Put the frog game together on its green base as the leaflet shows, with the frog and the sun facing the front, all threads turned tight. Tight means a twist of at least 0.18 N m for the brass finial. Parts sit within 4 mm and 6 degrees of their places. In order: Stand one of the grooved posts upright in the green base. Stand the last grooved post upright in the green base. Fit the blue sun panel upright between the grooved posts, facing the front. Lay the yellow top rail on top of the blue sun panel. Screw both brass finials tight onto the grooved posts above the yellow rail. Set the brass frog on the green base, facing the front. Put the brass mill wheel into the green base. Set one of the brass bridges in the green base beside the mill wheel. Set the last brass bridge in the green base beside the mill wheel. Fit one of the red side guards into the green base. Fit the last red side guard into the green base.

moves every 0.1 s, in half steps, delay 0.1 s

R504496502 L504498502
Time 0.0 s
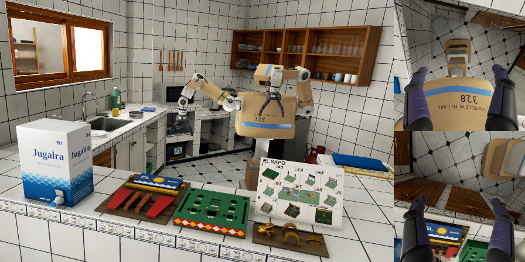C516 R482645737500600500600500497126t500426646i500574647e506554781 L626592695500600500400500503126t500575646i500426647e677528732

E510505
E535518
E565533
E586544
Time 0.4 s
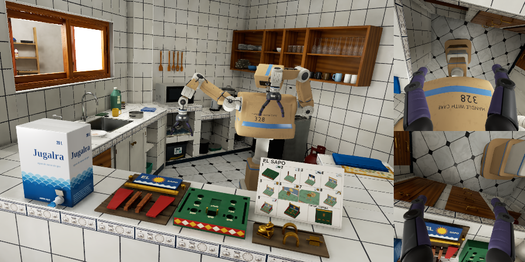C516 R482645737500600500600500497126t500426646i500574647e506554781 L626592695500600500400500503126t500575646i500426647e677528732

E586544
E564533
hold
L503498504
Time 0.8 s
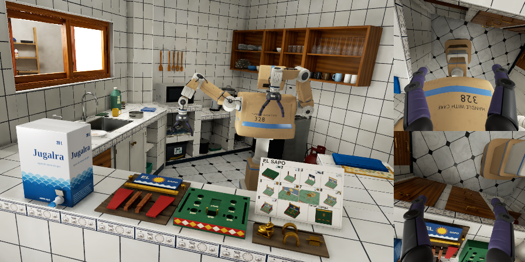C516 R482645737500600500600500497126t500426646i500574647e506554781 L626592695500600500400500503126t500575646i500426647e677528732

hold
hold
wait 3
R502492502 L503492504
R502478502e499482496 L503480504e501480504
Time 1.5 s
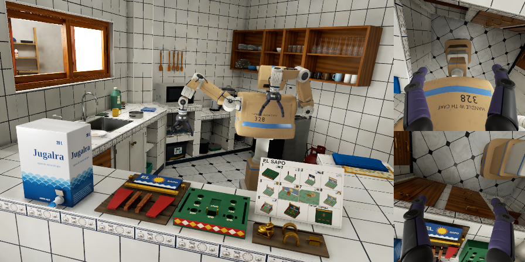C516 R482645737500600500600500497126t500426646i500574647e506554781 L626592695500600500400500503126t500575646i500426647e677528732

R503462504e499462496 L504464503e503460506
R503448504e499450496 L504448501e503450506
R502442502e501450496 L504442503e497452508
R502446502e501454496 L504446503e497456506
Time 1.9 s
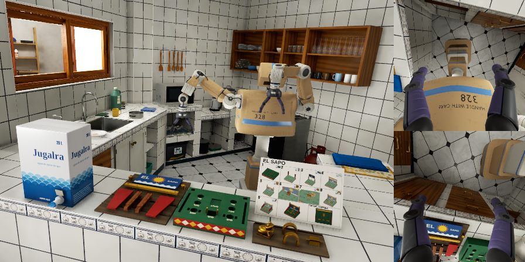C516 R482638737500600500600500497126t500426646i500574647e507547781 L626586695500600500400500503126t500575646i500426647e678521734

R502454502e499458496 L503454504e496458503
R502456502e497458496 L502458502e496458501
R502452502e500456498 L502454502e498456500
R503452504e500456498 L504454501e498456502
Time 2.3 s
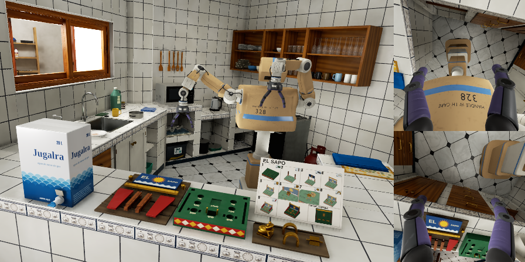C516 R482627736500600500600500497126t500426646i500574647e507535781 L626575695500600500400500503126t500575646i500426647e679509735

R504462503e497462496 L504462503e500458498
R504476503e493472495 L504476503e499466496
L503492504
hold
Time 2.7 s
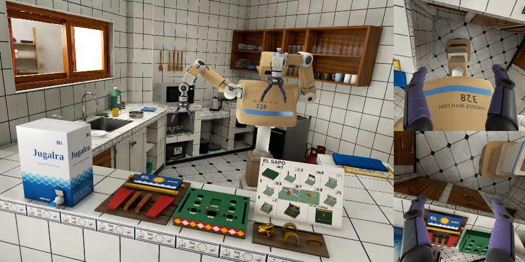C516 R482621737500600500600500497126t500426646i500574647e507529781 L626568695500600500400500503126t500575646i500426647e679503735

hold
R502494502
hold
B500498501
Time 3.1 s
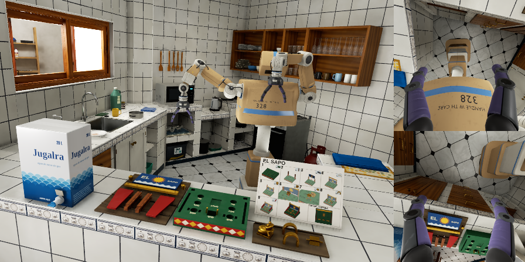C516 R482621736500600500600500497126t500426646i500574647e506529781 L626569695500600500400500503126t500575646i500426647e679503734

B501492505
B503484511
B505475517
B507467522
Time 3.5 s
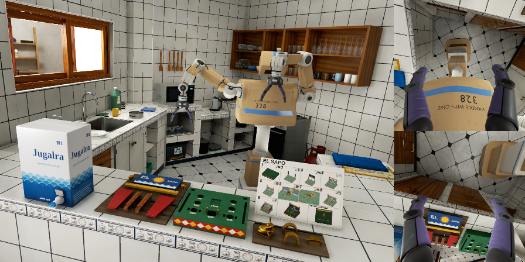C516 R480621734500600500600500499126t500426646i500574647e503529778 L624568695500600500400500501126t500575646i500426647e676503735

B508460527
B509454532
B510449535
B512443539
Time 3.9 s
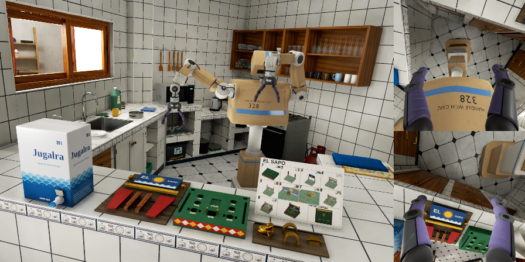C516 R466621719500600500600500506126t500426646i500574647e487529765 L613569691500600500400500494126t500575646i500426647e662503735

B513441540
B513439541
B513438542
B513436544
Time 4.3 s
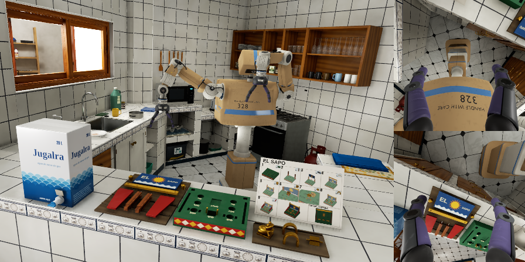C516 R446621692500600500598500519126t500426646i500574647e458529737 L595569683500600500402500481126t500575646i500426647e637503732

B513438543
B512442540
B512444538
B511448535
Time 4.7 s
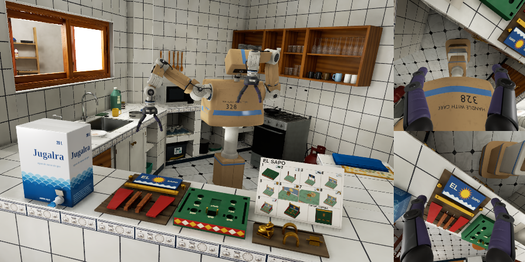C516 R431621664500600500595500531126t500426646i500574647e438528711 L580569673500600500405500469126t500575646i500426647e616502728

B509454531
B508462526
B506469521
B505476516
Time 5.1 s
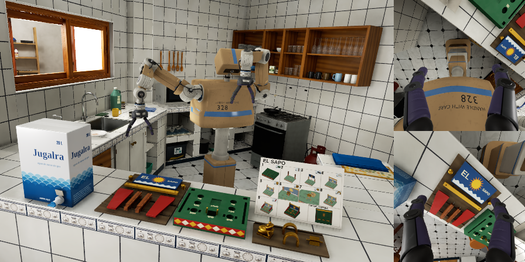C516 R422621643500600500592500539126t500426646i500574647e426528693 L570569665500600500408500461126t500575646i500426647e603502723

B503485511
B501493505
hold
hold
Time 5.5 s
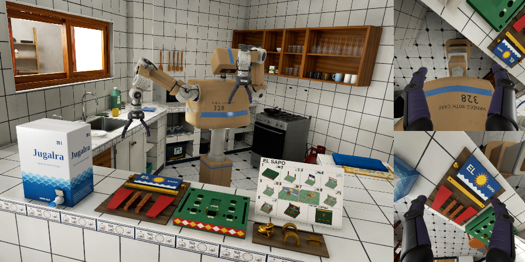C516 R420621637500600500591500541126t500426646i500574647e423528688 L568569663500600500409500459126t500575646i500426647e600502722

hold
hold
hold
hold
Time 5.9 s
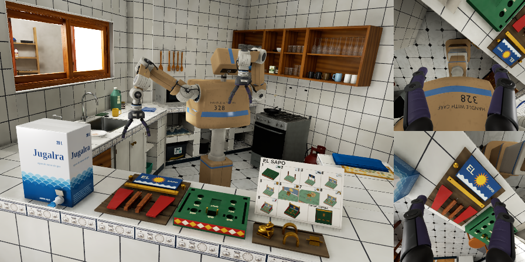C516 R420621637500600500591500541126t500426646i500574647e423529688 L568569663500600500409500459126t500575646i500426647e599503722

hold
hold
R503504497497490501500t500510500i500490500 L503498505
R504516489495478503500t500512500i500488500
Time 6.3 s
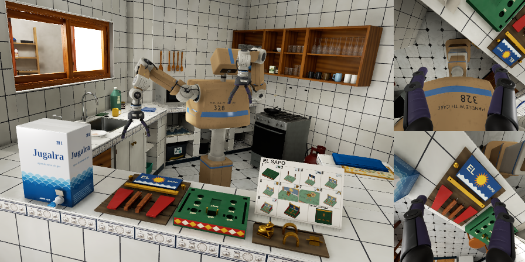C516 R420621637500600500591500542126t500426646i500573647e423529688 L568569663500600500409500459126t500575646i500426647e599502722

R504526480492468504500t500511499i500489499
R505530478491462503500t500508499i500490499
R508532475488456504500t500506500i500489500
R508534475488456504500t500505500i500488500
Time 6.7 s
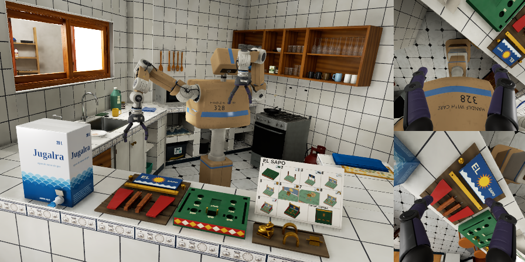C516 R421627632499600494578504562100t500441646i500557646e422532685 L568569663500600500409500459126t500575646i500426647e599503722

R508534475487454506500t500505500i500488500
R508534475487456508500t500507500i500488500
R509534473487456508500t500508500i500488500
R506536475487456508500t500508500i500488500
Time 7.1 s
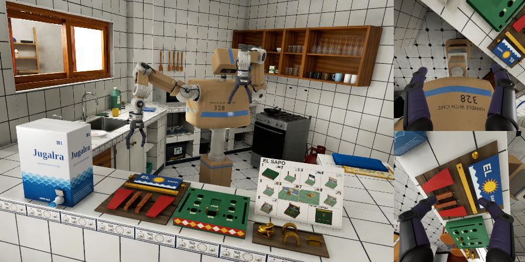C516 R422635626497599485554514583077t500449646i500543647e420536682 L568569663500600500409500459126t500575646i500426647e599503722

R506536475486456510500t500508500i500488500
R506536475485456512500t500508500i500489500
R508536475485456514500t500508500i500495500
R508536475485456514500t500512500i500496500
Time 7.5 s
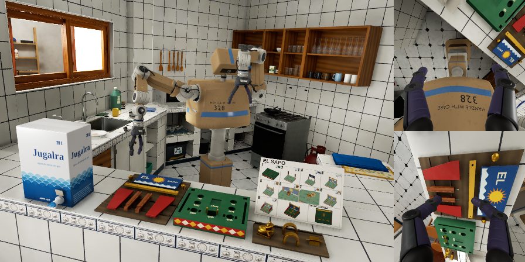C516 R423642620497597477528523593056t500458646i500530647e419539680 L568569663500600500409500459126t500575646i500426647e599503722

R508536475485458514500t500512500
R507536473484458516500t500501500i500495499
R509536473486458518500t500507498i500485496
R508536475485458520500t500504499i500496499
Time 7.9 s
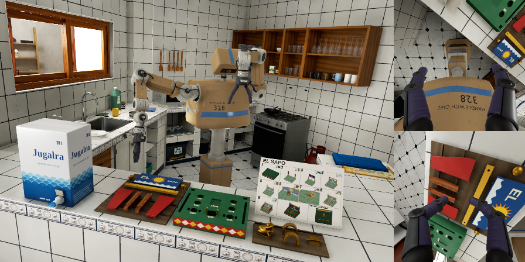C516 R425651614496594466496534594040t500469646i500526646e418545677 L568569663500600500409500459126t500575646i500426647e599503722

R508536475485460520500t500512498i500489497
R508536475484460522500t500501501i500508502
R508536475484462522500
R508538475484462524500
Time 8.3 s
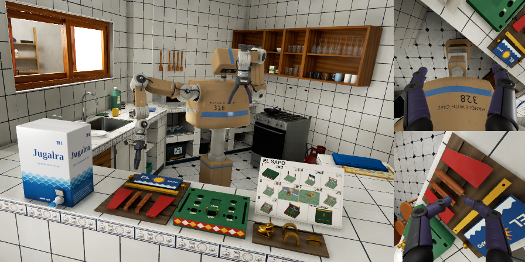C516 R426660607494589454460540582027t500476645i500520645e418553671 L568569663500600500409500459126t500575646i500426647e599503722

R508538475483464526500
R508536477485466527500
R509534478486468529500
R509532478486468529500
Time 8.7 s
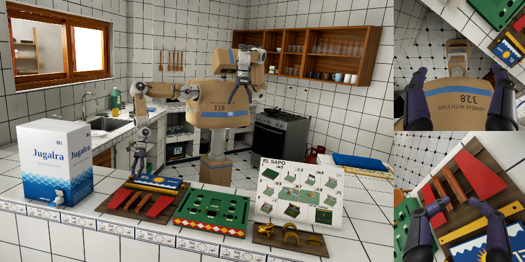C516 R427668601492582443434538564035t500474646i500526646e419563667 L568569663500600500409500459126t500575646i500426647e599503722

R509532480486470531500
R509534480486472531500
R508532482487474532500
R508532482489474534500
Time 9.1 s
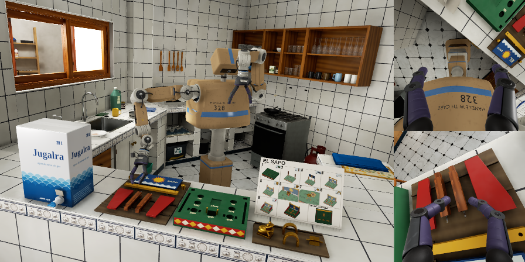C516 R429675596488574434417529548035t500474646i500526646e420572665 L568569663500600500409500459126t500575646i500426647e599502722

R508532484488476536500
R507528485489480534500
R506524489490482530500
R504518493494486525500
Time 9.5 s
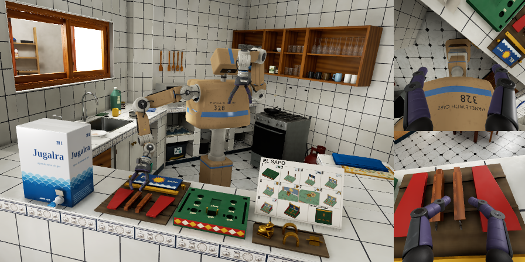C516 R430682592483566427405510531035t500474646i500526646e423584663 L568569663500600500409500459126t500575646i500426647e599503722

R503508497495492515500
hold
hold
hold
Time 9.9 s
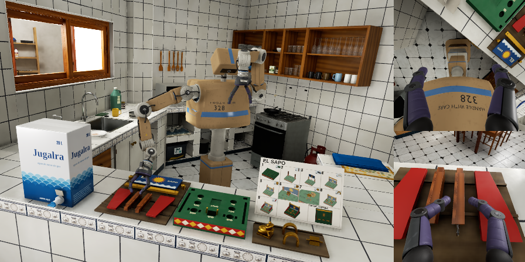C516 R430684590481561423403500524035t500474646i500526646e425590663 L568569663500600500409500459126t500575646i500426647e599503722

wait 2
R503496505
R503494505
hold
R501494504
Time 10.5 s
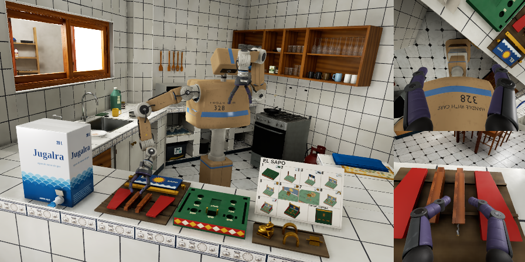C516 R430684591481561423403500524035t500474646i500526646e425590663 L568569663500600500409500459126t500575646i500426647e599503722

hold
hold
R502506501
R501516498
R499524496
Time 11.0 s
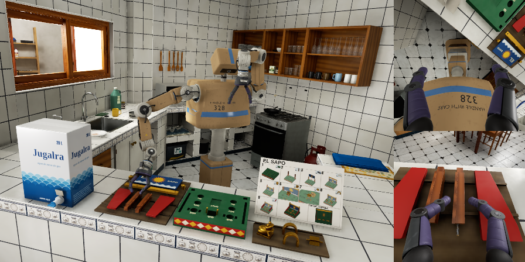C516 R430686590481561423403500524035t500474646i500526646e426591663 L568569663500600500409500459126t500575646i500426647e599503722

R499526496
R499526496
R501518496t500504500i500496500
R500508500
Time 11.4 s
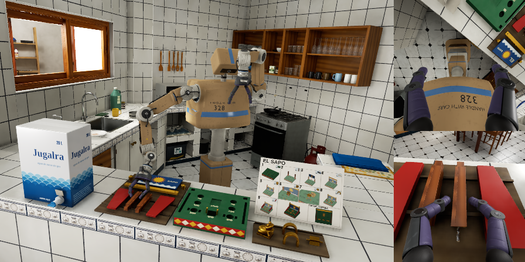C516 R430692589481561423403500524034t500475646i500525646e429597662 L568569663500600500409500459126t500575646i500426647e599503722

Rt500505500i500496500
Rt500504500i500496500
Rt500504500i500496500
Rt500504500i500496500
Rt500499500i500499500
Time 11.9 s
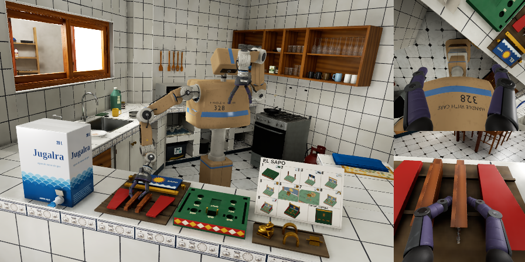C516 R430692589481561423403500524023t500481646i500520647e429597662 L568569663500600500409500459126t500575646i500426647e599503722

Rt500507497i500488496
Rt500515493i500477490
Rt500521490i500470485
Rt500520491
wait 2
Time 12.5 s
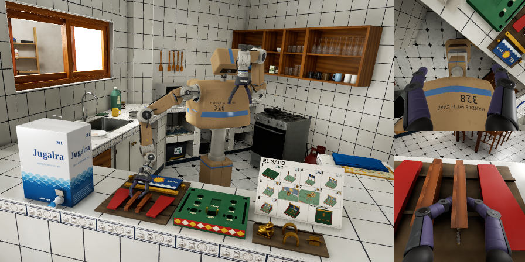C516 R430692589481561423403500524018t500483645i500518646e429597662 L568569663500600500409500459126t500575646i500426647e599503722

R502480501501502498500
R507462498499504496500
R527450490497514482500
R551446479493524464500
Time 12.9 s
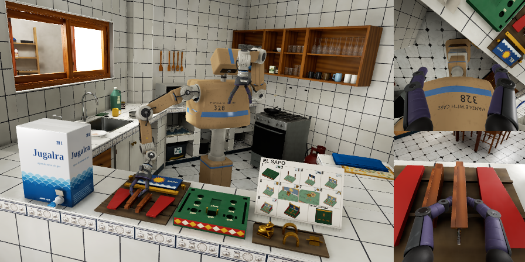C516 R431688588480561424404502527018t500483645i500518646e428594662 L568569663500600500409500459126t500575646i500426647e599503722

R580450468493538445500
R604460461492548430500
R619470464495552427500
R632478470497558425500
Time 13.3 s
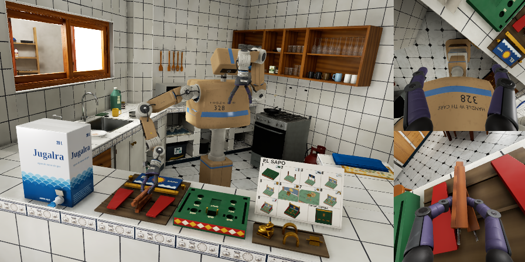C516 R452679580486566426429545554018t500483645i500518646e429592659 L568569663500600500409500459126t500575646i500426647e599503722

R635480481499560432500e546542469
R638480491497562438500
R636472496494562448500
R635464500490558454500
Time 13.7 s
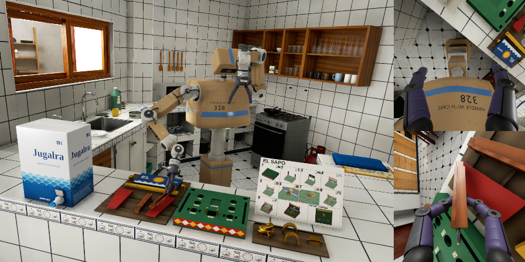C516 R480675577485571431484567572018t500483645i500518646e440603653 L568569663500600500409500459126t500575646i500426647e599502722

R628454502485552461500
R625446503480546464500
R629442505479544461500
R626444508478542459500
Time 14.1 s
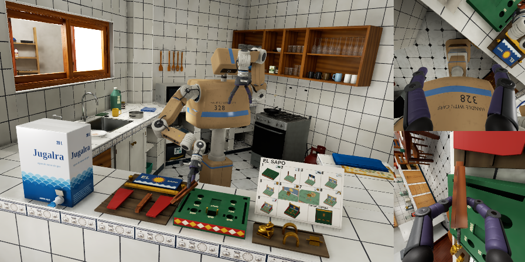C516 R506665577480567429528574562018t500483645i500518646e458613648 L568569663500600500409500459126t500575646i500426647e599502722

R627450510482542454500
R630452514486544447500
R629462517493546439500
R630468520499550432500
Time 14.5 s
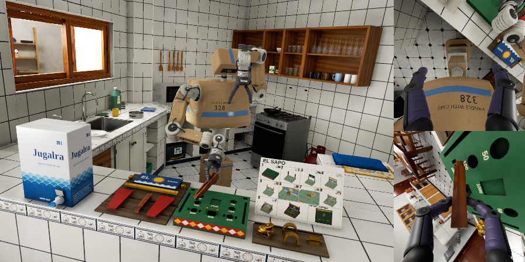C516 R532657579482568429570560539018t500483645i500518646e479615644 L568569663500600500409500459126t500575646i500426647e598502722

R631474524507556429500
R626480527514558427500
R613488527518560428500
R599492526520560433500
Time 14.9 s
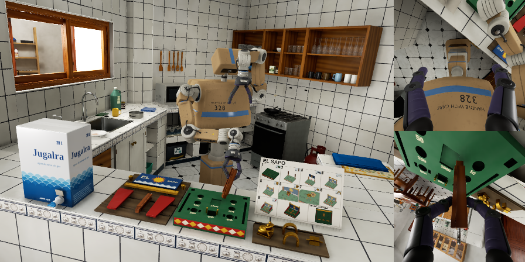C516 R558653584493580441599512505018t500483645i500518646e502617648 L568569663500600500409500459126t500575646i500426647e598502722

R575494523518552445500
R553496518516542459500
R528498509508524477500
hold
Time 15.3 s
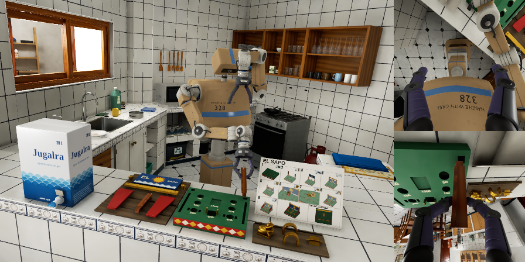C516 R571654587502588452595484474018t500483645i500518646e514615652 L568569663500600500409500459126t500575646i500426647e598502722

hold
hold
hold
hold
R499506504503500497500
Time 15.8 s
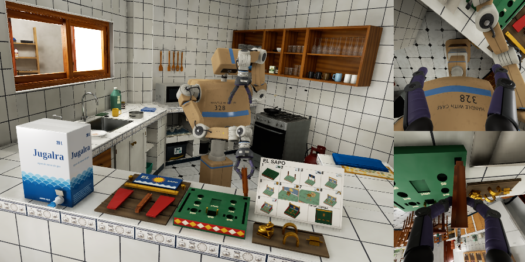C516 R571654587502587451595483474018t500483645i500518646e514615652 L568569663500600500409500459126t500575646i500426647e598502722

R497514503504500495500
R497516503504500495500
R497514501
R496508501
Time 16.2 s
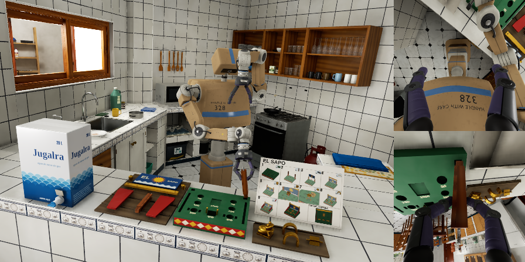C516 R570657587505588454595481474018t500483645i500518646e514617654 L568569663500600500409500459126t500575646i500426647e598502722

R494502500
R492498497
R492498497
R497498501497500503500
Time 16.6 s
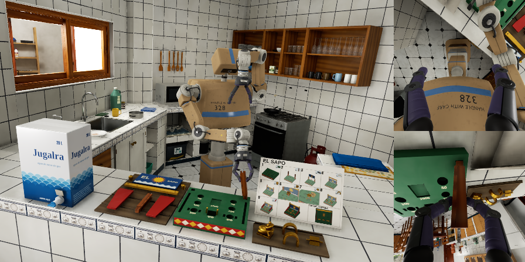C516 R569658587505588454595481474018t500483645i500518646e513617654 L568569663500600500409500459126t500575646i500426647e598502722

R503498505496500507500
R506498508496500507500
R510498509496500507500
R513500513494500511500
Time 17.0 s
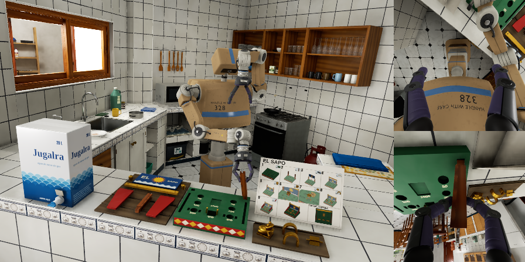C516 R570658587502587451595484474018t500483645i500518646e514616653 L568569663500600500409500459126t500575646i500426647e598502722

R516500514491500514500
R520502515490500518500
R522504516489500520500
R518508514491500516500
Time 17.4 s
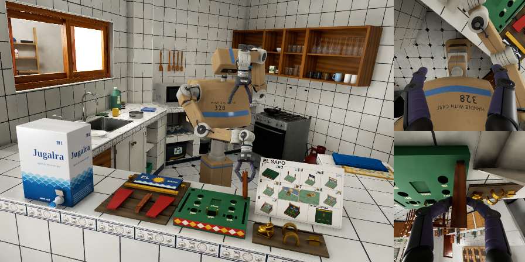C516 R572659589494584447596491475018t500483645i500518646e517614653 L568569663500600500409500459126t500575646i500426647e598502722

R513512511492500510500
R508516509
R504514508499500502500
R501508504
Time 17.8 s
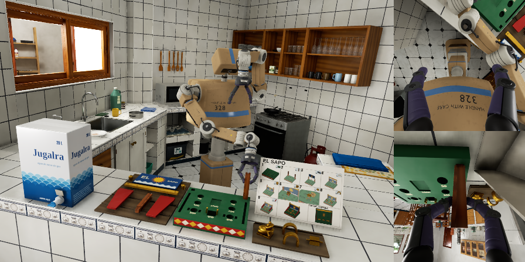C516 R576662590487581442597498475018t500483645i500518646e523611654 L568569663500600500409500459126t500575646i500426647e598502722

hold
R499498504
hold
hold
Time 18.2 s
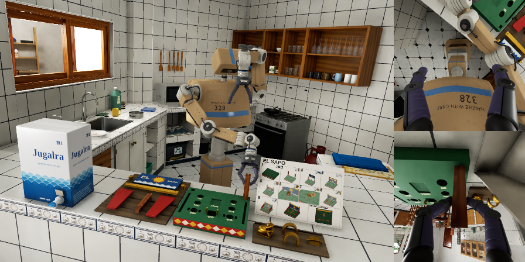C516 R576664590487581443597498475018t500483645i500518646e524611655 L568569663500600500409500459126t500575646i500426647e598502722

hold
Rt500509497i500484494
Rt500499500i500499500
Rt500498500i500502500
Rt500497500i500504500
Rt500493500i500507500
R499496502t500492500i500507500
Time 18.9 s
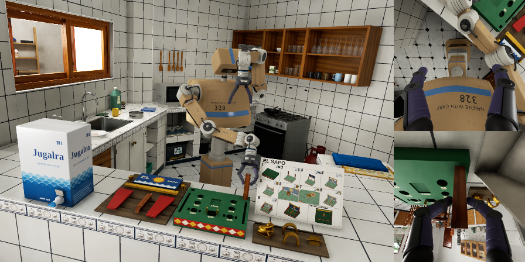C516 R576664590487581443597498475025t500480645i500521646e524611655 L568569663500600500409500459126t500575646i500426647e598503722

Rt500495501
Rt500498501
R500488506
R500472513
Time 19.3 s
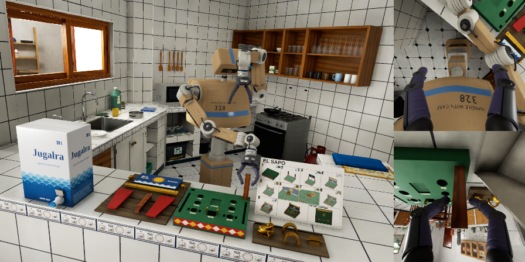C516 R576663591487581443597498475038t500473646i500527646e524611655 L568569663500600500409500459126t500575646i500426647e598502722

R500458513499504496500
R496452505498510487500
R482462486497524472500t500502500i500497500
R461478464495542452500t500506498i500492498
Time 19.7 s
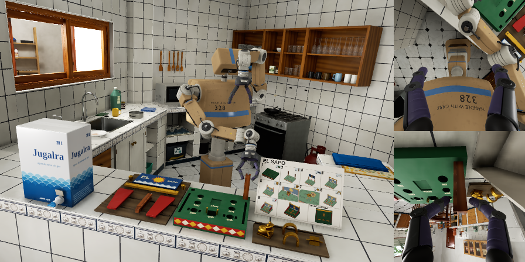C516 R576656591490581443595491470038t500473646i500527646e521611653 L568569663500600500409500459126t500575646i500426647e598502722

R437496448493556439500t500503500i500497500
R416508443491566432500t500498501i500501501
R396518451490568434500t500496501e440554529
R384524464487566437500
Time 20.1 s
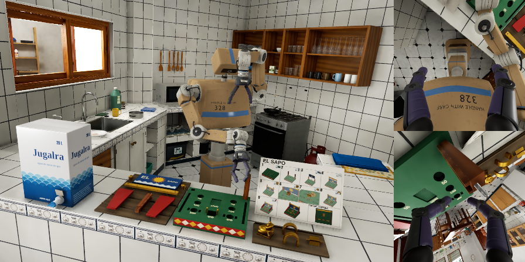C516 R562656580502581441563453438033t500475646i500524646e510617652 L568569663500600500409500459126t500575646i500426647e598502722

R375530478485566442500
R371534489484564446500i500501500
R370536499483560450500
R370536505482558454500
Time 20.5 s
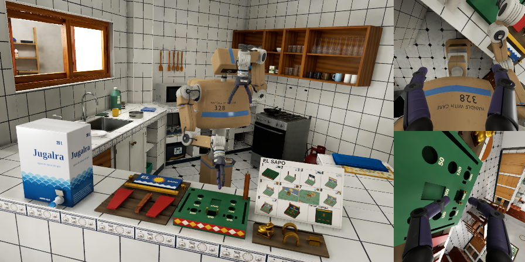C516 R536663575505573432506432427036t500473646i500526647e498630664 L568569663500600500409500459126t500575646i500426647e598503722

R368536509479558455500
R369534514476556456500
R370532516474552458500
R370532518474550458500e470510566
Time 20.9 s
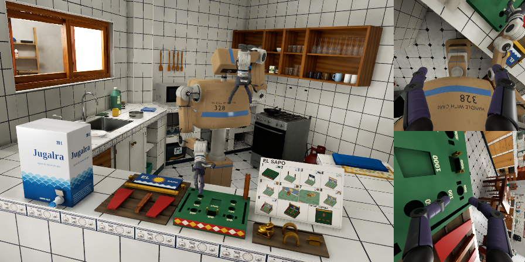C516 R508670576498562422456429445036t500473646i500526647e491638684 L568569663500600500409500459126t500575646i500426647e598503722

R372530519472548457500e470506553
R372530519471546455500e473504544
R369530520470546452500e474502534
R373526521470542450500
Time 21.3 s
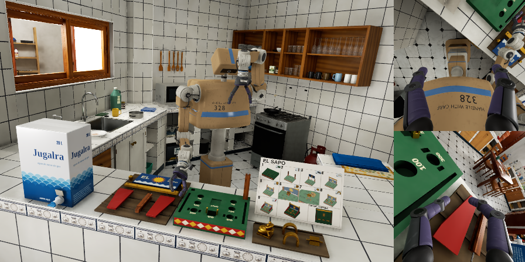C516 R480677579487549414422441479036t500473646i500526647e485639696 L568569663500600500409500459126t500575646i500426647e598503722

R372528523470542444500
R379528521471538440500
R393528519471534440500
R417522515475528448500
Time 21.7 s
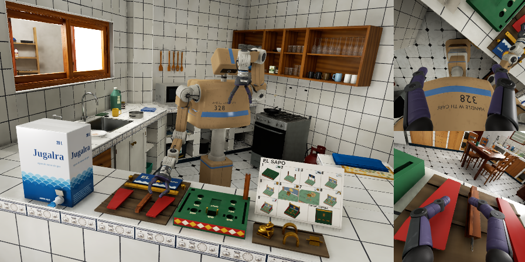C516 R451684583479536409403483516036t500473646i500526647e478639699 L568569663500600500409500459126t500575646i500426647e598503722

R448514510485518463500
R477504505493508483500
hold
hold
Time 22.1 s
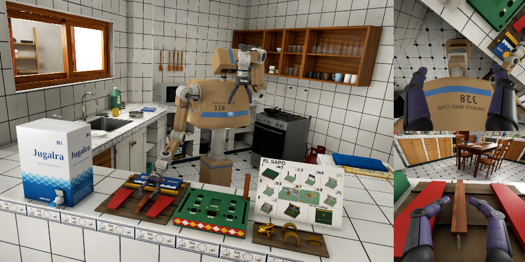C516 R444686584477533408403500524036t500473646i500526647e477639697 L568569663500600500409500459126t500575646i500426647e599503722

R501496503500500500500
R501496503
hold
R501500503
R500508500
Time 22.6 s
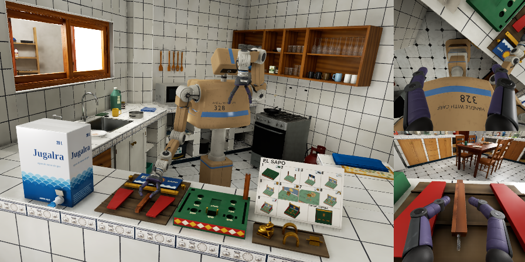C516 R444686584477533409403500525036t500473646i500526647e477639697 L568569663500600500409500459126t500575646i500426647e598503722

R499516497
R497520495
R497522495
R499518497
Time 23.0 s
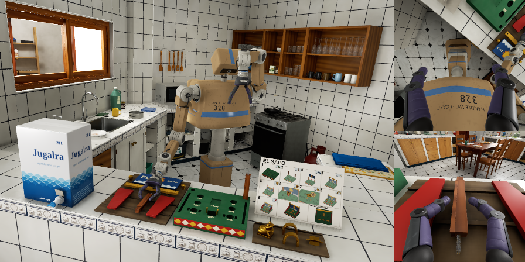C516 R443691583477533408403500525036t500473646i500526647e476639693 L568569663500600500409500459126t500575646i500426647e598503722

R500510500499502502500t500505500i500495500
R499502502
R501498503500500500500t500505500i500495500
Rt500505500i500495500
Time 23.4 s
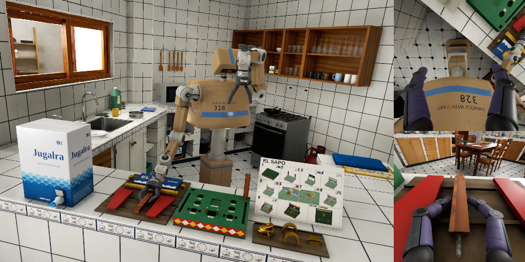C516 R443693582476533409403500525027t500478646i500522647e476638692 L568569663500600500409500459126t500575646i500426647e599503722

Rt500505500i500495500
Rt500505500i500495500
Rt500504499i500493498
Rt500512495i500481492
Rt500519491i500471486
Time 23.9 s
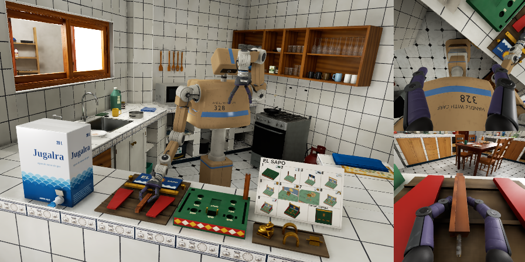C516 R443693582476533409403500525021t500482646i500519647e476638692 L568569663500600500409500459126t500575646i500426647e598503722

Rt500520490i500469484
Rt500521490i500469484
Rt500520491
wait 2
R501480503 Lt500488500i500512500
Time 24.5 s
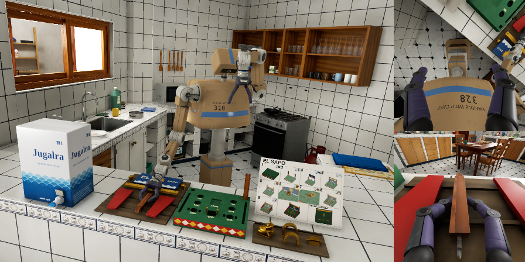C516 R443693582477533409403500525018t500484645i500518646e476638692 L568569663500600500409500459126t500575646i500426647e598503722

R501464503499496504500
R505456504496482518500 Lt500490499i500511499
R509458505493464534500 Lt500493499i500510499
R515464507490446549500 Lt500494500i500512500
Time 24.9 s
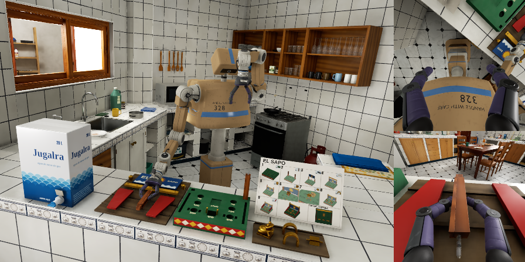C516 R444688582480531407402495520017t500484645i500517646e474638695 L568569663500600500409500459107t500562646i500438647e598503722

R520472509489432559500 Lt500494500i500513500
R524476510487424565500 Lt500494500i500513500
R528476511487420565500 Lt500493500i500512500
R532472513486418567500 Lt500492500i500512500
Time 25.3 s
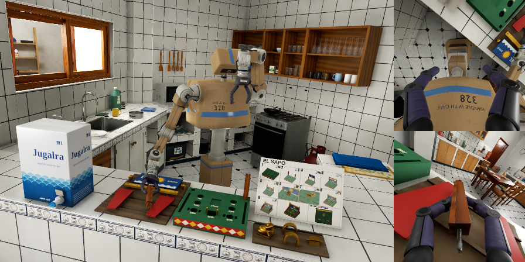C516 R449681584517522404417451474017t500484645i500517646e450630694 L567569663500600500409500459081t500553646i500455646e599503722

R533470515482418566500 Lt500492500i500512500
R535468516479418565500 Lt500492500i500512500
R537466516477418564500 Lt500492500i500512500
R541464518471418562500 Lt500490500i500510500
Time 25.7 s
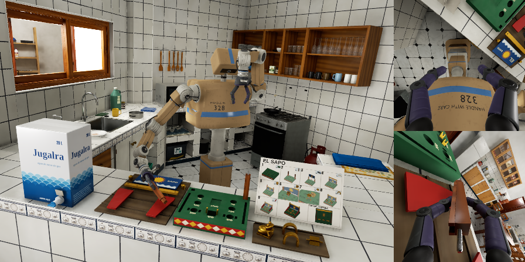C516 R457677586553527420463422450016t500484645i500517646e437619685 L568569663500600500409500459060t500544646i500468647e599503722

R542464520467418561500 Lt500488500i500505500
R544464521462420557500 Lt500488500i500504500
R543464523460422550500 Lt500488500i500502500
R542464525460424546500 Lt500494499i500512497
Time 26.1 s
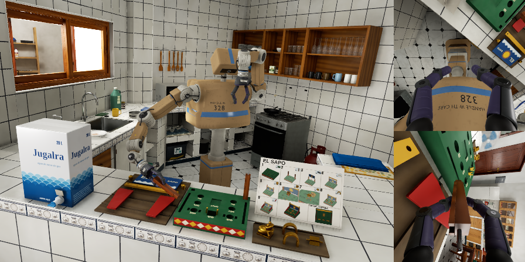C516 R466672590576541450526409467016t500484645i500517646e429604670 L568569663500600500409500459037t500531646i500477647e599503722

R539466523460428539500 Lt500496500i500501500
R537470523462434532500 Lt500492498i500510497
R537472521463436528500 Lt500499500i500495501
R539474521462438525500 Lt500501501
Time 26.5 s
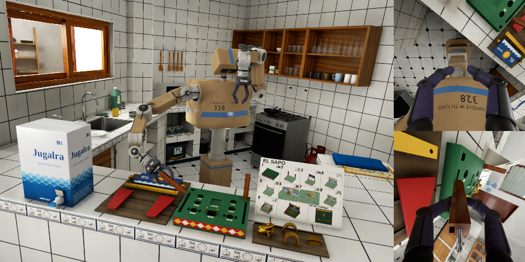C516 R475666595582554480558421520016t500484645i500517646e429589656 L568569663500600500409500459019t500520645i500485645e599502722

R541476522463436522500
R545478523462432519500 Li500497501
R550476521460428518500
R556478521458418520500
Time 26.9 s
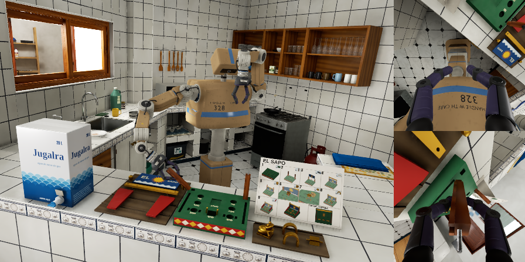C516 R483662599577564501548441565016t500484645i500517646e434583648 L568569663500600500409500459028t500523646i500478646e599502722

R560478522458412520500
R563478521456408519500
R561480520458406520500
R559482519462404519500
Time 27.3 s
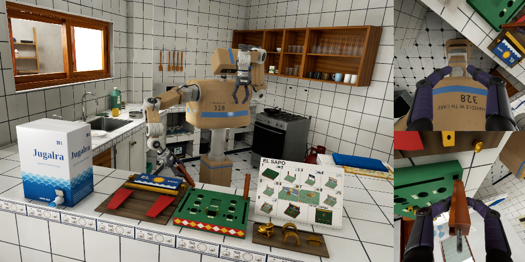C516 R492660603563575520510467594016t500484645i500517646e443578639 L568569663500600500409500459028t500523646i500478647e599502722

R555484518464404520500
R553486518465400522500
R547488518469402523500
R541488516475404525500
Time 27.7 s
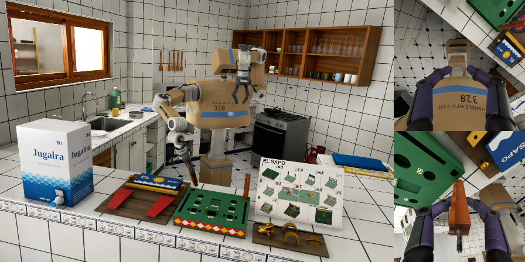C516 R502658606532589531448489585016t500484645i500517646e458570630 L568569663500600500409500459028t500523646i500478647e599502722

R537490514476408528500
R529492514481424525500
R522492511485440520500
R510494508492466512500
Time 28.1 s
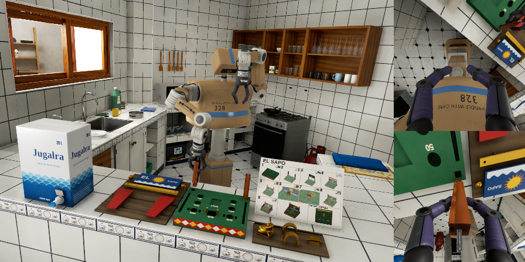C516 R509656609493597523407485535016t500484645i500517646e480563625 L568569663500600500409500459028t500523646i500478647e598503722

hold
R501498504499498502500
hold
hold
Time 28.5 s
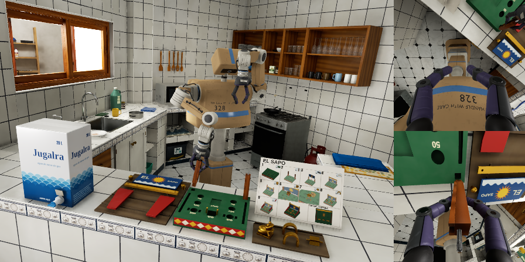C516 R510656609487597520405482526016t500484645i500517646e482562625 L567569663500600500409500459028t500523646i500478647e598503722

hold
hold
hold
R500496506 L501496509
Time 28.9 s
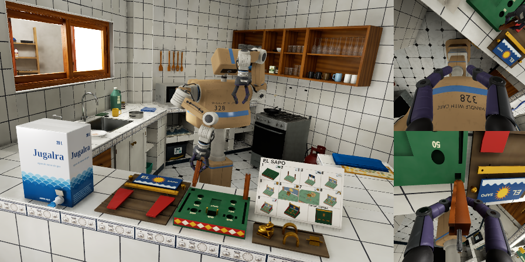C516 R510656609487597520405482526016t500484645i500517646e482562625 L568569663500600500409500459028t500523646i500478647e599503722

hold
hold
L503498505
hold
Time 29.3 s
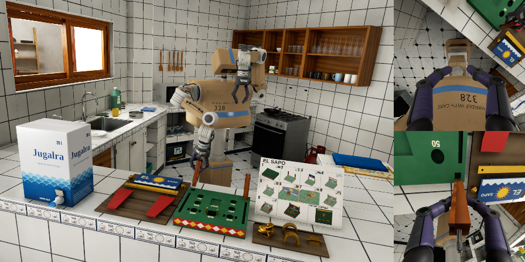C516 R510656609487597520405482526016t500484645i500517646e482562625 L568568664500600500409500459028t500523646i500478647e599502722

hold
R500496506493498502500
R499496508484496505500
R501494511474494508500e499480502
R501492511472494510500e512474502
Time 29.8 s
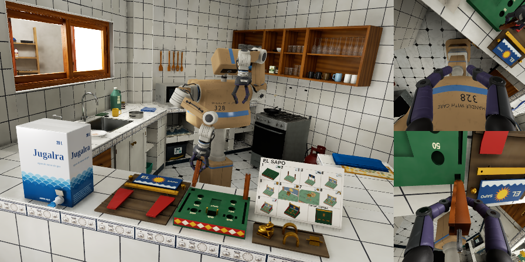C516 R510656609485598514405482525016t500484645i500517646e481562625 L568568663500600500409500459028t500523646i500478647e599502722

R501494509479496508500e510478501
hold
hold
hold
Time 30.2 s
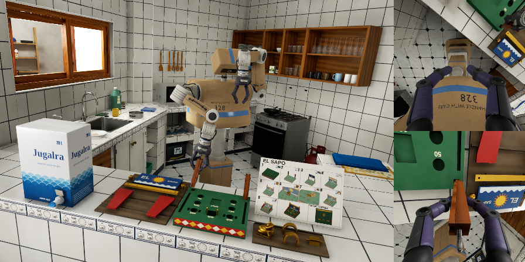C516 R509656610480598499405481525016t500484645i500517646e482557625 L568568664500600500409500459028t500523646i500478647e599502722

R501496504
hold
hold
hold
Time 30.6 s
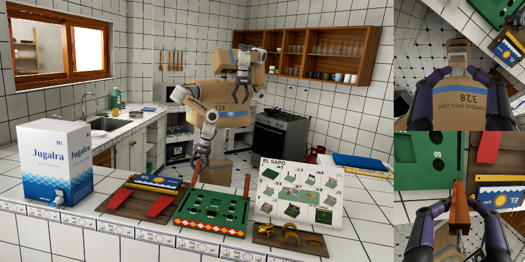C516 R509656610480598500405481525016t500484645i500517646e482557625 L568568663500600500409500459028t500523646i500478647e599502722

R501498503
R501506503497500501500
R501514503
R501518504
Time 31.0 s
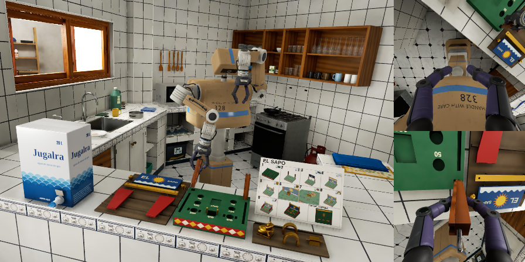C516 R509657610480598499405481526016t500484645i500517646e482559625 L568568663500600500409500459028t500523646i500478647e599502722

R503516503
R504510506
R506504506
R508500509
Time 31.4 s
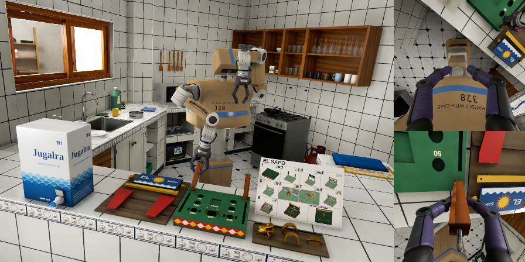C516 R510660610480598499405481526016t500484645i500517646e483560625 L568568663500600500409500459028t500523646i500478647e599502722

R508498507
R504498506501500498500
R501498504502500494500
R497498501504500493500
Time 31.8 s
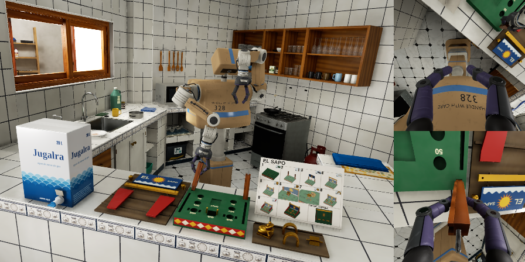C516 R511661611481598499405481525016t500484645i500517645e483561625 L568568664500600500409500459028t500523646i500478647e599502722

R494498498505500491500
R489498496506500487500
R485500495507500485500
R482502492510500482500
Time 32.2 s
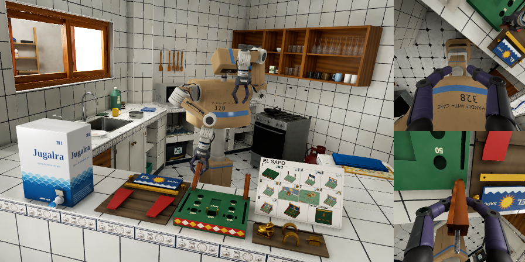C516 R510661610486599503404486525016t500484645i500516645e479561625 L568568663500600500409500459028t500523646i500478647e599502722

R478504489511500480500
R482508492509500484500
R487514496506500487500
R494516500
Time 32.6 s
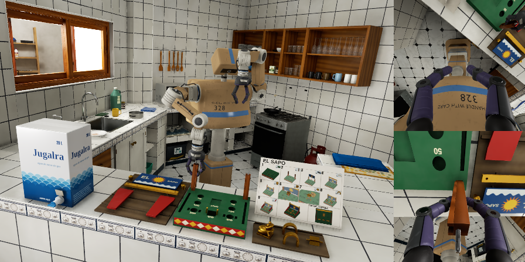C516 R506663608498599510403496524016t500484645i500516645e470563626 L568568663500600500409500459028t500523646i500478647e599502722

R497514501
R499508502
R501502503
hold
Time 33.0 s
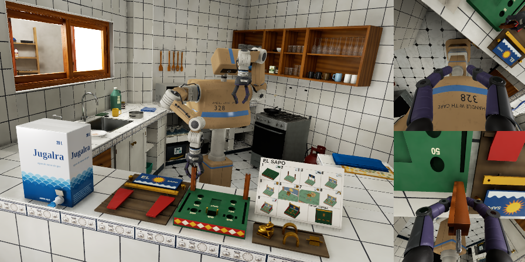C516 R505666607501599511403499524016t500484645i500516645e469565626 L568568663500600500409500459028t500523646i500478647e599502722

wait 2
Rt500517492i500474488
Rt500506497i500488495
Rt500494500i500504500
Rt500489501i500510501
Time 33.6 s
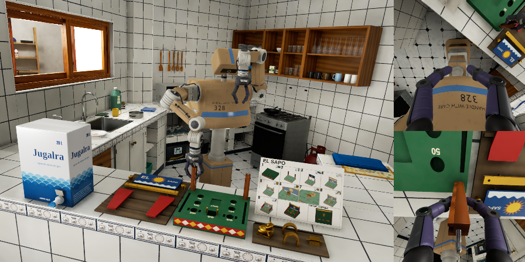C516 R505666607501599511403499524017t500483645i500517645e469565626 L568568663500600500409500459028t500523646i500478647e599502722

Rt500490501i500511502
hold
Rt500498500i500503500
hold
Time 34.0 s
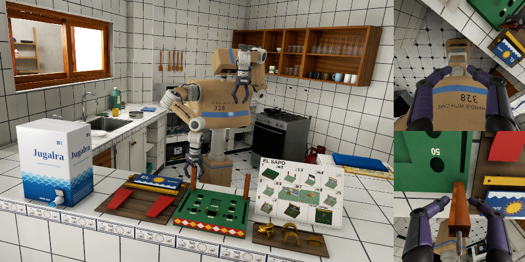C516 R505667607501599511403499524039t500472646i500527647e469565626 L568568663500600500409500459028t500523646i500478647e599502722

R501486503t500501500
R499468502
R504452508502508501500
R513446519509522499500
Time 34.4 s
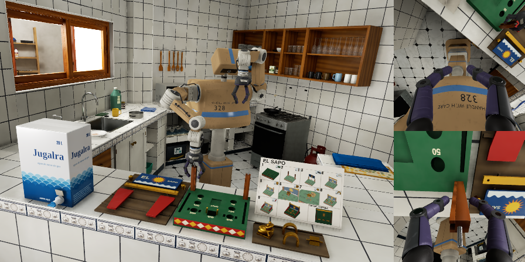C516 R505664607501599511403499524039t500472646i500527646e468564627 L568568663500600500409500459028t500523646i500478647e599502722

R534450526514540496500
R558458528515560492500
R580468514514574490500
R597470488509578490500
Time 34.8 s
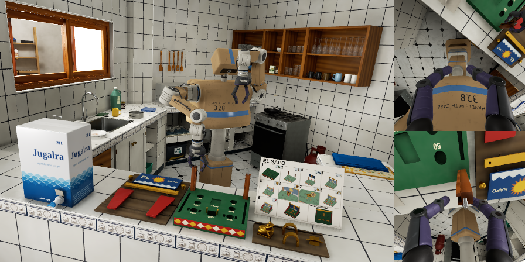C516 R511654611508598517413498549038t500472646i500527646e467561627 L568568664500600500409500459028t500523646i500478647e599502722

R599472469505572491500
R588474464500560494500
R559482473499540497500
R527488488498518499500
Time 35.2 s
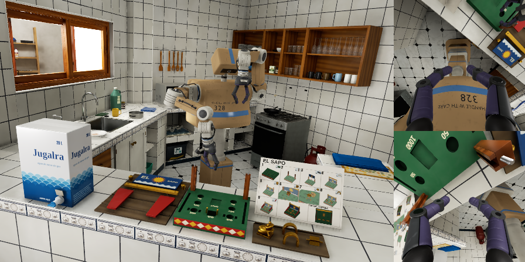C516 R531649606522597514447500585038t500472646i500527646e474563625 L568568663500600500409500459028t500523646i500478647e599502722

R506494500
hold
hold
hold
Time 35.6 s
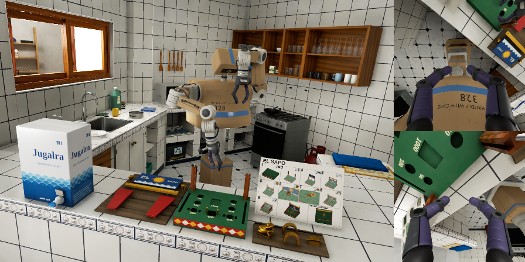C516 R534648604523597512454500589038t500472646i500527646e476563625 L568568664500600500409500459028t500523646i500478647e599502722

hold
B500500497
B500500488
B500499476
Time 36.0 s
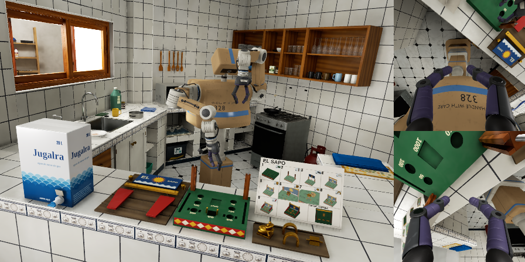C516 R534648604523597512454500589038t500472646i500527646e475563625 L568568663500600500409500459028t500523646i500478647e599502722

B499498463
B499498452
B499498441
B499498432
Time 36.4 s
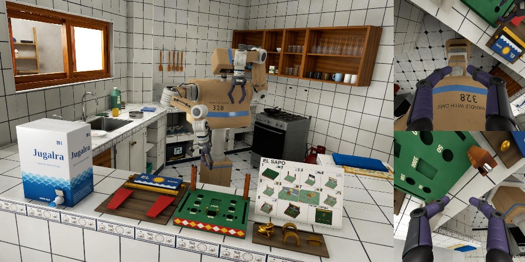C516 R518648606524597509465500594038t500472646i500527646e460563637 L559568661500600500405500470028t500523646i500478647e596502715

B498497426
B498497421
B498497421
B498498419
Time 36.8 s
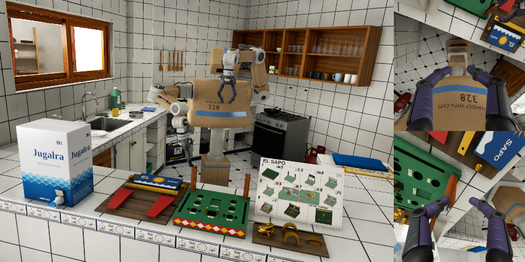C516 R494648614526597504483500599038t500472646i500527646e445563652 L545568661500600500401500489028t500523646i500478647e592502707

B498498421
B499497426
B499497429
B499498437
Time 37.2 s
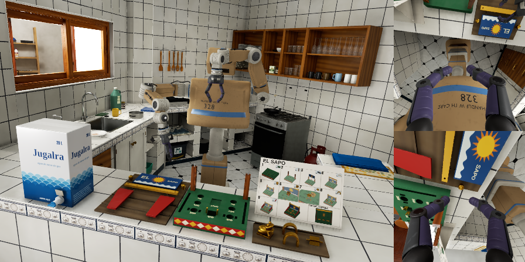C516 R468648629526597498506500600038t500472646i500527646e429563677 L528568663500600500401500511028t500523646i500478647e584502698

B498498447
B499498458
B499499470
B500500482
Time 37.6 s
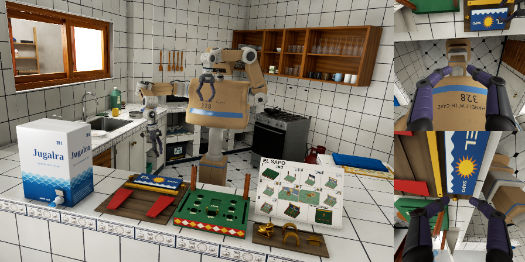C516 R451648644525597494522500597038t500472646i500527646e420563699 L515568668500600500404500528028t500523646i500478647e577502692

hold
hold
hold
hold
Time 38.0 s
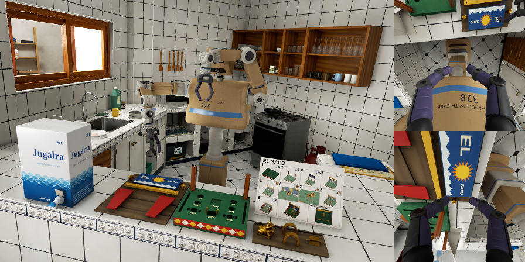C516 R449648646525597493524500597038t500472646i500527646e420563701 L514568668500600500405500530028t500523646i500478647e576502692

hold
hold
hold
hold
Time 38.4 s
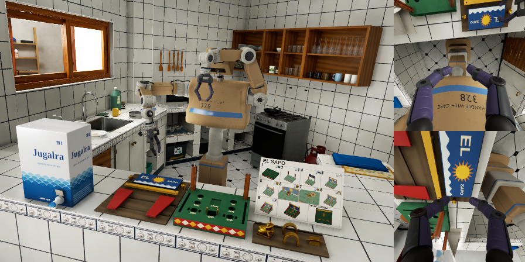C516 R449648646525597493524500597038t500472646i500527646e420563701 L514568668500600500405500530028t500523646i500478647e576502692

Rt500498501i500502501
Rt500482503i500518503
Rt500456498i500545498
Rt500442487i500559488
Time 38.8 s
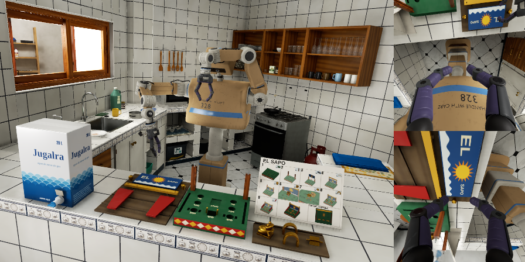C516 R449648646525597493524500597061t500461649i500538649e420563701 L514568668500600500405500530028t500523646i500478647e576502692

Rt500447478i500556479
Rt500470483
Rt500487490
hold
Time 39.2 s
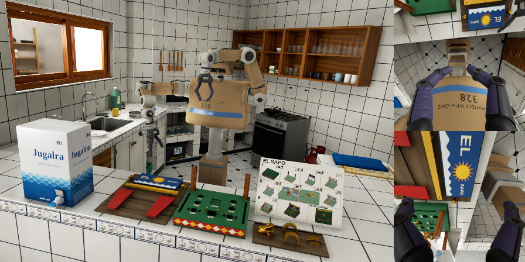C516 R449648646525597493524500597126t500405632i500600631e420563701 L514568668500600500405500530028t500523646i500478647e576502692

hold
Rt500499498
R503512503t500512509i500487508
R503538501502500499500t500512510
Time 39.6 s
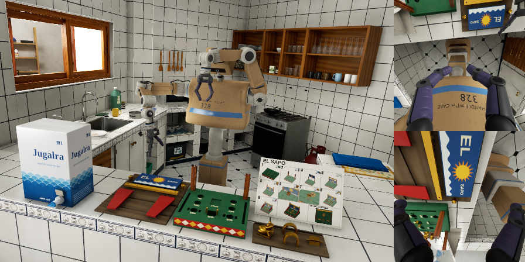C516 R449648646525597493524500597126t500399627i500602629e420563701 L514568668500600500405500530028t500523646i500478647e576502692

R503568501t500512510i500488507
R504592500502500499500t500510507i500491506
R504606500t500505503i500494504
R504608500498500501500t500504503i500495504
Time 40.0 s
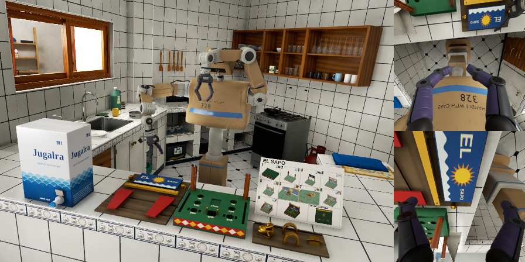C516 R449665646526596495524498597126t500415639i500587639e424574697 L514568668500600500405500530028t500523646i500478647e576502692

R503598503496500502500t500501501i500496502
R503582503t500509504i500485506
R505554502496500502500t500502501i500494503
R505524502t500507503i500487505
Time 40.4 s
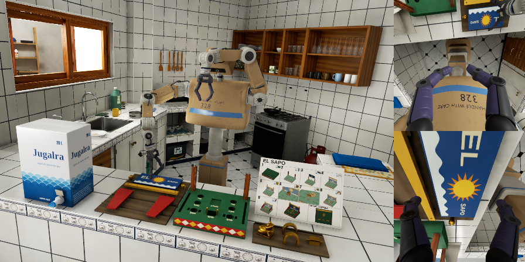C516 R449682646526596495524499597126t500419642i500580643e428583695 L514568668500600500405500530028t500523646i500478647e576502692

Rt500497499i500506498
R501496502t500496499i500508497
Rt500495498
hold
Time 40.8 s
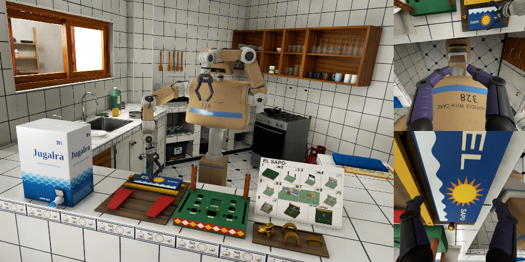C516 R450686646525596494524500597126t500420643i500578644e429585695 L514568668500600500405500530028t500523646i500478647e576502692

hold
hold
hold
R505506502
R505516502
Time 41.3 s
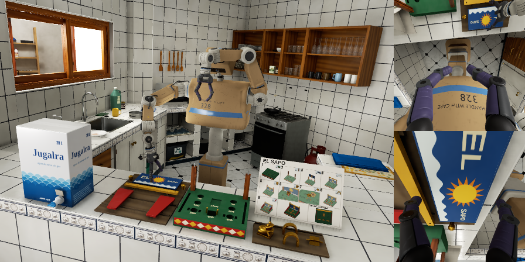C516 R450686645525596494524500597126t500417641i500582642e429586695 L514568668500600500405500530028t500523646i500478647e576502692

R507526501
R506530499499502503500
R507530501
R505522502t500509505i500494504
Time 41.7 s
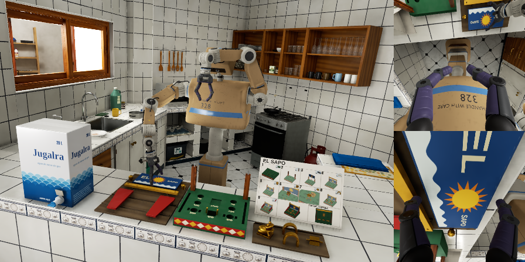C516 R450693645525597493525500597126t500417642i500582642e433590694 L514568668500600500405500530028t500523646i500478647e576502692

R503510503
Ri500493503
Rt500498499i500495502 L503498503
Rt500506502i500482506
Rt500517505i500469508
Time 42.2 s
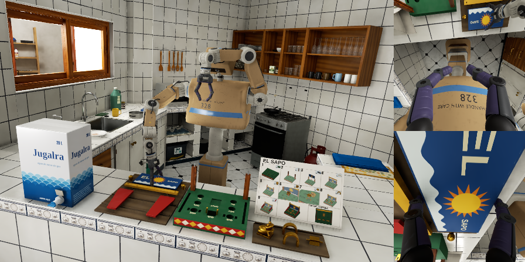C516 R450695645525597493525501597126t500423645i500577645e434592694 L514568668500600500405500530028t500523646i500478647e576502692

Rt500525506i500460507
Rt500525506
Rt500527507i500460506
R503498503
Rt500526507
R503496503 L504500500
R503482503 L510508489506498504500
R507462501501502497500i500463506 L517516478513496505500
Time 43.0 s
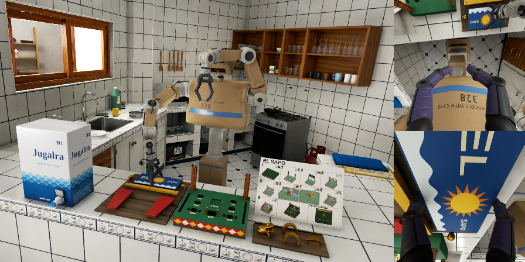C516 R451694645524597493525501597126t500423645i500573647e433591694 L514569668500600500405500530028t500523646i500478647e577502690

R519436494503514488500 L523522466517494508500
R535414491508526477500t500529507 L526530460520492511500
R554404488510536467500t500514501i500475498 L532536453521488513500
R569400483514542461500t500508499i500485496 L536542447523486514500
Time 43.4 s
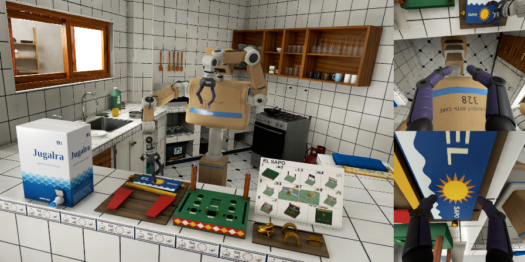C516 R455681644534594492536495593071t500450652i500538653e427584697 L518574661493599513404490525028t500523646i500478647e584504676

R565416485514536466500t500483494i500521494 L530538454518490512500
R539454494509518481500t500485494i500515496 L517518478509496507500
R514486503503504492500t500495496i500499497
Rt500509499i500498499
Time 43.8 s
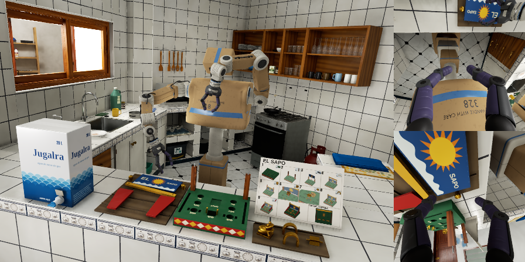C516 R466668640548587491552480583086t500441647i500544648e425583698 L522581653486596523403481517028t500523646i500478647e590508667

Rt500511500i500495500 L502498506
Rt500509500i500495500
Ri500495500
Rt500503500i500495500
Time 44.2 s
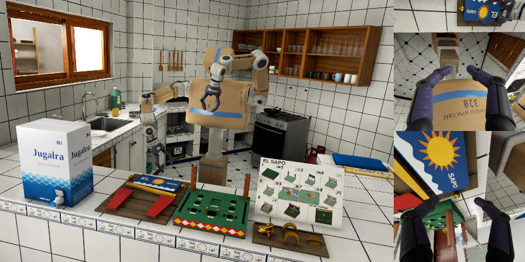C516 R465668641549586491551479583068t500452646i500537647e425583698 L522581654486596523403482517028t500523646i500478647e590508667

Rt500503500i500495500
Rt500504500i500494500
Rt500505500i500494500
Rt500505500i500494500
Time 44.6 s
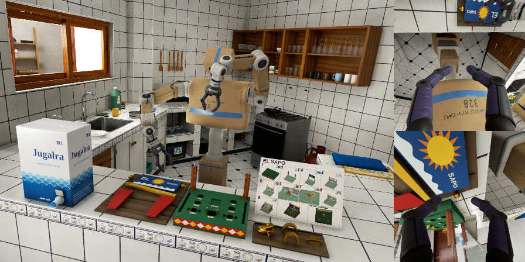C516 R466668641549586491551479583058t500457646i500531647e425583697 L522581653486596523403482517028t500523646i500478647e590508667

Rt500505500i500494500
Rt500505500i500494500
Rt500505500i500494500
Rt500505500i500494500
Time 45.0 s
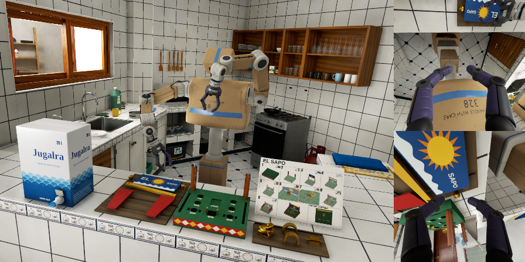C516 R466668641549586491551479583043t500464646i500523647e426583697 L522581653486596523403482517028t500523646i500478647e590508667

Rt500505500i500494500
Rt500506500i500494500
Rt500506500i500494500
Rt500506500i500494500
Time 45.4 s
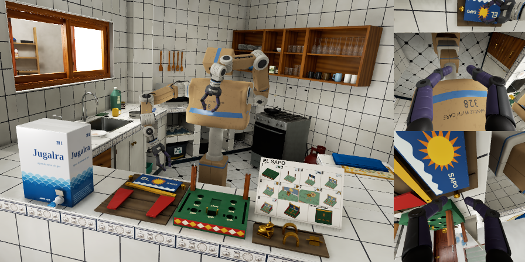C516 R466668641549586491551479583031t500469646i500517647e425583697 L522581653486596523403482517028t500523646i500478647e590508667

Rt500506500i500494500
Rt500506500i500494500
Rt500506500i500494500
R503496503t500506500i500494500
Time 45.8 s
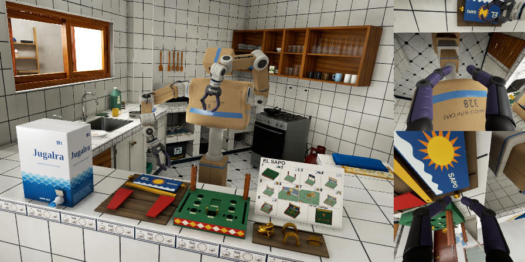C516 R466668641549586491551479583016t500477646i500510647e425583697 L522581653486596523403482517028t500523646i500478647e590508667

Rt500506499i500496499
Rt500506499
Rt500505500i500502500
Rt500492500i500519500
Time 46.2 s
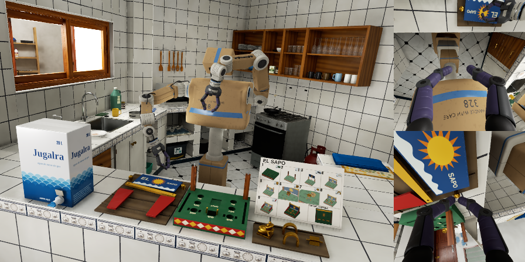C516 R466668641549586491551479583003t500485646i500504647e425583697 L522581653486596523403482517028t500523646i500478647e590508667

R503498501t500478500i500530500
R503500501499498503500t500468500i500538500
R503504501t500464500i500539500
R503506501498496505500t500463499i500539499
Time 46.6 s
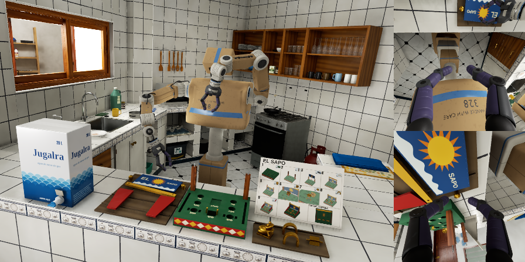C516 R465668641549587491551480584062t500459647i500537648e426583697 L522581653486596523403482517028t500523646i500478647e590508667

R500508500498496505500t500466496i500538494
R500506500498496505500t500479496i500526494
R500508500498496505500t500489496
R500508500498496505500t500495498
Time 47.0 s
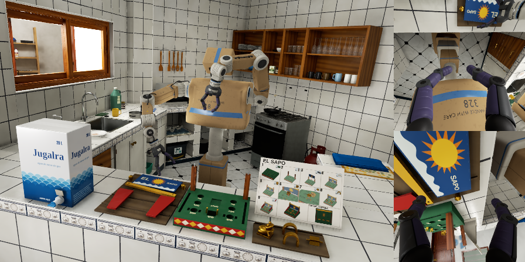C516 R465670640547588491549482585126t500422644i500577644e427583696 L522581653486596523403482517028t500523646i500478647e590508667

R500510500498494505500t500496498
R502510499499494507500t500499499
R502508499497496508500
R500508500496496506500
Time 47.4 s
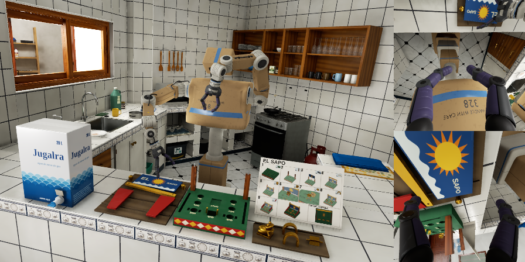C516 R464673640544590492546485587126t500417641i500582642e429584695 L522581653486596523403482517028t500523646i500478647e590508667

R500508500498496505500
R500510500498494505500
R502508499499494507500
R500510500499496507500
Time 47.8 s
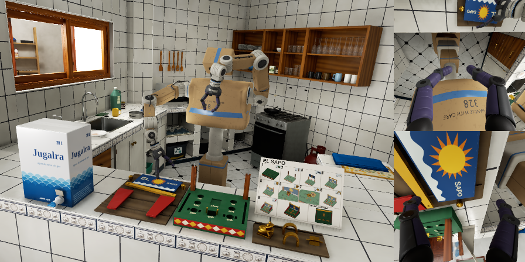C516 R464675639540591492544489589126t500417641i500582642e430584694 L522581653486596523403482517028t500523646i500478647e590508667

R500508500498496505500
R500508500498494505500
R500508500498494505500
R500508500497496508500
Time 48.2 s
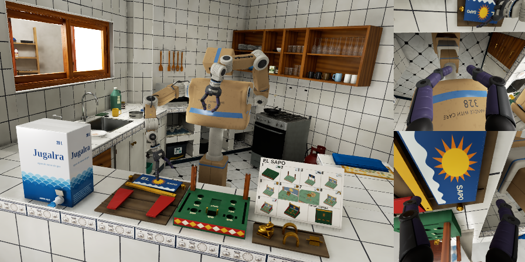C516 R463678638537593492541491591126t500417641i500582642e433585692 L522581653486596523403482517028t500523646i500478647e590508667

R503510501497496508500
R502508499498496505500
R500508500498494505500
R500508500498494505500
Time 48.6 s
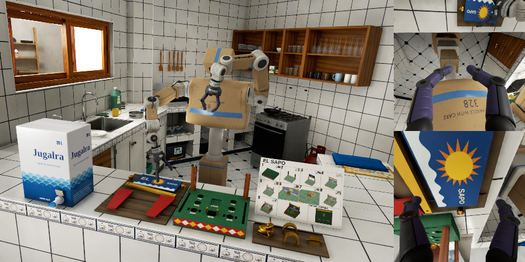C516 R463681638533594492538495592126t500417641i500582642e435586691 L522581653486596523403482517028t500523646i500478647e590508667

R500510500499496507500
R503510501499496507500
R501508502499494507500
R500508500498494505500
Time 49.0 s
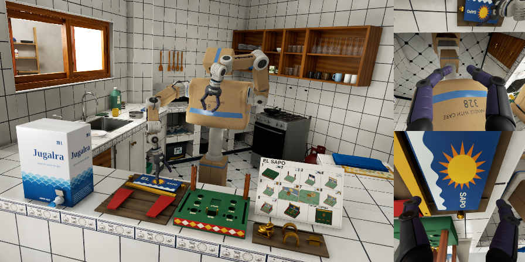C516 R462683637529595492535497594126t500417641i500582642e437587690 L522581653486596523403482517028t500523646i500478647e590508667

R500508500498496505500
R503508501498496505500
R502506504498496505500
R502502504
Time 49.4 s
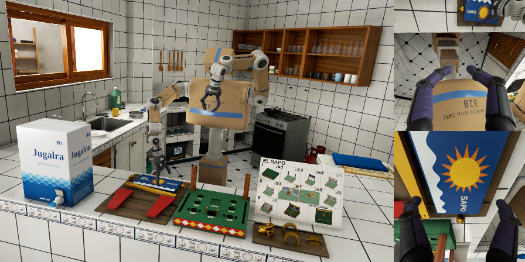C516 R462686637526596492531500595126t500417641i500582642e439588689 L522581653486596523403482517028t500523646i500478647e590508667

hold
hold
R503498503
R504506505
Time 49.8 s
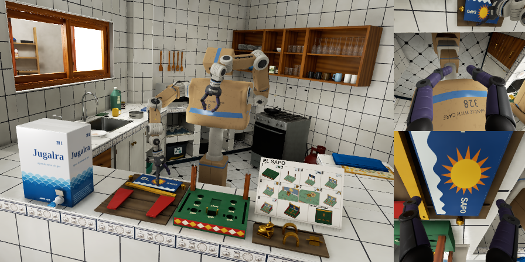C516 R461687637525596492531500595126t500417641i500582642e439588689 L522581653486596523403482517028t500523646i500478647e590508667

R505516507
R503522507
R502520506499500503500
R502518506
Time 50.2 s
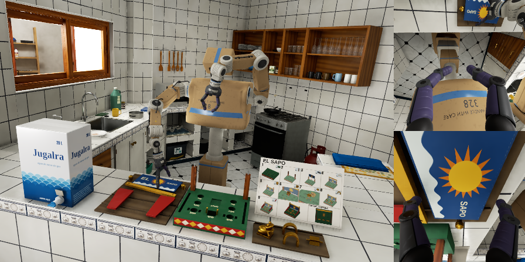C516 R462691637525597492531500595126t500417641i500582642e441591689 L522581653486596523403482517028t500523646i500478647e590508667

R504512505
R506504508500500500500
R506500513
R505498517
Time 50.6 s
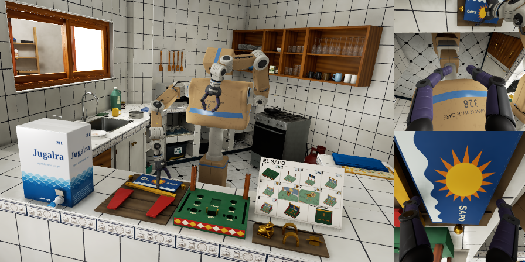C516 R462693638524597492531501595126t500417641i500582642e441592689 L522581653486596523403482517028t500523646i500478647e590508667

R505496517
R502490514t500501501
R499484507
R489482505
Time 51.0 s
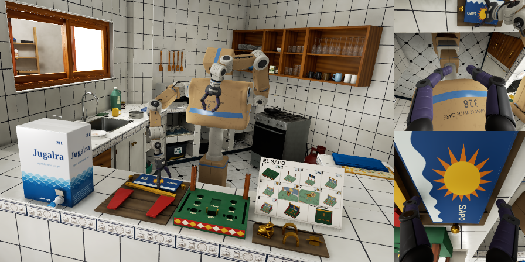C516 R462693640524597492531501595126t500417641i500582642e439592691 L522581653486596523403482517028t500523646i500478647e590508667

R480482504500498500500
R468484507500496500500
R461488510500496500500
R462490512500496500500
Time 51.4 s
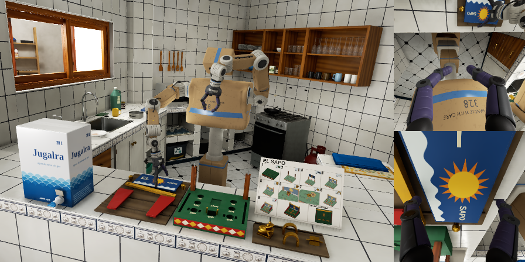C516 R456690641525597492529501596126t500418642i500582642e435589692 L522581653486596523403482517028t500523646i500478647e590508667

R470492511
R483494507500498500500
hold
hold
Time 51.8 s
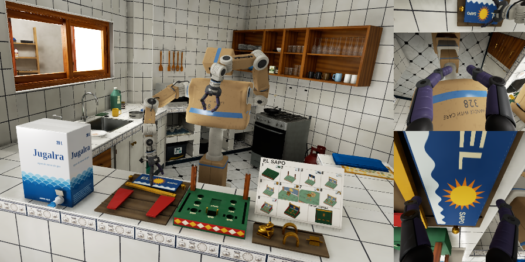C516 R451689642525597492527501596126t500418642i500582642e433589693 L522581654486596523403482517028t500523646i500478647e590508667

hold
hold
hold
R502502504
R499508503500502500500
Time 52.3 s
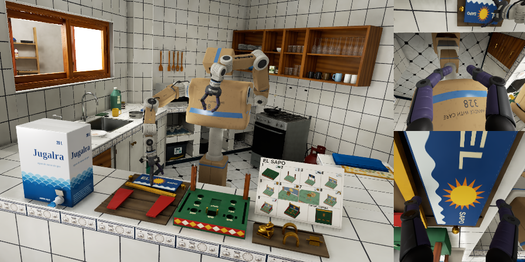C516 R451690642525597493527500596126t500418642i500582642e433589693 L522581653486596523403482517028t500523646i500478647e590508667

R499514503
R501516502
R501516502
R503512503t500506503i500495503
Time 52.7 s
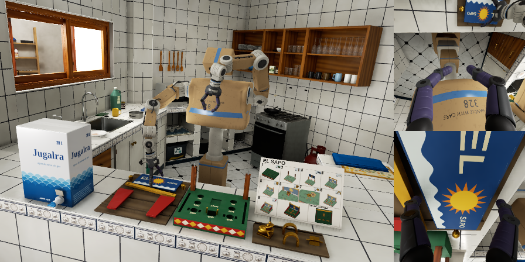C516 R450694642525597492528500596126t500418642i500582642e436592692 L522581653486596523403482517028t500523646i500478647e590508667

hold
Ri500495503
R502496504t500498499i500495503
Ri500495502
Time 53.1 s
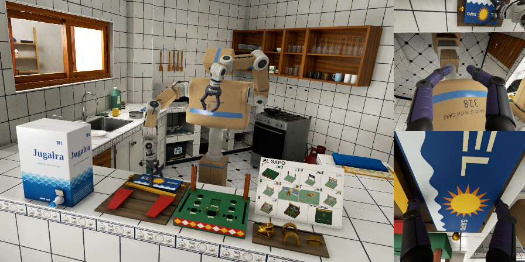C516 R451695642525597492528500596126t500422644i500577645e437592692 L522581653486596523403482517028t500523646i500478647e590508667

Rt500503501i500492503
Rt500513505i500479506
Rt500522507i500466506
Rt500524507i500462506
Rt500528508i500460505
hold
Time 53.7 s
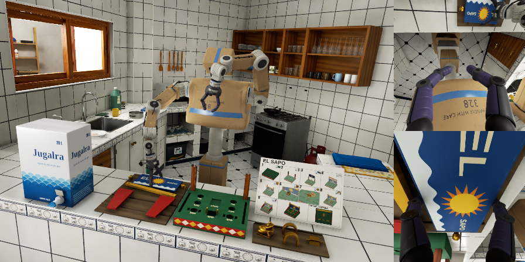C516 R450695642525597492528501596126t500422644i500571647e437592692 L522581653486596523403482517028t500523646i500478647e590508667

hold
R504490505
R504480505
R503470503
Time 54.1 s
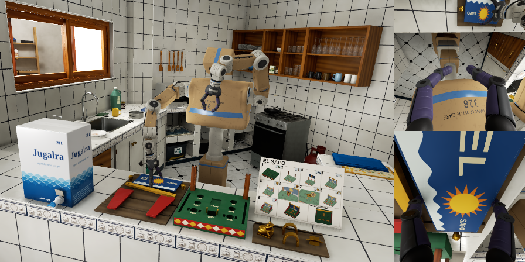C516 R450694642525597492528501596126t500422644i500571647e435591693 L522581653486596523403482517028t500523646i500478647e590508667

R503466503
R502474506t500524505i500465501
R499478503t500517502i500470499
R501486502t500515500i500480497
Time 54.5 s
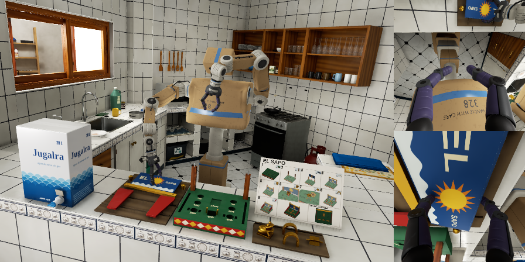C516 R451688642525597491528502596082t500444651i500543651e432588694 L522581654486596523403482517028t500523646i500478647e589508667

Rt500515497i500482495
Rt500529491i500468486
Rt500532490i500467486
Rt500528492
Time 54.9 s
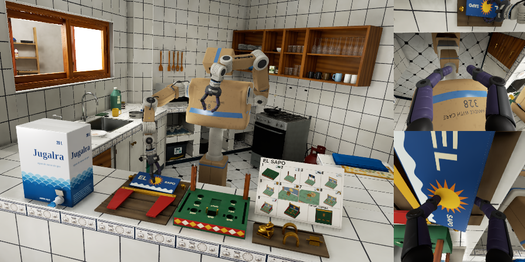C516 R450687642525597491528502596060t500456648i500533648e431587694 L522581653486596523403482517028t500523646i500478647e590508667

R504506514t500527493i500470488
R504506520i500471490
R506508528t500523495
R509508535
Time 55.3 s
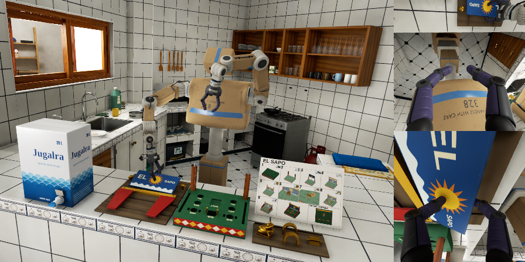C516 R451686642524596488528505596043t500465645i500525645e428586696 L522581653486596523403482517028t500523646i500478647e589508667

R511508545
R513510551
R513510551
R514510553
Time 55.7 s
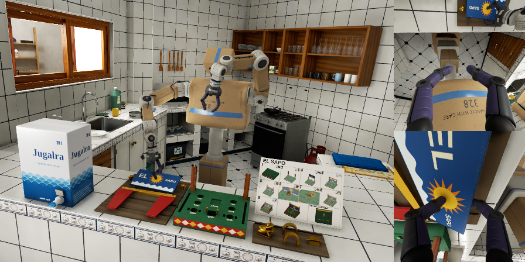C516 R452686646524596487528506596041t500465645i500522645e424586700 L522581653486596523403482517028t500523646i500478647e590508667

R511508552
R514510553t500526494i500475489
R514510553
R513514555512500497500t500527494
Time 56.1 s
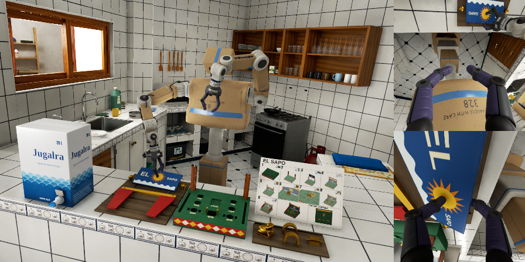C516 R454685654523596486528507596038t500465645i500519645e419586706 L522581653486596523403482517028t500523646i500478647e590508667

R512518554510500498500
R512520547506498499500
R510522544504498500500
R508524540504498500500
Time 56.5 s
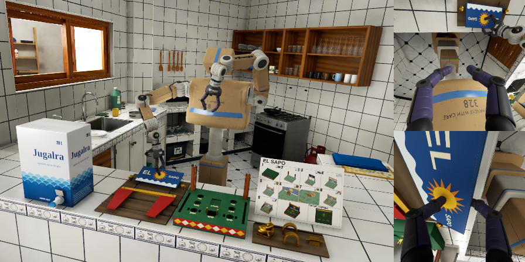C516 R456686661522596482528511595037t500466645i500520645e415587712 L522581654486596523403482517028t500523646i500478647e589508667

R509526535503500501500
R508528534501500502500
R506526528500500500500
R505524522502498499500
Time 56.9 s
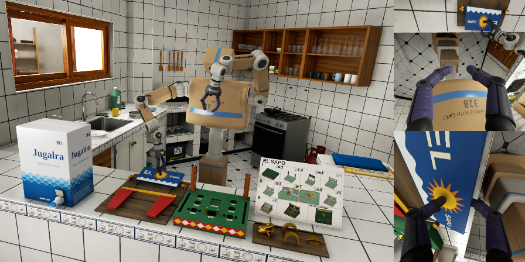C516 R456689664519595475528519594038t500466645i500520645e414589716 L522581653486596523403482517028t500523646i500478647e589508667

R503520518
hold
hold
R503508512510500498500
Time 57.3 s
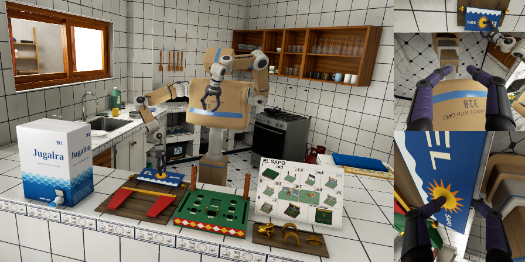C516 R457690665519593470528525593038t500466645i500520645e413591719 L522581654486596523403482517028t500523646i500478647e589508667

R504502509506500499500
R502494506503500501500
R503486501496500502500
R501478497494500502500t500524493i500475489e493486503
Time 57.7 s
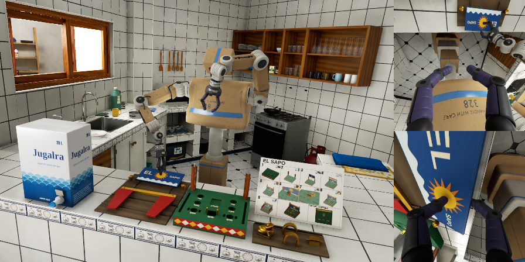C516 R456689664517593466528529592028t500472645i500516644e412590721 L522581654486596523403482517028t500523646i500478647e589508667

R502474499493500503500e493488505
R499470494491500504500t500519494i500479490e492488508
R501470491488500503500t500517494i500479490e492492512
R500470489486500504500t500515495i500479490e493490509
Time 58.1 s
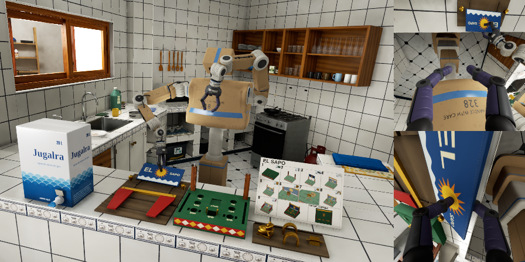C516 R456683663514590458527537589009t500484643i500509642e410588723 L522581653486596523403482517028t500523646i500478647e590508667

R498470486485500504500i500478490
R497470484485500506500t500513496i500479489
R497472484485500504500t500515495i500479489
R497472482485500504500t500516494
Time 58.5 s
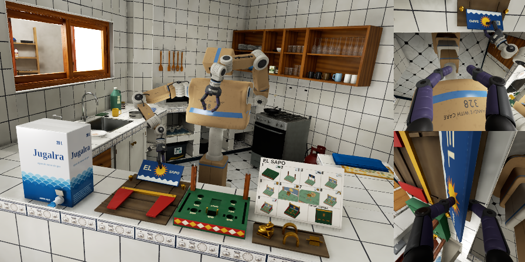C516 R455678660511586450525546585004t500485643i500506642e409587725 L522581654486596523403482517028t500523646i500478647e590508667

R497474482485500504500t500517493
R497478482487500506500
R496482486489500505500t500518492i500480490
hold
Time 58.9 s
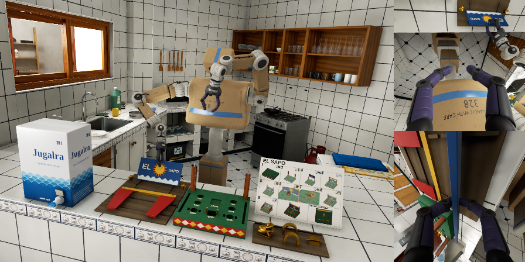C516 R453673655508580441523556579002t500486645i500504641e408587728 L522581653486596523403482517028t500523646i500478647e590508667

R502492499
hold
hold
hold
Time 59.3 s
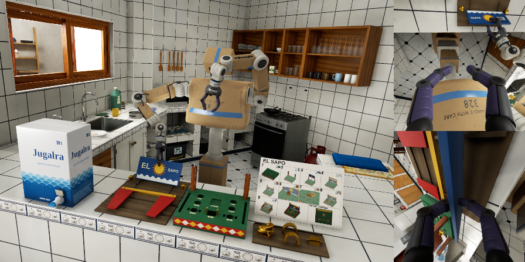C516 R453672654508579439523558578002t500485645i500503642e408587728 L522581653486596523403482517028t500523646i500478647e590508667

R504486505t500519490i500482490
R505472507
R505458507499500498500
R506446504502500495500
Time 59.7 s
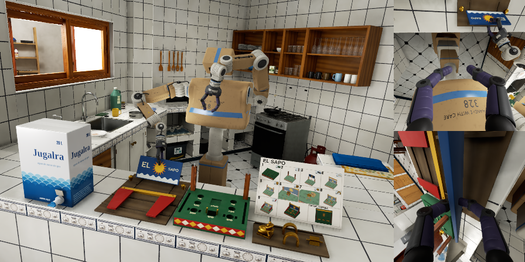C516 R454669655508579439523558578002t500485645i500504642e407585729 L522581653486596523403482517028t500523646i500478647e590508667

R509428492508502488500
R511410476515504480500
R512390458524508474500
R513378449530514474500e515416435
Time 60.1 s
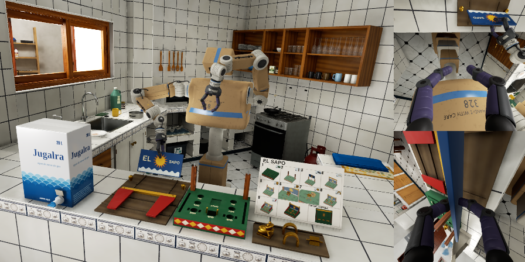C516 R455656653514581443529552580002t500485645i500503642e406578727 L522581654486596523403482517028t500523646i500478647e590508667

R516368445534522479500e531410419 Le495504498
R518366445535528485500i500482491e547408412
R521366447533534490500e559410414
R521374454531536495500e571404422
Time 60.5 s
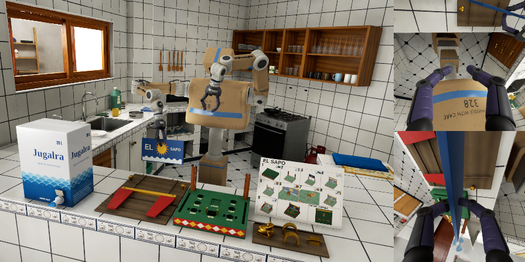C516 R458629641520590461549525583002t500485645i500504642e414556709 L522581653486596523403482517028t500523646i500478647e590508667

R519394463525534498500e573406438
R516414471518528501500e571414457
R509448485510516502500e546448476
R504480498503506501500e519482489
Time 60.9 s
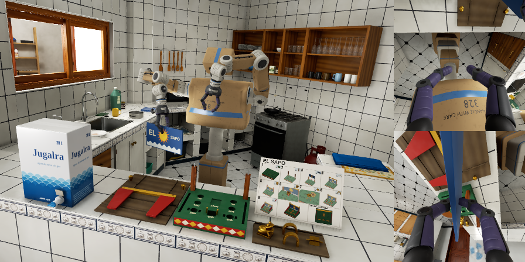C516 R460611634515595472565512575002t500486645i500504642e425542701 L522581653486596523403482517028t500523646i500478647e590508667

hold
R502498504500500500500
B500500501
B501504508
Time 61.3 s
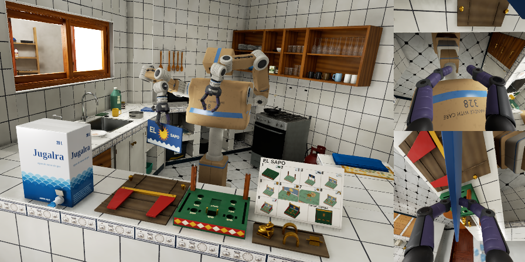C516 R460609634514595473567511573002t500486645i500504642e427539701 L522581654486596523403482517028t500523646i500478647e590508667

B502511522
B502518538
B503524552
B504530564
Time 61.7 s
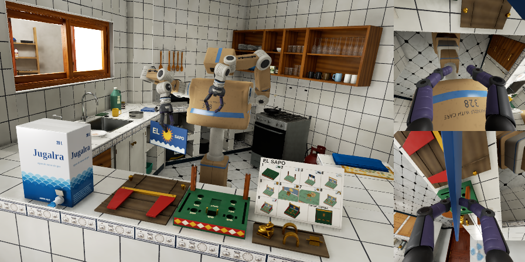C516 R469609628515595474563511577002t500486645i500504642e433539692 L529581651485596522402482512028t500523646i500478647e598508668

B504533571
B504535575
Rt500520490i500483491 B504534572
B504531566
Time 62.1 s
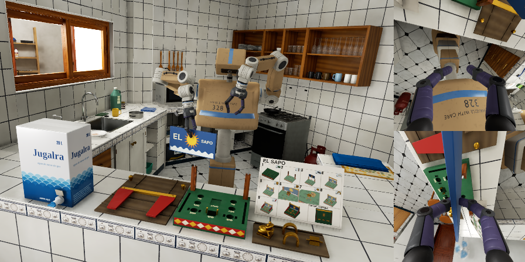C516 R505609610520595477547511588002t500486645i500504642e455539666 L559581644480596519402481492028t500523646i500478647e621508675

B503527557
B503521544
B502514529
B501506513
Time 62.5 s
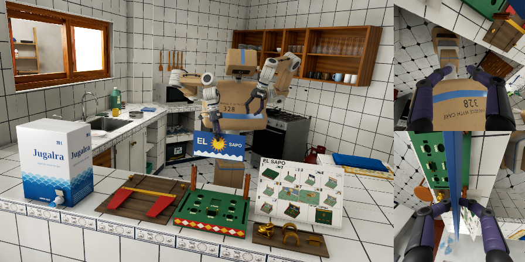C516 R537608601523595481531511594002t500486645i500504642e477539648 L585581644477596515405481476028t500523646i500478647e640508684

hold
hold
hold
hold
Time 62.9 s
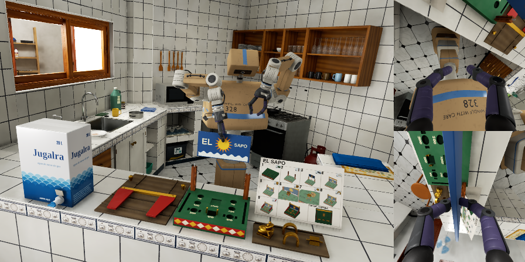C516 R540609600524595481529511595002t500486645i500504642e481539646 L587581644477596515405482474028t500523646i500478647e642508686

hold
hold
hold
hold
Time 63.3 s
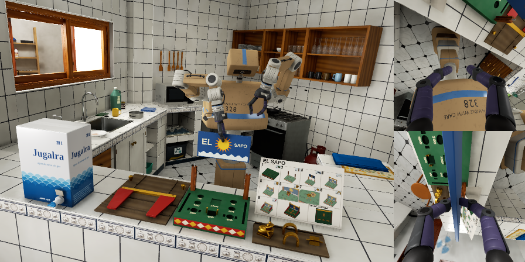C516 R541609600524595481529511595002t500486645i500504642e481539646 L588581644477596515405481474028t500523646i500478647e643508686

R500510504
R500526504498498498500
R498536504500500498500
R498534504500502500500
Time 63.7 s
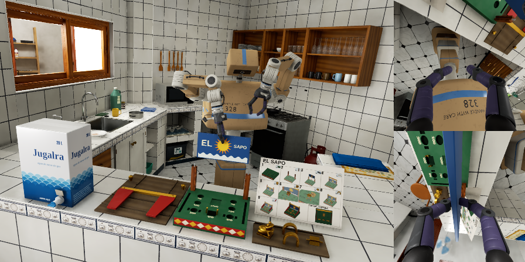C516 R540612600525595481529511595002t500486645i500504642e479542645 L587581644477596515405482474028t500523646i500478647e642508686

R500518506
R502504506
hold
hold
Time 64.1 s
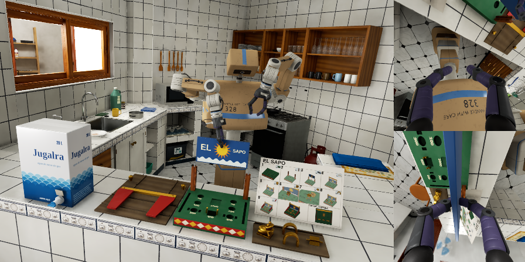C516 R539617600524595481530511595002t500486645i500504642e479544645 L587581644477596515405482474028t500523646i500478647e642508686

Ri500483492
hold
hold
R504500502506498498500
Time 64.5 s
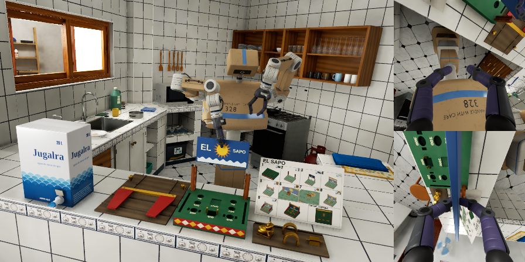C516 R539616600524595481530511595002t500487645i500505643e479544645 L587581644477596515405482474028t500523646i500478647e642508686

R504506500510496496500
R504516500i500481490
R502524502504500498500
R502526504502500500500
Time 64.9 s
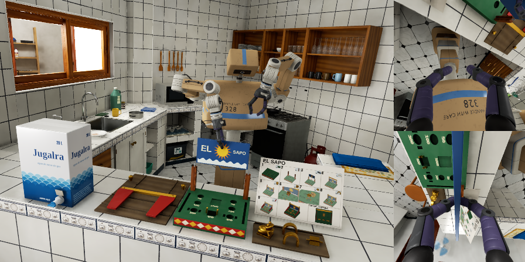C516 R540618600526596486528506596002t500487645i500506644e480545644 L587581644477596515405482474028t500523646i500478647e642508686

R500522504
R502516504
R500512504
R498506506
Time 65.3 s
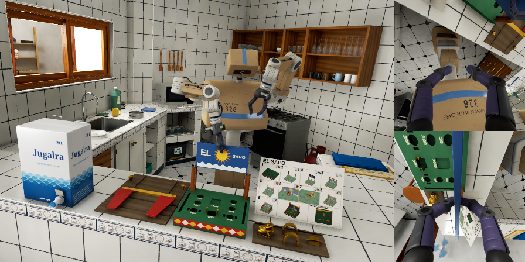C516 R540624600526596487528505596002t500487645i500506644e480548643 L587581644477596515405482474028t500523646i500478647e642508686

R496504506
R496504506
R500506504500500502500
R504510504500500504500
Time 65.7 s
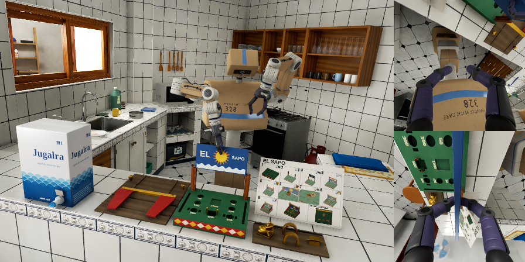C516 R539626600526596487528505596002t500487645i500506644e479550643 L587581644477596515405482474028t500523646i500478647e642508686

R506512502500500504500
R506516502500500504500
R506520502500500504500
R506524504
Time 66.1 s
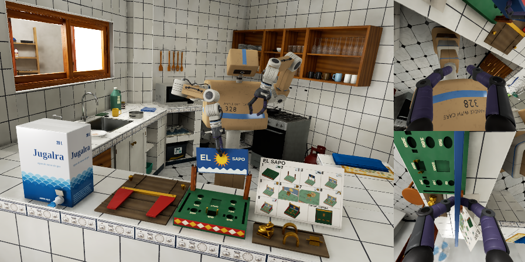C516 R539630600524596487528506596002t500487645i500506644e482552642 L587581644477596515405482474028t500523646i500478647e642508686

R506522504
R504512502
Ri500479489
hold
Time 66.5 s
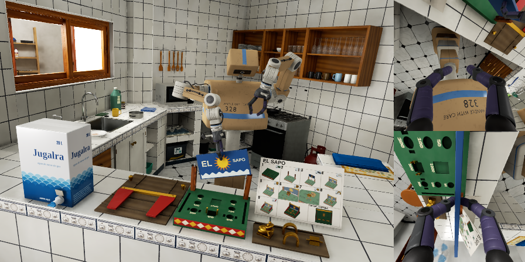C516 R540634600523596487528506596002t500487644i500506644e482554641 L587581644477596515405482474028t500523646i500478647e642508686

hold
hold
R502488504
R502478504
R502468504
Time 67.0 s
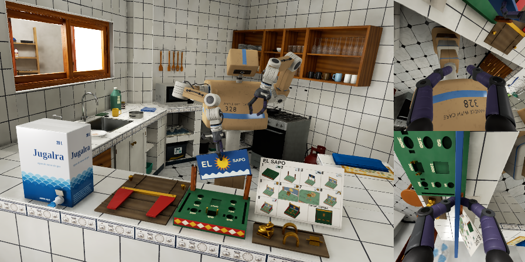C516 R540633600523596487528506596002t500488644i500506644e482553641 L587581644477596515405482474028t500523646i500478647e642508686

R502462504
R502460502
R502460504
R504458502
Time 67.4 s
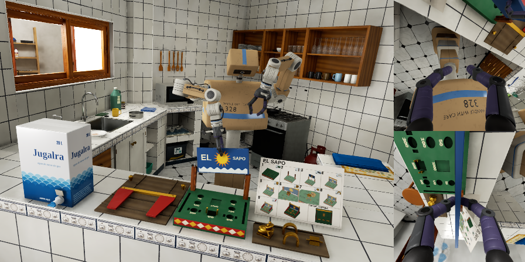C516 R540627600523597487528506596002t500488644i500506644e482550642 L587581644477596515405482474028t500523646i500478647e642508686

R502460504
R502458504
R502460504t500517491i500478487e510474504
R502466504e512474504
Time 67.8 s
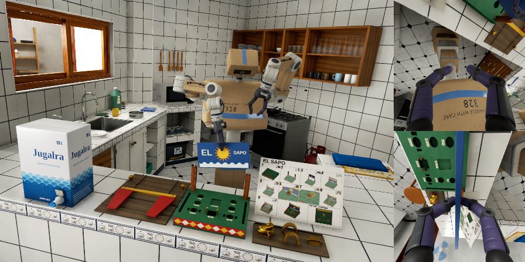C516 R540619600523597487528506596002t500488644i500506644e482546643 L587581644477596515405482474028t500523646i500478647e642508686

R502474504e510480504
R502484504e508488502
hold
hold
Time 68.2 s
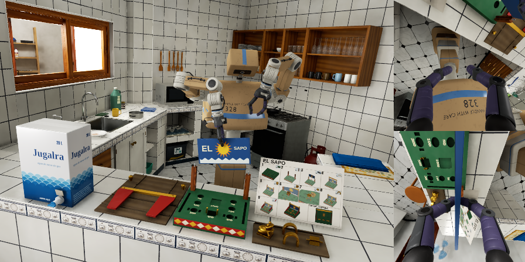C516 R540614600523597487528506596002t500487644i500506644e483541644 L587581644477596515405482474028t500523646i500478647e642508686

hold
R502496504
hold
hold
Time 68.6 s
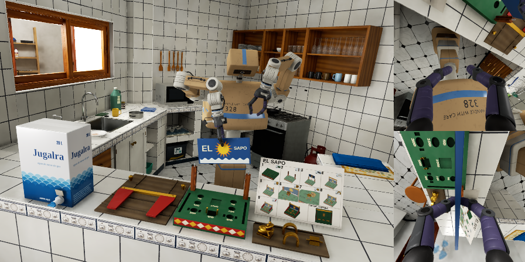C516 R540614600523597488528506596002t500487644i500506644e483541644 L587581644477596515405482474028t500523646i500478647e642508686

R504498502502500510500
R504504502503500520500e560478494
R506514502501500520500
R504522502499502514500
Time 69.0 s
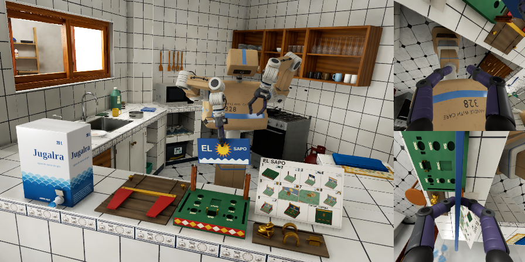C516 R540616600514598489527507596002t500487644i500506644e491538644 L587581644477596515405482474028t500523646i500478647e642508686

R500528504
R498528504500500502500
R498522504
R500516504
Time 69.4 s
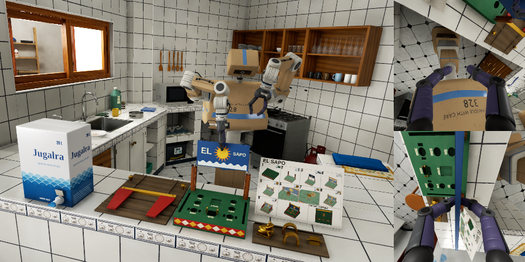C516 R540622600510599489527508596002t500487644i500506644e493541642 L587581644477596515405482474028t500523646i500478647e642508686

R500510504
R498504506
R496504506
R496506506500500502500
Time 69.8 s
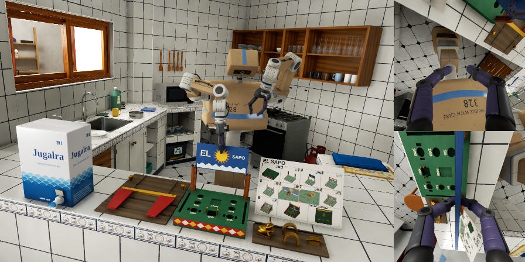C516 R539624600510599489527508596002t500487644i500506644e492542642 L587581644477596515405482474028t500523646i500478647e642508686

R500510504
R504514502502500504500
R508518502502500504500
R508520502500500504500
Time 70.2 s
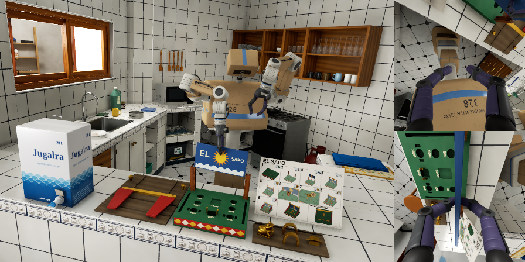C516 R539627600509599490527508596002t500488644i500506644e493544641 L587581644477596515405482474028t500523646i500478647e642508686

R506524502
R504524504
R500514504t500516492i500477486
hold
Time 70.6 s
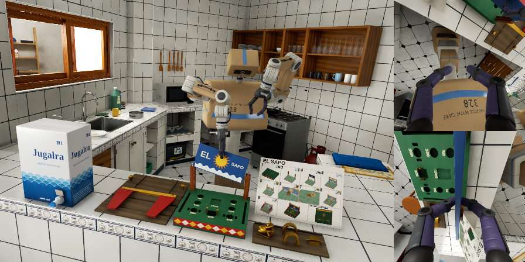C516 R541632600507599490527508596002t500488644i500506644e495547640 L588581644477596515405481474028t500523646i500478647e642508686

hold
hold
hold
R494492506
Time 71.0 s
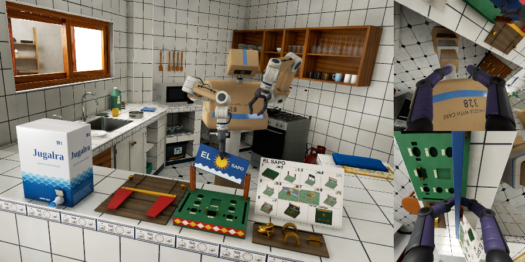C516 R541633599507599489527508596002t500488644i500506644e496547640 L588581644477596515405481474028t500523646i500478647e642508686

R494482504
R494472504
R496464504
R500460504
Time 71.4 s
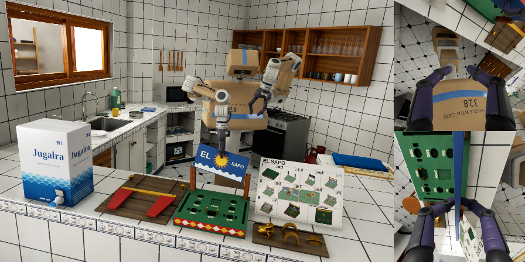C516 R540629600507599490527508596002t500488644i500506644e495544641 L587581644477596515405482474028t500523646i500478647e642508686

R502462504
R504460502
R502460504e514474507
R502460504e514468511
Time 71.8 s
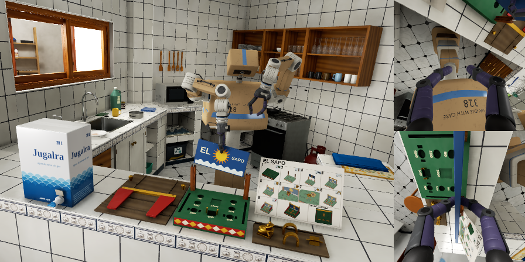C516 R540622599507599490527508596002t500488644i500506644e495540642 L587581644477596515405482474028t500523646i500478647e642508686

R502462504e514468511
R500468504e514476509
R502474504e512486504
R502484504
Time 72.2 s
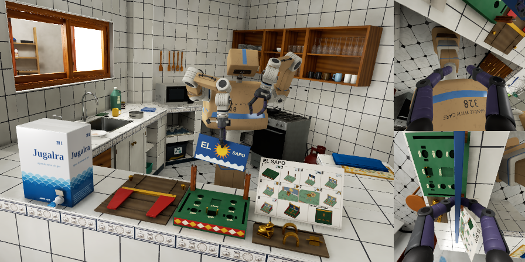C516 R540615599507599490527508596002t500488644i500506644e496534644 L587581644477596515405482474028t500523646i500478647e642508686

hold
hold
hold
hold
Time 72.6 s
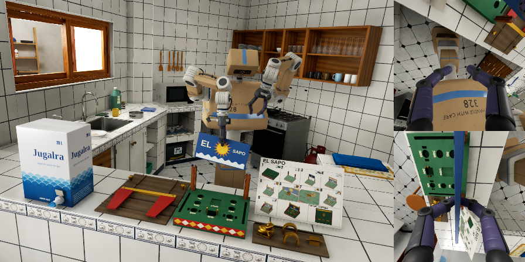C516 R540614599507599490527508596002t500488644i500506644e497534645 L587581644477596515405482474028t500523646i500478647e642508686

hold
R500498504
R498500504496498492500
R494504502493496484500t500515493i500476485
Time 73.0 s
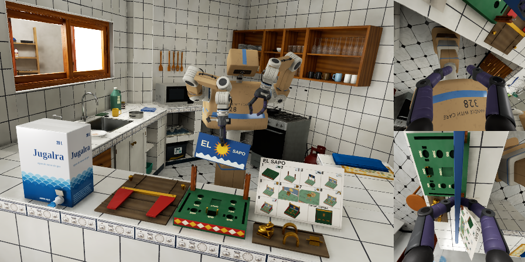C516 R540614599508599489527508596002t500488644i500506644e494535645 L587581644477596515405482474028t500523646i500478647e642508686

R492504502491496480500
R492504504493496482500
R498500504494498488500
hold
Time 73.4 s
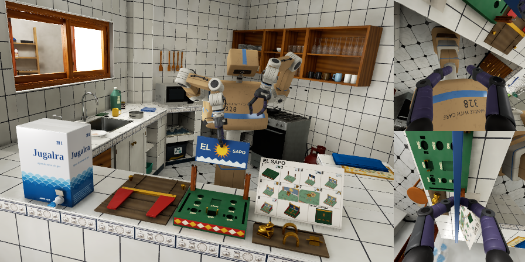C516 R539616599519597485525510596002t500487644i500506644e485537645 L587581644477596515405482474028t500523646i500478647e642508686

hold
hold
hold
hold
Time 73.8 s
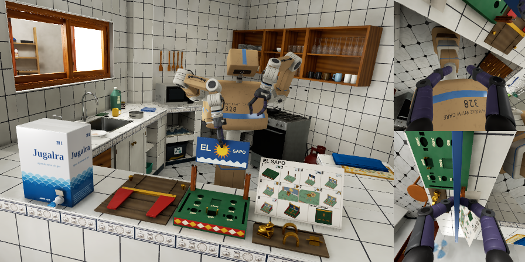C516 R539616599522596484525510596002t500487644i500506644e483538646 L587581644477596515405482474028t500523646i500478647e642508686

hold
R500496504
R500496502
R500496502
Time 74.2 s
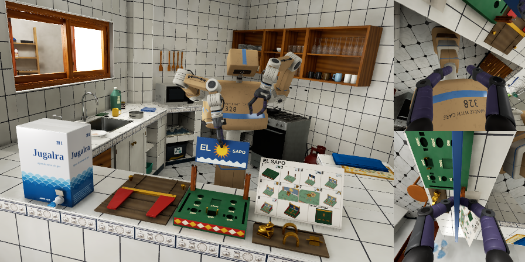C516 R539616599522596484525510596002t500487644i500506644e483538646 L587581644477596515405482474028t500523646i500478647e642508686

hold
hold
R502508504
R502522506
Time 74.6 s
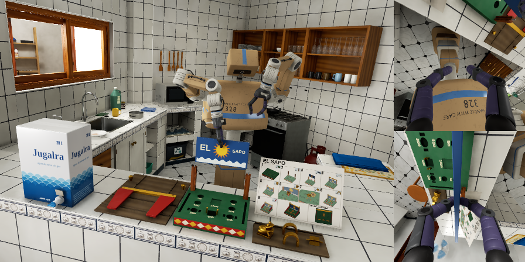C516 R539616599522596484525510596002t500487644i500506644e483538646 L587581644477596515405482474028t500523646i500478647e642508686

R504530506500498500500
R504526504
R502522504
R502516504
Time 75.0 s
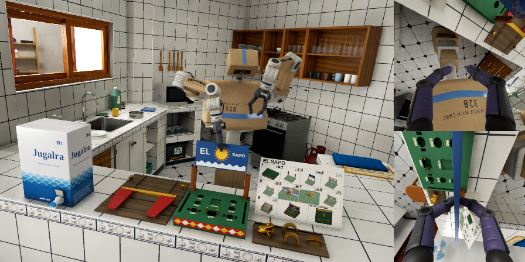C516 R539622599522596484525510596002t500487645i500506644e483541644 L587581644477596515405482474028t500523646i500478647e642508686

R498510506
R496506506
R496504506
R498504504500500502500
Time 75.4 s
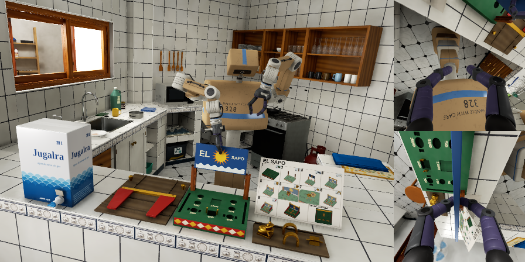C516 R538626599522596484525510596002t500487645i500506644e481543644 L587581644477596515405482474028t500523646i500478647e642508686

R502508504500500504500
R506512502500500504500
R508518502500500504500
R506522502500500504500
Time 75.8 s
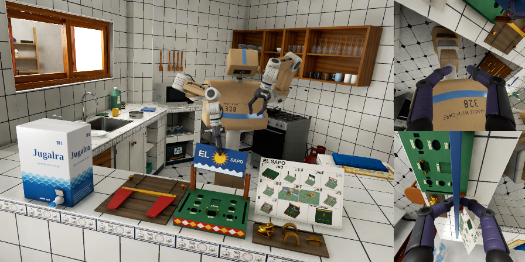C516 R538628599520597484524510596002t500487645i500506644e483544643 L587581644477596515405482474028t500523646i500478647e642508686

R506524502
R504522502
R502514504
R502502504
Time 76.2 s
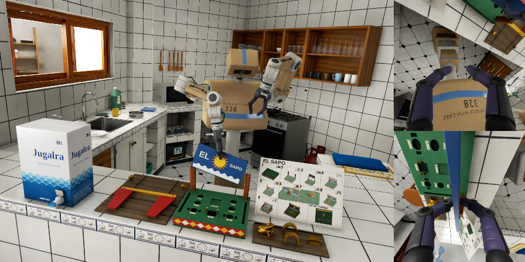C516 R539634599518597485524511596002t500487645i500506644e485547642 L587581644477596515405482474028t500523646i500478647e642508686

hold
hold
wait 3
R502496502
hold
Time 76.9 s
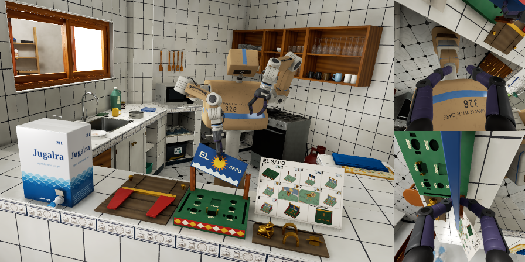C516 R539634599518597484524511596002t500487645i500506644e485547642 L587581644477596515405482474028t500523646i500478647e642508686

hold
R504496504
Ri500476484
R502494504
R502488504
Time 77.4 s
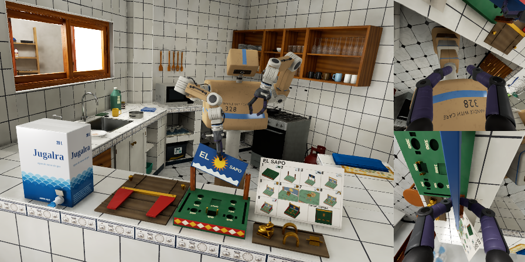C516 R539634599518597485524511596002t500487645i500505643e485547642 L587581644477596515405482474028t500523646i500478647e642508686

R502478504
R502468502
R500462502
R502462504
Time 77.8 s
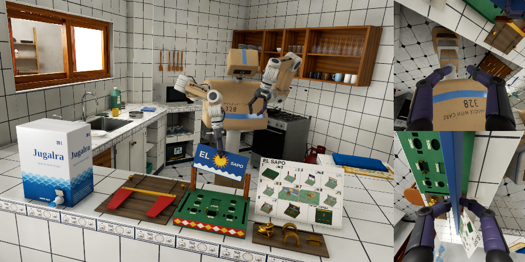C516 R539630599519597484524511596002t500487645i500505643e485546642 L587581644477596515405482474028t500523646i500478647e642508686

R502460504
R502460504
R502458502
R502460502e512476506
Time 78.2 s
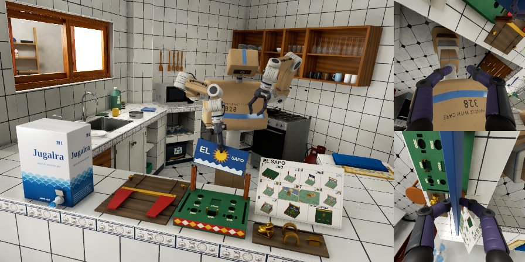C516 R539621599519597484524511596002t500487645i500505643e485541644 L587581644477596515405482474028t500523646i500478647e642508686

R502462504
R502466504
R504472504
R504484504
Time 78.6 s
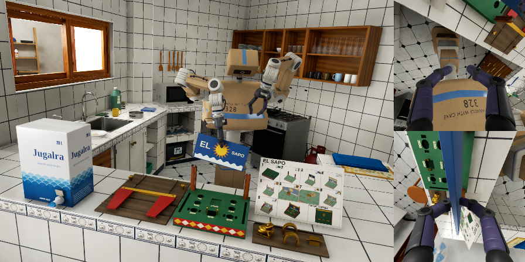C516 R539615599519597484524511596002t500487645i500505643e485537645 L587581644477596515405482474028t500523646i500478647e642508686

hold
hold
hold
hold
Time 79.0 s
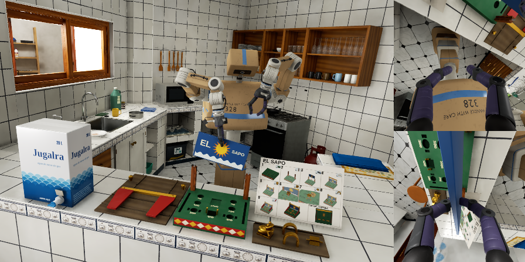C516 R539615599519597484524511596002t500487645i500505643e486536646 L587581644477596515405482474028t500523646i500478647e642508686

R500500506498502488500
R500502508497504476500
R498504508497504470500
R498504508497504472500
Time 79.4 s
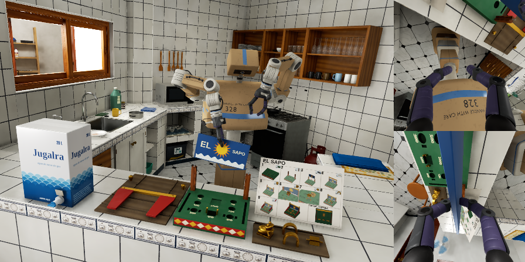C516 R540615599528594483527509596002t500487645i500505643e480539646 L587581644477596515405481474028t500523646i500478647e642508686

R500500506499502482500
hold
hold
R504496504
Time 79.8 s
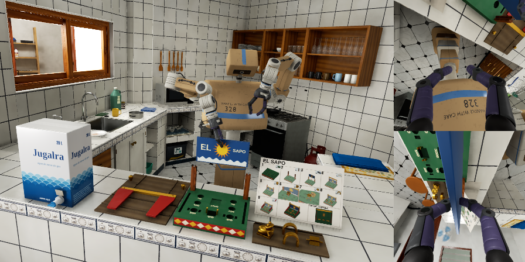C516 R539616600538591482529507595002t500487645i500505643e472543648 L587581644477596515405482474028t500523646i500478647e643508686

hold
hold
hold
hold
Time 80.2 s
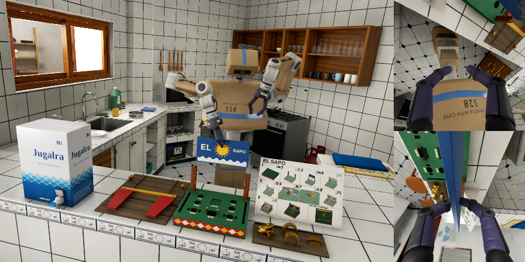C516 R539616600538591482529507595002t500487645i500505643e471543648 L587581644477596515405482474028t500523646i500478647e642508686

R504506504
R504518504498500500500
R502526504
R502526502
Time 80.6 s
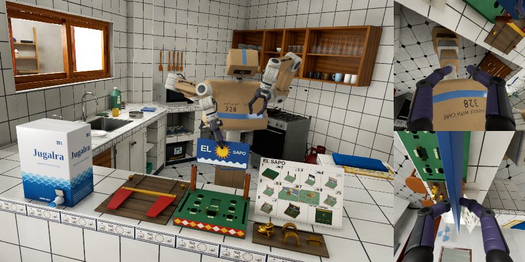C516 R539619600538591482529507595002t500487645i500505643e471545648 L587581644477596515405482474028t500523646i500478647e642508686

R502522502
R502518504
R500512504 L504498504
R500508504
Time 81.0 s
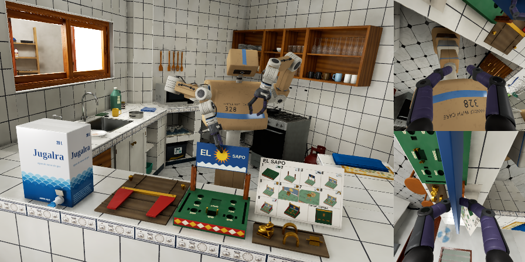C516 R539624600538591482529507595002t500487645i500505643e471548647 L587581644477596515405482474028t500523646i500478647e642508686

R498504504
R496502506
R498504506
R502506504
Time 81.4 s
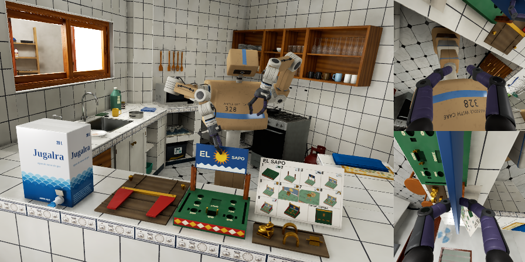C516 R538626600538591481529507595002t500487645i500505643e470549647 L587581644477596515405482474028t500523646i500478647e643508686

R504510502500500504500
R506512502
R506516502500500504500
R506520502
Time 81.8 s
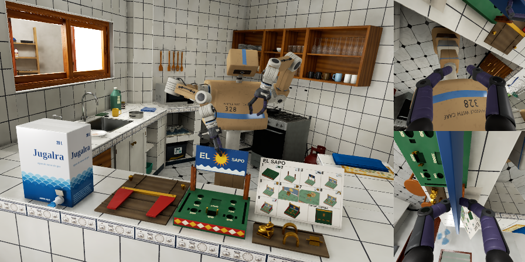C516 R539629600537591482529508595002t500487645i500505643e471550646 L587581644477596515405482474028t500523646i500478647e642508686

R506522502500500502500
R504520504e512508492
R504512504e510502494
hold
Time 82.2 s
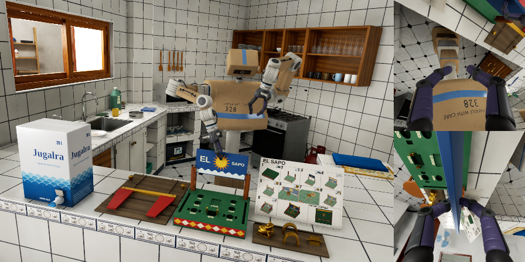C516 R539634600536592482529508595002t500487645i500505643e473552645 L587581644477596515405482474028t500523646i500478647e642508686

hold
hold
hold
R502514502
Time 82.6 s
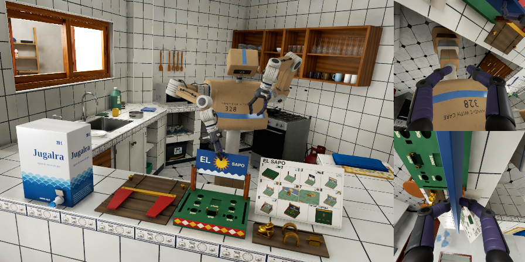C516 R540634600536592482529508595002t500487645i500505643e473552645 L587581644477596515405482474028t500523646i500478647e643508686

R502534502
R502554504
R500564504
R500570504i500477486
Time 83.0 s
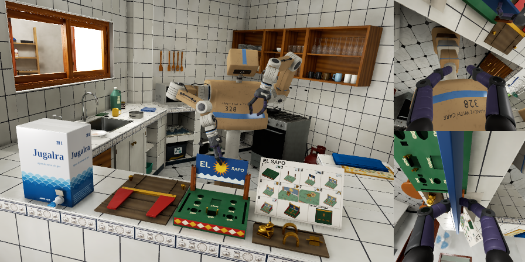C516 R540643600536592482529508596002t500487645i500505643e474556644 L587581644477596515405482474028t500523646i500478647e643508686

R502568504
R502556504
R502546502
R502530502
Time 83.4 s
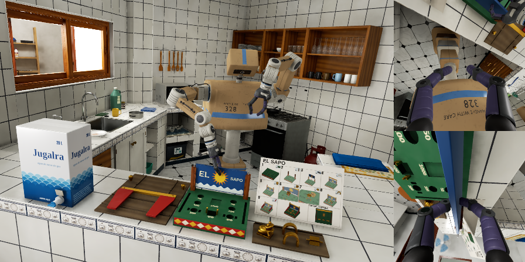C516 R540656600536592482529508596002t500487645i500505643e476565642 L587581644477596515405482474028t500523646i500478647e643508686

R502516504
R502506504
hold
hold
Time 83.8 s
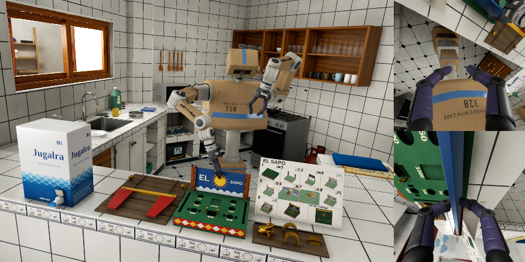C516 R540660600536592482529508595002t500487645i500505643e476568642 L587581644477596515405482474028t500523646i500478647e643508686

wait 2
Rt500508497i500488494
Rt500500501i500499500
Rt500498500i500502500
Rt500497499i500504500
Rt500492499i500512501
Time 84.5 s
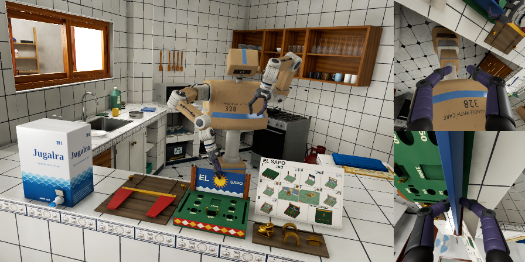C516 R540660600536592482529508595006t500484646i500507644e476568642 L587581644477596515405482474028t500523646i500478647e642508686

Rt500491500i500515502
Rt500496501i500511502
Ri500506502
R500488504
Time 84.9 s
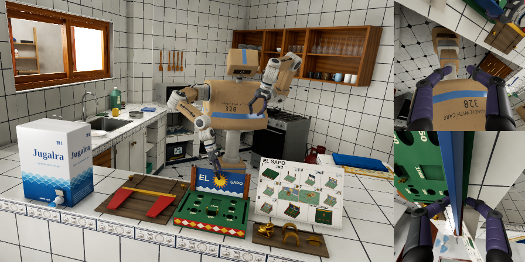C516 R540660600536592482529508595027t500477645i500520645e477568642 L587581644477596515405482474028t500523646i500478647e642508686

R496470506
R490452508i500501500
R486438509500500498500e480460511
R472432503500504494500t500495500i500505500 Le496504496
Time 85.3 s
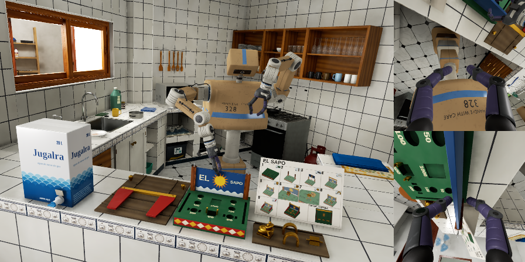C516 R538652600536591481529508595028t500477646i500522646e473563644 L587581644477596515405482474028t500523646i500478647e642508686

R450428492498508488500
R423432479495506484500
R397450474490498488500
R383470475484488495500
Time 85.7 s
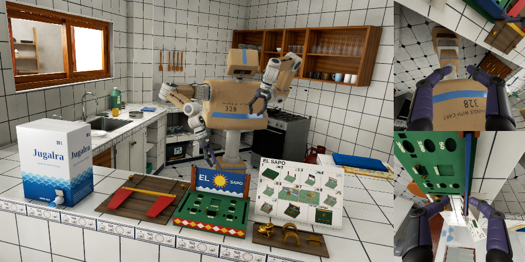C516 R523639596544587477532509594038t500473646i500527646e459558653 L587581644477596515405482474028t500523646i500478647e643508686

R375492481482476507500
R372514491481470515500
R374532503487468522500
R377548513493472526500
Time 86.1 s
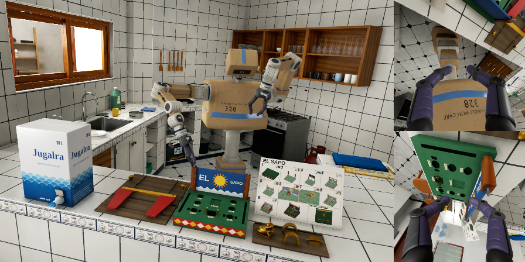C516 R499641593543587474516521597038t500473646i500527646e451559660 L587581644477596515405482474028t500523646i500478647e643508686

R385560519501480526500e498524500
R391574526509492524500e502534490
R399580532515504523500e513536486
R403584534519512525500e521540477
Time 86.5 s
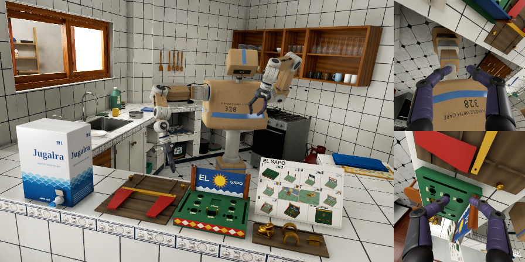C516 R475655597530593481501519598038t500473646i500527646e449563662 L587580644477596515405482474028t500523646i500478647e643508686

R406588538521518525500e527548475
R410586540521522525500
R414584543519522525500
R424576539515520523500
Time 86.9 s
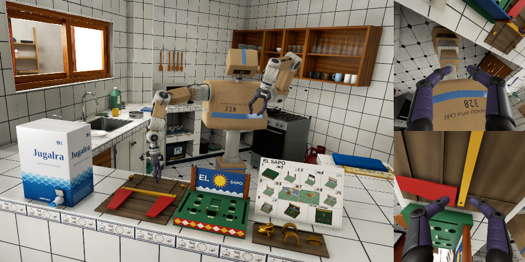C516 R454674605513599493512505599038t500473646i500527646e453572658 L587581644477596514405482474028t500523646i500478647e643508686

R441562532511516520500
R463542523505512514500
R485518513502506508500
hold
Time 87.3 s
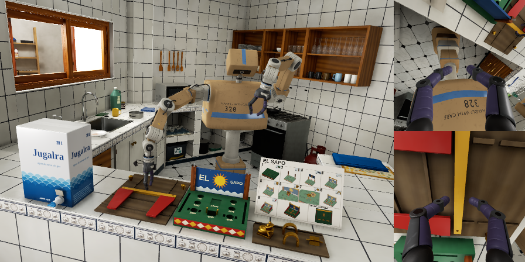C516 R443686610501600500522500598038t500473646i500527646e459582654 L587581644477596515405482474028t500523646i500478647e643508686

hold
hold
hold
R502504502
R502514504
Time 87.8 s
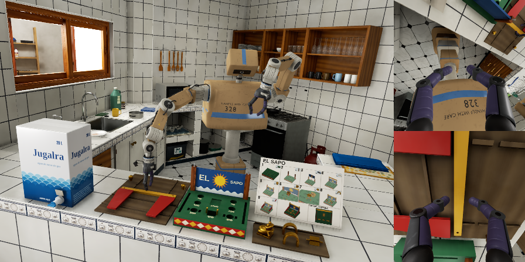C516 R443687610500600500522500598038t500473646i500527646e460583654 L587581644477596515405482474028t500523646i500478647e643508686

R502524504
R502526504
R502524504500500502500
R502518504t500504500i500495500
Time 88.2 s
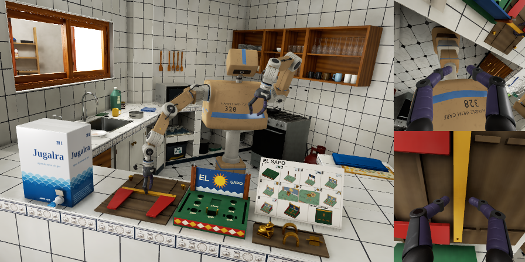C516 R442692610500600500522500598038t500473646i500527646e463588653 L587581644477596515405482474028t500523646i500478647e643508686

R504508504
Rt500504500i500495500
Rt500504500i500495500
Rt500504500i500495500
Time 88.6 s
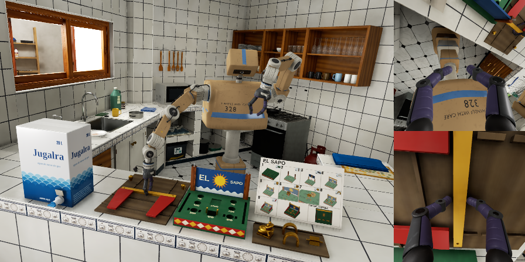C516 R442695610500600500522500598027t500478646i500521647e466592653 L587581644477596515405482474028t500523646i500478647e643508686

Rt500504500i500495500
Rt500504500i500499500
Rt500505498i500490496
Rt500517493i500473488
Rt500527486i500459476
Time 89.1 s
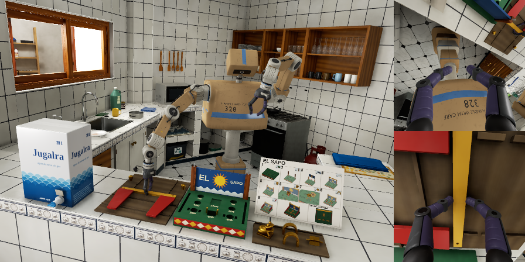C516 R442695610500600500522500598022t500481646i500519646e466591653 L587581644477596515405482474028t500523646i500478647e643508686

Rt500529484i500458474
Rt500530484i500458474
hold
hold
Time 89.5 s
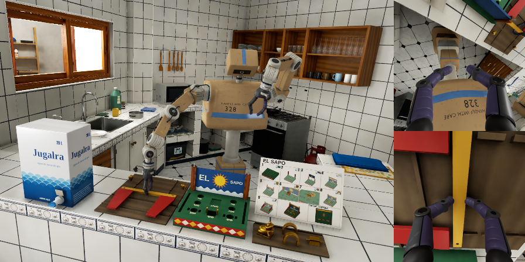C516 R442695610500600500522500598019t500482645i500518646e466591653 L587581644477596515405482474028t500523646i500478647e643508686

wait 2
R504494506
R504492508
hold
R504494506
hold
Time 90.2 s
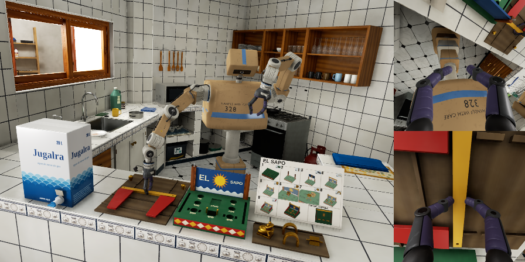C516 R443694610500600500522500598019t500482645i500518646e465591653 L587581644477596515405482474028t500523646i500478647e643508686

R504492506
R504478506
R508460504
R524438497504500498500
R546422492506500496500
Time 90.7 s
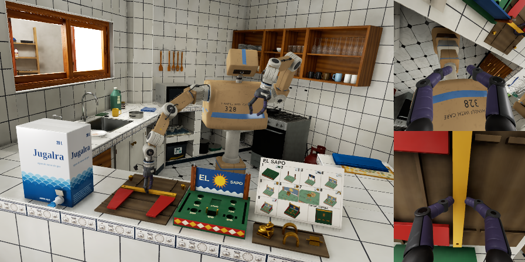C516 R443691610500600500522500598019t500482645i500518646e462587653 L587581644477596515405482474028t500523646i500478647e643508686

R571412485508500494500
R589410481510500494500
R603410476510498494500
R609414474508496494500
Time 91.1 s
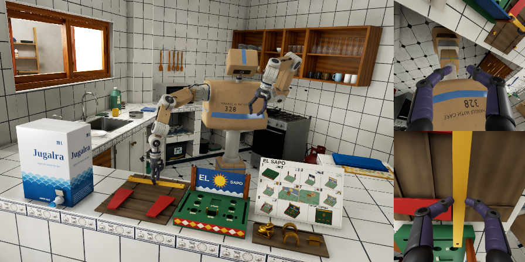C516 R456675607503600505522495597019t500482645i500518646e462575651 L587581644477596515405482474028t500523646i500478647e643508686

R615416475506496494500
R615418477504496496500
R619422479502494498500
R621428483500494500500
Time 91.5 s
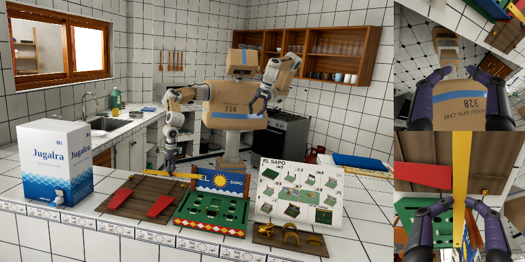C516 R481656600506599509519490598019t500482645i500518646e473563644 L587581644477596515405482474028t500523646i500478647e643508686

R625434487498494502500e573462475
R626442491496494504500e583460477
R630452497496498504500e585464481
R634462503494502504500e589472485
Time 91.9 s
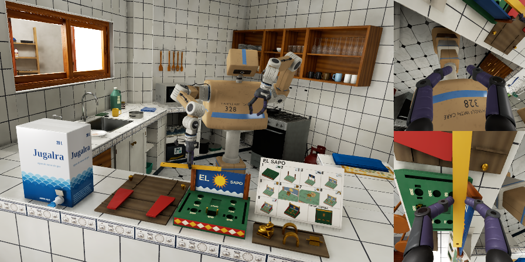C516 R507644596503600507515493599019t500482645i500518646e488555639 L587581644477596515405482474028t500523646i500478647e643508686

R632474509494506504500e588482489
R624486513492510504500
R608494514492512502500
R583500515494512502500
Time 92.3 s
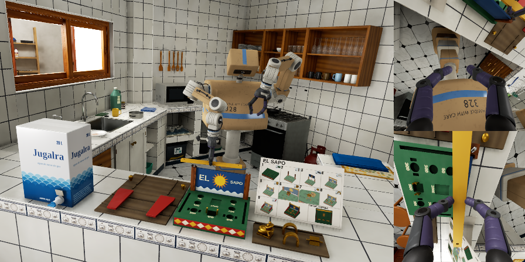C516 R530639597500600503519497598019t500482645i500518646e500552638 L587581644477596515405482474028t500523646i500478647e642508686

R548500512
hold
hold
hold
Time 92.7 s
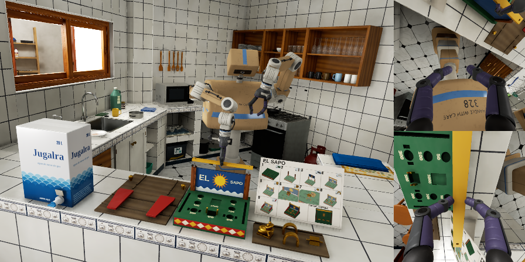C516 R541640599499600500524500597019t500482645i500518646e508553638 L588581644477596515405482474028t500523646i500478647e642508686

hold
hold
hold
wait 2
R498498502
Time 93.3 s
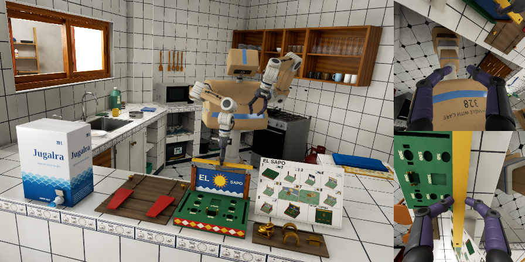C516 R541640599500600500524500597019t500482645i500518646e507553638 L587581644477596515405482474028t500523646i500478647e643508686

R498500502
hold
hold
R500496506
hold
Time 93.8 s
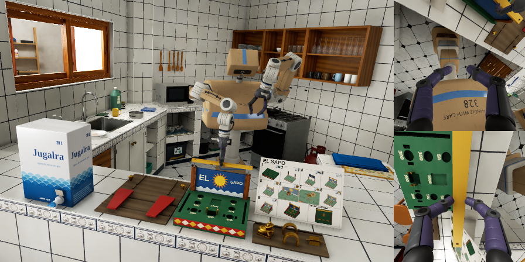C516 R541640598500600500524500597019t500482645i500518646e507554638 L587581644477596515405482474028t500523646i500478647e643508686

R498502504500502500500
R498510504502502500500
R498514506
R500514506502500500500
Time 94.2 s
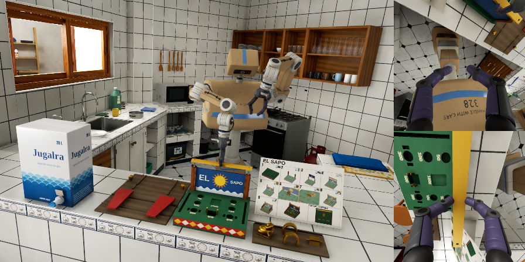C516 R540642599500600501525499597019t500482645i500518646e508555638 L587581644477596515405482474028t500523646i500478647e643508686

R500516504
R500518504
R500520504
R500522506
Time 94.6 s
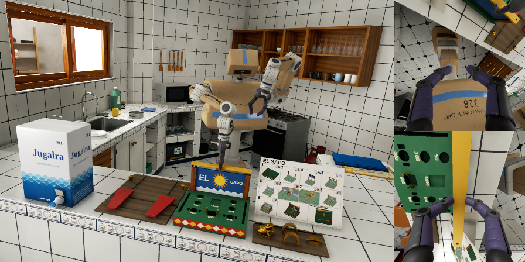C516 R540645599500600502525498597019t500482645i500518646e508557637 L587581644477596515405482474028t500523646i500478647e642508686

R500514506
R500504504
hold
hold
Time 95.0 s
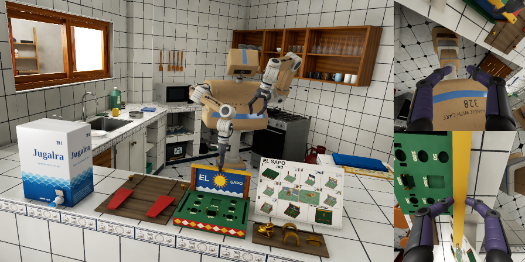C516 R540649599500600502525498597019t500482645i500518646e508559637 L587581644477596515405482474028t500523646i500478647e642508686

hold
Rt500517493i500474488
Rt500502500i500497500
Rt500498500i500502500
Rt500496500i500503500
Rt500492500i500508500
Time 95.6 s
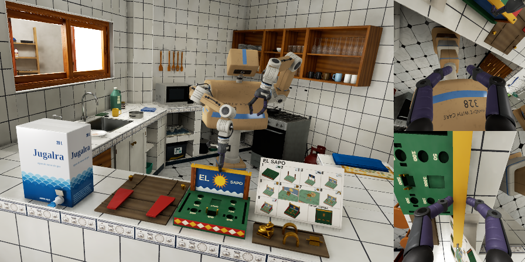C516 R540649599500600502525498597024t500480645i500520646e508559637 L587581644477596515405482474028t500523646i500478647e642508686

Rt500491500i500509500
Rt500495501i500506500
Ri500502500
R500492504 L504506504502490498500t500505500i500495500
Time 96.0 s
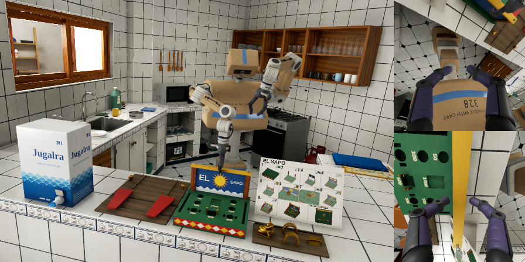C516 R540649599500600502525498597040t500472646i500528646e508559637 L587581644477596515405482474028t500523646i500478647e643508686

R500484504 L512524504508470494500
R500476504 L520544505516446491500
R500470504500498498500 L526560507523424487500
R500468508500490498500 L532572507525410485500
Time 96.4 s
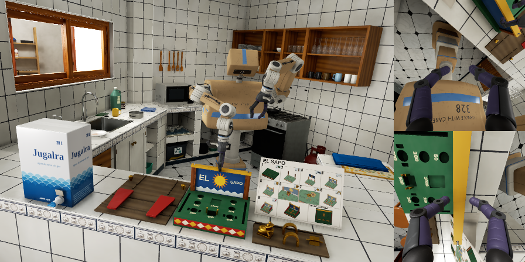C516 R540646599500600502525498597040t500472646i500528646e508558637 L590587645478596516415489449037t500527646i500473647e644510683

R499470516502480498500 L534580509525404483500
R501474522502470496500i500499500 L536582511525402481500
R499482530502462496500 L535582513525400479500
R497490534502454496500 L532578513523402479500e531552467
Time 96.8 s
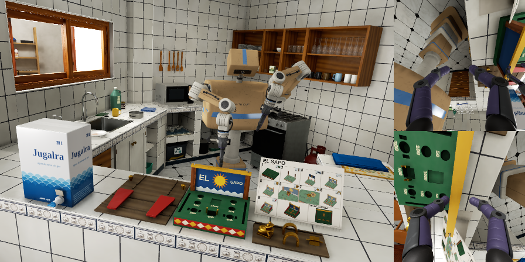C516 R540641601502600503509497600039t500472646i500528646e505554638 L597604646477596519467510406038t500528646i500473647e653519674

R494498540504446496500 L532580513523400479500e531554471
R492504544504442496500 L532580513521400479500e531558473
R492514548504440498500 L533582513521398479500e531564473
R490522548502442498500 L532580513519400481500e527564477
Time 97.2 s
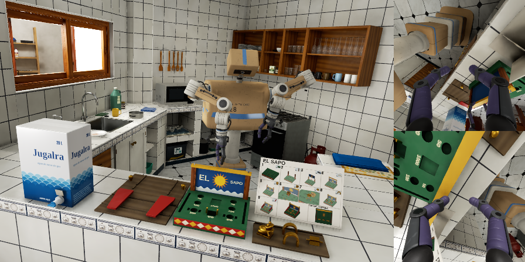C516 R539642610503600506465495594039t500472646i500527646e498551639 L604623648478596518547526416038t500528646i500473647e662534667

R488532548502440500500 L532580513517398481500e527564481
R486540547502440500500 L532580513517398481500e525564485
R486548547500440502500 L532578513515398481500
R484554547500440500500 L532580513515398481500
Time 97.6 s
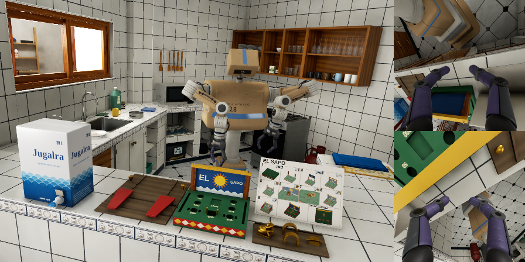C516 R536649618500600508433494574039t500472646i500527646e496552639 L610639650479597516590525464038t500528646i500473647e667544665

R482558545498442500500 L530578513513400480500
R480564545498442498500e498526496 L530580513511398480500e512562494
R482564543498442498500e494536496 L529580515507396480500e510558496
R482562543496444498500e482552497 L529576515505398482500
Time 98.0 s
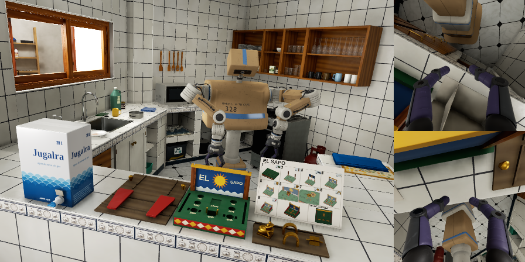C516 R533662627497600506408495540039t500472646i500527646e495557638 L616656652483598511593512535038t500528646i500473647e671557663

R482564543496444496500e476566501 L531578515505398482500
R482560539496446496500e472562505 L532576513503398480500
R485550533496452496500e476556507 L530572513499402480500
R485544529496460496500 L527566515497410482500
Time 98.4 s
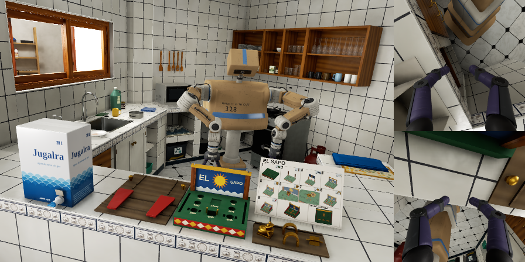C516 R529675635498600502400498501039t500472646i500527646e490568638 L623672654492600504546500589038t500528646i500473647e672570663

R487536526496466498500 L524550511495426486500
R491528522496474498500 L516536511496448490500
L508516506498474496500
hold
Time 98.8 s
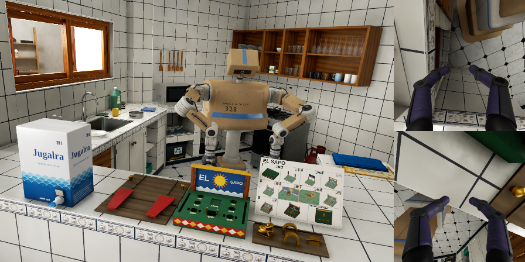C516 R527683639500600500402500479039t500472646i500527646e487575639 L627683656500600500501500600038t500528646i500473647e670580664

hold
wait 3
R500498502 L498496500
R500498500
hold
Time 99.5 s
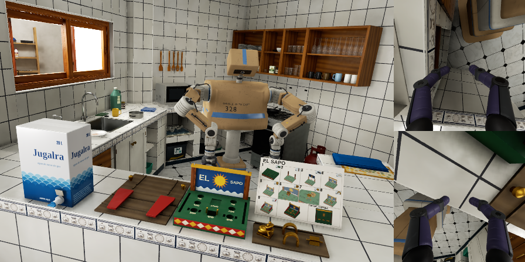C516 R527683639500600500402500480039t500472646i500527646e487576639 L627682656500600500500500600038t500528646i500473647e670581664

hold
hold
B499498498
B495491492
B490480483
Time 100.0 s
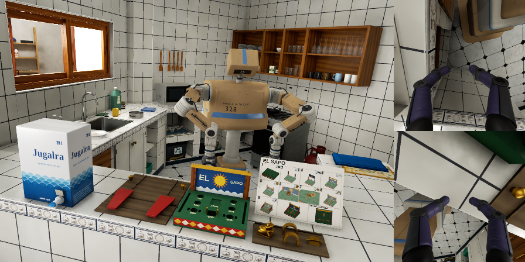C516 R527683639500600500402500480039t500472646i500527646e487576640 L627682656500600500501500600038t500528646i500473647e670581664

B484469474
B479460466
B477455462
B475452459
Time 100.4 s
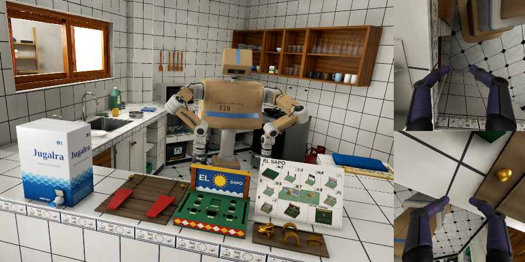C516 R505683648500600500401500488039t500472646i500527646e461576655 L606682657500600500509500600038t500528646i500473647e646581661

B475454460
B478459464
B483466471
B488476479
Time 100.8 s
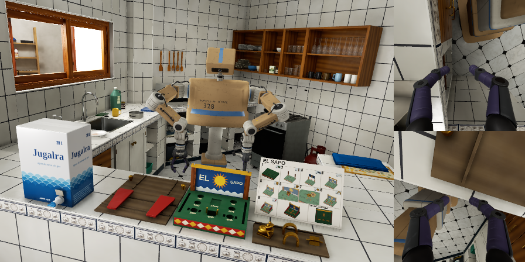C516 R477683664500600500400500499039t500472646i500527646e437576673 L579682661500600500520500598038t500528646i500473647e621581661

B493487489
B499491493
B503483487
B506468476
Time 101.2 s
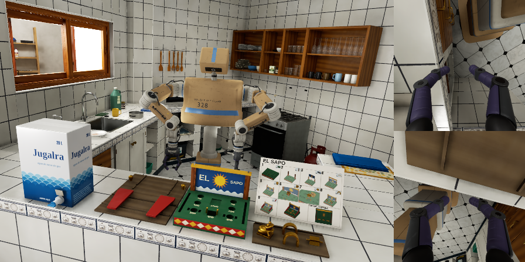C516 R470682668500600500400500502039t500472646i500527646e429576678 L571683662499600500523500597038t500528646i500473647e613581659

B507455465
L481494506 B508445458
B508441455
B508443457
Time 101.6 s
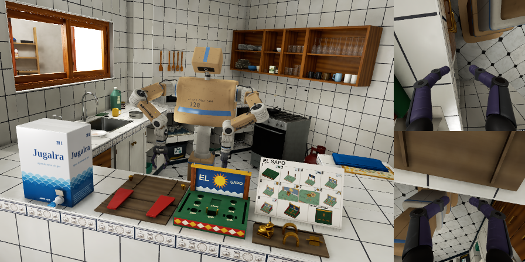C516 R446683673500600500401500511039t500472646i500527646e408576687 L547683658500600500532500595038t500528646i500473647e589581652

B507449461
B505462470
B503476481
hold
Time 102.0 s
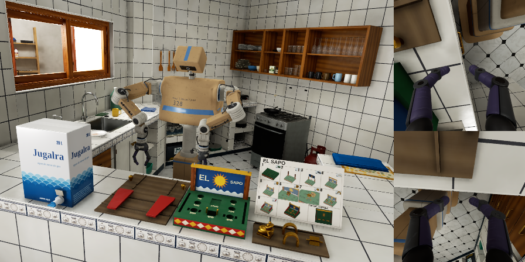C516 R416683683500600500403501523039t500472646i500527646e380576701 L514682657500600500542500591038t500528646i500473647e557581646

hold
hold
hold
R493500503500500500500
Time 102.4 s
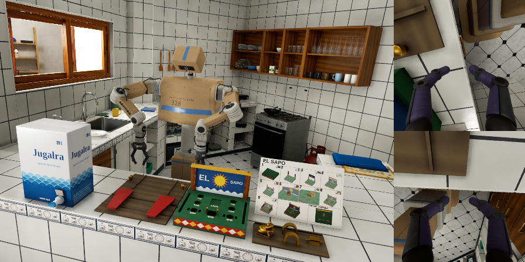C516 R417682683500600500403500523039t500472646i500527646e380576701 L514683657499600500543500590038t500528646i500473647e556581646

hold
hold
hold
R503496503
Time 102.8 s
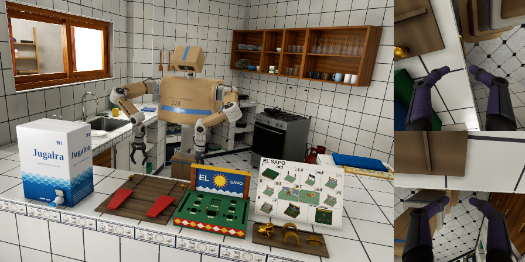C516 R415683684500600500403500523039t500472646i500527646e380576701 L513682657500600500543500590038t500528646i500473647e556581646

hold
R500498500
R498498486 L492498491500502500500
R496496465501500502500 L479498476500506500500
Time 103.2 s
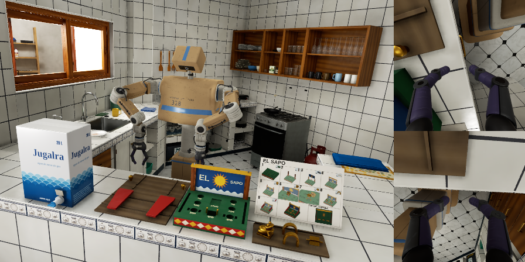C516 R416683683500600500403500523039t500472646i500527646e380576701 L513683657500600500543500590038t500528646i500473647e555581646

R491496443503500501500e519510488 L464496456
R489496429503500501500e524512485 L454496441
R487496419 L444496430499496498500
R485496413 L441494427497494499500
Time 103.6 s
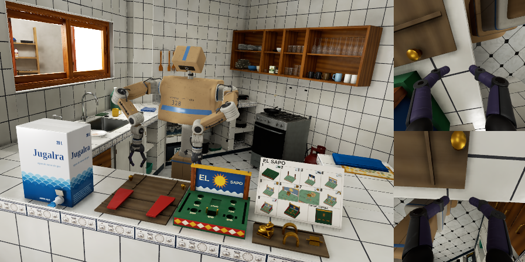C516 R414683673499600501403499523039t500472646i500527646e383577699 L507683648500600501545499589038t500528646i500473647e550580646

R485496419 L445494436
R488496429 L450496443498498501500
R490496446496502500500 L463498455
R493498457 L473500468
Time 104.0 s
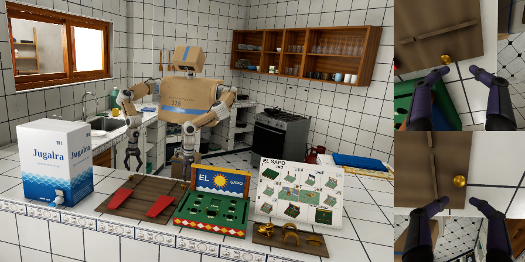C516 R411682655499600502403499523039t500472646i500527646e393578693 L495682634501600501543499590038t500528646i500473647e537581649

R496498476 L484500483
L496498495499500503500
hold
hold
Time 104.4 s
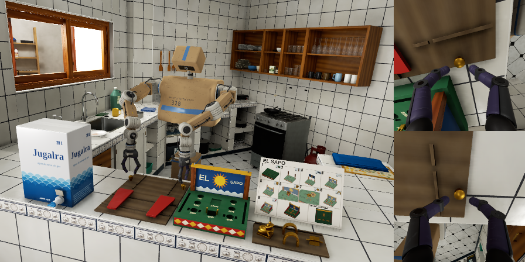C516 R410683649500600500403500524039t500472646i500527646e397579692 L491683629500600500543500590038t500528646i500473647e531582652

hold
hold
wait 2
R502498506 L504498505
R500498506
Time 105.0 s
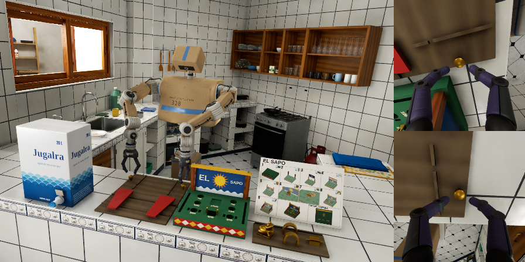C516 R410683649500600500403500524039t500472646i500527646e397579692 L491683629500600500543500590038t500528646i500473647e531582651

hold
L503498503
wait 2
R503504503 L503504503
R502514504 L503514503
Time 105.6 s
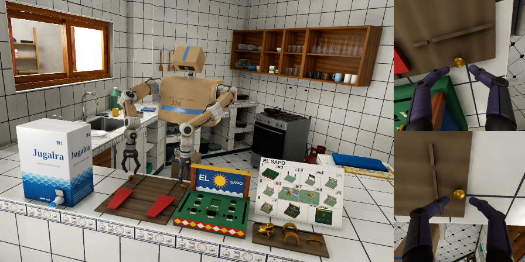C516 R409683649500600500403500524039t500472646i500527646e397579692 L491683629500600500543500590038t500528646i500473647e531582651

R502524504 L502526504
R502530504 L502532504
R502530504499498498500 L500530504
R502524504t500504500i500497500 L501522502497500499500t500496500i500504500
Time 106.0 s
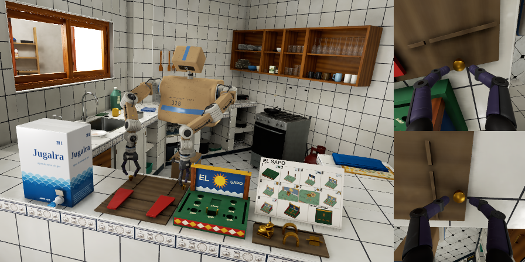C516 R410689649500600500403500524039t500472646i500527646e400585692 L491689629500600500543500591038t500528646i500473647e528588654

R502512504t500505500i500495500 L502512504t500494500i500505500
Rt500505500 Li500505500
Rt500505500i500495500 Lt500494500i500505500
Rt500505500i500495500 Lt500494500i500505500
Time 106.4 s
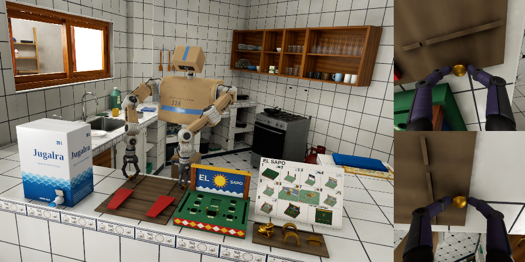C516 R410692649501600500403501523030t500477646i500523646e401586692 L491692629500600500543500590028t500522646i500477647e527589656

Rt500505500i500495500 Lt500499500i500505500
Rt500504499i500495499 Lt500491496i500514495
Rt500515493i500477490 L503498503t500479490i500531485
Rt500526486i500462479 Lt500468483i500542474
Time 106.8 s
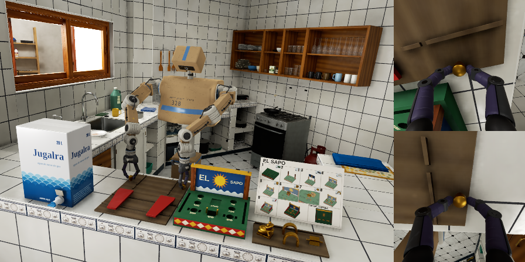C516 R410692649501600500403500523023t500481646i500520647e401586692 L491692629500600499543500590021t500519646i500481646e527590656

Rt500530483i500457473 Li500542474
Rt500529485 Li500543474
Ri500457473
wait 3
R502478504 L504478505
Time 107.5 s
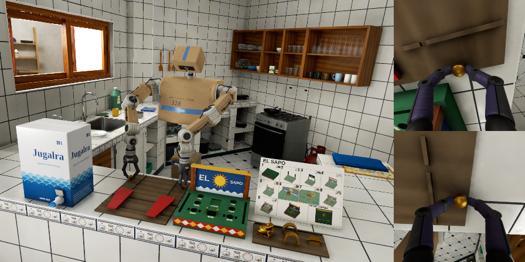C516 R410692649501600500403500523021t500483645i500520646e401586692 L491692629500600499543500590020t500518645i500481646e527590656

R503458503 L503458503
R507428495502494499500 L504428494502496499500e507448480
R513404486506488498500 L503404486506494498500
R522384475506482498500 L502384475506490498500
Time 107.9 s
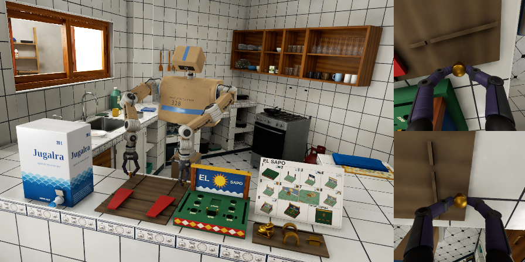C516 R410684649501600500402501522021t500483645i500520646e398581691 L491685628501600500542500591020t500518645i500481646e529584653

R528374469506478498500 L504374468506486500500
R533368464504476498500 L506368463504484500500
R535364464502478499500 L505366461502484499500
R534370466498478501500 L504370464498484501500
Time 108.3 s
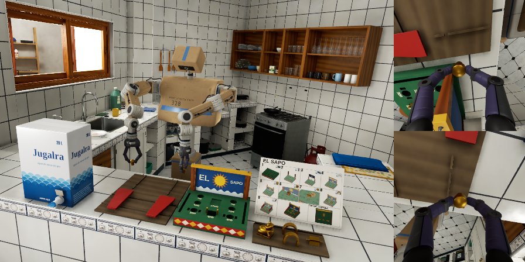C516 R416656641502600504400502505021t500483645i500520646e405560688 L491656620501600503532497595020t500518645i500481646e529565650

R531380470496480500500 L505378470496482502500e479426517
R527394476494484502500 L507394475496484500500
R522420484496488502500 L508418483495488498500
R513454495498494501500 L504454494
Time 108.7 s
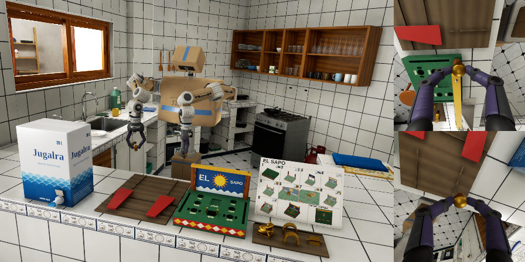C516 R421635634501600501400501493021t500483645i500520646e412550688 L491635613500600501522499597020t500518645i500481646e528553652

R504482500498498501500
L502498506
R499498507
hold
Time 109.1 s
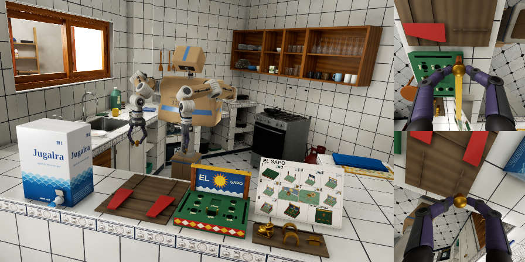C516 R423630632500600500401500490021t500483645i500520646e415547688 L491629611501600500520500598020t500518645i500481646e525551654

L506498508
R501498508
B499504500
B495514501
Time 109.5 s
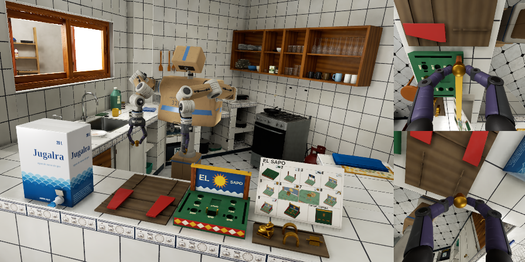C516 R423629633500600500400500490021t500483645i500520646e415547688 L491629611501600500520500598020t500518645i500481646e525551654

B490527502
L516498508499498503500 B487536503
B486539503
B487534502
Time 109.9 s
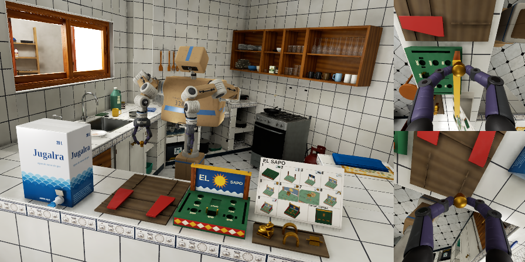C516 R436629633500600500401500489021t500483645i500520646e430547688 L504629612500600500519500598020t500518645i500481646e543550654

B491523502
B496512501
B500513501
B501526502
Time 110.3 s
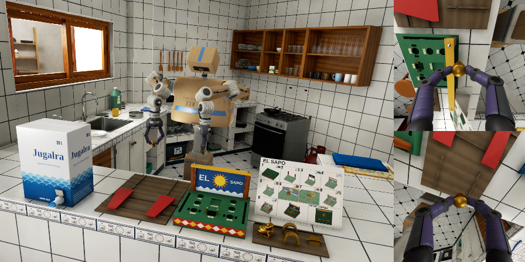C516 R445629633500600500401500489021t500483645i500520646e437548688 L515630613500600500518500598020t500518645i500481646e548551655

L512498502500500500500 B500542503
B500553504
B500559504
Li500543473 B500557504
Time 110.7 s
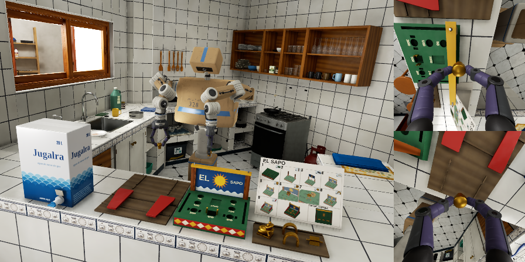C516 R459630628501600500401501488021t500483645i500520646e453547683 L528630608501600500517500598020t500518645i500481646e565551650

L490496513 B500553504
B500543503
B500527502
B501513501
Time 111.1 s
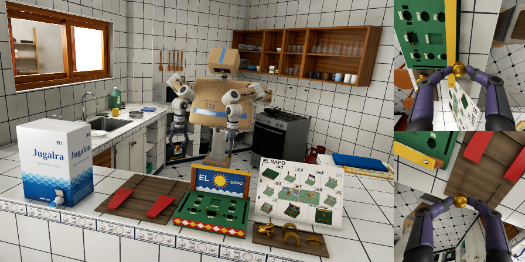C516 R483629621500600500401500487021t500483645i500520646e473547677 L552630602500600500516500599020t500518645i500481646e584551646

B504513501
B509524502
B513538502
Rt500528486i500456472 B515543503
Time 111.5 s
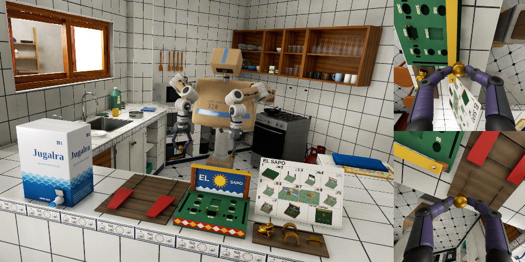C516 R487630619501600499401501487021t500483645i500520646e480547673 L556629600501600499516501599020t500518645i500481646e592551642

B514540503
B510527502
hold
hold
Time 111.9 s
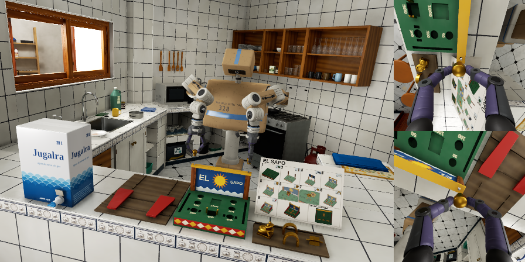C516 R506630606499600500401499486021t500483645i500520646e494547663 L576630588499600500515500599020t500518645i500481646e606551633

hold
hold
hold
hold
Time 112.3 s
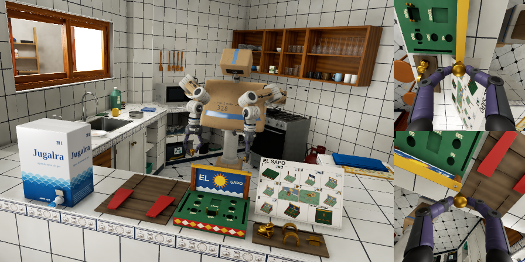C516 R502629609501600499401501486021t500483645i500520646e494547663 L572629590501600499515500599020t500518645i500481646e606551633

hold
hold
hold
hold
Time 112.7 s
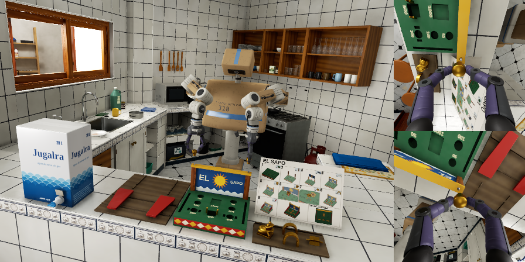C516 R504629608500600500401500486021t500483645i500520646e494547663 L574630589500600500515500599020t500518645i500481646e606551633

R502512506500498500500 L505510509501502502500
R508526503499496498500 L511526507501502504500e517512489
R510536505500496500500 L514536510501502502500e519514488
R508532505 L515534511499500498500
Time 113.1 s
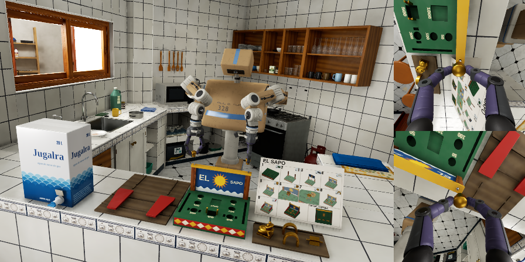C516 R504632608501600500401501485021t500483645i500520646e494549662 L573632589499600500516500599020t500518645i500481646e608551632

R505520507 L509520512
R500504506
L503498507
hold
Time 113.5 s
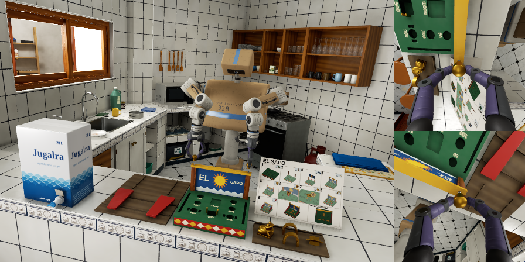C516 R505637608500600500401500484021t500483645i500520646e494552662 L575637590500600500516500599020t500518645i500481646e611553630

hold
hold
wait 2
R499496509 L503496507
hold
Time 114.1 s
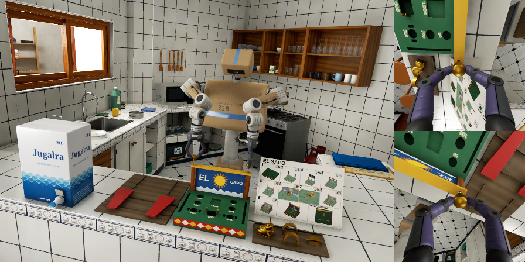C516 R505637608500600500401500484021t500483645i500520646e494552662 L575637590500600500516500599020t500518645i500481646e611553630

R501498508
hold
hold
R500504506 L504504505
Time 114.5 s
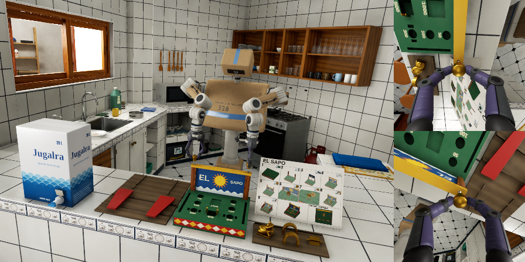C516 R505637608500600500401500484021t500483645i500520646e494552662 L575637590500600500516500599020t500518645i500481646e611553630

R501512504 L504512505
R501516504 L503518503
R501514504 L501516504
R500512506 L502512506
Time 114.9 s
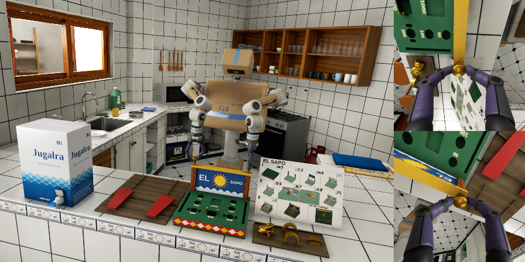C516 R505640607500600500401500484021t500483645i500520646e495554661 L576640590500600500516500599020t500518645i500481646e611555630

R500510506501508502500 L503508507500508500500
R500504506500546500500 L502504506500548500500
R500500504498590501500 L502500506500590500500
R498500505500618500500 L502498506500616500500
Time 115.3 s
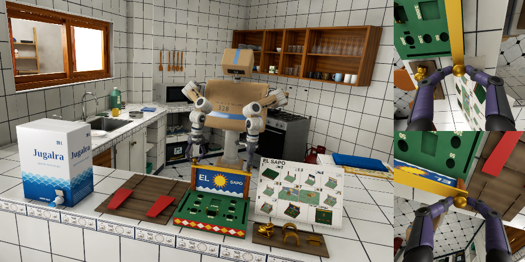C516 R506642607500600500400500506021t500482645i500519646e496556661 L575642590500600500538500593020t500518645i500481646e611556630

R498500505500622500500e520522497 L502498506500620500500e494496502
R498500507500622500500e510510498 L504498505500620500500
R497500508500622500500e504506500 L502498506500622500500e492506501
R497500508500624500500e506508500 L502498506500624500500e489514500
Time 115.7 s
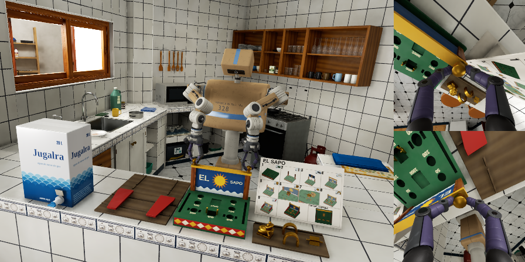C516 R505642607500600500440500580021t500482645i500519646e498559660 L576642590500600500595500532020t500518645i500481646e611553630

R497500508498624501500e505508502 L502498506500622500500
R497500508498622501500e504508499 L502498506499622498500e493508503
R495500510500622500500e504508499 L502498506499622498500
R495500510500624500500e504504499 L502498506500622500500e491510504
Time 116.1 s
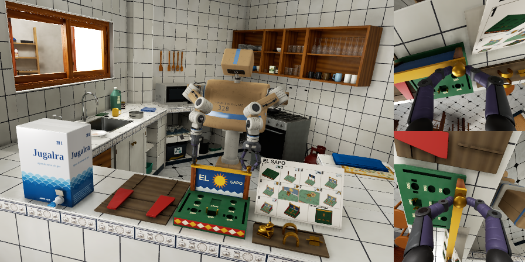C516 R505642607500600500523500597021t500482645i500519646e497559660 L575642590500600500585500448020t500518645i500481646e611553630

R497500510500624500500e502504499 L502498506500622500500
R499500509498622501500e503504501 L501498504500622500500e491510504
R497500510498620501500e503506501 L502498506499622498500e489512504
R497500510500624500500e504506499 L502498506499624498500
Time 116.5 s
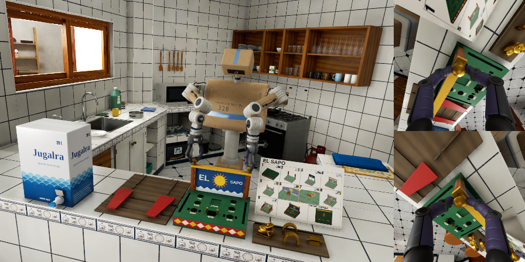C516 R505642607500600500589500545021t500482645i500519646e497559661 L575642590500600500515500401020t500518645i500481646e611553630

R497500510500624500500e506504500 L502498506500624500500e489506504
R500500511500622500500e506504500 L501498504500624500500e491512504
R500500511500620500500e504504499 L501498504500622500500e493510503
R500500511500622500500e504502499 L502498506500622500500e491506505
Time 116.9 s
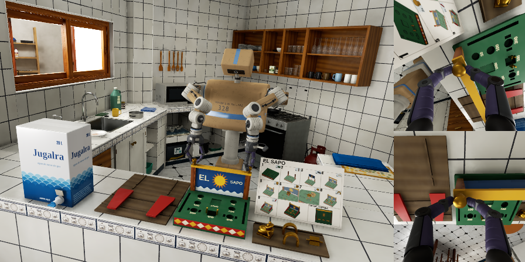C516 R505642608500600500588500452021t500482645i500519646e496559661 L575642590500600500426500433020t500518645i500481646e610554630

R499500509501624502500e507504497 L502498506500624500500t500471485i500543472e494504500
R501500508500622500500e508506499 L502498506500622500500e494508500
R504500509500624500500e508506499 L502498506500624500500e494508500
R502500510500622500500e506508500 L502498506500620500500
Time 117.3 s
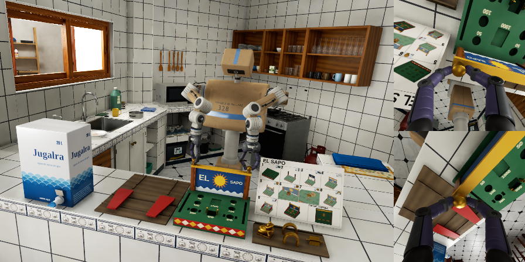C516 R505642608500600500529500404021t500482645i500519646e496559661 L575642590500600500400500504020t500518645i500481646e610554631

R501500508500612500500e510512498 L502498506500612500500
R501500508500572500500e512512498 L502498506500572500500
hold
hold
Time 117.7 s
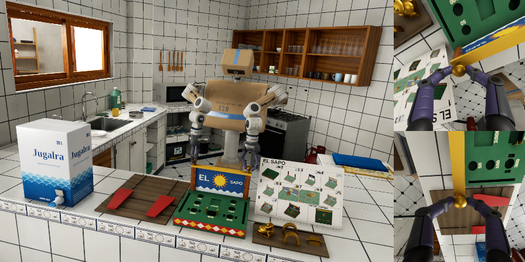C516 R505642608500600500464500407021t500482645i500519646e496559661 L575642590501600500423500564020t500518645i500481646e610551631

hold
Rt500515494i500475489 Lt500484494i500525489
Rt500499500i500499500 Lt500499500i500501500
Rt500498500i500502500 Lt500502500i500498500
Rt500497500i500504500 L502500506t500504500i500497500
Rt500496500i500504500 Lt500506500i500495500
Rt500497500 Lt500506500i500495500
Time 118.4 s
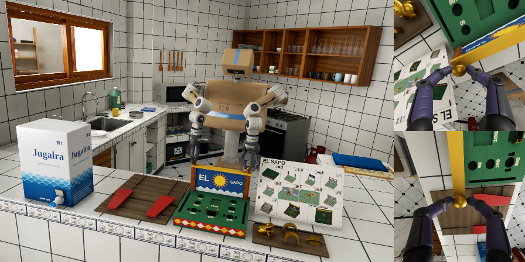C516 R505643608500600500465500406027t500479645i500522646e496560661 L575643590501600500422500563026t500521646i500478646e610551631

Rt500498500i500501500 Li500497500
Rt500498500 Lt500501500
R500498506500476500500t500498500i500501500 L501496504500476500500
R500498504500430500500 L501498504500430500500
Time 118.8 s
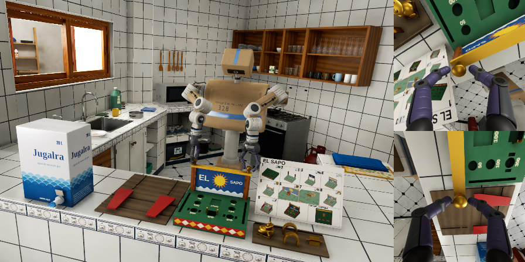C516 R505643608500600500466500406033t500475645i500525646e496560661 L575643590500600500422500562036t500527646i500474646e610552631

R500496504498394501500t500499501 L501498504500394500500
R498496507498380501500 L504498505498380501500
R498498507500378500500t500499500 L502498506498376501500
R500498506500378500500e511502500 L502498506500378500500
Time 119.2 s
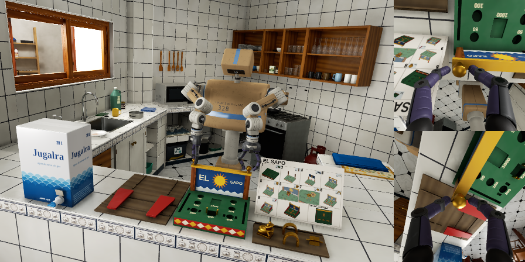C516 R505643607500600500539500408035t500474646i500526646e495555661 L575643590500600500400500493035t500526646i500474646e611556630

R500496506500378500500 L503498507500378500500
R499498509500378500500e508508499 L503498507500380500500e489512506
R498496507500378500500e510510498 L505498507500380500500e493500505
R500498506500380500500 L502496506500378500500e491498504
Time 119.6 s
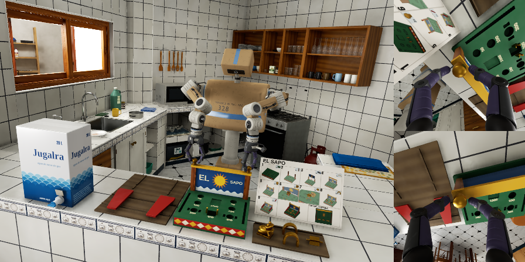C516 R505642607500600500592500461036t500473646i500526646e495555661 L575643590500600500433500425035t500526646i500474646e610559630

R500498506500376500500e510506498 L503496507500376500500
R500498506501378502500e512512498 L503498507500378500500e488506502
R500498506500380500500e510512498 L505498507500378500500e491504504
R498496507500376500500e508506499 L505496507500376500500e491504505
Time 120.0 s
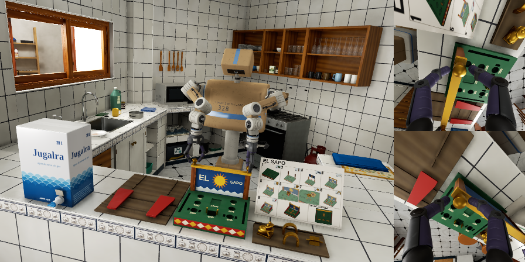C516 R505643607500600500590500545036t500473646i500526646e495555661 L575643590500600500513500401035t500526646i500474646e610558630

R498496507500378500500e508506499 L503498507500378500500e493504503
R500498506500376500500e510508498 L503498507500376500500e491504504
R500498506500376500500e510508498 L503496507500376500500e491504504
R500498506500376500500e508508499 L502498506500376500500e488504502
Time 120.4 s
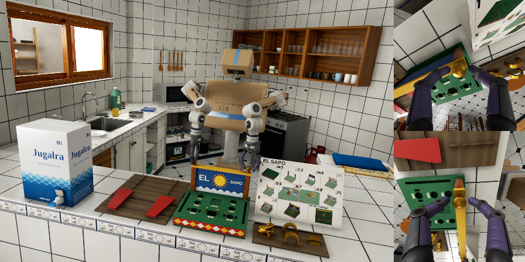C516 R505642607500600500513500599036t500473646i500526646e495555661 L575642590500600500590500456035t500526646i500474646e610558630

R500498506500376500500e508506499 L502498506500376500500e490504502
R500498504500378500500e508506499 L503498507500378500500e490506502
R500496504500378500500e508506499 L503496507500378500500e490506502
R500496506500376500500e507508497 L503498507500376500500e493506503
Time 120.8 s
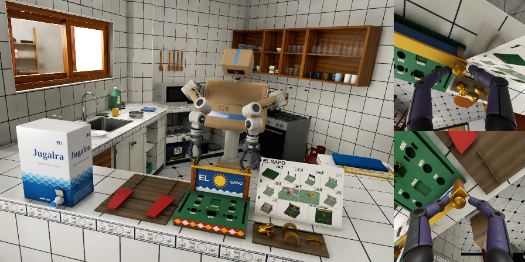C516 R505643607500600500432500573036t500473646i500526646e496555661 L575643590500600500591500541035t500526646i500474646e610558630

R500496506500376500500e506506498 L502496506498376501500e493506503
R500498506500378500500 L502498506498376501500
R500498506500406500500t500504500i500496500 L503498507500406500500t500495500i500504500e489510504
R500498506500452500500 L503498507500452500500e491504504
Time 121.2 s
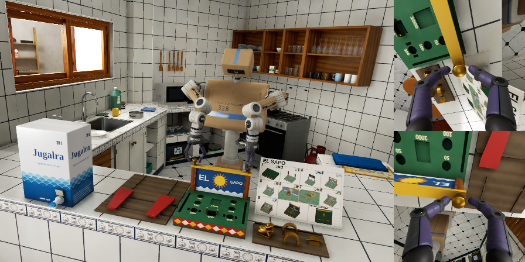C516 R505643607500600500400500496036t500473646i500526646e496553661 L575643590500600500528500596035t500526646i500474646e610559630

Rt500504500 Lt500495500i500504500e493502503
Rt500504500i500496500 Lt500495500i500504500
Rt500504500 L504498505500500500500t500495500i500504500
R500496506500500500500t500499500i500496500 Lt500495498i500507498
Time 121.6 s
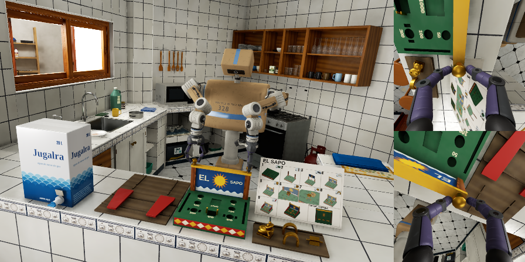C516 R505642607500600500401500484027t500478646i500521646e496553662 L575642590500600500516500599026t500521646i500478646e610559630

Rt500505498i500493498 Lt500484493i500525489
Rt500518493i500476490 L503498507t500474486i500539478
Rt500529486i500463479 Lt500471484i500542474
Rt500530484i500459475 Lt500471484i500542475
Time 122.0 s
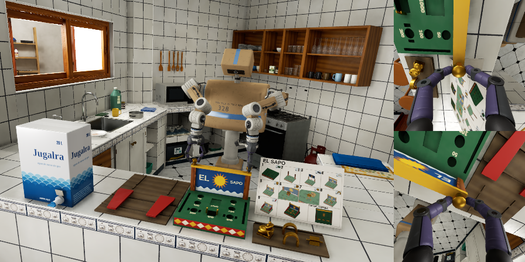C516 R505642607500600500401500484022t500481645i500519646e496553662 L575643590500600500516500599021t500518645i500480646e610559630

Rt500530484i500458474 Lt500471485
Rt500529485
R500496504500526500500 L503496507500526500500
R500496504498570501500 L503496507500570500500
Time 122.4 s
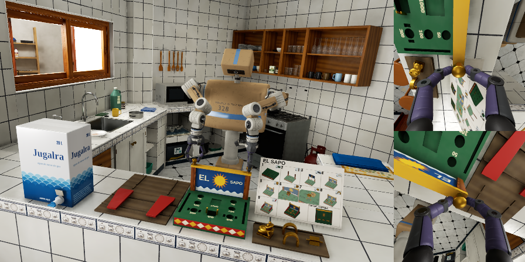C516 R505642607500600500401500485021t500482645i500519646e495553662 L575643590500600500518500598020t500518645i500480646e610559630

R500498506498604501500 L503496507500604500500
R498498507500620500500 L505498507500618500500t500474487i500539478
R499498509499620498500 L504498505500618500500t500472485i500542475
R499498509500622500500 L504498505500620500500
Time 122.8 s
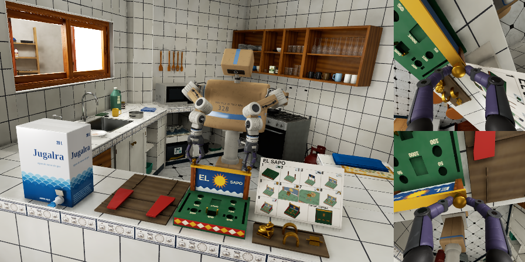C516 R505643607500600500417500556021t500482645i500519646e496557661 L575643590500600500579500561021t500518645i500480646e611556630

R499498509500620500500e514518497 L502498506500620500500e491500504
R501498508500620500500e510508498 L502498506500620500500e490510502
R501498508498622501500e503502501 L502498506500620500500
R499498509498620501500e506504500 L502498506499620498500e493508505
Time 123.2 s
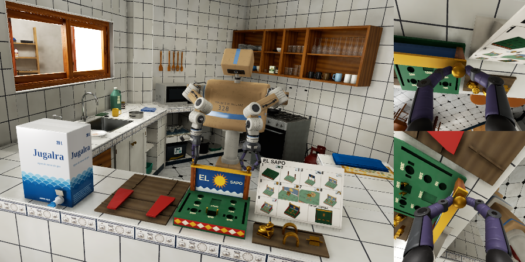C516 R505643607500600500499500600021t500482645i500519646e497559661 L575643590500600500596500471020t500518645i500480646e611554630

R499498509500622500500e507508497 L502498506499622498500
R499498509500624500500e510506498 L502498506500622500500e487512505
R501498508500624500500e508504499 L502498506500624500500
R501498508498622501500e507504502 L502498506500622500500e493510503
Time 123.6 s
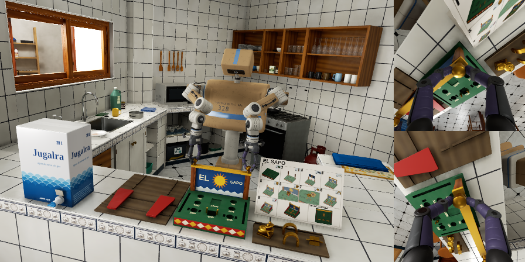C516 R505643607500600501576500565021t500482645i500519646e497559661 L575643590500600500539500408020t500518645i500480646e611553630

R501498508498622501500e508506499 L502498506499622498500e491512504
R499498509500624500500e508506499 L500498506500622500500e490514502
R498498507500620500500e510504498 L500498506500620500500
R501498508500624500500e508504499 L502498506500622500500e491506504
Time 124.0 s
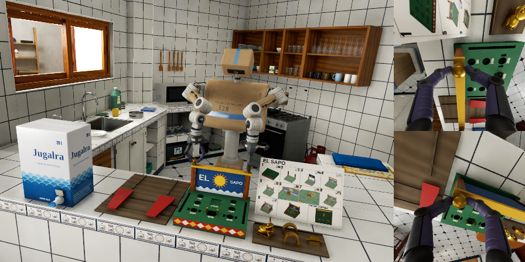C516 R505643607500600500600500494021t500482645i500519645e497559660 L575643590500600500465500406020t500518645i500480646e611554630

R501498508498620501500e508506499 L502498506500620500500e494510502
R499498509500624500500e508508499 L502498506500622500500e492512501
R498498507500624500500e510506498 L502498506500622500500
R501498508500622500500e510506498 L502498506500620500500e493506503
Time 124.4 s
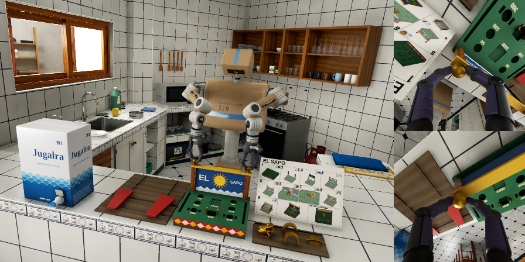C516 R505643607500600500551500414021t500482645i500519645e497559661 L575643590500600500403500476020t500518645i500480646e610553630

R501498508500620500500e508506499 L502498506500618500500e494510500
R499500509500622500500e510508498 L504498505500620500500e496508501
R498500507500594500500e510510498 L504498505500594500500
R501498508500546500500 L502498506500548500500
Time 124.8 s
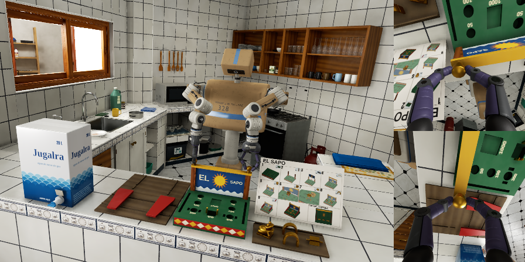C516 R505643607500600500475500403021t500482645i500519645e497560660 L575643590500600500414500551020t500518645i500480646e611553630

R501498508 Lt500474487i500540478
R499498509500502500500 L501498504t500473486i500541476
Lt500478490i500534483
Lt500484494i500526489
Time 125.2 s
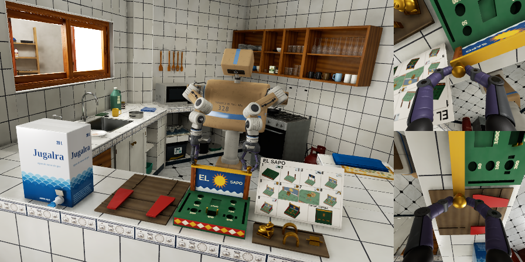C516 R505643607500600500468500405021t500482645i500519645e497560660 L575643590500600500418500557021t500518645i500480646e610553631

R501498508 Lt500488496i500521492
Lt500486495i500523491
Lt500482492i500527488
Rt500521491i500468484 Lt500486495i500521492
Rt500506498i500490497 Lt500496499i500506498
Rt500499500i500501500 Lt500502500i500499500
Rt500497500i500503500 Lt500504500i500497500
Rt500496500i500504500 Lt500504500i500496500
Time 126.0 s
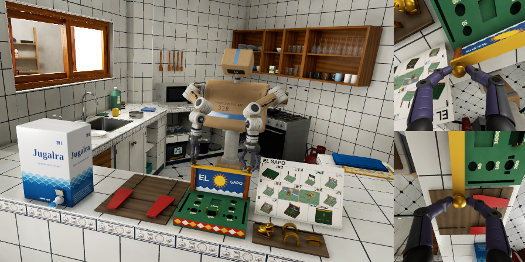C516 R505643607500600500469500405025t500479645i500520646e498560660 L575643590500600500418500557025t500521646i500479646e610553631

Lt500503500
Lt500503500
R499498509i500502500
R499498509498490501500t500499500 L502496506500490500500t500502500i500499500
R499498509498448501500t500498500i500502500 L502498506500448500500
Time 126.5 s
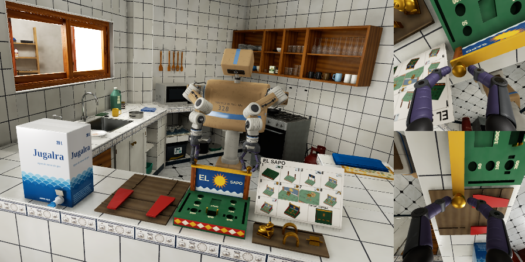C516 R505643607500600500469500405031t500476645i500524646e498560660 L575643590500600500418500557033t500525646i500475646e610553631

R501496508500406500500i500502501 L501498504498406501500
R499496509500384500500t500499501 L502498506500384500500
R501498508500382500500 L502498506500382500500
R499498509500380500500e507498502 L503498507500382500500
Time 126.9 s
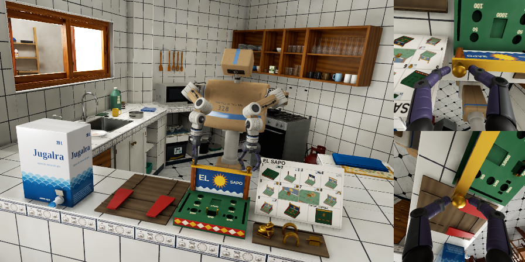C516 R505643607500600500524500403036t500474646i500526647e495557661 L575643590500600500400500505035t500526646i500475646e611556630

R500496506500378500500e512506498 L503498507500380500500e493512503
R500496506500380500500e510508498 L505498507500380500500e491506505
R500498506500380500500 L504496505500380500500e489502506
R499498509500378500500e511508500 L503496507500378500500
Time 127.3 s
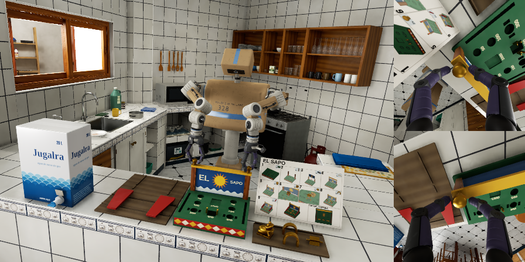C516 R505643607500600500593500464036t500474646i500526647e495555661 L575643590500600500438500421035t500526646i500475646e610558630

R499496509500376500500e510510498 L503496507500378500500e493504505
R498498507500378500500e510510498 L503498507500378500500e493502505
R500498506500376500500e510506498 L505498507500378500500e493502505
R500496506500376500500e510506498 L503496507500378500500e491504504
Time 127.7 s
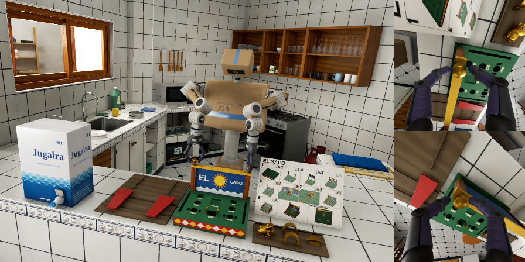C516 R505643608500600500592500538036t500474646i500526647e495556661 L575643590500600500509500400035t500526646i500475646e611558630

R500498506500378500500e510508498 L503498507500378500500e489506504
R500498506500380500500e510508498 L503498507500380500500e488506507
R500496504498378501500e508506499 L502498506500378500500e489506504
R500496504498378501500e508506499 L503498507500378500500e491506504
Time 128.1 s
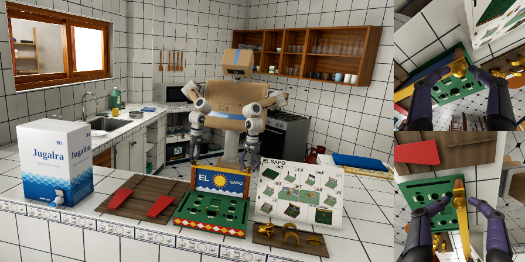C516 R505643607500600501520499598036t500474646i500526647e495555661 L575643590500600500587500451035t500526646i500475646e610558630

R500498506500378500500e508506499 L503498507500378500500e489506504
R500498506500378500500e508508499 L505496507500378500500e491504504
R500498506500376500500e508508499 L502496506500378500500e490504502
R500498506500376500500e508506499 L502496506500378500500e490506502
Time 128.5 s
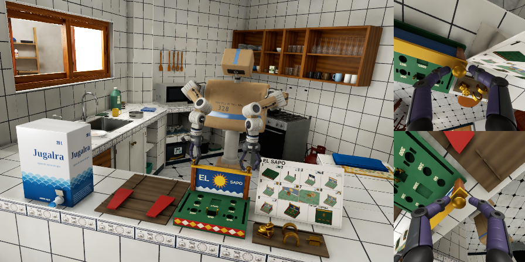C516 R505643607500600500437500578036t500474646i500526647e495555661 L575643590500600500593500536035t500526646i500475646e610558630

R500496506500380500500e508506499 L503498507500380500500e492506501
R500496506500382500500e507506497 L503498507500382500500e493506503
R500498506500390500500t500506500i500494500 L502498506500392500500t500496500i500504500e490506502
R500498506500432500500 L502498506500432500500
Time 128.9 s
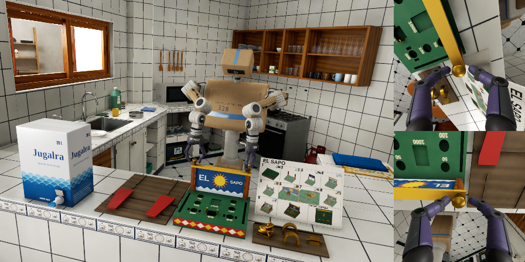C516 R505643607500600500400500504036t500474646i500526647e495555661 L575643590500600500535500594035t500526646i500475646e610558630

R500496506500474500500t500506500i500494500 Lt500496500
Rt500500499i500494500 Lt500496500i500504500
Rt500502499i500498499 Lt500496500
Rt500515494i500481492 Lt500498500i500504500
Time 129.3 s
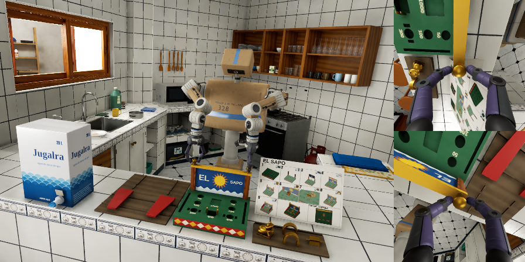C516 R505643607500600500401500483026t500478646i500520647e496554661 L575643590500600501516499599025t500521646i500479646e610558630

Rt500527488i500466482 Lt500493498i500510497
Rt500532483i500457473 Lt500482492i500527488
Lt500471485i500540477
Rt500530484 Lt500470484i500541475
Lt500470484i500542474
hold
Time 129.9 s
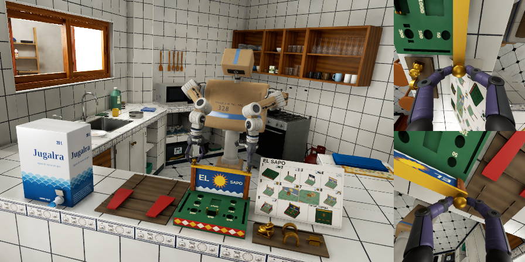C516 R505643607500600500401500483021t500482645i500519646e496554661 L575643590500600500517500599020t500518645i500481646e610558630

R498496507500512500500 L503496507498510501500
R498498507500552500500 L503496507498550501500
R500498506498594501500 L503496507500592500500
R501498508500616500500 L505498507500616500500
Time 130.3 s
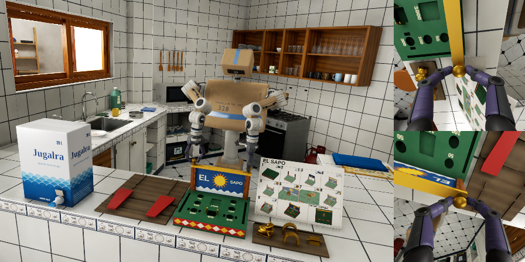C516 R505643607500600500402500518021t500482645i500519646e496556661 L575643590500600500548500587020t500518645i500481646e611557630

R499498509500620500500 L503498507500618500500
R501498508500622500500 L503498507500622500500
R501498508498624501500e510514498 L502498506499622498500e487504505
R500498511498622501500e500504500 L502498506499620498500
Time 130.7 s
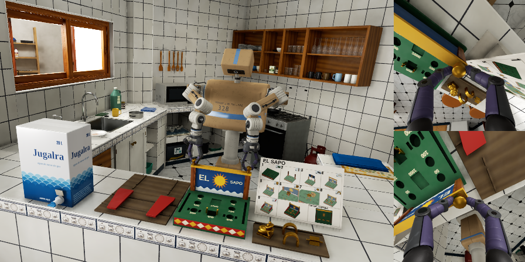C516 R505643607500600500450500587021t500482645i500519646e497560660 L575643590500600500598500520020t500518645i500481646e611554630

R497498510500620500500e504504499 L502498506502618499500e487512500
R499498509500622500500e510506498 L502498506502622499500e489514500
R501498508500624500500e510506498 L502498506500624500500
R501498508498622501500e506504500 L502498506500622500500e493506503
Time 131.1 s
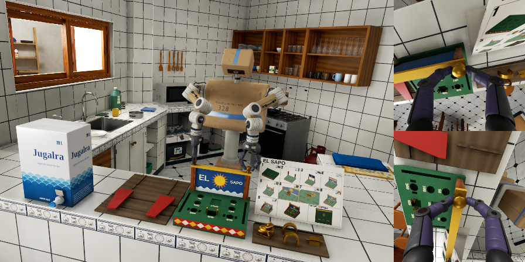C516 R505643607500600501533500594021t500482645i500519646e497559660 L575643590500600500580500439020t500518645i500481646e611554630

R501498508498622501500e506506500 L502498506500622500500e490510502
R499498509500624500500e508506499 L502498506500622500500e490512502
R499498509500622500500e508506499 L502498506500620500500e490508502
R501498508498624501500e506506500 L502498506500622500500e491506504
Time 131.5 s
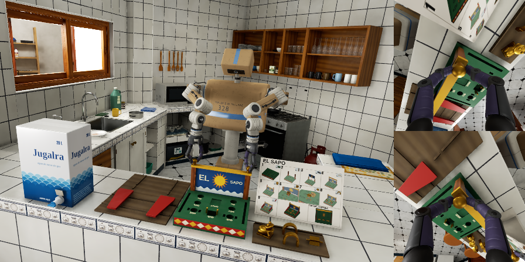C516 R505643607500600501594500535021t500482645i500519646e497559660 L575643590500600500505500400020t500518645i500481646e611554630

R501498508498620501500e506506500 L502498506498620501500e494508502
R499498509500620500500e507506497 L502498506498620501500
R498498507500622500500e510506498 L502498506500622500500e492506501
R500498506500624500500e510506498 L502498506499624498500e488510502
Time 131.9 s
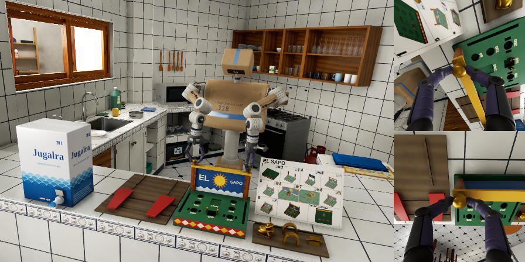C516 R505643607500600500592500462021t500482645i500519646e497560661 L575643590500600500436500423020t500518645i500481646e611554630

R500500506500624500500e510506498 L502498506500622500500
R501500508500622500500e508508499 L502498506500620500500e494506500
R499498509498620501500e507508502 L502498506500618500500e494510502
R499498509500620500500e508508499 L501498504500618500500e491510504
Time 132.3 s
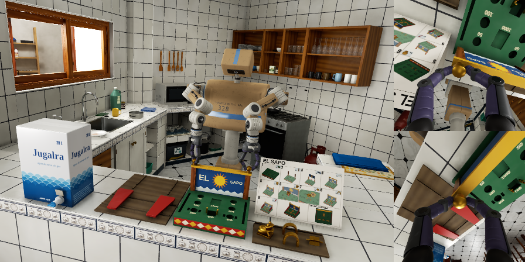C516 R505643607500600500520500402021t500482645i500519646e497560660 L575643590500600500400500509020t500518645i500481646e611554630

R499500509500610500500e508508499 L502498506500610500500
R501500508500568500500e508504499 L502498506500568500500
R501498508500526500500 L502498506500524500500
hold
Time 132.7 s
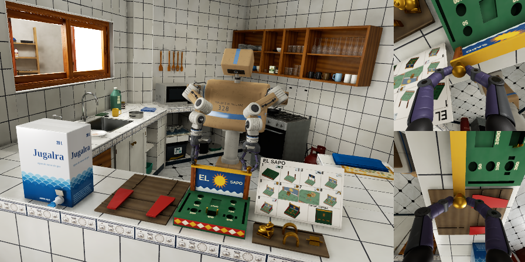C516 R505643607500600500469500405021t500482645i500519646e497560660 L575643590500600500418500557020t500518645i500481646e611553631

hold
Rt500528486i500459475 Lt500472486i500541476
Rt500514494i500478491 Lt500486494i500522491
Rt500499500i500500501 Lt500501500i500500501
Rt500498500i500502500 Lt500502500i500498500
Rt500497500i500504500 Lt500503500i500496500
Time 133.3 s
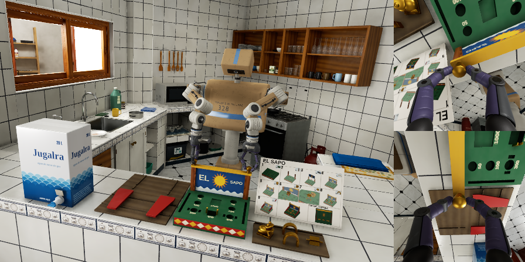C516 R505643607500600500468500405024t500479646i500520647e497560660 L575643590500600500418500557024t500520645i500480646e610553631

R498500507t500495500i500505500 Lt500503500i500496500
Rt500494500i500505500
Rt500497500i500503500 Lt500502500
Lt500502500i500498500
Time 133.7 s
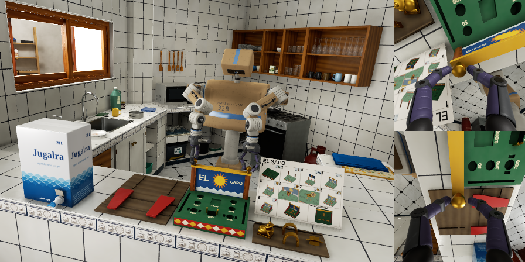C516 R505643607500600500468500405036t500473646i500526646e497560660 L575643590500600500418500557031t500524645i500476646e611553631

R502496510500470500500 L502498506500472500500
R501496508500424500500 L502498506500426500500t500502501
R499498509500392500500 L501498504500394500500
R499498509500380500500 L502498506500380500500
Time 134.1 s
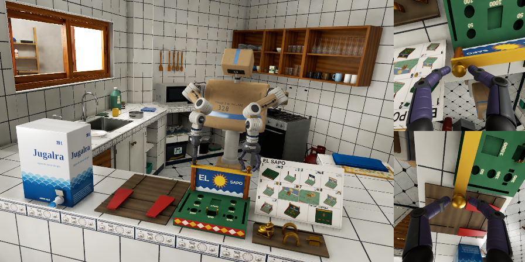C516 R505643607500600500513500401036t500474646i500526646e496557661 L575643590500600500401500517035t500526646i500474646e610555630

R499496509500380500500e500494500 L502496506500380500500
R498496507500382500500e504506499 L505498507500382500500
R500498506500380500500 L503498507500380500500e491512504
R500498506500376500500e508506499 L505498507499378498500e491500504
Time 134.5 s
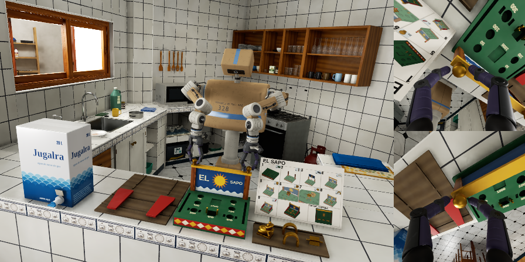C516 R505643607500600500577500436036t500474646i500526646e495556661 L575643590500600500416500445035t500526646i500474646e610559630

R500496506500376500500e507510497 L502496506499378498500e488498502
R499498509500380500500e508514499 L502498506500378500500
R498498507500378500500e510510498 L502496506500378500500e491506504
R500498506500380500500 L505498507500382500500
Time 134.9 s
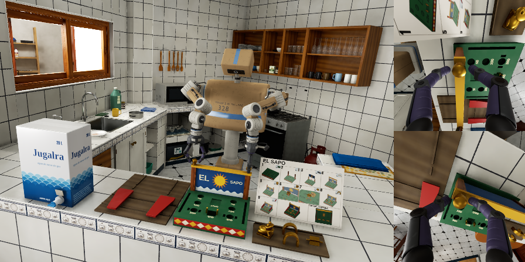C516 R505643608500600500598500518036t500474646i500526646e495556661 L575643589500600500489500401035t500526646i500474646e610559630

R500498506500380500500e510506498 L505496507500382500500e494504502
R500496506500378500500e512510498 L505498507500380500500e494502502
R500498506500376500500e512512498 L503498507500376500500e491502505
R500496506500380500500e510506498 L503498507500380500500e493504503
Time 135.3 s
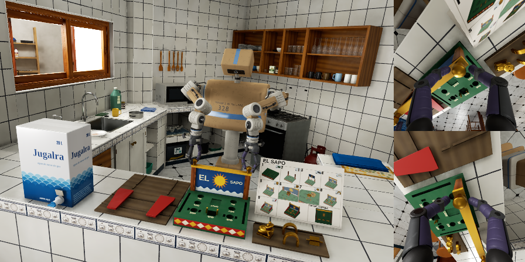C516 R505643607500600500549500587036t500474646i500526646e495556661 L575643590500600500568500426035t500526646i500474646e610558630

R500498506500380500500e508506499 L503496507500380500500e491504504
R500498506500380500500e508506499 L503496507500380500500e489506504
R500496506500376500500e508506499 L503496507500376500500e490504502
R500496506500378500500e508506499 L503498507500378500500e489504504
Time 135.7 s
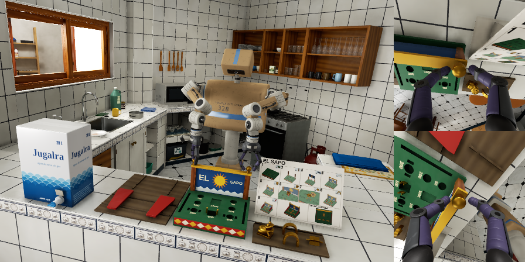C516 R505643607500600500456500590036t500474646i500526646e496555661 L575643590500600500599500514035t500526646i500474646e610558630

R500498506500378500500e508508499 L504498505500378500500e490504502
R500498506500376500500e507508497 L502498506500378500500e492506501
R500498506500378500500e506508498 L502496506498378501500e493504503
R500498506500382500500i500499500 L503498507500384500500t500498500i500501500e493504503
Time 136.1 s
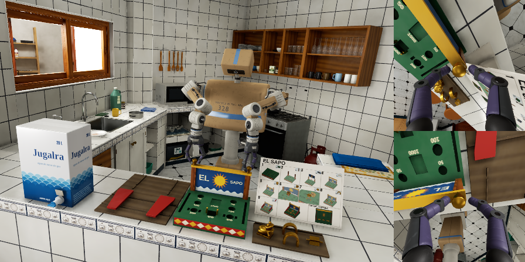C516 R505643607500600500403500525036t500474646i500526646e496555661 L575643590500600500554500584035t500526646i500474646e610558630

R500496506500410500500t500504500i500495500 L503498507500410500500t500495500i500504500
R500496506500456500500 L503496507500456500500t500495500
Rt500504500i500495500 Lt500495500i500504500
Rt500504500i500495500 Lt500495500i500504500
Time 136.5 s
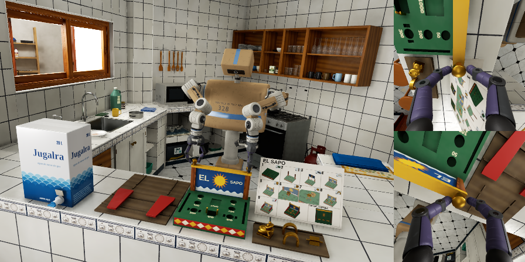C516 R505643607500600500401500483028t500477646i500521646e496553661 L575643590500600500516500599026t500521646i500478646e610559630

Rt500501500i500495500 Lt500495500i500504500
Ri500499500 Lt500493497i500510497
Rt500512495i500481492 Lt500481492i500527488
Rt500525489i500466482 Lt500471484i500541476
Rt500531485i500458474 L502498506t500470483i500543474
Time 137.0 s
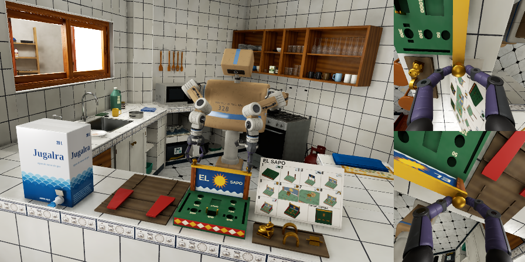C516 R505643607500600500401500484022t500479645i500518646e496553661 L575643590500600500516500599021t500518646i500480646e610559630

Lt500470483i500543474
Lt500471484
Ri500458474
R500496506500528500500 L503496507500528500500
R500498506500572500500 L505498507500572500500
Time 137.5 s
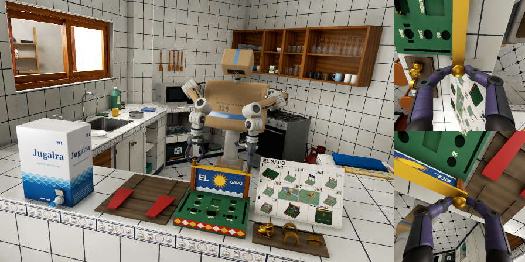C516 R505643607500600500401500484021t500481645i500518646e496553661 L575643590500600500516500599020t500517645i500480646e610559630

R500498506498604501500e511534494 L505498507500604500500
R498498507498614501500 L503498507500614500500
R498498507500618500500 L502498506500616500500
R499498509500618500500e516520498 L502498506500618500500e493500503
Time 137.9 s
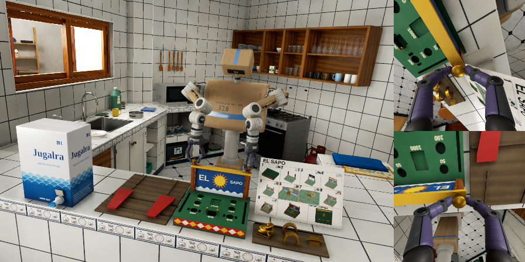C516 R505643607500600500416500554021t500481645i500518646e497559661 L575643590500600500578500562020t500517645i500480646e611555630

R499500509500618500500e509512496 L502498506500618500500
R499500509500618500500e504504500 L502500506500618500500e494506500
R499500509500616500500e506504500 L502500506500618500500e492512501
R499500509500616500500e506506500 L502500506500616500500
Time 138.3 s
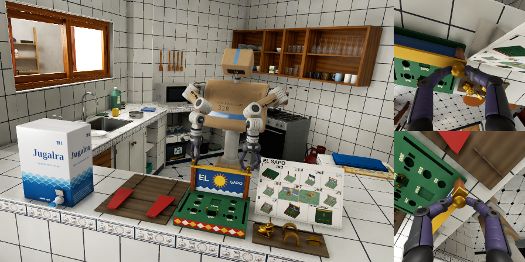C516 R505643607500600500475500597021t500481645i500518646e497560660 L575643590500600500600500494020t500517645i500480646e611554630

R499500509498618501500e506508500 L502500506499618498500e491508505
R499500509500618500500e506506500 L502500506499618498500e491510504
R499500509500618500500e508506499 L502500506499618498500e491512504
R500498506500616500500e508504499 L502498506500616500500e487508505
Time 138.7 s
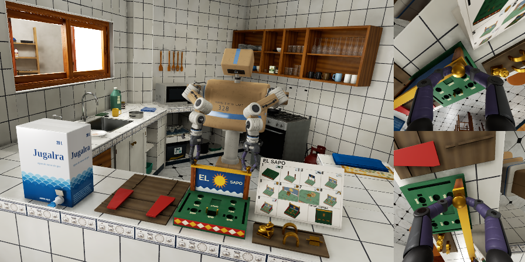C516 R505643607500600500555500584021t500481645i500518646e497560660 L576643590500600500562500421020t500517645i500480646e611554630

R498500507500618500500e508506499 L502500506500618500500e493508503
R499498509500616500500e506504500 L502500506500616500500e493508503
R499498509501618502500e510504498 L502498506499618498500
R498498507501616502500e510504498 L502498506499616498500e490504502
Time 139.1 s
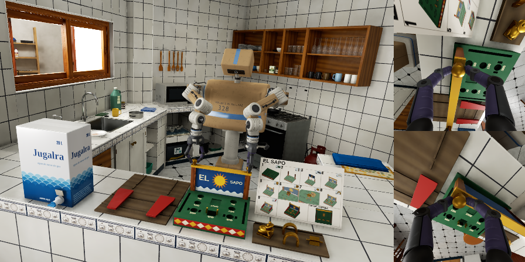C516 R505643607500600500600500506021t500481645i500518646e497560661 L575643590500600500473500404020t500517645i500480646e610554630

R498498507498616501500 L503498507500616500500e494510500
R498498507498618501500e506510498 L505500507500618500500e496510500
R498498507500618500500e508508499 L504500505500616500500e493508498
R499498509500618500500e510506498 L505498507500616500500e491508505
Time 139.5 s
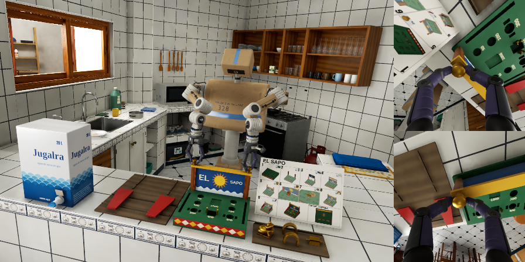C516 R505643607500600500571500430021t500481645i500518646e497560660 L575643590500600500411500455020t500517645i500480646e610554630

R499498509500586500500e508506499 L505498507500584500500e494508502
R498498507500542500500 L504498505500542500500
R498498507498512501500 L504498505500512500500
hold
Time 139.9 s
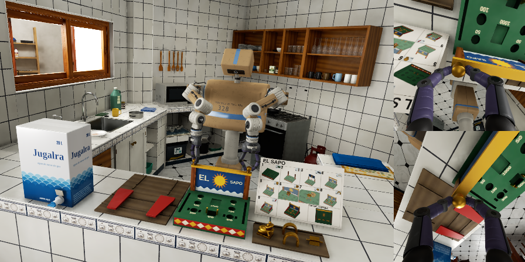C516 R505643607500600500531500405021t500481645i500518646e497560660 L575643590500600500400500501020t500517645i500480646e610554630

hold
R500498506500504500500 L507498506500504500500
R498498507500520500500e513508500 L506498504500524500500
R498498507500534500500e511504500 L504498505500542500500e494506502
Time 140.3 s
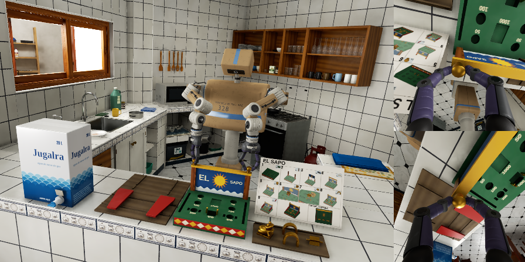C516 R505643607500600500530500404021t500481645i500518646e497560660 L575643590500600500400500503020t500517645i500480646e610554630

R498498507500526500500 L505498507500534500500
R499498509500512500500 L505498507500516500500
hold
hold
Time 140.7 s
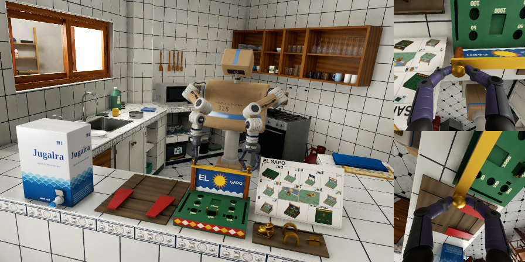C516 R505643607500600500515500401021t500481645i500518646e497560661 L575643590500600500403500523020t500517645i500480646e610554630

R500498506500520500500 L506498504500522500500
R498498507500534500500e512506498 L506498504500540500500e496510501
R499498509500528500500 L505498507500532500500
hold
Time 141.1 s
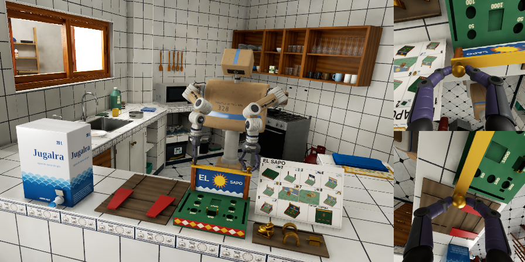C516 R505643607500600500502500400021t500481645i500518646e497560661 L575643590500600500408500539020t500517645i500480646e611555630

hold
R503498507
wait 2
Rt500522490i500467483 Lt500477489i500534482
Rt500508497i500488496 L504498505500504500500t500492497i500513496
Rt500499500i500501500 Lt500501500i500499500
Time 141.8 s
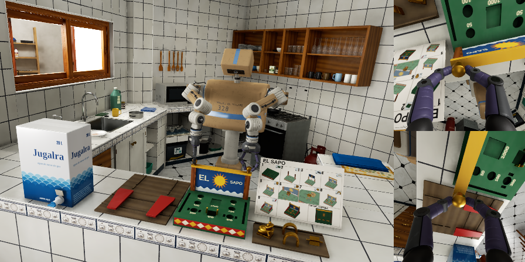C516 R505643607500600500499500400021t500481645i500518646e497560661 L575643590500600500408500540020t500517645i500480646e611554630

Rt500497500i500503500 Lt500503500i500497500
Rt500496500i500504500 Lt500504500i500496500
Rt500494500i500507500 Lt500507500i500494500
Rt500495501 L504498505t500507500i500496500
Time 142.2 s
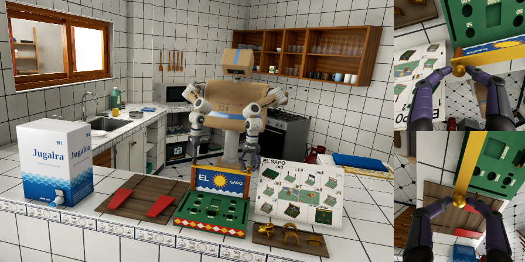C516 R505643607500600500499500400029t500476645i500522646e497560660 L575643590500600500409500542029t500522645i500476646e610554630

Rt500498501 Lt500504500
R499494509 L502494506
R499478509 L502478506
R499460509 L502460506
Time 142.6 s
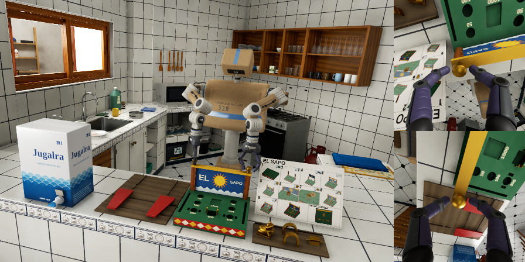C516 R505643607500600500499500400038t500473646i500527646e497559661 L575643590500600500409500542037t500527645i500473646e611553630

R501442508e506464504 L502442506
R501434508e511456507 L500432506
R499438509e515460507 L502436506
R499450509e515472505 L502450506
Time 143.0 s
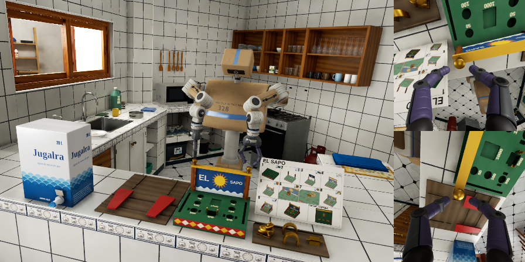C516 R505633607500600500499500400038t500473646i500527646e497552662 L575633590500600500409500542037t500527645i500473646e611548632

R501472508 L502472506
R501488508 L502488506
hold
hold
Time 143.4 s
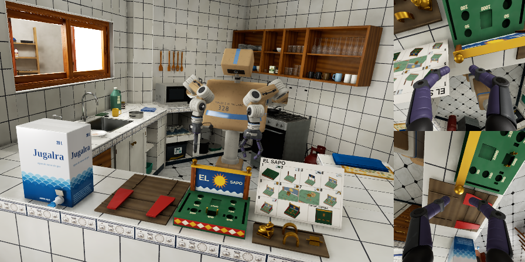C516 R505626607500600500499500400038t500473646i500527646e497547663 L575626590500600500409500542037t500527645i500473646e610544633

hold
B500501498
B499502492
B497505484
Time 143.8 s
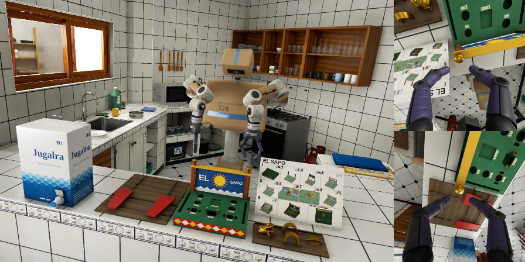C516 R505626607500600500498500400038t500473646i500527646e497547663 L575626590500600500409500542037t500527645i500473646e610544633

B495507475
B494510466
B493512457
B492515449
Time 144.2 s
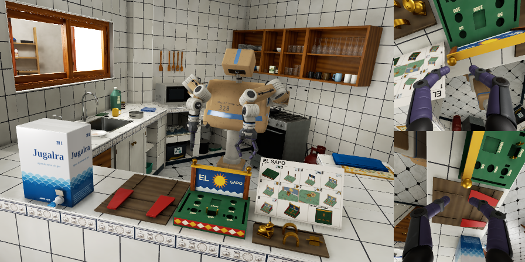C516 R500626614500600500491500400038t500473646i500527646e497547669 L568626591500600500413500549037t500527645i500473646e608544631

B491516442
B490518436
B489520428
B489522424
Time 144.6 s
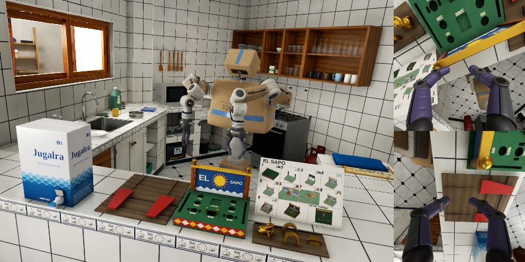C516 R490626629500600500473500404038t500473646i500527646e497547683 L554626595500600500423500563037t500527645i500473646e600544628

B488523421
B488524418
B487525414
B487525412
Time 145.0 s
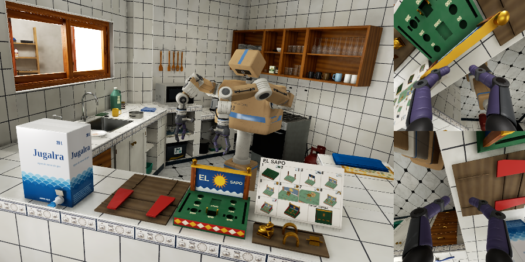C516 R481626655500600500449500414038t500473646i500527646e502547707 L534626605500600500442500581037t500527645i500473646e586544625

B487525412
B487525414
B487525416
B487524417
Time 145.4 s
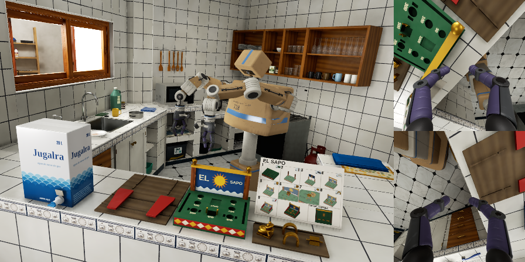C516 R479626682501600500429500429038t500473646i500527646e513547726 L518626620501600500464500593037t500527645i500473646e573544627

B488522422
B489522425
B489521430
B490518437
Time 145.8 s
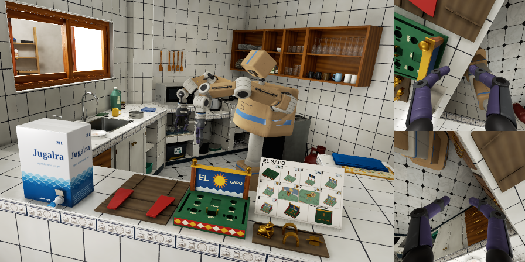C516 R483626704500600500416500446038t500473646i500527646e525547740 L508626635500600500485500599037t500527645i500473646e563544630

B491515445
B493514451
B494512459
B495509468
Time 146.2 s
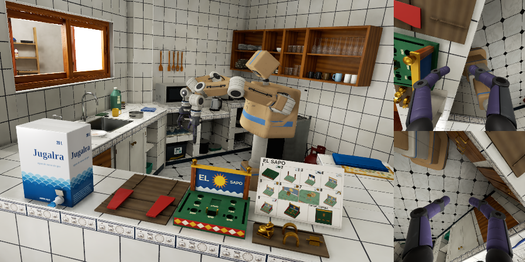C516 R488626718500600500409500459038t500473646i500527646e535547748 L503626647500600500499500600037t500527645i500473646e556544633

B496507476
B497504486
hold
hold
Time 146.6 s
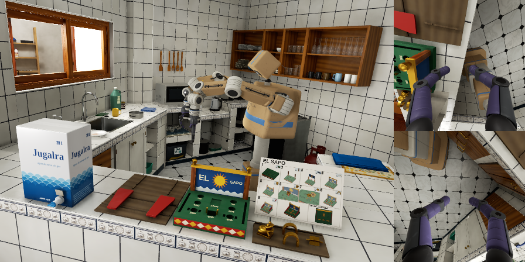C516 R491626722500600500407500463038t500473646i500527646e539547750 L501626651500600500504500600037t500527645i500473646e555544635

hold
R506498502
R506502502e500518490 L506502500
R508516502e501540484 L506516500e500516506
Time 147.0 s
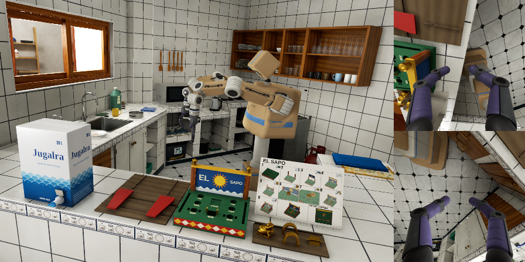C516 R490626722500600500407500463038t500473646i500527646e539547750 L501626651500600500504500600037t500527645i500473646e555544635

R508534502e501560480 L506532500e502526506
R508546502e501570478 L506546500e502538506
R508552504e503572480 L506552500e500546506
R508548504e503566484 L506548500e500544506
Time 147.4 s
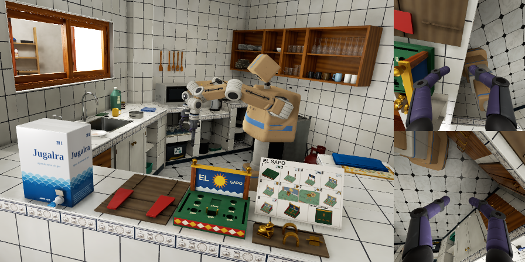C516 R490634722500600500407500463038t500473646i500527646e539557748 L501634651500600500504500600037t500527645i500473646e555548635

R510544504e502558486 L506542500e500542506
R510536502e502548490 L506534500e502538506
R510526504e504538492 L506524500e504532508
Re502522494 Le502518510
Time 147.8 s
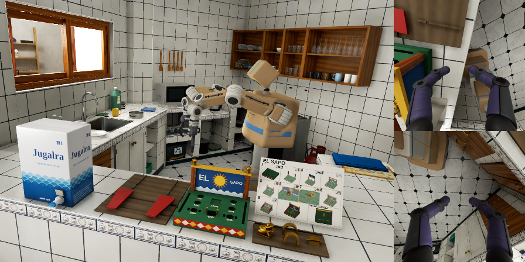C516 R490644722500600500407500463038t500473646i500527646e539570746 L502644650500600500504500600037t500527645i500473646e556557635

hold
hold
hold
hold
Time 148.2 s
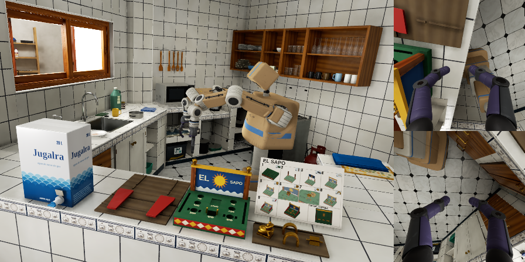C516 R490644722500600500407500463038t500473646i500527646e539570745 L502644651500600500504500600037t500527645i500473646e556557635

L515494472504486498500t500510501i500490501
L526490439510470494500e502508430
L539484405516454491500t500507500i500492500e507518394
L548484385518444489500e520518381
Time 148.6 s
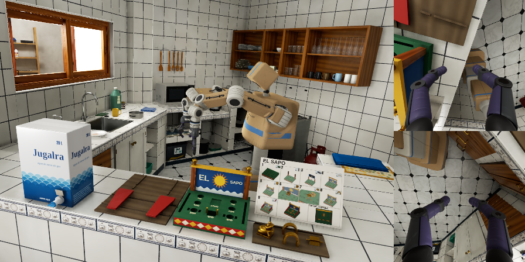C516 R490644722500600500407500463038t500473646i500527646e539570745 L505642640503600507485494599055t500537646i500465647e558557621

L556486374518438489500e538512373
L560490374518436489500
L562496376518436491500
L564504378518436493500
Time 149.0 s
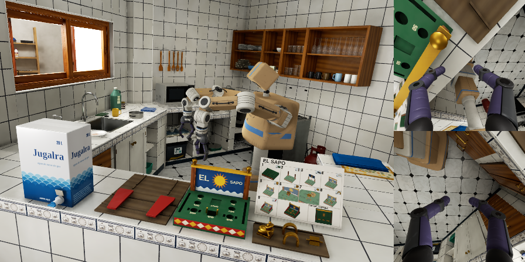C516 R490644722500600500407500463038t500473646i500527646e539570745 L515640617504598520448485584057t500537646i500463646e566558600

L568516380518436493500
L570528384518436493500
L572538388516436493500
R508498506 L575544392514434494500
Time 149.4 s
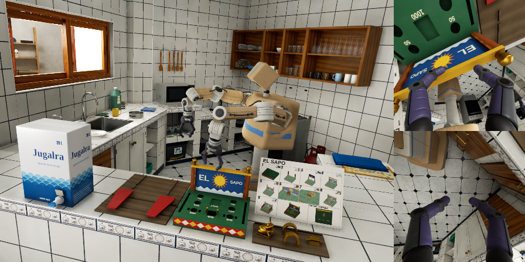C516 R490644722500600500407500463038t500473646i500527646e539570745 L528645592496594534416479549057t500537646i500463646e583565578

L579548396512434494500
L581552401510434492500
L581554405506434490500
L583556407500432488500
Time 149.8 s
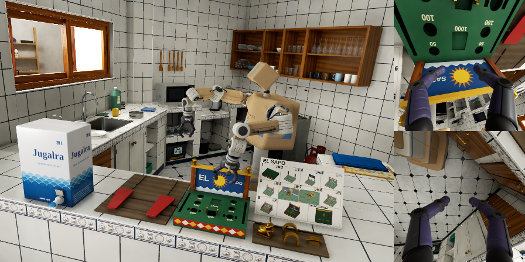C516 R491643722500600500407500463038t500473646i500527646e539570745 L544655570483591537402481503057t500537646i500463646e603575566

L585554411494434486500
L589550415491438482500
L593544417485438476500
L595540419479438469500
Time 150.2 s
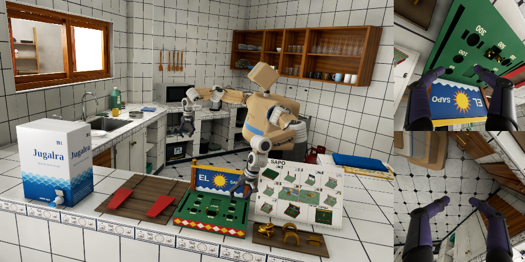C516 R491644722500600500407500463038t500473646i500527646e539571745 L564668549480595522412493453057t500537646i500463646e621583562

L593534423471438463500
L588530431467442457500
L574522446467452459500
L553514464471464465500
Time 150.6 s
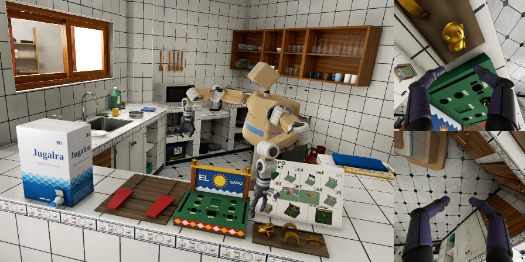C516 R491644722500600500407500463038t500473646i500527646e539571745 L581675535499600501434500425057t500537646i500463646e623585562

L531504481481480477500
hold
hold
hold
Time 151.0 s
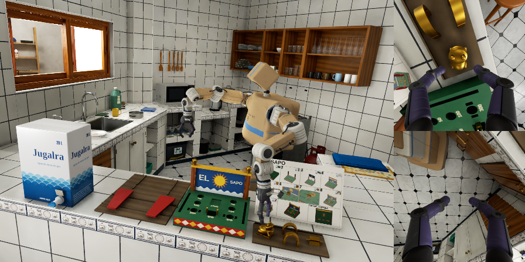C516 R490644722500600500407500463038t500473646i500527646e539571745 L586677530513599491444500417057t500537646i500463646e618584562

hold
hold
L498496506
L496496508
L498496508
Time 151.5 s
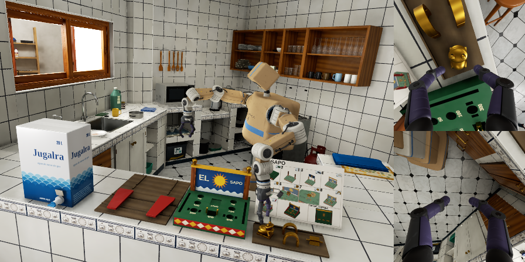C516 R491644722500600500407500463038t500473646i500527646e539571745 L586677531513599491444500417057t500537646i500463646e618584562

hold
hold
hold
L508506502
L512518502
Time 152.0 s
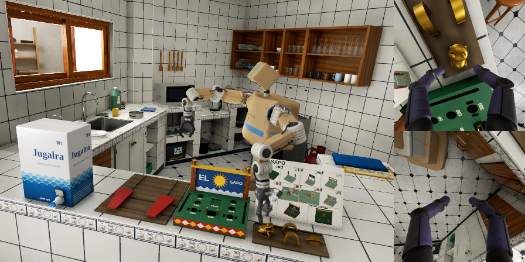C516 R491644722500600500407500463038t500473646i500527646e539571745 L585677531513599491444500417057t500537646i500463646e618584562

L514530500
L510534500500500500500
L508536500
L508536500
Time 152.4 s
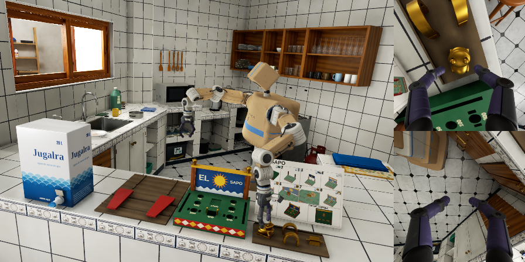C516 R491644722500600500407500463038t500473646i500527646e539571745 L587685530514599491444500417057t500537646i500463646e616586563

L508532500
L506524500t500495500i500505500
L504510500
L504502502t500495500i500505500
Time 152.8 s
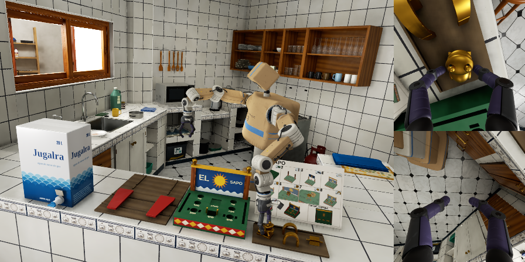C516 R491644722500600500407500463038t500473646i500527646e539571745 L588691530513599491444500417050t500533646i500466647e614588563

Lt500495500i500505500
Lt500495500i500505500
Lt500495500i500505500
Lt500501500i500505500
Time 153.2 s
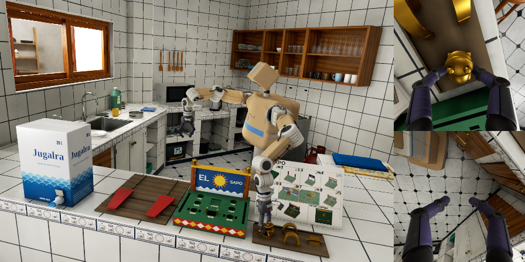C516 R491644722500600500407500463038t500473646i500527646e539571745 L588691530513599491444500417041t500529646i500472647e614589563

Lt500494499i500509498
Lt500481494i500527491
Lt500469487i500540480
Lt500468486i500544477
Lt500468485i500545476
Lt500468486
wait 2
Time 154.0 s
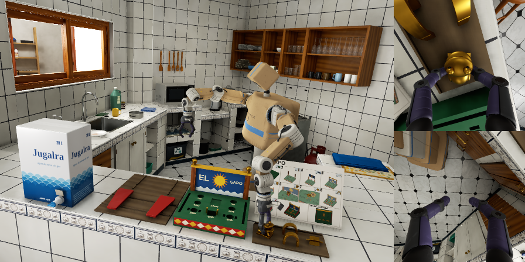C516 R490644722500600500407500463038t500473646i500527646e539571745 L588691530513599491444500417035t500526645i500474646e614589563

hold
hold
L504492502
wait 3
L502476504
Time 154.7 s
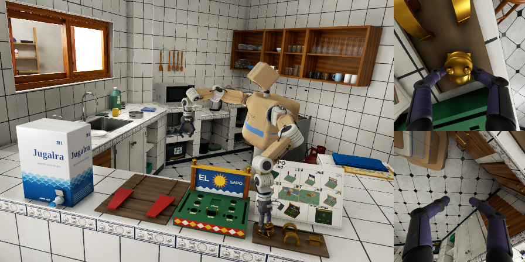C516 R490644722500600500407500463038t500473646i500527646e539571746 L589691530513599491444500417035t500526645i500474646e614588563

L498458508502502504500
L479442519504514514500
L459432535507528524500
L434436556507544528500
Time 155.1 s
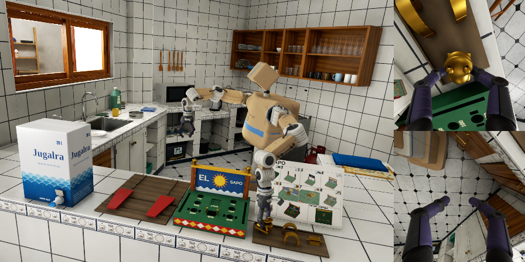C516 R490644722500600500407500463038t500473646i500527646e539571746 L586684532507599492439498421035t500526645i500474646e619587562

L416448573505554526500
L401464585497560516500
L395474593492564506500
L395484599486566500500
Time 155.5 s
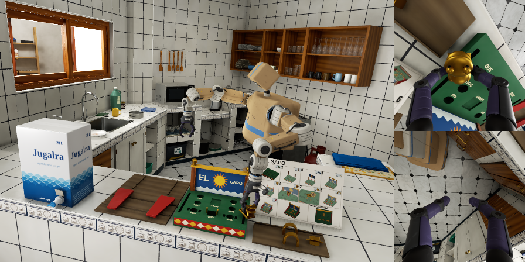C516 R491644722500600500407500463038t500473646i500527646e539571746 L567675546489599494414488450035t500526645i500474646e624585562

L399488601484564495500
L405492601480564495500
L411492595478564497500e387486536
L425494582478556499500e401488539
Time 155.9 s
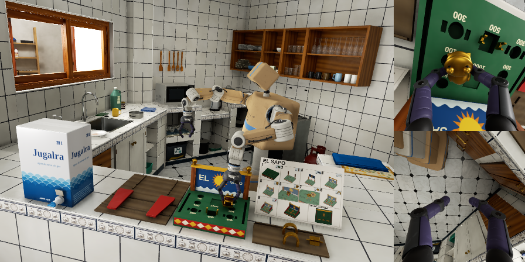C516 R490644722500600500407500463038t500473646i500527646e539571745 L543674569488598485401488502035t500525645i500473646e599582567

L442492564480546499500e419492537
L471494537488526500500e451500524
L492492514496510502500e482500509
L504494502
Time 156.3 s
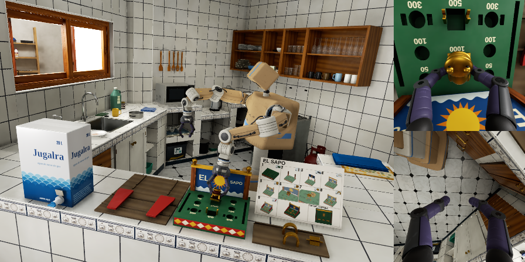C516 R490644722501600500407500463038t500473646i500527646e539570745 L535674577485597479404490524035t500525645i500474646e589581572

hold
L502492504500500500500
L502492504
hold
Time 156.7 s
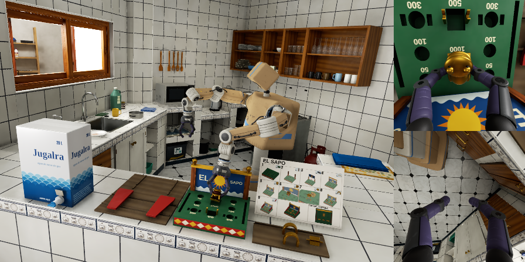C516 R490643722500600500407500463038t500473646i500527646e539570745 L535674577484597479404490525035t500525645i500474646e589581571

hold
hold
hold
hold
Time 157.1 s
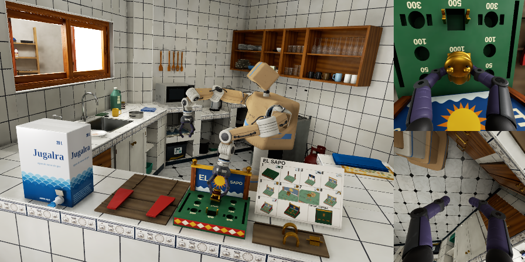C516 R490644722500600500407500463038t500473646i500527646e539570745 L535674577484597479404490525035t500525645i500474646e589581571

L502494502
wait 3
L502500504498498500500
L500510504496496500500
L500514504496496500500
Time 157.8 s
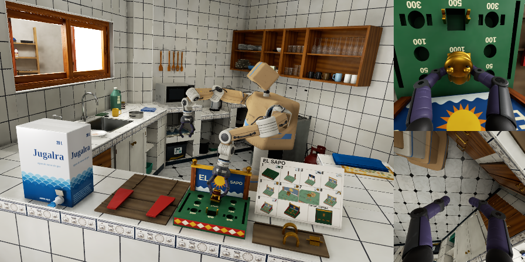C516 R490644722500600500407500463038t500473646i500527646e539570745 L535676577485596478403490523035t500525645i500474646e587582572

L502510504
L504506504
L508502504
L510496506
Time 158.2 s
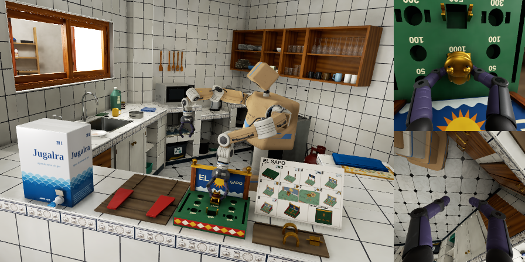C516 R490644722500600500407500463038t500473646i500527646e539570745 L535679577485596477403490523035t500525645i500474646e586583573

L510494508
L508496508502500498500
L504498504502498494500
L502500502504500486500
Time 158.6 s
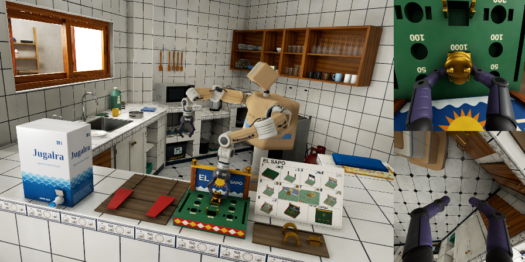C516 R490644722500600500407500463038t500473646i500527646e539570745 L536680577486596478403491522035t500526645i500474646e587583572

L498502502509500482500
L498502502506500486500
L498502502504500490500
hold
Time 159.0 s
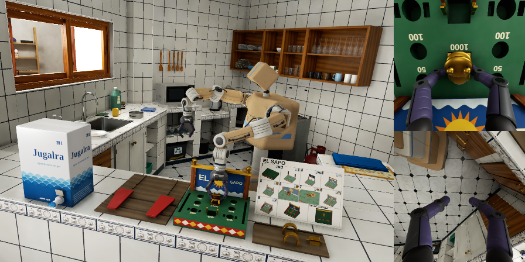C516 R490644722500600500407500463038t500473646i500527646e539570745 L535682577496598482402500522035t500526645i500474646e582584575

hold
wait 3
L502498502t500484495i500526491
Lt500501500i500501500
Lt500502500i500498500
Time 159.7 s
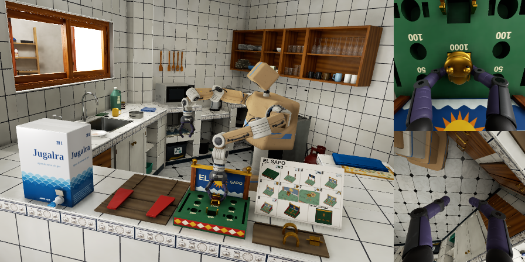C516 R490644722500600500407500463038t500473646i500527646e539570745 L535682577497598483402501522035t500526645i500473646e581584576

Lt500504500i500497500
Lt500508500i500493500
Lt500509500i500492500
Lt500506500i500495500
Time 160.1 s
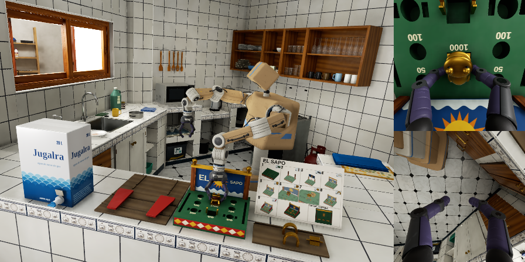C516 R490644722500600500407500463038t500473646i500527646e539571745 L535682577497598483402501522049t500533646i500467647e581584577

hold
L504486504
L504468506
L504450506
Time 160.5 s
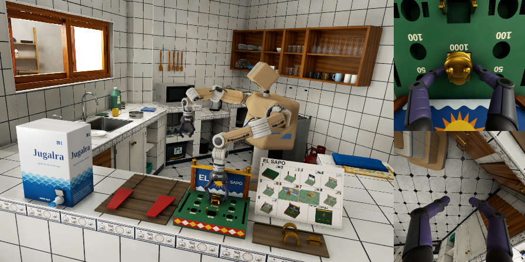C516 R490644722500600500407500463038t500473646i500527646e539570745 L535681577497598483402501522056t500537645i500464647e581584576

L506436508502498500500
L514436500510494504500t500495501i500505500
L528448489522486509500
L549462472534478515500t500495500i500505500
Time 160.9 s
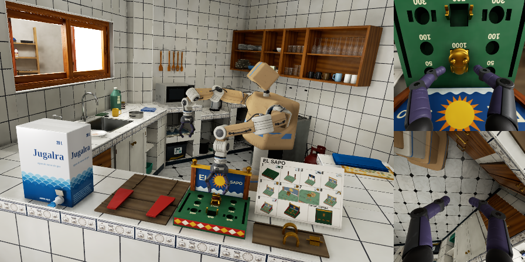C516 R490644722501600500407500463038t500473646i500527646e539570745 L536669577495599487402498519051t500534646i500466647e589578571

L567478456541470517500t500496500i500505500
L588492443543464519500t500495499i500506499
L602502435541458517500t500498500i500502500
L614510434534456513500t500494499i500508498
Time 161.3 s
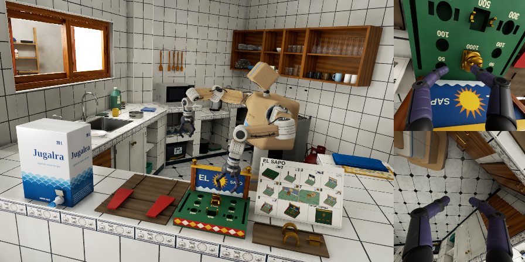C516 R491643722500600500407500463038t500473646i500527646e539570745 L550666568482598513402483494039t500528646i500472646e619583562

L622514430528456509500t500501500i500499500
L626516430520456505500t500501500
L624514432514456500500i500497501e587524519
L626514434508456498500
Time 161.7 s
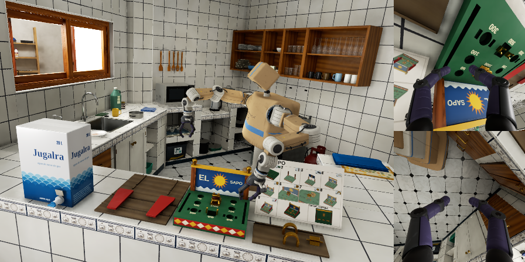C516 R491644722500600500407500463038t500473646i500527646e539571745 L572669555472593523409481464037t500528646i500473646e638587563

L626514434506456494500
L626514436502456492500
L628512436498454490500
L626514436494454488500
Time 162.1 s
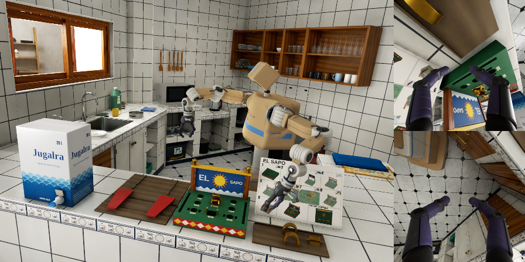C516 R491644722500600500407500463038t500473646i500527646e539571745 L601673539467593516427486433039t500528646i500472646e656590570

L624518436492454486500
L620526438491452484500
L614532440489450482500
L600536447489452482500
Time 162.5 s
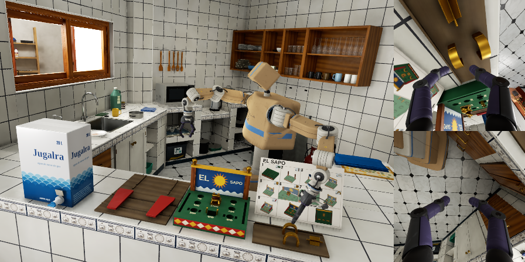C516 R491644722500600500407500463038t500473646i500527646e539571745 L627678525473596502452488413039t500528646i500472646e661589572

L579534459491458484500
L551524472492472490500
L522510487494486494500
hold
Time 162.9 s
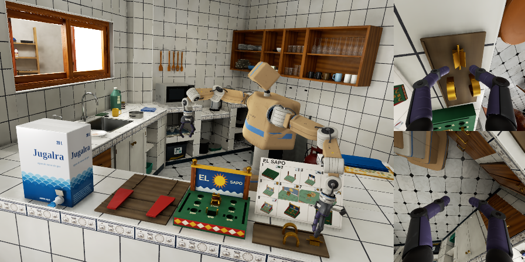C516 R491644722500600500407500463038t500473646i500527646e539571745 L641684517483598492474487404039t500528646i500472646e661592572

L500496504
hold
hold
hold
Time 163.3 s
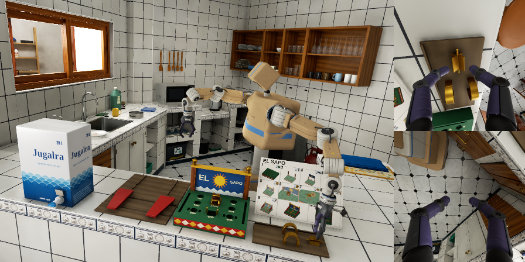C516 R491644722500600500407500463038t500473646i500527646e539571745 L642685517484598490475486404039t500528646i500472646e661592573

hold
hold
L498496504
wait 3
L502506504
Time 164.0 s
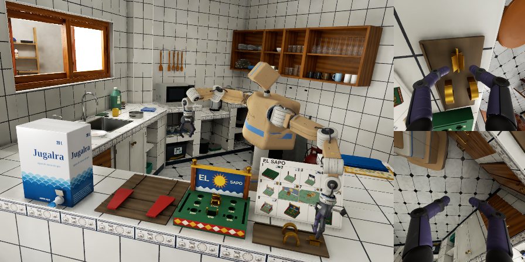C516 R491644722500600500407500463038t500473646i500527646e539571745 L641685517484598490475486404039t500528646i500472646e661592573

L500518504
L498526504
L500530504500500502500
L500528504
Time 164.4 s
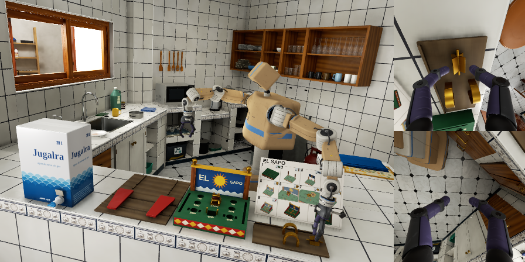C516 R491644722500600500407500463038t500473646i500527646e539571745 L641689517484598490475486404039t500528646i500472646e659595572

L500522504t500496500i500505500
L500510504500500500500
Lt500496500i500505500
Lt500496500i500505500
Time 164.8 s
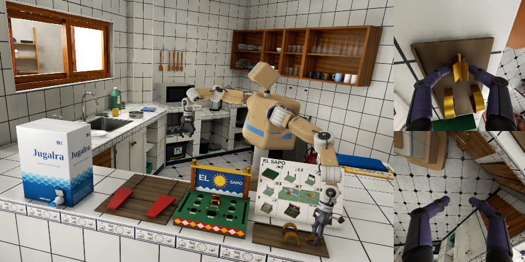C516 R491644722500600500407500463038t500473646i500527646e539571745 L640694517483598490475487404033t500525646i500475646e658597572

Lt500496500i500505500
Lt500496500i500505500
Lt500496500i500505500
Lt500496500i500505500
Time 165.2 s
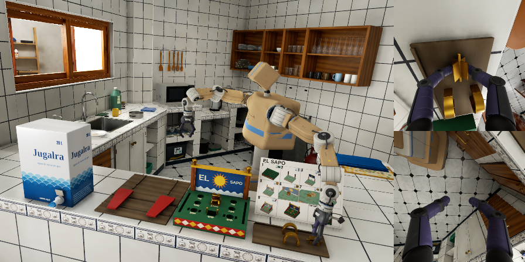C516 R491644722500600500407500463038t500473646i500527646e539571745 L640694517483598490475487404023t500520646i500481646e658597572

Lt500496500i500505500
Lt500496500i500500499
Lt500496501i500499500
Lt500500499i500502499
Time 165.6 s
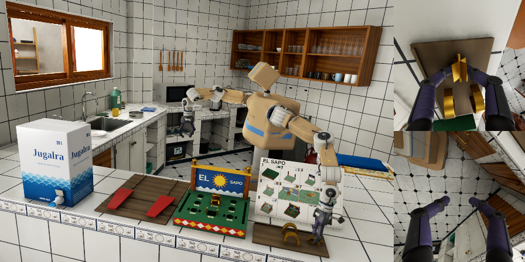C516 R491644722500600500407500463038t500473646i500527646e539571745 L640694517484598490475487404014t500516646i500485647e658597572

Lt500495498i500511497
Lt500490495i500519493
Li500517493
L502498502500500500500t500496499i500509497
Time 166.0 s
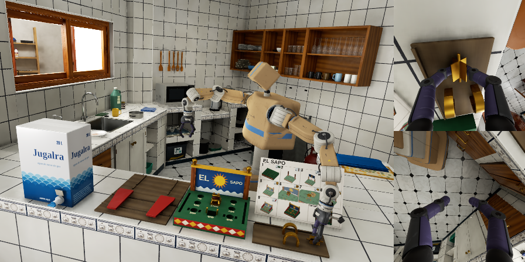C516 R491644722500600500407500463038t500473646i500527646e539571745 L640693517484598491475487404009t500513645i500487646e658597572

Lt500498499i500506498
hold
Lt500498499
L502496502
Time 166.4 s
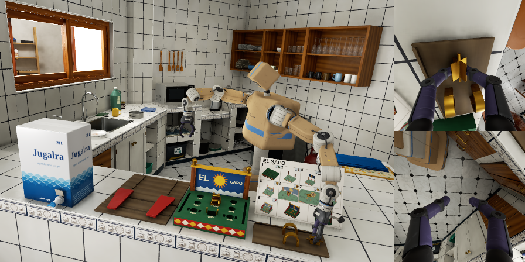C516 R491644722500600500407500463038t500473646i500527646e539571745 L641693517484598491475487404009t500513645i500488645e657597571

L500482502
L494464504502500502500
L470444509508500506500t500496499i500507498
L439436516514498510500t500495499i500509497e477480481
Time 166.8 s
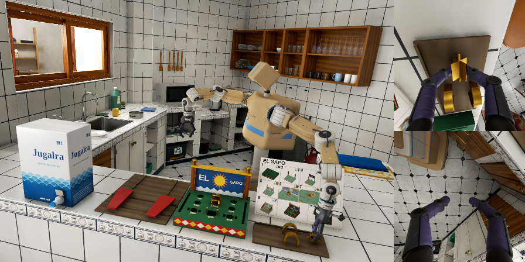C516 R491644722500600500407500463038t500473646i500527646e539571745 L638687517482598493476489404008t500513645i500489646e658593571

L407440523522498513500t500494498i500510496e449486476
L383450528526500513500t500492497i500512495
L369460534526502511500t500491497i500513495
L365468540524502505500i500514494
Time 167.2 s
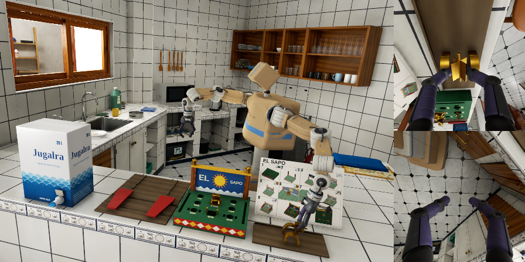C516 R491644722500600500407500463038t500473646i500527646e539571745 L615678522474596508477502403007t500513645i500489646e647590566

L363474544522504501500t500490496i500516493
L367480544518504499500i500518492
L362482546514504494500t500489495i500519491
L366486546510502492500
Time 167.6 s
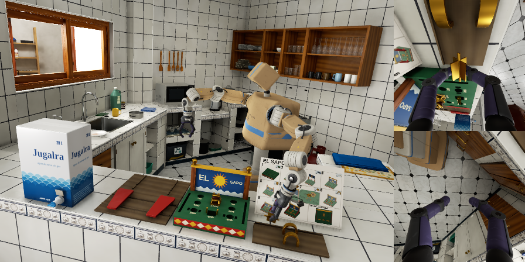C516 R491644722500600500407500463038t500473646i500527646e539571745 L586674531476595522474516405007t500512645i500489646e626586562

L364486548506502492500t500487494i500520490
L366486550502502494500
L362488552496502494500
L364492552492500494500
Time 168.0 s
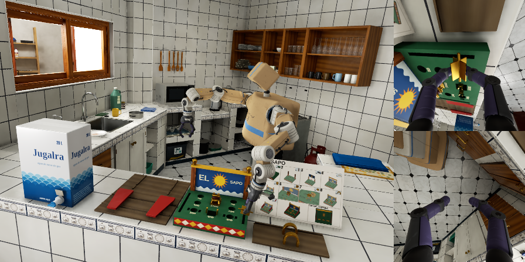C516 R490644722500600500407500463038t500473646i500527646e539571745 L562672539481595525474519405006t500512645i500489646e609585564

L370498552488500494500
L380504548484500493500
L407510541484500493500
L433512532484498493500
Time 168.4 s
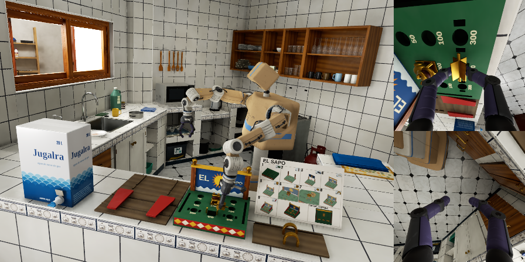C516 R490644722500600500407500463038t500473646i500527646e539571745 L535674548487598517475513404006t500512645i500489646e585587574

L465506519
hold
hold
hold
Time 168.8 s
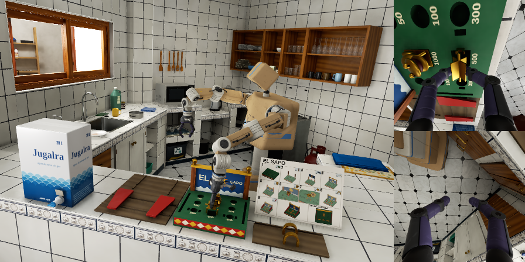C516 R490644722500600500407500463038t500473646i500527646e539571745 L528675550489599511476508403006t500512645i500489646e574590582

hold
hold
hold
L506502508498500500500
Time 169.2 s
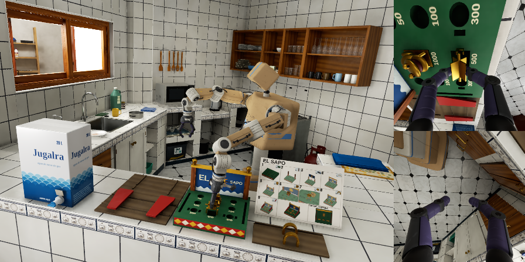C516 R490644722500600500407500463038t500473646i500527646e539571745 L528676550489599511476508403006t500512645i500489646e574590582

L508510508
L508514506498500500500
L506514506
L506512506
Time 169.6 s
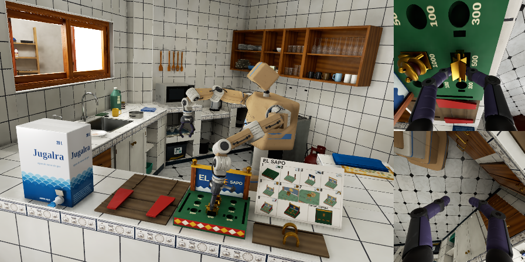C516 R490644722500600500407500463038t500473646i500527646e539571745 L528679550489599510476507403006t500512645i500489646e574592583

L506510506
L508506508
L508504510
hold
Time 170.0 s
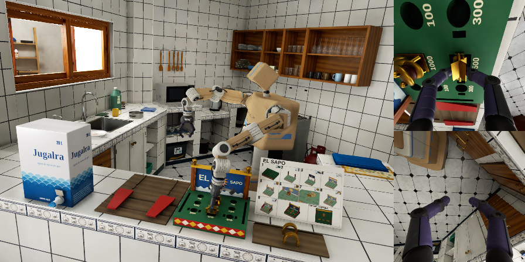C516 R490644722500600500407500463038t500473646i500527646e539571745 L528681550489599510476507403006t500512645i500489646e574593583

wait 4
Lt500494497i500511495
Lt500501500i500501500
Lt500502500i500498500
Lt500504500i500495500
Lt500510500i500487500
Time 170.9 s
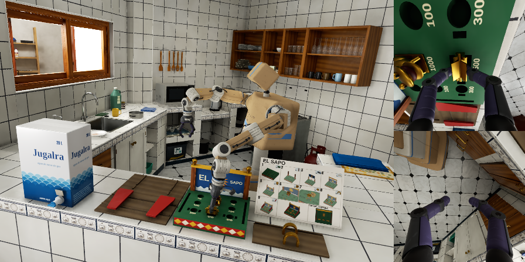C516 R490644722500600500407500463038t500473646i500527646e539571745 L528682550489599510476507403009t500514645i500489646e574594583

Lt500516500i500482500
Lt500511501i500486501
Lt500504501i500494501
Li500499500
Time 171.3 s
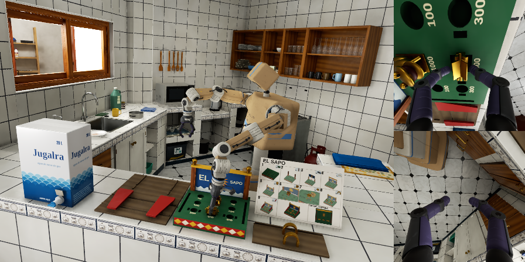C516 R490644722500600500407500463038t500473646i500527646e539571745 L528682551489599510476507403039t500529646i500473646e574594583

hold
L508486506
L508472504
L520460497502502500500
L542456485504502502500
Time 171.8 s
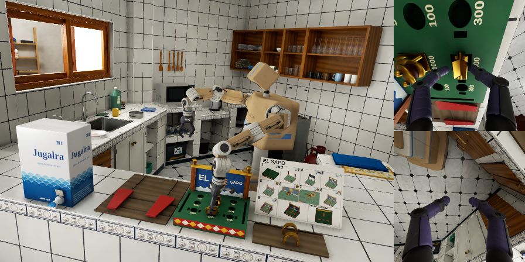C516 R490644722500600500407500463038t500473646i500527646e539571745 L528678550489599510476507403040t500528646i500472646e575590581

L569464472508502504500t500497499i500504499
L593476461512502506500t500488497i500516496
L608490453512502506500t500496499i500505499
L616498452510500508500t500488497i500517495
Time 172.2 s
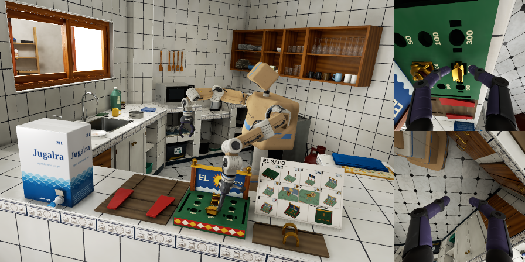C516 R490643722500600500407500463038t500473646i500527646e539571745 L543673542486598516474512404024t500521645i500480644e590586570

L622504454506498506500t500504502i500494503
L626506454504498506500i500493503
L628504452500498506500i500490503
L628504452496498504500
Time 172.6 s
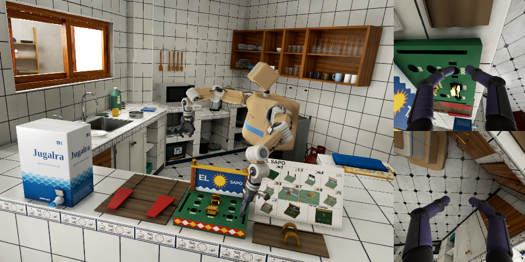C516 R490644722500600500407500463038t500473646i500527646e539571745 L567674532481596520474515405028t500523646i500478646e609587564

L623502456492498502500t500501500
L625500458490498500500
L621496460488498498500
L615494462484498495500
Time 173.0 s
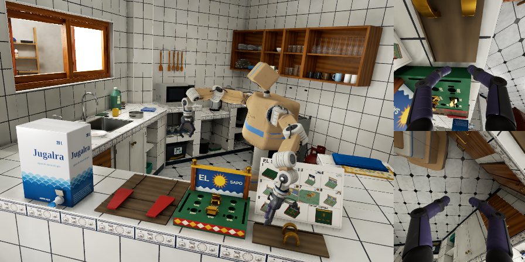C516 R491644722500600500407500463038t500473646i500527646e539571745 L593675521479597515475509404032t500525646i500476647e624587562

L601494467484500495500
L587494475486502496500
L561494484490500496500
L528494495
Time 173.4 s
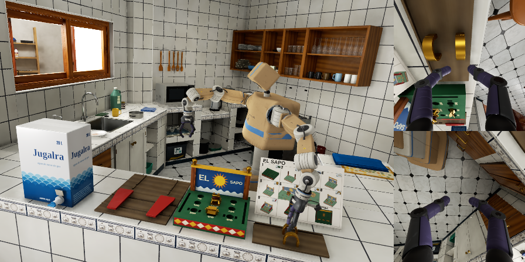C516 R491644722500600500407500463038t500473646i500527646e539571745 L613675514482598505475500403032t500525646i500476647e633588563

hold
hold
hold
hold
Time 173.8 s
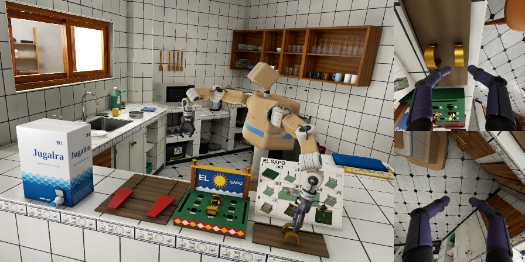C516 R491644722500600500407500463038t500473646i500527646e539571745 L614675513483598504476500403032t500525646i500476647e633588563

hold
hold
L502494506
L502494508
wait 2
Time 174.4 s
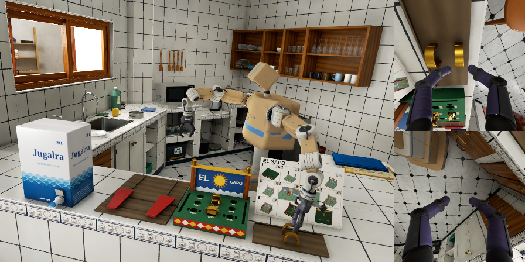C516 R491644722500600500407500463038t500473646i500527646e539571745 L614675513483598504475500403032t500525646i500476647e634587563

hold
L502504504
L500516504
L498526504
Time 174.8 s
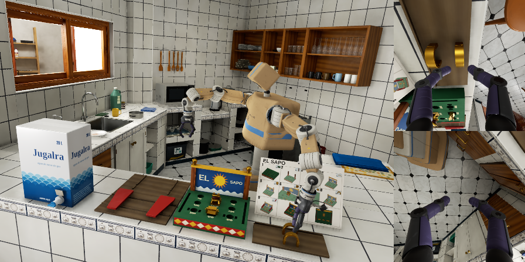C516 R491644722500600500407500463038t500473646i500527646e539571745 L614676513483598504476500403032t500525646i500476647e633588563

L498528506
L498526506
L500520506500500500500t500495500i500505500
L500510506
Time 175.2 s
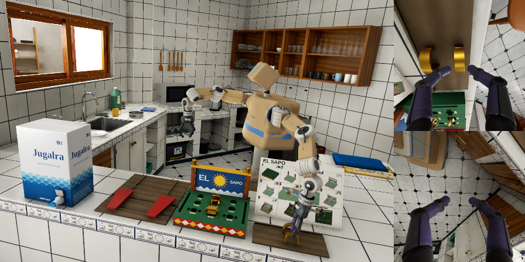C516 R491644722500600500407500463038t500473646i500527646e539571745 L614682513483598504475500403032t500525646i500476647e633589563

L502500504t500495500i500505500
Lt500495500i500505500
Lt500495500i500505500
Lt500497500i500505500
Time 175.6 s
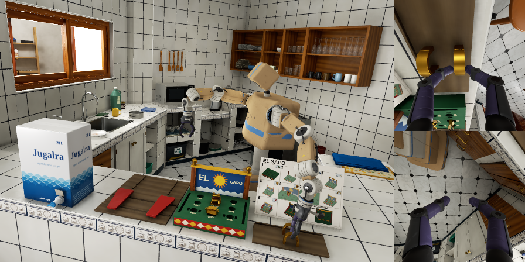C516 R491644722500600500407500463038t500473646i500527646e539571745 L613684513483598504475500403021t500519646i500481647e632589563

Lt500493497i500510496
Lt500481491i500526487
Lt500471484i500539475
Lt500470482i500542472
Lt500470483
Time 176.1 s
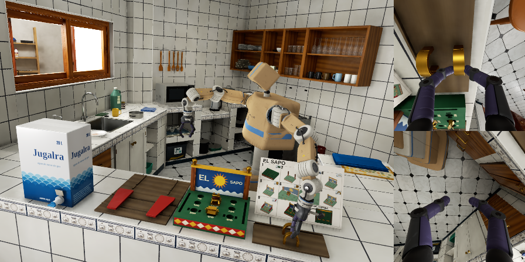C516 R491644722500600500407500463038t500473646i500527646e539571745 L613684513483598504475500403015t500515645i500484646e633589563

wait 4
L502492504
hold
hold
hold
L502478506
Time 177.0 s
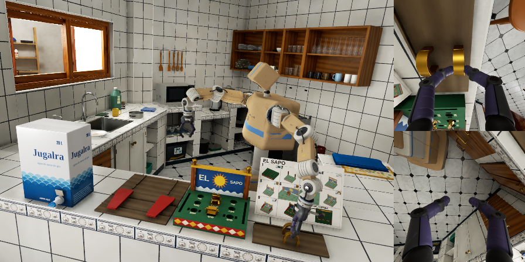C516 R491644722500600500407500463038t500473646i500527646e539571745 L613684513483598504475500403015t500515645i500484646e632589563

L496462508500500502500
L475454519502500506500
L449452532506500510500
L418458547508500512500
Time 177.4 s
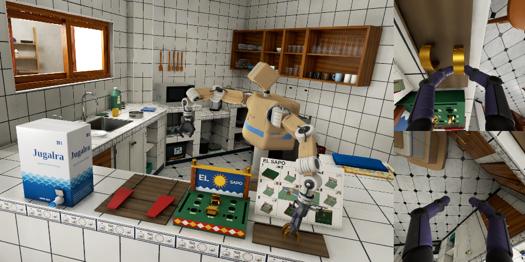C516 R491644722500600500407500463038t500473646i500527646e539571745 L611679514481598505476500403015t500515645i500484646e634588563

L400466557508500512500
L390470561506500510500
L384472564504502510500
L382474568500502508500
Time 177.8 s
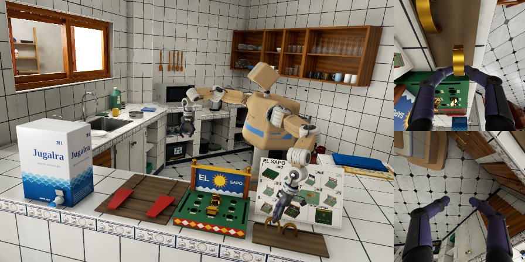C516 R491644722500600500407500463038t500473646i500527646e539571745 L591672524474596509476502403015t500515645i500484646e636587563

L386478566496502506500
L388480566492500506500
L392484565488500506500
L410488557488498506500
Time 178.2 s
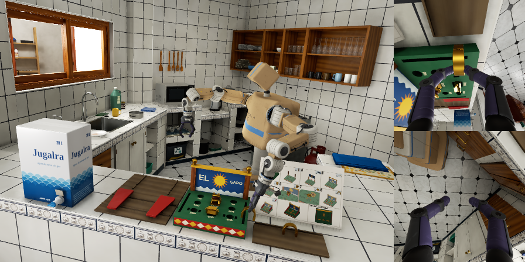C516 R491644722500600500407500463038t500473646i500527646e539571745 L567668537470595506475498403015t500515645i500484646e631586562

L433492544490498506500
L463494527494498504500
hold
L502496502
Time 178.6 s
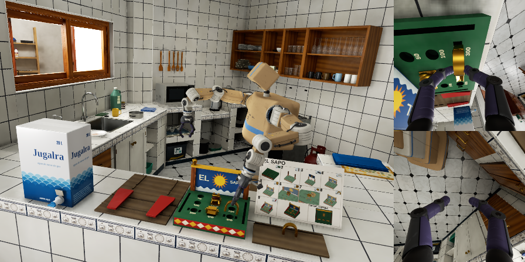C516 R490644722500600500407500463038t500473646i500527646e539571745 L551667546467595498476490403015t500515645i500484646e625585562

hold
hold
hold
hold
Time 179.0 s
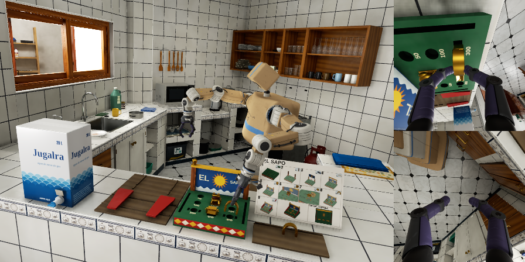C516 R491644722500600500407500463038t500473646i500527646e539571745 L551668545467594499476490403015t500515645i500484646e624585562

hold
L504496500
hold
L502496502498500500500
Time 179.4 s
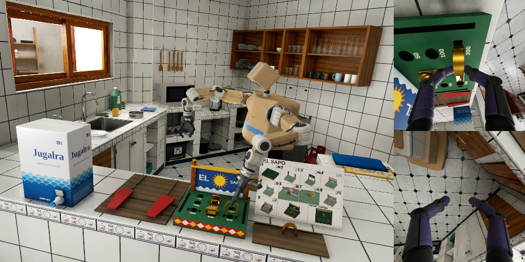C516 R490644722500600500407500463038t500473646i500527646e539571745 L551668545467594499476490403015t500515645i500484646e625585562

L502496502
hold
hold
L502506502502500504500
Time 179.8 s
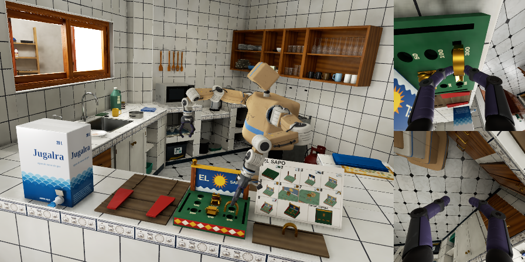C516 R490644722500600500407500463038t500473646i500527646e539571745 L551668545467594498476490403015t500515645i500484646e624585562

L502514502504500506500
L504516502504500504500
L504512502502502504500
L504508504
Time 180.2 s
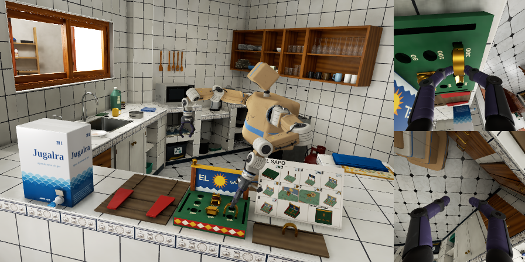C516 R491644722500600500407500463038t500473646i500527646e539571745 L551671545465594500476491403015t500515645i500484646e625585562

L506502506500500500500
L506500506
L504500504502500496500
L500500502502500492500
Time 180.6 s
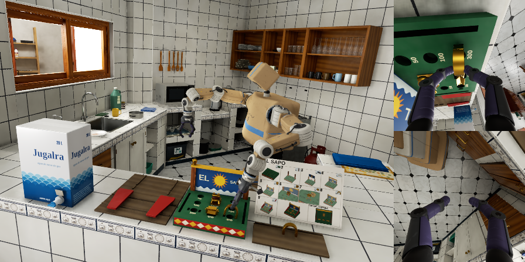C516 R491644722500600500407500463038t500473646i500527646e539571745 L552673545464593500476491403015t500515645i500484646e625586562

L494500500504500488500
L492498500502500488500t500471484i500543471
L492498502500500488500
L494500500502500488500
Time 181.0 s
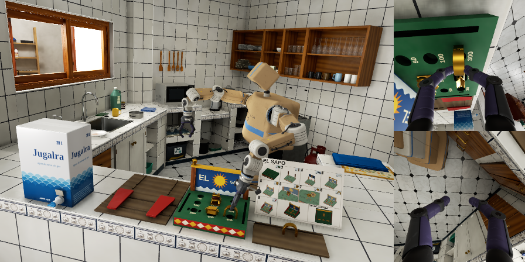C516 R490644722500600500407500463038t500473646i500527646e539571745 L551674545472596503475496403015t500515645i500484646e617585562

L498502500504498488500
L500506500504498492500
L500508502504500496500
hold
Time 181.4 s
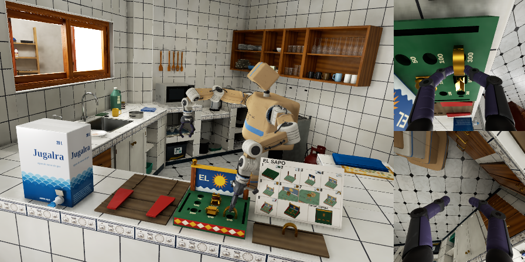C516 R490644722500600500407500463038t500473646i500527646e539571745 L550675544478597505476500403015t500515645i500484646e611585563

L502498502
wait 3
Lt500485494i500524489
Lt500501500i500501500
Lt500502500i500498500
Lt500504500i500496500
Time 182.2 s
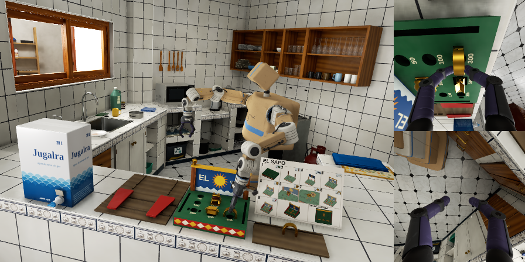C516 R491644722500600500407500463038t500473646i500527646e539571745 L549676544479598507475501403019t500518646i500482646e609586564

Lt500506500i500494500
Lt500507500i500494500
Lt500504500i500496500
hold
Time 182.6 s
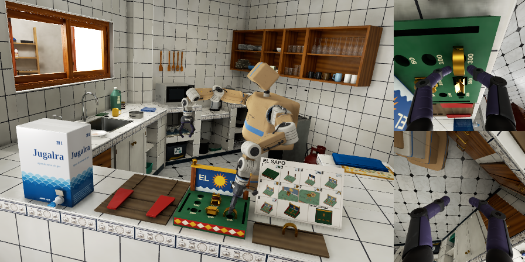C516 R490644722500600500407500463038t500473646i500527646e539571745 L549676544479598507475501403032t500525646i500476646e609586564

L504486504
L506470502
L524462497504502502500
L548466492508502504500
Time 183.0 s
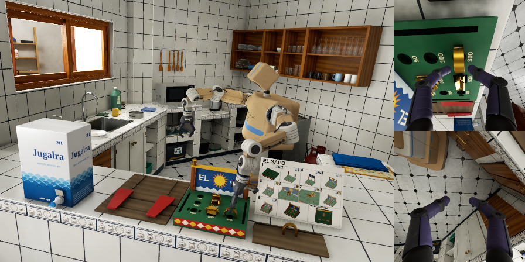C516 R490644722500600500407500463038t500473646i500527646e539571745 L550673544479597507475501403032t500525646i500475646e610585563

L579478485510504506500
L605492479512504508500
L625504476512502510500
L633512474510500510500
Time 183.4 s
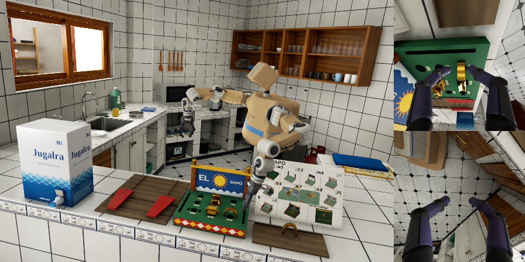C516 R491644722500600500407500463038t500473646i500527646e539571745 L567670540474596514473507404032t500525646i500475646e624585562

L637512476506500510500e588516513
L635512478500498510500e586520517
L637512478498496510500e581518523
L631512480494496508500
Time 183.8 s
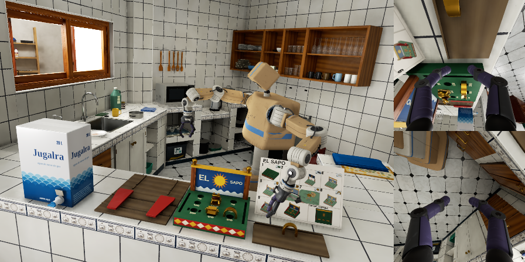C516 R491643722500600500407500463038t500473646i500527646e539570745 L598673534466592516473507404032t500525646i500475646e649589567

L617508482492496508500
L596504487492496508500
L566502492494498506500
L530498499496500502500
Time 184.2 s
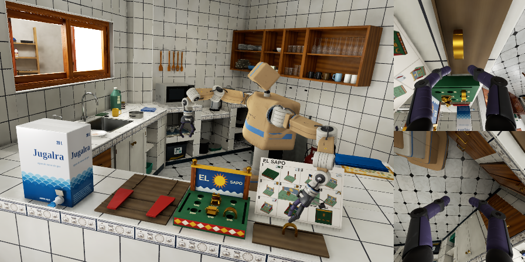C516 R491644722500600500407500463038t500473646i500527646e539571745 L617675531461591511475501403032t500525646i500475646e659589571

hold
hold
hold
hold
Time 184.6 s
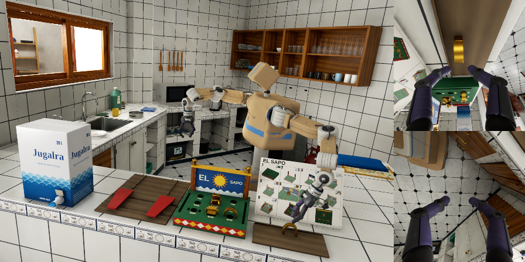C516 R491644722500600500407500463038t500473646i500527646e539571745 L619675530461591510475500403032t500525646i500475646e661589572

L500506504
L498516504
L496526504
L496530504500498500500
L498528504
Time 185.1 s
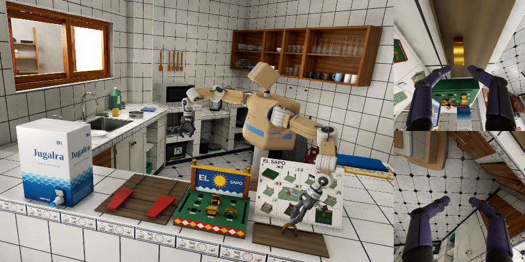C516 R491644722500600500407500463038t500473646i500527646e539571745 L619679530461591510475500403032t500525646i500475646e660591572

L498520504t500496500i500505500
L500508504
Lt500496500
Lt500496500i500505500
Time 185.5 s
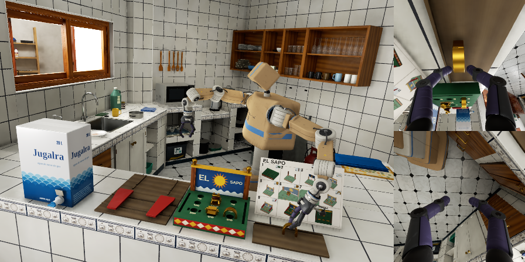C516 R491644722500600500407500463038t500473646i500527646e539571745 L618684530461591510476500403026t500522646i500479646e659593571

Lt500496500i500505500
Lt500496500i500505500
Lt500496499i500507498
L502498504t500484493i500524489
Lt500474486i500538477
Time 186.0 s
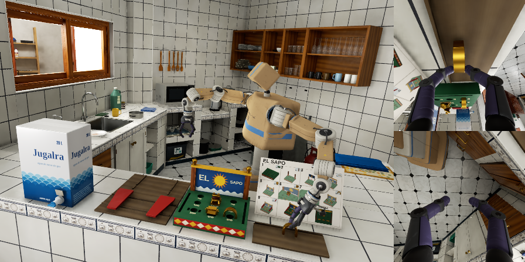C516 R491644722500600500407500463038t500473646i500527646e539571745 L618684530461591510476500403018t500518646i500483647e659593571

Lt500471483i500541473
Lt500470484i500541473
Lt500471484
Lt500472485
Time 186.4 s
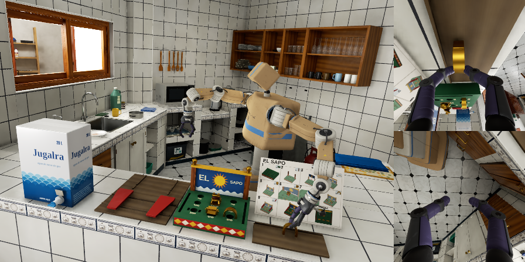C516 R491644722500600500407500463038t500473646i500527646e539571745 L618684531461591510476500403015t500516645i500484646e659593572

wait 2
L500480502
L494462502
L468452503498504500500e492490494
L438450504498508502500
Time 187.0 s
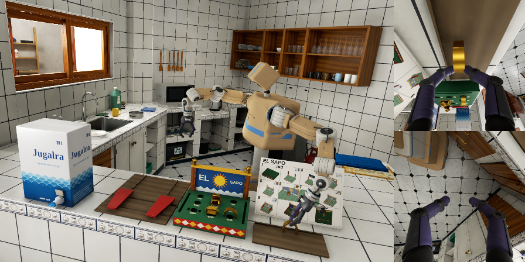C516 R491644722500600500407500463038t500473646i500527646e539571745 L615679530461592510475500403015t500516645i500484646e660591572

L404456503496510504500
L384466504494512504500
L368470506492512506500
L366474508492510506500
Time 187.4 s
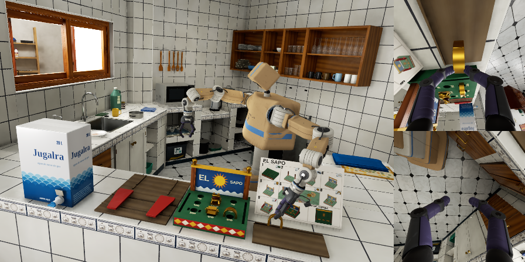C516 R491644722500600500407500463038t500473646i500527646e539571745 L592672530459591510468495406015t500516645i500484646e650590567

L364476510490510508500
L365478514488510508500
L367482520486508508500
L363484524484508507500
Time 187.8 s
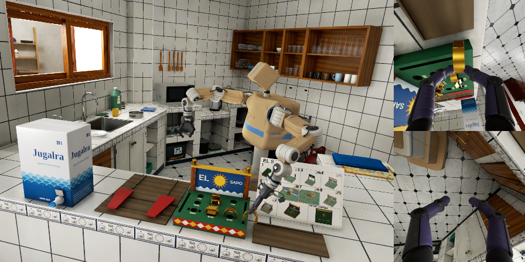C516 R491644722500600500407500463038t500473646i500527646e539571745 L567669532456590506462488408015t500516645i500484646e639588564

L369486530486508508500
L371488538488506510500
L372488546492502510500e406486505
L376490552498498510500e402488511
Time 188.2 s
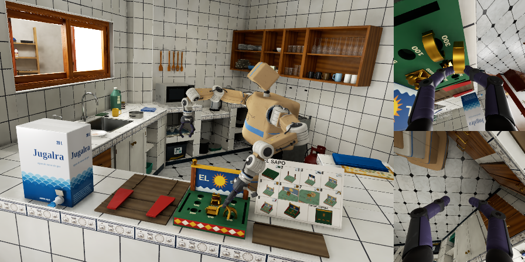C516 R490644722500600500407500463038t500473646i500527646e539571745 L535667539452587500459477412015t500516645i500484646e617584562

L382492560506490510500
L396500567516482509500
L422502564522476505500
L444502552522476503500
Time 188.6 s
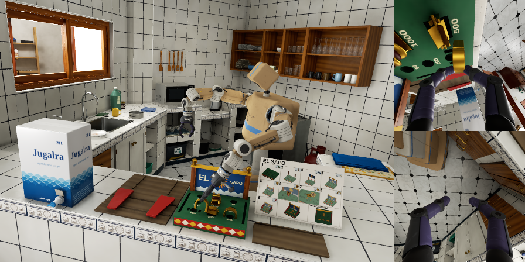C516 R490644722500600500407500463038t500473646i500527646e539571745 L514667550447585502467482407015t500516645i500484646e603584565

L471500533516484501500
hold
hold
hold
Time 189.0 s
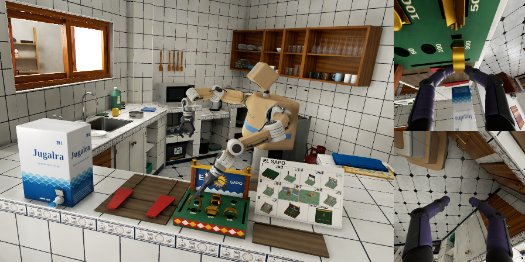C516 R490644722500600500407500463038t500473646i500527646e539571745 L508668555447585505476490403015t500516645i500484646e596585568

hold
hold
L504504502500500504500
L504512502502502506500
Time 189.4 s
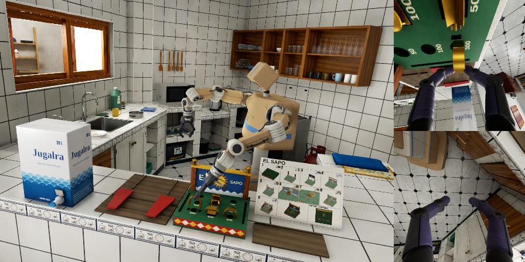C516 R490644722500600500407500463038t500473646i500527646e539571745 L508668555447584505476490403015t500516645i500484646e596585568

L506516502
L504510504
L506504506
L506500506
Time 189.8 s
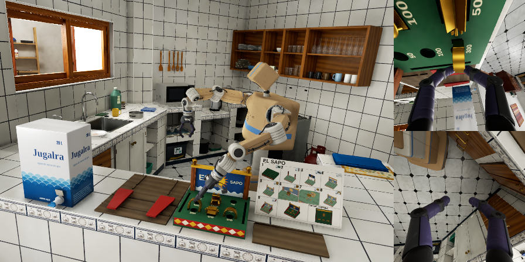C516 R490644722500600500407500463038t500473646i500527646e539571745 L509672556445583506476491403015t500516645i500484646e597588568

L508500506502500498500
L504500504502500496500
L498500502502500492500
L494500500502500488500
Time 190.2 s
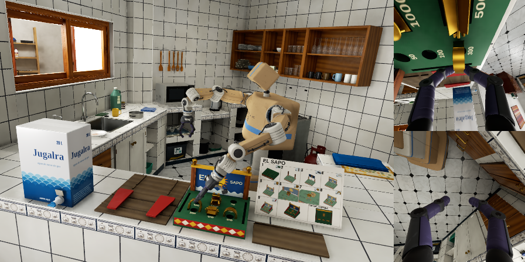C516 R490644722500600500407500463038t500473646i500527646e539571745 L509673556447585507475493403015t500516645i500484646e595588568

L494498500502500488500
L494498502500500488500
L496500500502500488500
L498502500504500490500
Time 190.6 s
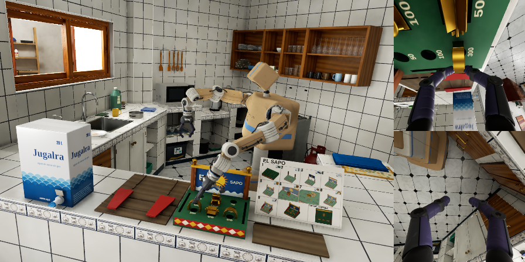C516 R490644722500600500407500463038t500473646i500527646e539571745 L507674555454588509475496403015t500516645i500484646e589588571

L500504500506498492500
L500506500504500494500
hold
hold
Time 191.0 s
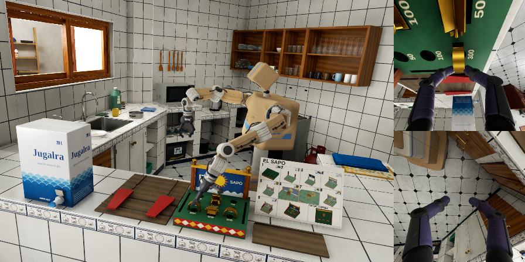C516 R490644722500600500407500463038t500473646i500527646e539571745 L507676555459590512474502403015t500516645i500484646e582590576

hold
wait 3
L504496504t500478490i500534482
Lt500492497i500513495
Lt500501500i500499500
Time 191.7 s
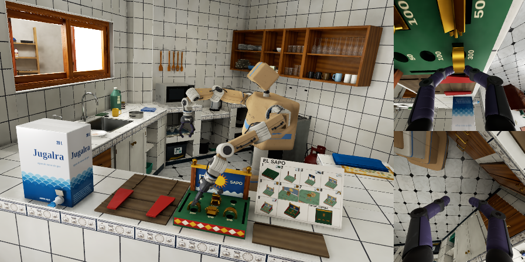C516 R490644722500600500407500463038t500473646i500527646e539571745 L507676555459590512474501403016t500516645i500484646e581590577

Lt500503500i500497500
Lt500505500i500496500
Lt500507500i500494500
Lt500505501i500494500
Li500497500
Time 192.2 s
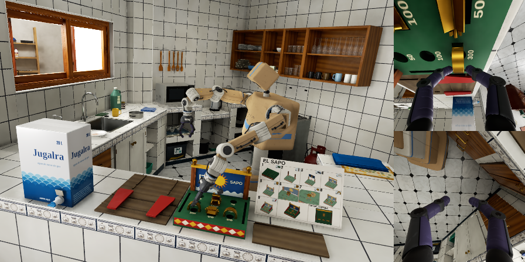C516 R490644722500600500407500463038t500473646i500527646e539571745 L507676555459590512474501403029t500523645i500478646e581590577

R508500508500498500500t500494500i500506501 L506494504
R499512524496490502500t500482500i500518501e489500532 L508484504
R487524542494482504500t500476500i500524500e476498567 L512472502
R474538565492470510500e471500599 L514454502t500501500
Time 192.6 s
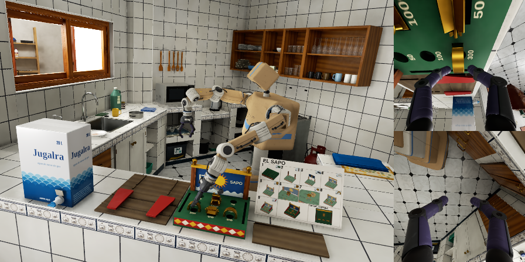C516 R490645723500600499408500460052t500465646i500533647e539570748 L507675555459590512474501403032t500524646i500475646e582590576

R467548581490462514500e477508607 L514440502502500500500
R465556593491458520500 L512426502
R465560601497458524500 L508416502502502498500
R467558605505460530500 L506404500502502498500
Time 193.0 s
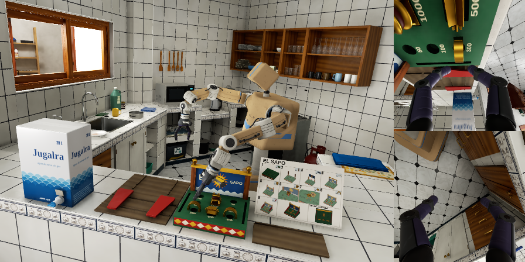C516 R481656740490599492424487436087t500448646i500551646e533573777 L509662554459590513474502403033t500525646i500475646e586580573

R466558611513462534500 L504398500
R472554611523466537500 L504398504502500500500
R476552613531470537500 L502396504
R482548609539476533500e512540548 L502402506500500500500
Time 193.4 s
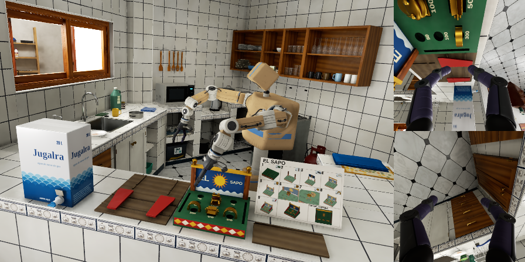C516 R473668763469595498448481417088t500448646i500552646e536578795 L509642554459590514474503404033t500525646i500475646e586570575

R485546606543480531500e513544534 L502412506498500500500
R487536592539486525500e509544522 L504426506496498500500
R492526570531492519500e504534512 L504442506
R499514540520496513500e502524502 L506466504
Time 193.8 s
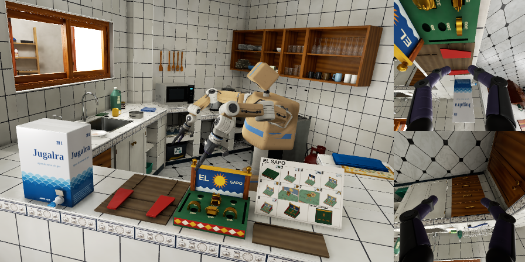C516 R470676781451586515461494408088t500448646i500552646e537584801 L509626554458590513474502403033t500525646i500475646e584563578

R502502514
hold
hold
hold
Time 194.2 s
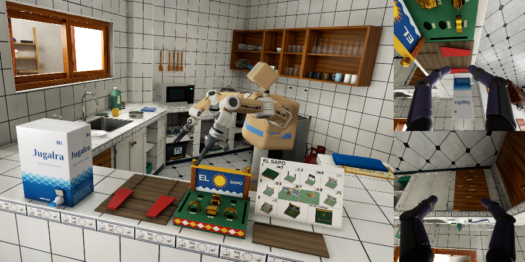C516 R469678786447582521463500407088t500448646i500552646e538586802 L509622554459590512475502403033t500525646i500475646e584561579

hold
R500496502 L506498506
L506498508
R500498502 L506498506
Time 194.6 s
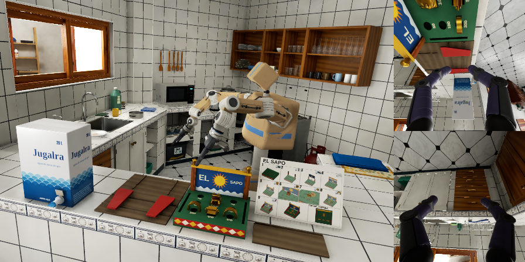C516 R469678786447582521463500407088t500448646i500552646e538586802 L509623554459590512475502403033t500525646i500475646e584561579

hold
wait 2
B500500501
B501498505
B501495512
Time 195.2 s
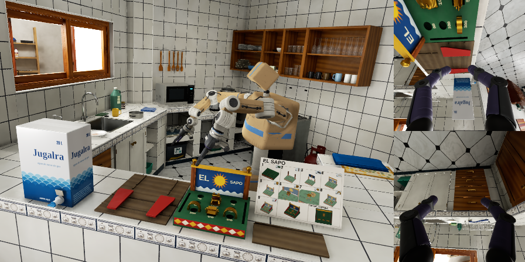C516 R468678786447582521463500407088t500448646i500552646e537587802 L509623554459590512475502403033t500525646i500475646e585561578

B502492520
B503490527
B504487533
B505485539
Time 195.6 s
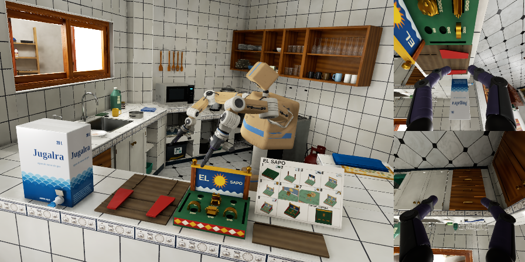C516 R462678780445582518469500405088t500448646i500552646e529587800 L517623551458590510481502402033t500525646i500475646e592561580

B506483546
B507481551
B507478556
B508476563
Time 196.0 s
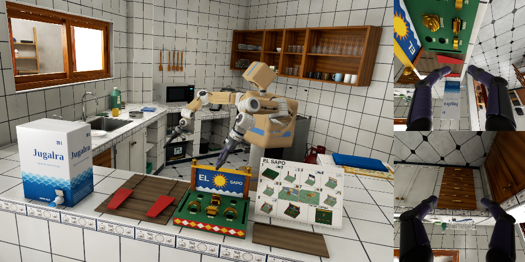C516 R450678765443582510482500402088t500448646i500552646e512587793 L535623545457590504494502400033t500525646i500475646e607561585

B509475568
B510474571
B511471576
B511470580
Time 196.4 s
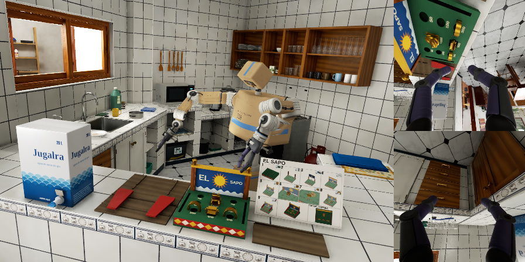C516 R437678743442582501499500400088t500448646i500552646e497587783 L559623542457590497511502401033t500525646i500475646e621561591

B512469583
B512468585
B512467587
B512467589
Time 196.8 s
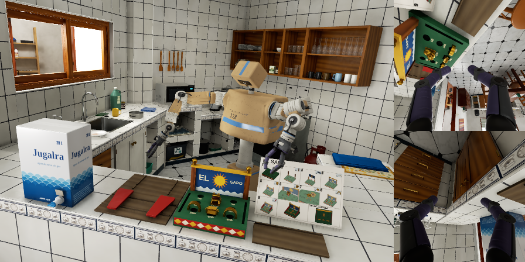C516 R426678707444582485525500403088t500448646i500552646e470587758 L597623545459590485537502407033t500525646i500475646e645561611

B513467588
B513466590
B513467589
B512468588
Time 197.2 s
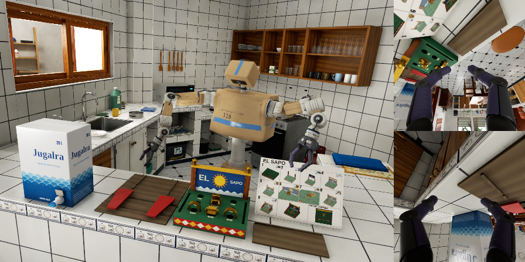C516 R424678670450582472549500413088t500448646i500552646e454587730 L630623557464590475560502420033t500525646i500475646e660561633

B512467588
B512467586
B512469581
B511471579
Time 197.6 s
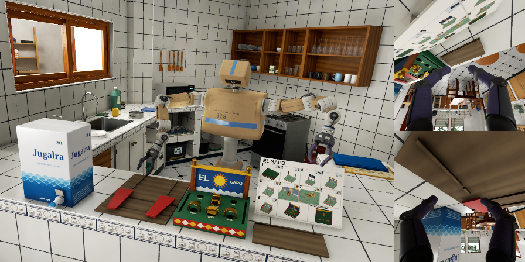C516 R432678635459582460569500428088t500448646i500552646e445587701 L660623577472590467578502437033t500525646i500475646e670561658

B510472575
B510473573
B509474568
B508476564
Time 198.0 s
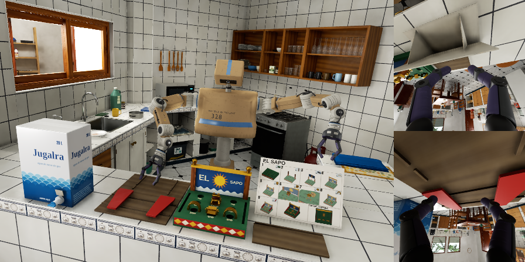C516 R443678610467582453582500442088t500448646i500552646e444587681 L678623596478590463588502453033t500525646i500475646e672561675

B508478558
B507480553
B506482546
B505485540
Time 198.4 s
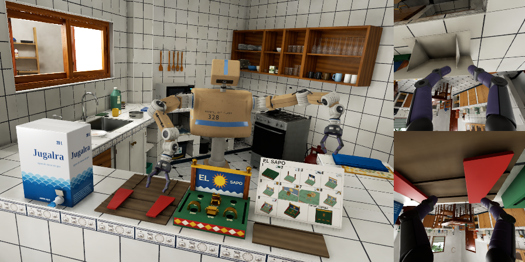C516 R457678589475582448590500457088t500448646i500552646e446587660 L691623616485590459595502469033t500525646i500475646e672561693

B505487534
B503490527
B502492521
B502495514
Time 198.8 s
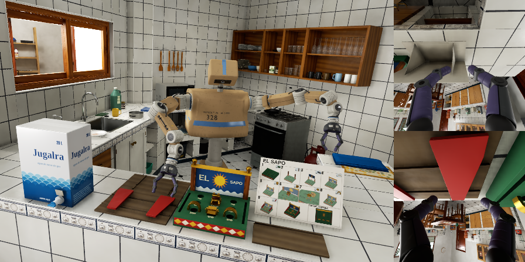C516 R467678578481582446594500467088t500448646i500552646e449587647 L697623629489590458598502479033t500525646i500475646e670561703

B501497507
hold
hold
R498496504
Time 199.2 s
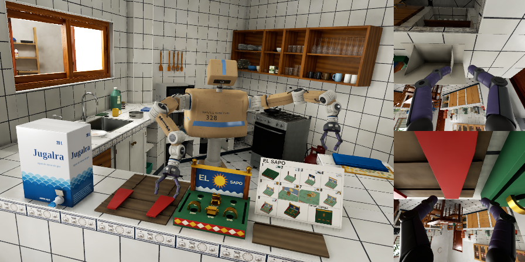C516 R470678576482582445595500469088t500448646i500552646e450587644 L699623632490590458598502482033t500525646i500475646e670561706

hold
hold
R491510505500502500500
R485524511
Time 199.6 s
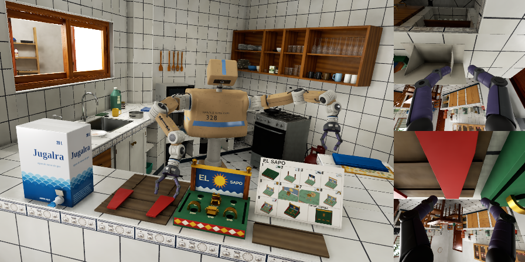C516 R470679576482582445595500469088t500448646i500552646e450587644 L699623632490590458598502481033t500525646i500475646e670561706

R480538514500504500500
R478544514e491540507
R483546510500502498500
R485542507500502498500
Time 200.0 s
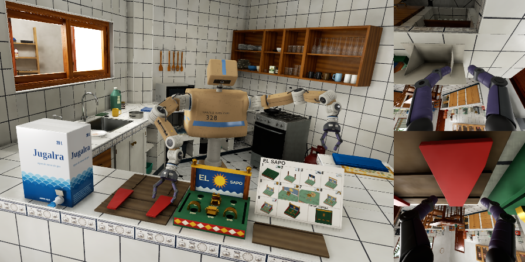C516 R466687578481582446594500467088t500448646i500552646e448592645 L699623632490590458598502481033t500525646i500475646e670561706

R494536503
R498526504t500507500i500494500
R500514504
Ri500494500
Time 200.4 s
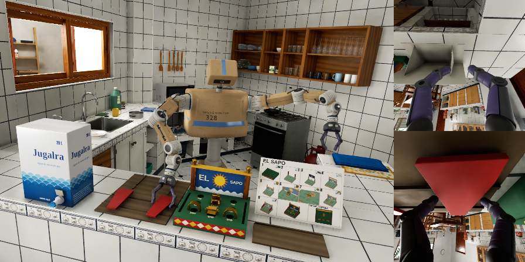C516 R465694578481582446594499466078t500453646i500548646e449598646 L699623632490590458598502481033t500525646i500475646e670561706

Rt500501500i500495500
Ri500495500
Rt500501500i500495500
Rt500502500i500495500
Rt500504500i500499500
Rt500508500i500487499
Rt500518498i500473495
Rt500525495i500462489
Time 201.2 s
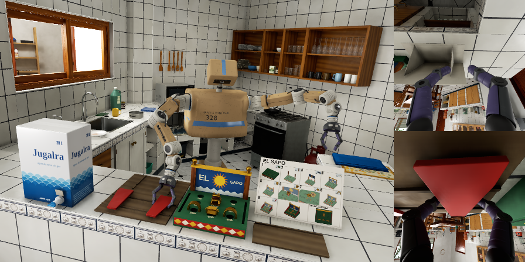C516 R465694578481582446594499466068t500456646i500540646e449598646 L699623632490590458598502481033t500525646i500475646e670561706

Ri500463490
Rt500527495i500462489
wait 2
R500480502 L476492498501500506500t500497499i500504499
R502458502502500498500 L453488491501498512500t500490497i500515496
R512432501507502491500 L433486485502496516500t500496499i500506499
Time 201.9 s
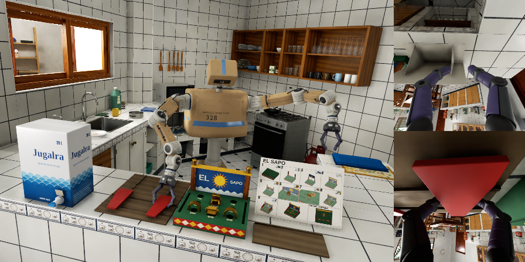C516 R465692578481582446594499466067t500457646i500540646e448596646 L696622631488590458598505481029t500524645i500478646e669560705

R526412503512504481500 L421484482504496521500t500489497i500515495
R542396504515506471500e488436499 L412480479508496523500t500504502i500493502
R558384508518506466500 L400478476508496525500i500492503
R571382513518504464500 L396478477510494525500e471488469
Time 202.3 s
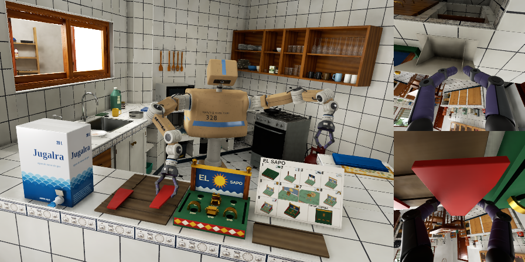C516 R472674579493588454592488463067t500457646i500540646e444584646 L680619627476589461597519485016t500518645i500485644e665559700

R581386518518500464500 L396478479512494523500e471488471
R588392523518496466500 L398478480512494521500e469486471
R592400529515492469500 L398478480512494519500
R597404536513490471500 L397478482512492519500
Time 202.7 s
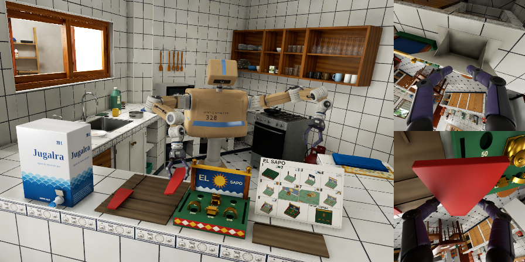C516 R487655582512592463588473461067t500457646i500540646e443576647 L661615622465587466594534491027t500522646i500479647e662557697

R602410540511488473500 L395476481512492519500e463494468
R608420545508486477500 L395478483512492517500e461494468
R612430547504486478500 L397478484513492515500e459492470
R613440552500486480500 L399478484513490515500e459494470
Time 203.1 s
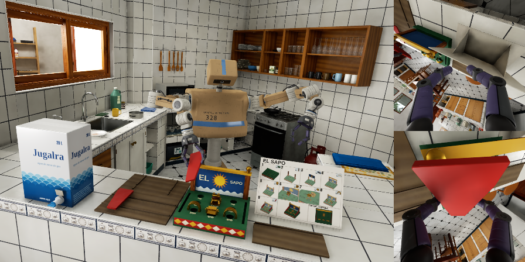C516 R508637590531591472585460466067t500457646i500540646e447569647 L640611617456585472589546500027t500522646i500479647e655555692

R615444552498486480500 L397478484513490515500
R615450552496486481500 L399478486511490515500
R621452554494486479500e547492489 L395478485511490515500
R619456556492488479500e545494490 L397480488513488513500
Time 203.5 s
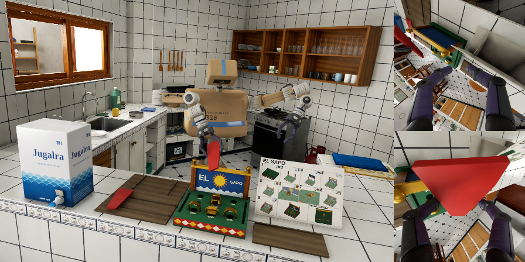C516 R536625601548584475581447475067t500457646i500540646e456566645 L616606612449582476583555512027t500523646i500479647e645554685

R617456556492488477500e549498491 L399482490513486513500
R615456556492490477500 L402484492513484511500e456502477
R609458551492492477500 L412488495513486511500e460502482
R592464543492492479500 L428492499511488509500
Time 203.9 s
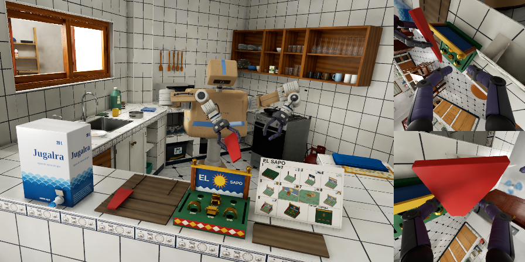C516 R560616612562575474573434484067t500457646i500540646e466565643 L596603609444580479576560526027t500523646i500479647e636554680

R569474535494494483500 L444496500509490507500
R540482522 L466498501
L485498505502496502500
L499498506500498500500
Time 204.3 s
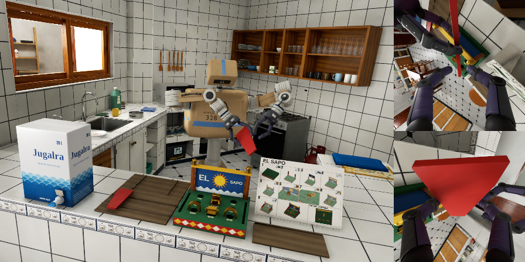C516 R573611618569568474568427489067t500457646i500540646e471566643 L586602608442579481572561533027t500523646i500479647e632554679

hold
hold
hold
hold
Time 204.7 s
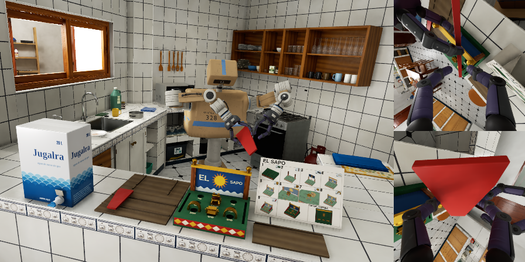C516 R573611618569568474567427489067t500457646i500540646e471566643 L586602608442579480572561534027t500523646i500479647e632554679

hold
L501500508
hold
hold
L499498506
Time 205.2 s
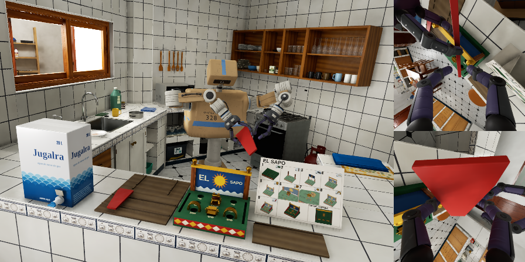C516 R573611618569568474567427489067t500457646i500540646e471566643 L586602608442579480572561534027t500523646i500479647e633555679

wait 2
L489506509
L478516514
L470526517
L464532520
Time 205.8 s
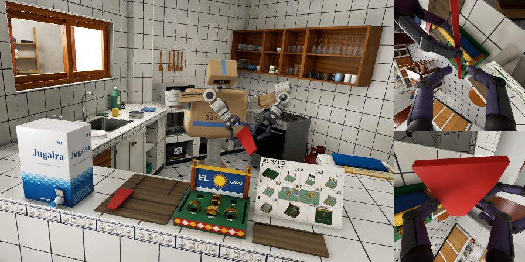C516 R573611618569568474567427489067t500457646i500540646e471566643 L584605609442579480572561534027t500523646i500479647e635557679

L464530518
L470524515t500498500i500503500
L481514512t500495500i500505500
Lt500495500i500505500
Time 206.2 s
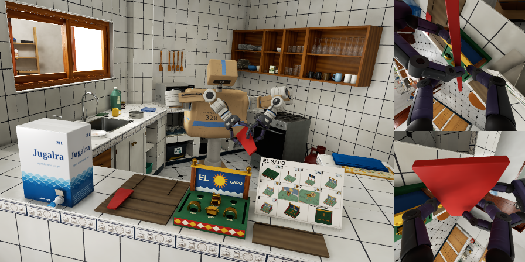C516 R573611617569568474567427489067t500457646i500540646e471566643 L577611612442579480572561534025t500521646i500480647e638562678

Lt500495500i500505500
Lt500495500i500505500
Lt500495500i500505500
Lt500495500i500505500
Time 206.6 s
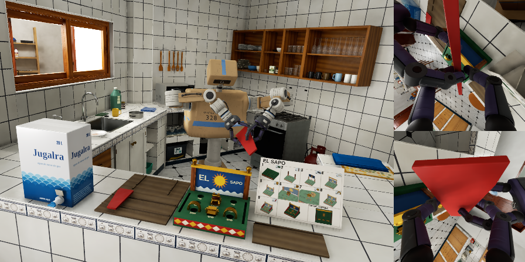C516 R573611618569568474567427489067t500457646i500540646e471566643 L577611612442579480572561534013t500515646i500485647e638562678

Lt500495500i500506500
Lt500497500i500501500
Lt500492496i500514493
Lt500481489i500530482
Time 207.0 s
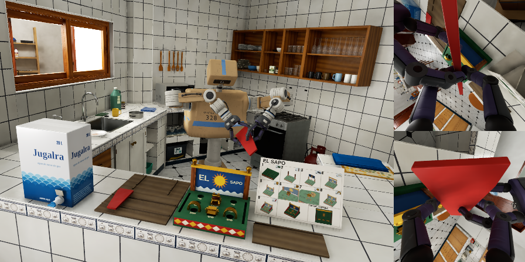C516 R573611617569568474567427489067t500457646i500540646e471566643 L577611612442579480572561534007t500511647i500488648e638562678

Lt500472482i500542470
Lt500472482i500541470
Li500541470
Rt500524496i500465491
Rt500511499i500483498
Rt500499500i500501500
Rt500497500i500502500
Rt500496500i500504500
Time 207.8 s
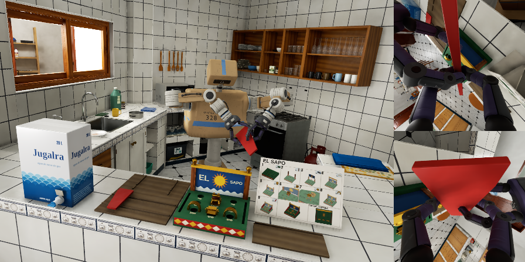C516 R573611618569568474567427489070t500455646i500542646e471566643 L577611612442579480572561534003t500509645i500490646e638562678

Rt500489500i500512500
Rt500492500
Rt500496500i500507500
hold
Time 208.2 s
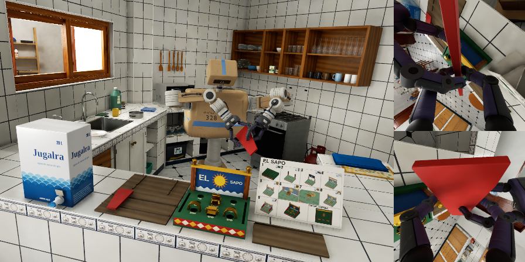C516 R573611617569568474567427489089t500446646i500551647e471566643 L577611612442579480572561534003t500509645i500489646e638562678

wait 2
R491490507
R481480510
R468466515
R460458518
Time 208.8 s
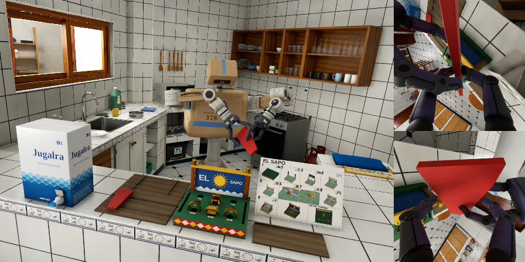C516 R571609618569568474567427489090t500446646i500553647e467564643 L577611612442579480572561534003t500509645i500489646e638562678

R460460518
R466466517
R479476510
R491488505
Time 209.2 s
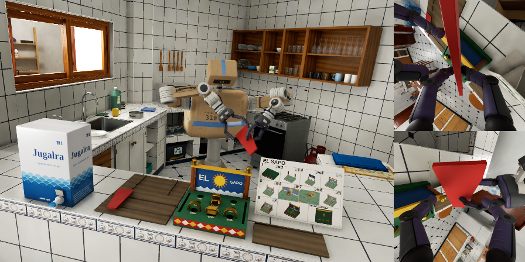C516 R563602621569567474567427489090t500446646i500553647e461561645 L577611612442579480572561534003t500509645i500489646e638562678

hold
hold
R500498504
hold
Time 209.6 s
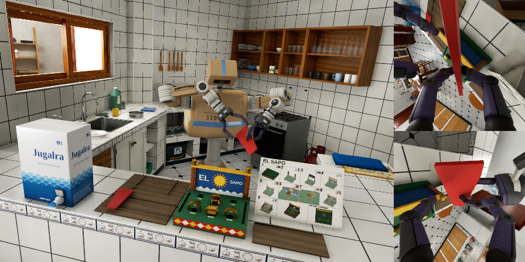C516 R563601621569568474567427489090t500446646i500553647e461561645 L577611612442579480572561534003t500509645i500489646e638562678

R492502501498498502500t500501500i500499500
R467514491493494505500
R438530480489490511500
R408544471484486515500e433522511
R389552465482484518500e422524518
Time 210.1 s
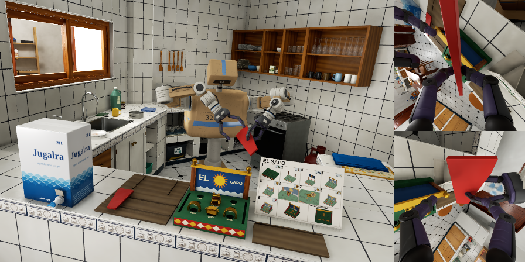C516 R556604619567569474571429495089t500447646i500553647e456563646 L577611612442579480572561534003t500509645i500489646e638562678

R381556464482484518500e421528524
R379560464482484520500e423530528
R379560466484488518500
R377560467486492517500
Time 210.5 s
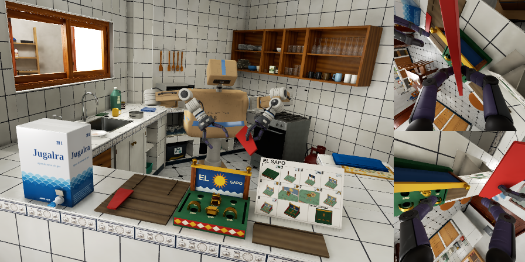C516 R533616611562574472578439512089t500447646i500553647e439568651 L577611612442579480572561534003t500509645i500489646e638562678

R376560471488496515500
R374560473490500515500
R374560477491506513500
R375560481493508513500
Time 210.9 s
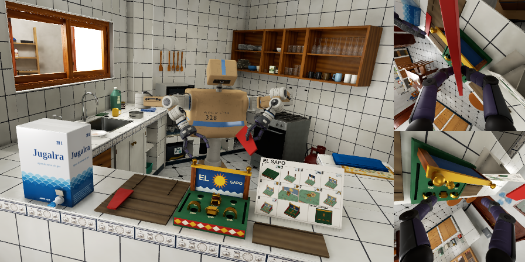C516 R503631603554577467584450520089t500447646i500553647e421577662 L577611612442579480572561534003t500509645i500489646e638562678

R377560484495510514500e462520542
R379562486495514514500e468518541
R379562488495516514500e468516541
R378564492496516516500
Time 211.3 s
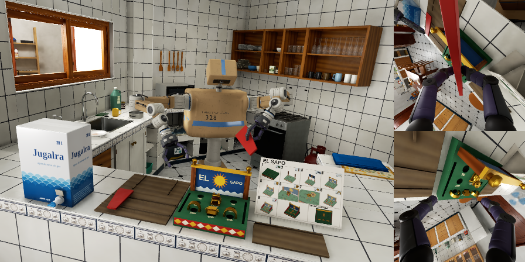C516 R480643599545580460589457516089t500447646i500553647e414580670 L577611612442579480572561534003t500509645i500489646e638562678

R378564494496516516500
R376566495494518518500 L502498504
R378564496494518519500
R382564496494518521500
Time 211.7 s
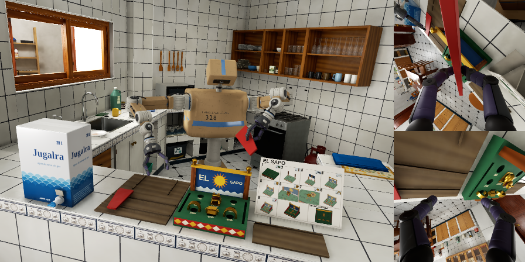C516 R454657597532583454594467506089t500447646i500553647e409584678 L577611612442579480572561534003t500509645i500489646e638562678

R382566496494518523500
R384568496493518525500
R388570497493518527500
R398570496491516527500
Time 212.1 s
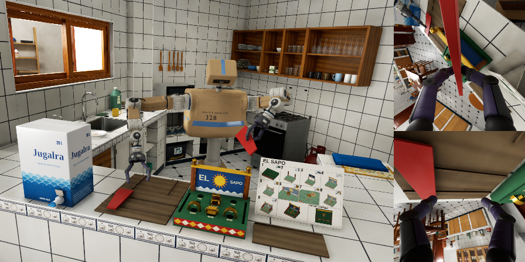C516 R428672595513584448598482495089t500447646i500552647e408588681 L577611612442579480572561534003t500509645i500489646e638562678

R420560498492514523500
R442546498494510519500
R472522499
hold
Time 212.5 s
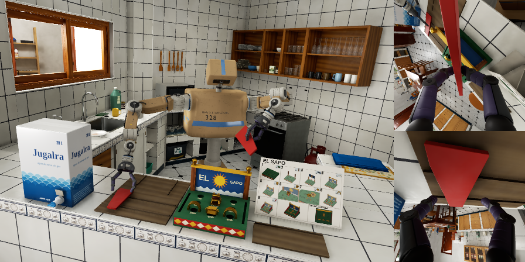C516 R409685594493583444599499486089t500447646i500552647e409593678 L576611612442579480572561534003t500509645i500489646e638562678

R504496502
hold
hold
hold
hold
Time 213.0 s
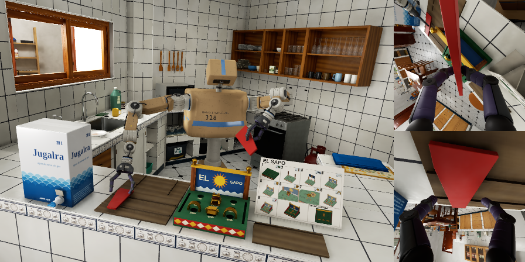C516 R408686594492582443599500486089t500447646i500552647e410593678 L577611612442579480572561534003t500509645i500489646e638562678

R506496503
R508494501
hold
hold
hold
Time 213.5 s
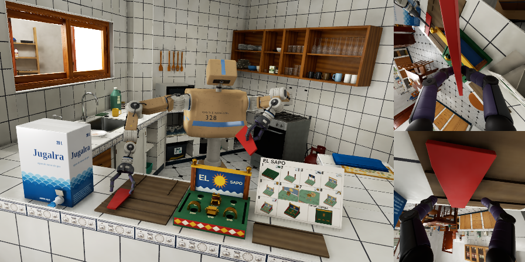C516 R409686593492582444599500486089t500447646i500552647e410593678 L577611612442579480572561534003t500509645i500489646e638562678

R502506502
R500514502e512504481
R500522500e514510481
R500524498498502502500e516516478
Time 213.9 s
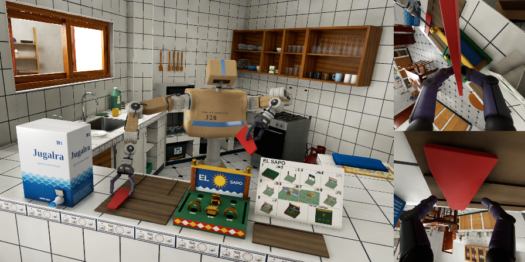C516 R409689593492582443599500486089t500447646i500552647e411594676 L576611612442579480572561534003t500509645i500489646e638562678

R502526502e514522483
R500520502t500504500i500495500e514516485
hold
R502500502t500504500i500495500
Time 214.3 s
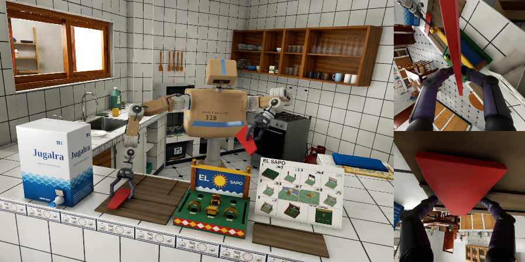C516 R408694593491582443599500485085t500449646i500550647e413597674 L576611612442579480572561534003t500509645i500489646e638562678

Ri500495500
Rt500502500i500495500
Rt500502500i500495500
Rt500503500i500495500
Rt500503500i500495500 Lt500473484i500542469
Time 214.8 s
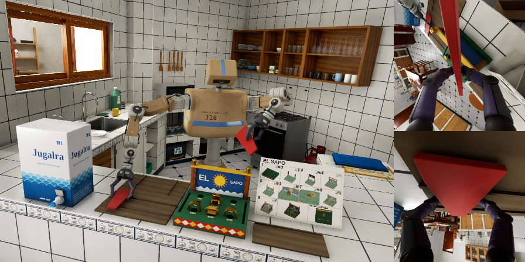C516 R408694593491582443599500485073t500453646i500543647e413597674 L577611612442579480572561534003t500509645i500489646e638562678

Rt500503500i500495500
Rt500504500i500493500
Rt500514499i500479497
Rt500523496i500466491
Rt500526496i500464490
Rt500528495i500462489
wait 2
R504480502
R505464507
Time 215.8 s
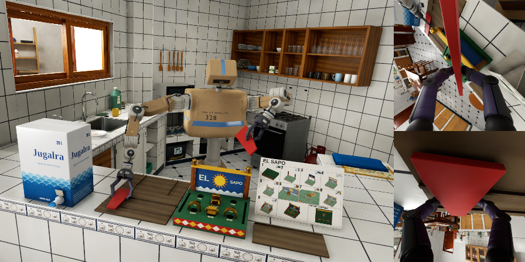C516 R408694593491582443599500485067t500456646i500539646e413597674 L576611612442579480572561534003t500509645i500490646e638562678

R514456523498500500500
R524458545496498500500
R537464570496498500500
R547472587
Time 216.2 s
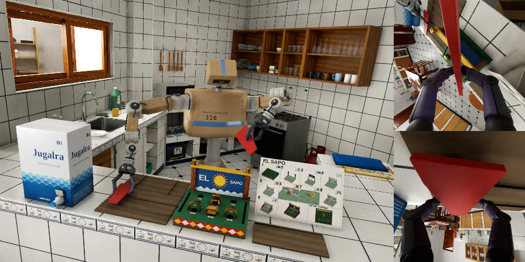C516 R411687597491581442599500485067t500456646i500539646e409592680 L576611612442579480572561534003t500509645i500490646e638562678

R558476604498500500500
R561480609
R561480611
R558480606504500498500
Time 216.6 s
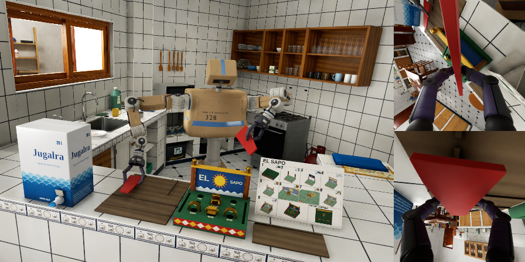C516 R423682619491580441599500485067t500456646i500539646e402587697 L577611612442579480572561534003t500509645i500490646e638562678

R549482589
R540486566504500500500
R522492538
hold
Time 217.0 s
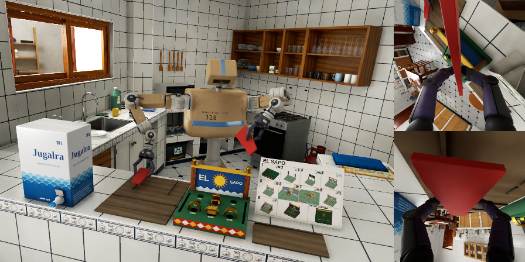C516 R431679635491581443599500485067t500456646i500539646e401585703 L577611612442579480572561534003t500509645i500490646e638562678

R502498504
hold
hold
hold
R502498504 L504496504
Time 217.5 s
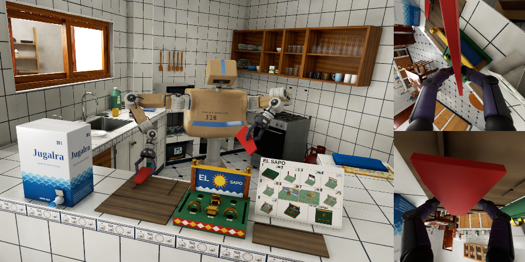C516 R432679637491582443599500485067t500456646i500539646e401585703 L576611612442579480572561534003t500509645i500490646e638562678

L506496503
hold
hold
hold
B500499497
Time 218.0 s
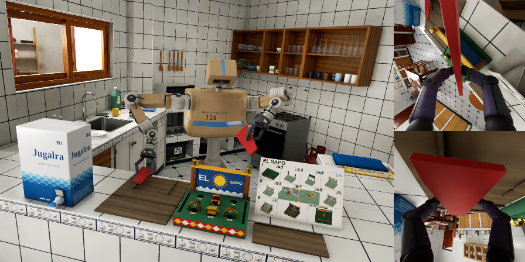C516 R432679637491582443599500485067t500456646i500539646e401585703 L577611612442579480572561534003t500509645i500490646e638562678

B499496486
B497493471
B496489456
B494486442
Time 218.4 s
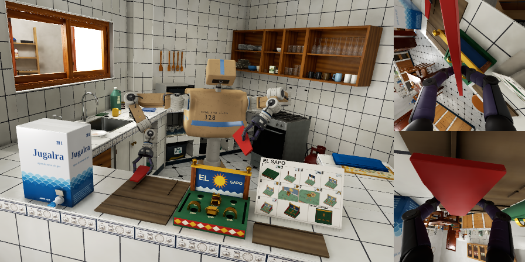C516 R423679645487582444597501478067t500456646i500539646e396585714 L566611610441579485574561528003t500509645i500490646e630562671

B493483433
B493482426
B493481424
B493482426
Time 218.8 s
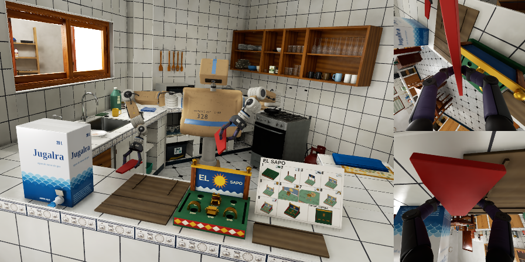C516 R400679673476582448591500458067t500456646i500539646e388585745 L532611609439579497579561513003t500509645i500490646e608562656

B493483431
R503496503 B494486442
B495488453
B497491466
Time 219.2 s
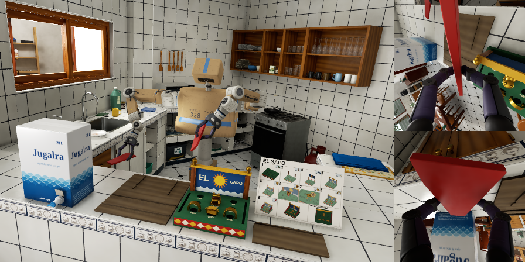C516 R385679700467582453582500443067t500456646i500539646e386585773 L504611614440579507580561499003t500509645i500490646e588562647

B498496483
B500498490
B502496484
B504492469
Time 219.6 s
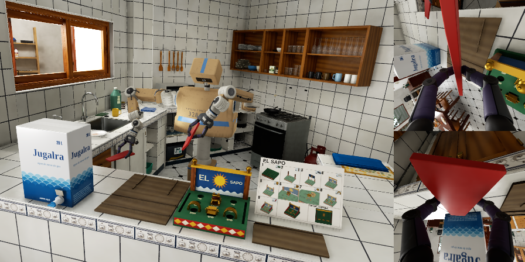C516 R382679707465582454580501439067t500456646i500539646e386585780 L498611615440579510579561495003t500509645i500490646e582562644

B505488453
B506485440
B507484432
B508482426
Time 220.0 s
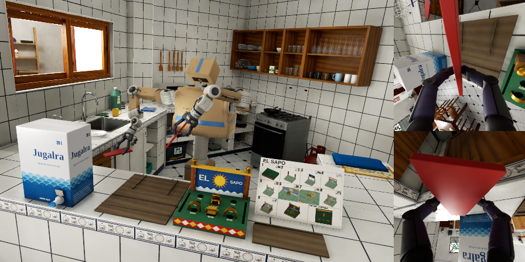C516 R373679726459582460571500429067t500456646i500539646e387585795 L475611620442579518578561484003t500509645i500490646e566562638

B508481424
B507482428
B506484434
B506486443
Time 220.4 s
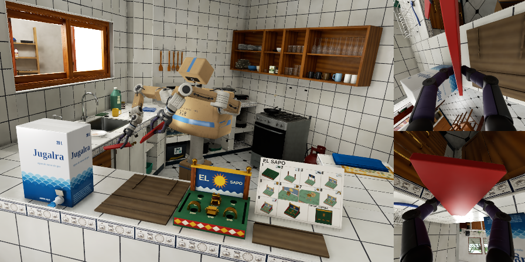C516 R366679757451582469554500416067t500456646i500539646e394585822 L443611632447579530573561468003t500509645i500490646e536562631

B505490457
B503493471
L507498498
hold
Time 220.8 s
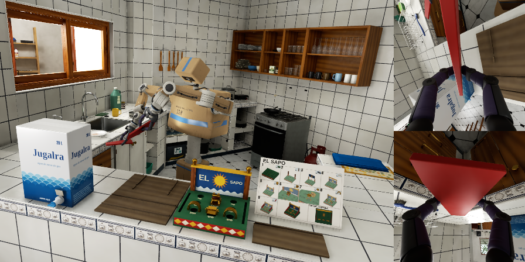C516 R365679774448582475544500410067t500456646i500539646e401585838 L427611641451579536569561460003t500509645i500490646e516562629

hold
hold
hold
hold
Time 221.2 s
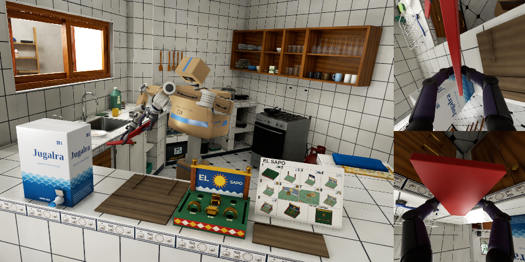C516 R365679774448582475544500410067t500456646i500539646e401585838 L428611641451579536569561460003t500509645i500490646e516562629

hold
hold
hold
L528506479503494497500
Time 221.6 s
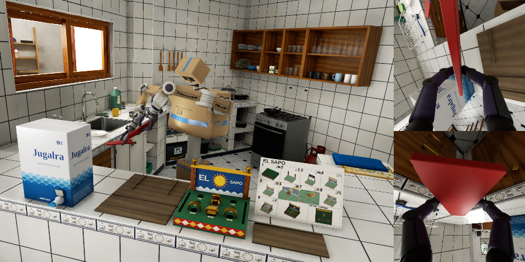C516 R365679774448582475544500410067t500456646i500539646e401585838 L428611641451579536569561460003t500509645i500490646e516562629

L554516456505488491500
L579526433509482487500
L592532421510478485500e557510470
L601536413510476485500e567506471
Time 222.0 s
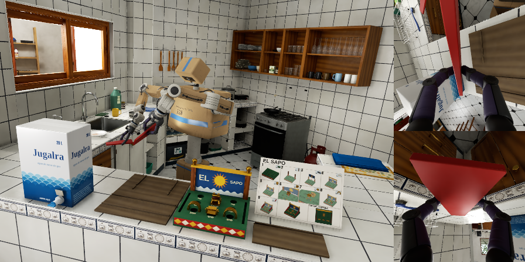C516 R365679774448582475545500410067t500456646i500539646e401585838 L441616629453581534578557472003t500509645i500490646e527564623

L607536413510474485500e569506475
L607536413509470487500e571508479
L607536413508468488500e570508484
L610536413506466490500
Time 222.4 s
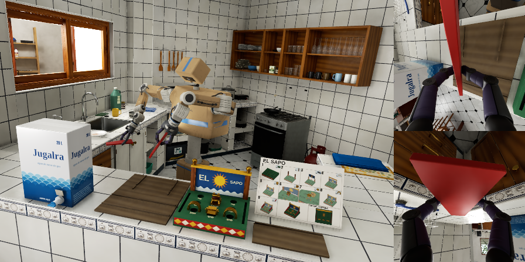C516 R365679774448582475544500410067t500456646i500539646e401585838 L463625610454583530586550493003t500509645i500490646e543566618

L610536415504466490500
L613538415502464489500
L610534418499466489500
L612536419495470490500
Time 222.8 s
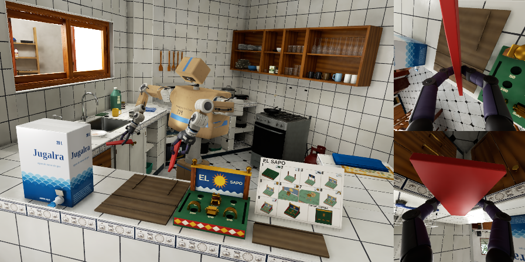C516 R365679774448582475544500410067t500456646i500539646e401585838 L482632594453586522588545514003t500509645i500490646e554569617

L616538423491474489500
L615536428486478488500
L618538430484484488500e549504508
L621538436481492486500e543504508
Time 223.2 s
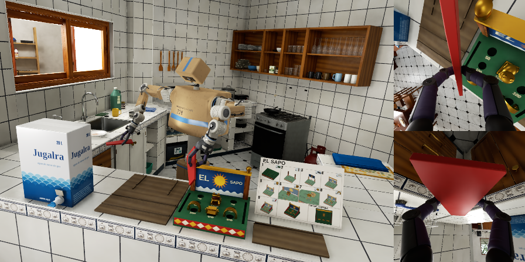C516 R365679774448582475544500410067t500456646i500539646e401585838 L509641576458590506588539527003t500509645i500490646e568572618

L623540440476498482500
L622542444476504476500
L618544452475510473500
L622550457476520466500
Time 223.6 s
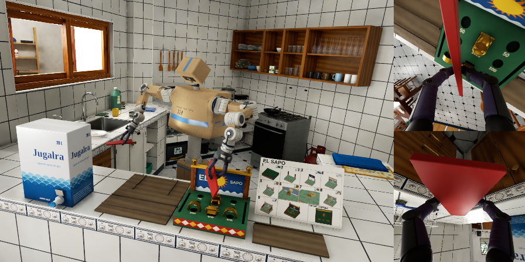C516 R365679774448582475544500410067t500456646i500539646e401585838 L535651564471595492594530519003t500509645i500490646e575575619

L619552463477528462500
L617558466481536455500
L604562474485542453500
L585560478488544455500
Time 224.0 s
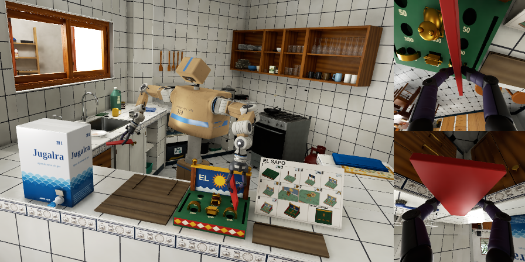C516 R365679774448582475544500410067t500456646i500539646e401585838 L557661557493598484600506498003t500509645i500490646e575577619

L563550485493538462500
L535528493497524476500
hold
hold
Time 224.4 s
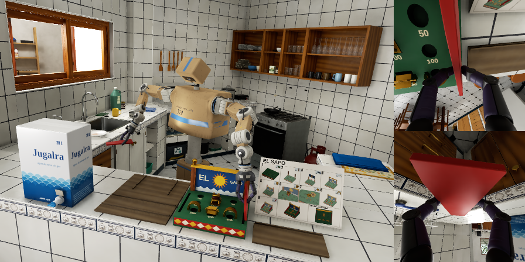C516 R365679774448582475544501410067t500456646i500539646e401585838 L568670554511597480596485476003t500509645i500490646e572582618

hold
hold
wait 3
L499498504
L496498505
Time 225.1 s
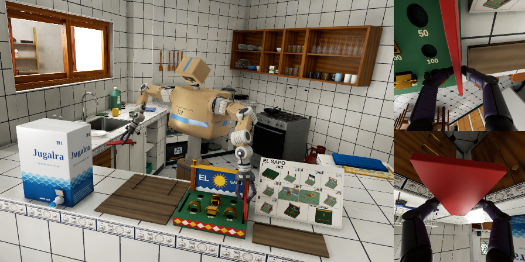C516 R365679774448582475544500410067t500456646i500539646e401585838 L568670554511597480596484476003t500509645i500490646e572582618

hold
hold
hold
L502504501502502501500e491516498
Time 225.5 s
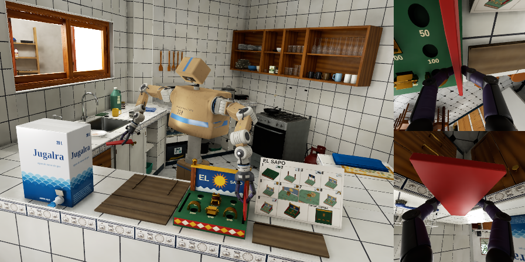C516 R365679774448582475544500410067t500456646i500539646e401585838 L568670554511597480596484476003t500509645i500490646e571582618

L500514500503506503500
L502516501503504503500
L499514502
L495508503
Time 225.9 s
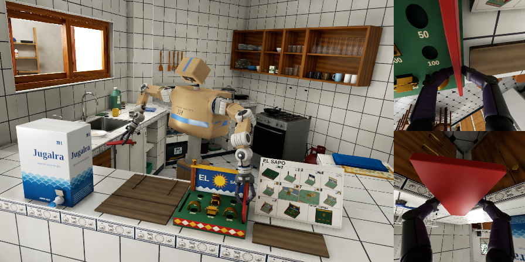C516 R365679774448582475544500410067t500456646i500539646e401585838 L568673554509598481595486473003t500509645i500490646e570585617

L493504505
L496500505502500504500
L500500503502500507500
L506502500502500513500
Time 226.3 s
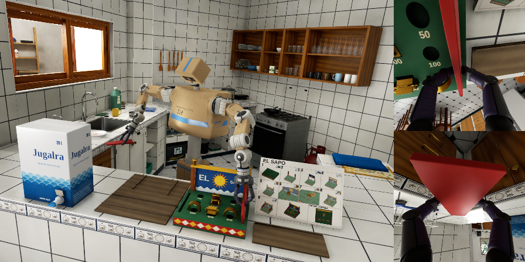C516 R365679774448582475544500410067t500456646i500539646e401585838 L566675554507598482596488473003t500509645i500490646e569586617

L510504498504500517500
L511502494504500517500
L507500492502500513500
L502500494499500510500e483520498
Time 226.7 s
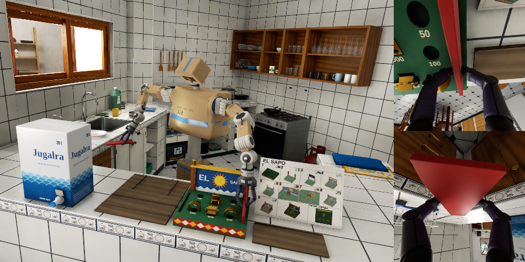C516 R365679774448582475544500410067t500456646i500539646e401585838 L568676553497599485596499473003t500509645i500489646e567590617

L501504496495500506500
L503514500493500505500
L502518501492500503500
L500520500
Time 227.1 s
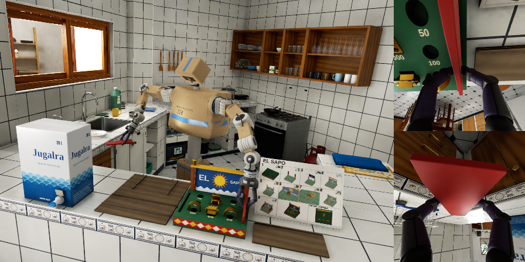C516 R365679774448582475545500410067t500456646i500539646e401585838 L568677553493598483596502473003t500509645i500489646e569591618

L500520500
L500512500
hold
hold
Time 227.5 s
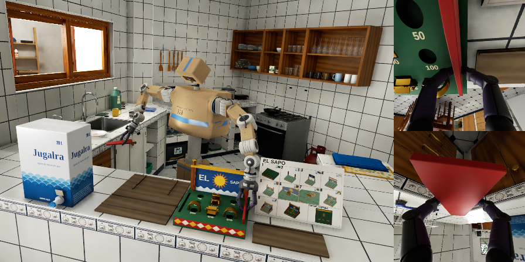C516 R365679774448582475544500410067t500456646i500539646e401585838 L568681554493598481596502473003t500509645i500489646e573592619

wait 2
Lt500486493i500524487
Lt500501500i500501500
Lt500502500i500498500
Lt500504500i500496500
Lt500509500i500491500
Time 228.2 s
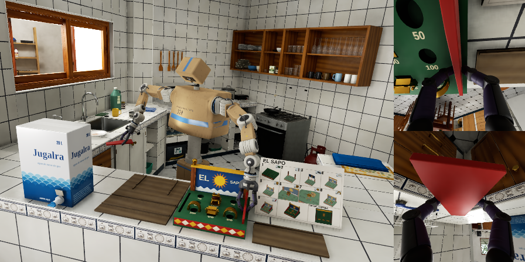C516 R365679774448582475544500410067t500456646i500539646e401585838 L568681553492598480596502473007t500511645i500488647e573592619

Lt500510500i500491500
Lt500506501i500494500
Li500498500
R503498487502492501500 L502488504
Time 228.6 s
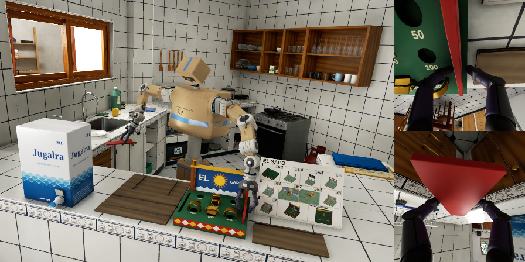C516 R365679774448582475544500410067t500456646i500539646e401585838 L568682553493598480596502473025t500521646i500479646e573592619

R508496457505476504500 L502472507
R513494421508458507500 L501454508
R519492395509444511500 L496438510500498503500
R517492407508450509500 L495444509
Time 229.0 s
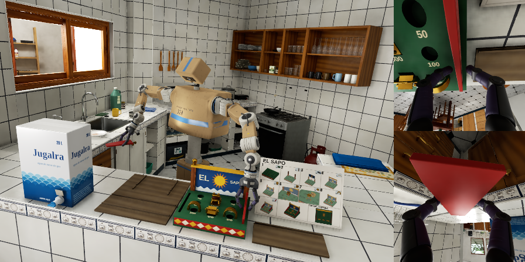C516 R366679765451581469558504418067t500456646i500539646e398587834 L568677554492598480596502473025t500521646i500479646e576588619

R511492451503474505500 L496468507500498503500
hold
hold
hold
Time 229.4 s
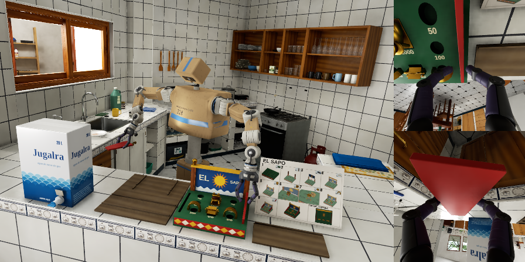C516 R369678752455580462574510433067t500456646i500539646e393589829 L567670555491598480597504475025t500521646i500479646e580585620

Re501502498
hold
Re501502498
Re501502498
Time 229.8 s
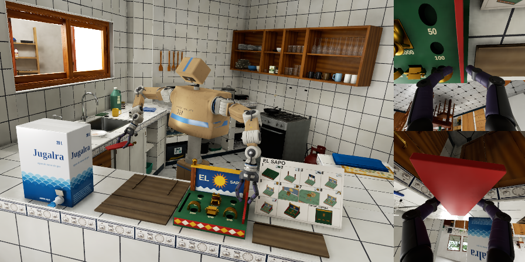C516 R369678752455580462574510433067t500456646i500539646e393589829 L567670555491598480597504475025t500521646i500479646e580585620

Re501502498
R502498501e501504498 Lt500502500i500499500
R509494468502482507500e493518486 L484478510505494507500
R521488418508456515500e492564475 L455450519508486518500t500501500
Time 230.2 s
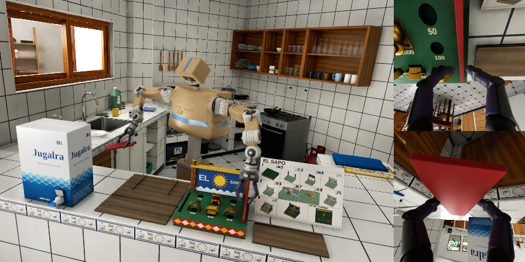C516 R369678753455580462574510433067t500456646i500539646e393590829 L567670555491598480597504475026t500521646i500479646e580585620

R533482383512440523500e488588455 L423434528512480526500
R542476362514430530500 L402434537518476531500
R547468360513434537500 L391442546522478532500
R545458375510442540500 L389448549524480531500
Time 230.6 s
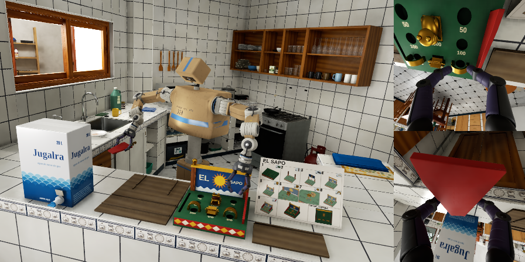C516 R375675731460578451591526466067t500456646i500540646e391604820 L553659560477596486597521489028t500523646i500478647e581581621

R555458378510442543500 L386452555526482528500
R558456384509444545500 L387454558529484525500e474490491
R562450385508446549500 L384454561528486519500e472480489
R567448389505450552500 L384452564528488516500e465480488
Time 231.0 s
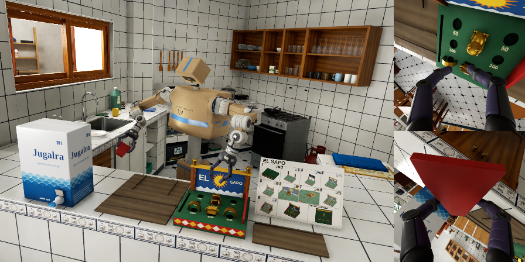C516 R386667705460570440584553506067t500456646i500540646e388617801 L530649570460592498592540506028t500523646i500478647e579579620

R569446393504452554500 L387452566526488512500e459482489
R572444395505454555500 L389452568528488508500e452478488
R571440400506458558500 L390452566524488505500
R568440403504462559500 L390452566524488502500
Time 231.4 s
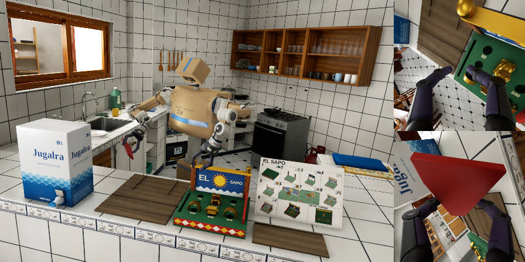C516 R400657681459557429551579534067t500456646i500540646e388620779 L506640582453587511587544523028t500523646i500478647e572575618

R571438403505464562500 L390452569523486501500e436480492
R574440402506466563500 L392452570521486500500e433478495
R578438404508470565500 L392452573520484499500e430480498
R578436406509474563500 L392454573518482497500e425482501
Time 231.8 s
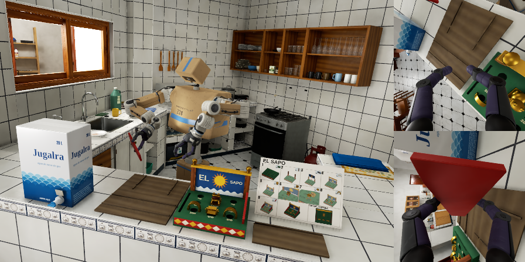C516 R415644660457541420502590544067t500456646i500540646e390603749 L483630595451585520584540538028t500523646i500478647e560571617

R576438409510478562500 L395458573517482499500
R574438414510482562500 L398464573517480499500
R567442423510486556500 L408472566515480497500
R556452438508490546500e569470448 L426480555513482498500
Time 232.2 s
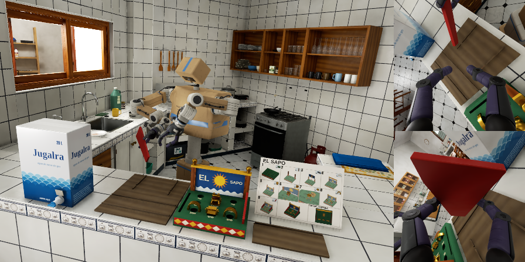C516 R430632640455527415456576547067t500456646i500540646e406597728 L461622610450583524578532553028t500523646i500478647e546568618

R536468465506492529500e542476470 L455488537507490498500
R515484489502496513500e518488489 L480494520503496500500
Re503494497
hold
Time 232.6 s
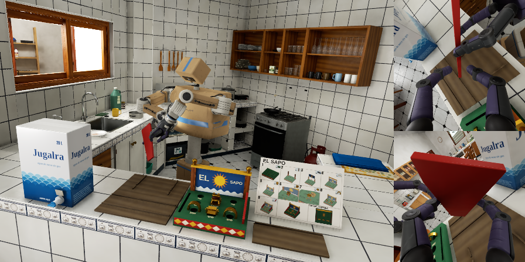C516 R439625631454520414437561548067t500456646i500540646e416593721 L450620617449582525574527561028t500523646i500478647e537567619

hold
hold
hold
hold
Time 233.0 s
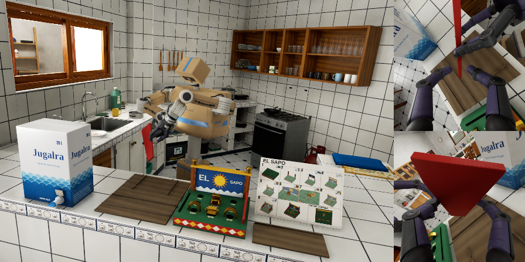C516 R438625631454520413437562547067t500456646i500540646e416593721 L450620617449582525574528561028t500523646i500478647e537567619

hold
R498496506 L502496507
R496496507
hold
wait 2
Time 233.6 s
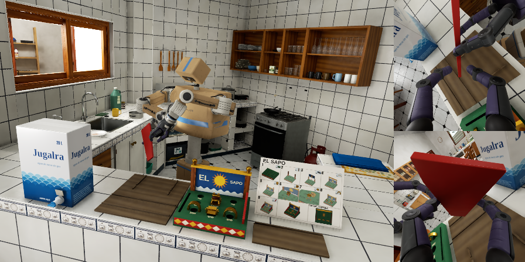C516 R438625631454520413437562547067t500456646i500540646e416593721 L450620617449582525574528562028t500523646i500478647e537567619

L490506512
L478516523502500501500
L468522531
L466524534
L470520532
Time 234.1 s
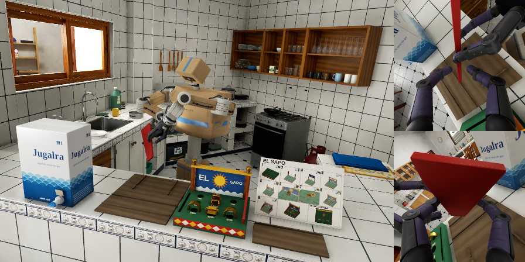C516 R438625631454520413437562548067t500456646i500540646e416593721 L446623621448582525574527562028t500523646i500478647e535569619

L478514526t500495500i500505500
L487506515
Lt500495500i500505500
Lt500495500i500505500
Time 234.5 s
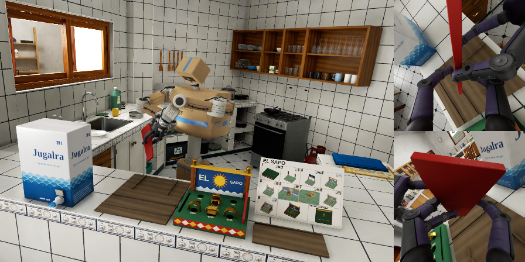C516 R438625631454520413437562547067t500456646i500540646e416593721 L441627625448582525574527562021t500519646i500481647e531572620

Lt500495500i500505500
L502498504500502500500t500495500i500505500
Lt500495500i500505500
Lt500495500i500505500
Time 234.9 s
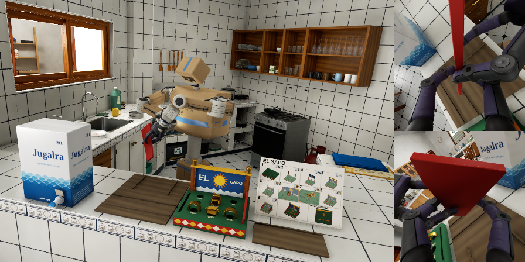C516 R438625631454520413437562547067t500456646i500540646e416593721 L441627625448582526574527561009t500513646i500487647e530572620

Lt500495498i500508497
Lt500483491i500524487
Lt500473483i500538474
Lt500471481i500541470
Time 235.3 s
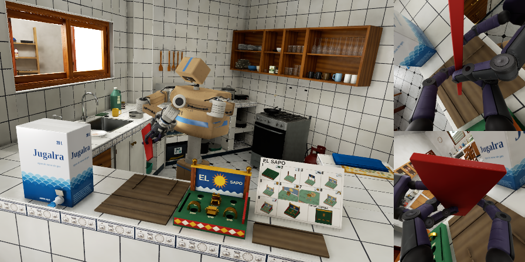C516 R438625631454520413437562547067t500456646i500539646e416593721 L441627625449582526574527561004t500510646i500489647e530572620

Lt500471481i500541470
hold
Rt500521497i500470493 Lt500472482
Rt500507500i500490499
Rt500499500i500501500
Rt500497500i500503500
Rt500496500i500505500
Rt500489500i500513500
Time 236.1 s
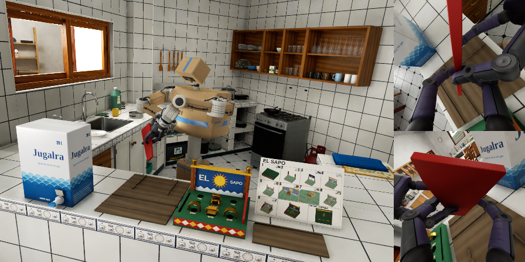C516 R438625631454520413437562547074t500452646i500543647e416593721 L441627625448582526574527561003t500509645i500489646e530572620

Rt500492500i500511500
Rt500497500i500507500
L500496506
hold
R500496506
R508494518
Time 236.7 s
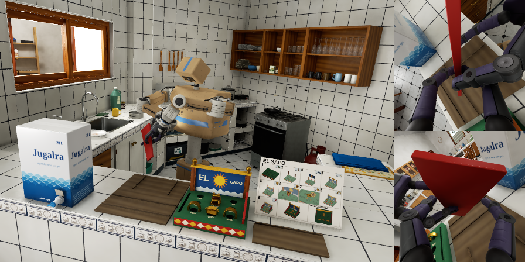C516 R438625631454520413437562547091t500446646i500553647e416593721 L441627625449582526574527561003t500509645i500489646e530572620

R515492532
R523488547
R527484555
R525486551500500500500
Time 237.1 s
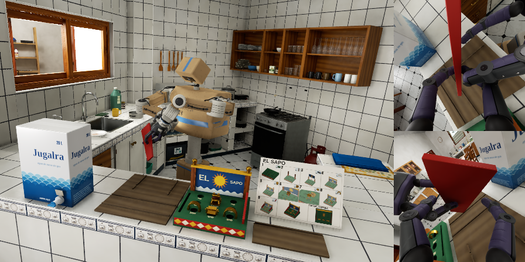C516 R441623638454520413437562547091t500446646i500553647e414599723 L441627625449582526574527561003t500509645i500489646e530572620

R520488541
R512492523
hold
hold
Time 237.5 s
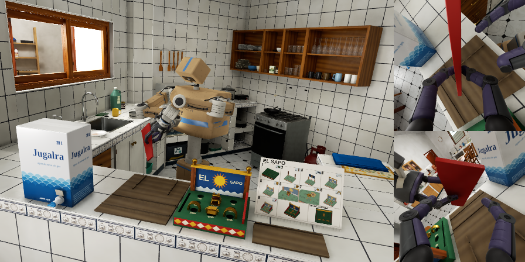C516 R445622644454520413437562548091t500446646i500553647e414604725 L441627625449582526574527561003t500509645i500489646e530572620

hold
L519512484494504498500
L541528462488508495500
L564544439482514493500
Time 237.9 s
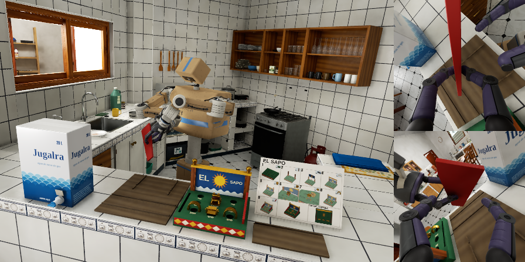C516 R445622644454520413437562548091t500446646i500553647e414604725 L442628624449582525575528560003t500509645i500489646e531572620

L574554427478518492500
L582560420474522491500e524502494
L585560420469526489500e526500494
L586560421468528488500e524506494
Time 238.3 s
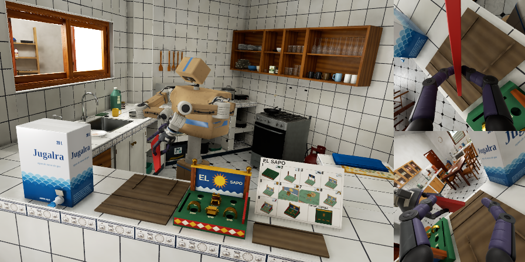C516 R445622644454520413437562548091t500446646i500553647e414604725 L459641606458589517585532543003t500509645i500489646e539573618

L588562423466530487500e517510496
L588562423468532485500e514510496
L589562421466534484500
L588564425465538483500
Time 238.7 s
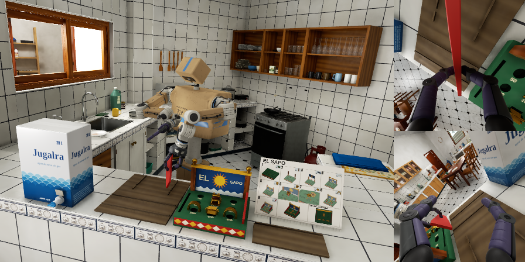C516 R445622644454520413437562548091t500446646i500553647e414604725 L477655589469595505594530516003t500509645i500489646e544575616

L582564433465540483500
L567554447469538484500
L551544462475534486500
L528524479484522491500
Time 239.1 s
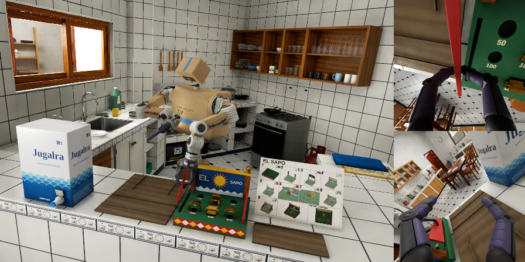C516 R445622644454520413437562548091t500446646i500553647e414604725 L492667576478597491597521487003t500509645i500489646e547578616

hold
hold
hold
hold
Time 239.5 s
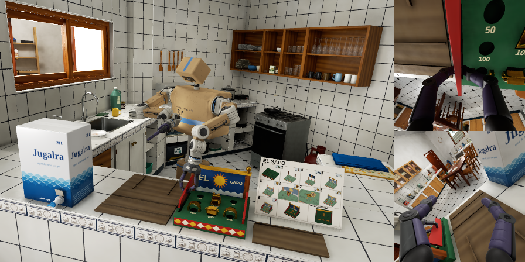C516 R445622644454520413437562548091t500446646i500553647e414604725 L496671572481597487596516476003t500509645i500489646e547580616

hold
hold
L499506504503498500500
L499516504504498501500
L499518504
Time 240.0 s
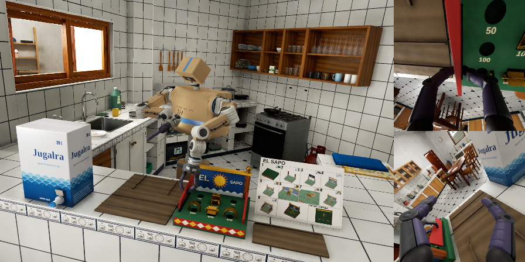C516 R445622644454520413437562548091t500446646i500553647e414604725 L496673572481597488596516477003t500509645i500489646e546581616

L502512504502498501500
L507506504
L509502502
L506502502497500497500
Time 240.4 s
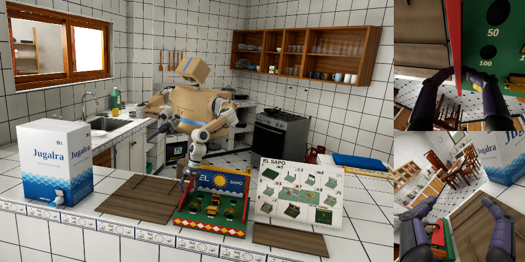C516 R445622644454520413437562548091t500446646i500553647e414604725 L496675572480597489596517478003t500509645i500489646e546583616

L502502504498500493500
L496500505498500487500
L490500502496500483500
L489500498495500485500
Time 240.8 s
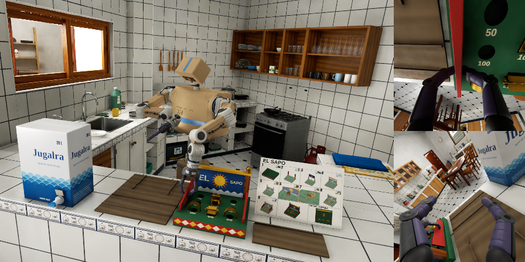C516 R445622644454520413437562548091t500446646i500553647e414604725 L496676572488598487597509478003t500509645i500489646e540583617

L491500498496500486500
L494500500495500490500
L497504503493500496500t500473483i500542469
L499510504492500501500
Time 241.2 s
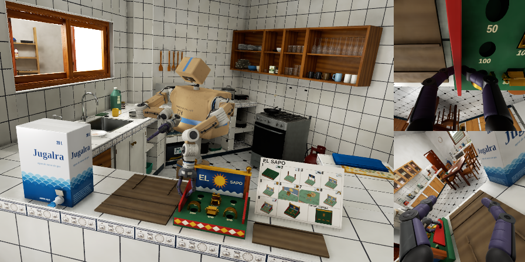C516 R445622644454520413437562547091t500446646i500553647e414604725 L495677571495599484597502478003t500509645i500489646e534584618

R500498503 L500514506492500501500
L502518507
L502520507
L502512507
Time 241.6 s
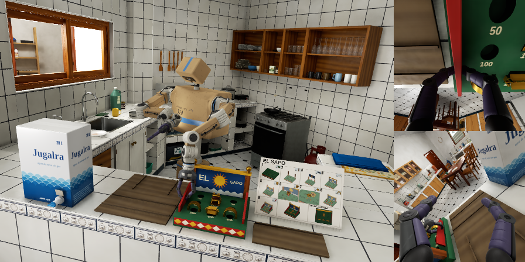C516 R445622644454520413437562548091t500446646i500553647e414603725 L495681572494598480597501478003t500509645i500489646e535585618

hold
hold
L500498506
hold
hold
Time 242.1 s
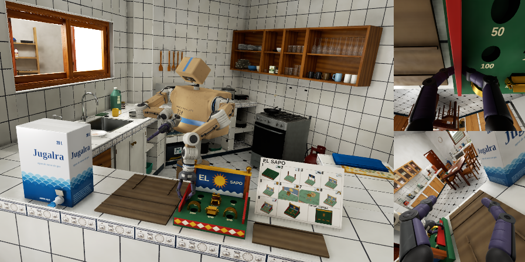C516 R445622644454520413437562548091t500446646i500553647e414604725 L495682572494598480597501478003t500509645i500490646e536586618

Lt500479488i500534479
Lt500492497i500513495
Lt500501500i500499500
Lt500503500i500497500
Lt500504500i500496500
Lt500510500i500491500
Lt500509500
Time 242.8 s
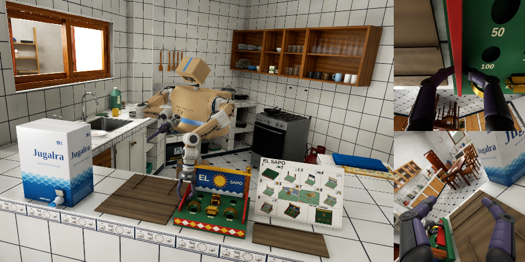C516 R445622644454520413437562548091t500446646i500553647e414604725 L495682572494598480597501478010t500513646i500486646e535587618

Li500495500
hold
hold
L500494506
L502480507
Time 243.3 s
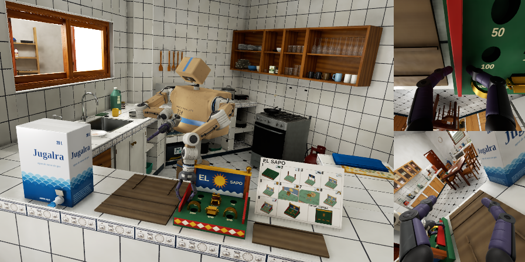C516 R445622644454520413437562548091t500446646i500553647e414604725 L495682572494598480597501478026t500522646i500479646e536586618

L503462508
L502446510
L504434511t500507500i500493500
L502426510t500514500i500485500
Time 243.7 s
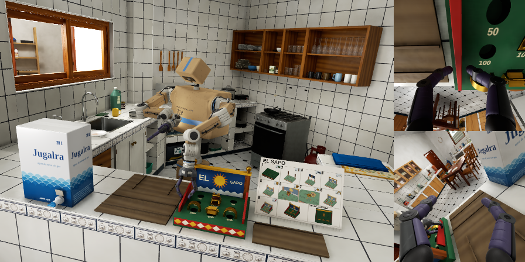C516 R445622644454520413437562548091t500446646i500553647e414604725 L495674573494598480597501477026t500522646i500479646e539580617

L501422508500500500500
L500420506
L502420504
L502430504
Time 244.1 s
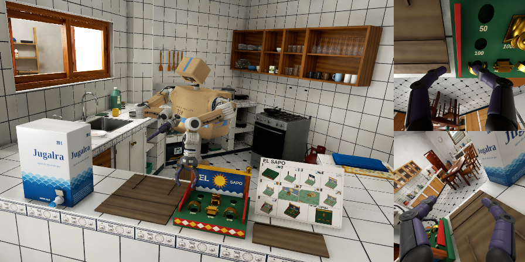C516 R445622644454520413437562548091t500446646i500553647e414603725 L495661573494598480597502477053t500535646i500466646e542574617

L500446506
L500468506
hold
L500496503
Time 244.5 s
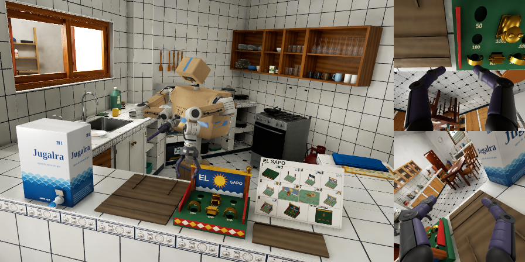C516 R445622644454520413437562548091t500446646i500553647e414603725 L495650574494598480597501477054t500536646i500464646e542568618

hold
hold
hold
hold
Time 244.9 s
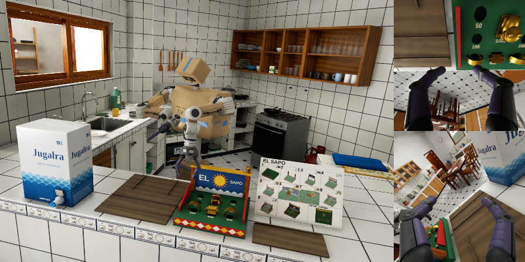C516 R445622644454520413437562548091t500446646i500553647e414604725 L495650573494598480597501477054t500536646i500464646e542568618

hold
hold
hold
hold
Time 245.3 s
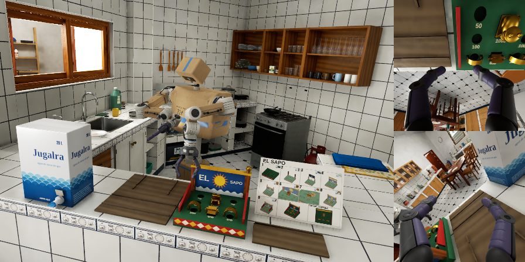C516 R445622644454520413437562548091t500446646i500553647e414604725 L495650573494598480597501477054t500536646i500464646e542568618

hold
hold
hold
hold
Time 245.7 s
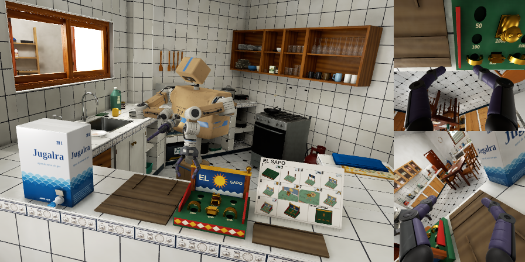C516 R445622644454520413437562548091t500446646i500553647e414604725 L495650573494598480597501477054t500536646i500464646e542568618

done
